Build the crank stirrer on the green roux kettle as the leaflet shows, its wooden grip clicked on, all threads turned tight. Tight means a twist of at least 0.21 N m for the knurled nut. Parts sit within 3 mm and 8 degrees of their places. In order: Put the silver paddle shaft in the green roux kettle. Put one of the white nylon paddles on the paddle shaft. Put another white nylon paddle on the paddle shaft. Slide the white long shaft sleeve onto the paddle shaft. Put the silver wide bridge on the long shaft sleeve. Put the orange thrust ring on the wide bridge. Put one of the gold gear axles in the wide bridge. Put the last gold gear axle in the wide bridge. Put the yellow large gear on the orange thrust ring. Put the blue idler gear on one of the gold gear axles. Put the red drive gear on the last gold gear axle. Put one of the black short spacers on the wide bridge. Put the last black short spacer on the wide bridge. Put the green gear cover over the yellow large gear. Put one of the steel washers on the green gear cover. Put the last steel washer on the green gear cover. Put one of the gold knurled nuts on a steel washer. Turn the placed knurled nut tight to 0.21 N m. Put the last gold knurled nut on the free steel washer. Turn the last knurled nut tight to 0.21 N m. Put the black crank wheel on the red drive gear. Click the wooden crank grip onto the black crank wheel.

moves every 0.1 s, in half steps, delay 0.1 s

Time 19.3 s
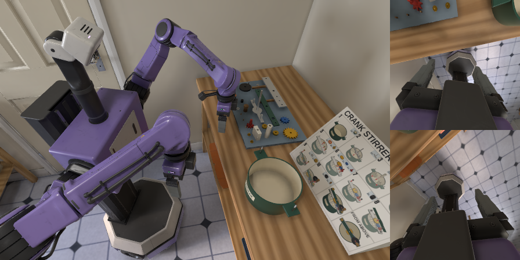C548 R482642331500600500477500403094e416598280 L521664408500600500477500403094e467597472

hold
R500496500 L500496500
R500484500e500484500 L500484500e500484500
R500466500e500466500 L500466500e500466500
R500448500e500450500 L500448500e500450500
R500434500e499440503 L500432500e497440499
R500430500e499438503 L500430500e497438499
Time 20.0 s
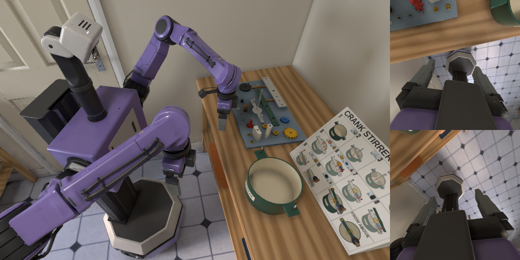C548 R482636331500600500477500403094e416592281 L521659408500600500477500403094e467590472

R500432500e499438503 L500432500e497438499
R500438500e498440501 L500440500e499440498
R500444500e500442500 L500444500e500442500
R500444500e500442500 L500444500e500442500
R498444501e500442500 L500444500e500442500
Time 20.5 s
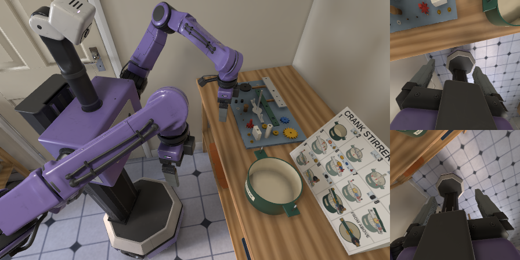C548 R482624331500600500477500403094e416580281 L521646408500600500477500403094e467579471

R498444501e499444498 L498444501e500442500
R498452501e501446497 L498452501e503446501
R500468500e501460494 L498468501e504458502
L500484500
hold
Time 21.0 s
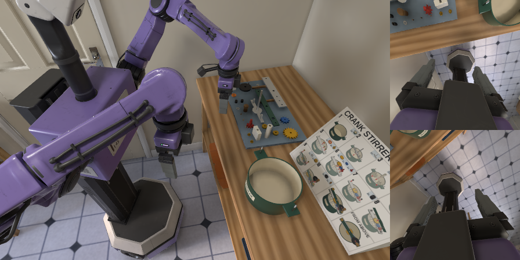C548 R482614331500600500477500403094e416571280 L521637408500600500477500403094e467569472

hold
hold
hold
B501500499
B509500493
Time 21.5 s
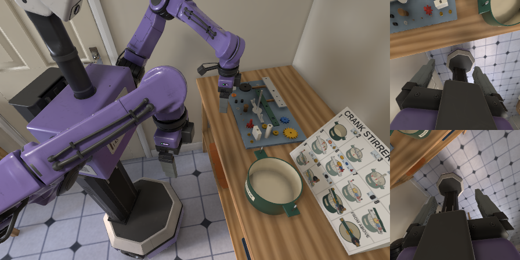C548 R482614331500600500477500403094e416571280 L521636408500600500477500403094e468569472

B522500483
B537499471
R512504492 L510504494 B550498461
B559498455
L505502492 B564497452
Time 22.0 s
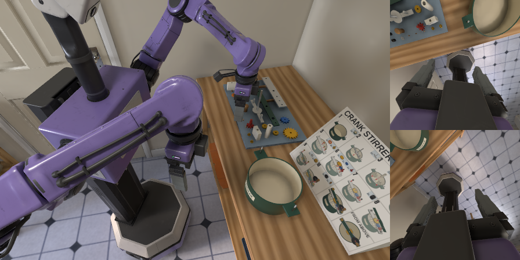C548 R494614317500600500467500405094e423571273 L540636390500600500467500405094e494569458

R499500498 B564497451
B560497453
L497498499 B552498462
B541499470
B527499481
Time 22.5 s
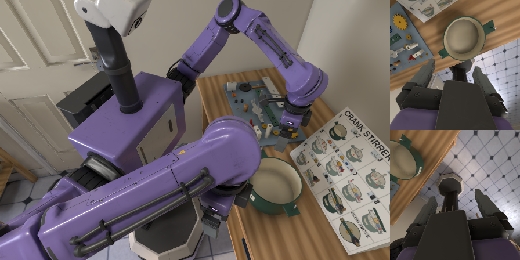C548 R509614294500600500454500411094e432571262 L566637358500600500454500411094e529569434

L494496506 B511500490
L494496509 B502500490
B499500479
L495496503 B501500462
B501500447
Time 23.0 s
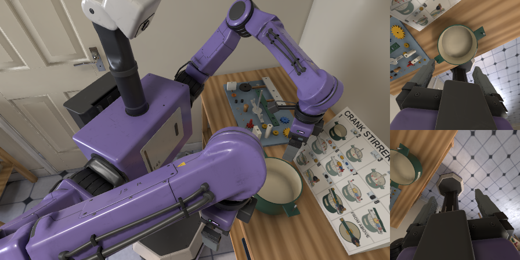C548 R505614290500600499448500415094e427571261 L566636350500600499448500415094e536569427

L501502490 B502500436
L498500494 B502500427
R494498502 B503500423
B502500421
L500500500 B502500423
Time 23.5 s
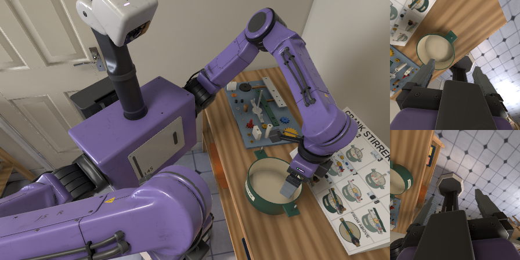C548 R483614275500600500428500430094e400571268 L557636318500600500428500430094e547569401

B502500428
B502500437
B502500449
B501500462
L502500503 B501500477
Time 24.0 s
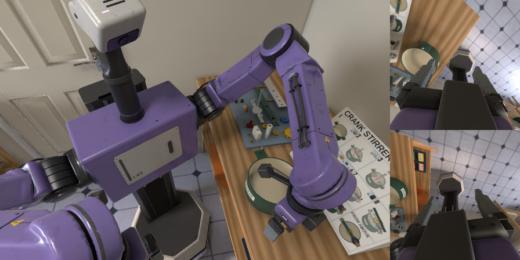C548 R463614268500600500416500446094e380571278 L544636295500600500416500446094e551569378

R504498502 B498500491
L505500504 B491500499
R504500502 B478500500
R499498506 B464500498
B452500496
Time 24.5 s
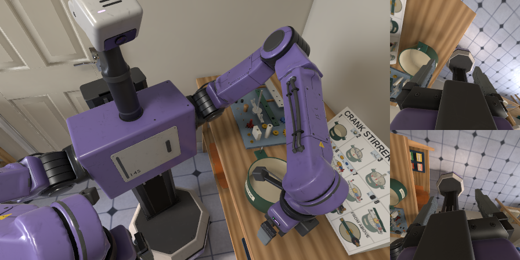C548 R458615273499600500414500448094e375571285 L540637299499600501415500448094e547569382

B443500495
B436500495
B432500495
B431500494
B434500494
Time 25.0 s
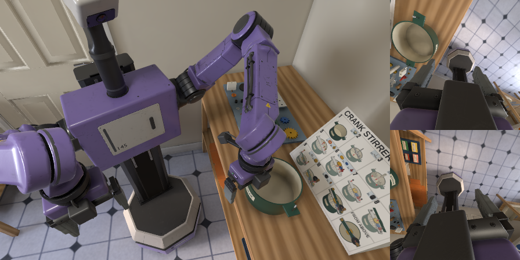C548 R439614301500600500414500449094e357571314 L522636325500600500414500449094e531569408

B439500494
L499500498 B447500495
B457500496
B470500498
B484500499
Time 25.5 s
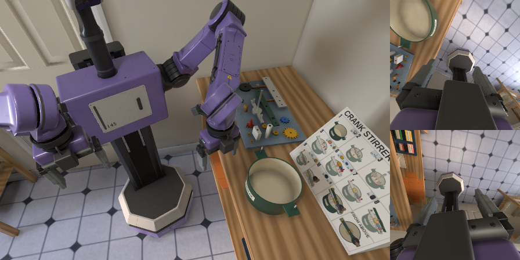C548 R425614323500600499413500451094e343571336 L508636346500600500413500451094e519569428

hold
hold
hold
hold
hold
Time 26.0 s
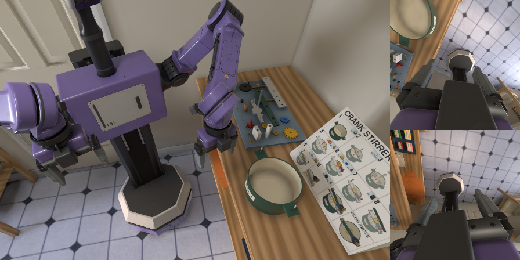C548 R425614323500600500413500451094e343571337 L508636346500600500413500451094e518569429

hold
hold
hold
hold
L500502504503500501500
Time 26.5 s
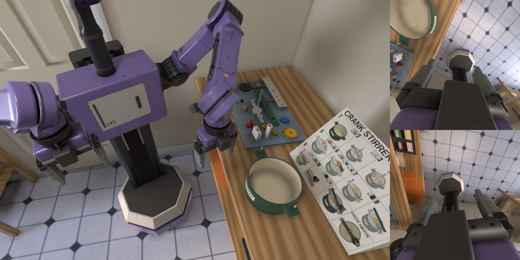C548 R425614323500600500413500451094e343571337 L508636346500600500413500451094e518569429

L501508513508500502500
L502516525517502504500
L504526540526504507500e494500487
L505532556536506512500e493498481
L507536571546508516500e489498476
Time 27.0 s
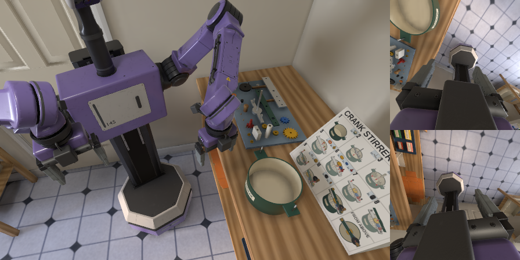C548 R425614323500600500413500451094e343571337 L508640352497599512412503452094e518569427

L508534583553508521500e488500470
L511532592559510526500e486502464
L516528599564508533500e484502460
L524520605566506541500e482502457
L535512608562500546500e478504455
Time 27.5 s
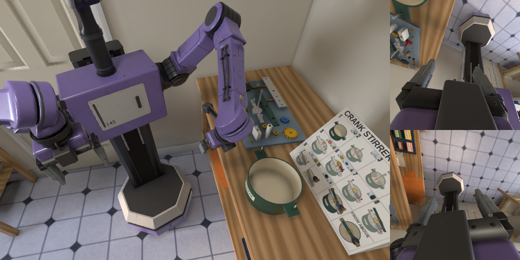C548 R425614323500600500413500451094e343571337 L510646369481585549409504459094e515569421

L546502606556492550500e478504457
L560496597541478545500e478502462
L575492588527464535500e480498472
L591492580512450516500e483494485
L604490578503442498500e486492497
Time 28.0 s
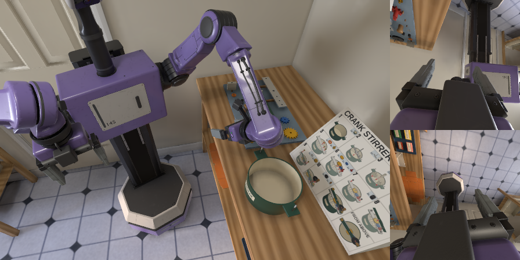C548 R425614323500600500413500451094e343571337 L522646388451561563417491445094e511569415

L614486582496436483500e487488506
L621478589491434475500e488486510
L622468598490434469500e486484511
L620456606488438463500e484484512
L614444612488440458500e483482514
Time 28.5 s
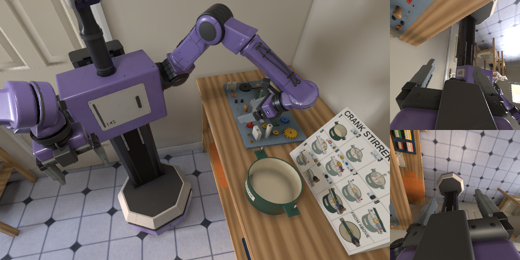C548 R425614323500600500413500451094e343571337 L545642405439571535448497415094e509566417

L607430617487444454500e479482516
L597420623488448451500e479480516
L587412625489452450500e478482514
L575408625491456449500e478482514
L562404624494462449500e477482512
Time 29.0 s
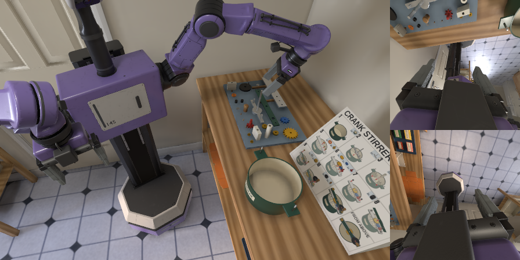C548 R425614323500600500413500451094e343571337 L564627429457590508481500402094e505563420

L549402618496466453500e479484511
L536404612498470456500e479486508
L525408603499474458500e481488507
L517416594501476461500e481488507
L510426579503480467500e483490506
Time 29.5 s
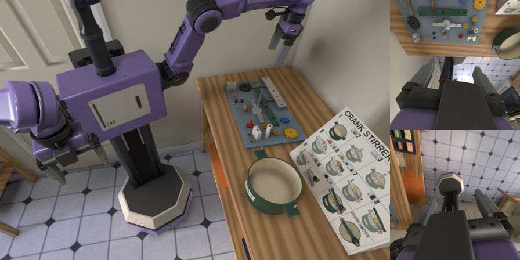C548 R425614323500600500413500451094e343571337 L572608450485599499502499400094e501560422

L504436566502484473500e486492504
L502450551503488479500e489494502
L500464538502492485500e493496500
hold
L499490510
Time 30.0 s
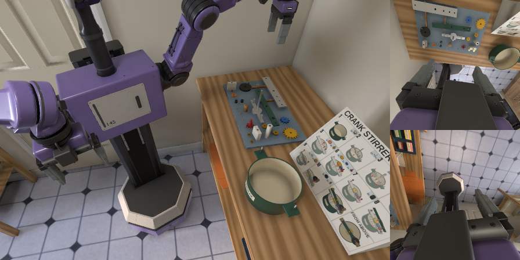C548 R425614323500600500413500451094e343571337 L572598460500600500511500401094e499559423

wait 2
L500500500
hold
L500502500500500500497
L500510500
L501524502500500500489
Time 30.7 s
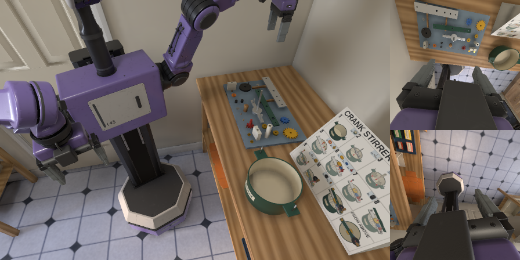C548 R425614323500600500413500451094e343571337 L572598461500600500511500401091e499559423

L501550502
L500578504500498500487
L502604506e515522464
L502624506500498500486e522528460
L503634508e529532460
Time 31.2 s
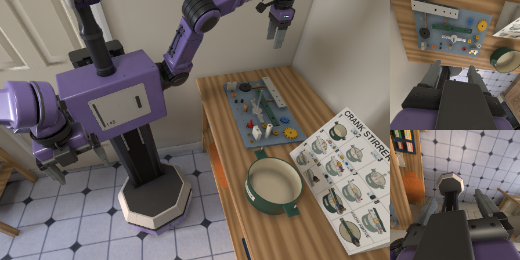C548 R425614323500600500413500451094e343571337 L573611461500600500511500401054e501561418

L502638506500498500487
L501640509
L501638509502498499488e538534478
L500634507502498499500e540536481
L500624507502498499495e541536486
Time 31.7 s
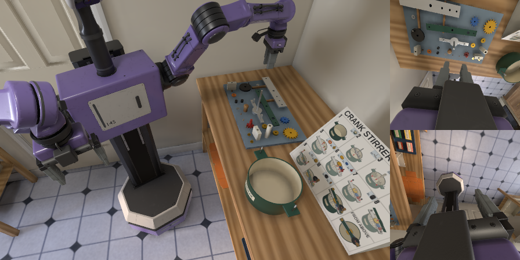C548 R425614323500600500413500451094e343571337 L573638463500600500512500401028e509568413

L499606506e535532492
L499588506e531526497
L499562503e522520498
L499542503
L500522500
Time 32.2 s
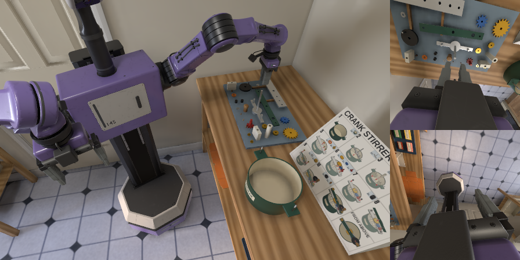C548 R425614323500600500413500451094e343571337 L573657464500600500513500401023e514573412

L500512500
hold
hold
hold
L500512500500498500500
L500526500500496500500
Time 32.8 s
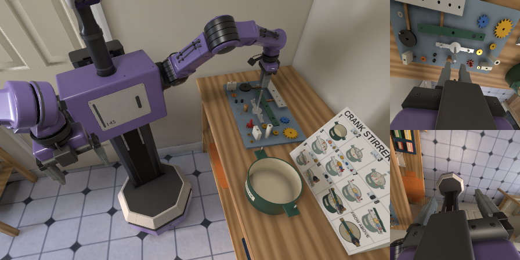C548 R425614323500600500413500451094e343571337 L573659464500600500513500401023e515573412

L500550500
L503568501500496500500
L501576502e532530501
L501574502
L500558500
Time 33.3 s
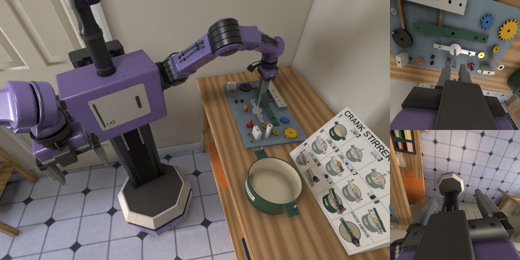C548 R425614323500600500413500451094e343571337 L574670464500600500515500401023e520578413

L500540500
L499522498
hold
hold
hold
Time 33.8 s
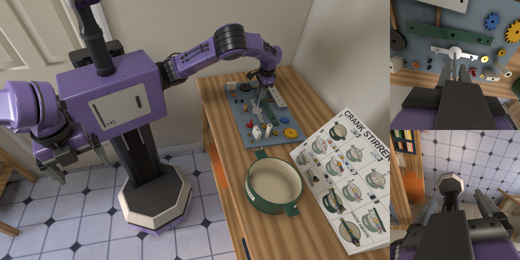C548 R425614323500600500413500451094e343571337 L574677464500600500516500401023e522580413

hold
L500500500500500500477
hold
hold
hold
hold
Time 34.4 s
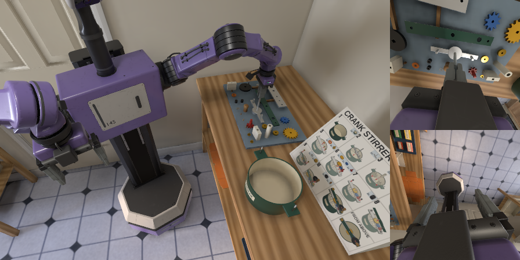C548 R425614323500600500413500451094e343571337 L574677464500600500516500401007e522580413

hold
L500486500
L500468500
L500434500
L500406496e464468492
L504390476e453466482
L510394449e448472471
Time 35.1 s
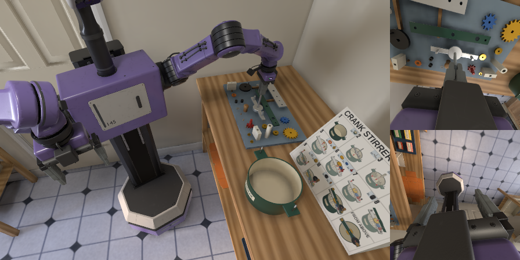C548 R425614323500600500413500451094e343571337 L574667464500600500516500401007e517575412

L519418410500498500500e446482461
L522446379e451494453
L523466357500496500500e452504447
L522476348e453508449
L515478346500496500500e455510452
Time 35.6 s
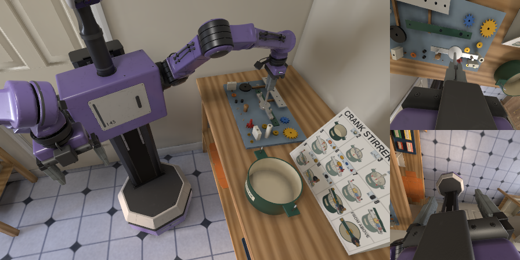C548 R425614323500600500413500451094e343571337 L577654444500600500517500401007e507574403

L511478346e456510457
L505478345499496498500e457510459
L500480344499496498500e459510462
L494480342e460510466
L488480344498496501500e463512469
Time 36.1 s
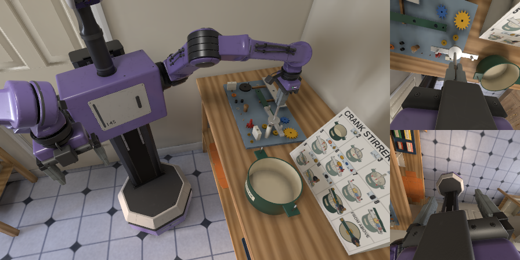C548 R425614323500600500413500451094e343571337 L579650414500600501520500402007e499576395

L482480345
L476478347500496500500
L470480348499496498500
L465478349e468516475
L459478350
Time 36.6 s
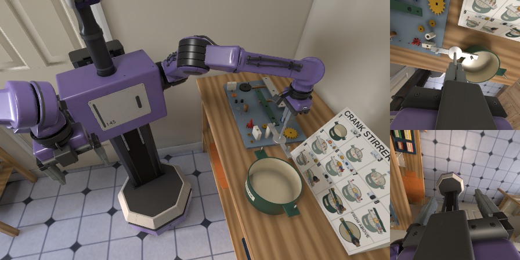C548 R425614323500600500413500451094e343571337 L575646384500600501522501402007e492578389

L456480353498496501500
L453486359
L454498373e491510489
L465524408499498498500e500504496
L479546445e503504498
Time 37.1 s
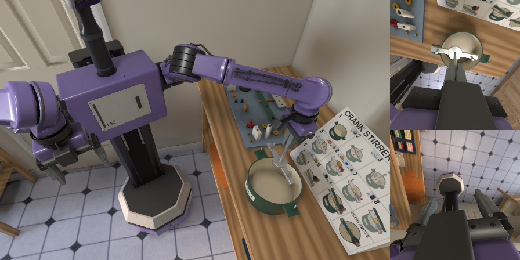C548 R425614323500600500413500451094e343571337 L567644356500600501524501403007e489581386

L490552478
L497540492
L500524500
L498512501
hold
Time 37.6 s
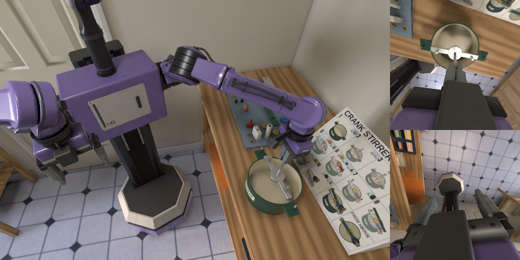C548 R425614323500600500413500451094e343571337 L565652351500600500525500403007e490582386

hold
hold
hold
L498510501
L498524501500502500500e506500501
L496546500e509504499
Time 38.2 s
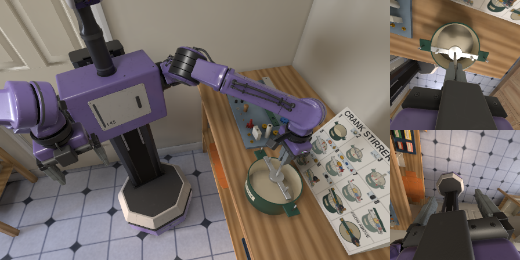C548 R425614323500600500413500451094e343571337 L565654351500600500524500403007e490583385

L498564501
L498580501
L498586501
L498584501
L498578501
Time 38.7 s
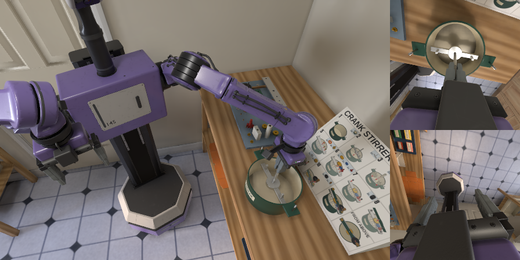C548 R425614323500600500413500451094e343571337 L565669351500600500524500403007e492586384

L498564501
L498548501
L500532500
L500522500
hold
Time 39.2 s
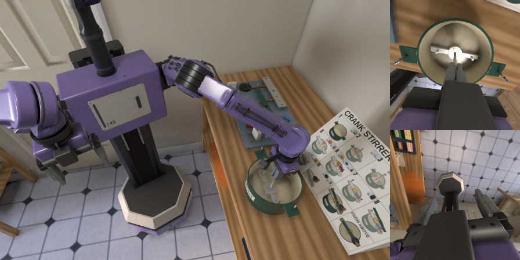C548 R425614323500600500413500451094e343571337 L565678351500600500524500403007e493590382

hold
hold
L500502500500500500510
L500502500500500500507
hold
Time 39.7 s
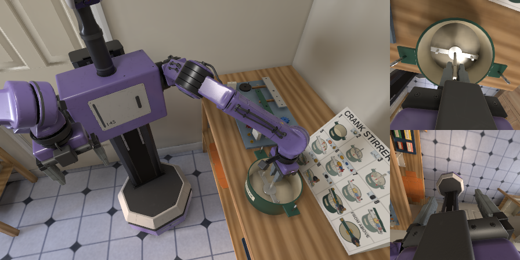C548 R425614323500600500413500451094e343571337 L565679351500600500524500403014e494591382

hold
L498498501
L498488501e494498499
L500472500e494492502
L501442502e491478508
L501420509
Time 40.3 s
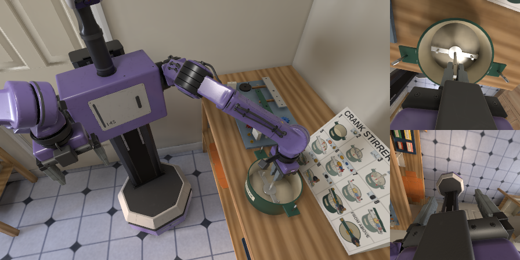C548 R425614323500600500413500451094e343571337 L565676351500600500524500403014e493590382

L502422537e493446530
L504442573501502502503e496440538
L508474609501504502500e499444539
L510496631501506502500e499454536
L510512643500506500500e502462532
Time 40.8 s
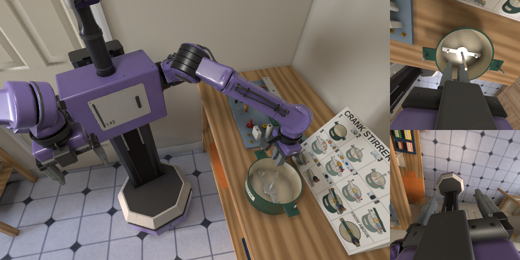C548 R425614323500600500413500451094e343571337 L566666365500600500522500402017e491579389

L506518648500506500500e506466532
L505518649e512470533
L500520649501506502504e517472534
L500518649e523474535
L497520649501506502500e526476538
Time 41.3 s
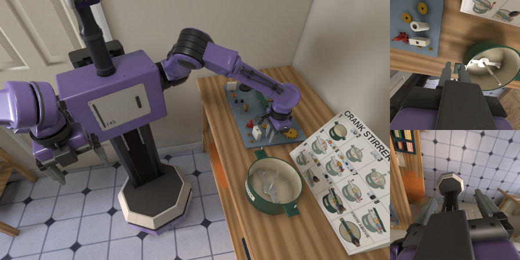C548 R425614323500600500413500451094e343571337 L567669394500600499518499402021e494573395

L496520650e530478540
L493520649502506499503
L489520650502506499500
L486518649502506499500
L483520648e543484556
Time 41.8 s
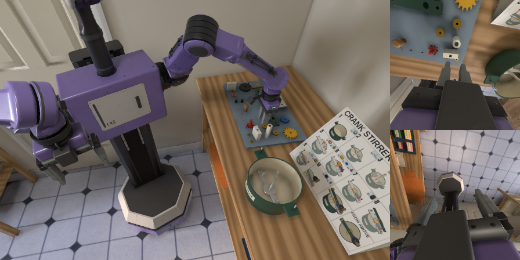C548 R425614323500600500413500451094e343571337 L566673423500600499515499401024e501568405

L483520648500506500503e544488558
L480520648
L479518649502506499500
L476518648503506501500
L473518648
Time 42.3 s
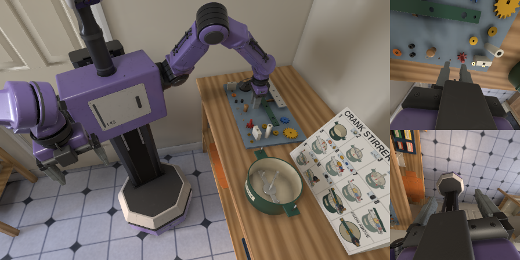C548 R425614323500600500413500451094e343571337 L562677452500600499511499401027e510566418

L470520647503506501500
L468520646502504499504e541506583
L465520646502506499500
L462518645502504499505
L460518646502506499500e539524577
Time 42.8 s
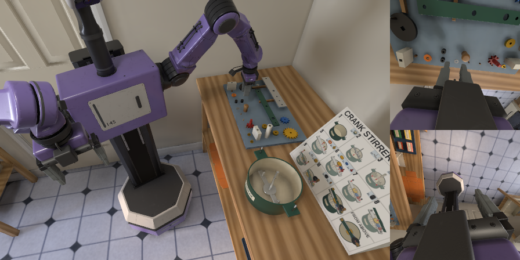C548 R425614323500600500413500451094e343571337 L555681481500600499507499400027e517567436

L459518645503504501507e545536566
L459518640503506501500e552548555
L462516631e545548556
L468516613502504499500e541546552
L473518591e532544543
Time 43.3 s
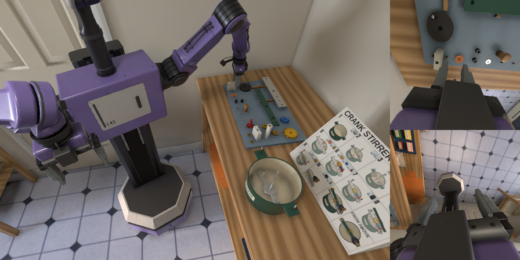C548 R425614323500600500413500451094e343571337 L547685507500600500504500400034e526574448

L483520558e525534529
L492520531
L498514511
L499510503
hold
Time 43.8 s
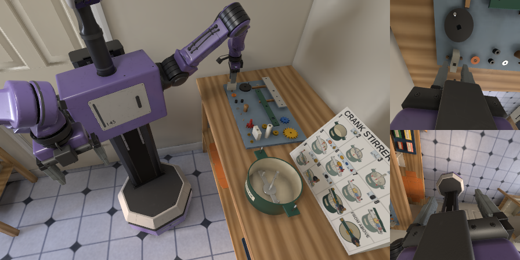C548 R425614323500600500413500451094e343571337 L545688515500600500503500400034e529579452

hold
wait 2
L500508500500502500500
L501520502
L501536502
L501544502e516528514
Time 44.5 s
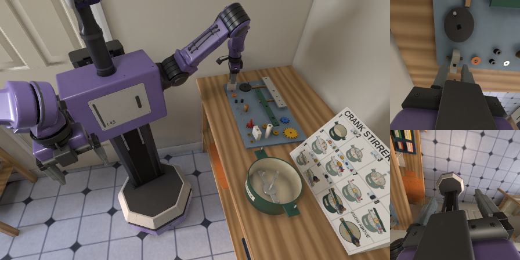C548 R425614323500600500413500451094e343571337 L545690515500600500503500400034e530580454

L500542500e519530507
L498532501e519528500
hold
L500508500
hold
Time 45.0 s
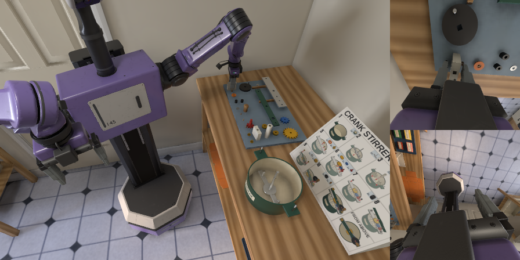C548 R425614323500600500413500451094e343571337 L545697515500600500502500400034e533585455

L500502500
hold
L500500500500500500466
hold
hold
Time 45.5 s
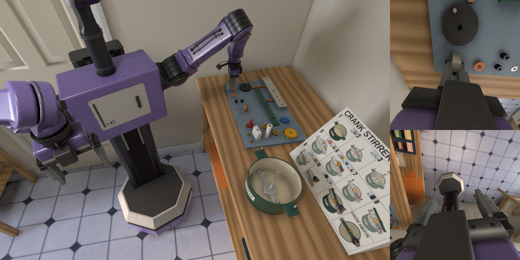C548 R425614323500600500413500451094e343571337 L545697515500600500502500400018e533585455

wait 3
L500486500
L500474496500502500500
L502458470500508500500
L505452440500516500500
L509452402500526500500
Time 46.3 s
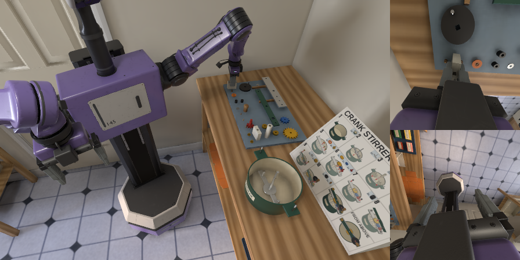C548 R425614324500600500413500451094e343571337 L546692512500600500499500400018e531581450

L511454377500532500500
L515458360498536501500e451452394
L515460353498538501500e443456389
L514462351498540501500e437464391
L514462351498540501500e431466395
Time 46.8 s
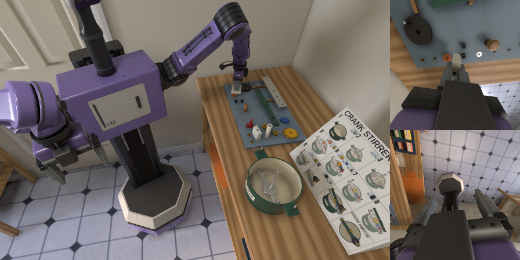C548 R425614323500600500413500451094e343571337 L549684486501600500476501403018e522572430

L513462352498540501500
L514460351498538501500
L514460351498538501500
L514460351498538501500e415486422
L515462353498540501500e415492431
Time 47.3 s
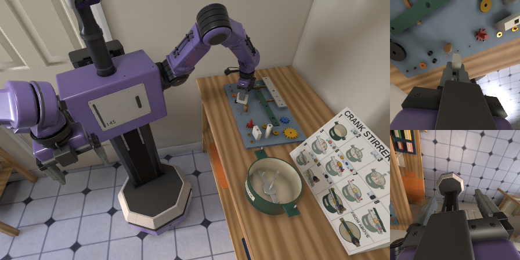C548 R425614323500600500413500451094e343571337 L551677460500600500454501411018e509567415

L515462353498540501500e418498438
L515462353498540501500e420498449
L516460350498540501500e425500457
L516460350497538499500e434502464
L516460350497538499500e443504470
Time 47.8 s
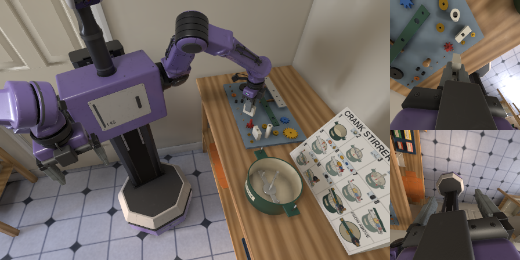C548 R425614323500600500413500451094e343571337 L554669428500600501430500428018e490567401

L516460350497538499500e452506473
L516460350498540501500e465500489
L516460350498540501500e478496500
L516460350498540501500e493490512
L517458352497538499500e505492511
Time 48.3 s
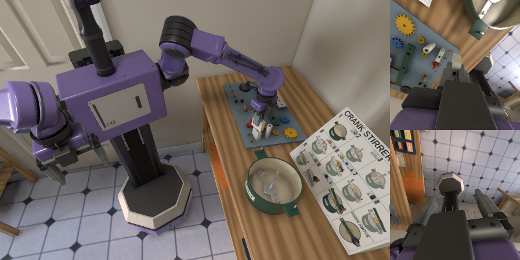C548 R425614323500600500413500451094e343571337 L557661399500600501414500449018e483567398

L517460352497538499500
L517474356497538499500
L514498365497536499500
L511540391497528499500
L509582421498520501500e536548460
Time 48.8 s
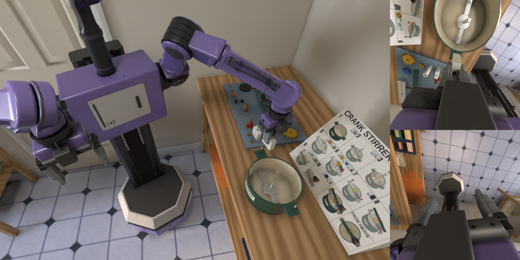C548 R425614323500600500413500451094e343571337 L560658372500600500404500472018e487570396

L505614456e537554457
L504626481
L501618494499502498500
L502600499
L501572502
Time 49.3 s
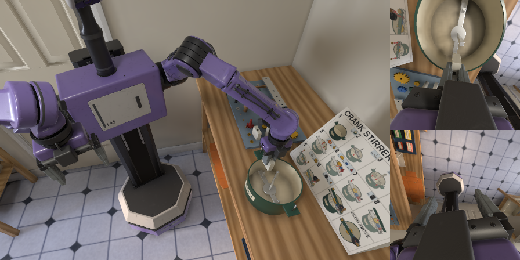C548 R425614323500600500413500451094e343571337 L561678367499600500403499477018e493578390

L499548503
L501526502
L498514501
L500506500
hold
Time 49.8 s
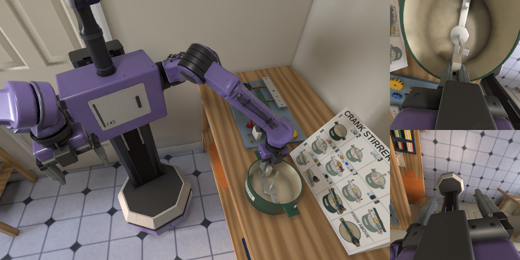C548 R425614323500600500413500451094e343571337 L561687367500600500403500477018e496582388

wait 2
L500502500
L500504500
L502508499
L502512499
L500514500
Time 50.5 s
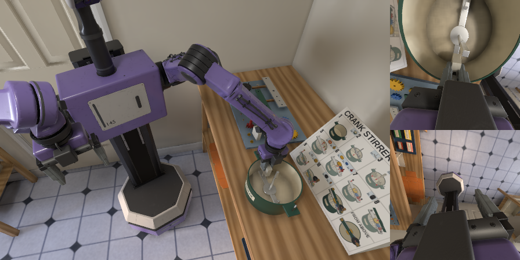C548 R425614323500600500413500451094e343571337 L561687367500600500403500477018e497583388

L500512500
L500510500
L500510500
L500512500
L500512500
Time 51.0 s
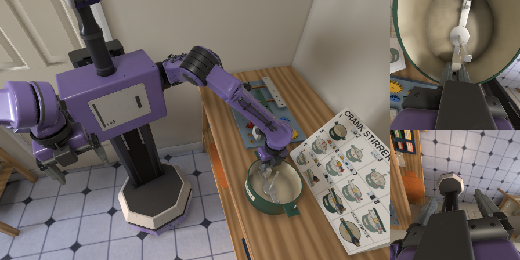C548 R425614323500600500413500451094e343571337 L561690367500600500403500477018e498584387

L500514500
L500514500
L500516500e500514493
L500514500
L500514500
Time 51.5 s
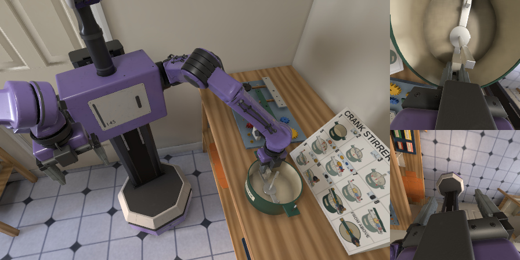C548 R425614323500600500413500451094e343571337 L561693367500600500403500477018e498586386

L500514500
L500514500
L498514501
L498512501
hold
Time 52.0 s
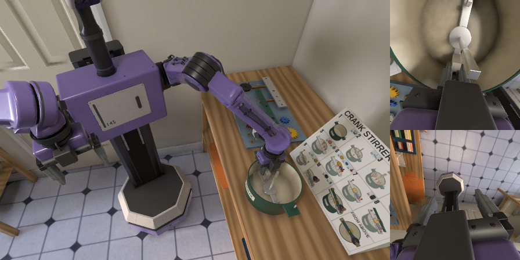C548 R425614323500600500413500451094e343571337 L561696367500600500403500477018e499588386

L500506500
hold
hold
hold
L500500500500500500510
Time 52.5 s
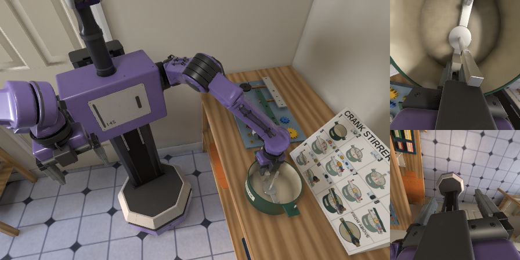C548 R425614323500600500413500451094e343571337 L561697367500600500403500477018e499588386

L500500500500500500508
hold
hold
L500492500
L501482502
L501460502
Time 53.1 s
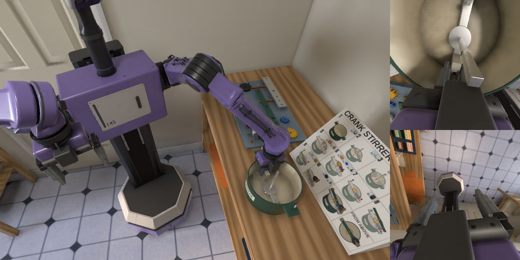C548 R425614323500600500413500451094e343571337 L561696367500600500403500477026e499588386

L500432500
L500402500
L499378498e461444525
L505374508e466446529
L515388524e479454530
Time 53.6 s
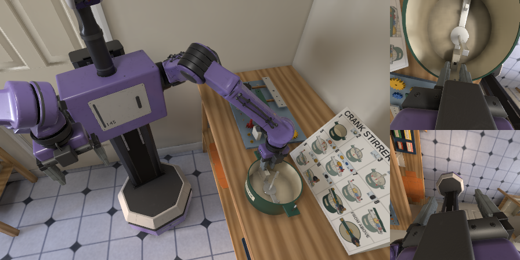C548 R425614323500600500413500451094e343571337 L561680367500600500403500477026e494579390

L531424552501500502503e503466531
L548466583e528478532
L555502609e545488533
L553520625500502500500e550490537
L538528635e545488540
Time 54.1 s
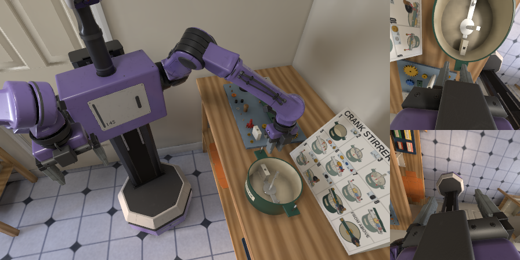C548 R425614323500600500413500451094e343571337 L569669379500600500403500477029e498574396

L518530640e536484541
L498530641500502500504e527480542
L478528640
L465532631
L456540618
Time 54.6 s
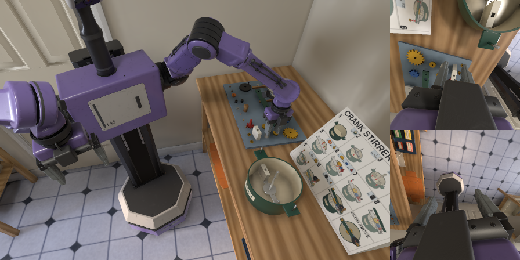C548 R425614323500600500413500451094e343571337 L571675407500600499402500478033e503569405

L459550592
L473562558e527508513
L486560526
L495548508
L498532501
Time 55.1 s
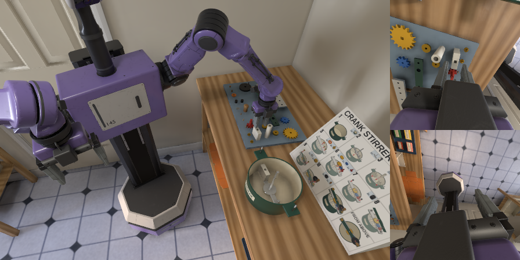C548 R425614323500600500413500451094e343571337 L565685421500600499402500478033e509570409

L498516501
L498508501
hold
hold
hold
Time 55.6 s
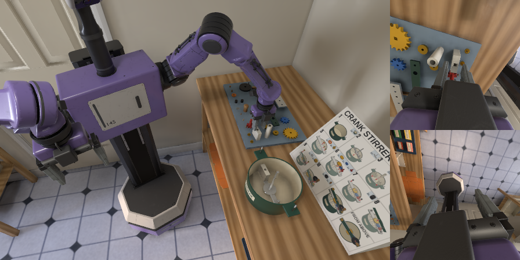C548 R425614323500600500413500451094e343571337 L564689421500600500402500478033e510571409

hold
L498510501
L498520501500502500500
L498536501
L500544500
L500542500
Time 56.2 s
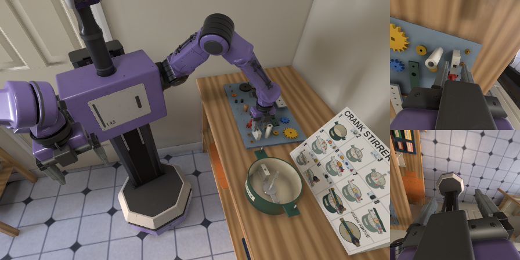C548 R425614323500600500413500451094e343571337 L564692421500600500402500479033e513573409

L500532500
hold
hold
hold
hold
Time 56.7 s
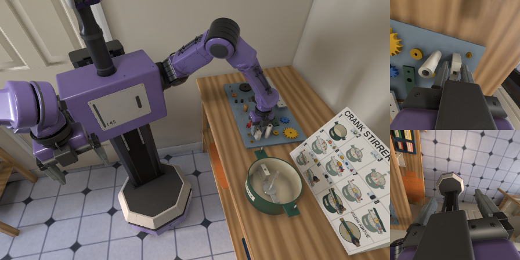C548 R425614323500600500413500451094e343571337 L564697421500600500402500479033e515575410

L500500500500500500468
hold
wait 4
L500488500
L500472500
L500442500
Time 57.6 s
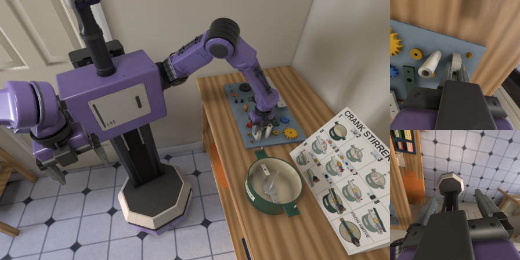C548 R425614323500600500413500451094e343571337 L564697421500600500402500479018e514574410

L500414500e444462493
L502388496
L508376490
L524388471
L543414449
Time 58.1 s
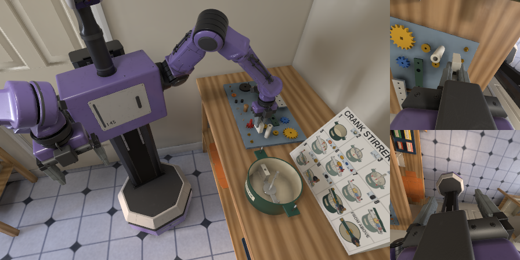C548 R425614323500600500413500451094e343571337 L565678420500600500402500479018e503566409

L564450421e506520472
L579478400
L580496383500498500500
L574504374
L560504367
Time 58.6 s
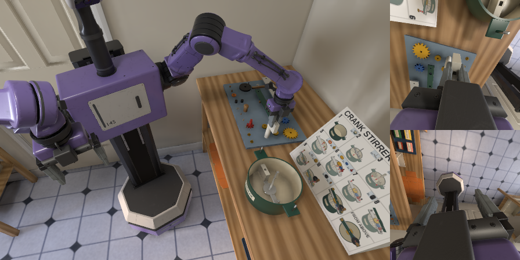C548 R425614323500600500413500451094e343571337 L578670404499600500402499478018e507573404

L545504362e528560458
L530504357
L514506354
L496506353499498498500
L479506355
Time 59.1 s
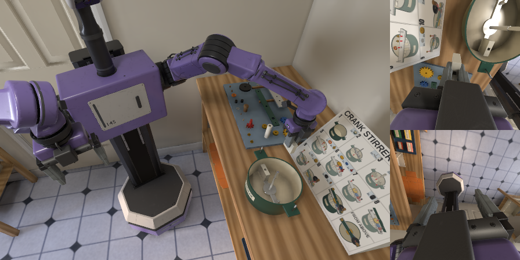C548 R425614323500600500413500451094e343571337 L585671377499600501402500478018e511584396

L462506358
L448506362
L435506368e470534457
L429508377e466532458
L434526397e471536462
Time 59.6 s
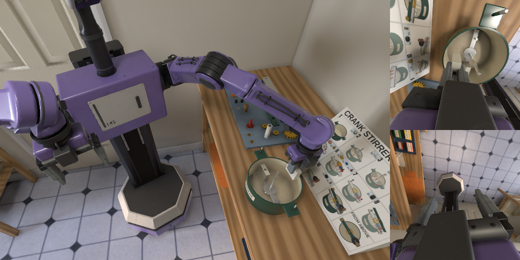C548 R425614323500600500413500451094e343571337 L577672349500600500403500477018e507592388

L445550421498498501500e481542467
L467568452
L485572476
L495560492
L499542498
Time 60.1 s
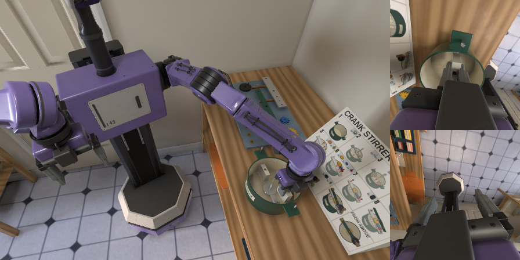C548 R425614323500600500413500451094e343571337 L569682337500600500403500476018e505600383

L498524501
hold
L500504500
L500502500
hold
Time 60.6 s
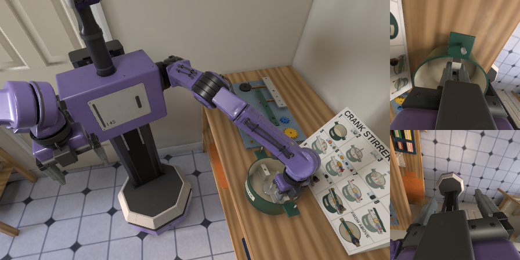C548 R425614323500600500413500451094e343571337 L568687336500600500403500476018e505601383

hold
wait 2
L500500500
L500504500
L500508500
L500512500
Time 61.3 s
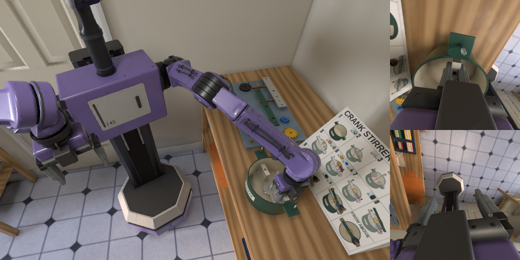C548 R425614323500600500413500451094e343571337 L568687336500600500403500476018e505601382

L500514500
L500512500
L500512500
L500510500
L501510502
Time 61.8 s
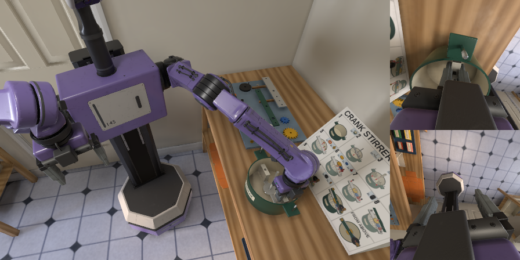C548 R425614323500600500413500451094e343571337 L569689336500600500403500476018e506603382

L501516502
L501520502
L502502499
L500502500
hold
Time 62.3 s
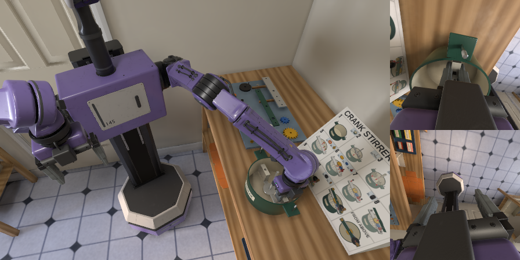C548 R424614323500600500413500451094e343571337 L569689336500600500403500476018e506603382

hold
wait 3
L500500500
L500498500500502500500
hold
L500500500
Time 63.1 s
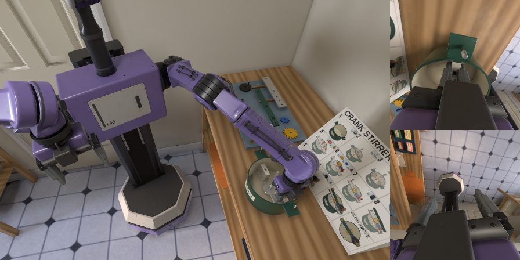C548 R425614323500600500413500451094e343571337 L569689336500600500403500477018e506602382

L500502500
L500506500
L500510500
L500514500
L500518500
L502500499
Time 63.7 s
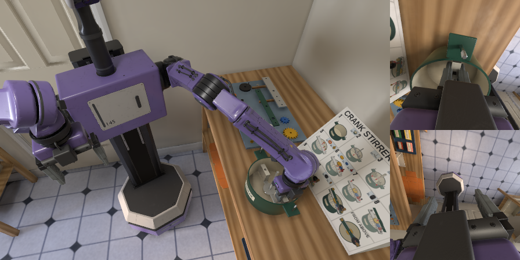C548 R424614324500600500413500451094e343571337 L569689336500600499403500477018e506603382

hold
hold
L500502500
hold
hold
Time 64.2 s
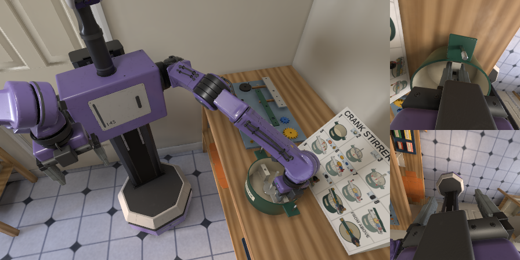C548 R425614323500600500413500451094e343571337 L569689336500600500403500477018e506603382

L498500501
L498498504501498502500
hold
L499498506
L499500503
L499504503
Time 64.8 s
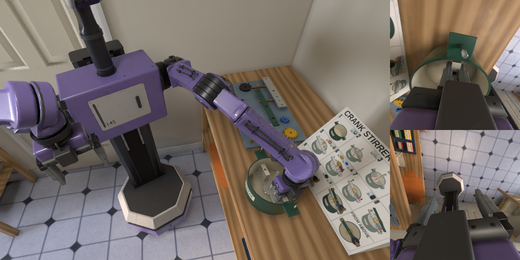C548 R425614323500600500413500451094e343571337 L568689337499600500403499476018e506602383

L500506500
L500510500
L500514500
L500518500
L500500500
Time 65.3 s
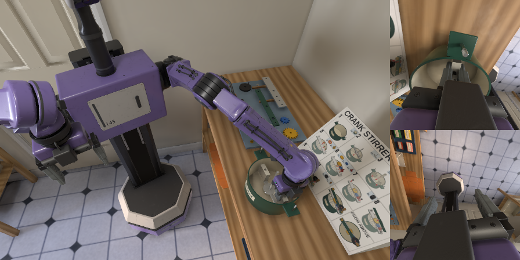C548 R424614324500600500413500451094e343571337 L568689337500600500403500476018e506602383

hold
hold
hold
hold
hold
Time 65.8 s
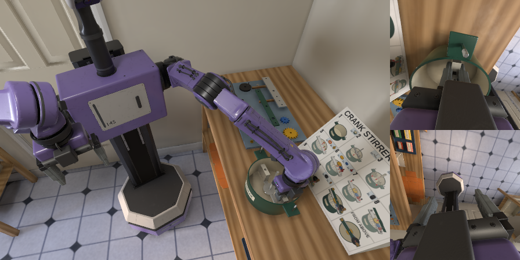C548 R425614323500600500413500451094e343571337 L568689337499600500403499476018e506602383

hold
L502498499499500498500
L503496498
L503498498
L502500499
L502506499
L500508500
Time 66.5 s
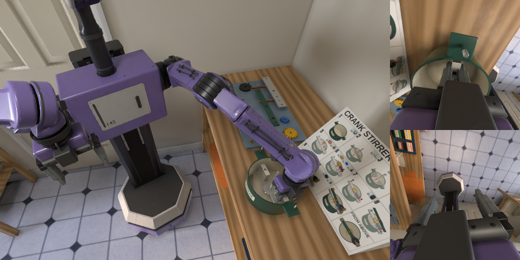C548 R425614323500600500413500451094e343571337 L569689337500600500403500476018e506602383

L500510500
L500514500
L500518500
L502502499
hold
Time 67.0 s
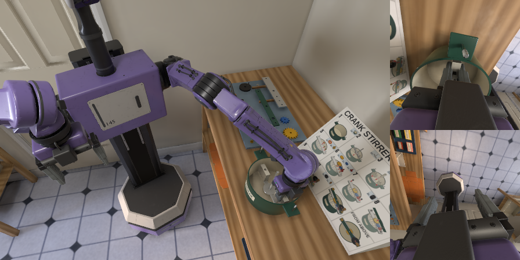C548 R424614324500600500413500451094e343571337 L569689337501600499403500476018e506602383

hold
L500502500
hold
hold
L498500501
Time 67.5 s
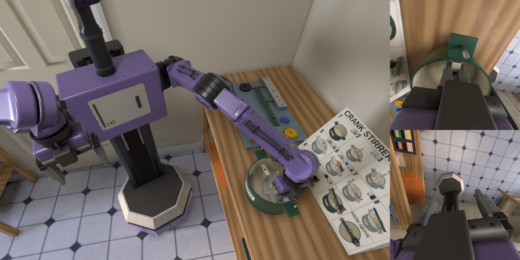C548 R425614323500600500413500451094e343571337 L569689337500600499403500476018e506602383

L496498500
L494496499
L494498499
L497500499
L498504501
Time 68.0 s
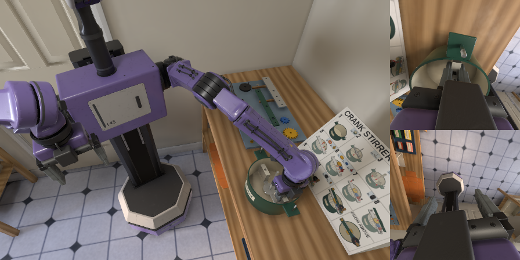C548 R425614323500600500413500451094e343571337 L568689336500600500403500476018e506601383

L500508500
L500510500
L500512500
L500512500
L500512500
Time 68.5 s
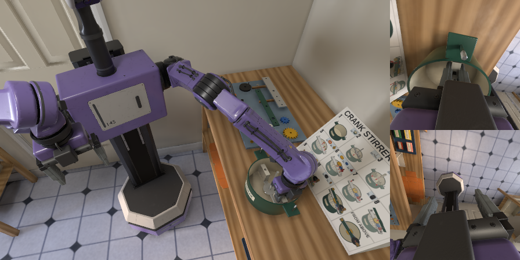C548 R425614323500600500413500451094e343571337 L568691336500600500403500476018e506603382

L500514500
L500514500
L500516500
L500516500
L500516500
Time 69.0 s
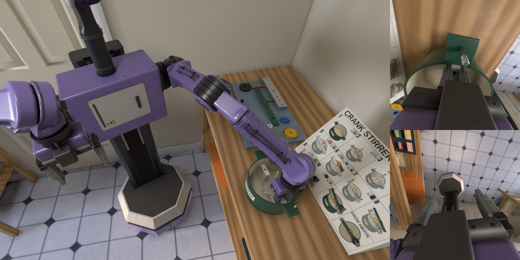C548 R425614323500600500413500451094e343571337 L568694336500600500403500476018e507604382

L500514500
L501512502
L501510502
hold
L498504501
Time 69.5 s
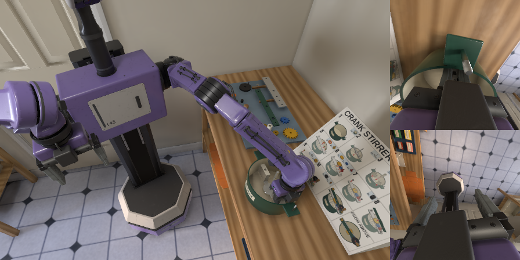C548 R425614323500600500413500451094e343571337 L568696336500600499403500476018e507606382

hold
hold
hold
L500504500501500502510
L500504500501500502508
hold
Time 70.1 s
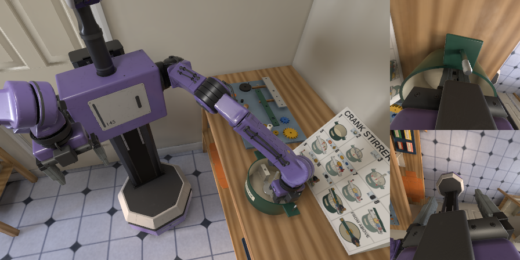C548 R425614323500600500413500451094e343571337 L568697336500600500403500476028e507606382

hold
L500494500
L500482500
L500464500
L500434500
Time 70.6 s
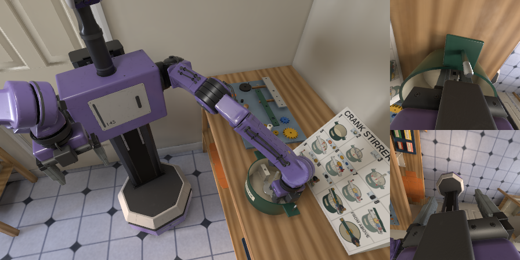C548 R425614323500600500413500451094e343571337 L568696336500600500403500476026e507605382

L504412507
L519404523500502500500
L541414545e508454523
L566444574502504499500
L583472597502504499503
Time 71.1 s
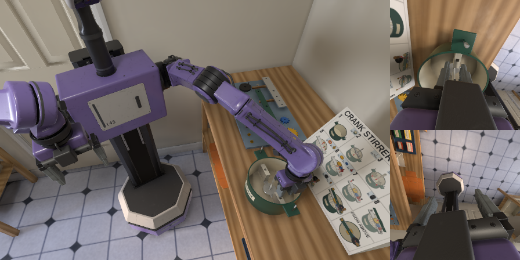C548 R424614323500600500413500451094e343570337 L572680340500600500403500477026e507596386

L588492612500504500500
L584500624500504500500
L572502632500506500500
L558500639500506500504e531474544
L539500643500506500500
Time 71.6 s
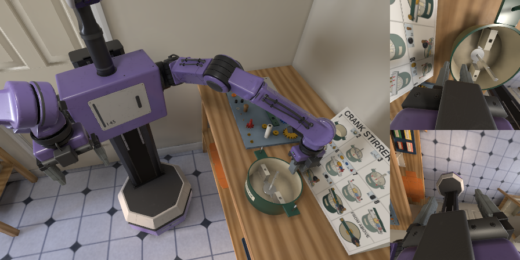C548 R425614323500600500413500451094e343570337 L588678363500600500402500480033e516592395

L522500650
L503500650502504499500
L484502650502506499503e494444542
L465502646e485442540
L453500642502506499500e480442539
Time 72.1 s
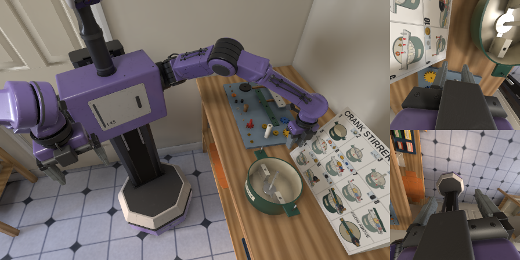C548 R425614323500600500413500451094e343571337 L590678392501600500401500484036e517582403

L441500635e476444541
L437500621501504502500e477450538
L441504601
L454508577501504502503
L471514547
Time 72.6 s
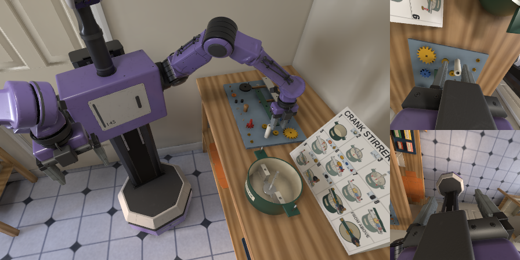C548 R425614323500600500413500451094e343571337 L580679416501600500401500486036e513572411

L486518523
L495516508
hold
hold
hold
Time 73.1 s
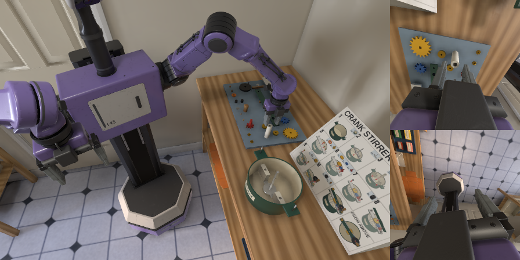C548 R425614323500600500413500451094e343571337 L577681420500600500401500488039e513572412

hold
L500510500500498500500
L499522498
L499538498
L499546498
L500544500
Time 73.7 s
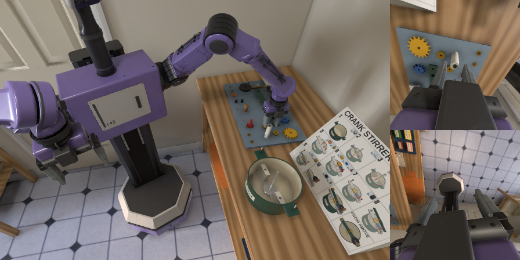C548 R425614323500600500413500451094e343571337 L577685420500600500401500487039e516574412

L500534500
hold
L500508500
hold
hold
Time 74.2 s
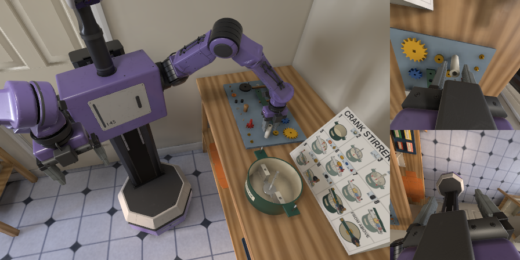C548 R425614323500600500413500451094e343571337 L577690420500600500401500487039e518576412

hold
L500500500500500500462
hold
hold
hold
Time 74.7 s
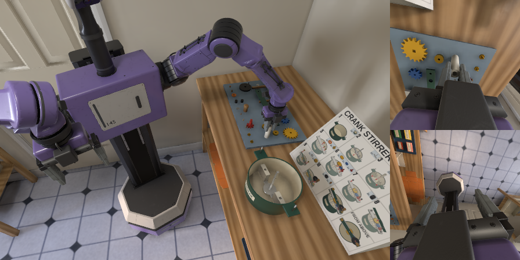C548 R425614323500600500413500451094e343571337 L577690420500600500401500487021e518576412

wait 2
L500488500
L500474496500498500500
L495456477500484500500e470484479
L492444453500468500500e455484462
L486436421500446500500
L481436396500428500500
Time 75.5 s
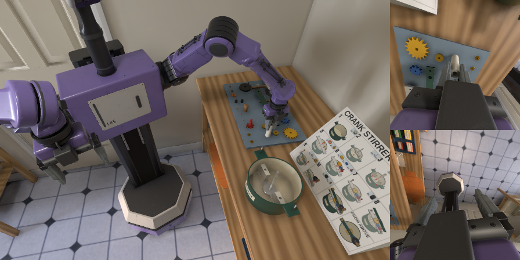C548 R425614323500600500413500451094e343570337 L576683415501600500404501473021e512573408

L479436381500418500500
L476438373500414500500
L476438373500412500500
L476438373498410501500e440514450
L476438373498410501500e446516456
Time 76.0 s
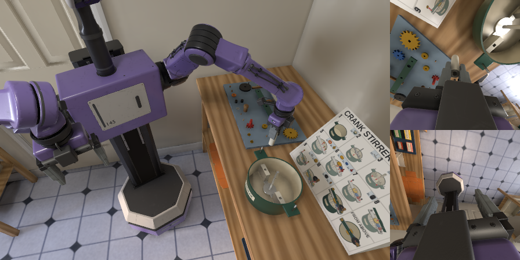C548 R425614323500600500413500451094e343570337 L572670391501600501434501425021e498574396

L476438373498410501500e454518461
L475438371498410501500e462518467
L476438373498410501500
L476440377498414501500
L478444388500420500500
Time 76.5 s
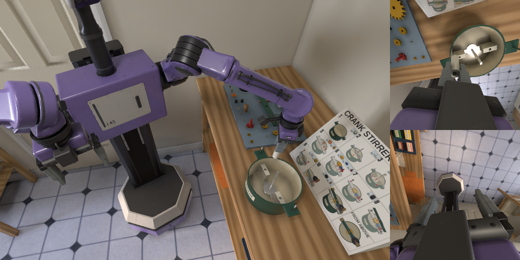C548 R425614323500600500413500451094e343570337 L567658366500600501488501401021e491578389

L482456405500432500500
L487470423500446500500
L490490452500466500500
L496504474498482501500
L499510491
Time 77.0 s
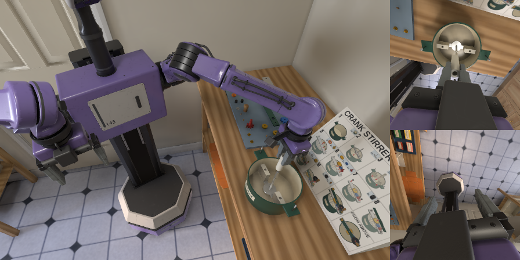C548 R425614323500600500413500451094e343570337 L564653352500600501523501403021e491580387

hold
hold
L500502500
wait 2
L500502500
L500504500
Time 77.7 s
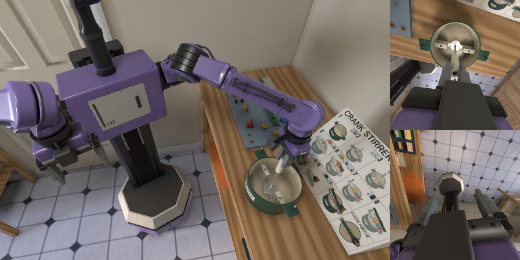C548 R425614323500600500413500451094e343570337 L564654351499600500523500403021e491581387

L500508500
L500512500
L500514500
L500512500
L500512500
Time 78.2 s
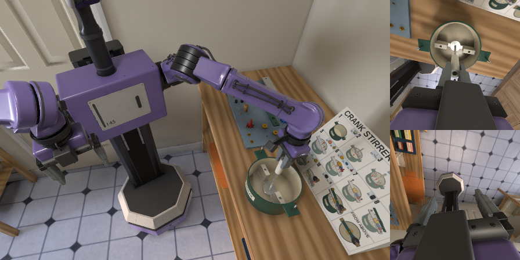C548 R425614323500600500413500451094e343570337 L564656351499600500523500403021e491582387

L500510500e495510492
L500510500e495510492
L500510500e496508493
L500510500e498506497
L500508500e499504498
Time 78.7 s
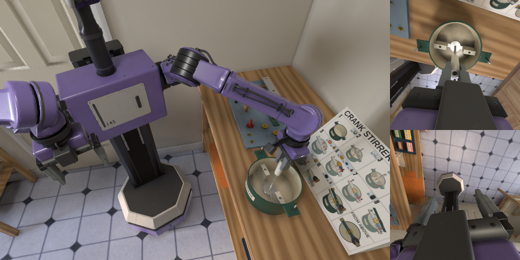C548 R425614323500600500413500451094e343570337 L564658351500600500523500403021e491583385

Le500502500
hold
hold
hold
L498510501
L498522501
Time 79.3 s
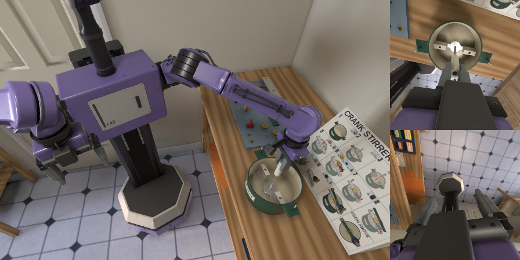C548 R425614323500600500413500451094e343571337 L564659351500600500523500403021e491583385

L498544501
L500562500e514512496
L500576500e517518494
L500582500
L500582500
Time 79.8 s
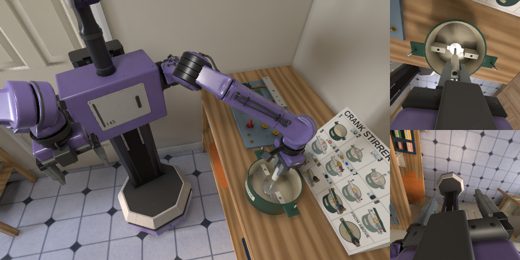C548 R425614323500600500413500451094e343570337 L564670351499600500523501403021e493586384

L500580500
L500576500
L500572500
L500558500
L500544500
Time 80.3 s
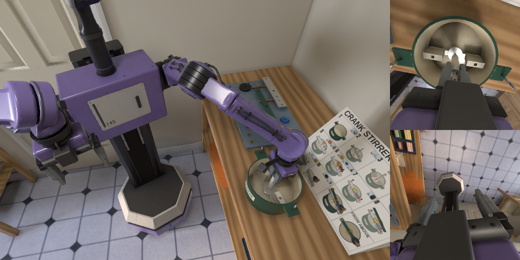C548 R425614323500600500413500451094e343570337 L565685351499600500523501403021e496593382

L500530500
L500520500
hold
hold
hold
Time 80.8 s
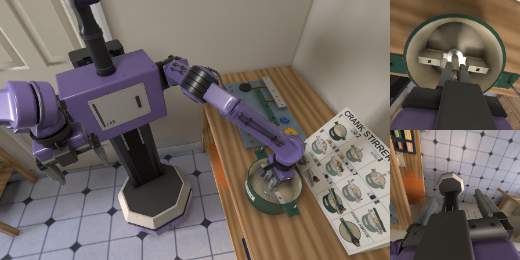C548 R425614323500600500413500451094e343570337 L564689351500600500523500403021e497595381

L500504500500500500510
L500504500500500500508
hold
hold
L498492501
L498480501
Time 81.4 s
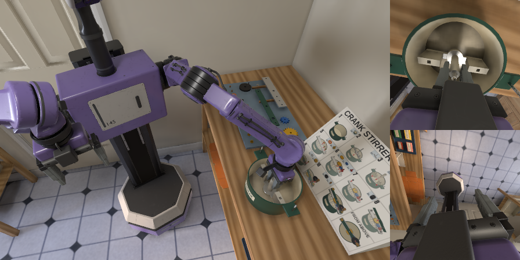C548 R425614323500600500413500451094e343570337 L564690351500600500523500403029e497595381

L500456500
L500426500e482468509
L503400505
L506386513500504500500
L516396537500512500503
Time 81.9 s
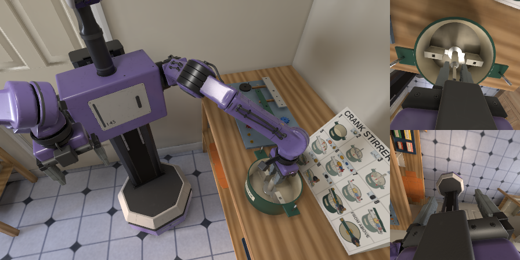C548 R425614323500600500413500451094e343570337 L565676352500600500523500403029e494588383

L533424567500522500500
L547460596501532502500
L558492617501538502500e536476534
L563510628501542502504
L562518634500544500500
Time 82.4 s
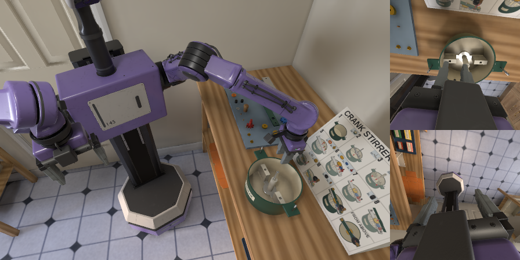C548 R425614323500600500413500451094e343570337 L573667369500600500503500400036e499581390

L559520638502546499500
L555522638502546499500
L554522641502546499505e557494549
L551522640500546500500e558496553
L550522641500546500500e558498558
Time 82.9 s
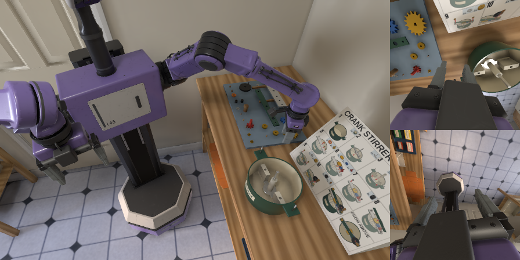C548 R425614323500600500413500451094e343571337 L585671396500600500472500404041e510578400

L547522641500546500500e559500562
L544522643500546500504
L542522644502546499500
L537522644502546499503
L535522644501546497500
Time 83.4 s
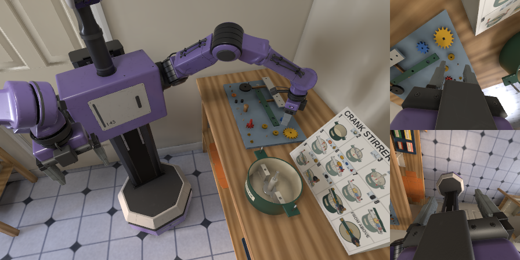C548 R425614323500600500413500451094e343571337 L593675424500600500444500417048e522579414

L533522645499546498500
L530522647500546500500e547518584
L528522648500546500504
L524522649502546499500
L522522647502546499503
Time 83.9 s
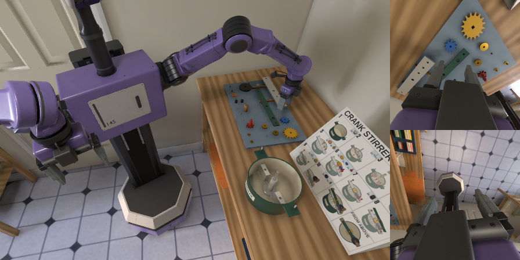C548 R425614323500600500413500451094e343571337 L600680453500600500421499439052e531582431

L518522647502546499500
L516522648502546499500
L514522648499544498500
L511520647500544500504
L509520641500542500500
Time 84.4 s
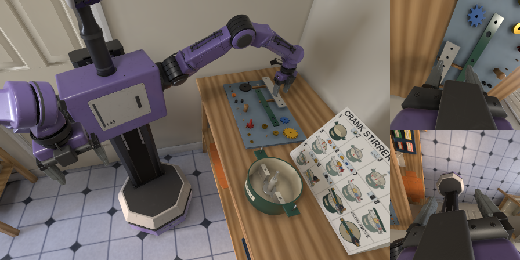C548 R425614323500600500413500451094e343571337 L603684482500600499406499466059e536589451

L507520626502538499500
L506522606502532499500
L502520574502524499500
L502520544
L502516518
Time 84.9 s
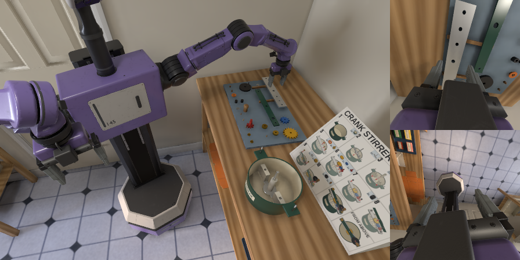C548 R425614323500600500413500451094e343571337 L604688501499600500401499487059e537598464

L502512506
hold
L500504500
hold
hold
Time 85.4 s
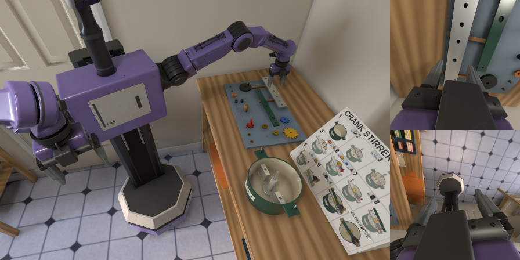C548 R425614323500600500413500451094e343571337 L604690502500600500401500487059e538600465

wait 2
L500512500
L502526499
L502546499
L503556501
L501554502
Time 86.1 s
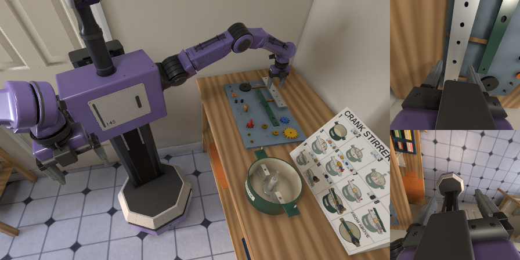C548 R425614323500600500413500451094e343571337 L604694502500600500401500487059e538603466

L500540500499500498500
L500522500
hold
hold
hold
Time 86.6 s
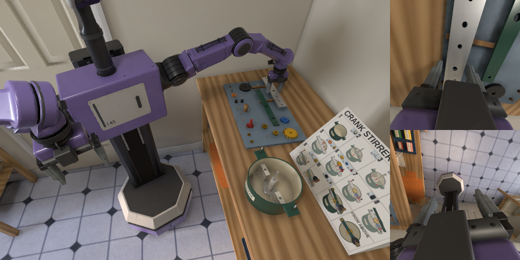C548 R425614323500600500413500451094e343571337 L604701502500600500401500487059e539607467

L500500500500500500460
L500500500500500500460
L500500500500500500460
L500500500500500500490
L500500500500500500490
L500500500500500500490
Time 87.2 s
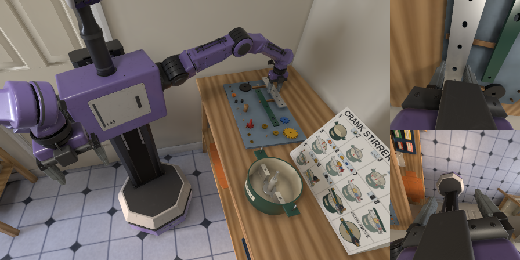C548 R425614323500600500413500451094e343571337 L604701502500600500401500487044e539607467

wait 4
L500488500
L498476497
L493460474e497456469
L483452444
L475450409500498500500
L468454383
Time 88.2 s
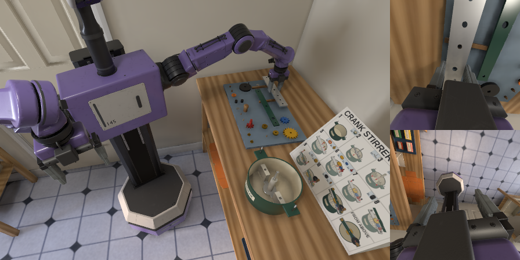C548 R425614324500600500413500451094e343571337 L603695496501600500401501487044e538598461

L465460366500496500500
L463464360
L460464359
L460464359499498503500
L460464359
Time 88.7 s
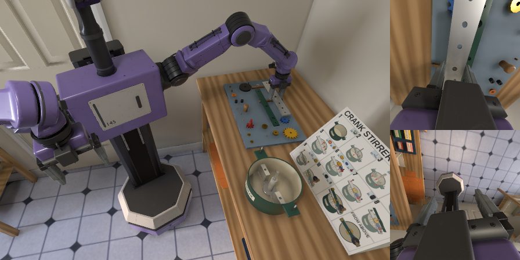C548 R425614323500600500413500451094e343570337 L596687469501600500401501485044e532582444

L462466358498496501500e460454414
L462466358
L462466358
L462464358500498500500
L462464358
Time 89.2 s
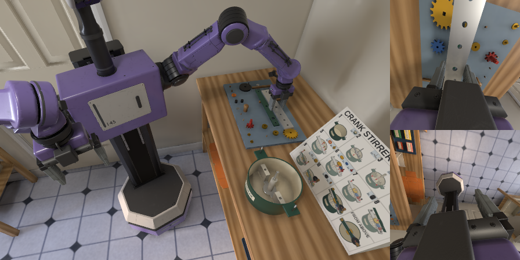C548 R425614323500600500413500451094e343570337 L589681442501600500402501483044e524574428

L462464358500498500500
L462466358498498501500
L463466360498496501500e447488432
L463466360
L463464360
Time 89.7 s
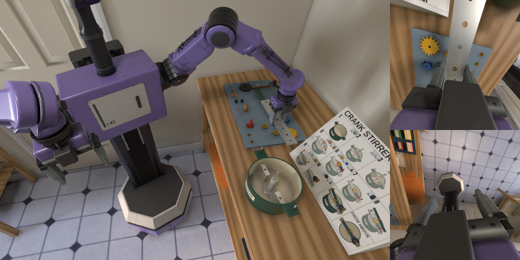C548 R425614323500600500413500451094e343570337 L581675415501600500402501481044e513570414

L462464358500498500500
L463464360
L463466360500498500500
L463466360498498501500
L463466360498496501500e463516453
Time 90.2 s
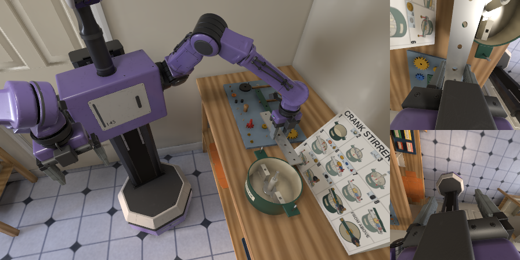C548 R425614323500600500413500451094e343570337 L574668387501600500402501479044e503570404

L463466360e465520453
L462466363e468522454
L463466367500498500500
L467472377
L474494403
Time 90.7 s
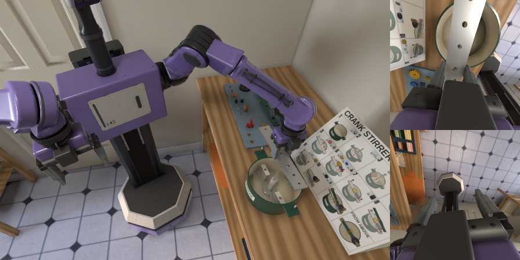C548 R425614323500600500413500451094e343570337 L567662360500600501403501477044e497575395

L481516434
L489530464
L495526484
L500518496
L500508500
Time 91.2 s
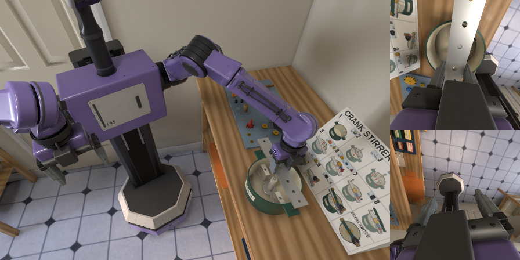C548 R425614323500600500413500451094e343570337 L565666352500600500403500477044e498579391

hold
hold
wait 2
L498502501
L498506501500498500500
L497510499
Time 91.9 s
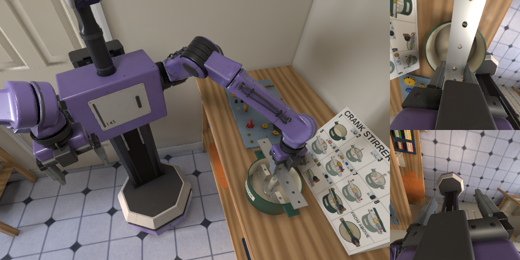C548 R425614323500600500413500451094e343570337 L565667352500600500403500477044e498579391

L497512499
L498510501
L498510501
L500508500
L500510500
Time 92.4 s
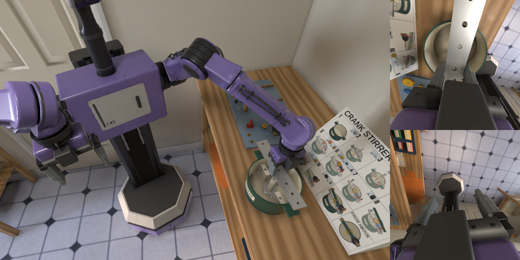C548 R425614323500600500413500451094e343570337 L565669352500600500403500476044e498580391

L500510500
L500512500
L498512501
L498512501
L498514501
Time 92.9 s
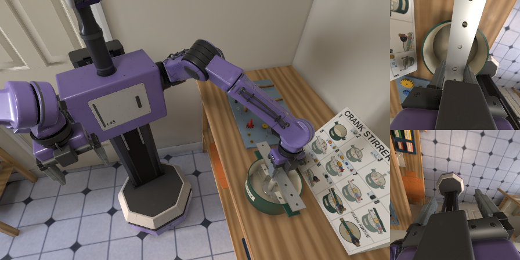C548 R425614323500600500413500451094e343570337 L565672352500600500403500476044e499581390

L500514500
L500514500
L500512500
L498512501
L498512501
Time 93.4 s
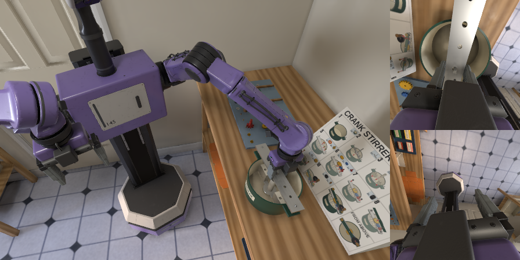C548 R425614323500600500413500451094e343570337 L565675352500600500403500476044e500582390

L498514501
L500514500
L500514500
L500512500e498510494
L500512500
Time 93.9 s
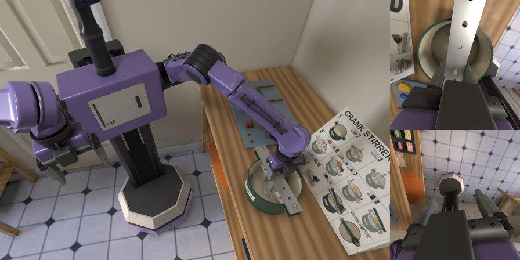C548 R425614323500600500413500451094e343570337 L565678352500600500403500476044e500584389

L498512501
L498514501
L498514501
L500512500
L500510500
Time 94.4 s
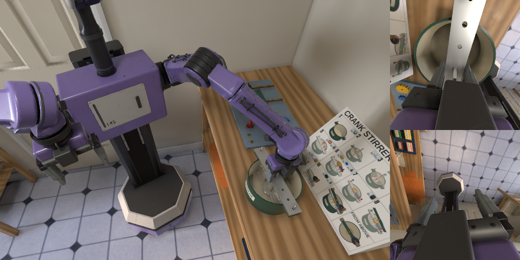C548 R425614323500600500413500451094e343571337 L565681352500600500403500476044e501586388

L500506500
hold
hold
hold
hold
L498502501500500500510
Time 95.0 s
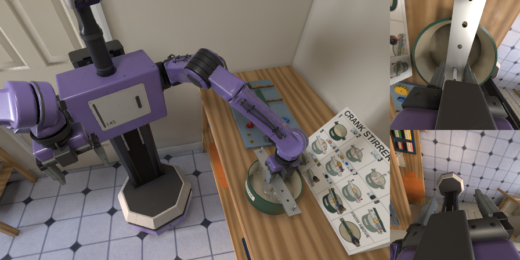C548 R425614323500600500413500451094e343571337 L565682351500600500403500476044e501586388

L498502501500500500507
hold
hold
L500494500
L500482500
L500456500
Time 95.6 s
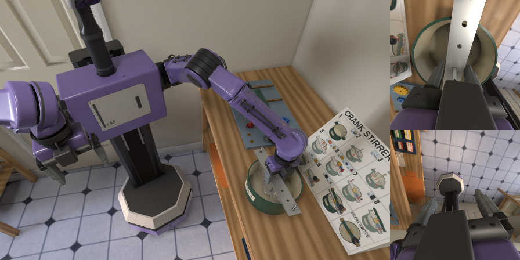C548 R425614323500600500413500451094e343571337 L564682352500600500403500476051e501586388

L500426500
L499404510
L498396523e473448529
L493414552500498500500e468444532
L488450586500496500500e468444535
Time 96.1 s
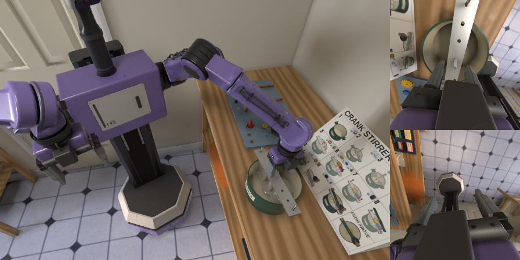C548 R425614323500600500413500451094e343571337 L564667353501600500403501476051e497577392

L487484617500494500500e471446540
L483510637501494502500e477452543
L484522646501494502500e483456544
L480526648501494502500e489462542
L481528649501492502497
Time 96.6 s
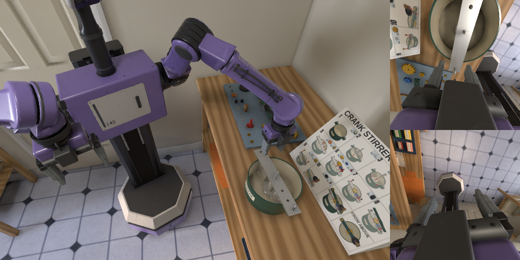C548 R425614323500600500413500451094e343571337 L562665376501600499404500473051e492567401

L480528648501492502500
L480528648500492500500
L480528648502494499500e511476547
L481528649502494499500e516480547
L480528648503494501500
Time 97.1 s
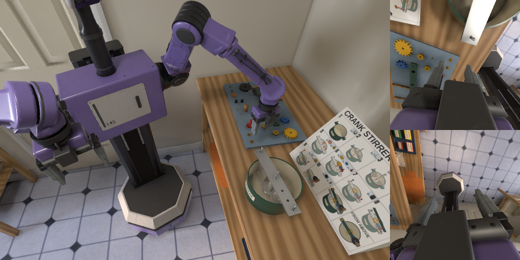C548 R425614323500600500413500451094e343571337 L558670406500600499405500468049e494561411

L482526647503492501500
L482526647
L481528649502492499500
L481528649500492500500e539494568
L481528649500492500497e542500566
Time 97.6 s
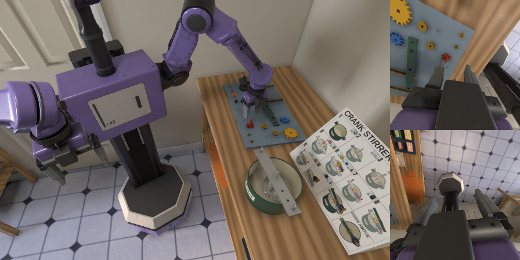C548 R425614323500600500413500451094e343571337 L555676434500600499407500464048e500559424

L483528648503492501500e546508554
L483528648503494501500e548516545
L483528648503492501500e556524536
L484526650502494499500e559530536
L484526650502492499500e562534541
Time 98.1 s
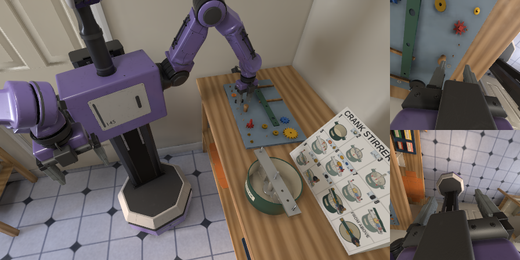C548 R425614323500600500413500451094e343571337 L551681463500600499409499459045e510562434

L483526648e562540546
L485526645502494499500e562544548
L486524630503494501500e558546543
L489522609e550542542
L491522579503496498500e538534533
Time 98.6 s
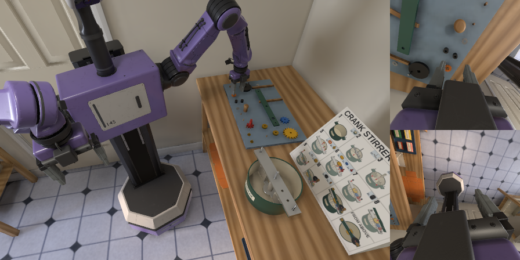C548 R425614323500600500413500451094e343571337 L547687490500600499411499455045e521570443

L497522547e527528521
L500518522502498499500e520520506
L502512506e516516495
L501506502e512512492
L500504500
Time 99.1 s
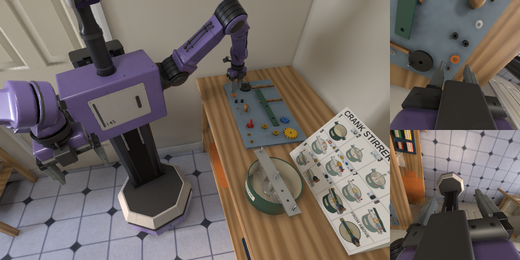C548 R425614323500600500413500451094e343570337 L547690498500600500411500454045e526574445

L500502500
hold
hold
L500514500
L500528500
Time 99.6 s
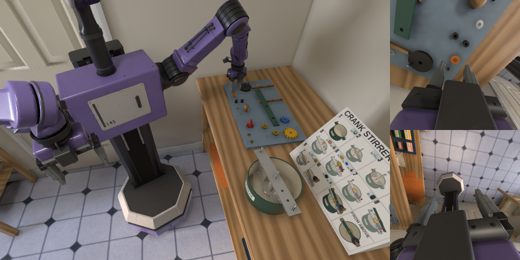C548 R425614323500600500413500451094e343570337 L547691498500600500411500454045e526574445

L500548500
L500558500
L500554500
L500542500
L498524501
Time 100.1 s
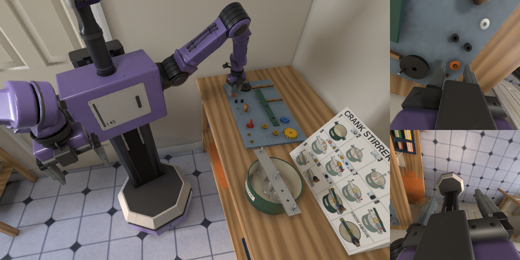C548 R425614323500600500413500451094e343570337 L547701498500600500411500454045e530579451

hold
hold
L500500500
hold
L500500500500500500460
L500500500500500500460
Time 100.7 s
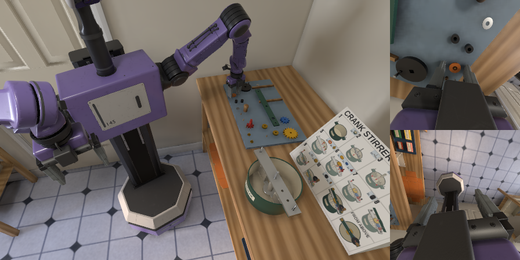C548 R425614323500600500413500451094e343570337 L547702499500600500411500454045e530580452

L500500500500500500460
hold
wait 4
L500486500
L500472500
L500450500
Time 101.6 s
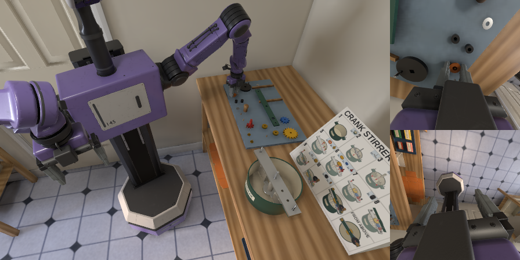C548 R425614323500600500413500451094e343570337 L547701499500600500411500454027e529579451

L498438501
L498442501e482476464
L500454500
L500474500
hold
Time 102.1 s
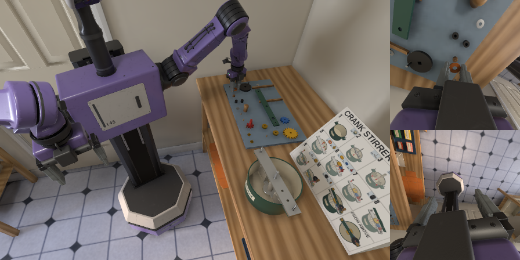C548 R425614323500600500413500451094e343571337 L547691499500600500411500454027e527575446

hold
hold
hold
B500500495
B500500482
L501500497 B500500463
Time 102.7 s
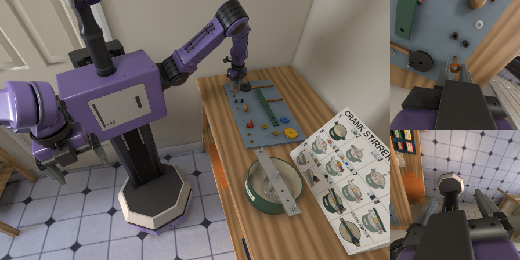C548 R424614323500600500413500451094e342571337 L547690498500600500411500454027e526574445

R497500499 B500500446
B500500437
R494500499 L498498497 B500500437
R497500499 B500500445
B500500461
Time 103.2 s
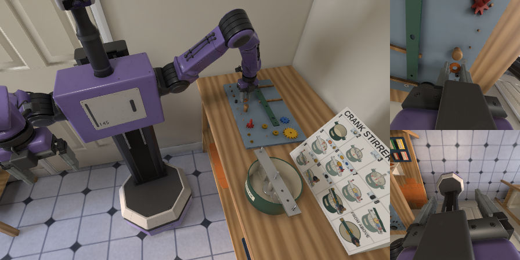C548 R401614322500600500404500471094e324571354 L559690467500600500403500474027e527574419

B500500481
R503500501 L502500503
L500500504
R503500501
hold
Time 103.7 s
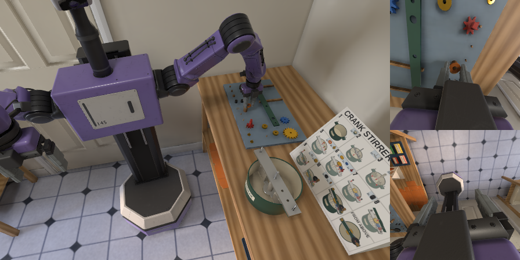C548 R398614323500600500403500474094e322571357 L560690462500600500403500477027e526574415

hold
L500500500
hold
hold
L504496488
L508492471
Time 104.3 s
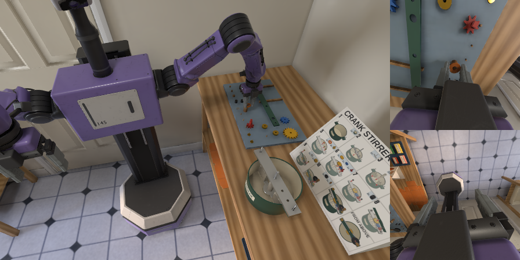C548 R398614323500600500404500474094e322571356 L560690463500600500403500477027e526574416

L519484440
L528478411
L537472384e464492428
L539468368e458494420
L537466358e453496419
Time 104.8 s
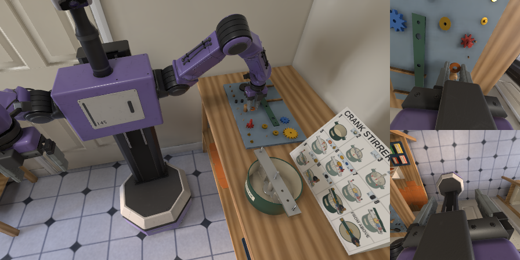C548 R398614323500600500404500474094e322571356 L565687448500600500403500477027e521573405

L532466354e450496425
L529466351e448498429
L523466350e446500435
L518464349e445502440
L513464349e446504444
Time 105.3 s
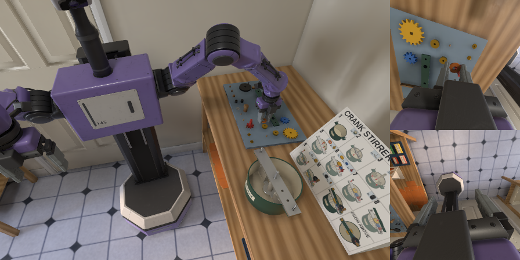C548 R398614323500600500404500474094e322571356 L571680420500600500403500477027e511572390

L506464349e446504449
L501464350e447506453
L494464350e449508457
L490466350e449510461
L483466350e451510465
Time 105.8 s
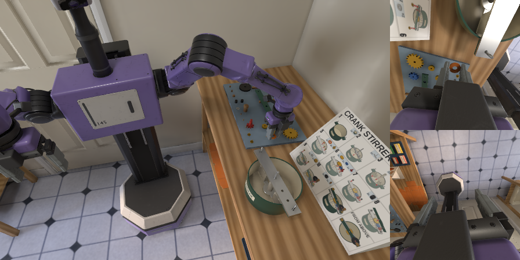C548 R398614323500600500404500474094e322571356 L572673390500600500403500477027e500574381

L478466350e456512469
L472466356e460512471
L471468365e465512475
L472476382e474512478
L478484405e482512483
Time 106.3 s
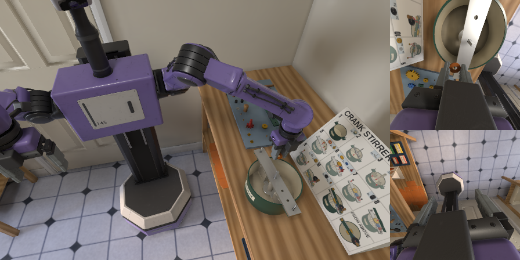C548 R398614323500600500404500474094e322571356 L567667362500600500403500477027e492576375

L485498439e491512487
L493508467
L497512488
L501512497
hold
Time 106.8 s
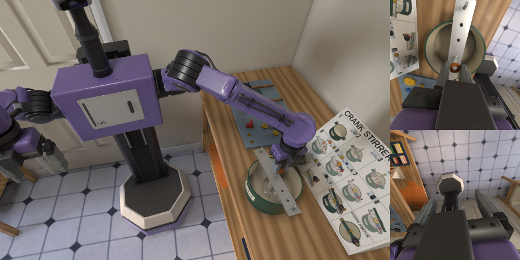C548 R398614323500600500404500474094e322571356 L565667351500600500403500477027e491578373

hold
hold
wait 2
L499504503
L498508501
L498512501
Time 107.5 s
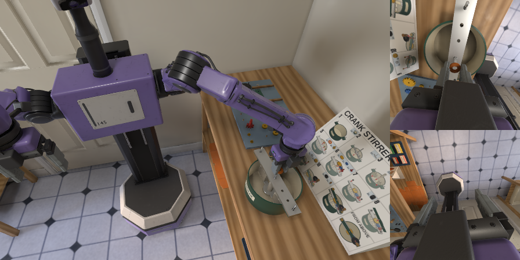C548 R398614323500600500404500474094e322571356 L565668352500600500403500477027e491578373

L498514501
L500514500
L500512500
L500510500
L500512500
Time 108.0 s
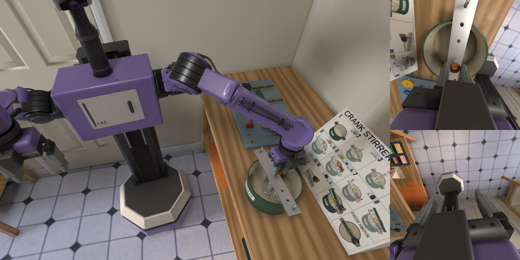C548 R398614323500600500404500474094e322571356 L565670352500600500403500477027e492579372

L500514500
L500516500
L500514500
L500514500
L500514500
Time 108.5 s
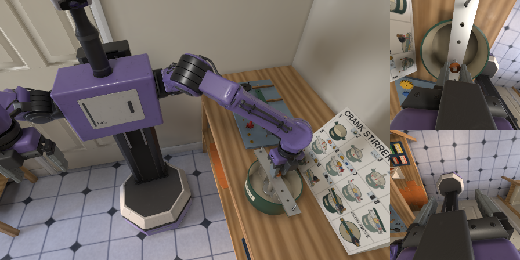C548 R398614323500600500404500474094e322571356 L565673352500600500403500477027e492580372

L500514500
L500516500
L500516500
L498516501
L500516500
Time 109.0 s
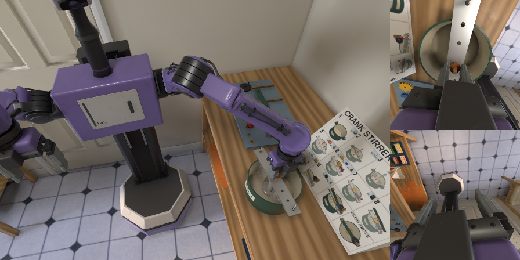C548 R398614323500600500404500474094e322571356 L565676352500600500403500477027e493582371

L500514500
L500516500
L500514500
L498514501
L500512500e500512493
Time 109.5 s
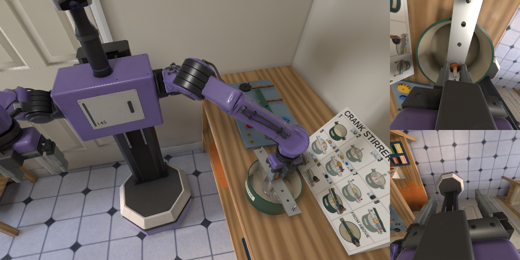C548 R398614323500600500404500474094e322571356 L565679352500600500403500477027e494583370

L500510500
L500508500
hold
hold
L501502502501500502510
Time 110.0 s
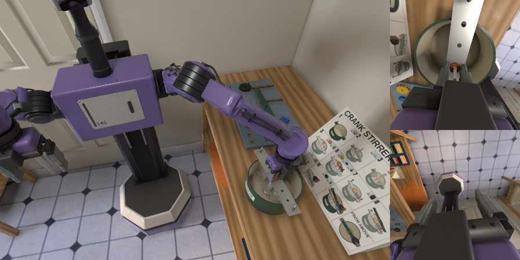C548 R398614323500600500404500474094e322571357 L565680352500600500403500477027e494584370

L501502502501500502508
L501504502
hold
L500500500
L500490500
L500472500
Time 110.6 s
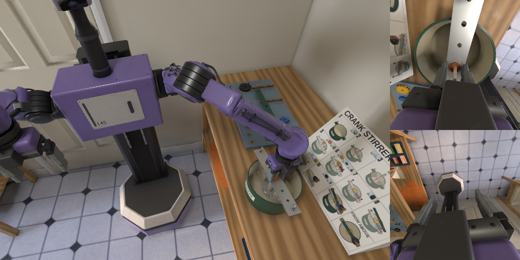C548 R398614323500600500404500474094e322571357 L565680352500600500403500477035e494584370

L501442502
L501418509
L510420531500498500500
L521442563500498500496e502468525
L531482597500496500500e519480523
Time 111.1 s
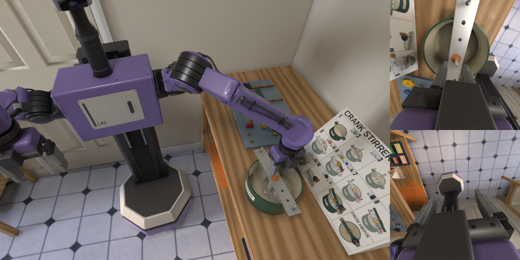C548 R398614323500600500404500474094e322571356 L566668355500600500403500477031e492578374

L535516622500496500497e531488523
L529536638500496500500e538490526
L516546644500496500497e538490526
L498546646500494500500e533488526
L481546645502494499497
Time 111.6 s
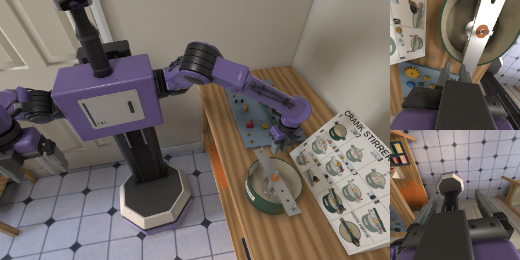C548 R398614323500600500404500474094e322571356 L571673381499600499403499474025e499575379

L463546642502494499500
L448548638e519482533
L439550627502496499500e520484532
L438556611e525490529
L452564578e537502524
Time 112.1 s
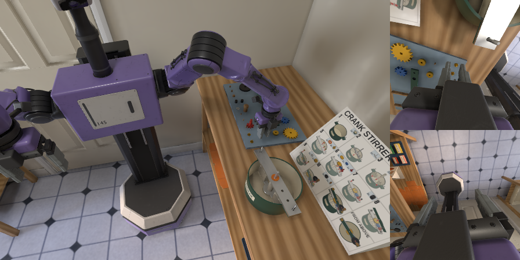C548 R398614323500600500404500474094e322571356 L562683407500600499404500471022e504571385

L470570545501498502500e544516517
L486560519
L494544506
L498526501
L500514500
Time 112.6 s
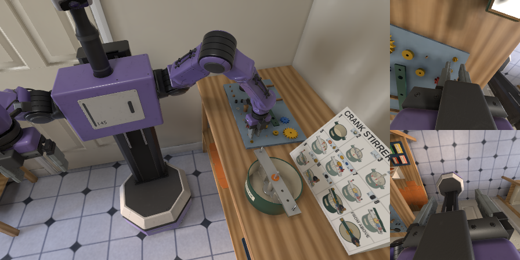C548 R399614323500600500404500474094e322571356 L558694413499600500405499470022e510574388

L500506500
hold
hold
hold
L500510500
L498520501
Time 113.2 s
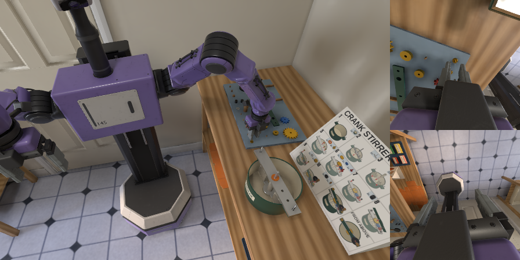C548 R398614323500600500404500474094e322571356 L558695413499600500405499470022e511575388

L500534500
L500544500
L500540500
L500532500
L500518500
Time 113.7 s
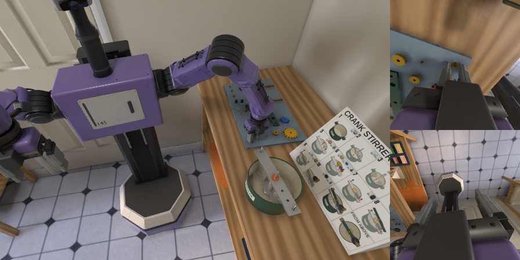C548 R398614323500600500404500474094e322571357 L558702413499600500405499470022e516578390

hold
hold
hold
hold
L500500500499500498478
hold
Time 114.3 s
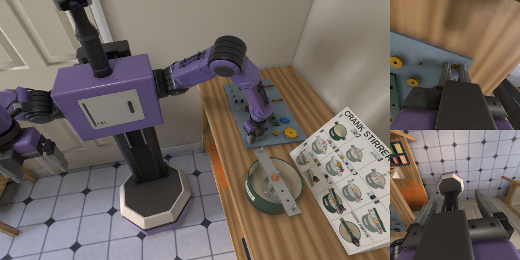C548 R398614323500600500404500474094e322571356 L558703413499600500405499470022e517579390

hold
hold
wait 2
L498488501
L500472500e477490486
L501444497e457478480
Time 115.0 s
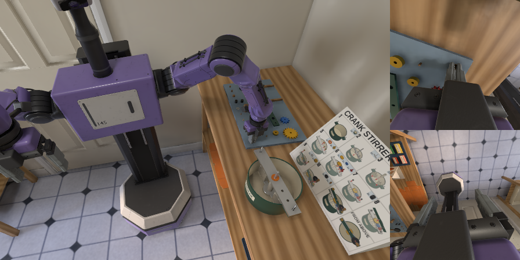C548 R398614323500600500404500474094e322571356 L558703413500600500405500470005e517578390

L505422490e442470475
L520414464
L538420433501502502500
L553432405
L557442388501504502500e467512464
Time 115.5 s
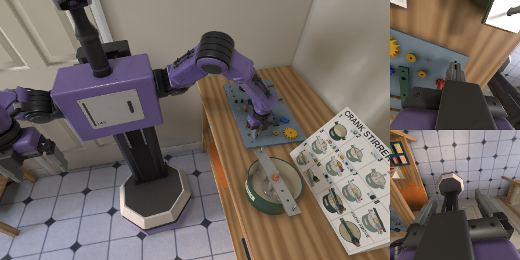C548 R398614323500600500403500474094e322571356 L561688407500600500405500470005e506574384

L553448378e473516465
L548448375500504500500e475516468
L537448372e478514473
L529446370499504498500e479514475
L518448368e479512478
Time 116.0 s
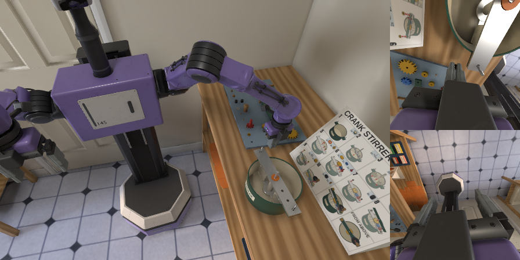C548 R398614323500600500404500474094e322571356 L571677383500600501404500472005e501577378

L509448366497504499500e479512478
L499448365
L491448366498504501500
L481450370
L475458376500504500500
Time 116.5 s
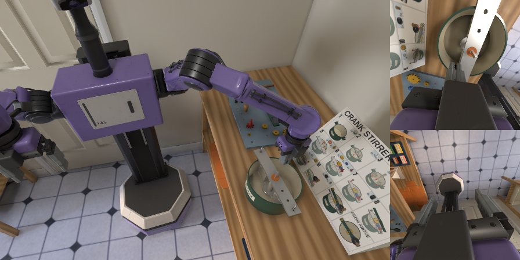C548 R398614323500600500404500474094e322571356 L572667357500600500403500475005e497579374

L474486396e486522478
L479518419e494532475
L485548450e501536476
L494562475e506532480
L497554492e506524487
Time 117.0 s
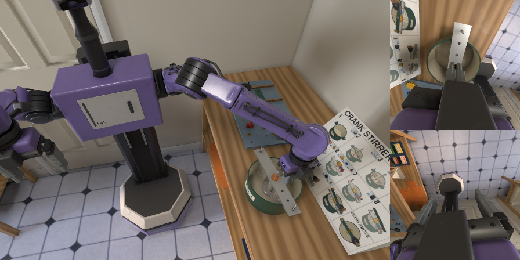C548 R398614323500600500404500474094e322571357 L568668339500600500403500476005e496585370

L500540500e506516491
L500522500e504510495
L500512500
hold
hold
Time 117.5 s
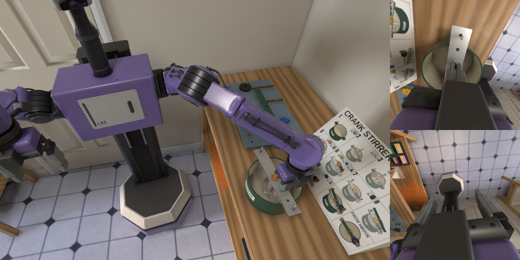C548 R398614323500600500404500474094e322571356 L568674339500600500403500476005e497587369

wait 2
L499502503
L500504500
L500508500
L500512500
L500514500
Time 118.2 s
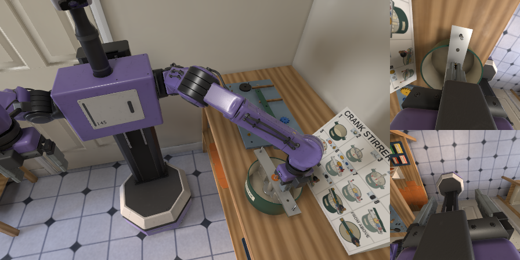C548 R398614323500600500404500474094e322571356 L568675339500600500403500476005e497587368

L500514500
L500512500
L500510500
L500510500
L498510501
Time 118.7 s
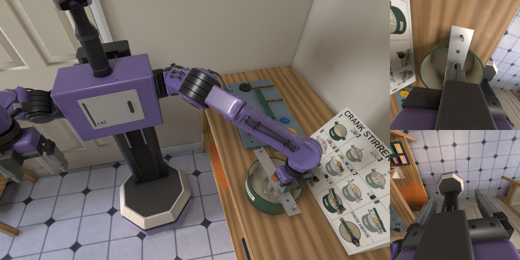C548 R398614323500600500404500474094e322571356 L568678339500600500403500476005e497588368

L498510501
L500510500
hold
hold
L500502500
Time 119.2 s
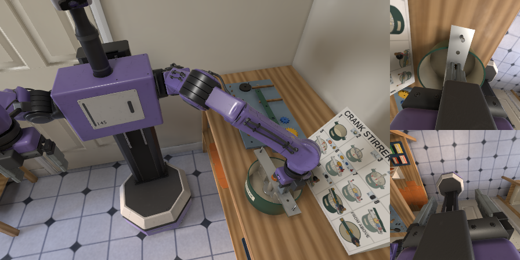C548 R398614323500600500404500474094e322571356 L568680339500600500403500476005e498589368

hold
hold
L500502500500500500510
L500502500500500500508
hold
hold
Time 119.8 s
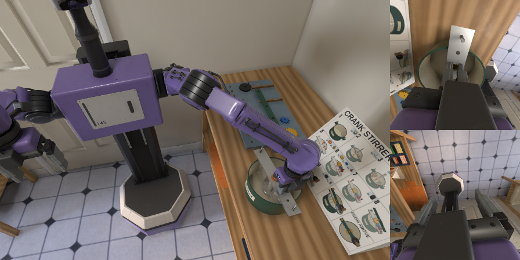C548 R398614323500600500404500474094e322571356 L568680339500600500403500476013e498589368

L500494500
L500482500
L500456500
L500424500e485468514
L501408513e484460520
L507410533e486456526
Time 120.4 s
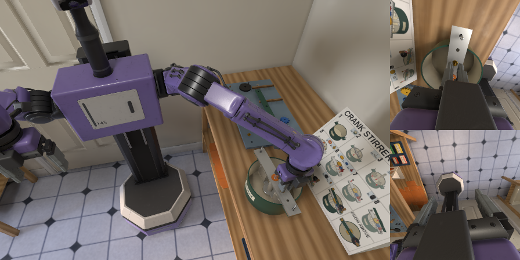C548 R398614323500600500404500474094e322571356 L568673339500600500403500476013e497586369

L513442565e494460528
L521484596500498500500e503468527
L524520623500498500503e512476523
L520540636500496500500e518482521
L515548642e521484522
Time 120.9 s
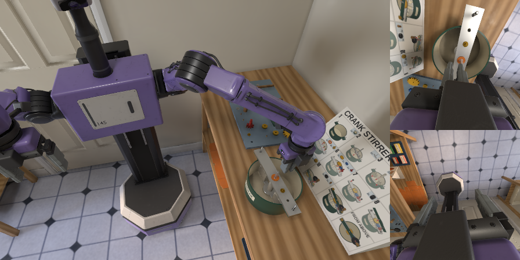C548 R398614323500600500404500474094e322571356 L571666357500600499403500475016e496578375

L506550643e524486523
L496552643501498502500e525488524
L489552642501496502500e526488526
L482552642e527488528
L473552640502496499503e528488529
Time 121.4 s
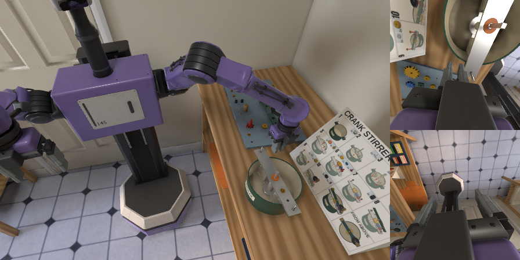C548 R398614323500600500404500474094e322571356 L571677385499600499404499473016e501576380

L465550639e530486533
L457550637502496499500e533486536
L449548632e535488540
L445548625
L445544611503498501500
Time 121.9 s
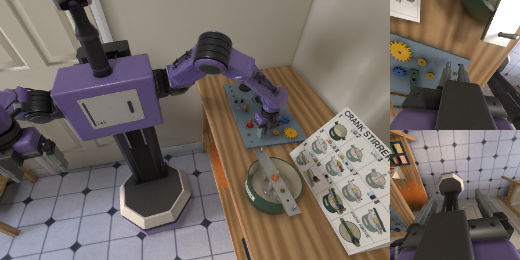C548 R398614323500600500404500474094e322571356 L563686411500600499404500471019e508573388

L452540592
L464536566
L479530537
L491522515
L498514504
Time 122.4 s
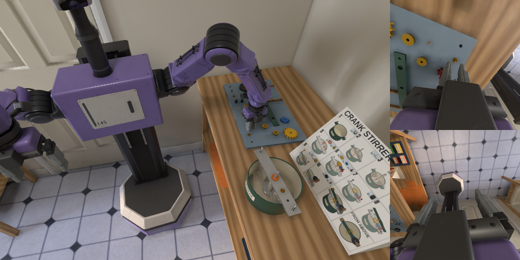C548 R398614323500600500404500474094e322571356 L557693424500600500404500470019e514572394

hold
L500504500
hold
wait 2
L500510500
L498520501e515510505
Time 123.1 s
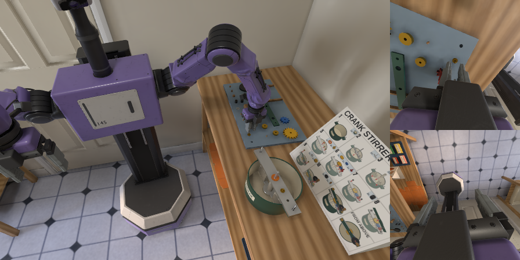C548 R398614323500600500404500474094e322571356 L556695424500600500404500470019e515573395

L498536501e526518507
L498544501e531522508
L500540500e530520509
L500530500e523516509
L501518502e512508507
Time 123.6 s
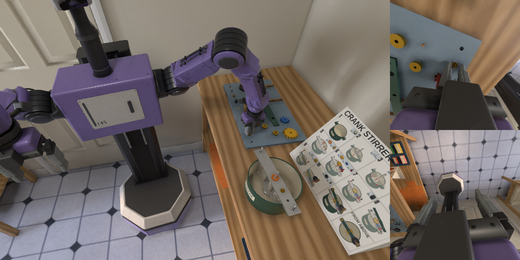C548 R398614323500600500404500474094e322571356 L556702424500600501404500470019e520576396

Le505504504
L500502500
hold
L500500500499500498481
hold
hold
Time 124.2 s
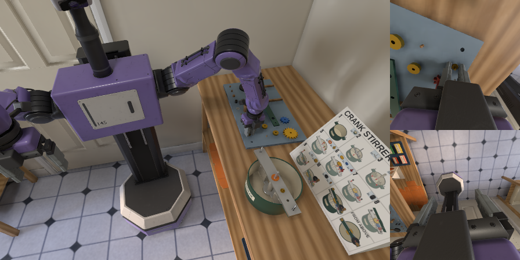C548 R398614323500600500404500474094e322571357 L556703424500600500404500470010e521577397

hold
hold
hold
L500486500
L499470498
L501440494
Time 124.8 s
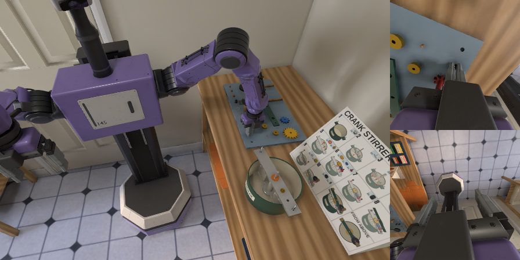C548 R398614323500600500404500474094e322571356 L556702424500600500404500470005e520576397

L506418484e440470465
L523414454e434478452
L539424420e440494443
L553442390501502502500e450506444
L557452374e459514448
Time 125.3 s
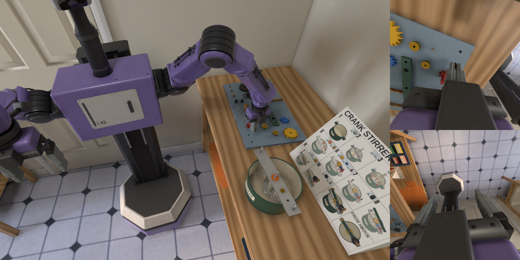C548 R398614323500600500403500474094e322571356 L561687414501600500404501471005e508572388

L554456366e467516455
L549456365498504501500e470518460
L541454363
L534454360
L528454359499502498500
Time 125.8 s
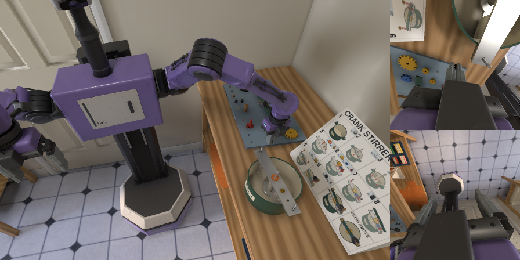C548 R398614323500600500404500474094e322571356 L571678388500600500404500472005e502576380

L522456356e479520471
L515456355500504500500e482522471
L507456355e484524472
L499456356498504501500e489522476
L494456357e490522478
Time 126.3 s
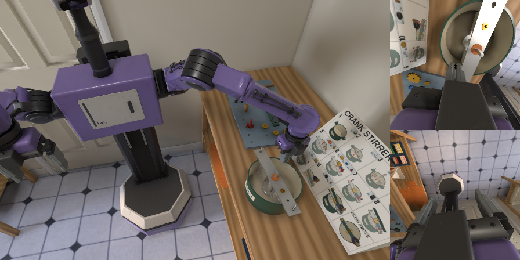C548 R398614323500600500404500474094e322571357 L574669359500600501403500474005e499580374

L485456358
L481462363499502498500
L480486380
L483516402
L489546438498502501500
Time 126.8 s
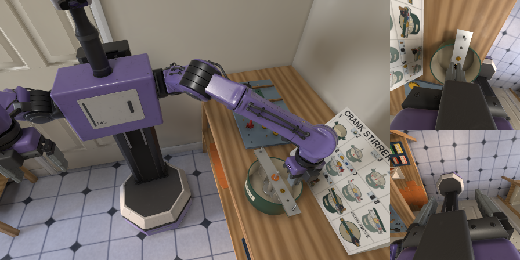C548 R398614323500600500404500474094e322571356 L571664334501600501403501475005e499585370

L496564467498502501500
L500558488e505532485
L499544498
L498524501
L498512501
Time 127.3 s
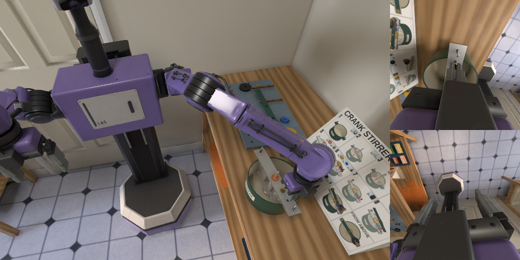C548 R398614323500600500404500474094e322571356 L570674330500600500403500476005e500591367

hold
hold
hold
hold
hold
L500502500
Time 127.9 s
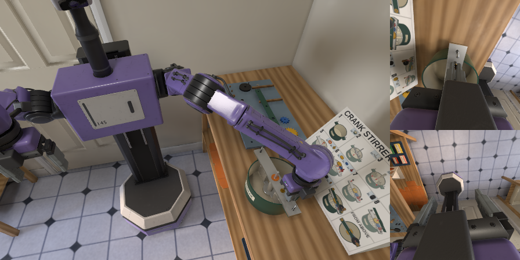C548 R398614323500600500404500474094e322571356 L570675330500600500403500476005e500592367

L501506502
L503510501
L501512502
L500514500
L500512500
L500512500
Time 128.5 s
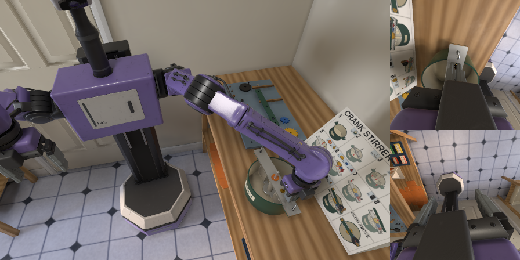C548 R398614323500600500404500474094e322571356 L570677330500600500403500476005e500593367

L500510500
L500510500
L500510500
L500510500
L500508500
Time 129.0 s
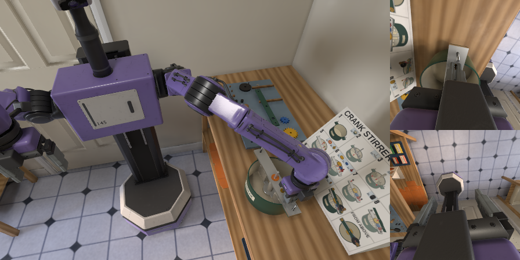C548 R398614323500600500404500474094e322571356 L570679330500600500403500476005e501594367

L500506500
hold
hold
L500502500500500500510
L500502500500500500508
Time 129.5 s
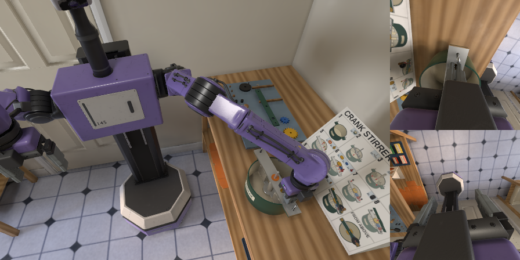C548 R398614323500600500404500474094e322571356 L570680330500600500403500476007e501594367

L500500500
L500488500
L500474504500500500504
L507456519
L515450542500500500512
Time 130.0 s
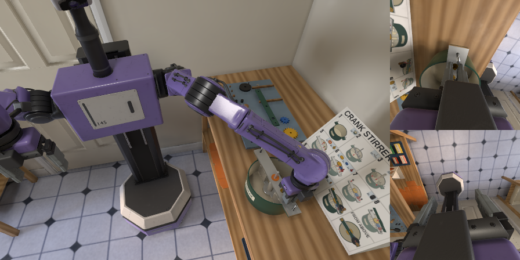C548 R398614323500600500404500474094e322571356 L570678330500600500403500476013e501592367

L531464578e504466521
L542486611500498500518
L551506631
L554514641500498500508
L556518644e541484535
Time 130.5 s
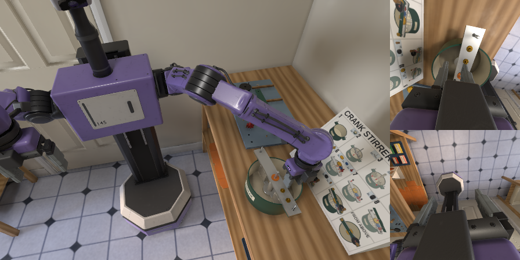C548 R398614323500600500404500474094e322571356 L577673347500600500403500476041e504586373

L555518645501500502508e547490536
L555516645e551496539
L554516644500500500508e556498543
L554518644
L555518643502498499508
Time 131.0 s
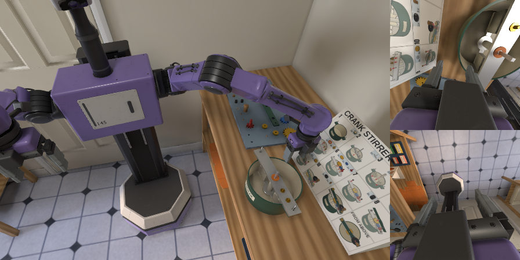C548 R398614323500600500404500474094e322571356 L588677376500600499403500476057e514584381

L554518644
L556516644502498499508
L555516645e564518563
L555518643500500500507e564526566
L552524638
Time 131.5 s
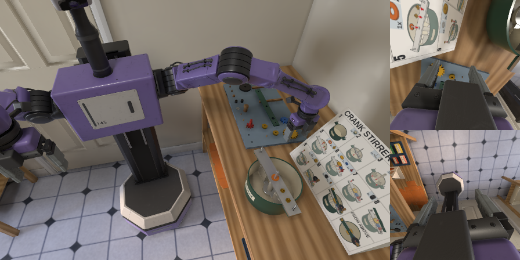C548 R398614323500600500404500474094e322571356 L599680404500600500403500475080e527587393

L548532624
L534548590
L520560554
L507558522
L502544506
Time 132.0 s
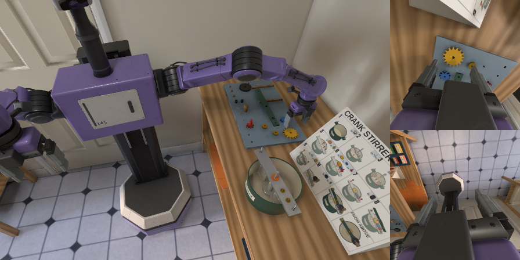C548 R398614323500600500404500474094e322571356 L606688423499600500403499475080e536594403

L500526500
hold
hold
hold
hold
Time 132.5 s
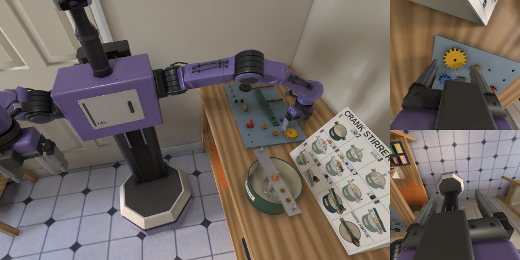C548 R398614323500600500404500474094e322571356 L606693424500600500403500475080e537596403

L501512497
L501526497
L502546499e511530498
L500556500
L500552500
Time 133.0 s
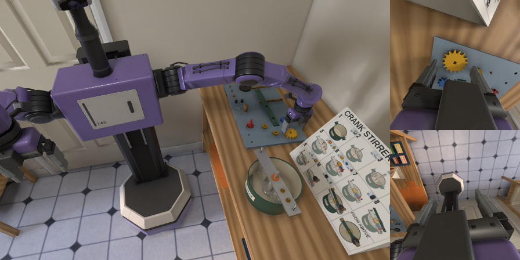C548 R398614323500600500404500474094e322571356 L607698424500600500403500475080e538599403

L500540500
L500522500
hold
hold
hold
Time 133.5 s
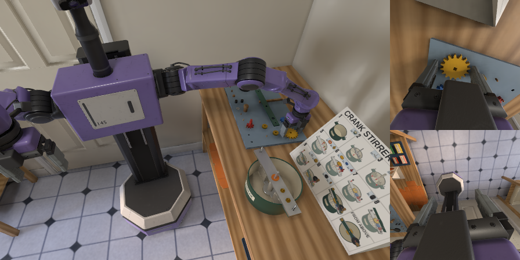C548 R398614323500600500404500474094e322571356 L607703424500600500403500475080e539602404

L500500500500498500460
L500500500500498500460
L500500500500500500460
L500500500500500500490
L500500500500500500490
L500500500500500500490
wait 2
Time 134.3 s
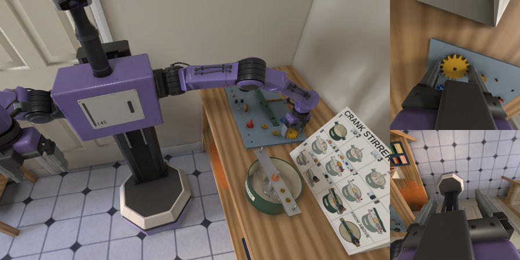C548 R398614323500600500404500474094e322571356 L607703424500600500403500474069e539603404

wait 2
L500486500
L498472497
L491446487
L481426470500498500500
L463422438500496500500
L446426411500494500500e436438434
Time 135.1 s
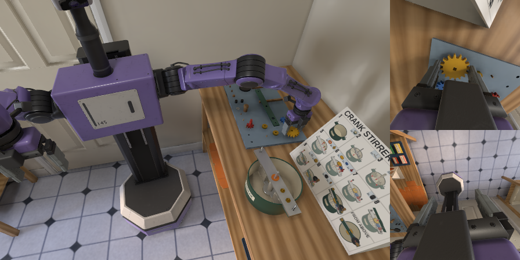C548 R399614323500600500404500474094e322571356 L605695421500600500403500474069e535595401

L435436390501492502500
L429440381501492502500
L427442378501492502500
L427442378498492501500
L427442378498492501500e412460444
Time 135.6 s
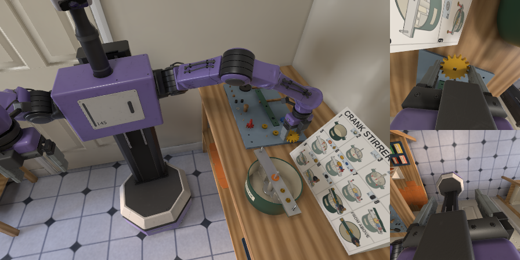C548 R398614323500600500404500474094e322571356 L593683400501600500405501469069e520584387

L427442378499492503500
L428442375499492503500
L428444375499492503500
L428444375498492501500
L427444378500492500500e419484469
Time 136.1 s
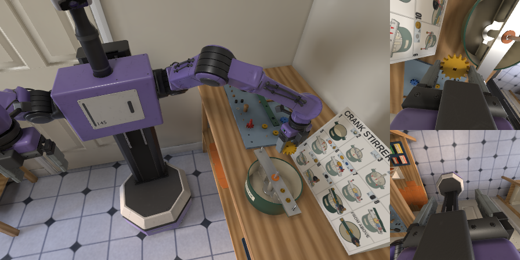C548 R398614323500600500404500474094e322571356 L579671376500600500407500464069e503578378

L429444381500492500500e423490473
L435450390501492502500e433496476
L446476411
L462504437499496503500
L479524464
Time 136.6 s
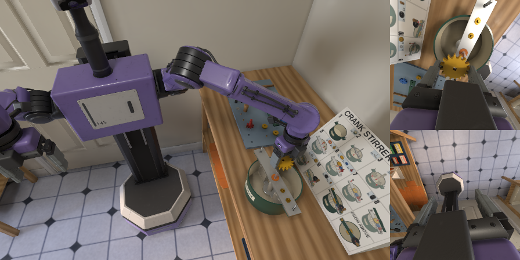C548 R398614323500600500404500474094e322571356 L567662355500600500409500459069e491577374

L492528484
L498520494
L499512498
hold
hold
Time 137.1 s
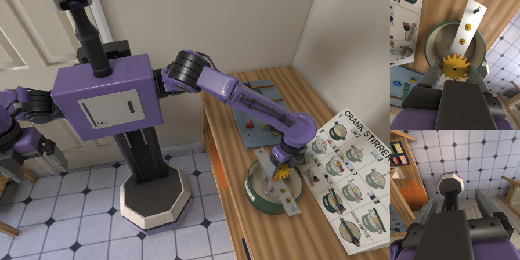C548 R398614323500600500404500474094e322571356 L565667351499600500409499459069e491578373

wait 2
L498502501
L498504501
L498508501
L498512501
L500514500
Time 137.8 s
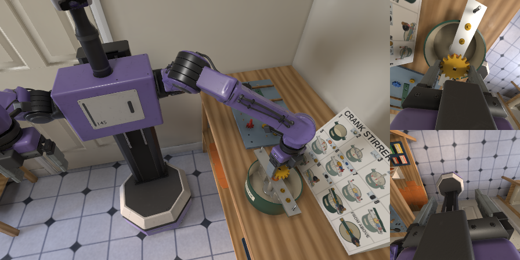C548 R398614323500600500404500474094e322571356 L565667352499600500409499459069e491579372

L500514500
L500512500
L500510500
L498510501
L498512501
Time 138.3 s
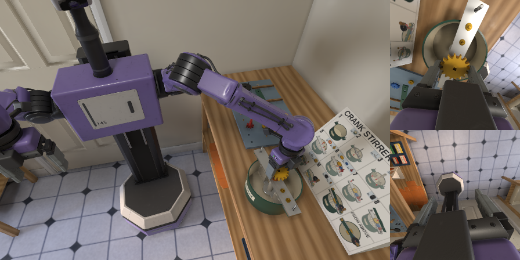C548 R398614323500600500404500474094e322571356 L565670352499600500409499459069e492580372

L500514500
L500516500
L500516500
L500516500
L500514500
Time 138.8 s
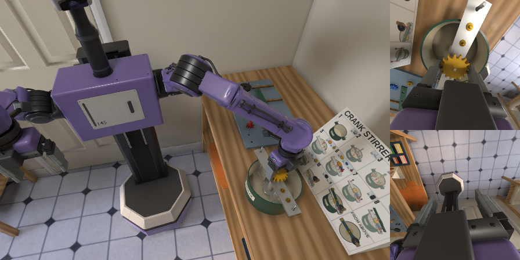C548 R398614323500600500404500474094e322571356 L565673352499600500409499459069e492581371

L500514500
L500514500
L500514500e497510492
L500514500
L500514500
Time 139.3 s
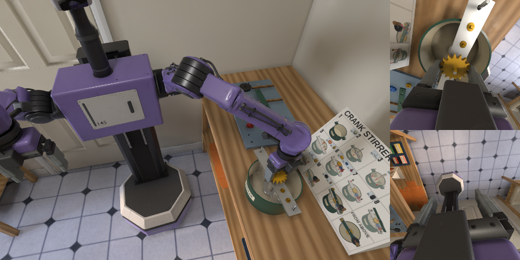C548 R398614323500600500404500474094e322571356 L565676352499600499409499459069e493582370

L500514500
L500516500
L498514501
L498510501
L500506500
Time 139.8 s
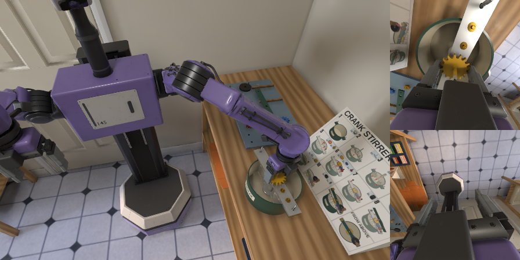C548 R398614323500600500404500474094e322571356 L565679352499600500409499459069e493584370

hold
L500502500500498500500
hold
hold
L500502500500500500500
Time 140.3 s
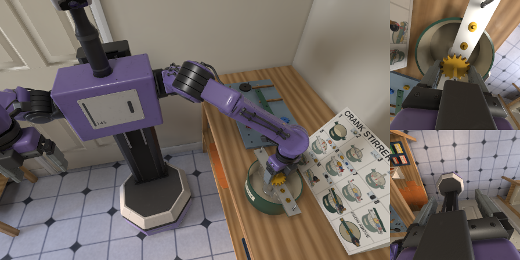C548 R398614323500600500404500474094e322571356 L565679352500600500409499458069e493584369

L500502500500500500510
L500502500500500500508
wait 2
L500498500
L500486500
L500470500
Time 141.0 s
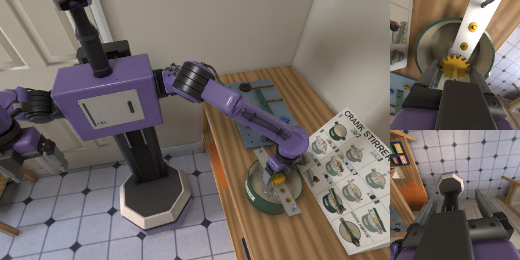C548 R398614323500600500404500474094e322571356 L565679352500600500409499458077e493584369

L500440500
L500416504e479466518
L510408522500496500500
L517422546500490500497
L534460580500482500500
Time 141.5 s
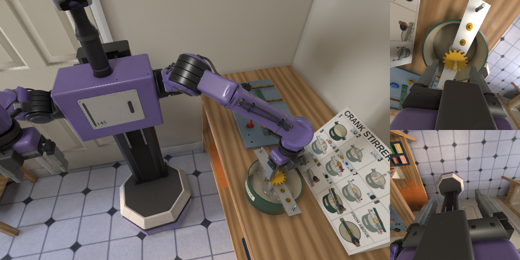C548 R398614323500600500404500474094e322571356 L565667353500600500410500457077e491578373

L546498606500474500500
L556528625501470502500e552502519
L559540633501470502500
L558542636503468501500
L557542634502468499496
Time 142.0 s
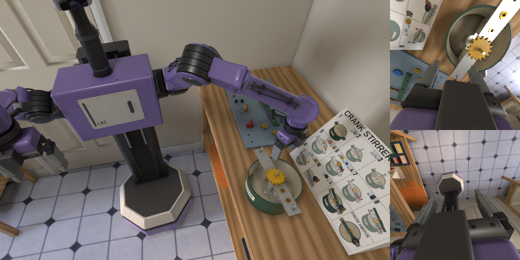C548 R398614323500600500404500474094e322571356 L575667374499600499418499442074e501577378

L557542634502468499500e574520531
L558542636502468499500e577524536
L558542636502468499500e581528541
L558542636502468499496e582532547
L558542636501468497500e582534554
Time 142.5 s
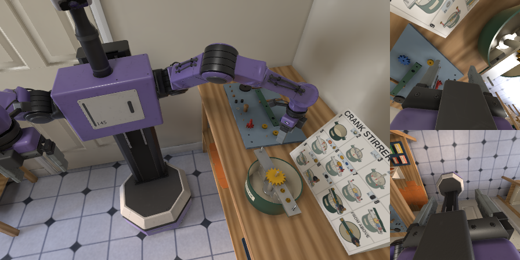C548 R398614323500600500404500474094e322571356 L586675401499600500433499426066e516581386

L558542636501468497500e581540560
L558542636501468497500e581544567
L560542635500470500497e577550572
L558542632500470500500
L555540624502472499500
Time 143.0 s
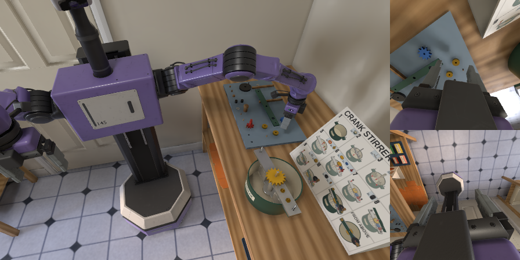C548 R398614323500600500404500474094e322571356 L598684427499600500450499413063e532590399

L547536608501474497500
L538532585501480497500
L523528554
L513524527
L505518508
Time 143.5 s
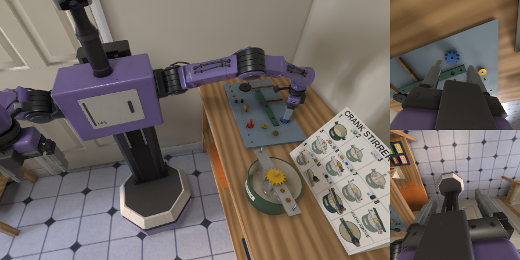C548 R398614323500600500404500474094e322571356 L605691445500600500463500407063e540598411

hold
hold
hold
hold
L499514498
L501528497
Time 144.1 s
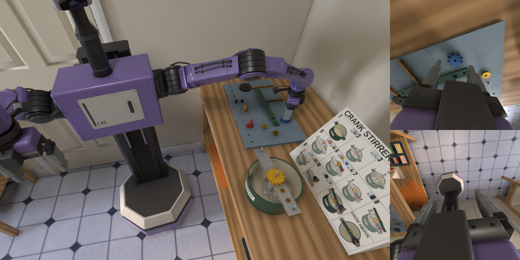C548 R398614323500600500404500474094e322571356 L606693446500600500464500407063e540599411

L500546500
L503556501
L500552500
L500540500
L499522498
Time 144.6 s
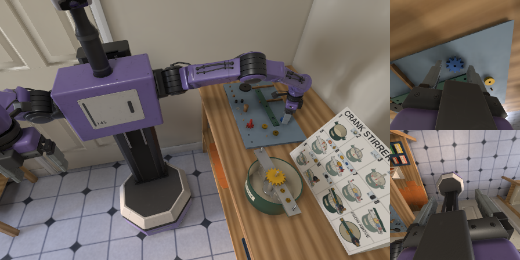C548 R398614323500600500404500474094e322571356 L606702446500600500464500407063e542604413

hold
hold
L500500500500498500500
L500500500500498500460
L500500500500500500460
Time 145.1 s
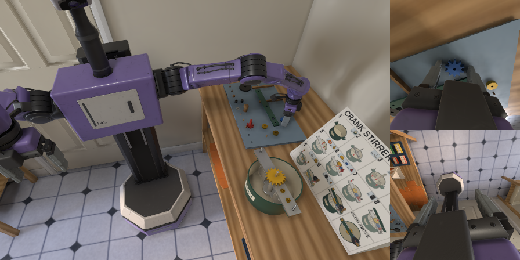C548 R398614323500600500404500474094e322571356 L606704446500600500464500407063e542604413

L500500500500500500460e501506494
L500500500500500500490
L500500500500500500490
L500500500500500500490
hold
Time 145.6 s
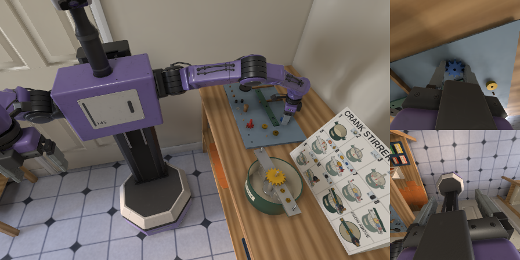C548 R398614323500600500404500474094e322571356 L606704446500600500464500407045e543605412

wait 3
L498488501
L499472498
L495446484500504500500
L486430464500508500500
L474428429500516500500
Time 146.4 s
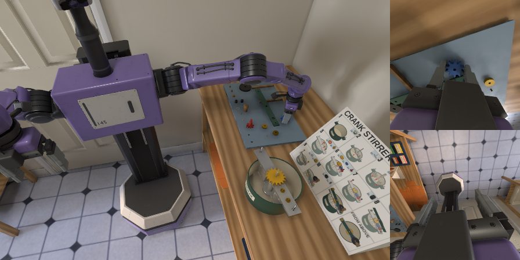C548 R399614323500600500404500474094e322571356 L605697444500600500463500407045e541601410

L463438398500522500500
L455448374501526502500e440444417
L451454363501530502500e435450416
L450456361501530502500e430456419
L450456361499530503500e428458427
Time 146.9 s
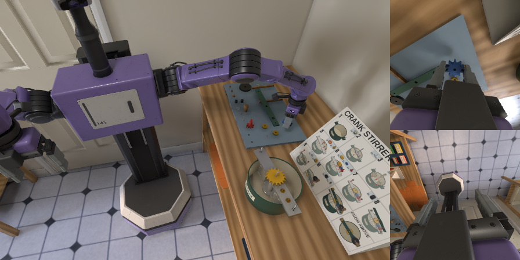C548 R398614323500600500404500474094e322571356 L597687421501600501448501415045e529589395

L450456361499530503500e426462436
L449456360499530503500e425466441
L449456360498530501500e423470447
L449456360500530500500
L450456361498530501500
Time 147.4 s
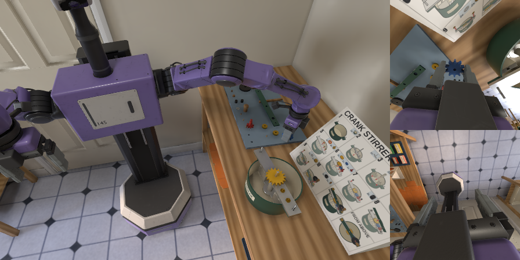C548 R398614323500600500404500474094e322571356 L588678394501600500432500427045e515583383

L450456361500530500500
L451456363500530500500e436486467
L451456363500530500500e439490468
L450456361499530503500e446496471
L450456361499530503500
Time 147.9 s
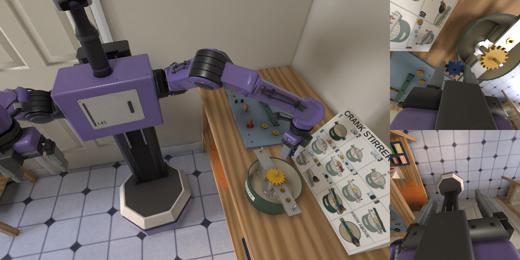C548 R398614323500600500404500474094e322571356 L578669367501600500418501442045e502580376

L451456363498530501500
L452460369500530500500
L457484385500526500500
L466512406500520500500
L478546440498512501500e498534475
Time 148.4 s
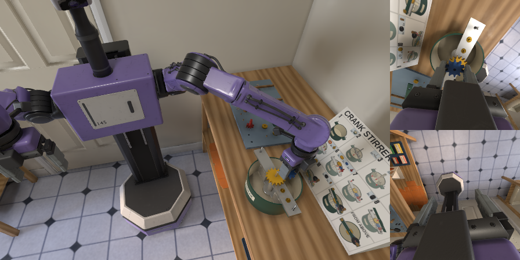C548 R398614323500600500404500474094e322571356 L569664343500600501409501459045e496581372

L490562466
L497560488
L498544497
L500524500
L499512503
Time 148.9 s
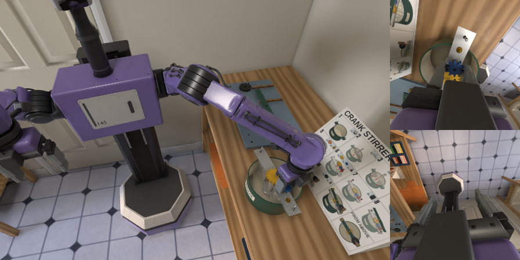C548 R398614323500600500404500474094e322571356 L568674338500600500408500461045e496586369

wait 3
L500500500
hold
hold
L500502500
L500504500
L498508501
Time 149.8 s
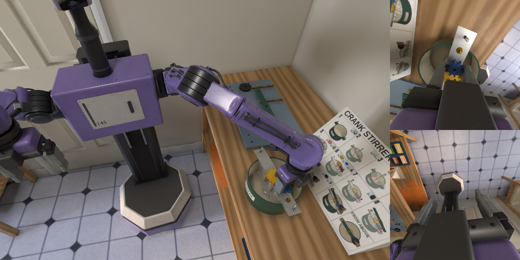C548 R398614323500600500404500474094e322571356 L568674338500600500408500461045e497587369

L498512501
L498514501
L500514500
L500512500
L500512500
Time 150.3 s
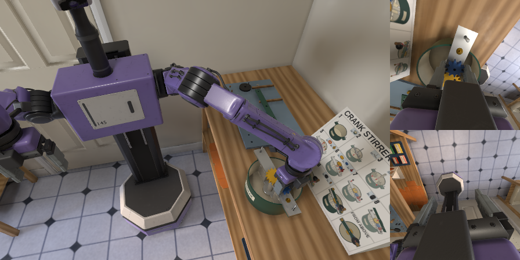C548 R398614323500600500404500474094e322571356 L568676339500600500408500461045e497587368

L500512500
L500514500
L500512500
hold
L500504500
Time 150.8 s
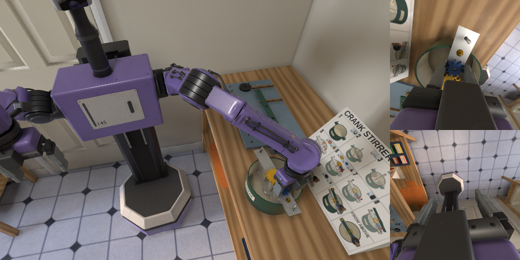C548 R398614323500600500404500474094e322571356 L568679338500600500408500461045e498589368

hold
hold
L500500500500500500510
L500500500500500500508
hold
hold
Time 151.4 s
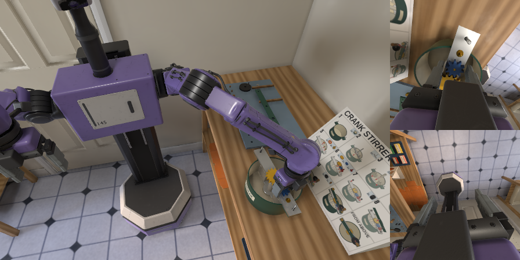C548 R398614323500600500404500474094e322571356 L568680338500600500408500461053e498589368

L500494500
L500480500
L501454502
L499422503e484468512
L502408515
L508410538
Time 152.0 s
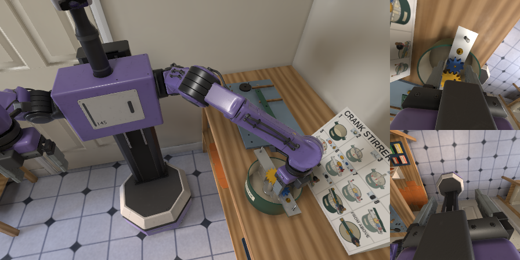C548 R398614323500600500404500474094e322571356 L568672339500600500408500461053e496585370

L515438571500498500496
L523474604
L528506629501496502497e511472529
L526524642501496502500e516480525
L521532648503494501500
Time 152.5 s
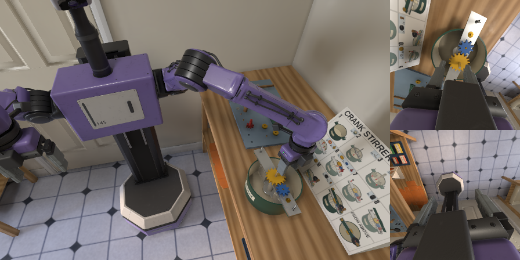C548 R398614323500600500404500474094e322571356 L571664355500600499408500460046e496577376

L515532650502494499500
L506532650502494499495
L500532652e526482533
L493532649500496500497e528484532
L487534651500494500500e529486534
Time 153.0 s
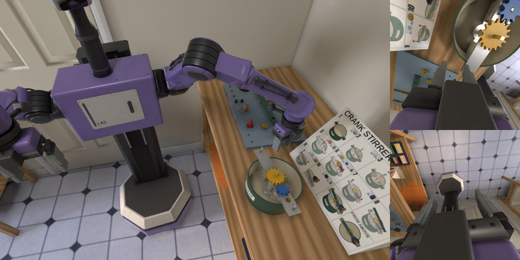C548 R398614323500600500404500474094e322571356 L574670384500600500410500457038e501573382

L480534648e531486537
L473534648502494499500
L465532646503494501495
L459532645e533486548
L454530641501496502500e535488551
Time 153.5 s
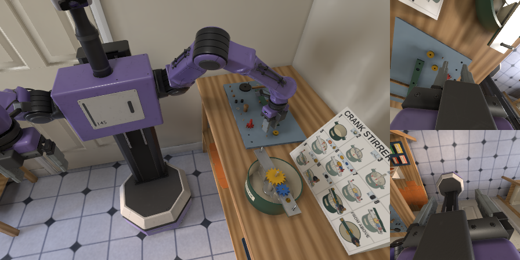C548 R398614323500600500404500474094e322571356 L569677413500600500412500453033e508570391

L451530635500496500500e533490552
L454536614500496500497e537496550
L464546585502496499500
L477548550
L490542525
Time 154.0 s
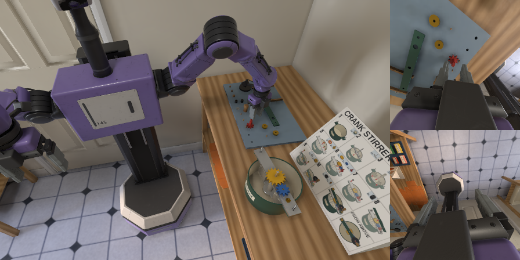C548 R398614323500600500404500474094e322571356 L561684436500600499413500451030e515570401

L496530509
L499518503
hold
hold
hold
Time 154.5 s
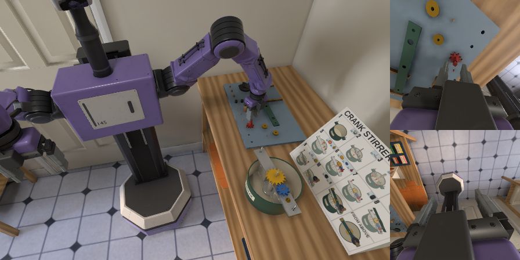C548 R398614323500600500404500474094e322571356 L560689439500600500413500451030e518571402

hold
L500502500500510500500
L500506500500520500500
L498514501500538500500
L498524501500546500500
L498538501500540500500
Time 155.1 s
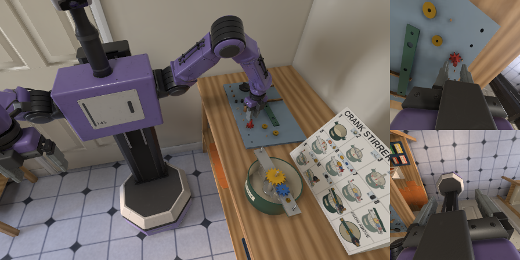C548 R398614323500600500404500474094e322571356 L560690439500600500408500461030e519571404

L500550500
L500548500
L499538498
Le513512501
L500508500500500500470
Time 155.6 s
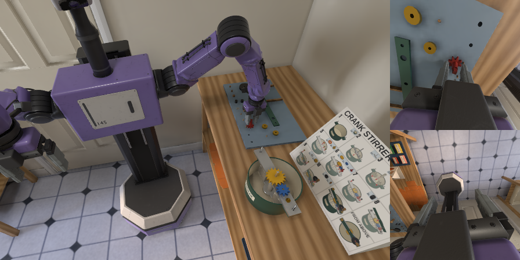C548 R399614323500600500404500474094e322571356 L560698439500600500403500475030e524574409

hold
L500500500
hold
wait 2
L498488501
L501474497
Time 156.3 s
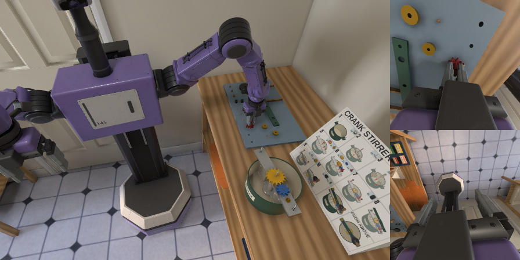C548 R398614323500600500404500474094e322571356 L560699439500600500403500475013e524574408

L507450488
L519434474500498500500
L538436445500496500500
L561448416500494500500e470504441
L574462393500492500500e479518437
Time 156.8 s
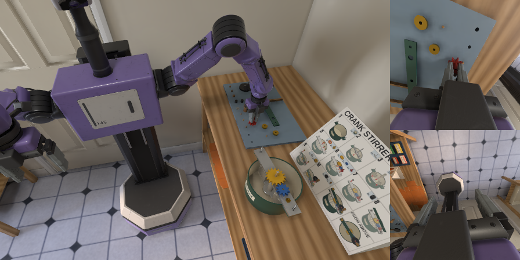C548 R398614323500600500404500474094e322571356 L563689434500600500404500474013e517571401

L577468382500492500500e485524439
L570468375500490500500e486524445
L563466372498490501500e485524450
L554466369498490501500e484524453
L547466366498490501500e484524456
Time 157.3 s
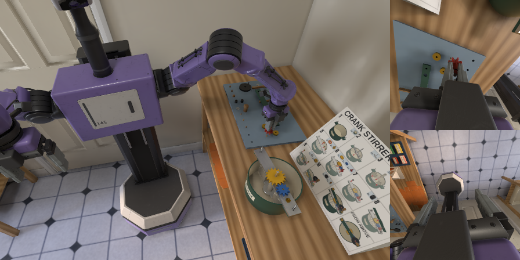C548 R398614323500600500404500474094e322571356 L578682410500600501405500468013e514576389

L538466362499490498500
L530466360499490498500
L517466359499490498500
L507464358500490500500e476520463
L494464357500490500500e474520462
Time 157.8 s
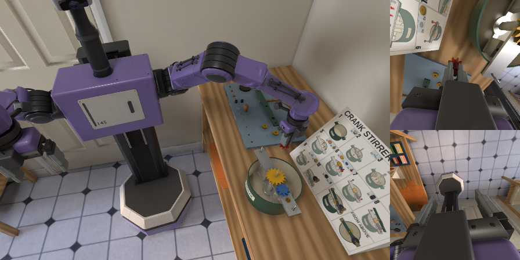C548 R398614323500600500404500474094e322571356 L584676383500600500408500461013e510580382

L485464358500490500500e471520462
L476466359498490501500e470518464
L468466361498492501500
L458466363498492501500
L450468366499492498500
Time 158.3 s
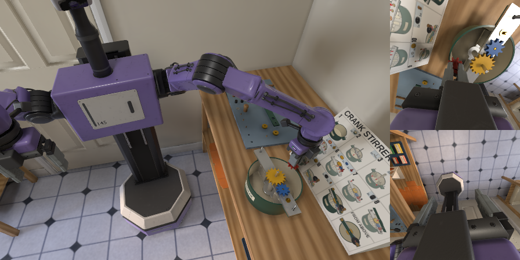C548 R398614323500600500404500474094e322571356 L581669356500600501411500455013e504584375

L447470372499492498500
L449476383500492500500
L459498410498494501500
L470520438
L485532469e494524483
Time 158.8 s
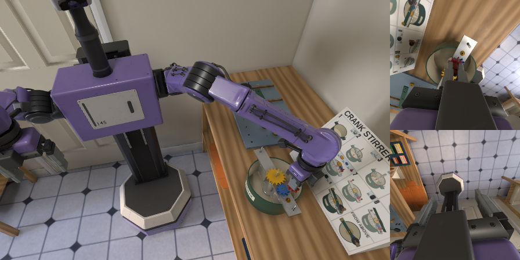C548 R398614323500600500404500474094e322571356 L571665333500600501413501451013e500587370

L493530485
L498518497
L499510498
hold
hold
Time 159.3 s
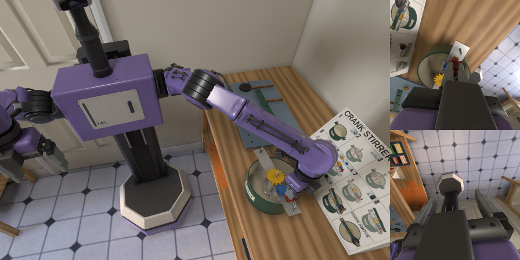C548 R398614323500600500404500474094e322571356 L570669330500600500413500450013e500589368

hold
L500502500
L500504500
L498508501
L500510500
L500512500
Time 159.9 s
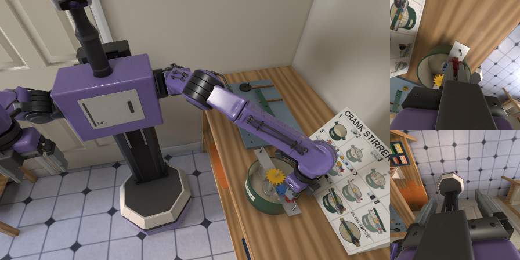C548 R398614323500600500404500474094e322571356 L570670330500600500413500450013e500590368

L500512500
L500512500
L498512501
L498512501
L498514501
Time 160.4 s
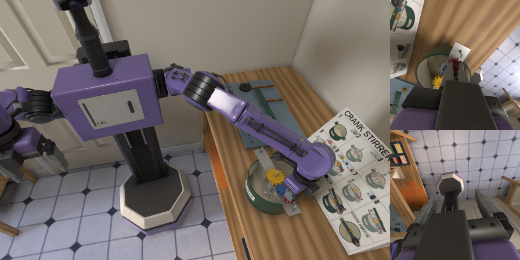C548 R398614323500600500404500474094e322571356 L570672330500600500413500450013e500590368

L500518500
L502514499
hold
L500504500
hold
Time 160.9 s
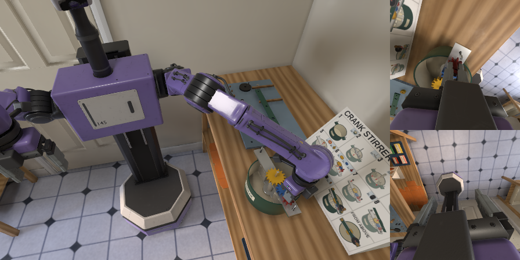C548 R398614323500600500404500474094e322571356 L570675330500600500413500450013e500592367

hold
L500504500500500500510
L500504500500500500508
hold
hold
L498496501
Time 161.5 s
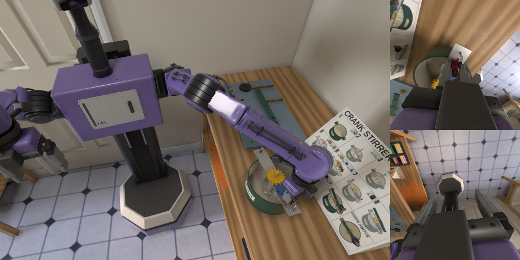C548 R398614323500600500404500474094e322571356 L570675330500600500413500450021e500592367

L498484501
L500468500
L501440502
L501416509
L502420537500496500500e485454521
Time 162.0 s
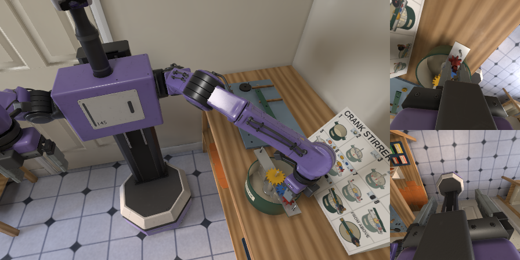C548 R398614323500600500404500474094e322571356 L570668330500600500413500450021e500588369

L503440572500494500503e479450523
L507476607501490502500e479454523
L508502632501488502500e483456525
L508520647501488502500e488462526
L506528650500486500500e494466528
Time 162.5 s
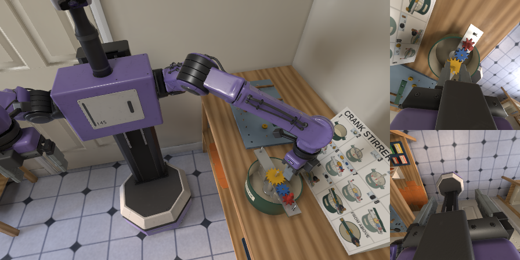C548 R398614323500600500404500474094e322571356 L571662349500600500416500445024e496579374

L502530653502486499500e500470526
L499530655502486499500e506474527
L496530654503488501500e513476527
L493530654501488502503e519480530
L491530653500488500500e523482533
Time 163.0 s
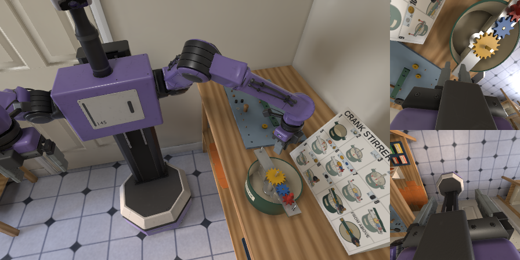C548 R398614323500600500404500474094e322571356 L571668379500600500421500438027e497573380

L488532652500486500500e529484534
L485530652502486499500e533486536
L484530653502486499500e537488540
L479530653502486499500e542490544
L476530653502486499500e547492548
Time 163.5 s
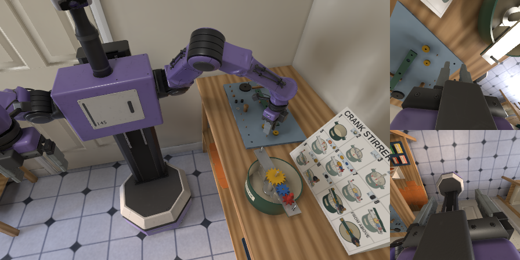C548 R398614323500600500404500474094e322571356 L569674409500600499428500431027e504570387

L472530650503486501500e549494552
L471530649503486501503e553498557
L467530649501486502500e554500563
L464530649500486500500e554504570
L462530650500486500500e554506574
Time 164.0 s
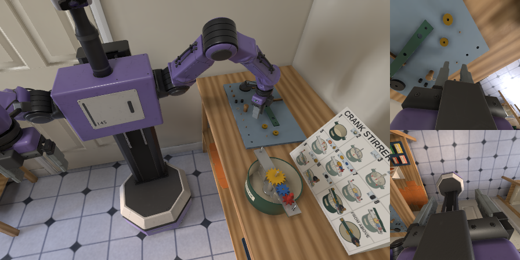C548 R398614323500600500404500474094e322571356 L563680439500600499434499425030e514569399

L460530649502488499500e553510580
L457530648502488499500e553514583
L455530645502488499503
L454530641503486501500e552530578
L455528633503488501500e556546562
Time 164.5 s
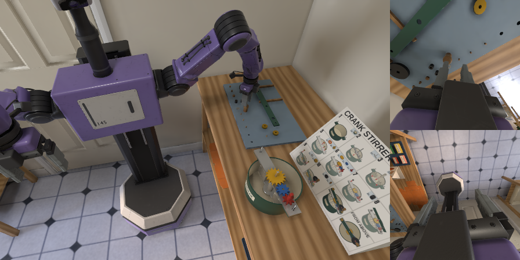C548 R398614323500600500404500474094e322571356 L554686467500600499441499419033e524572416

L461526617503488501500e556556543
L469524596502492499500e545550538
L480524562
L490522533
L496518512
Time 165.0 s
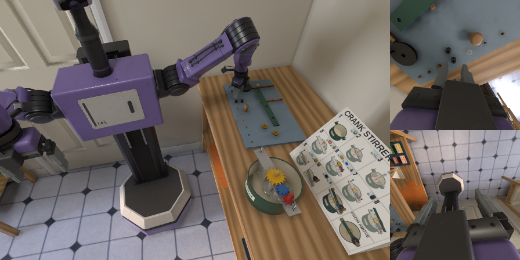C548 R398614323500600500404500474094e322571356 L549691484500600500446500416033e532580423

hold
hold
hold
hold
L500512500e510514496
L500526500e517526496
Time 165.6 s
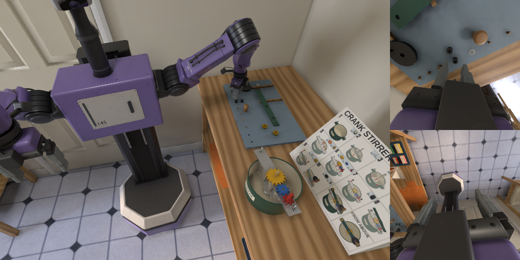C548 R398614323500600500404500474094e322571356 L548693485500600500446500416033e533581425

L500546500e522536505
L502556499
L502552499
L500538500
L500522500
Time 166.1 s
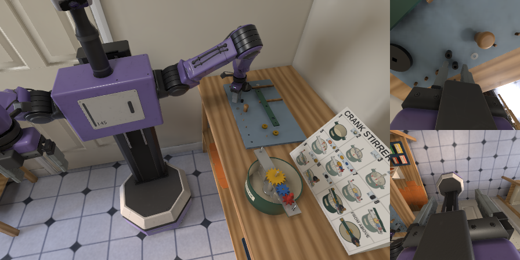C548 R398614323500600500404500474094e322571357 L549701485500600500446500416033e537588427

hold
hold
hold
L500500500500498500467
hold
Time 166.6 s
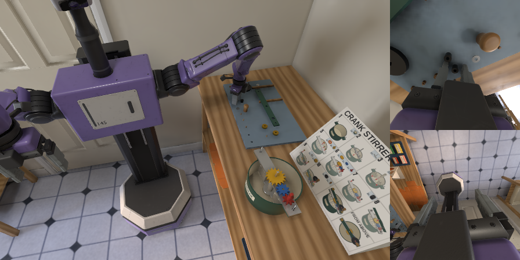C548 R398614323500600500404500474094e322571357 L549703485500600500446500416028e538588427

hold
hold
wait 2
L500488500
L499472498
L500444496500502500500
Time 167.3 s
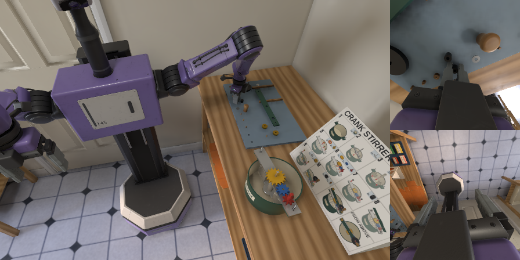C548 R398614323500600500404500474094e322571357 L549702485500600500446500416015e537587427

L500422486500504500500
L504418455500510500500
L505428419500518500500
L510444385498524501500e443450403
L511454368498528501500e434456397
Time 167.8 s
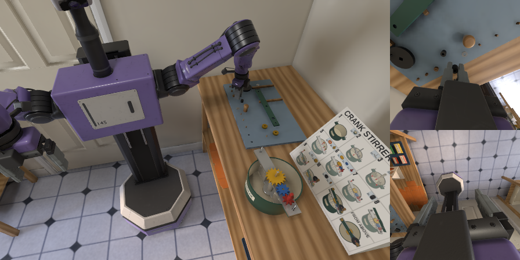C548 R398614323500600500404500474094e322571357 L549689478501600501441501419015e532580419

L511462360498530501500e430464398
L511464358498530501500
L511464358498530501500
L510464356498530501500
L510464356498530501500e408482423
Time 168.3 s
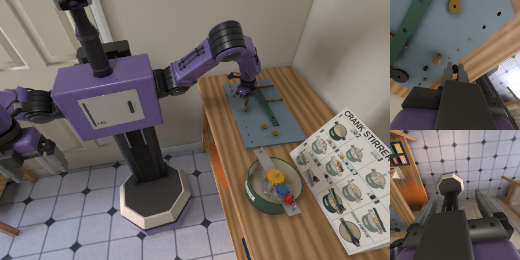C548 R398614323500600500404500474094e322571356 L552681448501600500425501434015e514571396

L510464356500530500500e409490428
L511464358498530501500e410494437
L511464358498530501500e415496448
L513464357498530501500e418498457
L513464357498530501500e425500465
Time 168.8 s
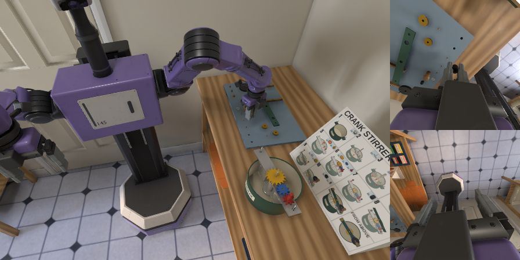C548 R398614323500600500404500474094e322571356 L554673420500600501413501450015e496570383

L513464357498530501500e432502472
L513464357498530501500e442504475
L512466362497530499500e452506481
L512468369497528499500
L509476388497524499500
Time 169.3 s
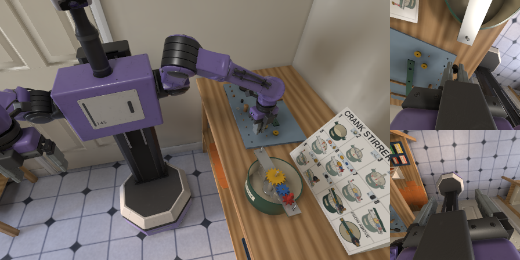C548 R398614323500600500404500474094e322571356 L556667393500600501405500468015e484571378

L509484409498518501500
L506498442498512501500
L504508469
L502512489
L501510497
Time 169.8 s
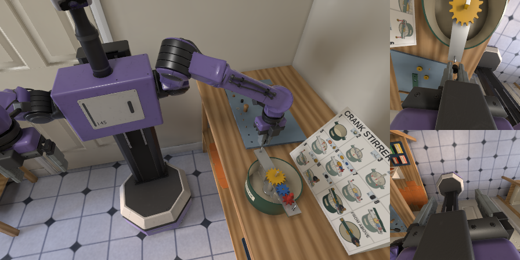C548 R398614323500600500404500474094e322571356 L557666381500600500403500476015e483572377

hold
hold
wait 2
L501504502
L501508502
L500512500
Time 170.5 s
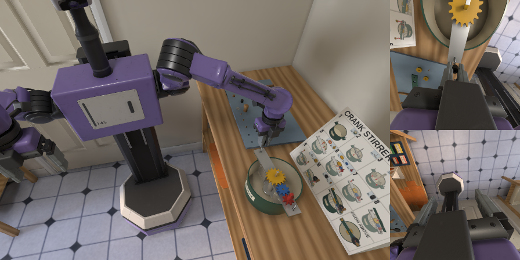C548 R398614323500600500404500474094e322571356 L557667381500600500403500476015e484572377

L500514500
L500514500e501510490
L500514500e501510490
L500514500e500508493
L500512500
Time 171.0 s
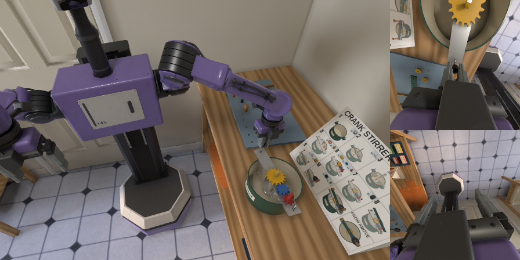C548 R398614323500600500404500474094e322571356 L558670381500600500403500476015e485574375

L498512501
L498510501
L500510500
L500510500
L500514500
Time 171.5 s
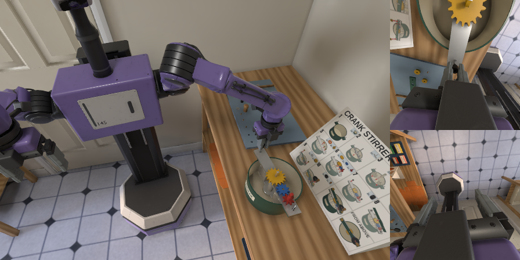C548 R398614323500600500404500474094e322571357 L557672381500600500403500476015e486574375

L500514500
L500516500
L500514500
L500514500
L500514500
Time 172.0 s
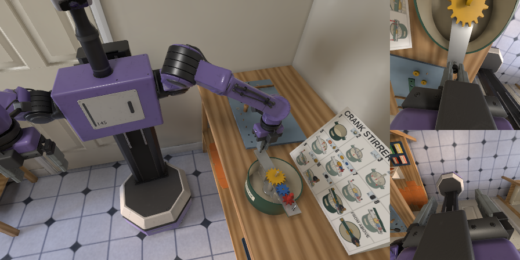C548 R398614323500600500404500474094e322571357 L558675381500600500403500476015e487575374

L500516500
L500516500
L500516500
L500516500
L498514501
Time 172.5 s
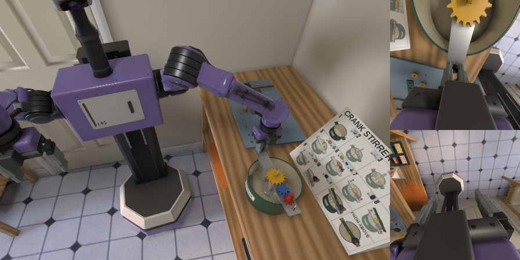C548 R398614323500600500404500474094e322571357 L558678381500600500403500476015e488576374

L498514501
L498512501
hold
hold
hold
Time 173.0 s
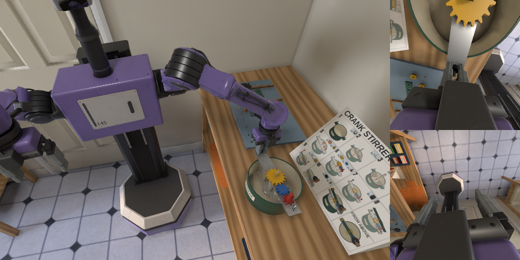C548 R398614323500600500404500474094e322571357 L558680381500600500403500476015e489577374

L500502500500500500510
L500502500500500500508
L500502500
hold
L500492500
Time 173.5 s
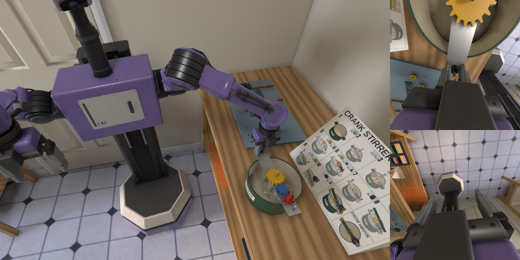C548 R398614323500600500404500474094e322571357 L558680381500600500403500476023e489577374

L500480500e487496499
L500460507e482488505
L500442519e476478511
L500444548e485472521
L499470588500498500500e507474526
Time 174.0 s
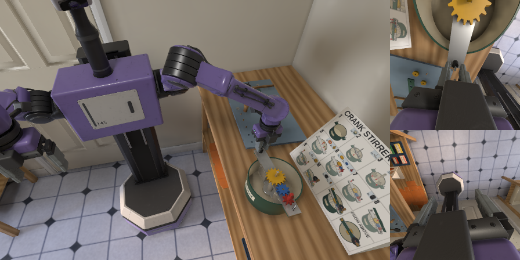C548 R398614323500600500404500474094e322571356 L557673383500600500403500477023e486574375

L499500621500498500503e533480529
L499522643e553486531
L499528650501498502500e565488535
L498530653e573492541
L498530653502496499500e579496549
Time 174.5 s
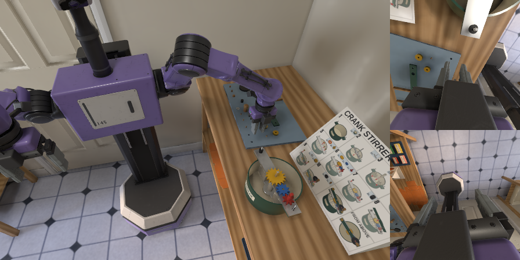C548 R398614323500600500404500474094e322571356 L557675409500600499403500475026e496571382

L496530654e583500556
L497530656502496499503e586504564
L497530656e590508571
L499530655e590514578
L499530655503498501500e587518584
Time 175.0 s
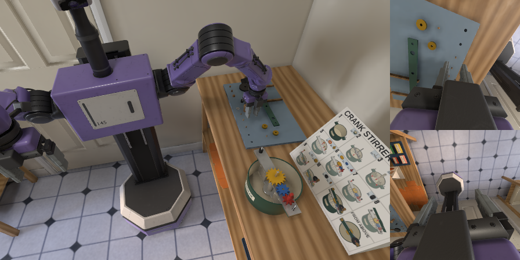C548 R398614323500600500404500474094e322571356 L557681439500600499404500473029e513571395

L499530655e584524591
L500530656502496499500e578530597
L498530653e572536599
L499530650502496499503
L499528636
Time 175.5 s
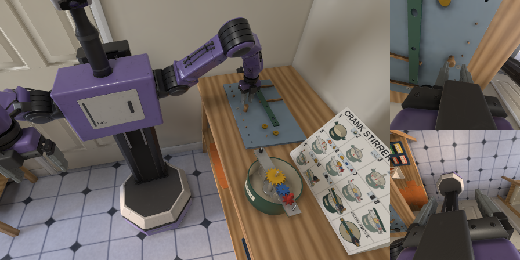C548 R398614323500600500404500474094e322571356 L557686466500600499404500471029e525575410

L499526614
L500524583
L501524549
L501520523
L502514506
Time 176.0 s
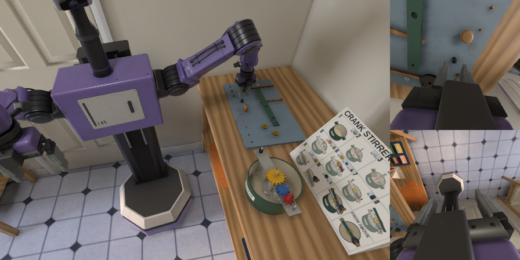C548 R398614323500600500404500474094e322571356 L557692485500600499404500471032e534583425

hold
hold
L500502500
hold
hold
L500500500
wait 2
L500512500
L500524500
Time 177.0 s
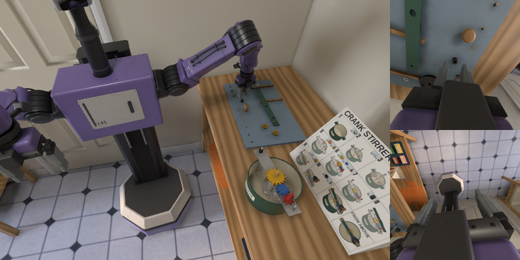C548 R398614323500600500404500474094e322571356 L557693485500600500404500471032e535583426

L500544500e516526511
L500552500e521536510
L500550500e522538505
L500538500e517530501
L500522500
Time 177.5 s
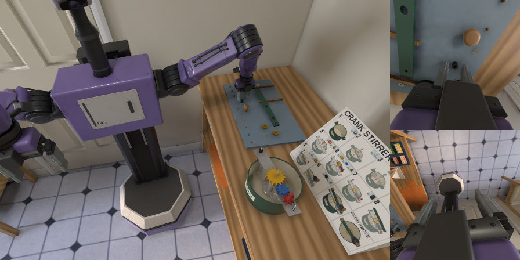C548 R398614323500600500404500474094e322571356 L557701485500600500404500471032e538589427

hold
hold
hold
L500500500500500500468
hold
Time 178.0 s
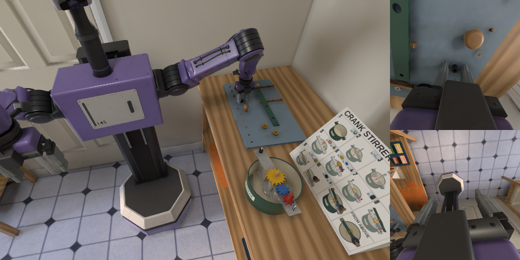C548 R398614323500600500404500474094e322571356 L557703485500600500404500471030e539590427

hold
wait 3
L500486500
L500470500
L501440494
L502420485
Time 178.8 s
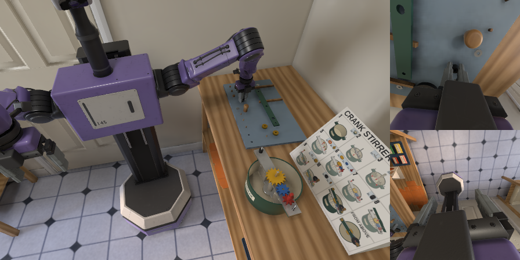C548 R398614323500600500404500474094e322571356 L557700485500600500404500471015e538588426

L513420449
L525434413e461456423
L534454381e457464411
L540466365e455472408
L538472359498502501500e450476411
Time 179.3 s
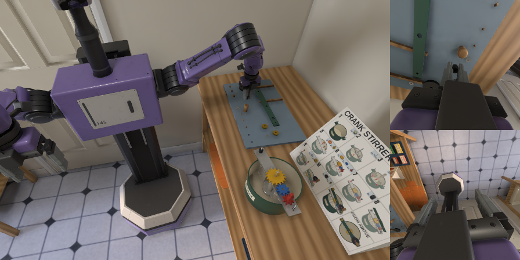C548 R398614323500600500403500474094e322571356 L562687469500600501404501471015e530580411

L536474356e448480415
L534472355e446484418
L532472354498502501500
L530472353500502500500
L530474353e443494432
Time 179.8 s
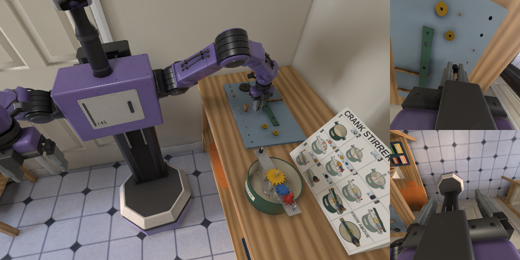C548 R398614323500600500404500474094e322571357 L568682444500600500404500471015e522577398

L525474353500502500500e443498437
L522472353e445502440
L520472352498502501500e446502449
L517472352498502501500e448504452
L515472353e453508459
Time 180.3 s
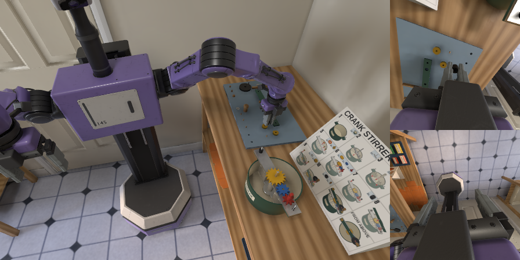C548 R398614323500600500404500474094e322571356 L573676412500600501404500473015e508577383

L513472352e456510461
L511472350497502499500e461512465
L509472350e465512468
L505472352e470514472
L503472351500502500500e476516473
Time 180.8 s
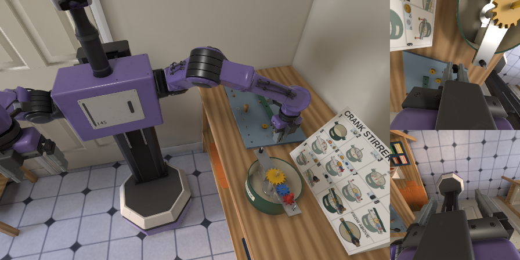C548 R398614323500600500404500474094e322571356 L575671383500600500404500474015e500579376

L499472354500502500500e481518477
L498472352e486522478
L495472351e492524479
L493472351498502501500e499528479
L491472352
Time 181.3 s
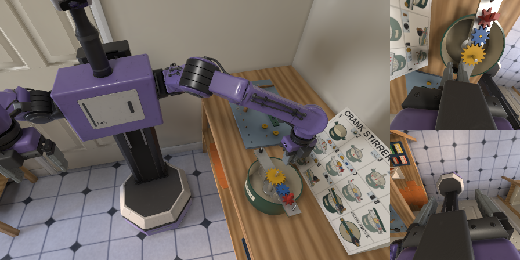C548 R398614323500600500404500474094e322571357 L575665354500600501403500475015e497583371

L488474354
L488474358499502498500
L487480368499502498500
L490498395
L492520427
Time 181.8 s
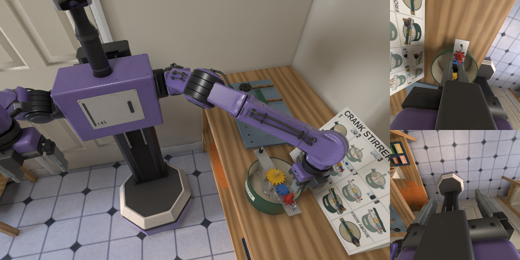C548 R398614323500600500404500474094e322571356 L573661329500600501403500476015e500589369

L496532460
L499532484e502526489
L501520494
L500512500
L500504500
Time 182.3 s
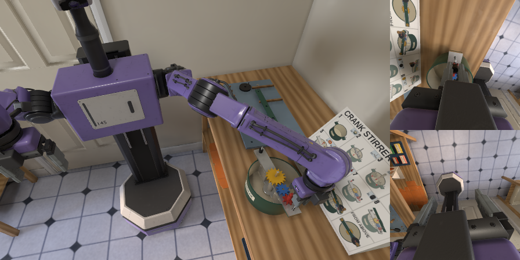C548 R398614323500600500404500474094e322571356 L572666322500600500403500476015e503596367

hold
hold
L500502500
L500504500
L500508500
L500510500
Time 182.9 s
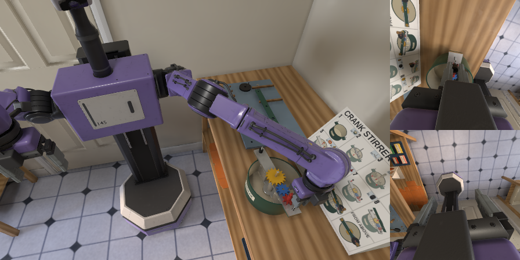C548 R398614323500600500404500474094e322571356 L572667322500600500403500476015e503596367

L498514501
L498514501
L498516501
L500514500
L500514500
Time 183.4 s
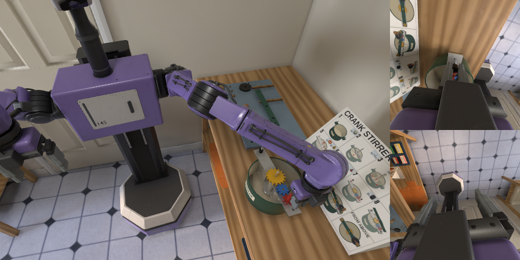C548 R398614323500600500404500474094e322571356 L572670322500600500403500476015e503597366

L500514500
L500512500
L500512500
L500510500
L500512500
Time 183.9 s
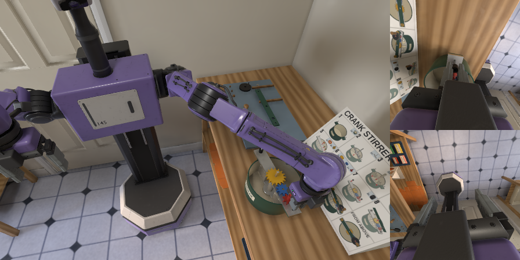C548 R398614323500600500404500474094e322571356 L572672322500600500403500476015e503598366

L500514500
L500514500
L500516500
L500514500
L500516500
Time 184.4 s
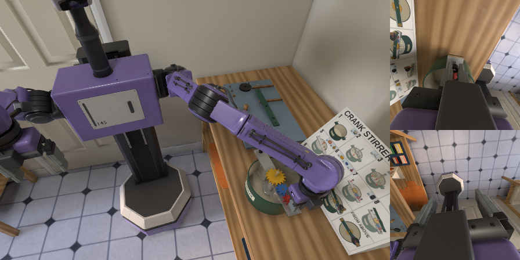C548 R398614323500600500404500474094e322571356 L572675322500600500403500476015e503599365

L500514500
L500516500
L500514500
L500516500
L500514500
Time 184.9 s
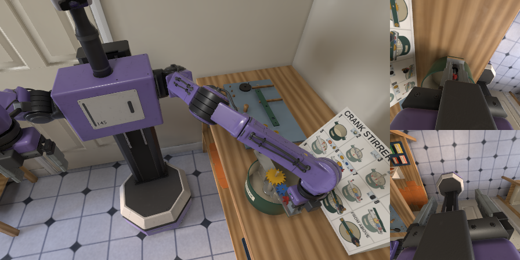C548 R398614323500600500404500474094e322571356 L572678322500600500403500476015e503601365

L498512501
L500510500
L498508501
hold
hold
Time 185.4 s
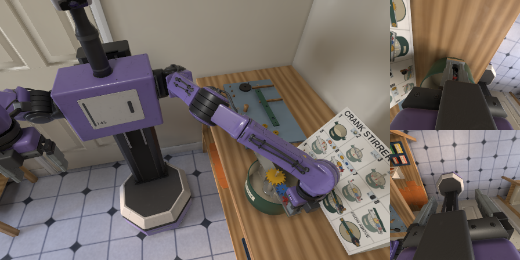C548 R398614323500600500404500474094e322571356 L572679322500600500403500476015e504601365

hold
L502500499
hold
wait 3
L500500500500500500510
L500500500500500500508
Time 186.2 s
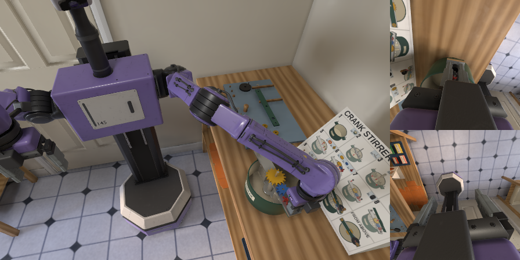C548 R398614323500600500404500474094e322571356 L572679322500600500403500476015e504601365

hold
hold
L498498501
L498488501
L498470501
L500440500
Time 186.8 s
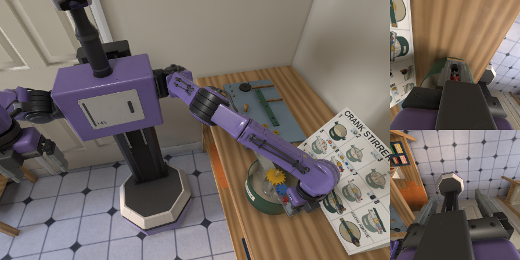C548 R398614323500600500404500474094e322571356 L572678322500600500403500476023e504601365

L500416504
L502400518
L502410541500500500503
L508440576e477442519
L511478607501502502500e474448519
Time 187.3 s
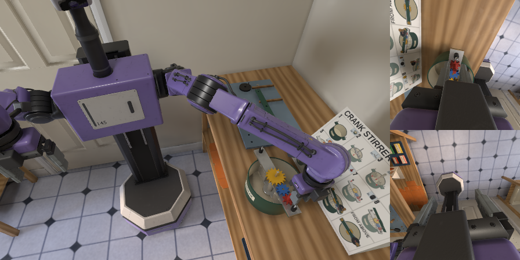C548 R398614323500600500404500474094e322571356 L572662327501600500403500476026e501590369

L516506630e477456517
L515520640501502502503e485462517
L517526646500502500500e493466519
L515528647500502500500e501472521
L515528647e510476522
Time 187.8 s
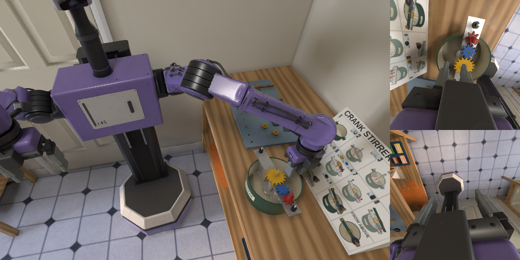C548 R398614323500600500404500474094e322571356 L576665353500600499403500477029e499582372

L515530647502502499504
L515530647
L514530645503502501500e533486529
L516530644501502502500e539490532
L516528644501502502503e545494533
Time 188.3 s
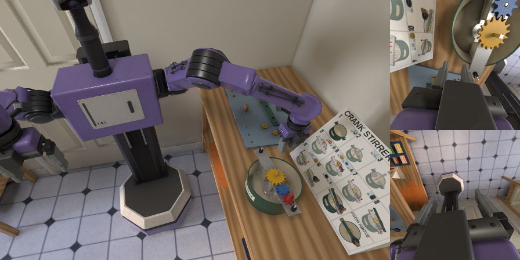C548 R398614323500600500404500474094e322571356 L579671382500600500402500479033e503579378

L516528644500502500500e548496538
L515530647e553498542
L515530647e556502547
L515530647502502499504e559504552
L517528646e562508556
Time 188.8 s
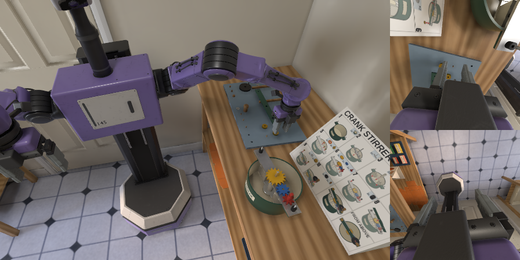C548 R398614323500600500404500474094e322571356 L582676410500600499402500480040e514578387

L516528644e563512562
L516528644502502499500e564516566
L516530644500502500504e562520572
L515530647e562526575
L516530644
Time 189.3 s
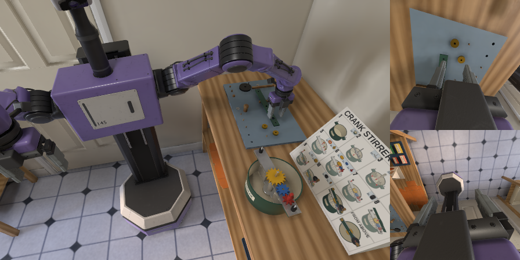C548 R398614323500600500404500474094e322571356 L585682438500600499402499481044e527581400

L515528640502502499500
L513526629
L512526608
L508524583502502499503
L505524549
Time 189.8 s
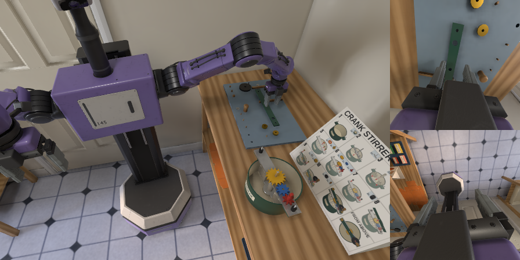C548 R398614323500600500404500474094e322571356 L588688463500600500402499482046e536587415

L503520524
L502514506
L501508502
L500504500
hold
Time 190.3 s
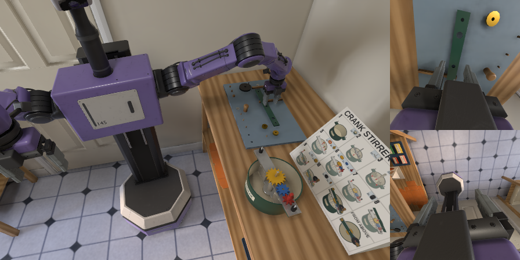C548 R398614323500600500403500474094e322571356 L588690466500600500401500483047e537589417

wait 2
L500504500503498501500
L500510500506498501500
L499524503508500502500
L500538504510500501500e512528485
L500550504510500501500e513532491
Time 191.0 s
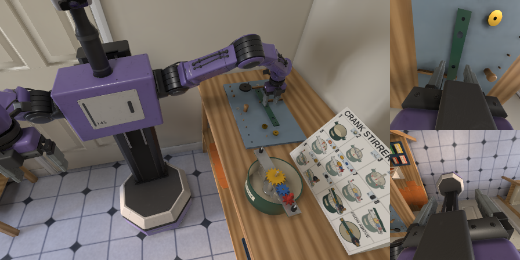C548 R398614323500600500404500474094e322571356 L588693466499600503402500482047e538591416

L501552502e514532496
L500544500
L500532500
hold
L498508501
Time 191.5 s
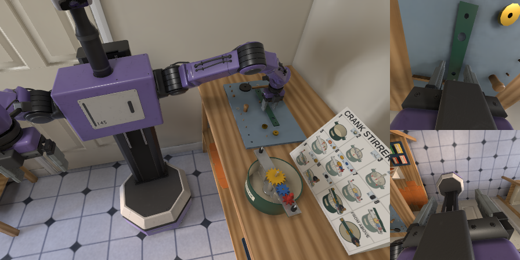C548 R398614323500600500404500474094e322571356 L589701466499600506402500482047e540596416

hold
hold
hold
L500498500500500500460
L500498500500500500460
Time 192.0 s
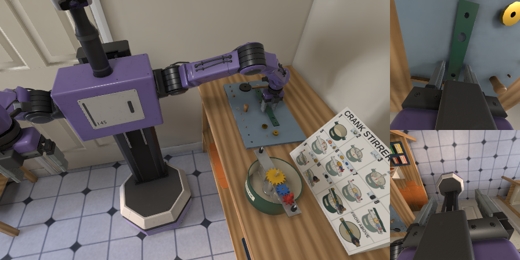C548 R398614323500600500404500474094e322571356 L588702466499600507402500482032e541596416

L500500500500500500468
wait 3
L500486500
L500474496
L494458473
L488448444
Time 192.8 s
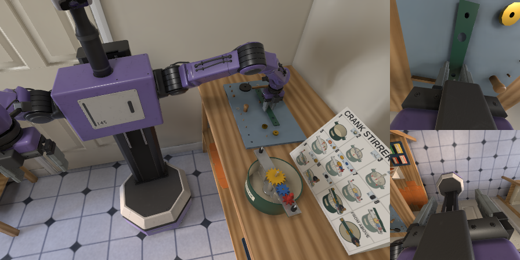C548 R399614323500600500404500474094e322571356 L589700466499600506402500482030e540595415

L481446408
L477448382497498499500e448450422
L472452366e440454417
L473454361e435458416
L472454359497498502500e431462421
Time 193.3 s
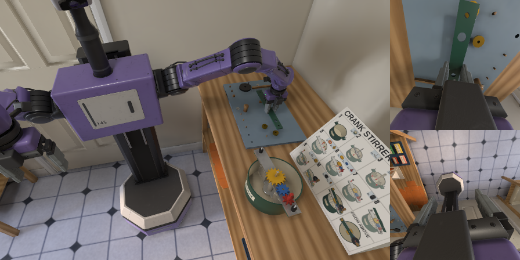C548 R398614323500600500404500474094e322571357 L585690447500600506402501481030e530585401

L471454357497498502500e428466425
L471454357e425468431
L471454357498498501500e423472435
L472454359497498499500e423478442
L472454359e423482447
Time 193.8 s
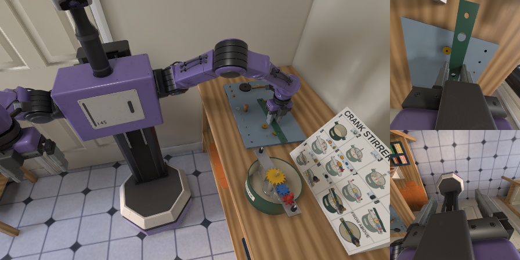C548 R398614323500600500403500474094e322571356 L580681419500600504402501480030e515579387

L472454359496498500500e425486453
L471454357
L472454356
L472454356497498499500
L472454356e442498473
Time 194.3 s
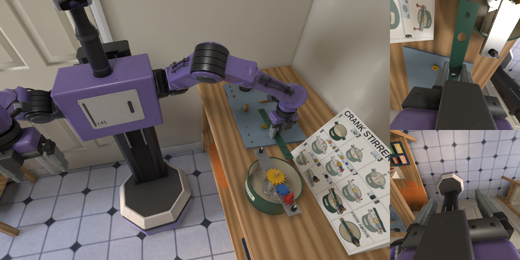C548 R398614323500600500404500474094e322571356 L574672391500600503402500479030e501576378

L472454356496498500500e448502474
L474454358
L474454358496498500500
L474456362
L474462374498498501500e478512483
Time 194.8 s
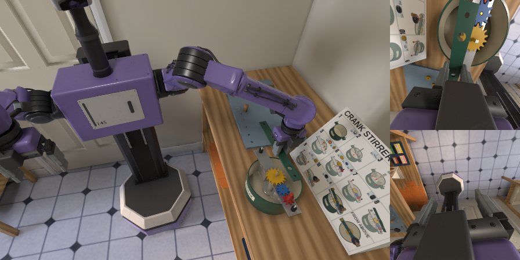C548 R398614323500600500404500474094e322571356 L569664364500600501403500477030e492577374

L479486400498498501500
L485512429
L493526459
L498526482
L500518496
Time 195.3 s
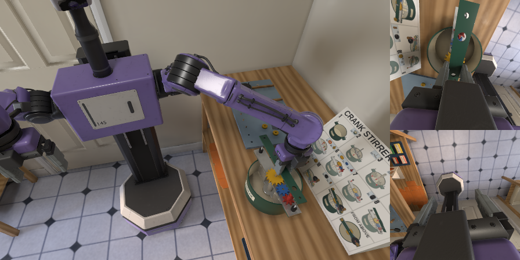C548 R398614323500600500404500474094e322571357 L566663347500600500403500477030e491580371

L500510500
hold
hold
hold
hold
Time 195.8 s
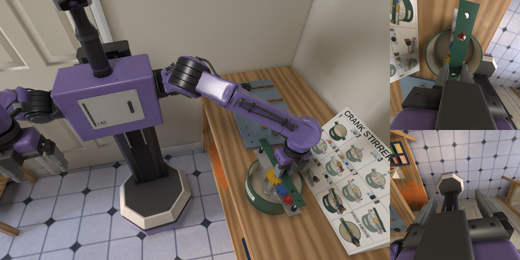C548 R398614323500600500404500474094e322571356 L566665347500600500403500476030e491581371

L498502501
L498506501
L497510499
L499512498
L500512500
L500512500
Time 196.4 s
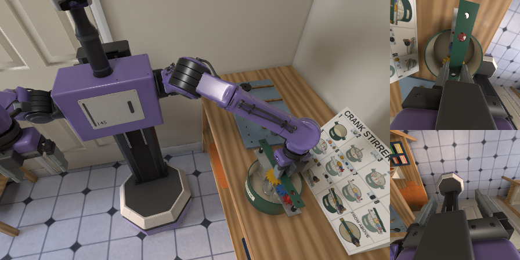C548 R398614323500600500404500474094e322571356 L566667347500600500403500476030e491581370

L498510501
L498510501
L498512501
L500512500
L500514500
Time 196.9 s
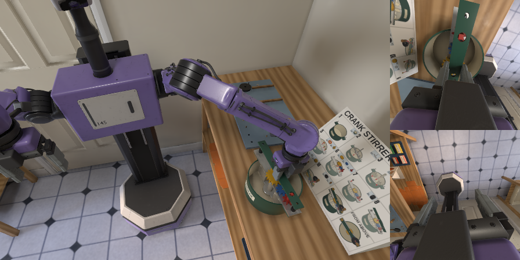C548 R398614323500600500404500474094e322571356 L565670347500600500403500477030e492583370

L501512502
L501508502
hold
hold
L500504500
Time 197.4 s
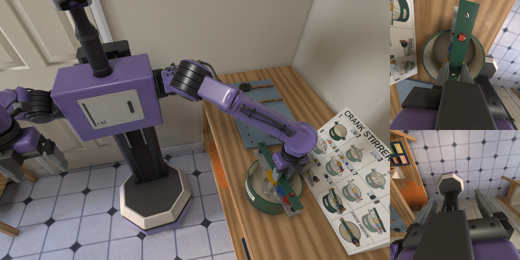C548 R398614323500600500404500474094e322571356 L566671347500600499403500476030e492583370

L500508500
L500512500
L500516500
L501518502
L501520502e499514491
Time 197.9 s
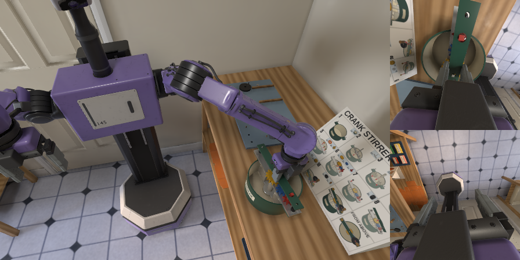C548 R398614323500600500404500474094e322571356 L566672347500600499403500476030e492583369

L500520500
L500516500
L499512498499498498500
L500512500
L500512500
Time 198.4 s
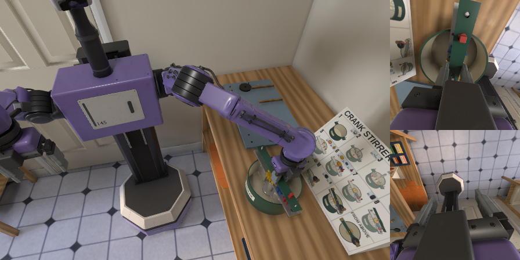C548 R398614323500600500404500474094e322571356 L566676347500600501403500476030e493586368

hold
hold
hold
L500502500498500501510
L500502500498500501507
hold
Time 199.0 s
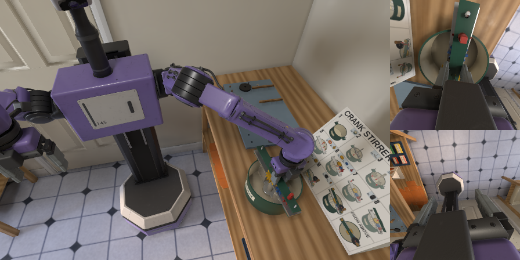C548 R398614323500600500404500474094e322571356 L566677347500600500403500476040e493586368

hold
L499498498
L500486500
L500470500
L499442503
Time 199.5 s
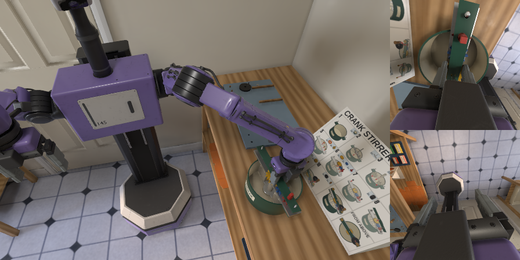C548 R398614323500600500404500474094e322571356 L566676347500600500403500476037e493585368

L499424510
L504428540500496500500e483462522
L508452576500494500500e490466521
L512484611500490500500e497472521
L514508631500488500500e508476523
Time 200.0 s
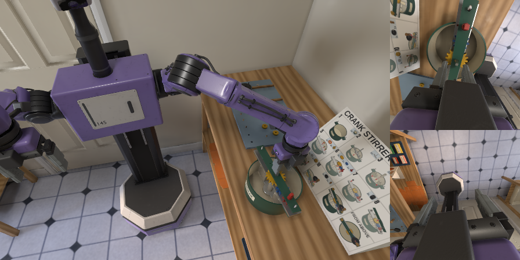C548 R398614323500600500404500474094e322571356 L567664356500600499404500473037e491579372

L513522643500486500500e517480523
L509526648502486499500
L505526649502486499500
L500526649503486501500e532484527
L496528650501486502500e537488529
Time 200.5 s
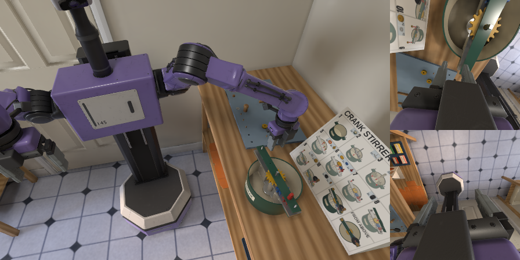C548 R398614323500600500404500474094e322571356 L569669384500600500406500465037e495574378

L493528649500486500500e540490529
L489530650500486500500e542492532
L485528647502486499500
L479528649503486501500
L475528647503486501497e552494545
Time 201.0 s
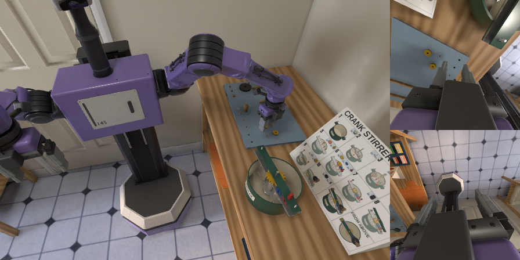C548 R398614323500600500404500474094e322571356 L567675413500600499410500456037e503572385

L470528647502486499497e554496548
L466528645502486499500e555500553
L464528644502486499500e556502559
L458528643500486500500e558504565
L455528642500488500500
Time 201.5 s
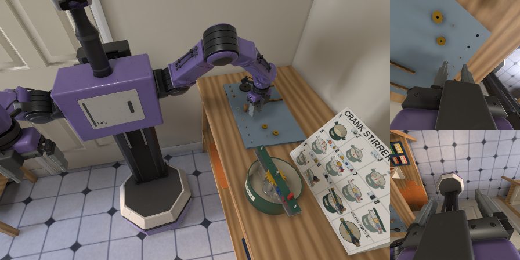C548 R398614323500600500404500474094e322571356 L560680442500600499415500448034e515572396

L452528640502488499500
L451526635503488501500
L451528624503488501500e550516575
L460536597503490501500e545522566
L474546567e540526555
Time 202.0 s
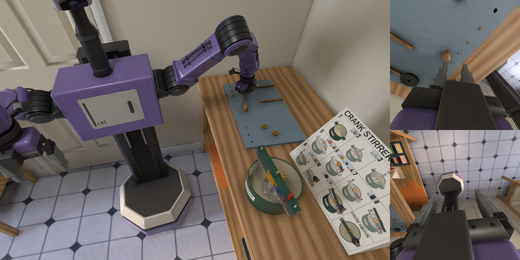C548 R398614323500600500404500474094e322571356 L551686467500600499419500441034e525574411

L488546536502496499500e529524538
L495536515
L499522506
L498512501
hold
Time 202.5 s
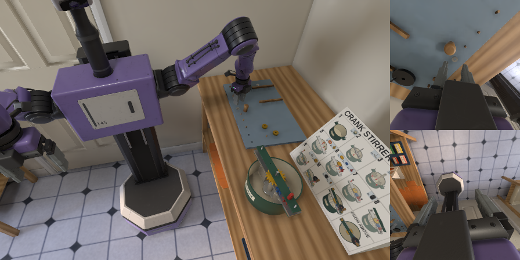C548 R398614323500600500404500474094e322571357 L549693472500600500420500440034e529577417

hold
hold
L500514500500500500497
L500528500500500500496
L498548501
L500558500
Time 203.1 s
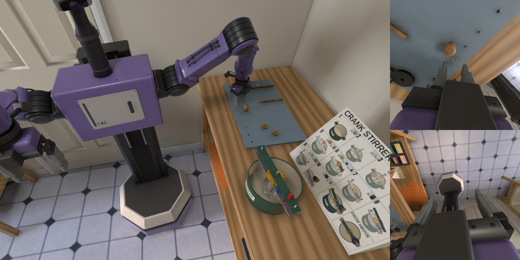C548 R398614323500600500404500474094e322571357 L549695472500600500420500440034e531579419

L500554500
L500542500
L500524500500500500497
hold
hold
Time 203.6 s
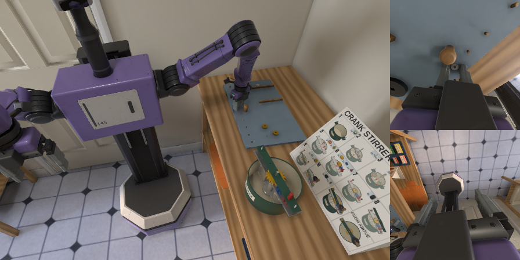C548 R398614323500600500404500474094e322571357 L549704472500600500420500440027e534582423

L500502500500500500497
hold
L500502500500500500497
hold
L500502500500500500497
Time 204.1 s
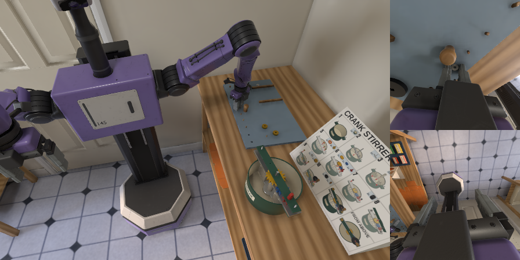C548 R398614323500600500404500474094e322571357 L549704472500600500420500440021e534582423

hold
L500502500500500500497
hold
hold
L500502500500500500496
L500502500500500500508
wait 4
L500490500500500500490
L500474500
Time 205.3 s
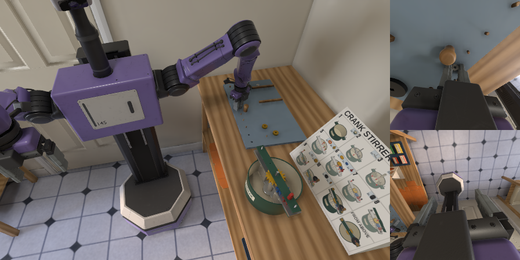C548 R398614323500600500404500474094e322571357 L549704472500600500420500440018e534582423

L500442500
L500416493
L501404468500504500500e451456431
L505408437500508500500
L507428403499512503500
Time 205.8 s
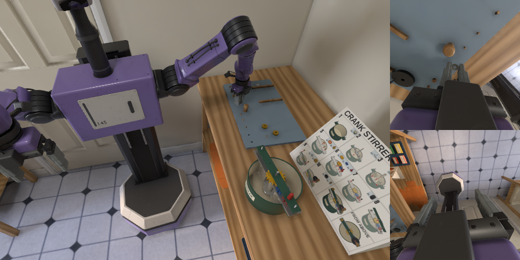C548 R398614323500600500403500474094e322571357 L549689468501600500419501441017e526575413

L513444378499516503500
L513458364499518503500e421474406
L512462359498518501500e416480409
L510464356498518501500e413486416
L510464356498520501500e409488425
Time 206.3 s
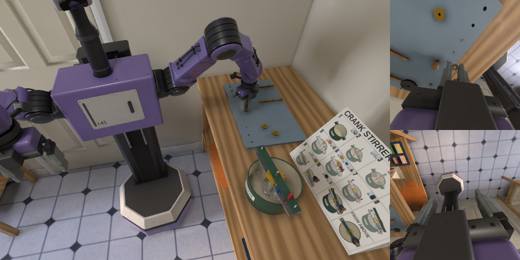C548 R398614323500600500404500474094e322571356 L552680443500600501413501450017e511570395

L510464356498520501500e410492434
L513464357498520501500e414496443
L513464357497520499500e417498451
L513464357498518501500e424502458
L512464355498518501500e430504464
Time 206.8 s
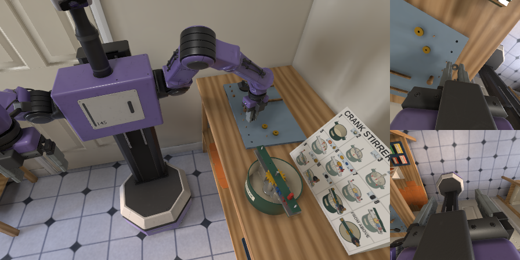C548 R398614323500600500404500474094e322571357 L554673416500600500408501462017e494569383

L512462355500518500500e438506470
L512464359500518500500e449506476
L512468369497518499500e459508481
L509476388498516501500
L509486409498512501500
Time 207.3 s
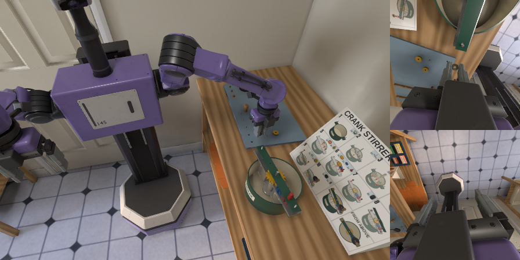C548 R398614323500600500404500474094e322571356 L556666389500600501404501473017e484571378

L506498442498508501500
L504508469
L502512489
L501510497
hold
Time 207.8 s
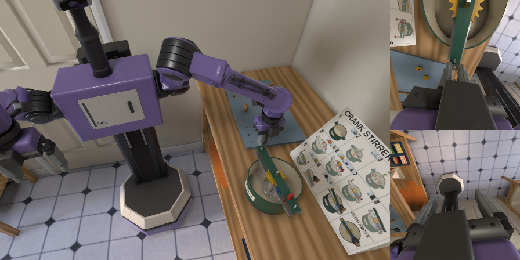C548 R398614323500600500404500474094e322571357 L557667382500600500403500476017e484572377

hold
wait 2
L500504500
L500506500
L500512500
L500514500
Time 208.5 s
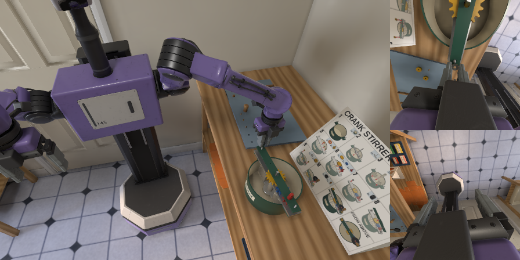C548 R398614323500600500404500474094e322571356 L557668382500600500403500476017e484572377

L500514500
L500514500
L500514500
L500512500
L500512500
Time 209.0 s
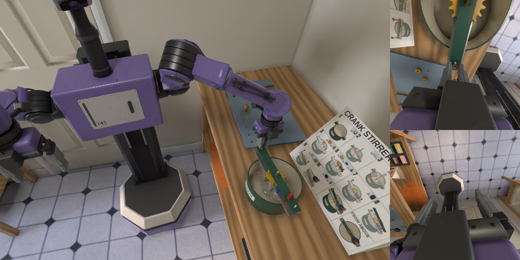C548 R398614323500600500404500474094e322571356 L557670382500600500403500476017e485573376

L500510500
L500510500
L500510500
L500516500
L500520500e505512490
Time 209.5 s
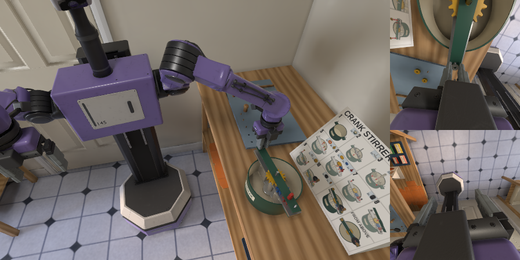C548 R398614323500600500404500474094e322571356 L557672382500600500403500476017e486573376

L500500500e498500501
Le497498502
hold
hold
hold
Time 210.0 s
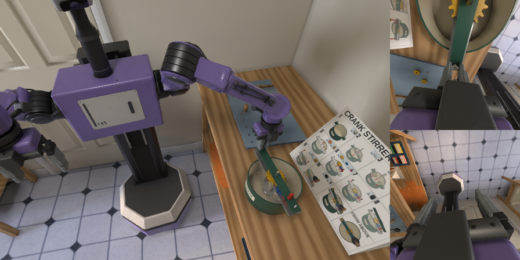C548 R399614323500600500404500474094e322571357 L558672382500600500403500476017e486573376

hold
L501500497
L501498497
L501496494501500497500
hold
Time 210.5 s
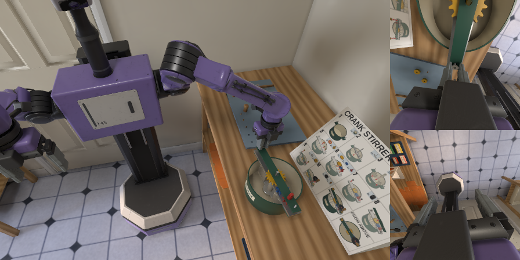C548 R398614323500600500404500474094e322571357 L557672382500600500403500476017e486573376

L501498497
L501504497
L499508498
L499512498
L499516498
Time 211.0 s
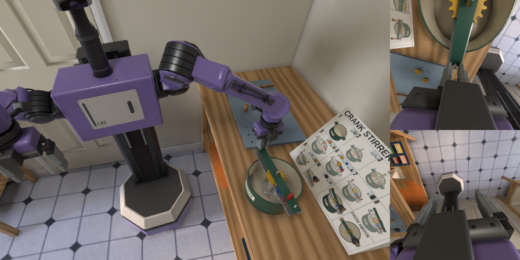C548 R398614323500600500404500474094e322571356 L557672381501600500403502476017e485573376

L502500499
hold
L501490497
hold
hold
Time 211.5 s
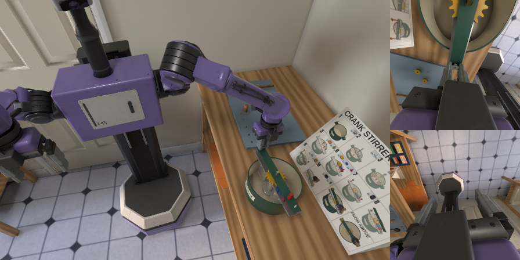C548 R398614323500600500404500474094e322571357 L558672381501600500403501476017e485573376

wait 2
L499498498498500501500
L497496499
hold
L498500501
L498504501
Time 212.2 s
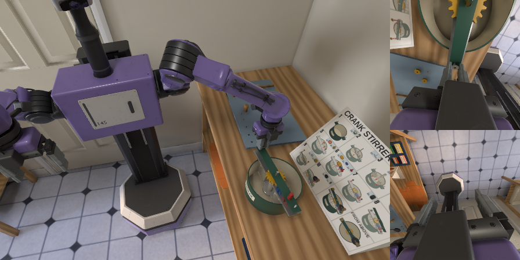C548 R398614323500600500403500474094e322571357 L557671381501600500403501476017e485573376

L501508502
L500512500
L500516500
L499518498
L499516498
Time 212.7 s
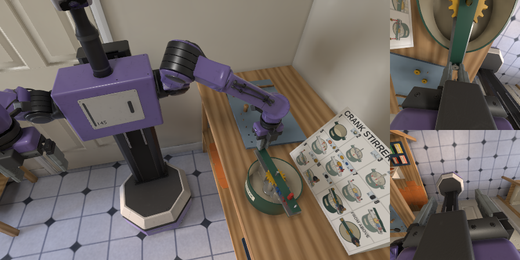C548 R398614323500600500404500474094e322571357 L558673381501600500403501476017e486573376

L497514499
L498512501
hold
hold
hold
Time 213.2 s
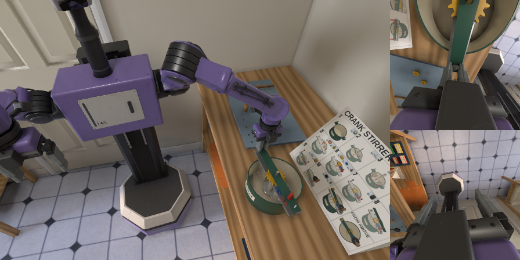C548 R398614323500600500404500474094e322571357 L557675381501600500403501476017e487574376

hold
L500500500500500500500
hold
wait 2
L500500500500500500510
L500500500500500500508
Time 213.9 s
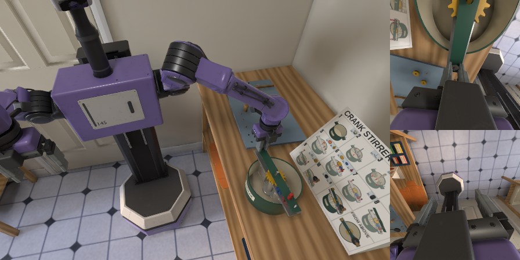C548 R398614323500600500404500474094e322571357 L557675381501600500403501476022e487574376

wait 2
L500498500
L500490500
L499480503499500503500
L504476526499502503500
L509478556
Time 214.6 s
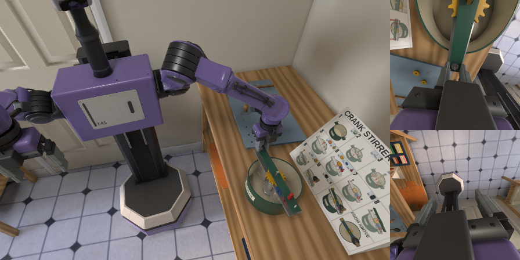C548 R398614323500600500404500474094e322571357 L557674381501600500403501476025e487573376

L516492592500506500500e532486525
L523506618500506500503e550488530
L529518635500508500500e568494535
L535524641500508500500e582498543
L541526642502508499500
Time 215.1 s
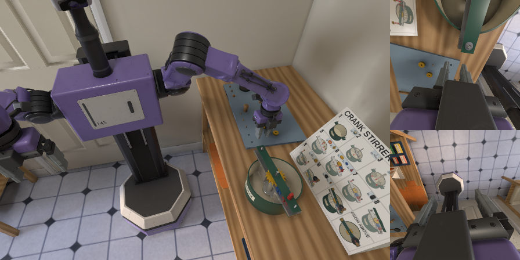C548 R398614323500600500404500474094e322571357 L561673401500600499402500480028e497570383

L547526641502508499500
L553526639502508499500
L558526639502508499503e597522566
L563526636502508499500e595530570
L568526632502508499500e592538574
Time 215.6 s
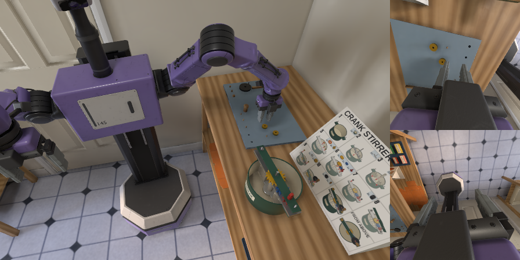C548 R398614323500600500404500474094e322571357 L571678428500600499401499485031e516573396

L574526628502508499500e589544581
L581526627502508499500e584552584
L587524622502506499500e581560586
L591524617502506499503e574566590
L594524611502506499500e567572590
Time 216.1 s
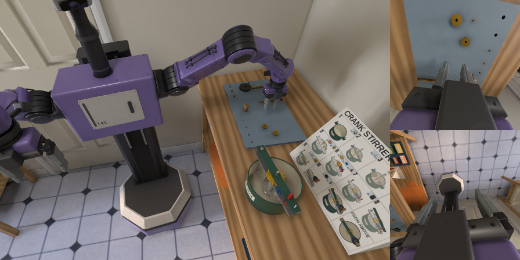C548 R398614323500600500404500474094e322571357 L586683453499600499400499490031e532583412

L592524603501508497500e558576591
L582520588e544572581
L570516572501506497500e533566571
L552510552e523554552
L536506534
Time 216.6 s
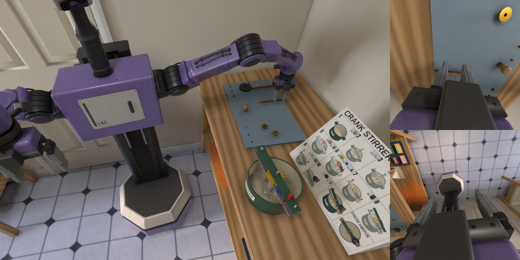C548 R398614323500600500404500474094e322571357 L602687471499600499400499495034e541597428

L522502519
hold
hold
hold
hold
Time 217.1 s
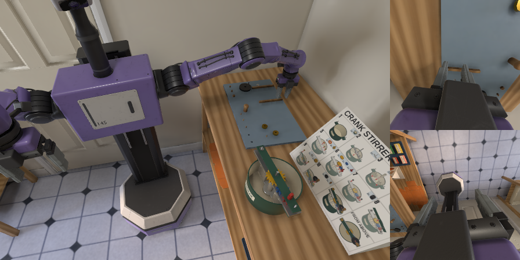C548 R398614323500600500404500474094e322571357 L606688474500600500400500496034e542600431

B500500504
B500500516
B500500535
R503500501 L500502504 B500500552
B500500563
L499502506 B500500565
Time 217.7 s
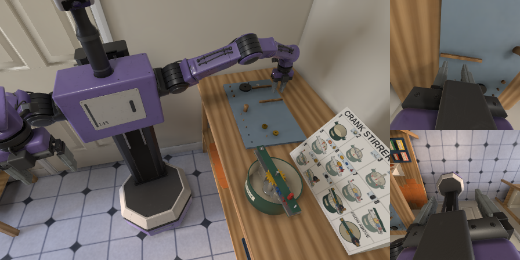C548 R409614322500600500407500464094e332571346 L600688494500600500401500485034e541600448

B500500560
B500500548
L499498498 B500500531
L501498497
R496500498 L503498493
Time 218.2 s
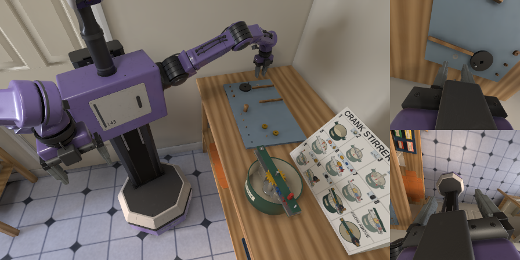C548 R428614324500600500414500449094e345571336 L586688526500600499405500469034e537600467

L501498494
hold
L500500500
hold
hold
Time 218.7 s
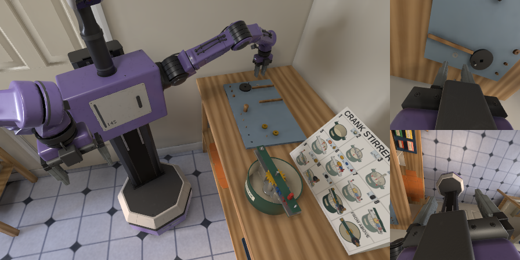C548 R427614324500600500414500449094e345571336 L586688525500600500405500469034e537600466

R500500500
hold
hold
L501510494
L505520490
L504526488
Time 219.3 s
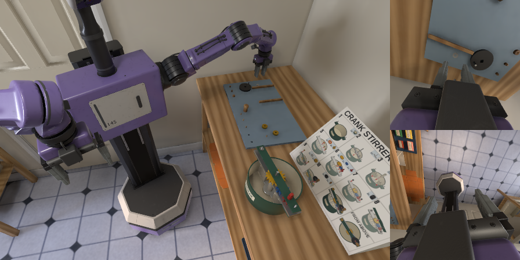C548 R427614324500600500414500449094e345571336 L586688525500600500405500469034e537600466

L503526493
L501520497
hold
L500506500
hold
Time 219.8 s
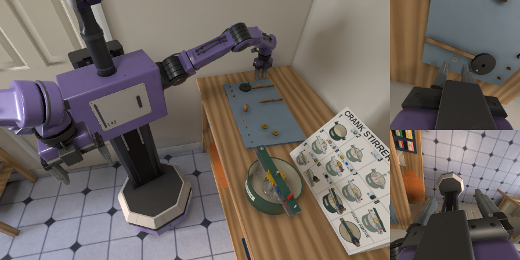C548 R427614324500600500414500449094e345571336 L587693524500600500405500469034e538602466

hold
hold
L499512498502502499497
L499528498502502499496
L499548498500502500497
L500560500500500500500
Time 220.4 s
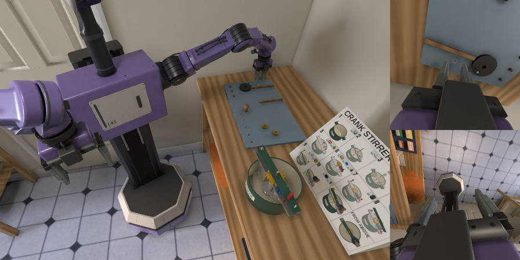C548 R427614324500600500414500449094e345571336 L587695523500600500405500470028e538602466

L498556501
L500542500
L499524498
hold
hold
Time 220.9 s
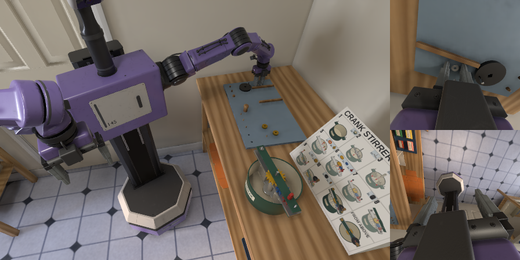C548 R427614324500600500414500449094e345571336 L587704523500600500405500470028e538607469

hold
L500502500500500500497
hold
hold
L500502500500500500497
hold
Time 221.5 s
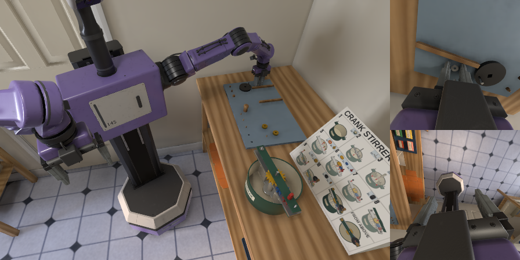C548 R427614324500600500414500449094e345571336 L587704523500600500405500470022e538607469

L500502500500500500497
hold
L500502500500500500497
hold
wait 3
L501490502500500500491
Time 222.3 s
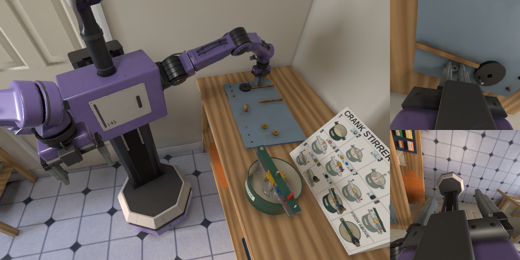C548 R427614324500600500414500449094e345571336 L587704523500600500405500470018e538607469

L501476497500500500491
L503462472500498500491
L503454438
L505452400500496500500
L505456374500496500500
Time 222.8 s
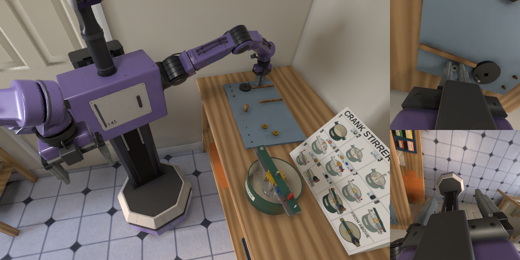C548 R427614324500600500414500449094e345571336 L587699518501600500405501469017e538600463

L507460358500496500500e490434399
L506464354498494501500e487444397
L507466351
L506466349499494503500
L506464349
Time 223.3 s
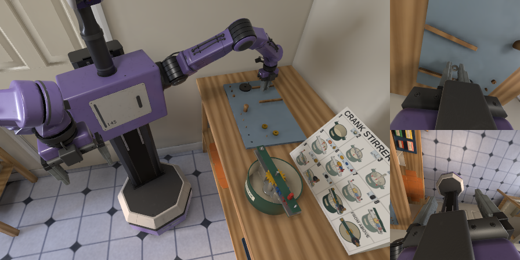C548 R427614324500600500414500449094e345571336 L589691491501600500406501466017e535588443

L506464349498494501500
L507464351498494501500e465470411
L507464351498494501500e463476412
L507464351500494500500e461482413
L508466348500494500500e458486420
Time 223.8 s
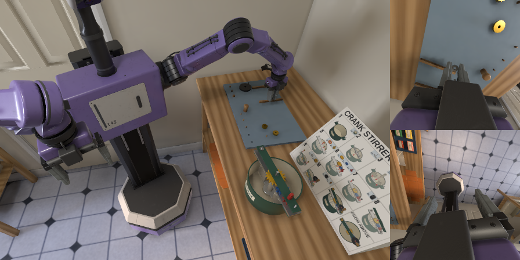C548 R427614324500600500414500449094e345571336 L590684462501600500407501462017e528582425

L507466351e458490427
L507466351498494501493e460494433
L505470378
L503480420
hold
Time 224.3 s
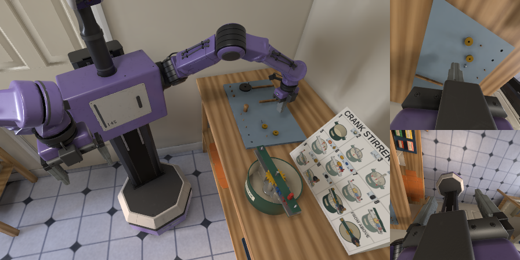C548 R427614324500600500414500449094e345571336 L591677434501600501409501459000e521581413

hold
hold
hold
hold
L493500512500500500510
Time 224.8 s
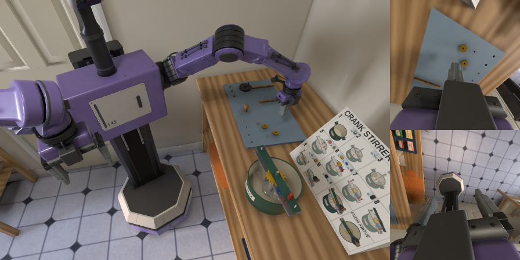C548 R427614324500600500414500449094e345571336 L592677431500600500409500458000e521581412

L486500526500498500520
L473500550500496500500
L461498570500496500511
L455498578500496500500
L455500574500496500503e491480520
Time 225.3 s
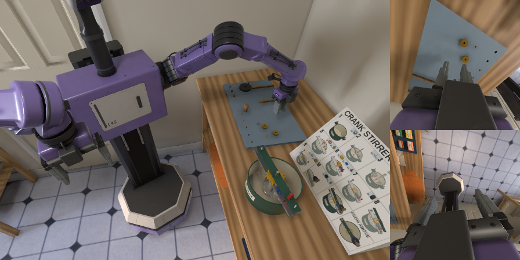C548 R427614324500600500414500449094e345571336 L588677439500600500410500457031e520577416

L466500558
L476500541
L488500522501498502500
L493500512
hold
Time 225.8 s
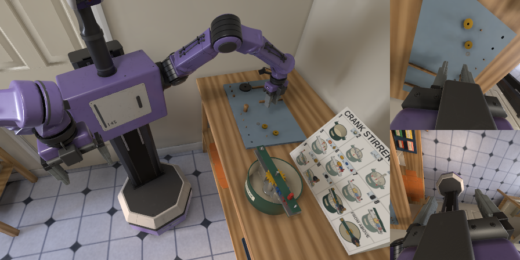C548 R427614324500600500414500449094e345571336 L582677448500600500411500455034e519575418

hold
hold
B500500499
B500500490
B500500473
R497500499 L501500497 B500500453
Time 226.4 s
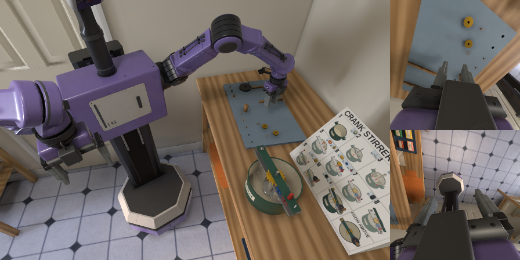C548 R426614324500600500414500450094e344571336 L582677448500600500410500455034e519575417

L498498494 B500500439
B500500434
L498498497 B500500436
B500500446
B500500461
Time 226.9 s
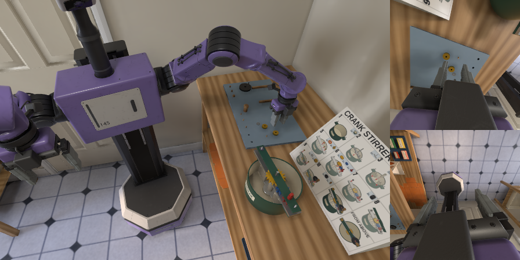C548 R403614322500600500405500469094e324571354 L582677409500600500403500476034e513575392

B500500481
L502500503
R503500501 L503500505
hold
L499500503
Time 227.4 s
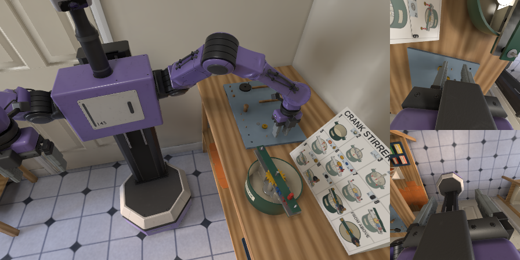C548 R398614323500600500403500474094e322571357 L581677401500600500402500481034e512575389

hold
hold
hold
hold
L498502508
L495506522
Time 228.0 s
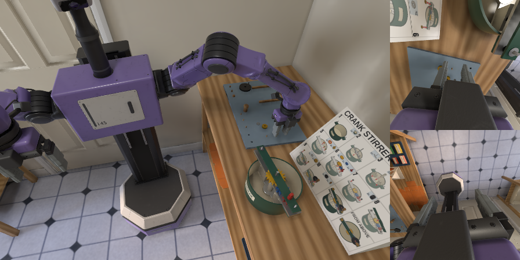C548 R398614323500600500403500474094e322571357 L581677402500600500402500481034e512575389

L489514545500498500500
L483522570500496500500
L476530593500494500500
L474536609500494500500e528498537
L471538618500494500500e532500543
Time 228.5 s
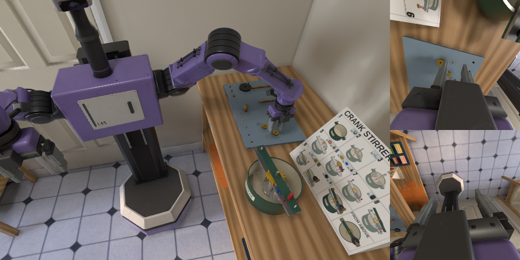C548 R398614323500600500403500474094e322571357 L578681415500600500402500478034e515574394

L470540621500492500500e537504547
L470538616e538504552
L473536607500494500500
L478532588
L483530566502496499500
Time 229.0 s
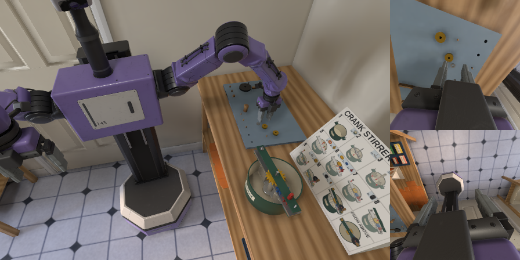C548 R398614323500600500403500474094e322571357 L573688437500600499403500474034e523575404

L490526540
L494522520
L499514506
L498510501
hold
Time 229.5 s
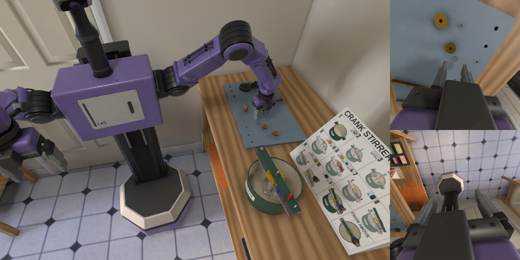C548 R398614323500600500403500474094e322571357 L571693442500600500404500473034e525576407

L500502500
hold
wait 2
L500512500500500500497
L502528499500498500496
L502546499500498500497
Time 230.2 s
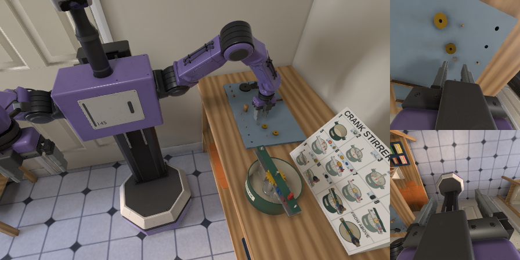C548 R398614323500600500403500474094e322571357 L571693442500600500404500473031e526576407

L503558501
L501554502
L500542500
L498524501500500500500
hold
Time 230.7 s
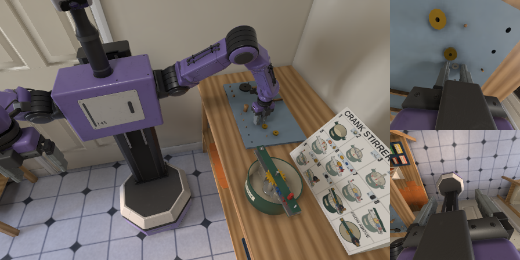C548 R398614323500600500403500474094e322571357 L572703442500600500404500472028e531582411

hold
hold
hold
L500500500500500500497
L500500500500500500496
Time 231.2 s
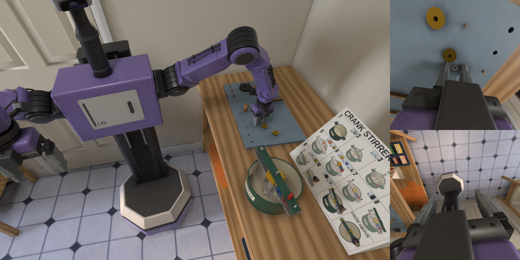C548 R398614323500600500403500474094e322571357 L571704442500600500404500473025e531582411

hold
L500500500500500500497
hold
L500500500500500500497
hold
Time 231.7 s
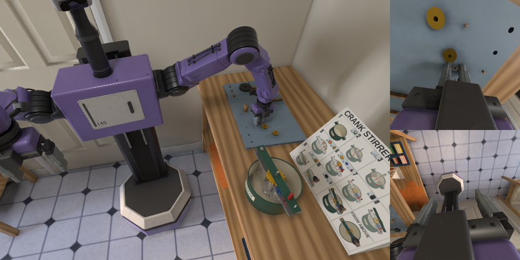C548 R398614323500600500403500474094e322571357 L571704442500600500404500473018e531582411

L500500500500500500497
hold
hold
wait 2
L500488500500500500491e494496490
L501472494500500500491
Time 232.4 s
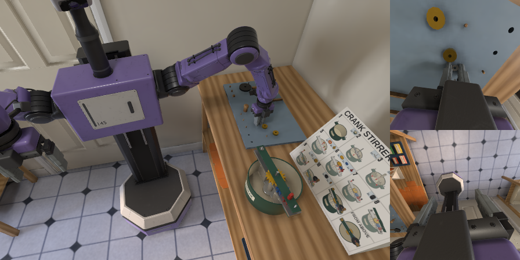C548 R398614323500600500403500474094e322571357 L571704442500600500404500473017e531582411

L508456471500500500491
L515448438
L524446404500502500500
L531446378e454488427
L534448364e453494426
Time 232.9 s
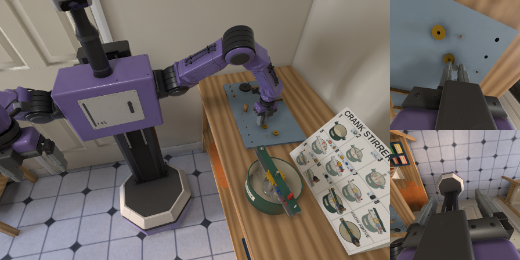C548 R398614323500600500403500474094e322571357 L574695432501600500404501473017e524578402

L531450359e454498427
L526450355498502501500e454500435
L522450356
L518450353
L514448354
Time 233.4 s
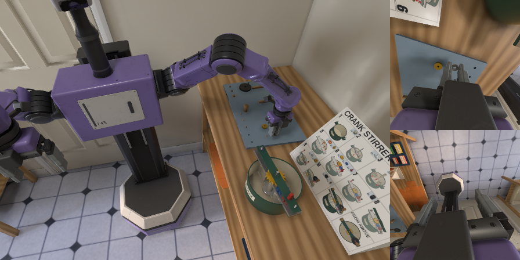C548 R398614323500600500403500474094e322571357 L579686408500600500404500474017e517578390

L508448353500502500500e459506455
L505448355e460510456
L499450354e464512459
L496450353e469514466
L490450354e473514469
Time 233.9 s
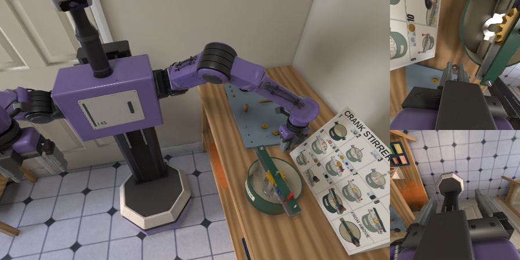C548 R398614323500600500403500474094e322571357 L581675376500600501403500475017e508580380

L486448355e477516472
L480448354498502501500e480518472
L477448356
L472450356
L469452358
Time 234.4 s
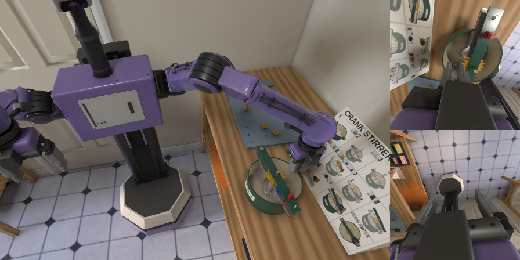C548 R398614323500600500403500474094e322571357 L578665347500600500403500475017e504583375

L469460366
L470472379499502498500
L477506412
L486536448
L493550478e502532480
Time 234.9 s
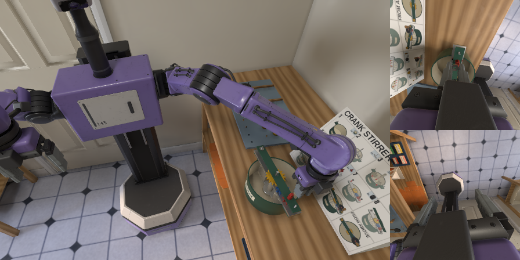C548 R398614323500600500403500474094e322571357 L573660324500600501403501476017e505590371

L498542494498500501500
L500526500
L500514500
hold
hold
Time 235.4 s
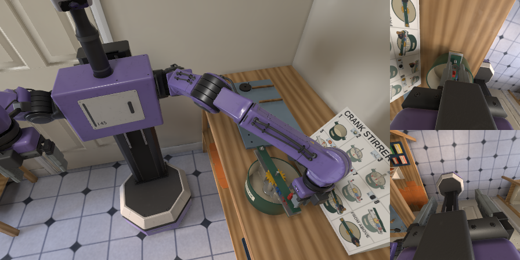C548 R398614323500600500403500474094e322571357 L572667322500600500403500476017e505593369

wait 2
L500502500
L498504501
L498508501
L498512501
L498514501
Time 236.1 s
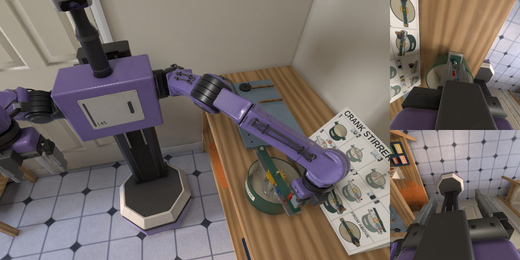C548 R398614323500600500403500474094e322571357 L572668322500600500403500476017e505594369

L500514500
L500514500
L500512500
L500512500
L500510500
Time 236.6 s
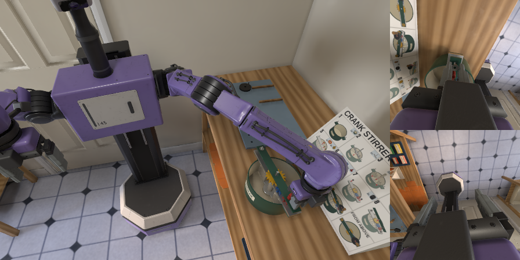C548 R398614323500600500403500474094e322571357 L572671322500600500403500476017e505595368

L500510500
L500510500
L500512500
L500514500
L500514500
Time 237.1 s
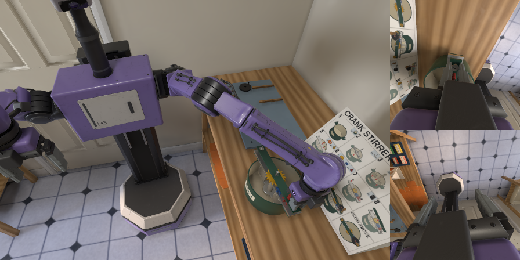C548 R398614323500600500403500474094e322571357 L572673322500600500403500476017e505596368

L500514500
L500510500
L500508500
hold
hold
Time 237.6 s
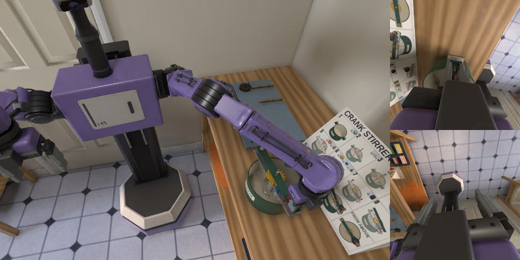C548 R398614323500600500403500474094e322571357 L572675322500600500403500476017e506597368

hold
L498502501500500500510
L498502501500500500508
L500500500
L500488500
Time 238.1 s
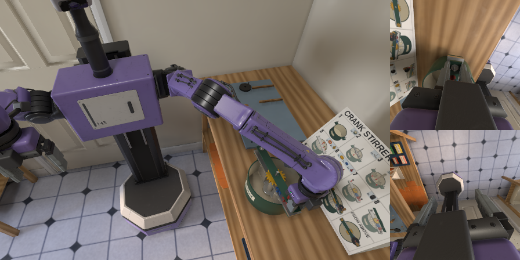C548 R398614323500600500403500474094e322571357 L572675322500600500403500476025e505597368

L500472500
L500442500
L502420506
L509420530
L518438558500498500503e492456521
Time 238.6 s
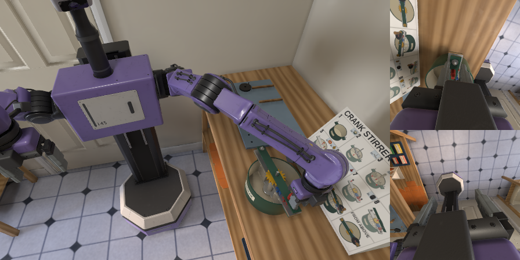C548 R398614323500600500403500474094e322571357 L572665323500600500403500476025e505591370

L530474592e495458522
L538506616e500464522
L542526632501498502500e507468526
L539536639501498502504e513472527
L535538644e516476528
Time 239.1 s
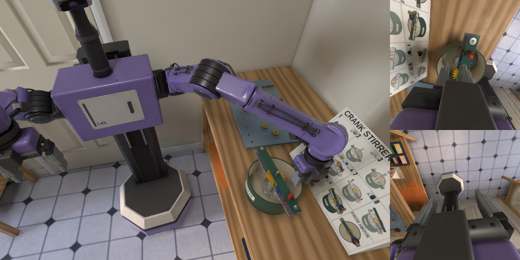C548 R398614323500600500403500474094e322571357 L578664341500600499403500475032e505585374

L529540643502498499500
L523540644502498499500
L519540645502496499504
L512540646
L508540647e528486537
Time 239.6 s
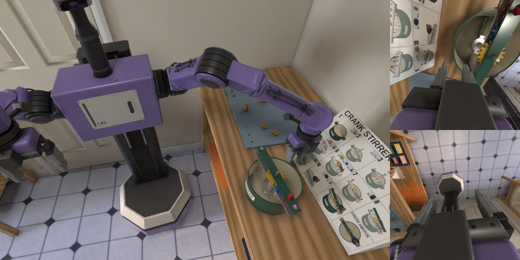C548 R398614323500600500403500474094e322571357 L584672372500600500404500473036e510580381

L504540647500498500500e528490537
L498540646500498500504e531492537
L494540646e534492542
L488540645502496499500e535492547
L484540646e537494550
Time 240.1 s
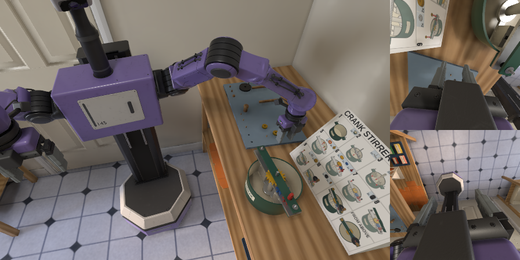C548 R398614323500600500403500474094e322571357 L584680401500600499404500472040e516578389

L478538644502496499503e536496553
L475538639e537498555
L472536631e535502556
L474534612e532504551
L479532589501498502500e529508541
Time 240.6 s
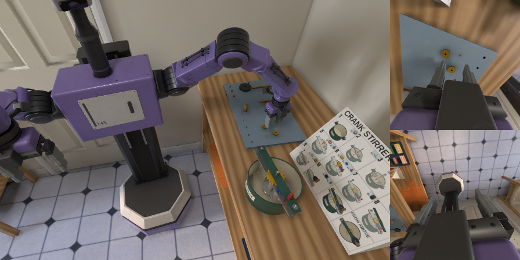C548 R398614323500600500403500474094e322571357 L580687426500600500404500470043e522577398

L486528556
L493524530
L498518511
hold
hold
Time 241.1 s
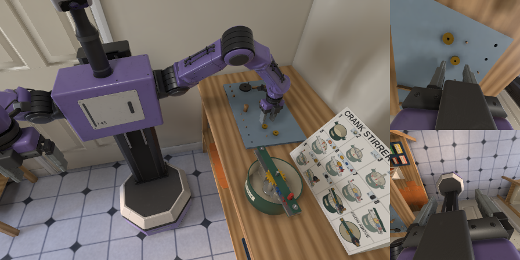C548 R398614323500600500403500474094e322571357 L578692435499600500405499470043e526579404

hold
L500500500
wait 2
L500512500
L500526500
L498546501
L498556501
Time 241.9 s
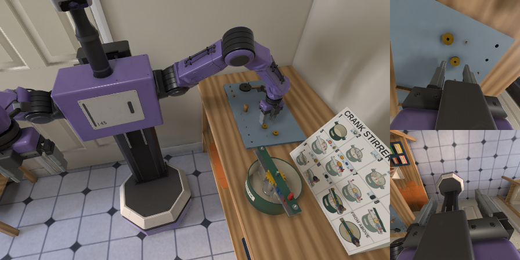C548 R398614323500600500403500474094e322571357 L578695435499600500405499470043e528580405

L500552500
L500540500
hold
L497510499
hold
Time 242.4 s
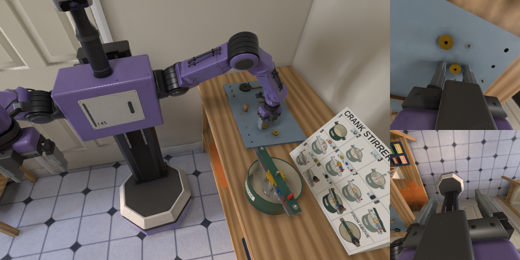C548 R398614323500600500403500474094e322571357 L578703435499600500405499470043e531584407

hold
hold
L500500500499500498460
L500500500499500498460
L500500500500500500469
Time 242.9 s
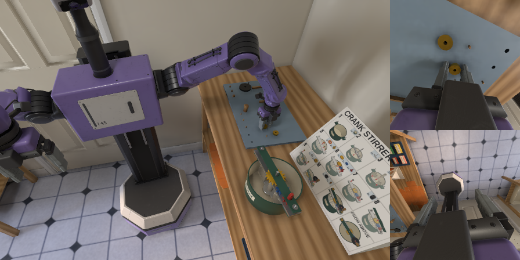C548 R398614323500600500403500474094e322571357 L578703435500600500405500470027e531584407

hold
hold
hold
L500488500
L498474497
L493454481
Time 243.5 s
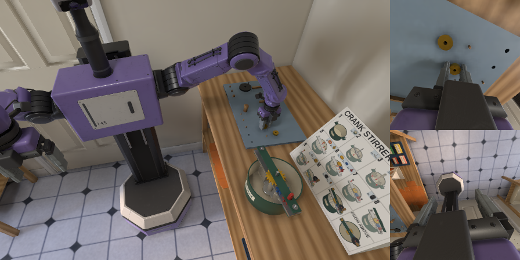C548 R398614323500600500403500474094e322571357 L578703435499600500405499470027e531583407

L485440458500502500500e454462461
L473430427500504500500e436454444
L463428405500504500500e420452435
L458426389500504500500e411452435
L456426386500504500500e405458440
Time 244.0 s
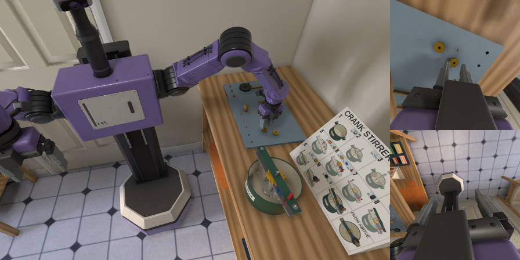C548 R398614323500600500403500474094e322571357 L574691424500600500404500471004e519575397

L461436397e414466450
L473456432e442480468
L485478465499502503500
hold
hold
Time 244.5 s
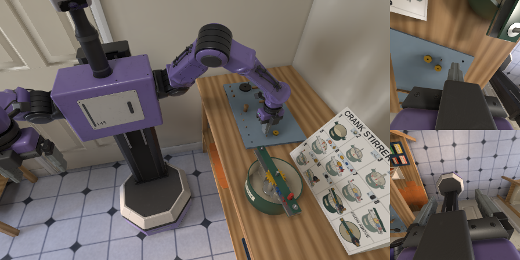C548 R398614323500600500403500474094e322571357 L568681408500600500404500473000e507570390

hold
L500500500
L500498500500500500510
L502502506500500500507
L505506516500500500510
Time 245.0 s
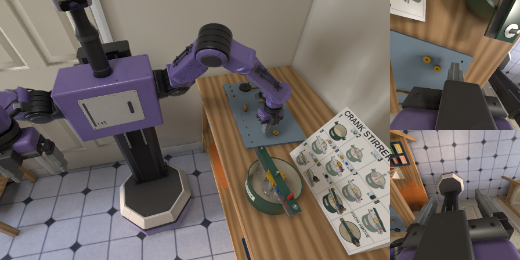C548 R398614323500600500403500474094e322571357 L568681408500600500404500473010e507570390

L515516535
L527524557500500500527
L535532577
L541536590500500500508
L539538587
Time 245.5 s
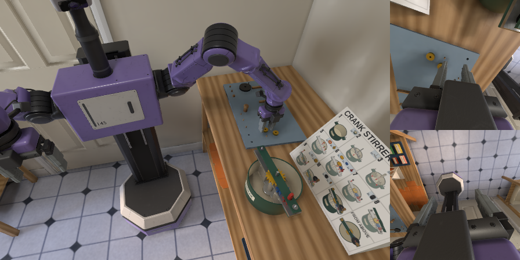C548 R398614323500600500403500474094e322571357 L572685417499600500404499473044e516573396

L533538574e554530537
L523532552501500497500
L513526527
L505518511
L501512502
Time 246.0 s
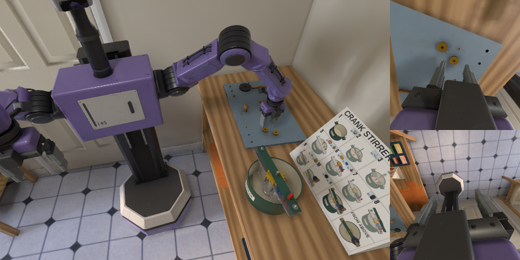C548 R398614323500600500403500474094e322571357 L577691429499600500404499473044e524577402

hold
hold
hold
hold
L498512501
L498526501
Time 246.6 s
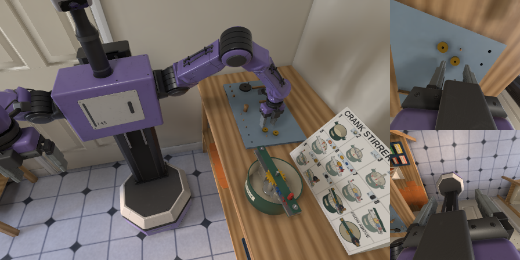C548 R398614323500600500403500474094e322571357 L577692429500600500404500473044e525578402

L498546501
L500556500
L500552500
L500540500
hold
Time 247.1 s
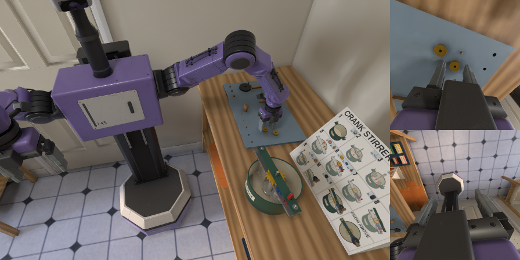C548 R398614323500600500403500474094e322571357 L577701429500600500404500473044e529583404

L498510501
hold
hold
hold
L500500500500500500460
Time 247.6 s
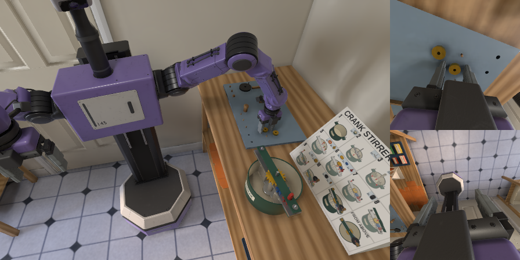C548 R398614323500600500403500474094e322571357 L577703429500600500404500473044e530583404

L500500500500500500460
L500500500500500500472
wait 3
L500486500
L498472497
L489448476
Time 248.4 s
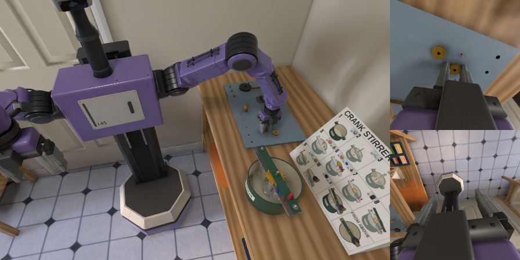C548 R398614323500600500403500474094e322571357 L577702429500600500404500473027e529582404

L478432450e446460456
L466420420500502500500
L459416398
L453416385
L450414380499502503500
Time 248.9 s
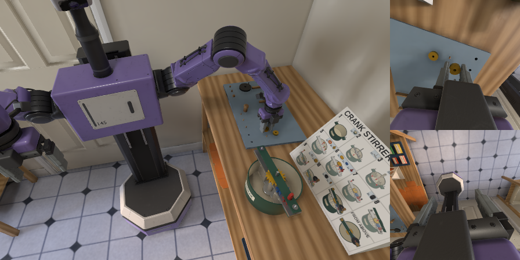C548 R398614323500600500403500474094e322571357 L571687415501600500403501474027e515573394

L450414380499502503500e388464448
L450414380499504503500e388472455
L452418384
L454422387
L459434403
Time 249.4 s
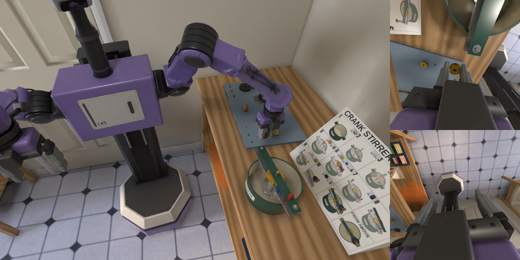C548 R398614323500600500403500474094e322571357 L562671392500600500403500476027e493567385

L467450422
L478476447
L489498471
L497508488500502500500
L501510497
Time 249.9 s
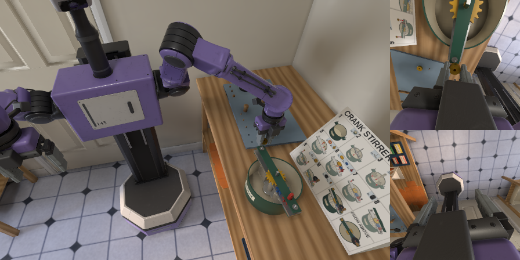C548 R398614323500600500403500474094e322571357 L557666381500600500403500476027e486566384

hold
hold
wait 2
L500502500
L501506502
L501510502
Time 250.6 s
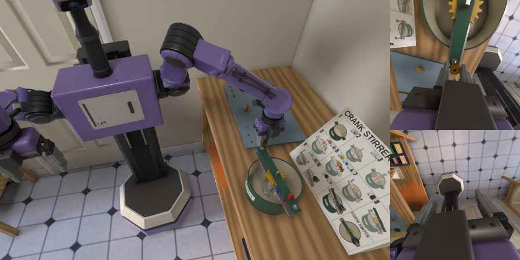C548 R398614323500600500403500474094e322571357 L557667381500600500403500477027e487567384

L500514500
L500514500e506506491
L500516500e506508491
L500514500e505506492
L500514500e507506496
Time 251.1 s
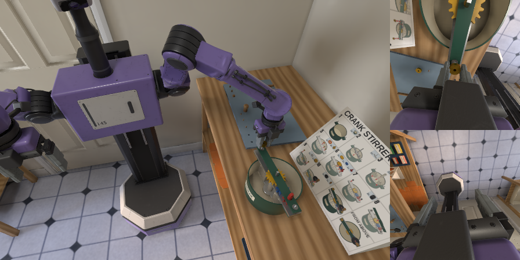C548 R398614323500600500403500474094e322571357 L558669381500600500403500477027e488568383

L500512500e505504497
L498512501e505504497
L498514501e507504496
L498514501e507504496
L500512500e506504498
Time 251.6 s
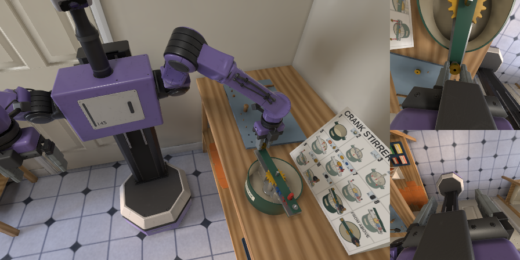C548 R398614323500600500403500474094e322571357 L557672381500600500403500477027e489569382

L500508500e504504500
Le503502501
hold
hold
L500502500498542501505
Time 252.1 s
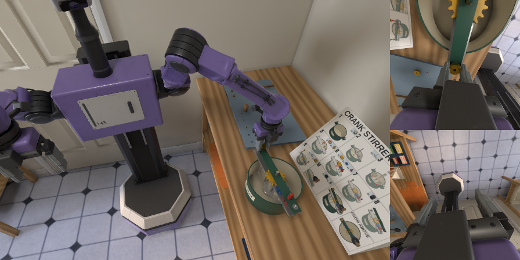C548 R398614323500600500403500474094e322571357 L558673381500600500403500476027e490569382

L500502500499582503500e515486524
L500502500499618503500
L500502500501632502500e521480536
L500502500500638500500
L500502500498640501500e523478544
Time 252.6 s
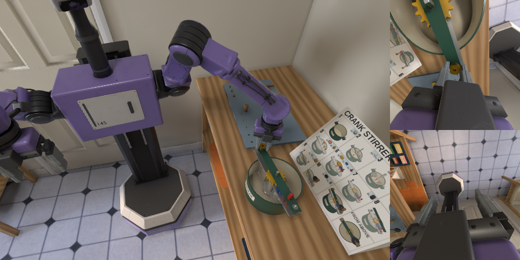C548 R398614323500600500403500474094e322571357 L558673381500600501410499544028e493566388

L500502500498638501500
L500502500498624501500
L500502500500546500500
L498502501500458500510e492506484
L498502501500384500506
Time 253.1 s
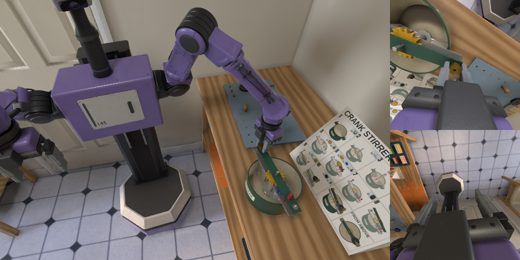C548 R398614323500600500403500474094e322571357 L558673381500600500449500586027e496563394

L498502501500348500500e471526443
L498502501500336500500
L498502501500332500500e472532442
L500500500500332500500
L501500497500334500500e476532451
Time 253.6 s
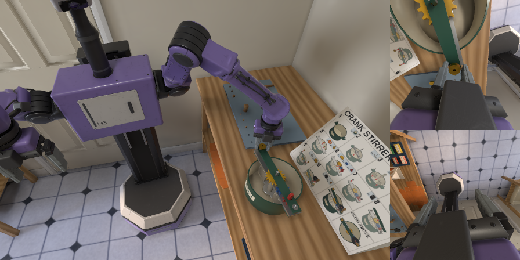C548 R398614323500600500403500474094e322571357 L557673381500600500400500498033e491568383

L501500497500334500500
L499500498500336500500e480530461
L500498500500334500500
L500500500500336500500e484528467
L500500500500334500500
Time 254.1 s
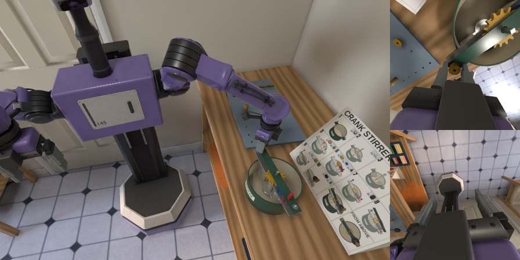C548 R398614323500600500403500474094e322571357 L557673381500600500459500409033e487573376

L502500499500336500500e486528474
L502500499500334500500
L502500499500352500500e490522480
L500500500500434500500
L498500501500532500491e502496503
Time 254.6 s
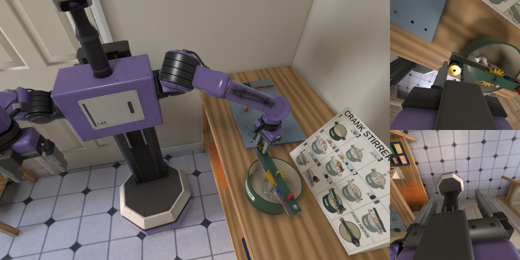C548 R398614323500600500403500474094e322571357 L558673381500600500555500416033e485578372

L498500501498612501500e509486513
L498500501498650501500
L500498500498662501500e512478523
L500500500500664500500
L500500500500664500500e514476526
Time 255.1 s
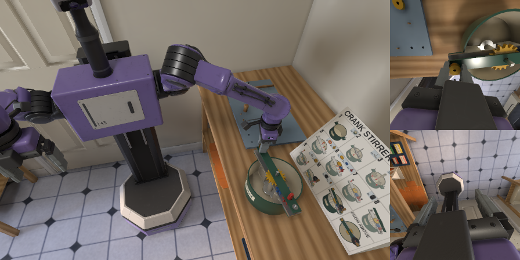C548 R398614323500600500403500474094e322571357 L557673381500600499470499405028e487574375

L500500500500664500495
L500500500500666500500e516474533
L500500500500666500500
L500500500500666500500e519472538
L500500500498666501500
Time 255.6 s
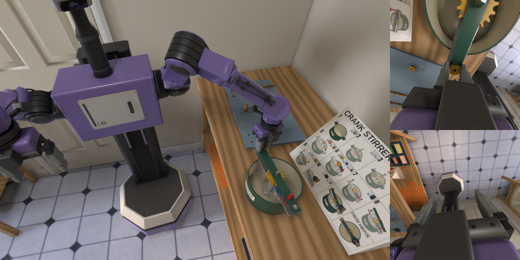C548 R398614323500600500403500474094e322571357 L558674381500600500401500485027e490569382

L500498500498666501500e525472546
L500498500498664501500
L500498500498664501500
L500498500498648501500e527478554
L500498500498566501500
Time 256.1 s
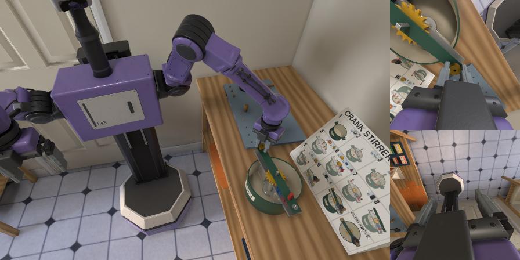C548 R398614323500600500403500474094e322571357 L558674381500600501443499582027e495563392

L498498501500470500510
L498498501500390500506e478518457
L497500499500352500500
L499500498500338500500
L499502498500334500500e474530448
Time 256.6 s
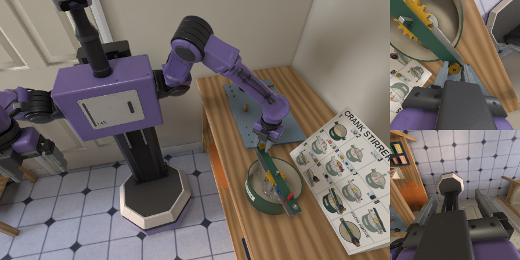C548 R398614323500600500403500474094e322571357 L557673381500600500409500542033e492566387

L500500500500334500500
L500500500500334500500e477532453
L500500500500336500500
L500500500500336500500e481530462
L500500500500336500500
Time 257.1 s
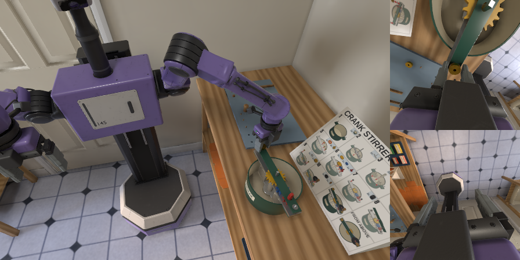C548 R398614323500600500403500474094e322571357 L557673381500600500423500436033e488572378

L500500500500334500500e485528469
L502500499500334500500
L502500499500334500500e488526474
L502500499500334500500
L500500500500352500500e490522480
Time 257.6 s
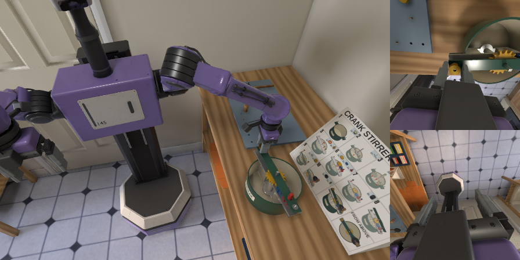C548 R398614323500600500403500474094e322571357 L558674381500600500524500403033e485577373

L500500500500434500500
L498500501498532501491e501498502
L498500501498612501500
L500500500498650501500e509480518
L500500500500662500500
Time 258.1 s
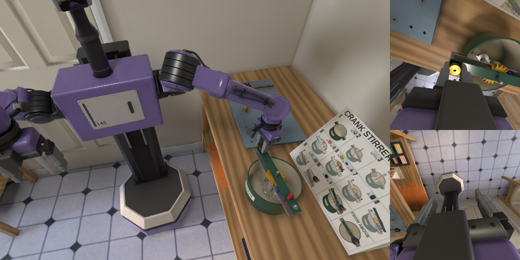C548 R398614323500600500403500474094e322571357 L558673381500600499514499401027e486576373

L500500500500664500495e511476524
L500500500500666500500
L500500500498666501500e514474529
L500500500498666501500
L500500500498666501500e517474534
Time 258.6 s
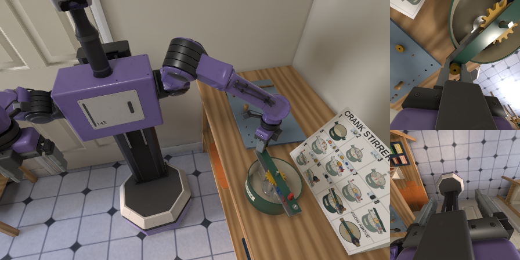C548 R398614323500600500403500474094e322571357 L558674381500600500417500444027e488572378

L500498500500666500500
L500498500500666500500
L500498500498664501500e525470546
L500498500498664501500
L500498500498666501500
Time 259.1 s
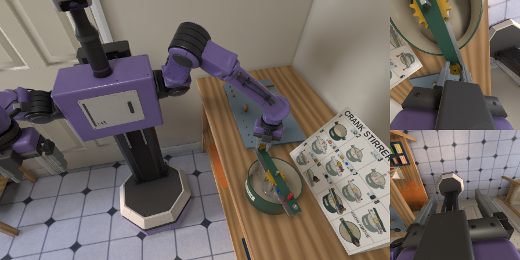C548 R398614323500600500403500474094e322571357 L558674381500600500408500540027e492567385

L500498500500658500500e528476556
L500498500500616500500
L500498500500566500500
hold
hold
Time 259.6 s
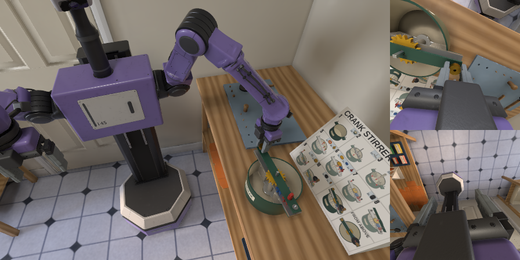C548 R398614323500600500403500474094e322571357 L558674381500600501469499595027e496563394

hold
hold
L498498501500450500500
L498498501500400500510e481516462
L498498501500358500506
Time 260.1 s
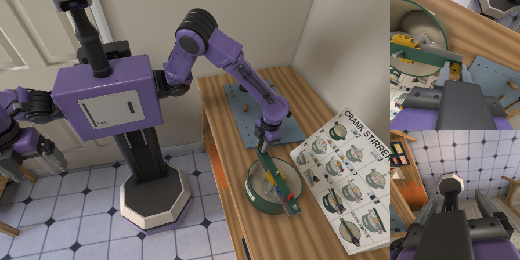C548 R398614323500600500403500474094e322571357 L558674381500600500460500592030e496563394

L498500501500342500500e471528443
L500500500500338500500
L500500500500336500500e474532448
L500500500500336500500
L499500498500334500500e479530456
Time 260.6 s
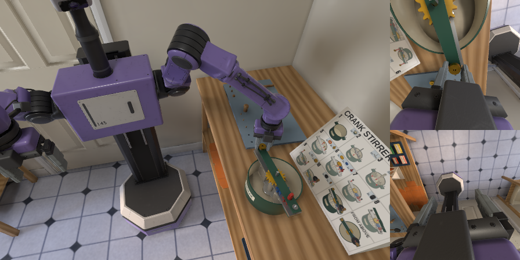C548 R398614323500600500403500474094e322571357 L558673381500600500400500498033e490569382

L499500498500334500500
L500500500500334500500e484530463
L500500500500336500500
L500500500500336500500e485528469
L501500497500336500500
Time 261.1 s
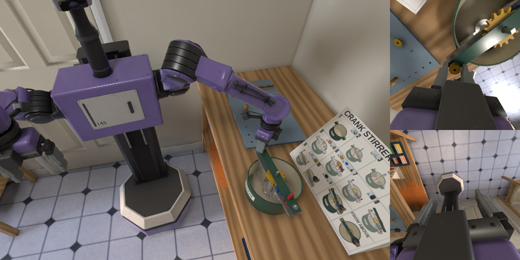C548 R398614323500600500403500474094e322571357 L557673381500600500458500409033e486574375

L500500500500334500500e487526475
L502500499500334500500
L500500500500350500500e490522480
L500500500500434500500
L500500500500532500491e501496502
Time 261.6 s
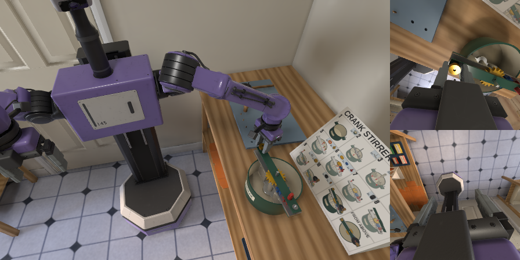C548 R398614323500600500403500474094e322571357 L558673381500600500555500417033e484578371

L500500500500612500500
L500500500497650499500e509480518
L500500500498662501500
L500500500498664501495e512478523
L500500500500666500500
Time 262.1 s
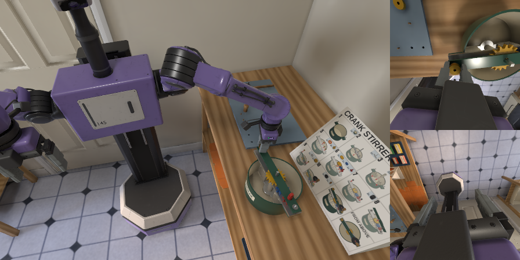C548 R398614323500600500403500474094e322571357 L558673381500600500470500405028e486575375

L500500500500666500500e514476529
L498500501500666500500
L498500501498666501500e517474534
L498498501498664501500
L500498500498666501500
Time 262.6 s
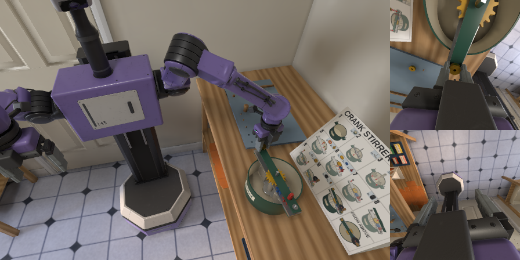C548 R398614323500600500403500474094e322571357 L558674381500600500401500485027e489570381

L500498500500666500500e523472544
L500498500500666500500
L500498500500664500500e527474549
L500498500498648501500
L500498500498566501500e511490521
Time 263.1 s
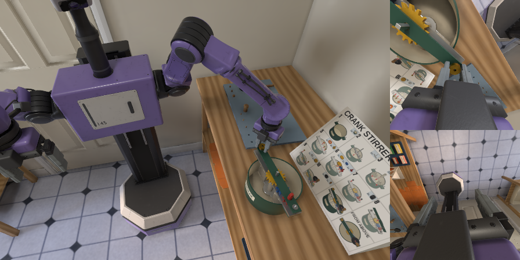C548 R398614323500600500403500474094e322571357 L558674381500600501443499582027e494564390

L498498501498470501510
L498498501500388500506
L497498499500350500500e472526449
L499500498500338500500
L499500498500336500500
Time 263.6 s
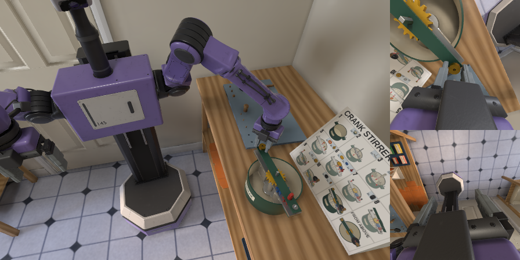C548 R398614323500600500403500474094e322571357 L557673381500600500409500541033e492567385

L500502500500336500500e478530455
L500500500500334500500
L500500500500334500500e480532458
L499500498500334500500
L499500498500336500500e484530467
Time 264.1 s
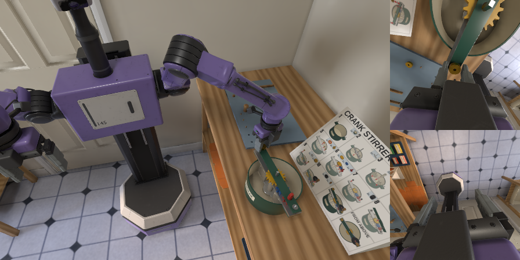C548 R398614323500600500403500474094e322571357 L557673381500600500423500436033e487572377

L500500500500336500500
L500500500500336500500e487526475
L500500500500334500500
L502500499500334500500e490524478
L502500499500350500500
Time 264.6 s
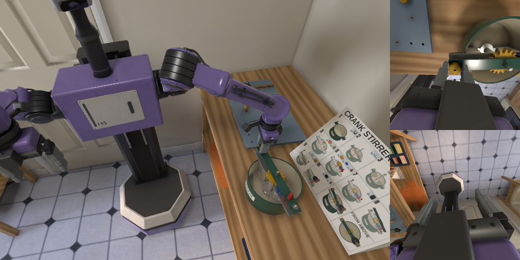C548 R398614323500600500403500474094e322571357 L557673381500600500513500401033e485576373

L502500499500434500500e496510490
L500500500500532500491
L498500501498612501500e508488512
L498500501498650501500
L500500500498662501500e510480520
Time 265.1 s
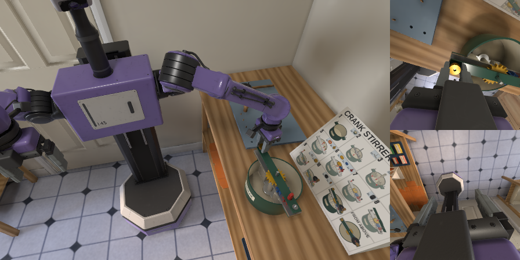C548 R398614323500600500403500474094e322571357 L558674381500600500514500401027e485577372

L500500500500664500500
L500498500500666500495e513476525
L500498500500666500500
L500498500498666501500e517474530
L500498500498666501500
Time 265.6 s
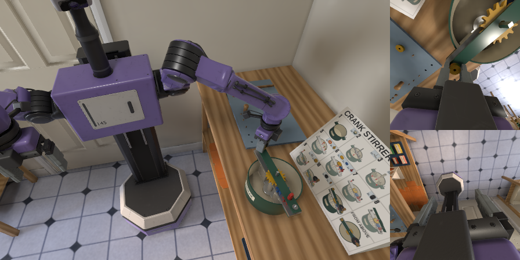C548 R398614323500600500403500474094e322571357 L558674381500600500417500444027e488572378

L500498500498666501500e518474536
L500498500498666501500
L500498500498666501500e522472543
L500498500500664500500
L500498500500664500500
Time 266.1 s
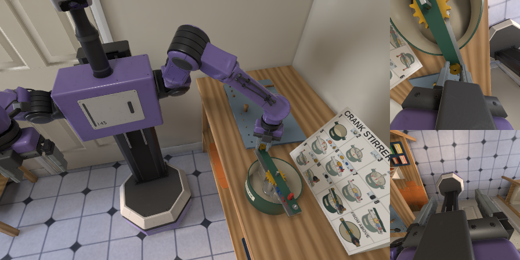C548 R398614323500600500403500474094e322571357 L558674381500600500414499550027e492567385

L500498500500656500500e526474552
L500498500498616501500
L500498500498568501500
hold
hold
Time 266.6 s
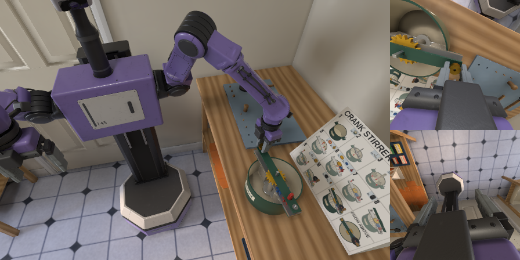C548 R398614323500600500403500474094e322571357 L558674381500600501469499595027e496563392

hold
hold
L498498501500450500500
L498498501500400500510e479516464
L498498501500356500506
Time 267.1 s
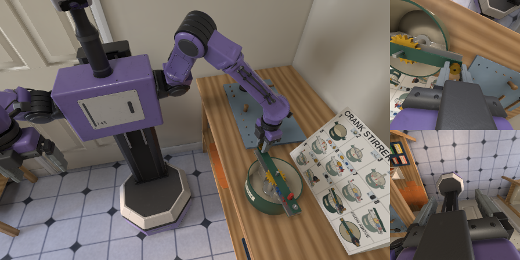C548 R398614323500600500403500474094e322571357 L558674381499600500452499588027e495564391

L498498501500342500500e472530444
L497500499500336500500
L500500500500336500500
L500500500500334500500e477530456
L500500500500336500500
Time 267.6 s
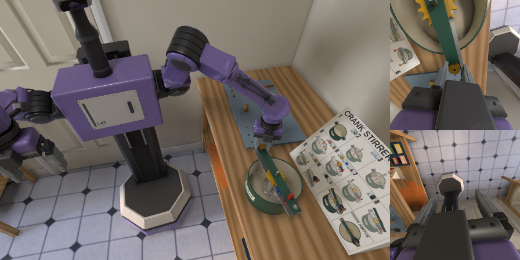C548 R398614323500600500403500474094e322571357 L558673381500600500400500498033e490569381

L500500500500336500500e480532461
L499500498501336502500
L500500500501334502500e485528469
L502500499500334500500
L502500499500334500500e487524475
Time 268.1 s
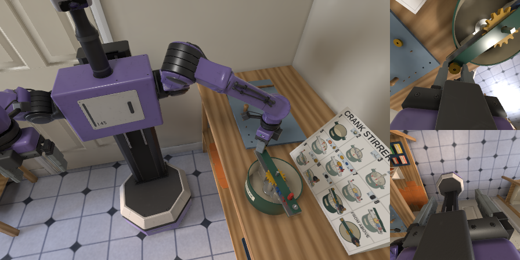C548 R398614323500600500403500474094e322571357 L558673381500600500458500409033e486575375

L500500500500334500500
L500500500500336500500e489522479
L500500500500352500500
L500500500500434500500e495510489
L500500500500530500491
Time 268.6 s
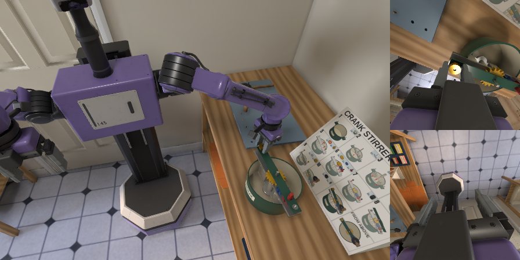C548 R398614323500600500403500474094e322571357 L558673381500600500555500416033e484579371

L500500500500612500500e505488511
L498500501500650500500
L500500500498662501500e510480520
L498500501498664501500
L498500501498666501495e512478523
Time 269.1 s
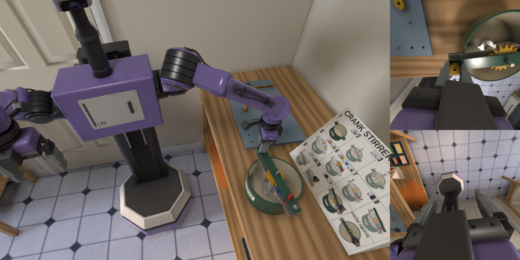C548 R398614323500600500403500474094e322571357 L558673381500600500470500404027e486575374

L498500501500666500500
L498500501500666500500e516476528
L498500501500666500500
L498500501500666500500e520474535
L498500501498666501500
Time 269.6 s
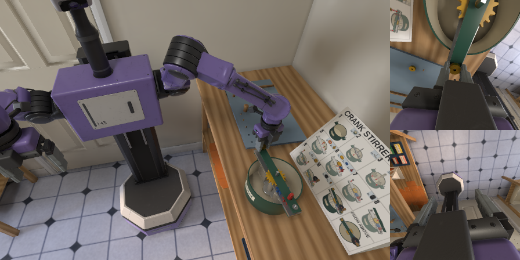C548 R398614323500600500403500474094e322571357 L558673381500600500401500485027e489570380

L498500501498666501500e521474541
L500500500499664503500
L500500500501664502500
L500500500500648500500e526476548
L500498500500566500500
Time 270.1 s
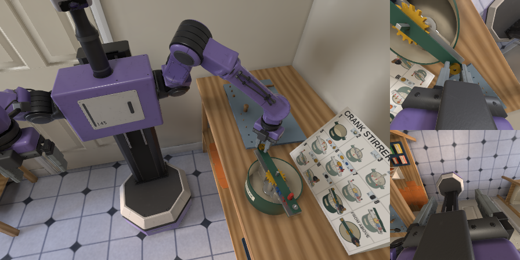C548 R398614323500600500403500474094e322571357 L558674381500600501443499582027e494565388

L498498501498470501510
L498498501500390500506e481518462
L498498501500350500500
L500500500500338500500e474530448
L500500500500336500500
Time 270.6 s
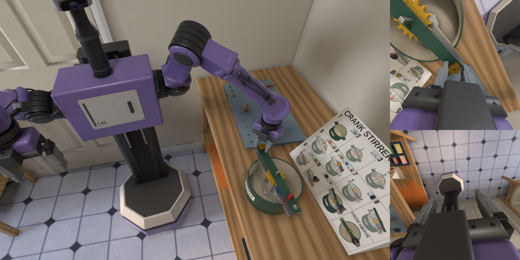C548 R398614323500600500403500474094e322571357 L557673381500600500409499541033e491568384

L500502500500336500500e478532457
L499500498500336500500
L500500500500334500500e482530464
L499500498500334500500
L500500500500334500500e485526469
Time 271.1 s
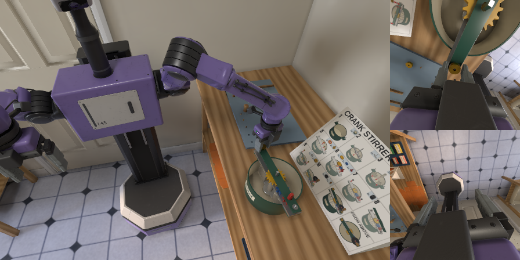C548 R398614323500600500403500474094e322571357 L557673381500600500416500445033e488572378

L499500498500334500500
L502500499500334500500e487524475
L502500499500336500500
L500500500500336500500e489524479
L500500500500352500500
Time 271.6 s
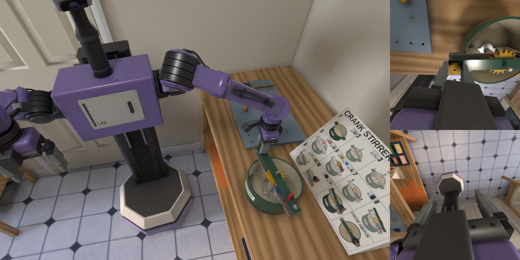C548 R398614323500600500403500474094e322571357 L558673381500600500524500403033e485578372

L500500500500434500500
L500500500500530500491e502496503
L500500500500612500500e506488510
L500500500498650501500
L500500500498662501500e510480520
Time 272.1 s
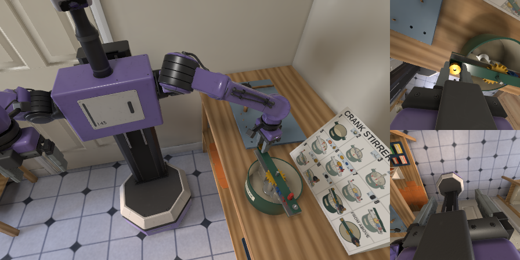C548 R398614323500600500403500474094e322571357 L558673381500600500514500401027e485577372

L500500500498664501500
L500500500500666500495e510480522
L500500500500666500500
L500498500500666500500e514476526
L500498500498664501500
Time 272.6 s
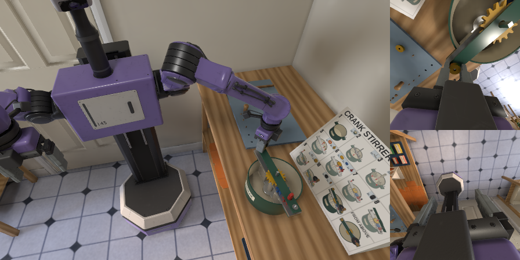C548 R398614323500600500403500474094e322571357 L558674381500600500417500444027e487573377

L500498500498664501500e516474533
L500498500498666501500
L500498500500666500500e519474538
L500498500500666500500
L500498500500666500500e523472547
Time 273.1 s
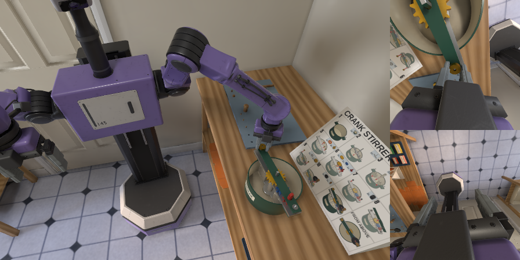C548 R398614323500600500403500474094e322571357 L558674381500600501414499550027e491568384

L500498500498658501500
L500498500498616501500
hold
L498498501500526500500
hold
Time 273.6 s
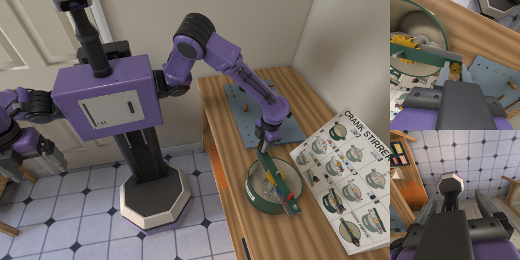C548 R398614323500600500403500474094e322571357 L558674381500600501469499595027e495564391

hold
hold
L498498501500450500504e488510477
L498498501500400500510
L498498501500358500506e474526448
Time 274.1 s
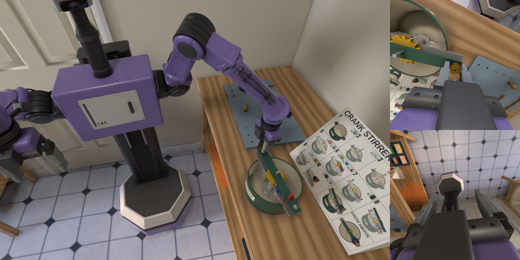C548 R398614323500600500403500474094e322571357 L558674381500600500452499588032e494565389

L498498501500340500500
L500500500500336500500e475532450
L500500500500336500500
L500500500500336500500e479532459
L499500498500336500500
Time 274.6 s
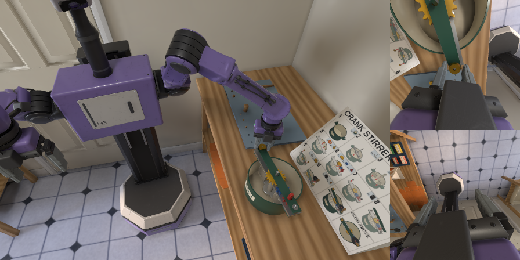C548 R398614323500600500403500474094e322571357 L558673381500600500400500498033e489570380

L499500498500334500500e483528466
L499500498500334500500
L500500500500334500500e486526471
L500500500500334500500
L500500500500334500500e489526476
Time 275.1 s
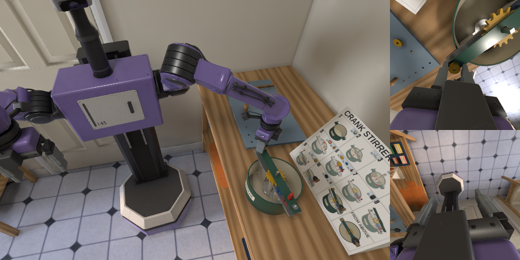C548 R398614323500600500403500474094e322571357 L557673381500600500459500409033e486575374

L500500500500336500500
L502500499500336500500e492524479
L502500499500352500500
L500500500500434500500
L500500500498530501489e502496503
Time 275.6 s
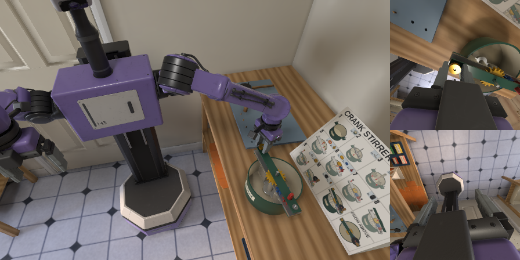C548 R398614323500600500403500474094e322571357 L558673381500600500555500416033e484579370

L498500501498610501500
L500500500498650501500e509484513
L500500500500662500500
L500500500500666500493e510480520
L500500500500666500504
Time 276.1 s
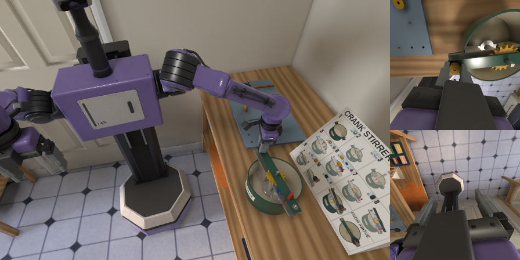C548 R398614323500600500403500474094e322571357 L557673381500600500470500405027e486576373

L500500500498666501500e512478523
L500500500498666501500
L500500500498666501500e516476528
L500500500498666501500
L500500500498666501500e518472536
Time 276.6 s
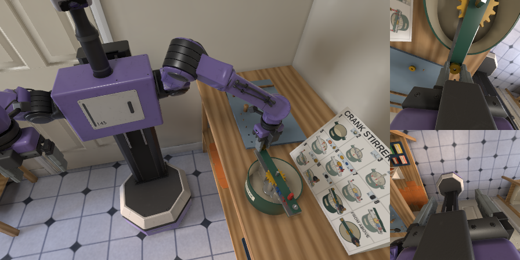C548 R398614323500600500403500474094e322571357 L558674381500600500401500486027e488571378

L500498500498664501500
L500498500498664501500
L500498500500664500500e523472547
L500498500500650500500
L498498501500566500500
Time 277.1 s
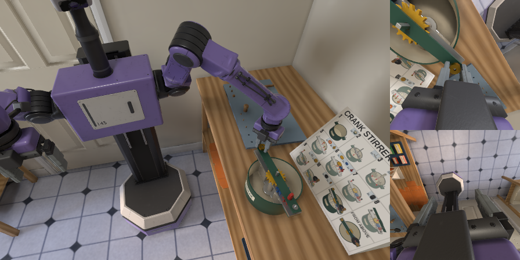C548 R398614323500600500403500474094e322571357 L558674381500600501443500582027e493566387

L498498501500470500510e494506487
L498498501500388500506
L498498501500352500500e477528453
L497500499500338500500
L499500498500336500500e479532456
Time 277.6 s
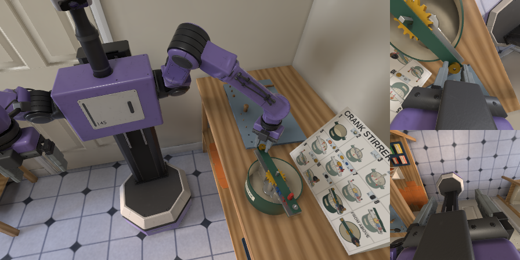C548 R398614323500600500403500474094e322571357 L557673381500600500409500542033e490568382

L500502500500334500500
L500500500500334500500e484530463
L500500500500334500500
L499500498500336500500e485528469
L499500498500336500500
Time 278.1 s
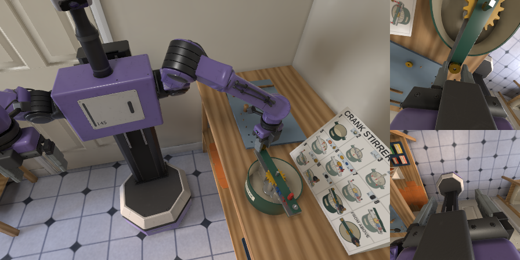C548 R398614323500600500403500474094e322571357 L557673381500600500423500436033e487574376

L499500498500336500500e487526475
L502500499500334500500
L500500500500334500500e489524479
L502500499500334500500
L500500500500352500500e491518482
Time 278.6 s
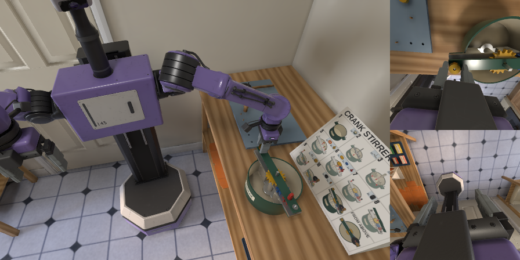C548 R398614323500600500403500474094e322571357 L557673381500600500524500403033e484578371

L500500500500434500500
L500500500500532500489e500498500
L500500500499610498500
L501500502499650498500e508484516
L500500500498662501500
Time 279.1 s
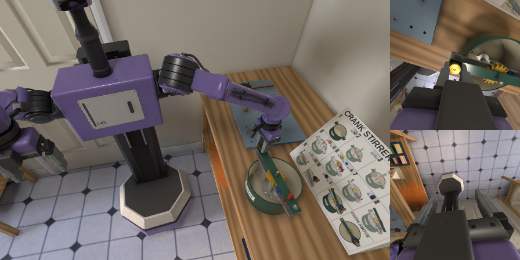C548 R398614323500600500403500474094e322571357 L557673381500600500514500401027e485578371

L500500500498664501500e510480520
L500500500498666501493
L500500500500666500504e511478521
L500500500500666500500
L500500500500666500500e514476529
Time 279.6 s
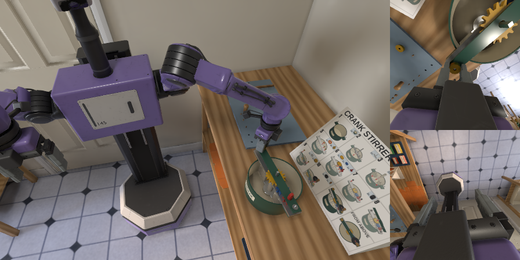C548 R398614323500600500403500474094e322571357 L558674381500600500417500444027e487574376

L500498500498666501500
L500498500498666501500e517476534
L500498500498666501500
L500498500500666500500e520474539
L500498500500664500500
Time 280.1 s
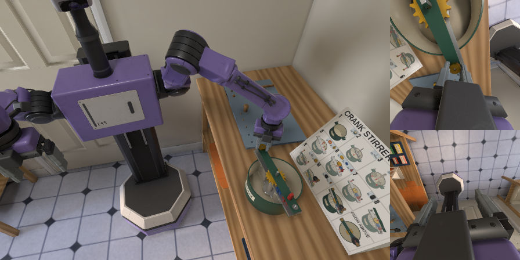C548 R398614323500600500403500474094e322571357 L558674381500600500414500550027e490569383

L500498500500656500500e523474544
L498498501498616501500
hold
hold
L498498501500510500500
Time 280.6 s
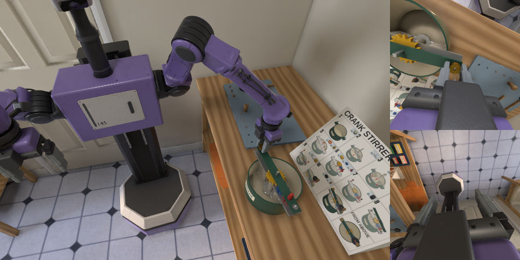C548 R398614323500600500403500474094e322571357 L558674381500600500468500595027e494565389

hold
hold
hold
L498498501501500502510
L498498501501500502506
hold
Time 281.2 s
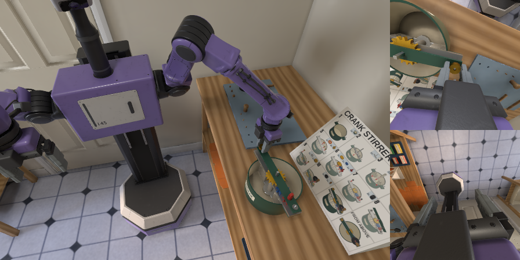C548 R398614323500600500403500474094e322571357 L558674381500600500469500595037e494565389

hold
L500500500500480500500
L500500500500444500500
L500500500500406500500e482516469
L498500501502384499500
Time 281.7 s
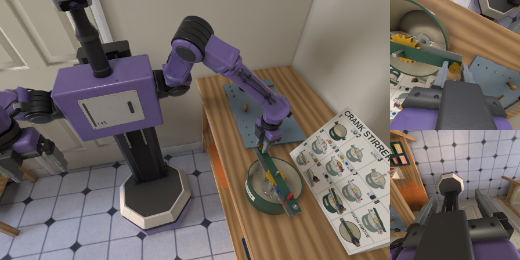C548 R398614323500600500403500474094e322571357 L558673381499600500455499589033e493566387

L500500500502374499500
L499500498500372500500e481524462
L500500500500392500500
L500500500500430500500
hold
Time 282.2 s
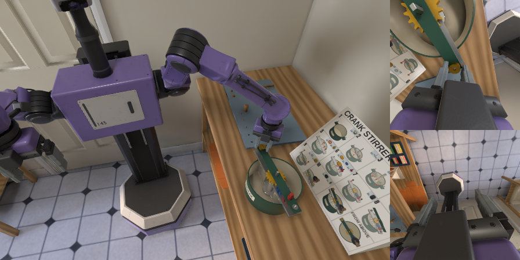C548 R398614323500600500403500474094e322571357 L558673381499600500405499530033e489570380

hold
hold
hold
hold
L500500500500500500467
hold
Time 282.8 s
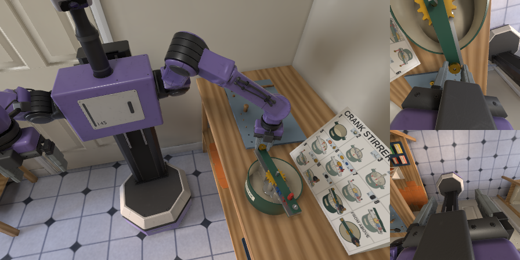C548 R398614323500600500403500474094e322571357 L558673381499600500402499521033e489570380

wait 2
L498500501500508500500
L500500500500524500500
L500500500500538500500
L500500500500548500500
L500500500500552500500e505492511
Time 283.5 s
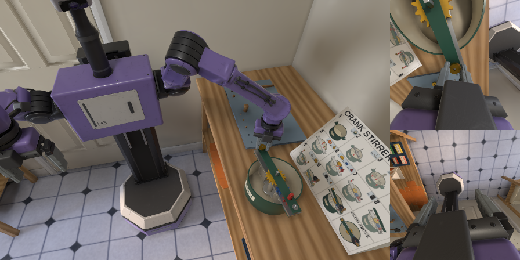C548 R398614323500600500403500474094e322571357 L558673381500600500405500532027e490569381

L500500500500554500500
L500500500500554500500
L500500500498554501500
L500500500500546500500
Le503496505
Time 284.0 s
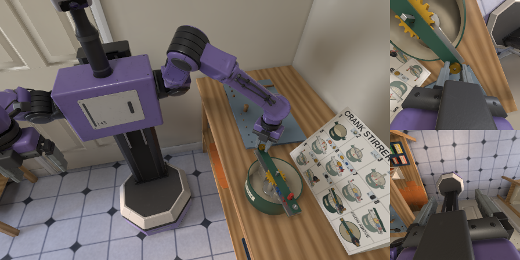C548 R398614323500600500403500474094e322571357 L558673381500600500422500563028e491567384

hold
hold
hold
hold
L498500501500512500500
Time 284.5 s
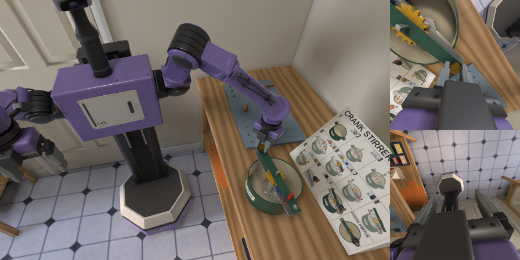C548 R398614323500600500403500474094e322571357 L558673381500600500428500570027e491567384

L498500501500524500500
L498500501498534501500
L498500501501536502500
L498500501501528502500
hold
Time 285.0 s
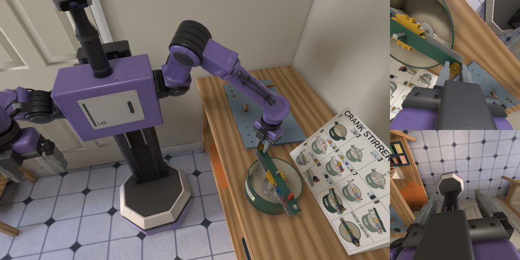C548 R398614323500600500403500474094e322571357 L558673381500600500442499581027e492566386

L500500500500508500500
hold
hold
hold
L500500500500502500510
L500500500500502500508
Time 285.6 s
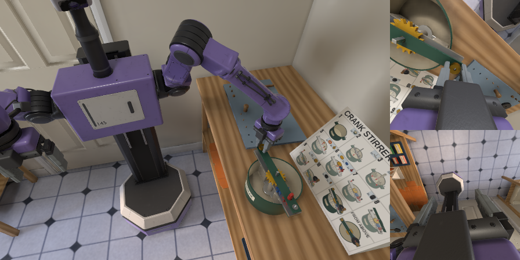C548 R398614323500600500403500474094e322571357 L558673381500600501444499583028e493566386

hold
hold
L500492500e493500497
L498478501e487496501
L506470510500492500500e488494503
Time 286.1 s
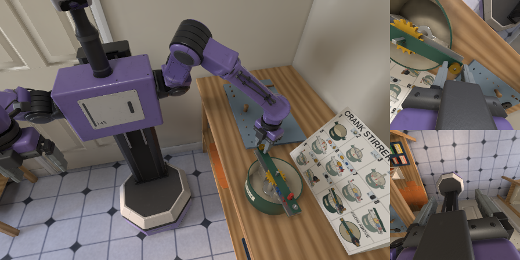C548 R398614323500600500403500474094e322571357 L558673381500600501445499583035e492566386

L519468526500480500500e500494507
L539484554500460500503e526504507
L560512580500440500500e556516507
L575536599500424500500e583530507
L584552610500416500500e598542509
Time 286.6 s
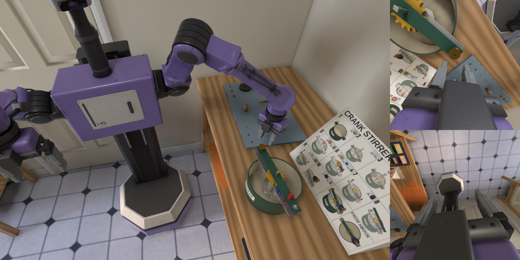C548 R398614323500600500403500474094e322571357 L565671391499600500424499565038e498567388

L586556613500414500504e604548514
L586556616502412499500e604554522
L583556615502414499500e601558528
L581554612502416499500e595562534
L570556595501428497500
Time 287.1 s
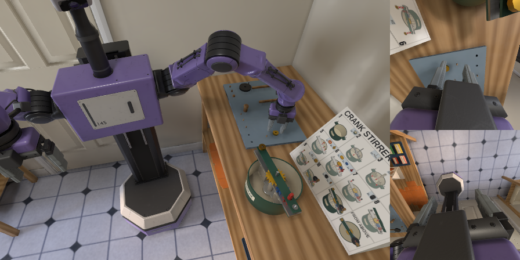C548 R398614323500600500403500474094e322571357 L582682413498600500401499512042e518578392

L552560571501446497500
L531558542501468497503
L515546519
L506530506
L500518500500498500500
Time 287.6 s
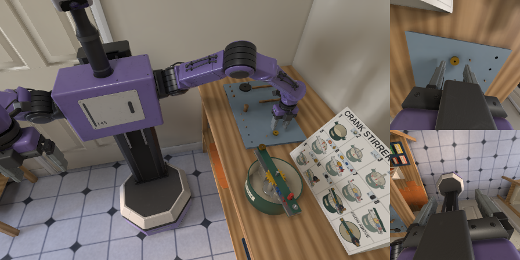C548 R398614323500600500403500474094e322571357 L589692423499600500401499488045e528586397

hold
L500504500
hold
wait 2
L500510500
L499524498
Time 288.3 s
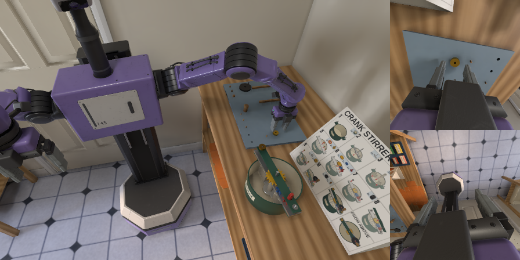C548 R398614323500600500403500474094e322571357 L589693423499600500401499488045e528586397

L499542498499500498500
L499554498
L500550500e516528499
L500538500e512524497
L498522501e507516496
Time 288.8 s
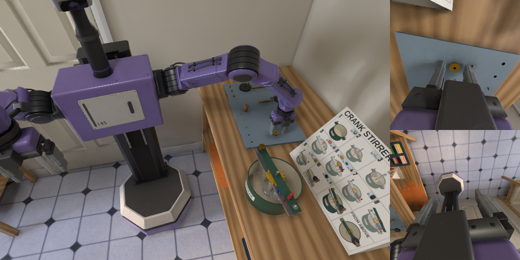C548 R398614323500600500403500474094e322571357 L589701423500600499401500488045e532591397

L498510501e503506498
Le502502499
hold
hold
L500500500502500499460
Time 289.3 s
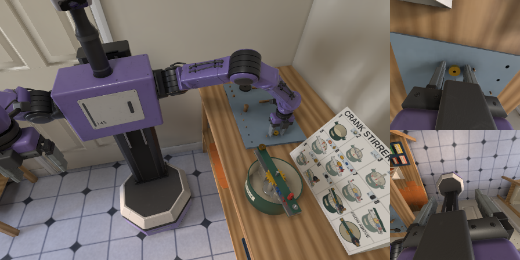C548 R398614323500600500403500474094e322571357 L589703423500600499401500488045e532592397

L500500500502500499460
L500500500500500500472
hold
hold
hold
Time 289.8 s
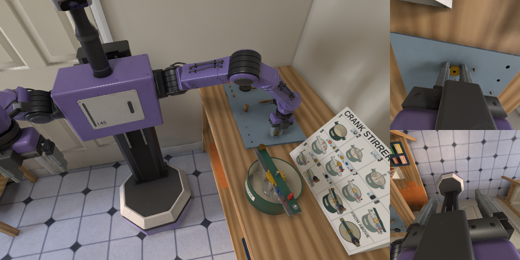C548 R398614323500600500403500474094e322571357 L589703423500600500401500488027e532592397

L500486500
L499470498
L496446483
L494428464
L487424428500498500500
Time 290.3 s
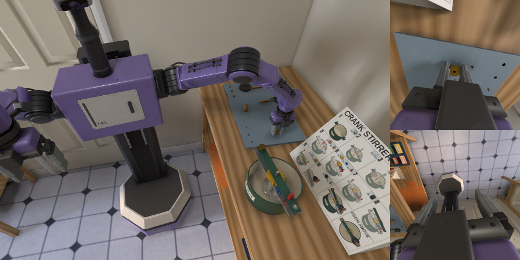C548 R398614323500600500403500474094e322571357 L588697421500600499401500488027e529588396

L483430395501496502500
L478442372501496502500e432476439
L477446363501496502500e432484439
L477448360500496500500e433488443
L477448360500496500500e437488450
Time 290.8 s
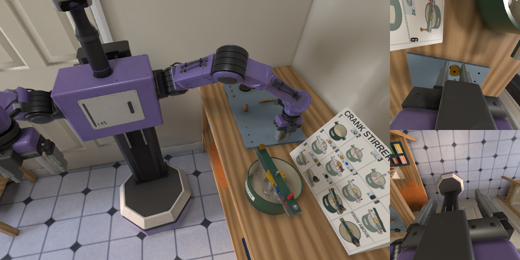C548 R398614323500600500403500474094e322571357 L585686400500600500401500485027e519583387

L476446359500496500500e442490457
L475448360498496501500e446494461
L475448360498496501500e450498466
L477448360498496501500e456504469
L476448359500496500500
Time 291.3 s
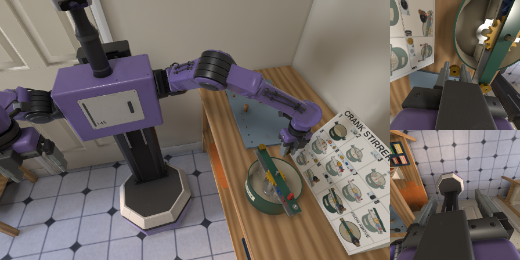C548 R398614323500600500403500474094e322571357 L580674370500600500402500482027e505582377

L476446359500494500500
L476448359
L477446360498494501500
L477448360e495524482
L478448362498496501500e504532481
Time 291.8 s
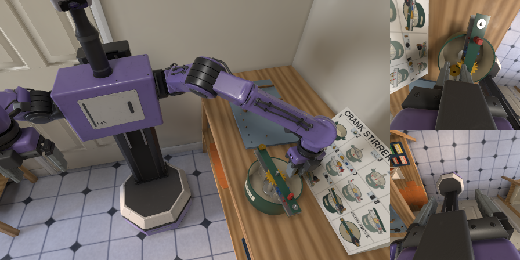C548 R398614323500600500403500474094e322571357 L576664342500600500402500479027e502584373

L478458369
L480474383499496498500
L485508417
L492538450
L497548481
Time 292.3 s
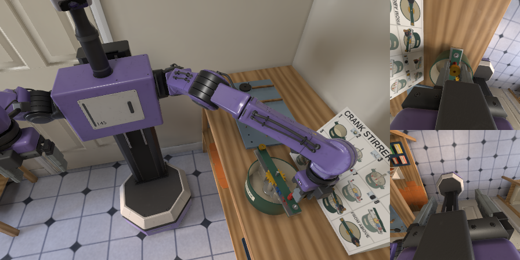C548 R398614323500600500403500474094e322571357 L572661322500600500403500477027e504592369

L500540493498500501500
L500524500
L500512500
hold
hold
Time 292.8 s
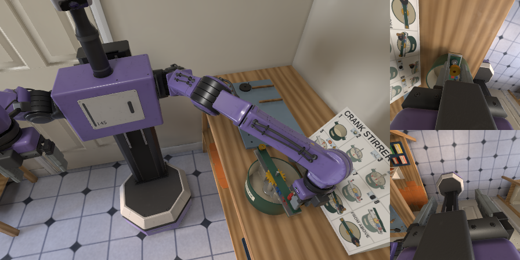C548 R398614323500600500403500474094e322571357 L572666321500600500403500477027e505595368

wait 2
L499504503
L499506503
L498510501
L498512501
L498514501
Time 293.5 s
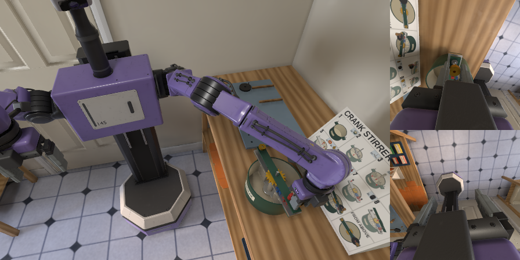C548 R398614323500600500403500474094e322571357 L572668321500600500403500476027e505595368

L498514501
L500514500
L500512500
L500512500
L500510500
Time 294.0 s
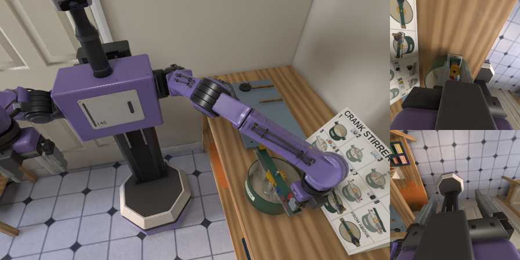C548 R398614323500600500403500474094e322571357 L572670321500600500403500477027e505596367

L500510500
L500510500
L500512500
L498510501
L498508501
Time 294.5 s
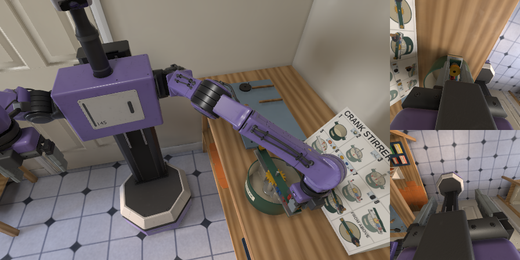C548 R398614323500600500403500474094e322571357 L572673321500600500403500477027e505597367

hold
L498498501
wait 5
L498498501500548500505
L496498500502596499500
L494498502502638499500
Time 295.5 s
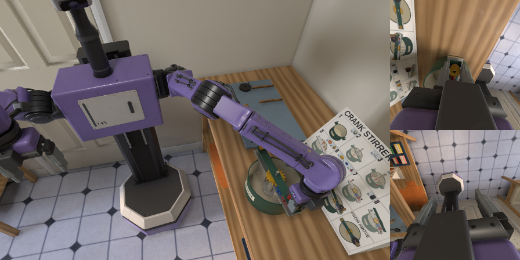C548 R398614323500600500403500474094e322571357 L572673321500600500401500486028e505597367

L495498503502638499500e503490505
L497498502500562500500
L500498500500468500510
L503498501500390500505
L504500500500352500500e495514492
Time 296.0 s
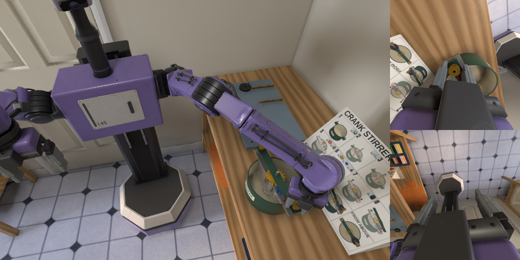C548 R398614323500600500403500474094e322571357 L571673321500600500405500532038e506596368

L506502501500340500500
L504502502500336500500
L504500502500336500500e495512492
L502498503500352500500
L501498502500434500500
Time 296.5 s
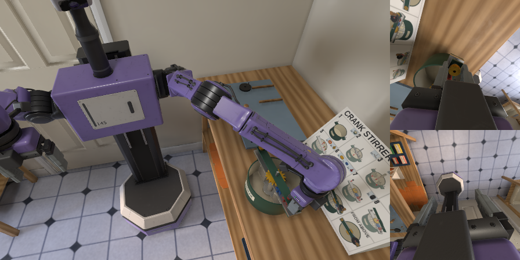C548 R398614323500600500403500474094e322571357 L572673321500600500427500432033e504598366

L499498498500530500491
L498500497500610500500e502496503
L496500498500648500500
L496500498500662500500
L494500499500664500495e505490504
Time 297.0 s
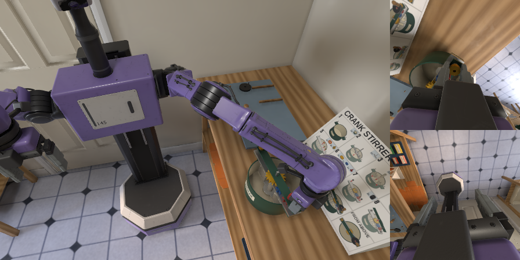C548 R398614323500600500403500474094e322571357 L572673321500600500414500449028e505598367

L494500499500664500500
L496500500500648500500
L497500499501566502500
L500500500500470500510e498504497
L502500499500390500505
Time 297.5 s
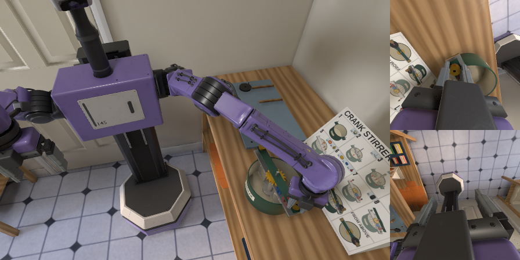C548 R398614323500600500403500474094e322571357 L572673321500600500410500544028e506595368

L503500501500352500500
L503500501500340500500
L504498502498336501500e495512492
L504500502500336500500
L504500502500352500500
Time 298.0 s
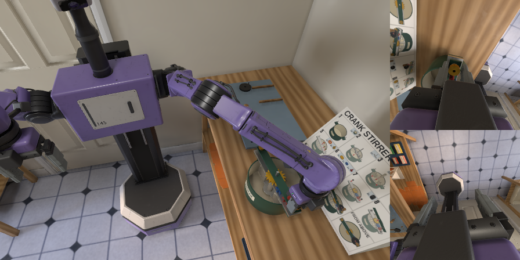C548 R398614323500600500403500474094e322571357 L572673321500600500413500450033e505598367

L501500502500434500500
L499500498500530500491
L497500499500610500500e502494503
L496498498498648501500
L496498498500662500500e502492503
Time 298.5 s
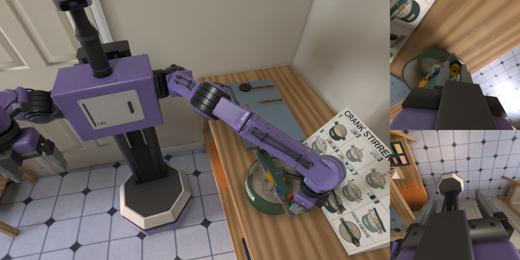C548 R398614323500600500403500474094e322571357 L572673321500600500427500432027e505598367

L494498499500664500495
L494498499500664500500
L496498500500648500500e504488507
L497498499500566500500
L500498500500470500510
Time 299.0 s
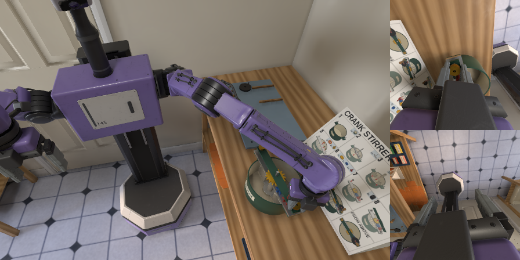C548 R398614323500600500403500474094e322571357 L572673321500600500409500541027e506595368

L502498499500390500506
L503500501500352500500e495514492
L504500502500340500500
L504500502500336500500
L504500502500336500500e495512492
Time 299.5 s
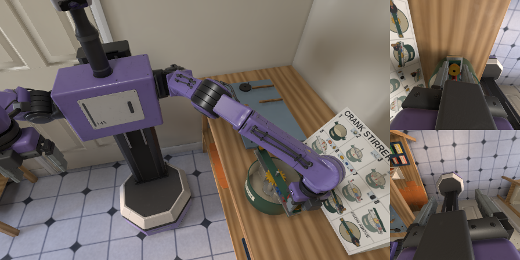C548 R398614323500600500403500474094e322571357 L572673321500600500404500470033e505597367

L502500503500352500500
L501500502500434500500
L499500498498530501491
L499500498500610500500e505496504
L496500498500648500500
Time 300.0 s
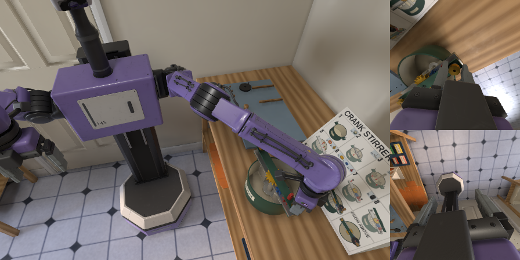C548 R398614323500600500403500474094e322571357 L572673321500600500433500425028e505598367

L496500498500660500500
L494500499500664500500e503488505
L494500499500664500494
L496500500500648500500
L497500499501566502500
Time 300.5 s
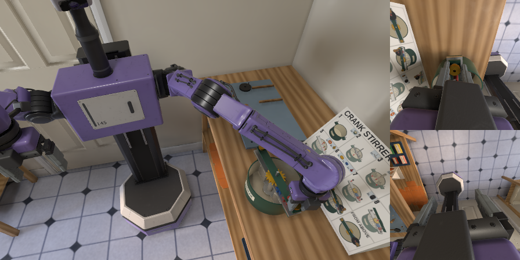C548 R398614323500600500403500474094e322571357 L572673321501600500403501523028e505596368

L499500498501470502510e498508497
L502498499500390500505
L503500501500352500500
L504498502500340500500
L504500502500338500500e496512493
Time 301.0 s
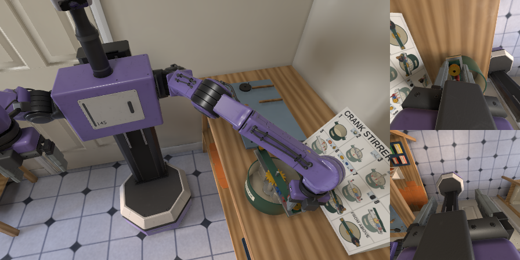C548 R398614323500600500403500474094e322571357 L572673321500600500400500492033e505597367

L504500502500336500500
L504500502500352500500
L500500500500434500500e495506496
L499498498500530500491
L496500498500610500500
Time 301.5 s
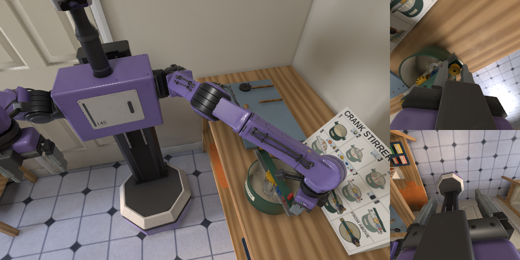C548 R398614323500600500403500474094e322571357 L572673321500600500443500418033e504598366

L497500499498648501500e503492505
L496500498498660501500
L496500498500664500500
L494500499500664500495
L496500500500656500500e505488508
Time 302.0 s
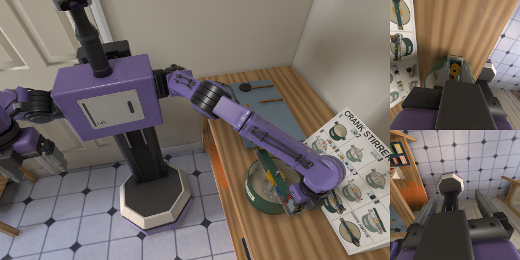C548 R398614323500600500403500474094e322571357 L572673321500600500400500490027e505597367

L496500500500616500500
hold
L497498499500528500500
hold
hold
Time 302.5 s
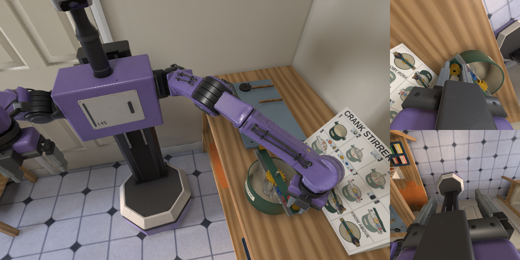C548 R398614323500600500403500474094e322571357 L571673321501600500419500559027e506595368

hold
L499498498500450500500
L502498499500400500510
L502498499500356500506e495512492
L502498499500340500500
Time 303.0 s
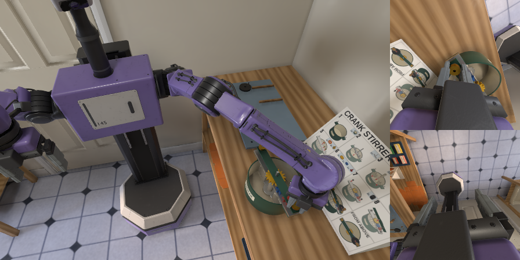C548 R398614323500600500403500474094e322571357 L572673321500600500406500535037e505596368

L503502501500336500500
L506500501500336500500e495514492
L505502504500336500500
L504500502500354500500
L501500502500436500500
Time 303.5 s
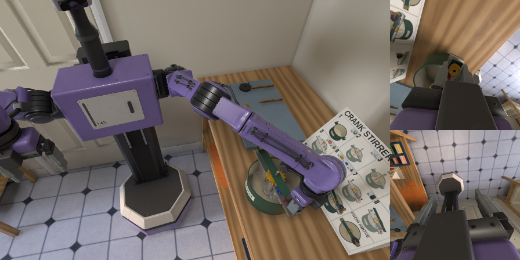C548 R398614323500600500403500474094e322571357 L572673321500600501427500432033e504598366

L499500498500532500491e501500502
L497500499500610500500
L496500498498648501500e500494504
L496500498498660501500
L494498499500664500495
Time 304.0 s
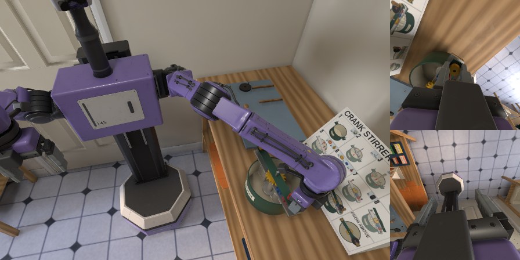C548 R398614323500600500403500474094e322571357 L572673321500600500409500459028e505597367

L496498500500664500500
L496498500500648500500e504488507
L497498499500566500500
L500498500500468500510
L502498499500390500505
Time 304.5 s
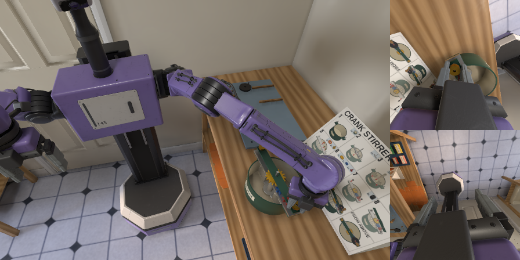C548 R398614323500600500403500474094e322571357 L572673321500600500410500544029e505596368

L503500501500352500500e494514490
L504500502500340500500
L504500502500336500500
L504500502500336500500
L504500502500352500500e497510495
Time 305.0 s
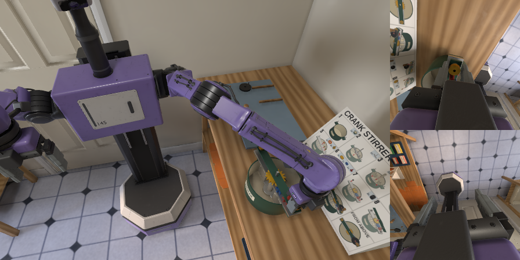C548 R398614323500600500403500474094e322571357 L572673321500600500408500460033e504597367

L501500502500434500500
L499500498500530500491
L498500497500610500500e502496503
L496500498498648501500
L496500498498662501500
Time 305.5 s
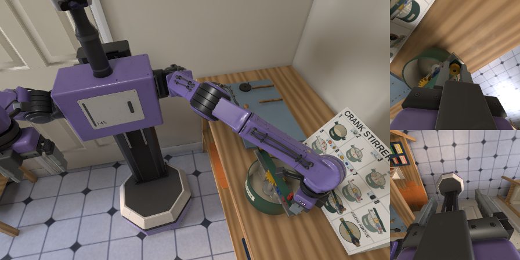C548 R398614323500600500403500474094e322571357 L572673321500600500420500440028e505598367

L494500499500664500495e503488505
L496500500500664500500
L496500500500648500500
L497500499500566500500e500498500
L500500500500470500510
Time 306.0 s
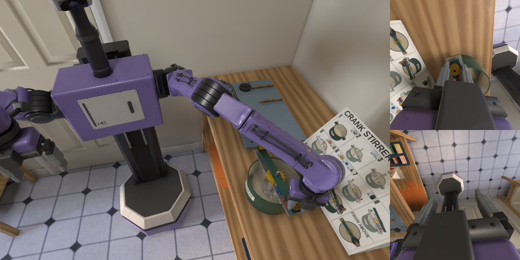C548 R398614323500600500403500474094e322571357 L572673321500600500409500541028e506595368

L502500499500390500505
L503500501500352500500
L503498501500340500500e495512492
L504498502500336500500
L504500502500336500500
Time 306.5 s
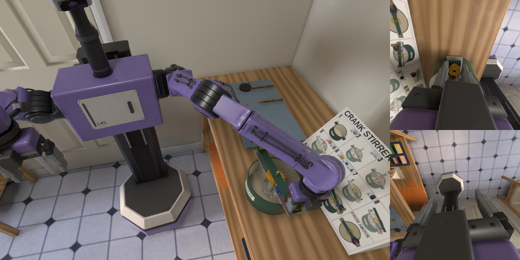C548 R398614323500600500403500474094e322571357 L572673321500600500402500481033e505597367

L504500502500352500500
L501500502500434500500e498506497
L500500500500530500491
L496500498500610500500
L496500498500648500500e505492504
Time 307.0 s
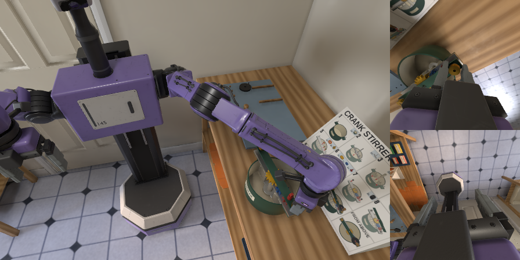C548 R398614323500600500403500474094e322571357 L572673321500600500433500425027e504598366

L496500498500660500500
L494500499501664502495e503492505
L496500500501664502500
L496500500501648502500
L497500499500566500500e501496502
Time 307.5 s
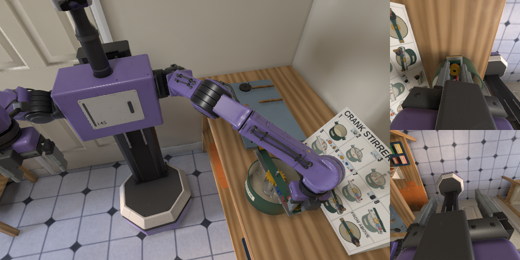C548 R398614323500600500403500474094e322571357 L572673321501600500403500523027e505596368

L500500500498470501510
L502500499498390501506
L503498501500352500500e495512492
L503498501500340500500
L504498502500338500500
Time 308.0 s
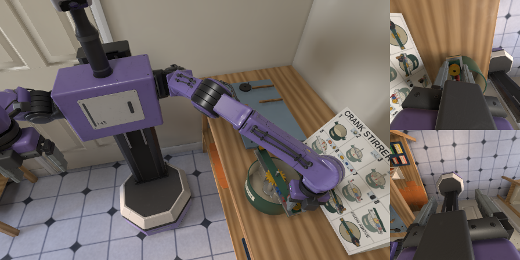C548 R398614323500600500403500474094e322571357 L572673321500600500400500492033e505597367

L504500502500336500500e496512493
L504500502500352500500
L501500502500434500500
L500500500500530500491
L499500498500610500500e504496502
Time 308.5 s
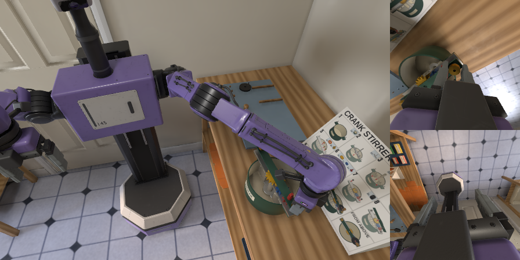C548 R398614323500600500403500474094e322571357 L572673321500600500443500418033e504598366

L497500499500648500500
L496500498500662500500
L494500499501664502500e504490507
L496500500501664502494
L496500500501648502500
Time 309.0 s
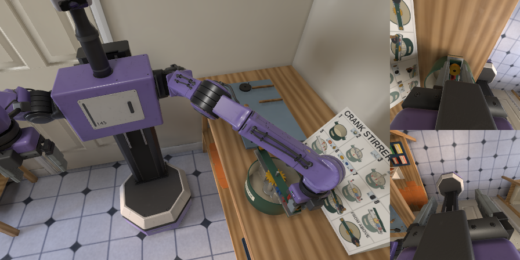C548 R398614323500600500403500474094e322571357 L572673321500600500400500501028e505596367

L497500499500566500500e501496502
L500500500498470501510
L502498499498390501505
L503498501500352500500e495512492
L503498501500340500500
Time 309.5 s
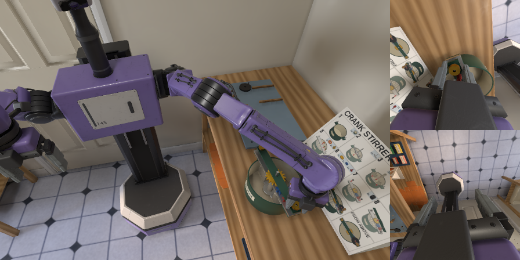C548 R398614323500600500403500474094e322571357 L572673321500600500401500513033e505596367

L504500502500336500500
L504500502500336500500e495514492
L504500502500344500500
L502500503500386500500
L501500502500434500500
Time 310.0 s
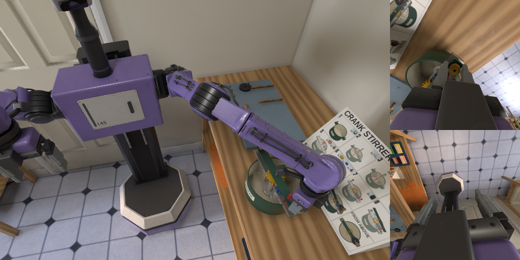C548 R398614323500600500403500474094e322571357 L572673321500600500442500419033e504599366

hold
L500500500
L500500500500498500500
hold
hold
L499500498500550500491
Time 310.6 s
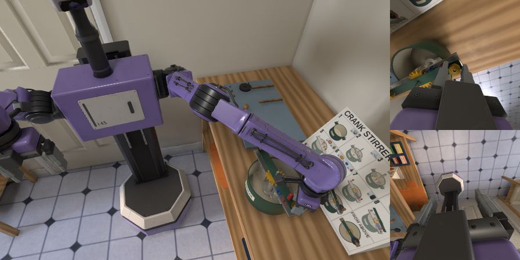C548 R398614323500600500403500474094e322571357 L572673321500600500459500409033e504599366

L499500498500600500500e504496502
L498500497500642500500
L496500498500658500500
L496500498500662500495e503490505
L494500499500664500500
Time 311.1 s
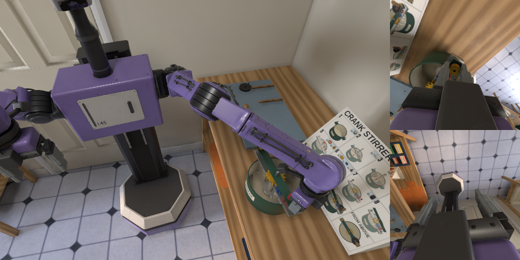C548 R398614323500600500403500474094e322571357 L572673321500600500409500458028e505597367

L496500500500664500500
L496498500500648500500e503490505
L497498499500566500500
L500498500500468500510
L502498499500390500505
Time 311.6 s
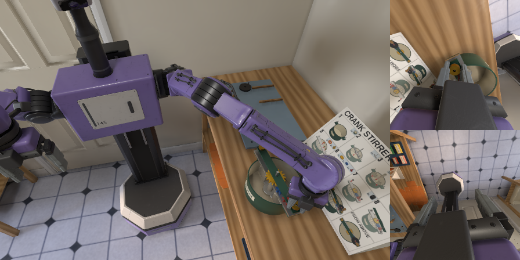C548 R398614323500600500403500474094e322571357 L572673321500600500410500544028e505596368

L503498501500352500500e497512492
L503500501500340500500
L504500502500336500500
L504502502500336500500e497514492
L504500502500352500500
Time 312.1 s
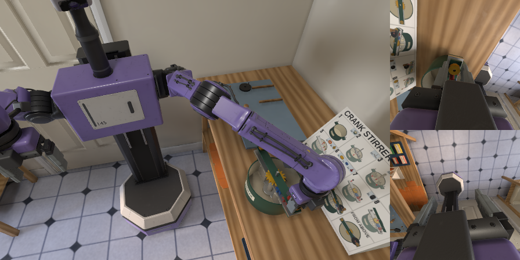C548 R398614323500600500403500474094e322571357 L572673321501600500414501450033e504598366

L501500502500434500500
L500500500498532501491e500500500
L497500499498610501500
L496500498500648500500
L496500498500660500500
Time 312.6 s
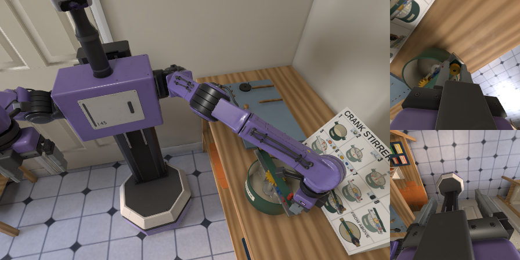C548 R398614323500600500403500474094e322571357 L572673321500600500420500440027e504598366

L494500499500664500495e504488507
L496500500501664502500
L496500500500648500500
L497500499500566500500e501496502
L500500500500470500510
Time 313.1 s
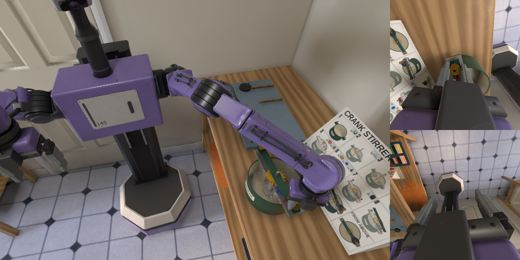C548 R398614323500600500403500474094e322571357 L572673321500600500409500541027e505596368

L502500499500390500506
L504498500500352500500e495514492
L504498500500340500500
L504500502500336500500
L504500502500336500500
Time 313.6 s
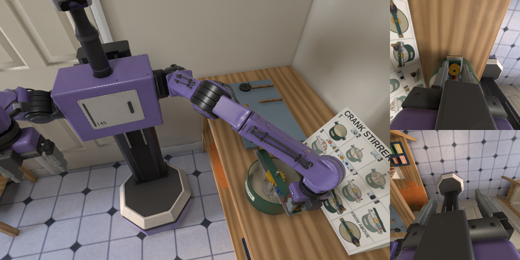C548 R398614323500600500403500474094e322571357 L572673321500600500405500470033e504598367

L502500503500352500500e496508493
L501498502500434500500
L499500498500532500491
L499500498500610500500e502496503
L496500498498648501500
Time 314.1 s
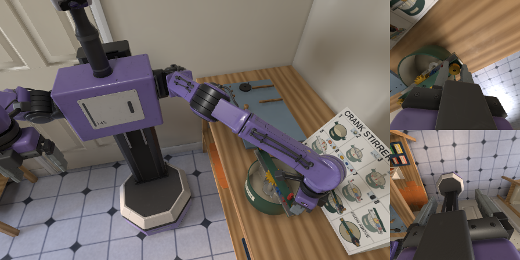C548 R398614323500600500403500474094e322571357 L572673321500600500433500426028e504598366

L496500498498660501500
L494500499500664500495e502490503
L496500500500664500500
L496500500500648500500
L498500501500566500500
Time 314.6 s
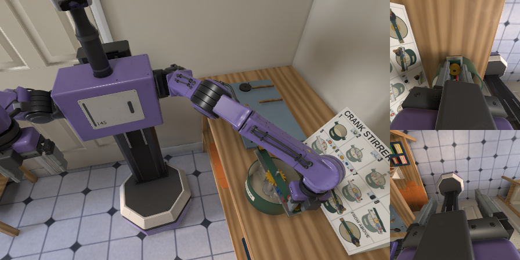C548 R398614323500600500403500474094e322571357 L572673321500600500403500523028e505596368

L500500500500470500510e498504497
L502500499500390500505
L503500501500352500500
L503498501500340500500e495512492
L504500502500336500500
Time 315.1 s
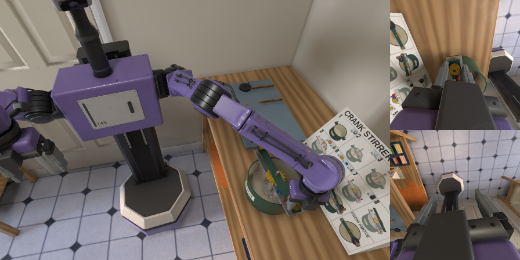C548 R398614323500600500403500474094e322571357 L572673321500600500400500492033e505597367

L504500502500336500500
L504500502500352500500
L503500501500434500500e498506497
L500500500500530500491
L497500499500610500500
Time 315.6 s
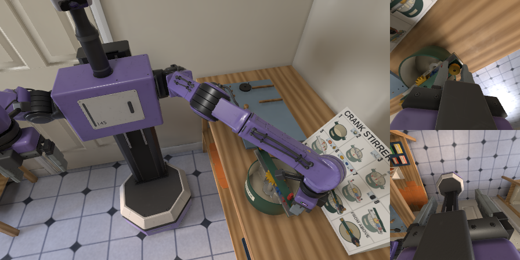C548 R398614323500600500403500474094e322571357 L572673321500600500443500418033e504599366

L496500498500648500500e503492505
L494500499500662500500
L494500499501664502495e503494505
L496500500501664502500
L496500500500648500500
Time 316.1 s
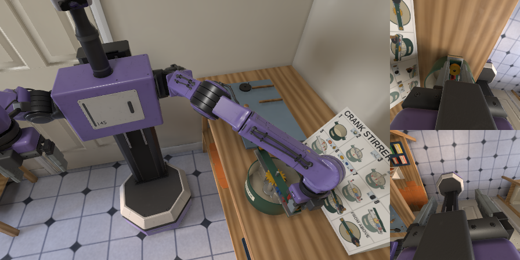C548 R398614323500600500403500474094e322571357 L572673321500600500400500501028e505597367

L498500501500566500500
L500500500500470500510e496502498
L503500501500390500506
L503498501500352500500
L503498501500340500500e495514492
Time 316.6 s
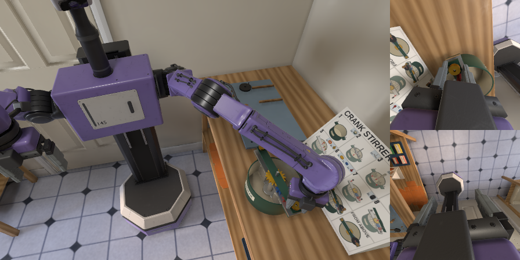C548 R398614323500600500403500474094e322571357 L572673321500600500401500513034e505597367

L503498501500336500500
L504500502500336500500
L504500502500352500500
L503500501500434500500e499506498
L500500500500530500491
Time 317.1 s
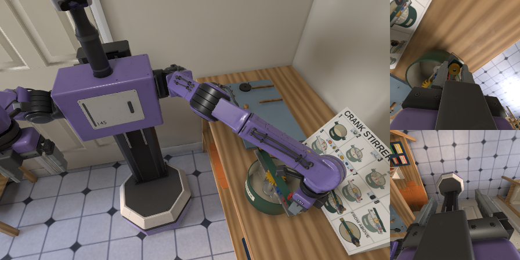C548 R398614323500600500403500474094e322571357 L572673321500600500440500420034e504599366

L497500499500610500500
L496500498498648501500e503492505
L494500499500660500495
L494500499500664500500
L496500500500664500500e502488506
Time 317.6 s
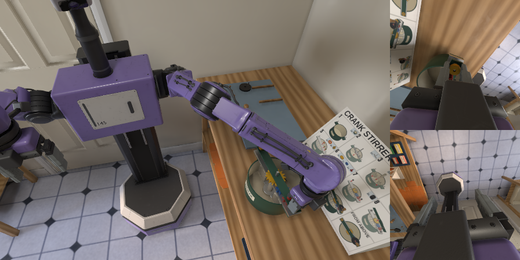C548 R398614323500600500403500474094e322571357 L572673321500600500402500479028e505597367

L496500500500656500500
L497500502500616500500
hold
hold
hold
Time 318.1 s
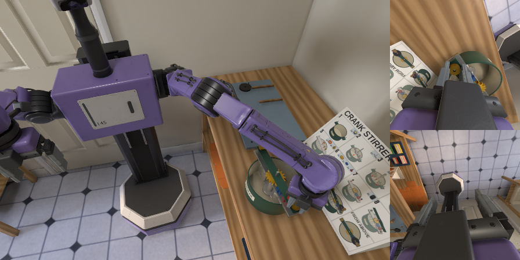C548 R398614323500600500403500474094e322571357 L571673321501600500418500558028e505595368

hold
hold
L500500500500452500492
L502500499500402500510
L502500499500358500506e495516489
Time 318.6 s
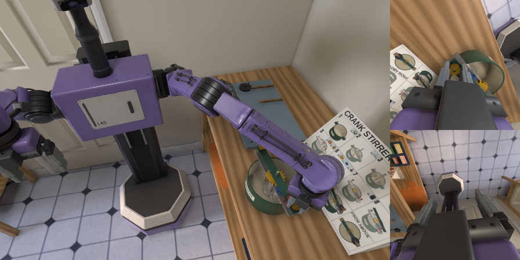C548 R398614323500600500403500474094e322571357 L571673321500600500414500551030e505596368

L504498500500342500500
L504498500500338500500
L506498501500336500500
L504500502500336500500e496512493
L502500503500352500500
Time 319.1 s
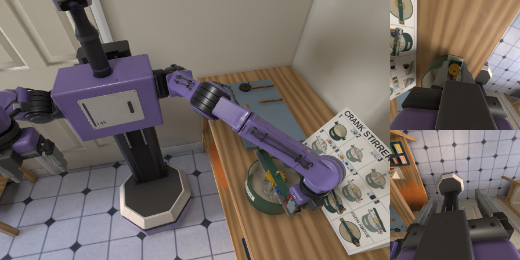C548 R398614323500600500403500474094e322571357 L572673321500600500414500450033e505598366

L501500502500436500500
L499500498500532500489
L497500499498610501500e502494503
L496500498498648501500
L496500498498660501500
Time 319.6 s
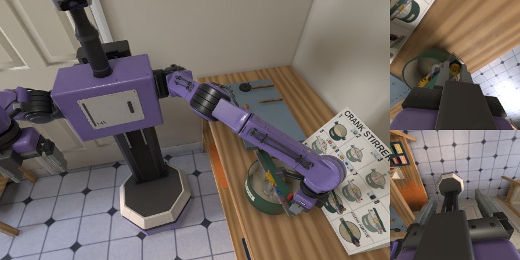C548 R398614323500600500403500474094e322571357 L572673321500600500426500432028e504598366

L494500499500664500500e503490505
L496498500500664500492
L496498500500648500500
L498498501500566500500
L500498500500470500510e498504497
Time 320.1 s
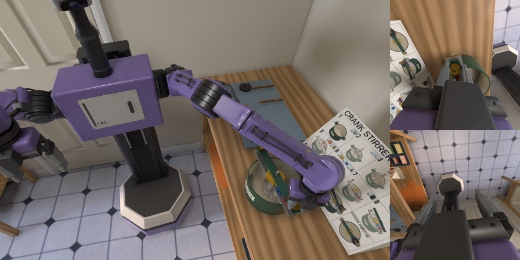C548 R398614323500600500403500474094e322571357 L572673321500600500409500541028e505596368

L502498499500390500505
L503500501500352500500
L503500501500340500500e494514490
L504500502500336500500
L504500502500336500500
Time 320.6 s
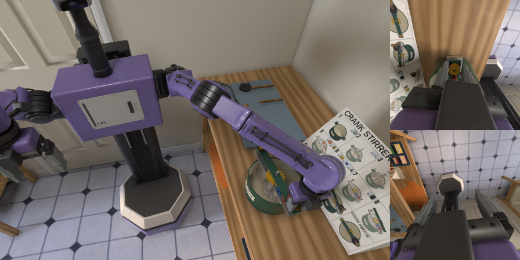C548 R398614323500600500403500474094e322571357 L572673321500600500405500470033e504598366

L504500502500352500500
L501500502500434500500
L500500500500530500490e500502500
L499500498500610500500
L496500498500648500500
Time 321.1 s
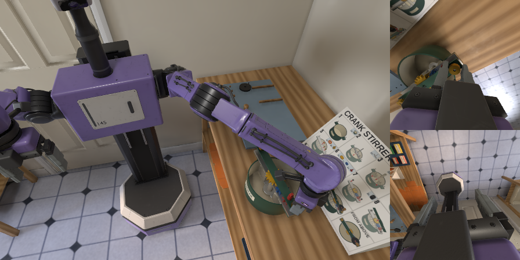C548 R398614323500600500403500474094e322571357 L572673321500600500433500425027e504598366

L496500498500660500500e503492505
L494500499500664500493
L496500500500664500504
L496500500500648500500e502490503
L497500499500566500500
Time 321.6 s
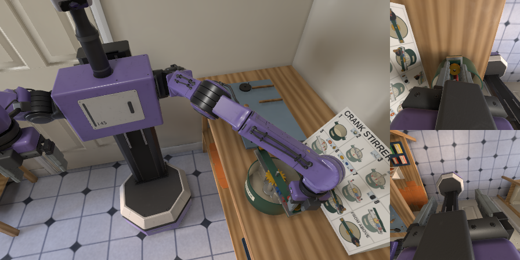C548 R398614323500600500403500474094e322571357 L572673321500600500403500523027e505596368

L500500500500470500510
L502500499500390500506
L504498500500352500500
L503498501500340500500e497512492
L504500502500338500500
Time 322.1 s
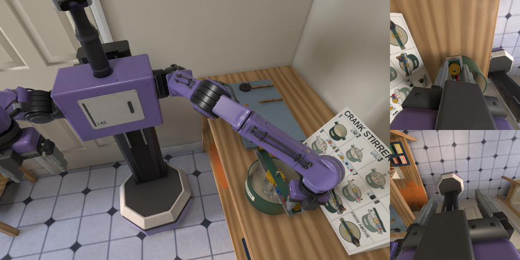C548 R398614323500600500403500474094e322571357 L572673321500600500400500492033e505597367

L504500502500336500500
L504500502500352500500e496512493
L501500502500434500500
L500500500500530500489
L497500499500610500500
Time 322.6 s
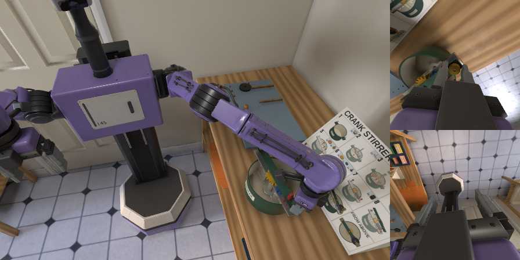C548 R398614323500600500403500474094e322571357 L572673321500600500443500418029e504599366

L496500498500648500500e503492505
L494500499500660500500
L496500500501664502493e502494503
L496500500501664502504
L496500500501648502500
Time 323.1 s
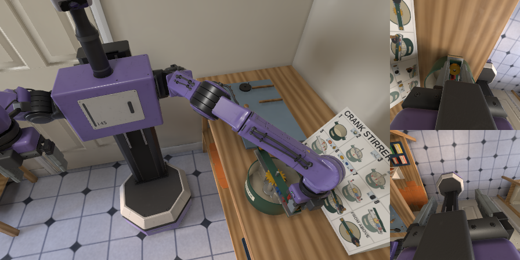C548 R398614323500600500403500474094e322571357 L572673321501600500400501501027e504597367

L498500501500566500500
L500500500500470500510
L502500499500390500506e496510493
L503498501500352500500
L503498501500340500500
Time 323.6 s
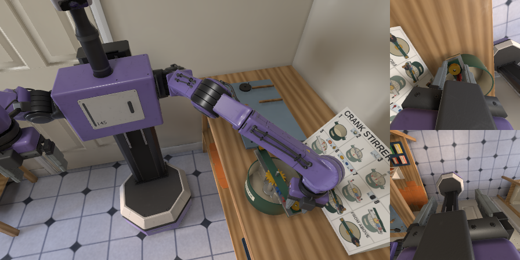C548 R398614323500600500403500474094e322571357 L572673321500600500401500513033e505597367

L504500502500336500500e496512493
L504500502500336500500
L504500502500352500500
L503500501500436500500e499506498
L500500500498532501489
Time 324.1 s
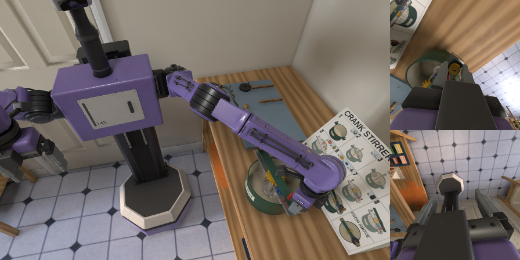C548 R398614323500600500403500474094e322571357 L572673321500600501441500420033e504599366

L497500499498610501500
L496500498500648500500e500492504
L494500499500660500500
L496498500500664500492e499492503
L496498500500664500500
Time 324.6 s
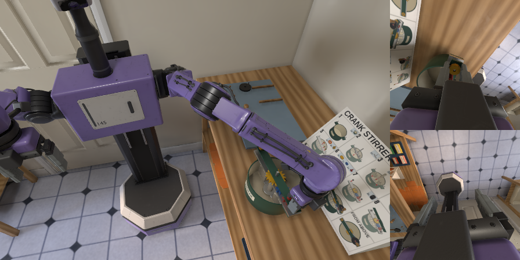C548 R398614323500600500403500474094e322571357 L572673321500600500402500479028e505597367

L496498500500648500500
L498498501500566500500
L500498500500470500510
L503498501500390500505e496510493
L503498501500352500500
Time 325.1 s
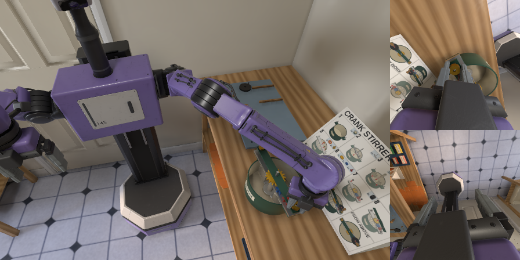C548 R398614323500600500403500474094e322571357 L572673321500600500405500532037e505596367

L503500501500340500500
L503500501500336500500e497512492
L504502502500336500500
L505500504500344500500
L502500503500386500500
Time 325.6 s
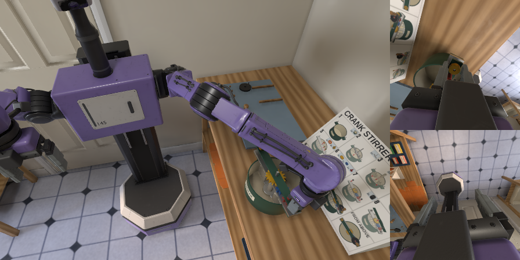C548 R398614323500600500403500474094e322571357 L572673321500600500427500432033e504599366

L501500502500434500500
hold
L500500500500492500500
hold
hold
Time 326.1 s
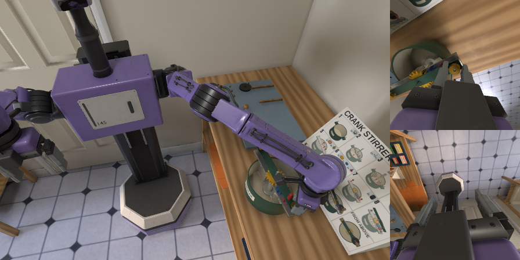C548 R398614323500600500403500474094e322571357 L572673321500600500459500409033e504599366

hold
L499500498500550500488e499502498
L499500498500598500500
L496500498500642500500e501496502
L496500498500658500500
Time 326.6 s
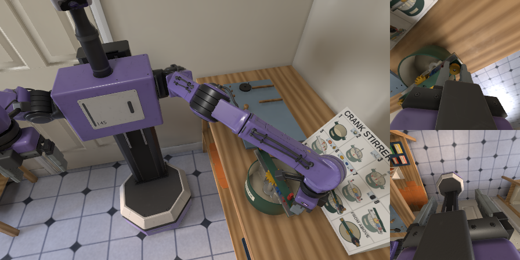C548 R398614323500600500403500474094e322571357 L572673321500600500427500431028e504598366

L494500499500662500500e499492503
L494500499500664500490
L496500500500664500500
L496500500500654500500e504488507
L500500500500464500500
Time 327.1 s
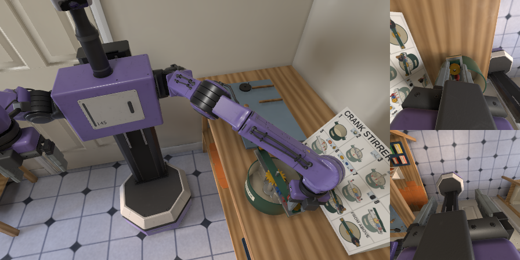C548 R398614323500600500403500474094e322571357 L572673321500600500406500533027e505596367

hold
hold
hold
hold
L500500500500494500510
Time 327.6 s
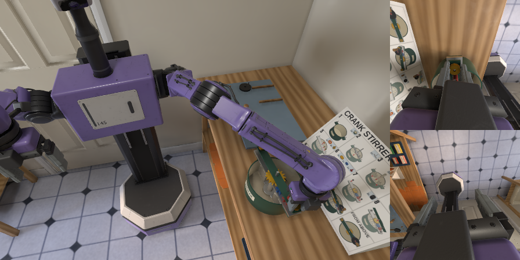C548 R398614323500600500403500474094e322571357 L572673321500600500400500498027e504597367

L502500499500490500506
L502500499500448500500
L503500501500410500500
L503500501500412500500
L503498501500442500500
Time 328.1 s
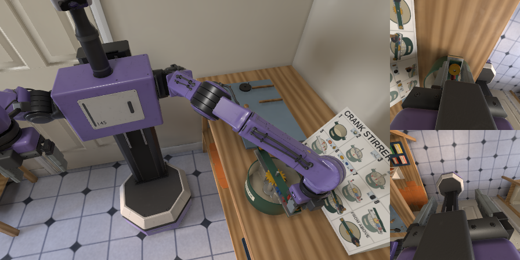C548 R398614323500600500403500474094e322571357 L572673321500600500407500464033e505598367

L500498500
hold
hold
hold
L500500500498508501467
L500500500498516501500e499502498
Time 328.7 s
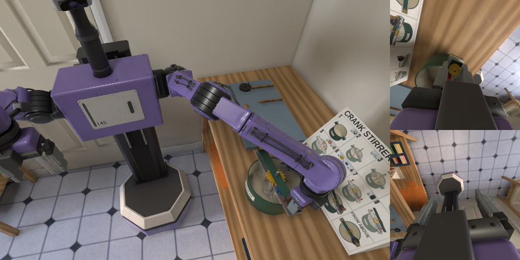C548 R398614323500600500403500474094e322571357 L572673321500600500411500454033e505598367

L500500500498530501500
L500500500500540500500
L500500500500548500500
L500500500500550500500
L500500500500552500500
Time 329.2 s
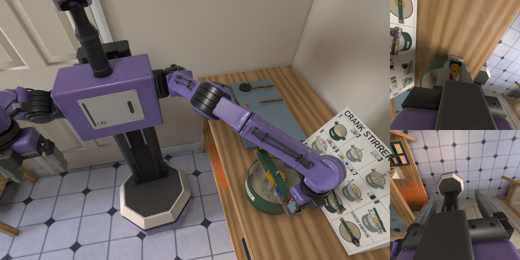C548 R398614323500600500403500474094e322571357 L572673321499600500403499475027e505598367

L498500501500552500500
L498500501500552500500
L498498501500550500500e497498499
L500498500500536500500
hold
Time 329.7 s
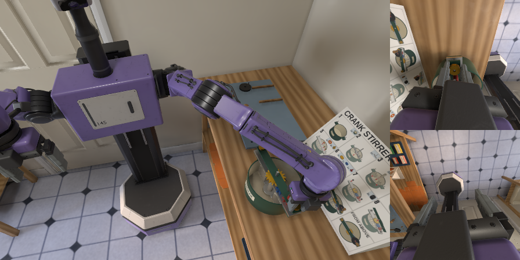C548 R398614323500600500403500474094e322571357 L572673321499600500400499508028e505597367

hold
hold
hold
L500500500500514500500
L500500500500524500500
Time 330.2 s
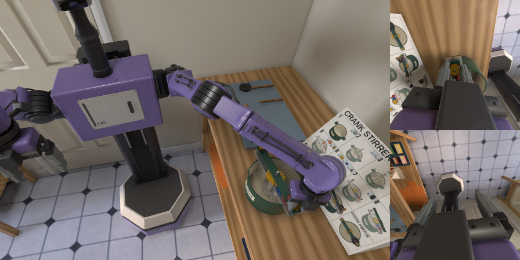C548 R398614323500600500403500474094e322571357 L572673321499600500401499515028e505597367

L500500500500534500500
L499500503500536500500
L501500502500528500500
hold
hold
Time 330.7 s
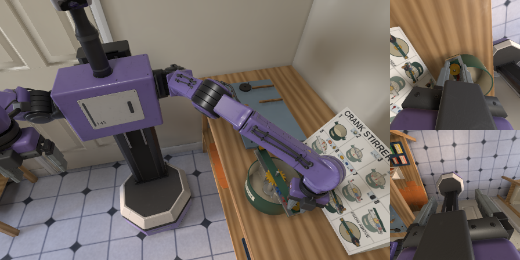C548 R398614323500600500403500474094e322571357 L572673321499600500406499534027e506597367

hold
hold
L500500500500512500500
L500500500500524500500
L500500500500534500500
L500500500500536500500
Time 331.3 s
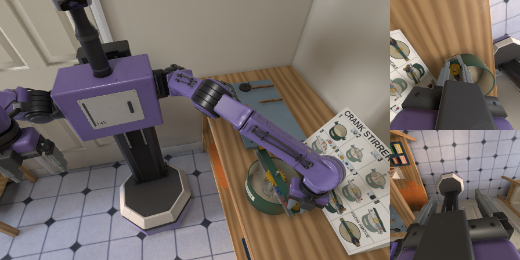C548 R398614323500600500403500474094e322571357 L571673321499600500408499540027e506596368

L500500500500528500500
hold
hold
hold
hold
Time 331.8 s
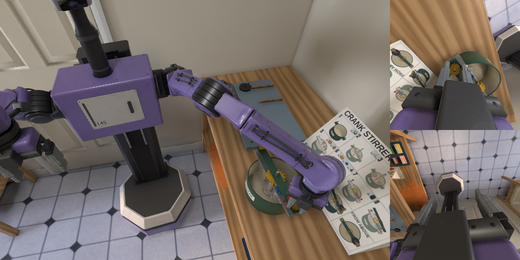C548 R398614323500600500403500474094e322571357 L571673321499600500415499552027e506596368

L500500500500504500510
L500500500500502500508
hold
hold
L500496500
L500486500
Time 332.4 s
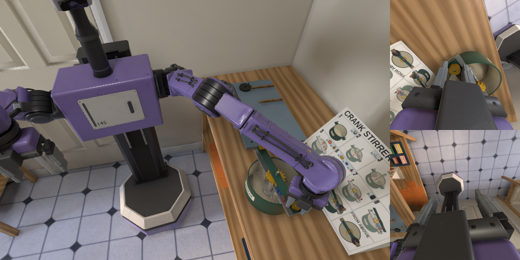C548 R398614323500600500403500474094e322571357 L571673321499600500415499553035e506596368

L500472504500500500506
L502458525499490498500e484468508
L502450551500478500511e475452513
L503456591500460500500e466438517
L505468620500448500511e465434523
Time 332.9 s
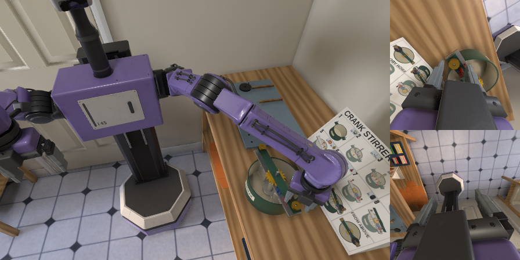C548 R398614323500600500403500474094e322571357 L572667325500600500412500548052e503590370

L508482642500438500500e467436526
L507488649500434500512e471444528
L508490654501432502500e478452528
L505490653501434502510e485458529
L505490649501436502500e491464527
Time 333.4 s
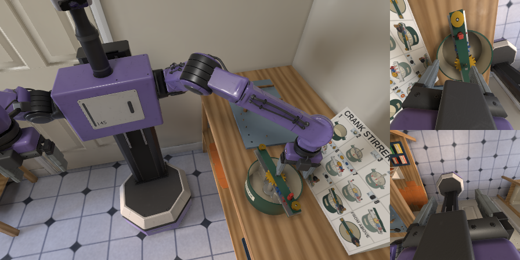C548 R398614323500600500403500474094e322571357 L573663352500600499400500508085e497578375

L505494639500440500500e496472524
L505514608502452499500
L502534574503466501500
L501542539
L502538518503492501503
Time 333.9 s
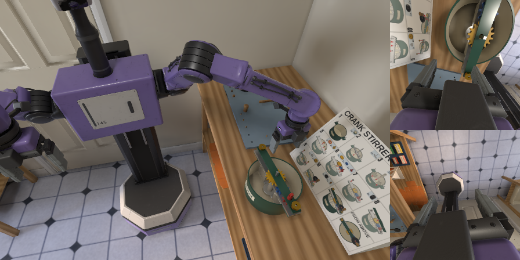C548 R398614323500600500403500474094e322571357 L574665375500600499403500474085e498576378

L502524506
L499512503
L498504501
hold
hold
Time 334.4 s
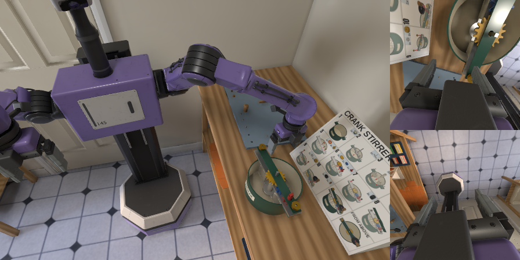C548 R398614323500600500403500474094e322571357 L574669376500600500404500472088e499577377

hold
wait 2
B500500505
B500500519
L501500502 B500500539
B500500553
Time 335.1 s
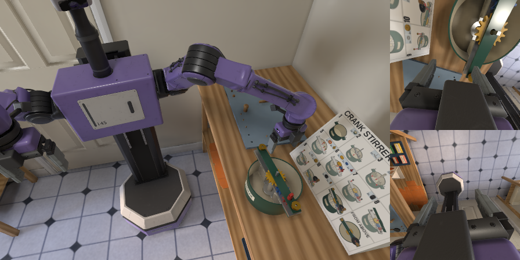C548 R401614322500600500404500471094e325571353 L575669381500600500405500469088e501577382

R507498503 L503502505498500501500 B500500555
B500500546
R500500500 B500500527
L496498498
R493502497 L497498495
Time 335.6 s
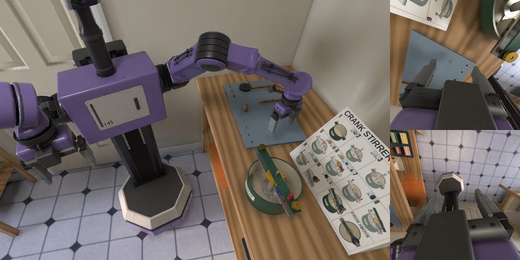C548 R418614323500600500410500457094e336571342 L581669407500600499410499456088e507577395

hold
hold
R501498502
hold
hold
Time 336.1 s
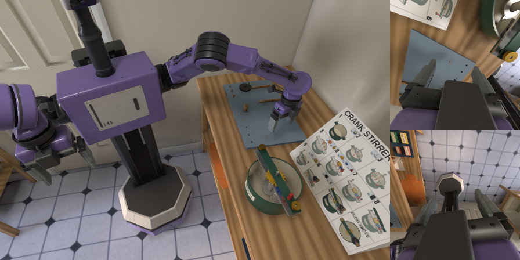C548 R417614323500600500409500458094e336571343 L581669406500600499410499456088e507577394

hold
hold
hold
L499500503
L499502513500494500500
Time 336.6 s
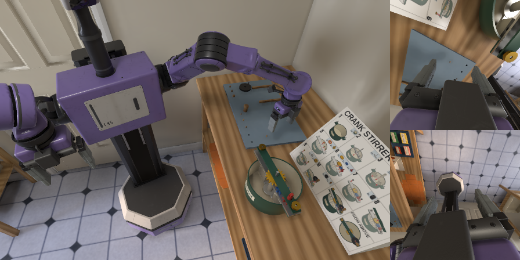C548 R416614322500600500409500458094e336571343 L581669406500600500410500456088e507577394

L495504529500486500500
L491510560500472500500
L487516591500460500500
L485522618500448500500e527500523
L483526637500440500500e534502528
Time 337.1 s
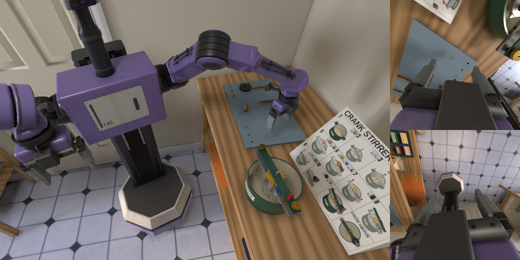C548 R416614322500600500409500458094e336571343 L580671413500600499416500446088e508576396

L481528645500436500500e542506532
L480528648501434502500e547508541
L479526649501434502500e551510546
L479526649503434501500e552514552
L479526649502434499500e555516557
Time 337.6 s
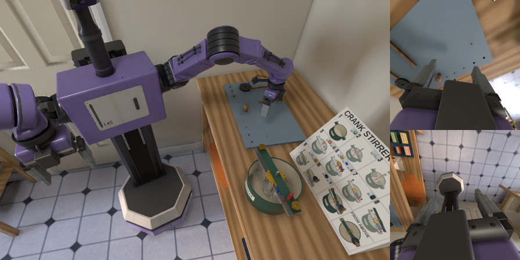C548 R416614322500600500409500458094e336571343 L576676443499600499449499414088e518577405

L479528649502434499500e557520563
L480528650502434499500e558524569
L480528650503434501500e558530577
L480528650501434502500e555534583
L480526648500434500500e551538588
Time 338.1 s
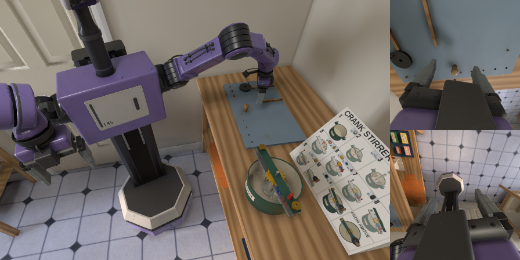C548 R416614322500600500409500458094e336571343 L572682473500600499492499400088e530582419

L480526648502434499500
L480526648502434499500
L481526645502436499500
L480526636502440499500
L484526617502450499500
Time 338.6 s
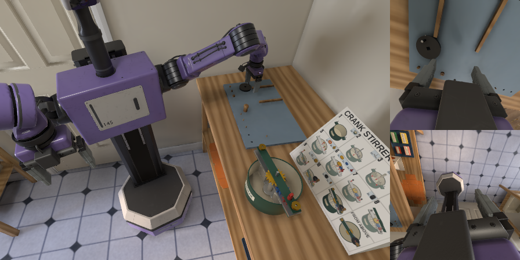C548 R416614322500600500409500458094e336571343 L568687501500600499536499407088e538590439

L486524594502460499500
L493524559502474499500
L496520531
L499516510
L501510502
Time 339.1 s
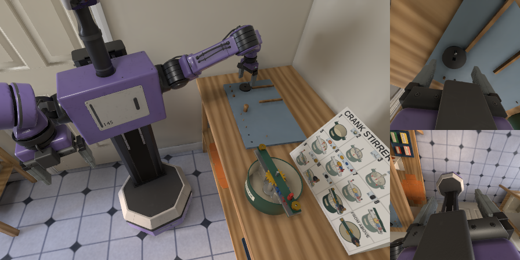C548 R416614323500600500409500458094e336571343 L566692516500600500556500417088e540596448

hold
hold
hold
hold
L500512500500498500500
L501526502
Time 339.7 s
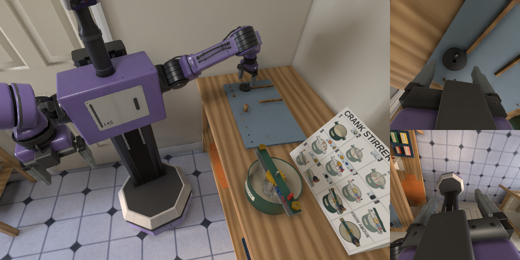C548 R416614322500600500409500458094e336571343 L566693517500600500556500417088e540597448

L499546503
L501556502501498502500
L501554502
L500540500
L498522501500500500500
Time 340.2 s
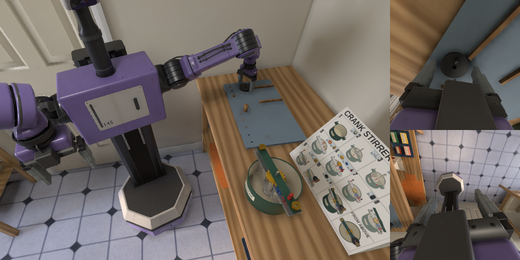C548 R416614323500600500409500458094e336571343 L566702517499600500558500418088e541601451

L500510500
Le503508498
hold
hold
L500500500500500500460
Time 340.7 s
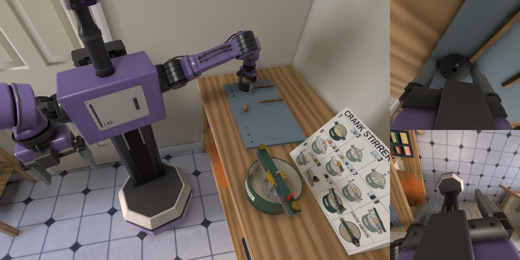C548 R416614322500600500409500458094e336571343 L566704517500600500557500418088e541603451

L500498500500500500460
L497498499500500500460
L499498498500500500490
L500500500500500500490
L500500500500500500490
hold
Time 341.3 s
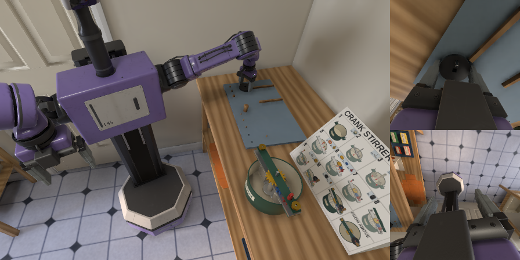C548 R416614322500600500409500458094e336571343 L566703517500600500557500418070e541602451

hold
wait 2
L500486500
L500474500
L500466500
L500468500
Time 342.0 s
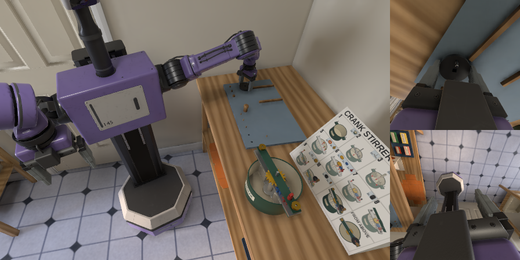C548 R416614323500600500409500458094e336571343 L566701517500600500558500418070e541601450

L500476500
hold
hold
hold
hold
B500500495
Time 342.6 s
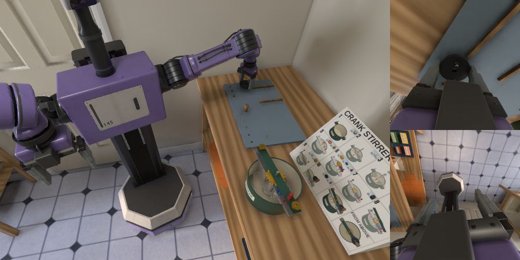C548 R416614323500600500409500458094e336571343 L566698517500600500558500418070e541600450

B500500481
L501500497 B500500462
R496500498 B500500448
L500498496 B500500446
B500500455
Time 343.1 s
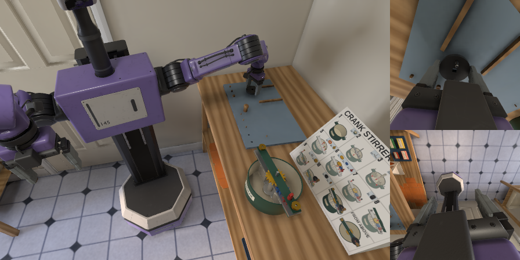C548 R403614322500600500405500469094e325571353 L576698496500600500547500412070e543600433

B500500474
hold
R505500504 L500502504
R504500502
hold
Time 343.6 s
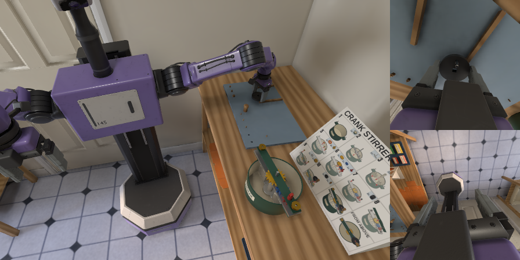C548 R398614323500600500403500474094e322571357 L579698489500600500543500410070e543600427

hold
hold
hold
L502500499
L501496487500504500500
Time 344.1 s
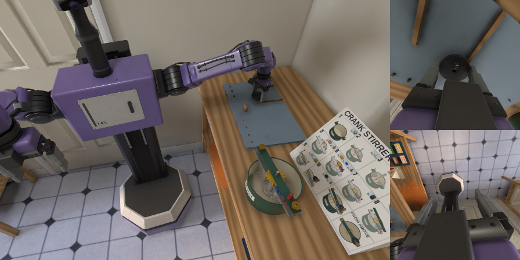C548 R398614323500600500404500474094e322571357 L579698489500600500543500410070e543600427

L503492472500508500500
L507484444500518500500
L512478414500526500500
L516470388500536500500
L517468371500542500500
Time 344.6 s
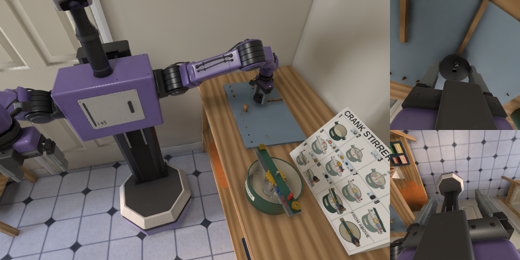C548 R398614323500600500404500474094e322571357 L581695478500600500531500405070e540595420

L516464362498544501500e461456416
L516464357498544501500
L513464357498546501500
L510464356498546501500
L507464355500546500500e447468427
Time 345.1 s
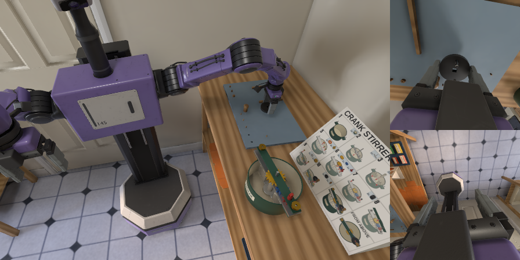C548 R398614323500600500404500474094e322571357 L584688450500600500501500400070e532587404

L506462356500546500500e445474428
L503464356500546500500
L500464355498546501500
L497464355498546501500
L496462356498546501500e443484448
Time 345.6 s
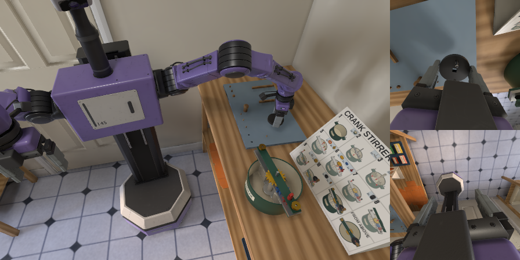C548 R398614323500600500404500474094e322571357 L585681422500600500470500405070e521581391

L494462357500546500500
L490462357500546500500
L487464357500546500500
L485464358500546500500
L484464359500546500500e455498467
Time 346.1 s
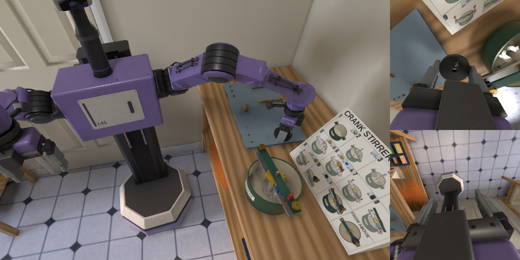C548 R398614323500600500404500474094e322571357 L583674393500600501442501418070e510579382

L481464358498546501500e459502469
L478464358498546501500
L475464357498546501500
L474462358500544500500
L470462360500544500500e474508478
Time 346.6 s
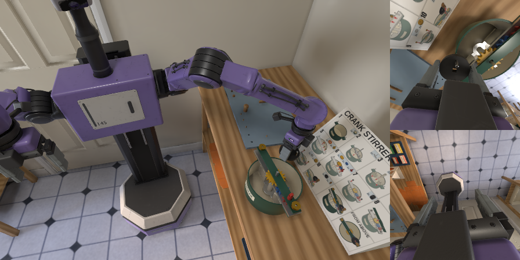C548 R398614323500600500404500474094e322571357 L579667365500600501420500440070e503579377

L467462360500544500500e478514476
L466464361498546501500e483518477
L466466365498544501500
L468472376498540501500
L474494403500532500500
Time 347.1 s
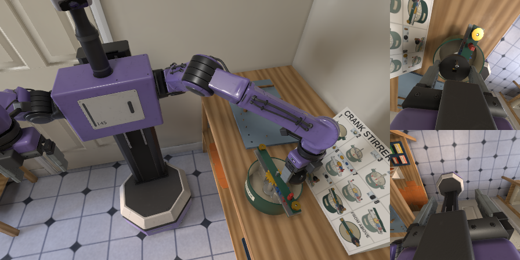C548 R398614323500600500404500474094e322571357 L573660338500600501406500467070e500583373

L481516434500522500500
L489530464
L496530483
L500520496
hold
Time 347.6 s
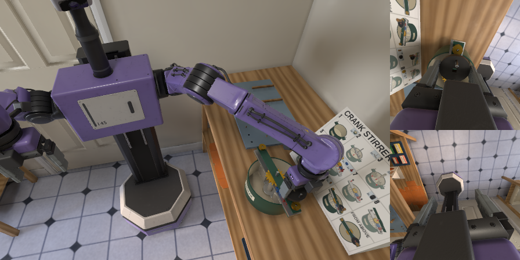C548 R398614323500600500404500474094e322571357 L570664330500600501403500476070e501587370

hold
hold
L500500500
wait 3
L498502501500502500500
L497504499500504500500
L497508499
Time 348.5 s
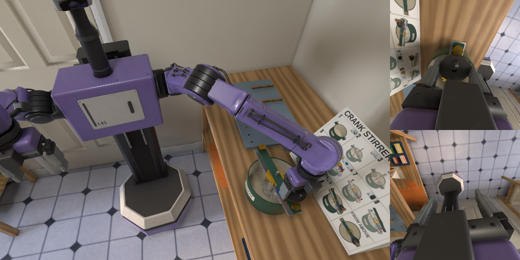C548 R398614323500600500404500474094e322571357 L570665330500600501403500476070e501587370

L499512498
L500514500
L500514500
L500512500
L500510500
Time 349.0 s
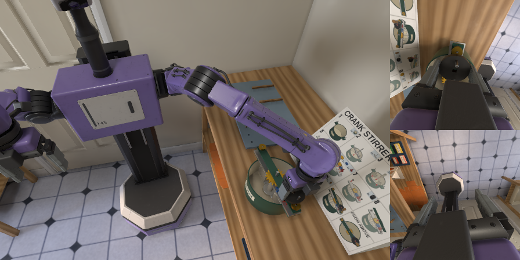C548 R398614323500600500404500474094e322571357 L570667329500600501403500478070e501588370

L500510500
L500512500
L500512500
L498512501
hold
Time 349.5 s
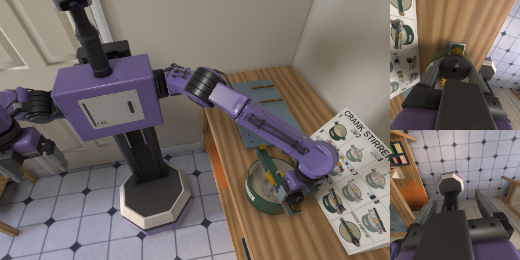C548 R398614323500600500404500474094e322571357 L570670329500600501403500478070e501589369

hold
L500500500
hold
hold
L500500500500500500510
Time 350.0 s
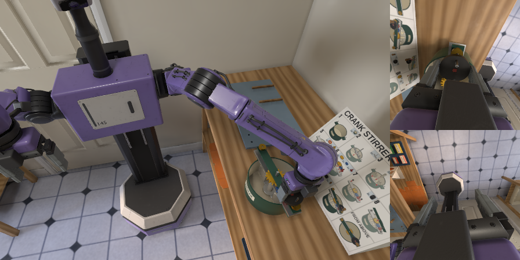C548 R398614323500600500404500474094e322571357 L570670329500600501403500478070e501589369

L500500500500500500508
L500498500
L500488500
L501474502
L505452511e489480509
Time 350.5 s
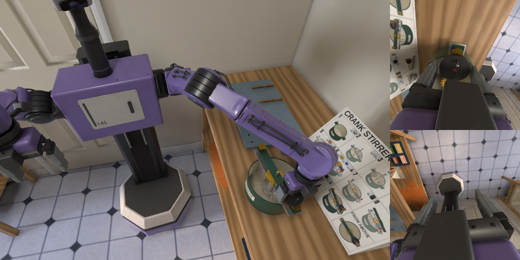C548 R398614323500600500404500474094e322571357 L570670329500600501403500478078e501589370

L509440525500500500497
L520456558500498500500
L533482593500498500497
L541510621
L545522635500498500500e519474530
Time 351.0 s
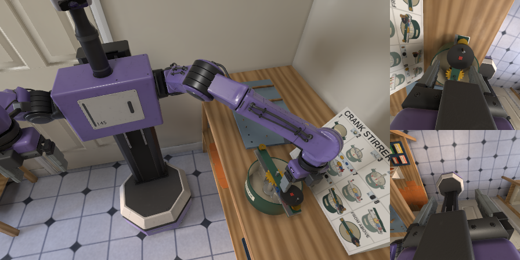C548 R398614323500600500404500474094e322571357 L573662339500600501403500477072e501583374

L543526638e524478530
L538526642500498500495e525480532
L532528643500498500500e528482532
L526528645500498500497e529484534
L520528646e528484537
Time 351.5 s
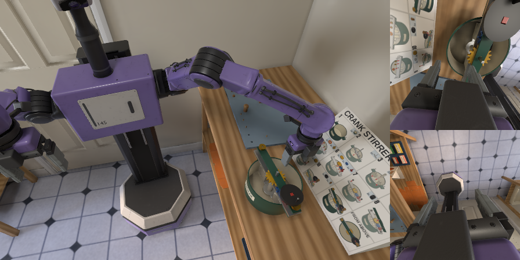C548 R398614323500600500404500474094e322571357 L581667366500600500403500476064e506578380

L514528645500498500497e529484538
L507528645e529484541
L500528645500496500497e529486541
L494528646
L486528646
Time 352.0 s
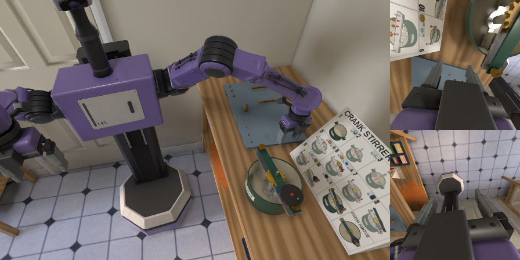C548 R398614323500600500404500474094e322571357 L584673394500600499403500474058e512575388

L479528646
L471528644502498499495e526488548
L464528641e526490548
L458528638503496501497e524492549
L452528637e525492555
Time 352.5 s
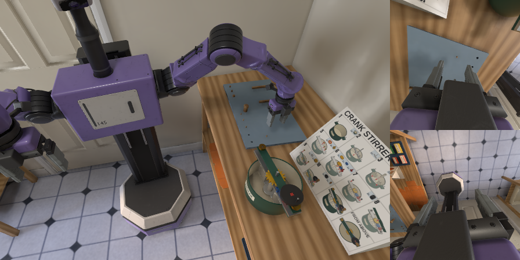C548 R398614323500600500404500474094e322571357 L579678423500600499404500473050e517573399

L447528636501498502497e524492560
L441526635500498500500e523494561
L436526631
L435526625
L435524615500498500497e521504555
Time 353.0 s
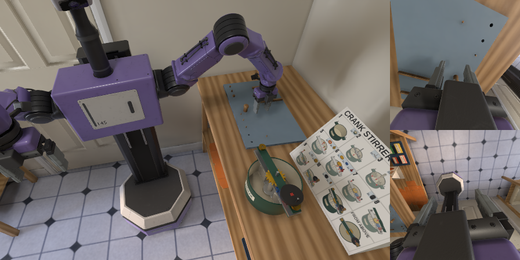C548 R398614323500600500404500474094e322571357 L568684449500600499404500472047e522571412

L444524598e525514536
L455524578503498501500e526522519
L472522549e524520511
L486522526e517516508
L495516510e510510505
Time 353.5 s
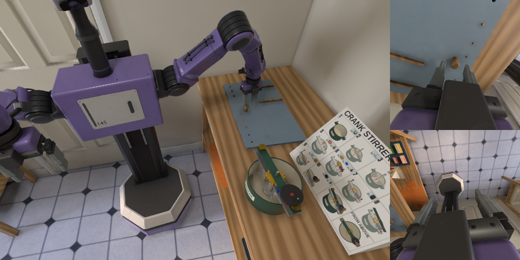C548 R398614323500600500404500474094e322571357 L559689466500600500404500471044e526574417

Le507508503
hold
L500502500
hold
hold
hold
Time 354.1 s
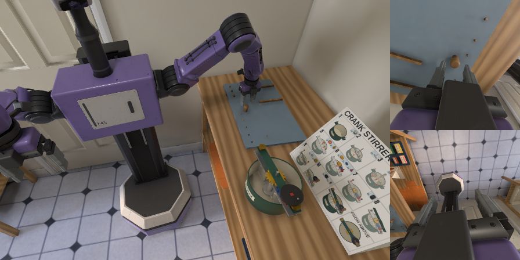C548 R398614323500600500404500474094e322571357 L559690467500600500404500471044e527575418

L498510501
L498520501
L498536501
L500544500
L500540500
L500532500
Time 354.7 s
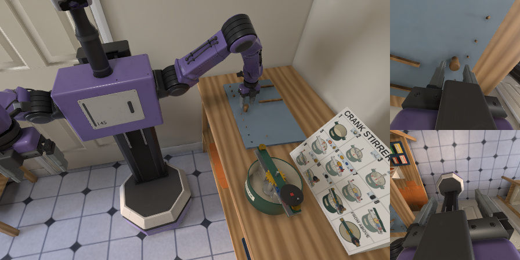C548 R398614323500600500404500474094e322571357 L558696467500600500404500471044e530578421

L500518500499500498500
hold
hold
hold
hold
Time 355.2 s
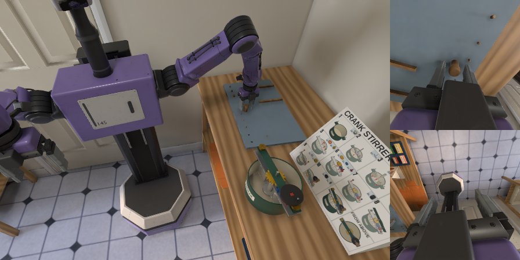C548 R398614323500600500404500474094e322571357 L558699467500600500404500471044e531579422

L500500500500500500497
hold
L500498500500500500497
hold
L500498500500500500497
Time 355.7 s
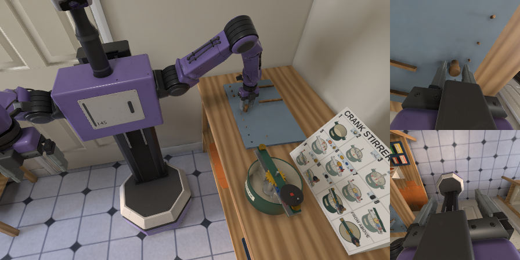C548 R398614323500600500404500474094e322571357 L559699467500600500404500471039e531578422

L500500500
L500500500500500500497
hold
L500500500500500500497
hold
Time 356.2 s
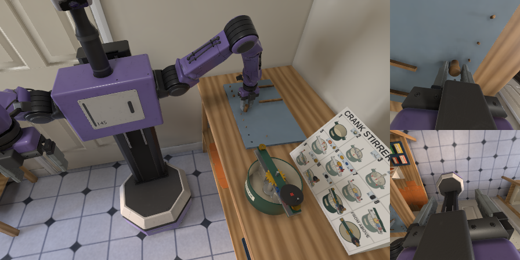C548 R398614323500600500404500474094e322571357 L559699467500600500404500471030e531578422

L500500500500500500497
hold
L500500500500500500497
hold
L500500500500500500497
hold
L500500500500500500497
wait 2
L500488500
L501474497
L508460476
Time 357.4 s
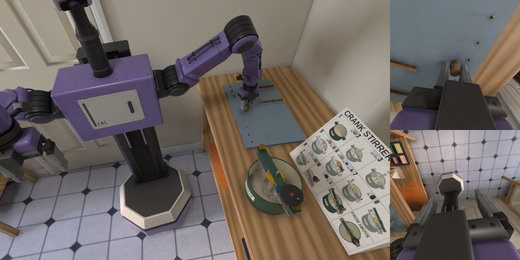C548 R398614323500600500404500474094e322571357 L559698467500600500404500471027e530578422

L516452447e472478444
L527452412500502500500
L534454386
L539458371
L539460364e452488417
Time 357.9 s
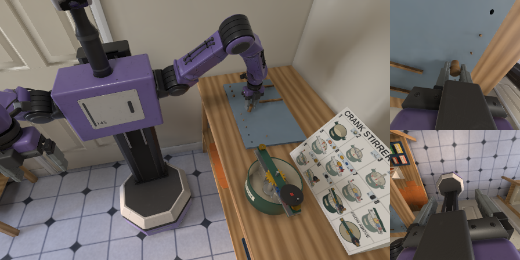C548 R398614323500600500404500474094e322571357 L563689453500600500404500471027e523573409

L536460363500502500500e449492421
L533460363e449496423
L530460360e447498432
L528458359498502501500e449500438
L526458358e450502444
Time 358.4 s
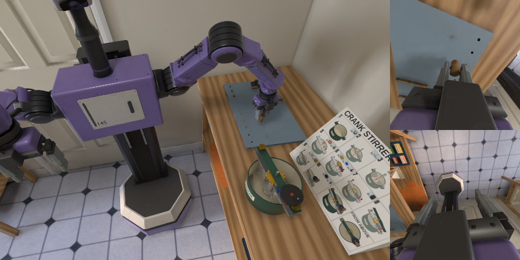C548 R398614323500600500404500474094e322571357 L570681427501600501404501472027e513572393

L524458359498502501500e453504449
L520460359e457504454
L517458359e459506458
L514458358e462508463
L511458358497502499500e466510465
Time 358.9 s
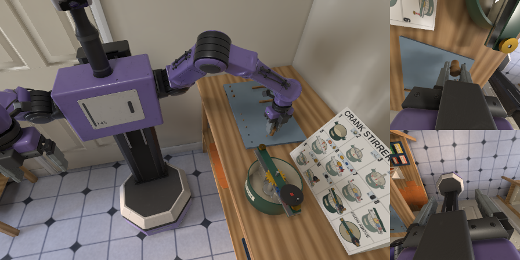C548 R398614323500600500404500474094e322571357 L574674402500600500404500473027e506573385

L507460358e470514467
L504460357
L500460358500502500500
L498458359500502500500
L495458358e489520476
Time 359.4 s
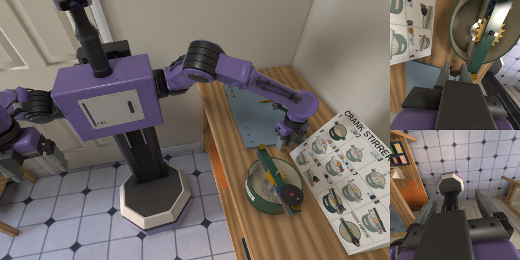C548 R398614323500600500404500474094e322571357 L575665371500600500403500474027e499576378

L492458358498502501500e494524475
L490460357
L486460359500502500500
L484462363
L485464372499502498500
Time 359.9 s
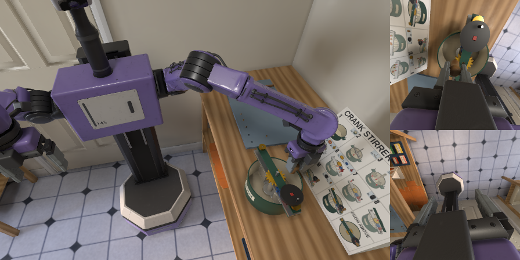C548 R398614323500600500404500474094e322571357 L574658346500600500403500475027e498580374

L486472393497502499500
L488482415
L493498445
L496508472
L498512489
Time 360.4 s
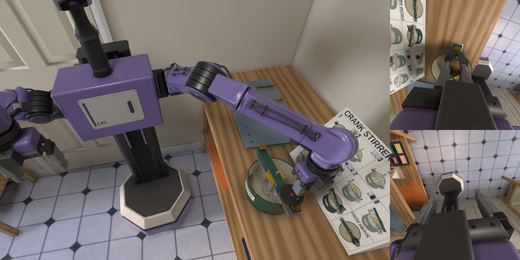C548 R398614323500600500404500474094e322571357 L571653324500600500403500476027e503587371

hold
L500504500
hold
hold
L500502500e497506495
L500504500
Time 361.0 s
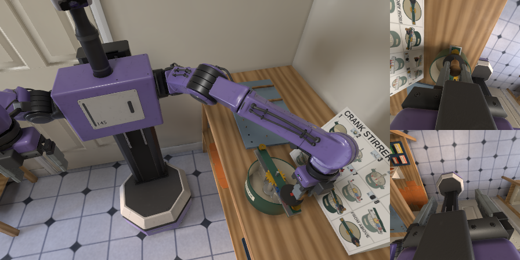C548 R398614323500600500404500474094e322571357 L571655324500600499403500476027e502587371

L498508501
L498512501
L498514501
L500514500
L500512500
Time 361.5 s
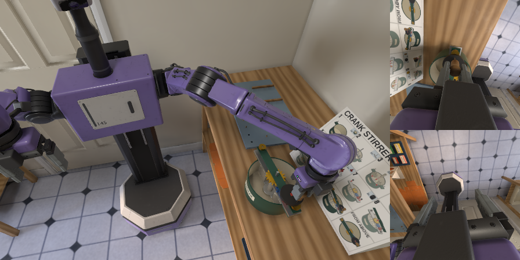C548 R398614323500600500404500474094e322571357 L571657324500600499403500476027e502589370

L500512500
L500512500
L500512500
L500514500
L500514500
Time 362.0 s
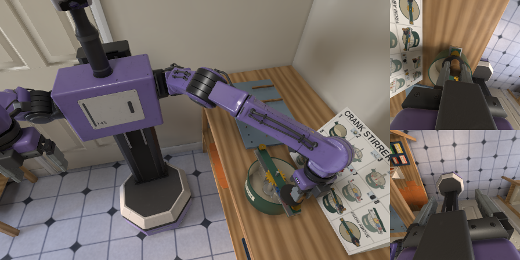C548 R398614323500600500404500474094e322571357 L571659324500600499403500476027e502589370

L500516500
L500514500
L500514500
L500512500
L500512500
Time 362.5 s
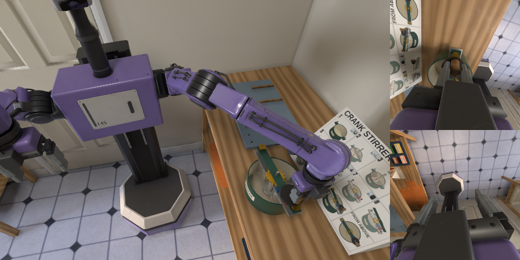C548 R398614323500600500404500474094e322571357 L571662324500600499403500476027e502590369

hold
hold
hold
hold
L499506503500500500490
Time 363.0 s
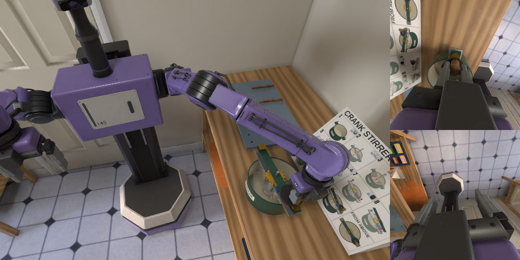C548 R398614323500600500404500474094e322571357 L571663324500600499403500476027e502591369

L499510503500500500490
L499512503500500500490
L499516503
L501520502
L501524502
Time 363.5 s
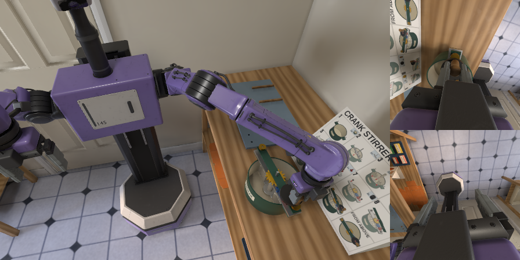C548 R398614323500600500404500474094e322571357 L571663323501600498403501476026e502591369

hold
hold
L500522504
hold
hold
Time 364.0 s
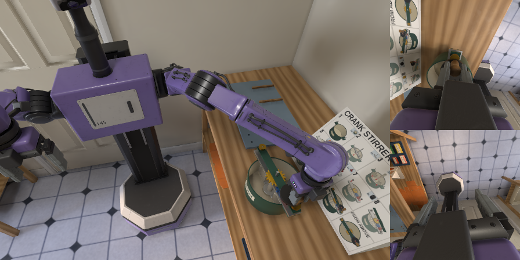C548 R398614323500600500404500474094e322571357 L571663323502600498403501476026e502591369

L502516506504500502500
L502508506
L502500506
L502494506
L500488504
L500486504
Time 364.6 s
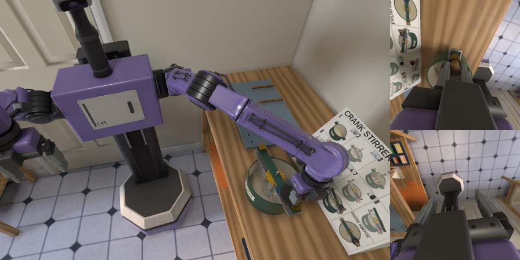C548 R398614323500600500404500474094e322571357 L571663324500600499403500476026e502590369

hold
hold
L500496500
hold
hold
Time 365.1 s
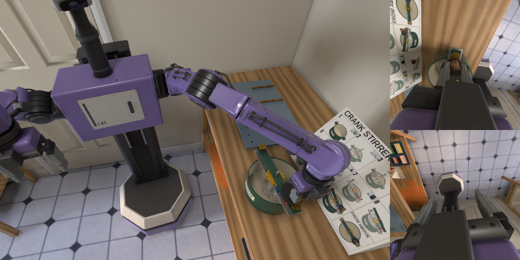C548 R398614323500600500404500474094e322571357 L571662324501600500403500476026e502590369

hold
L498502501
L498506501
L498512501
L500514500
hold
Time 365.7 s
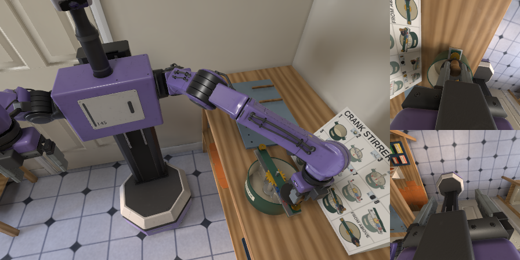C548 R398614323500600500404500474094e322571357 L571663324501600499403500476026e502590369

L501506502500500500510
L499504503500500500509
hold
L500500500
L500498500
L500490500
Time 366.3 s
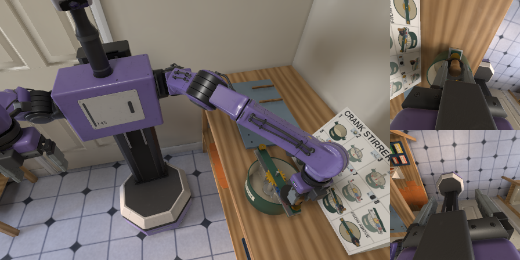C548 R398614323500600500404500474094e322571357 L571664324500600499403500476035e502591369

L498478501500500500505e496494500
L494456506e489482505
L485438514500500500522e478466510
L464432537e453442516
L445436559500500500518e427428520
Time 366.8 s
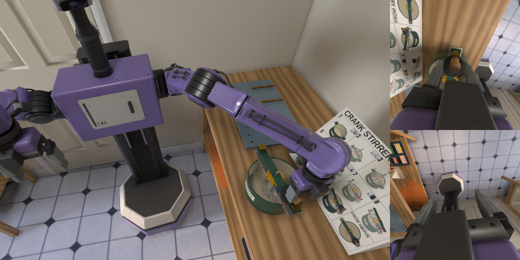C548 R398614323500600500404500474094e322571357 L570657325501600499403500476062e499586370

L432444572e413426524
L429452574501500502510e414434529
L438460566e427446527
L450468556501500502504e441460523
L465478539e459474517
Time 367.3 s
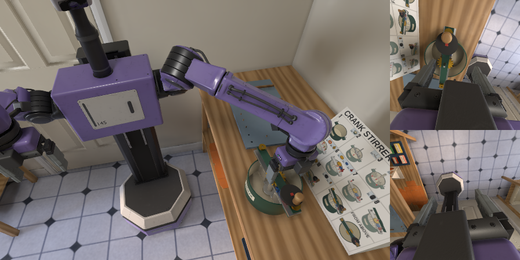C548 R398614323500600500404500474094e322571357 L558647338501600499403500476094e483573375

L478486526e474484512
L487492513
hold
hold
L498500501
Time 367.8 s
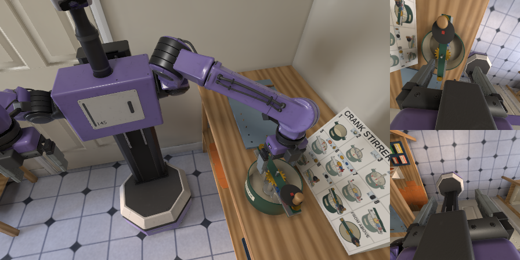C548 R398614323500600500404500474094e322571357 L554644342500600499403500476094e480571377

hold
hold
hold
hold
hold
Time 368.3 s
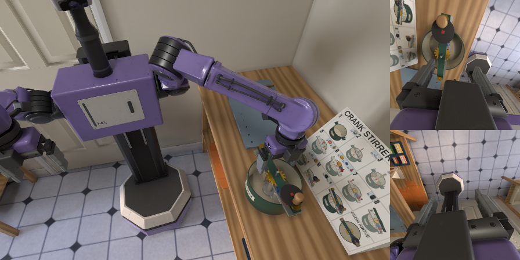C548 R398614323500600500404500474094e322571357 L554644342500600499403500476094e480571377

hold
hold
hold
hold
hold
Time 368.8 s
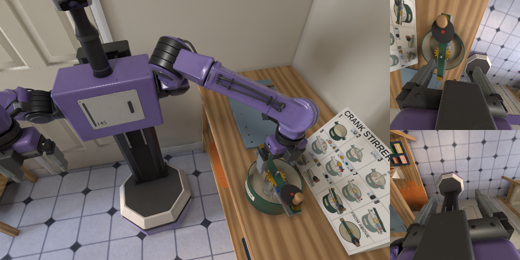C548 R398614323500600500404500474094e322571357 L554644342500600499403500476094e480571377

done
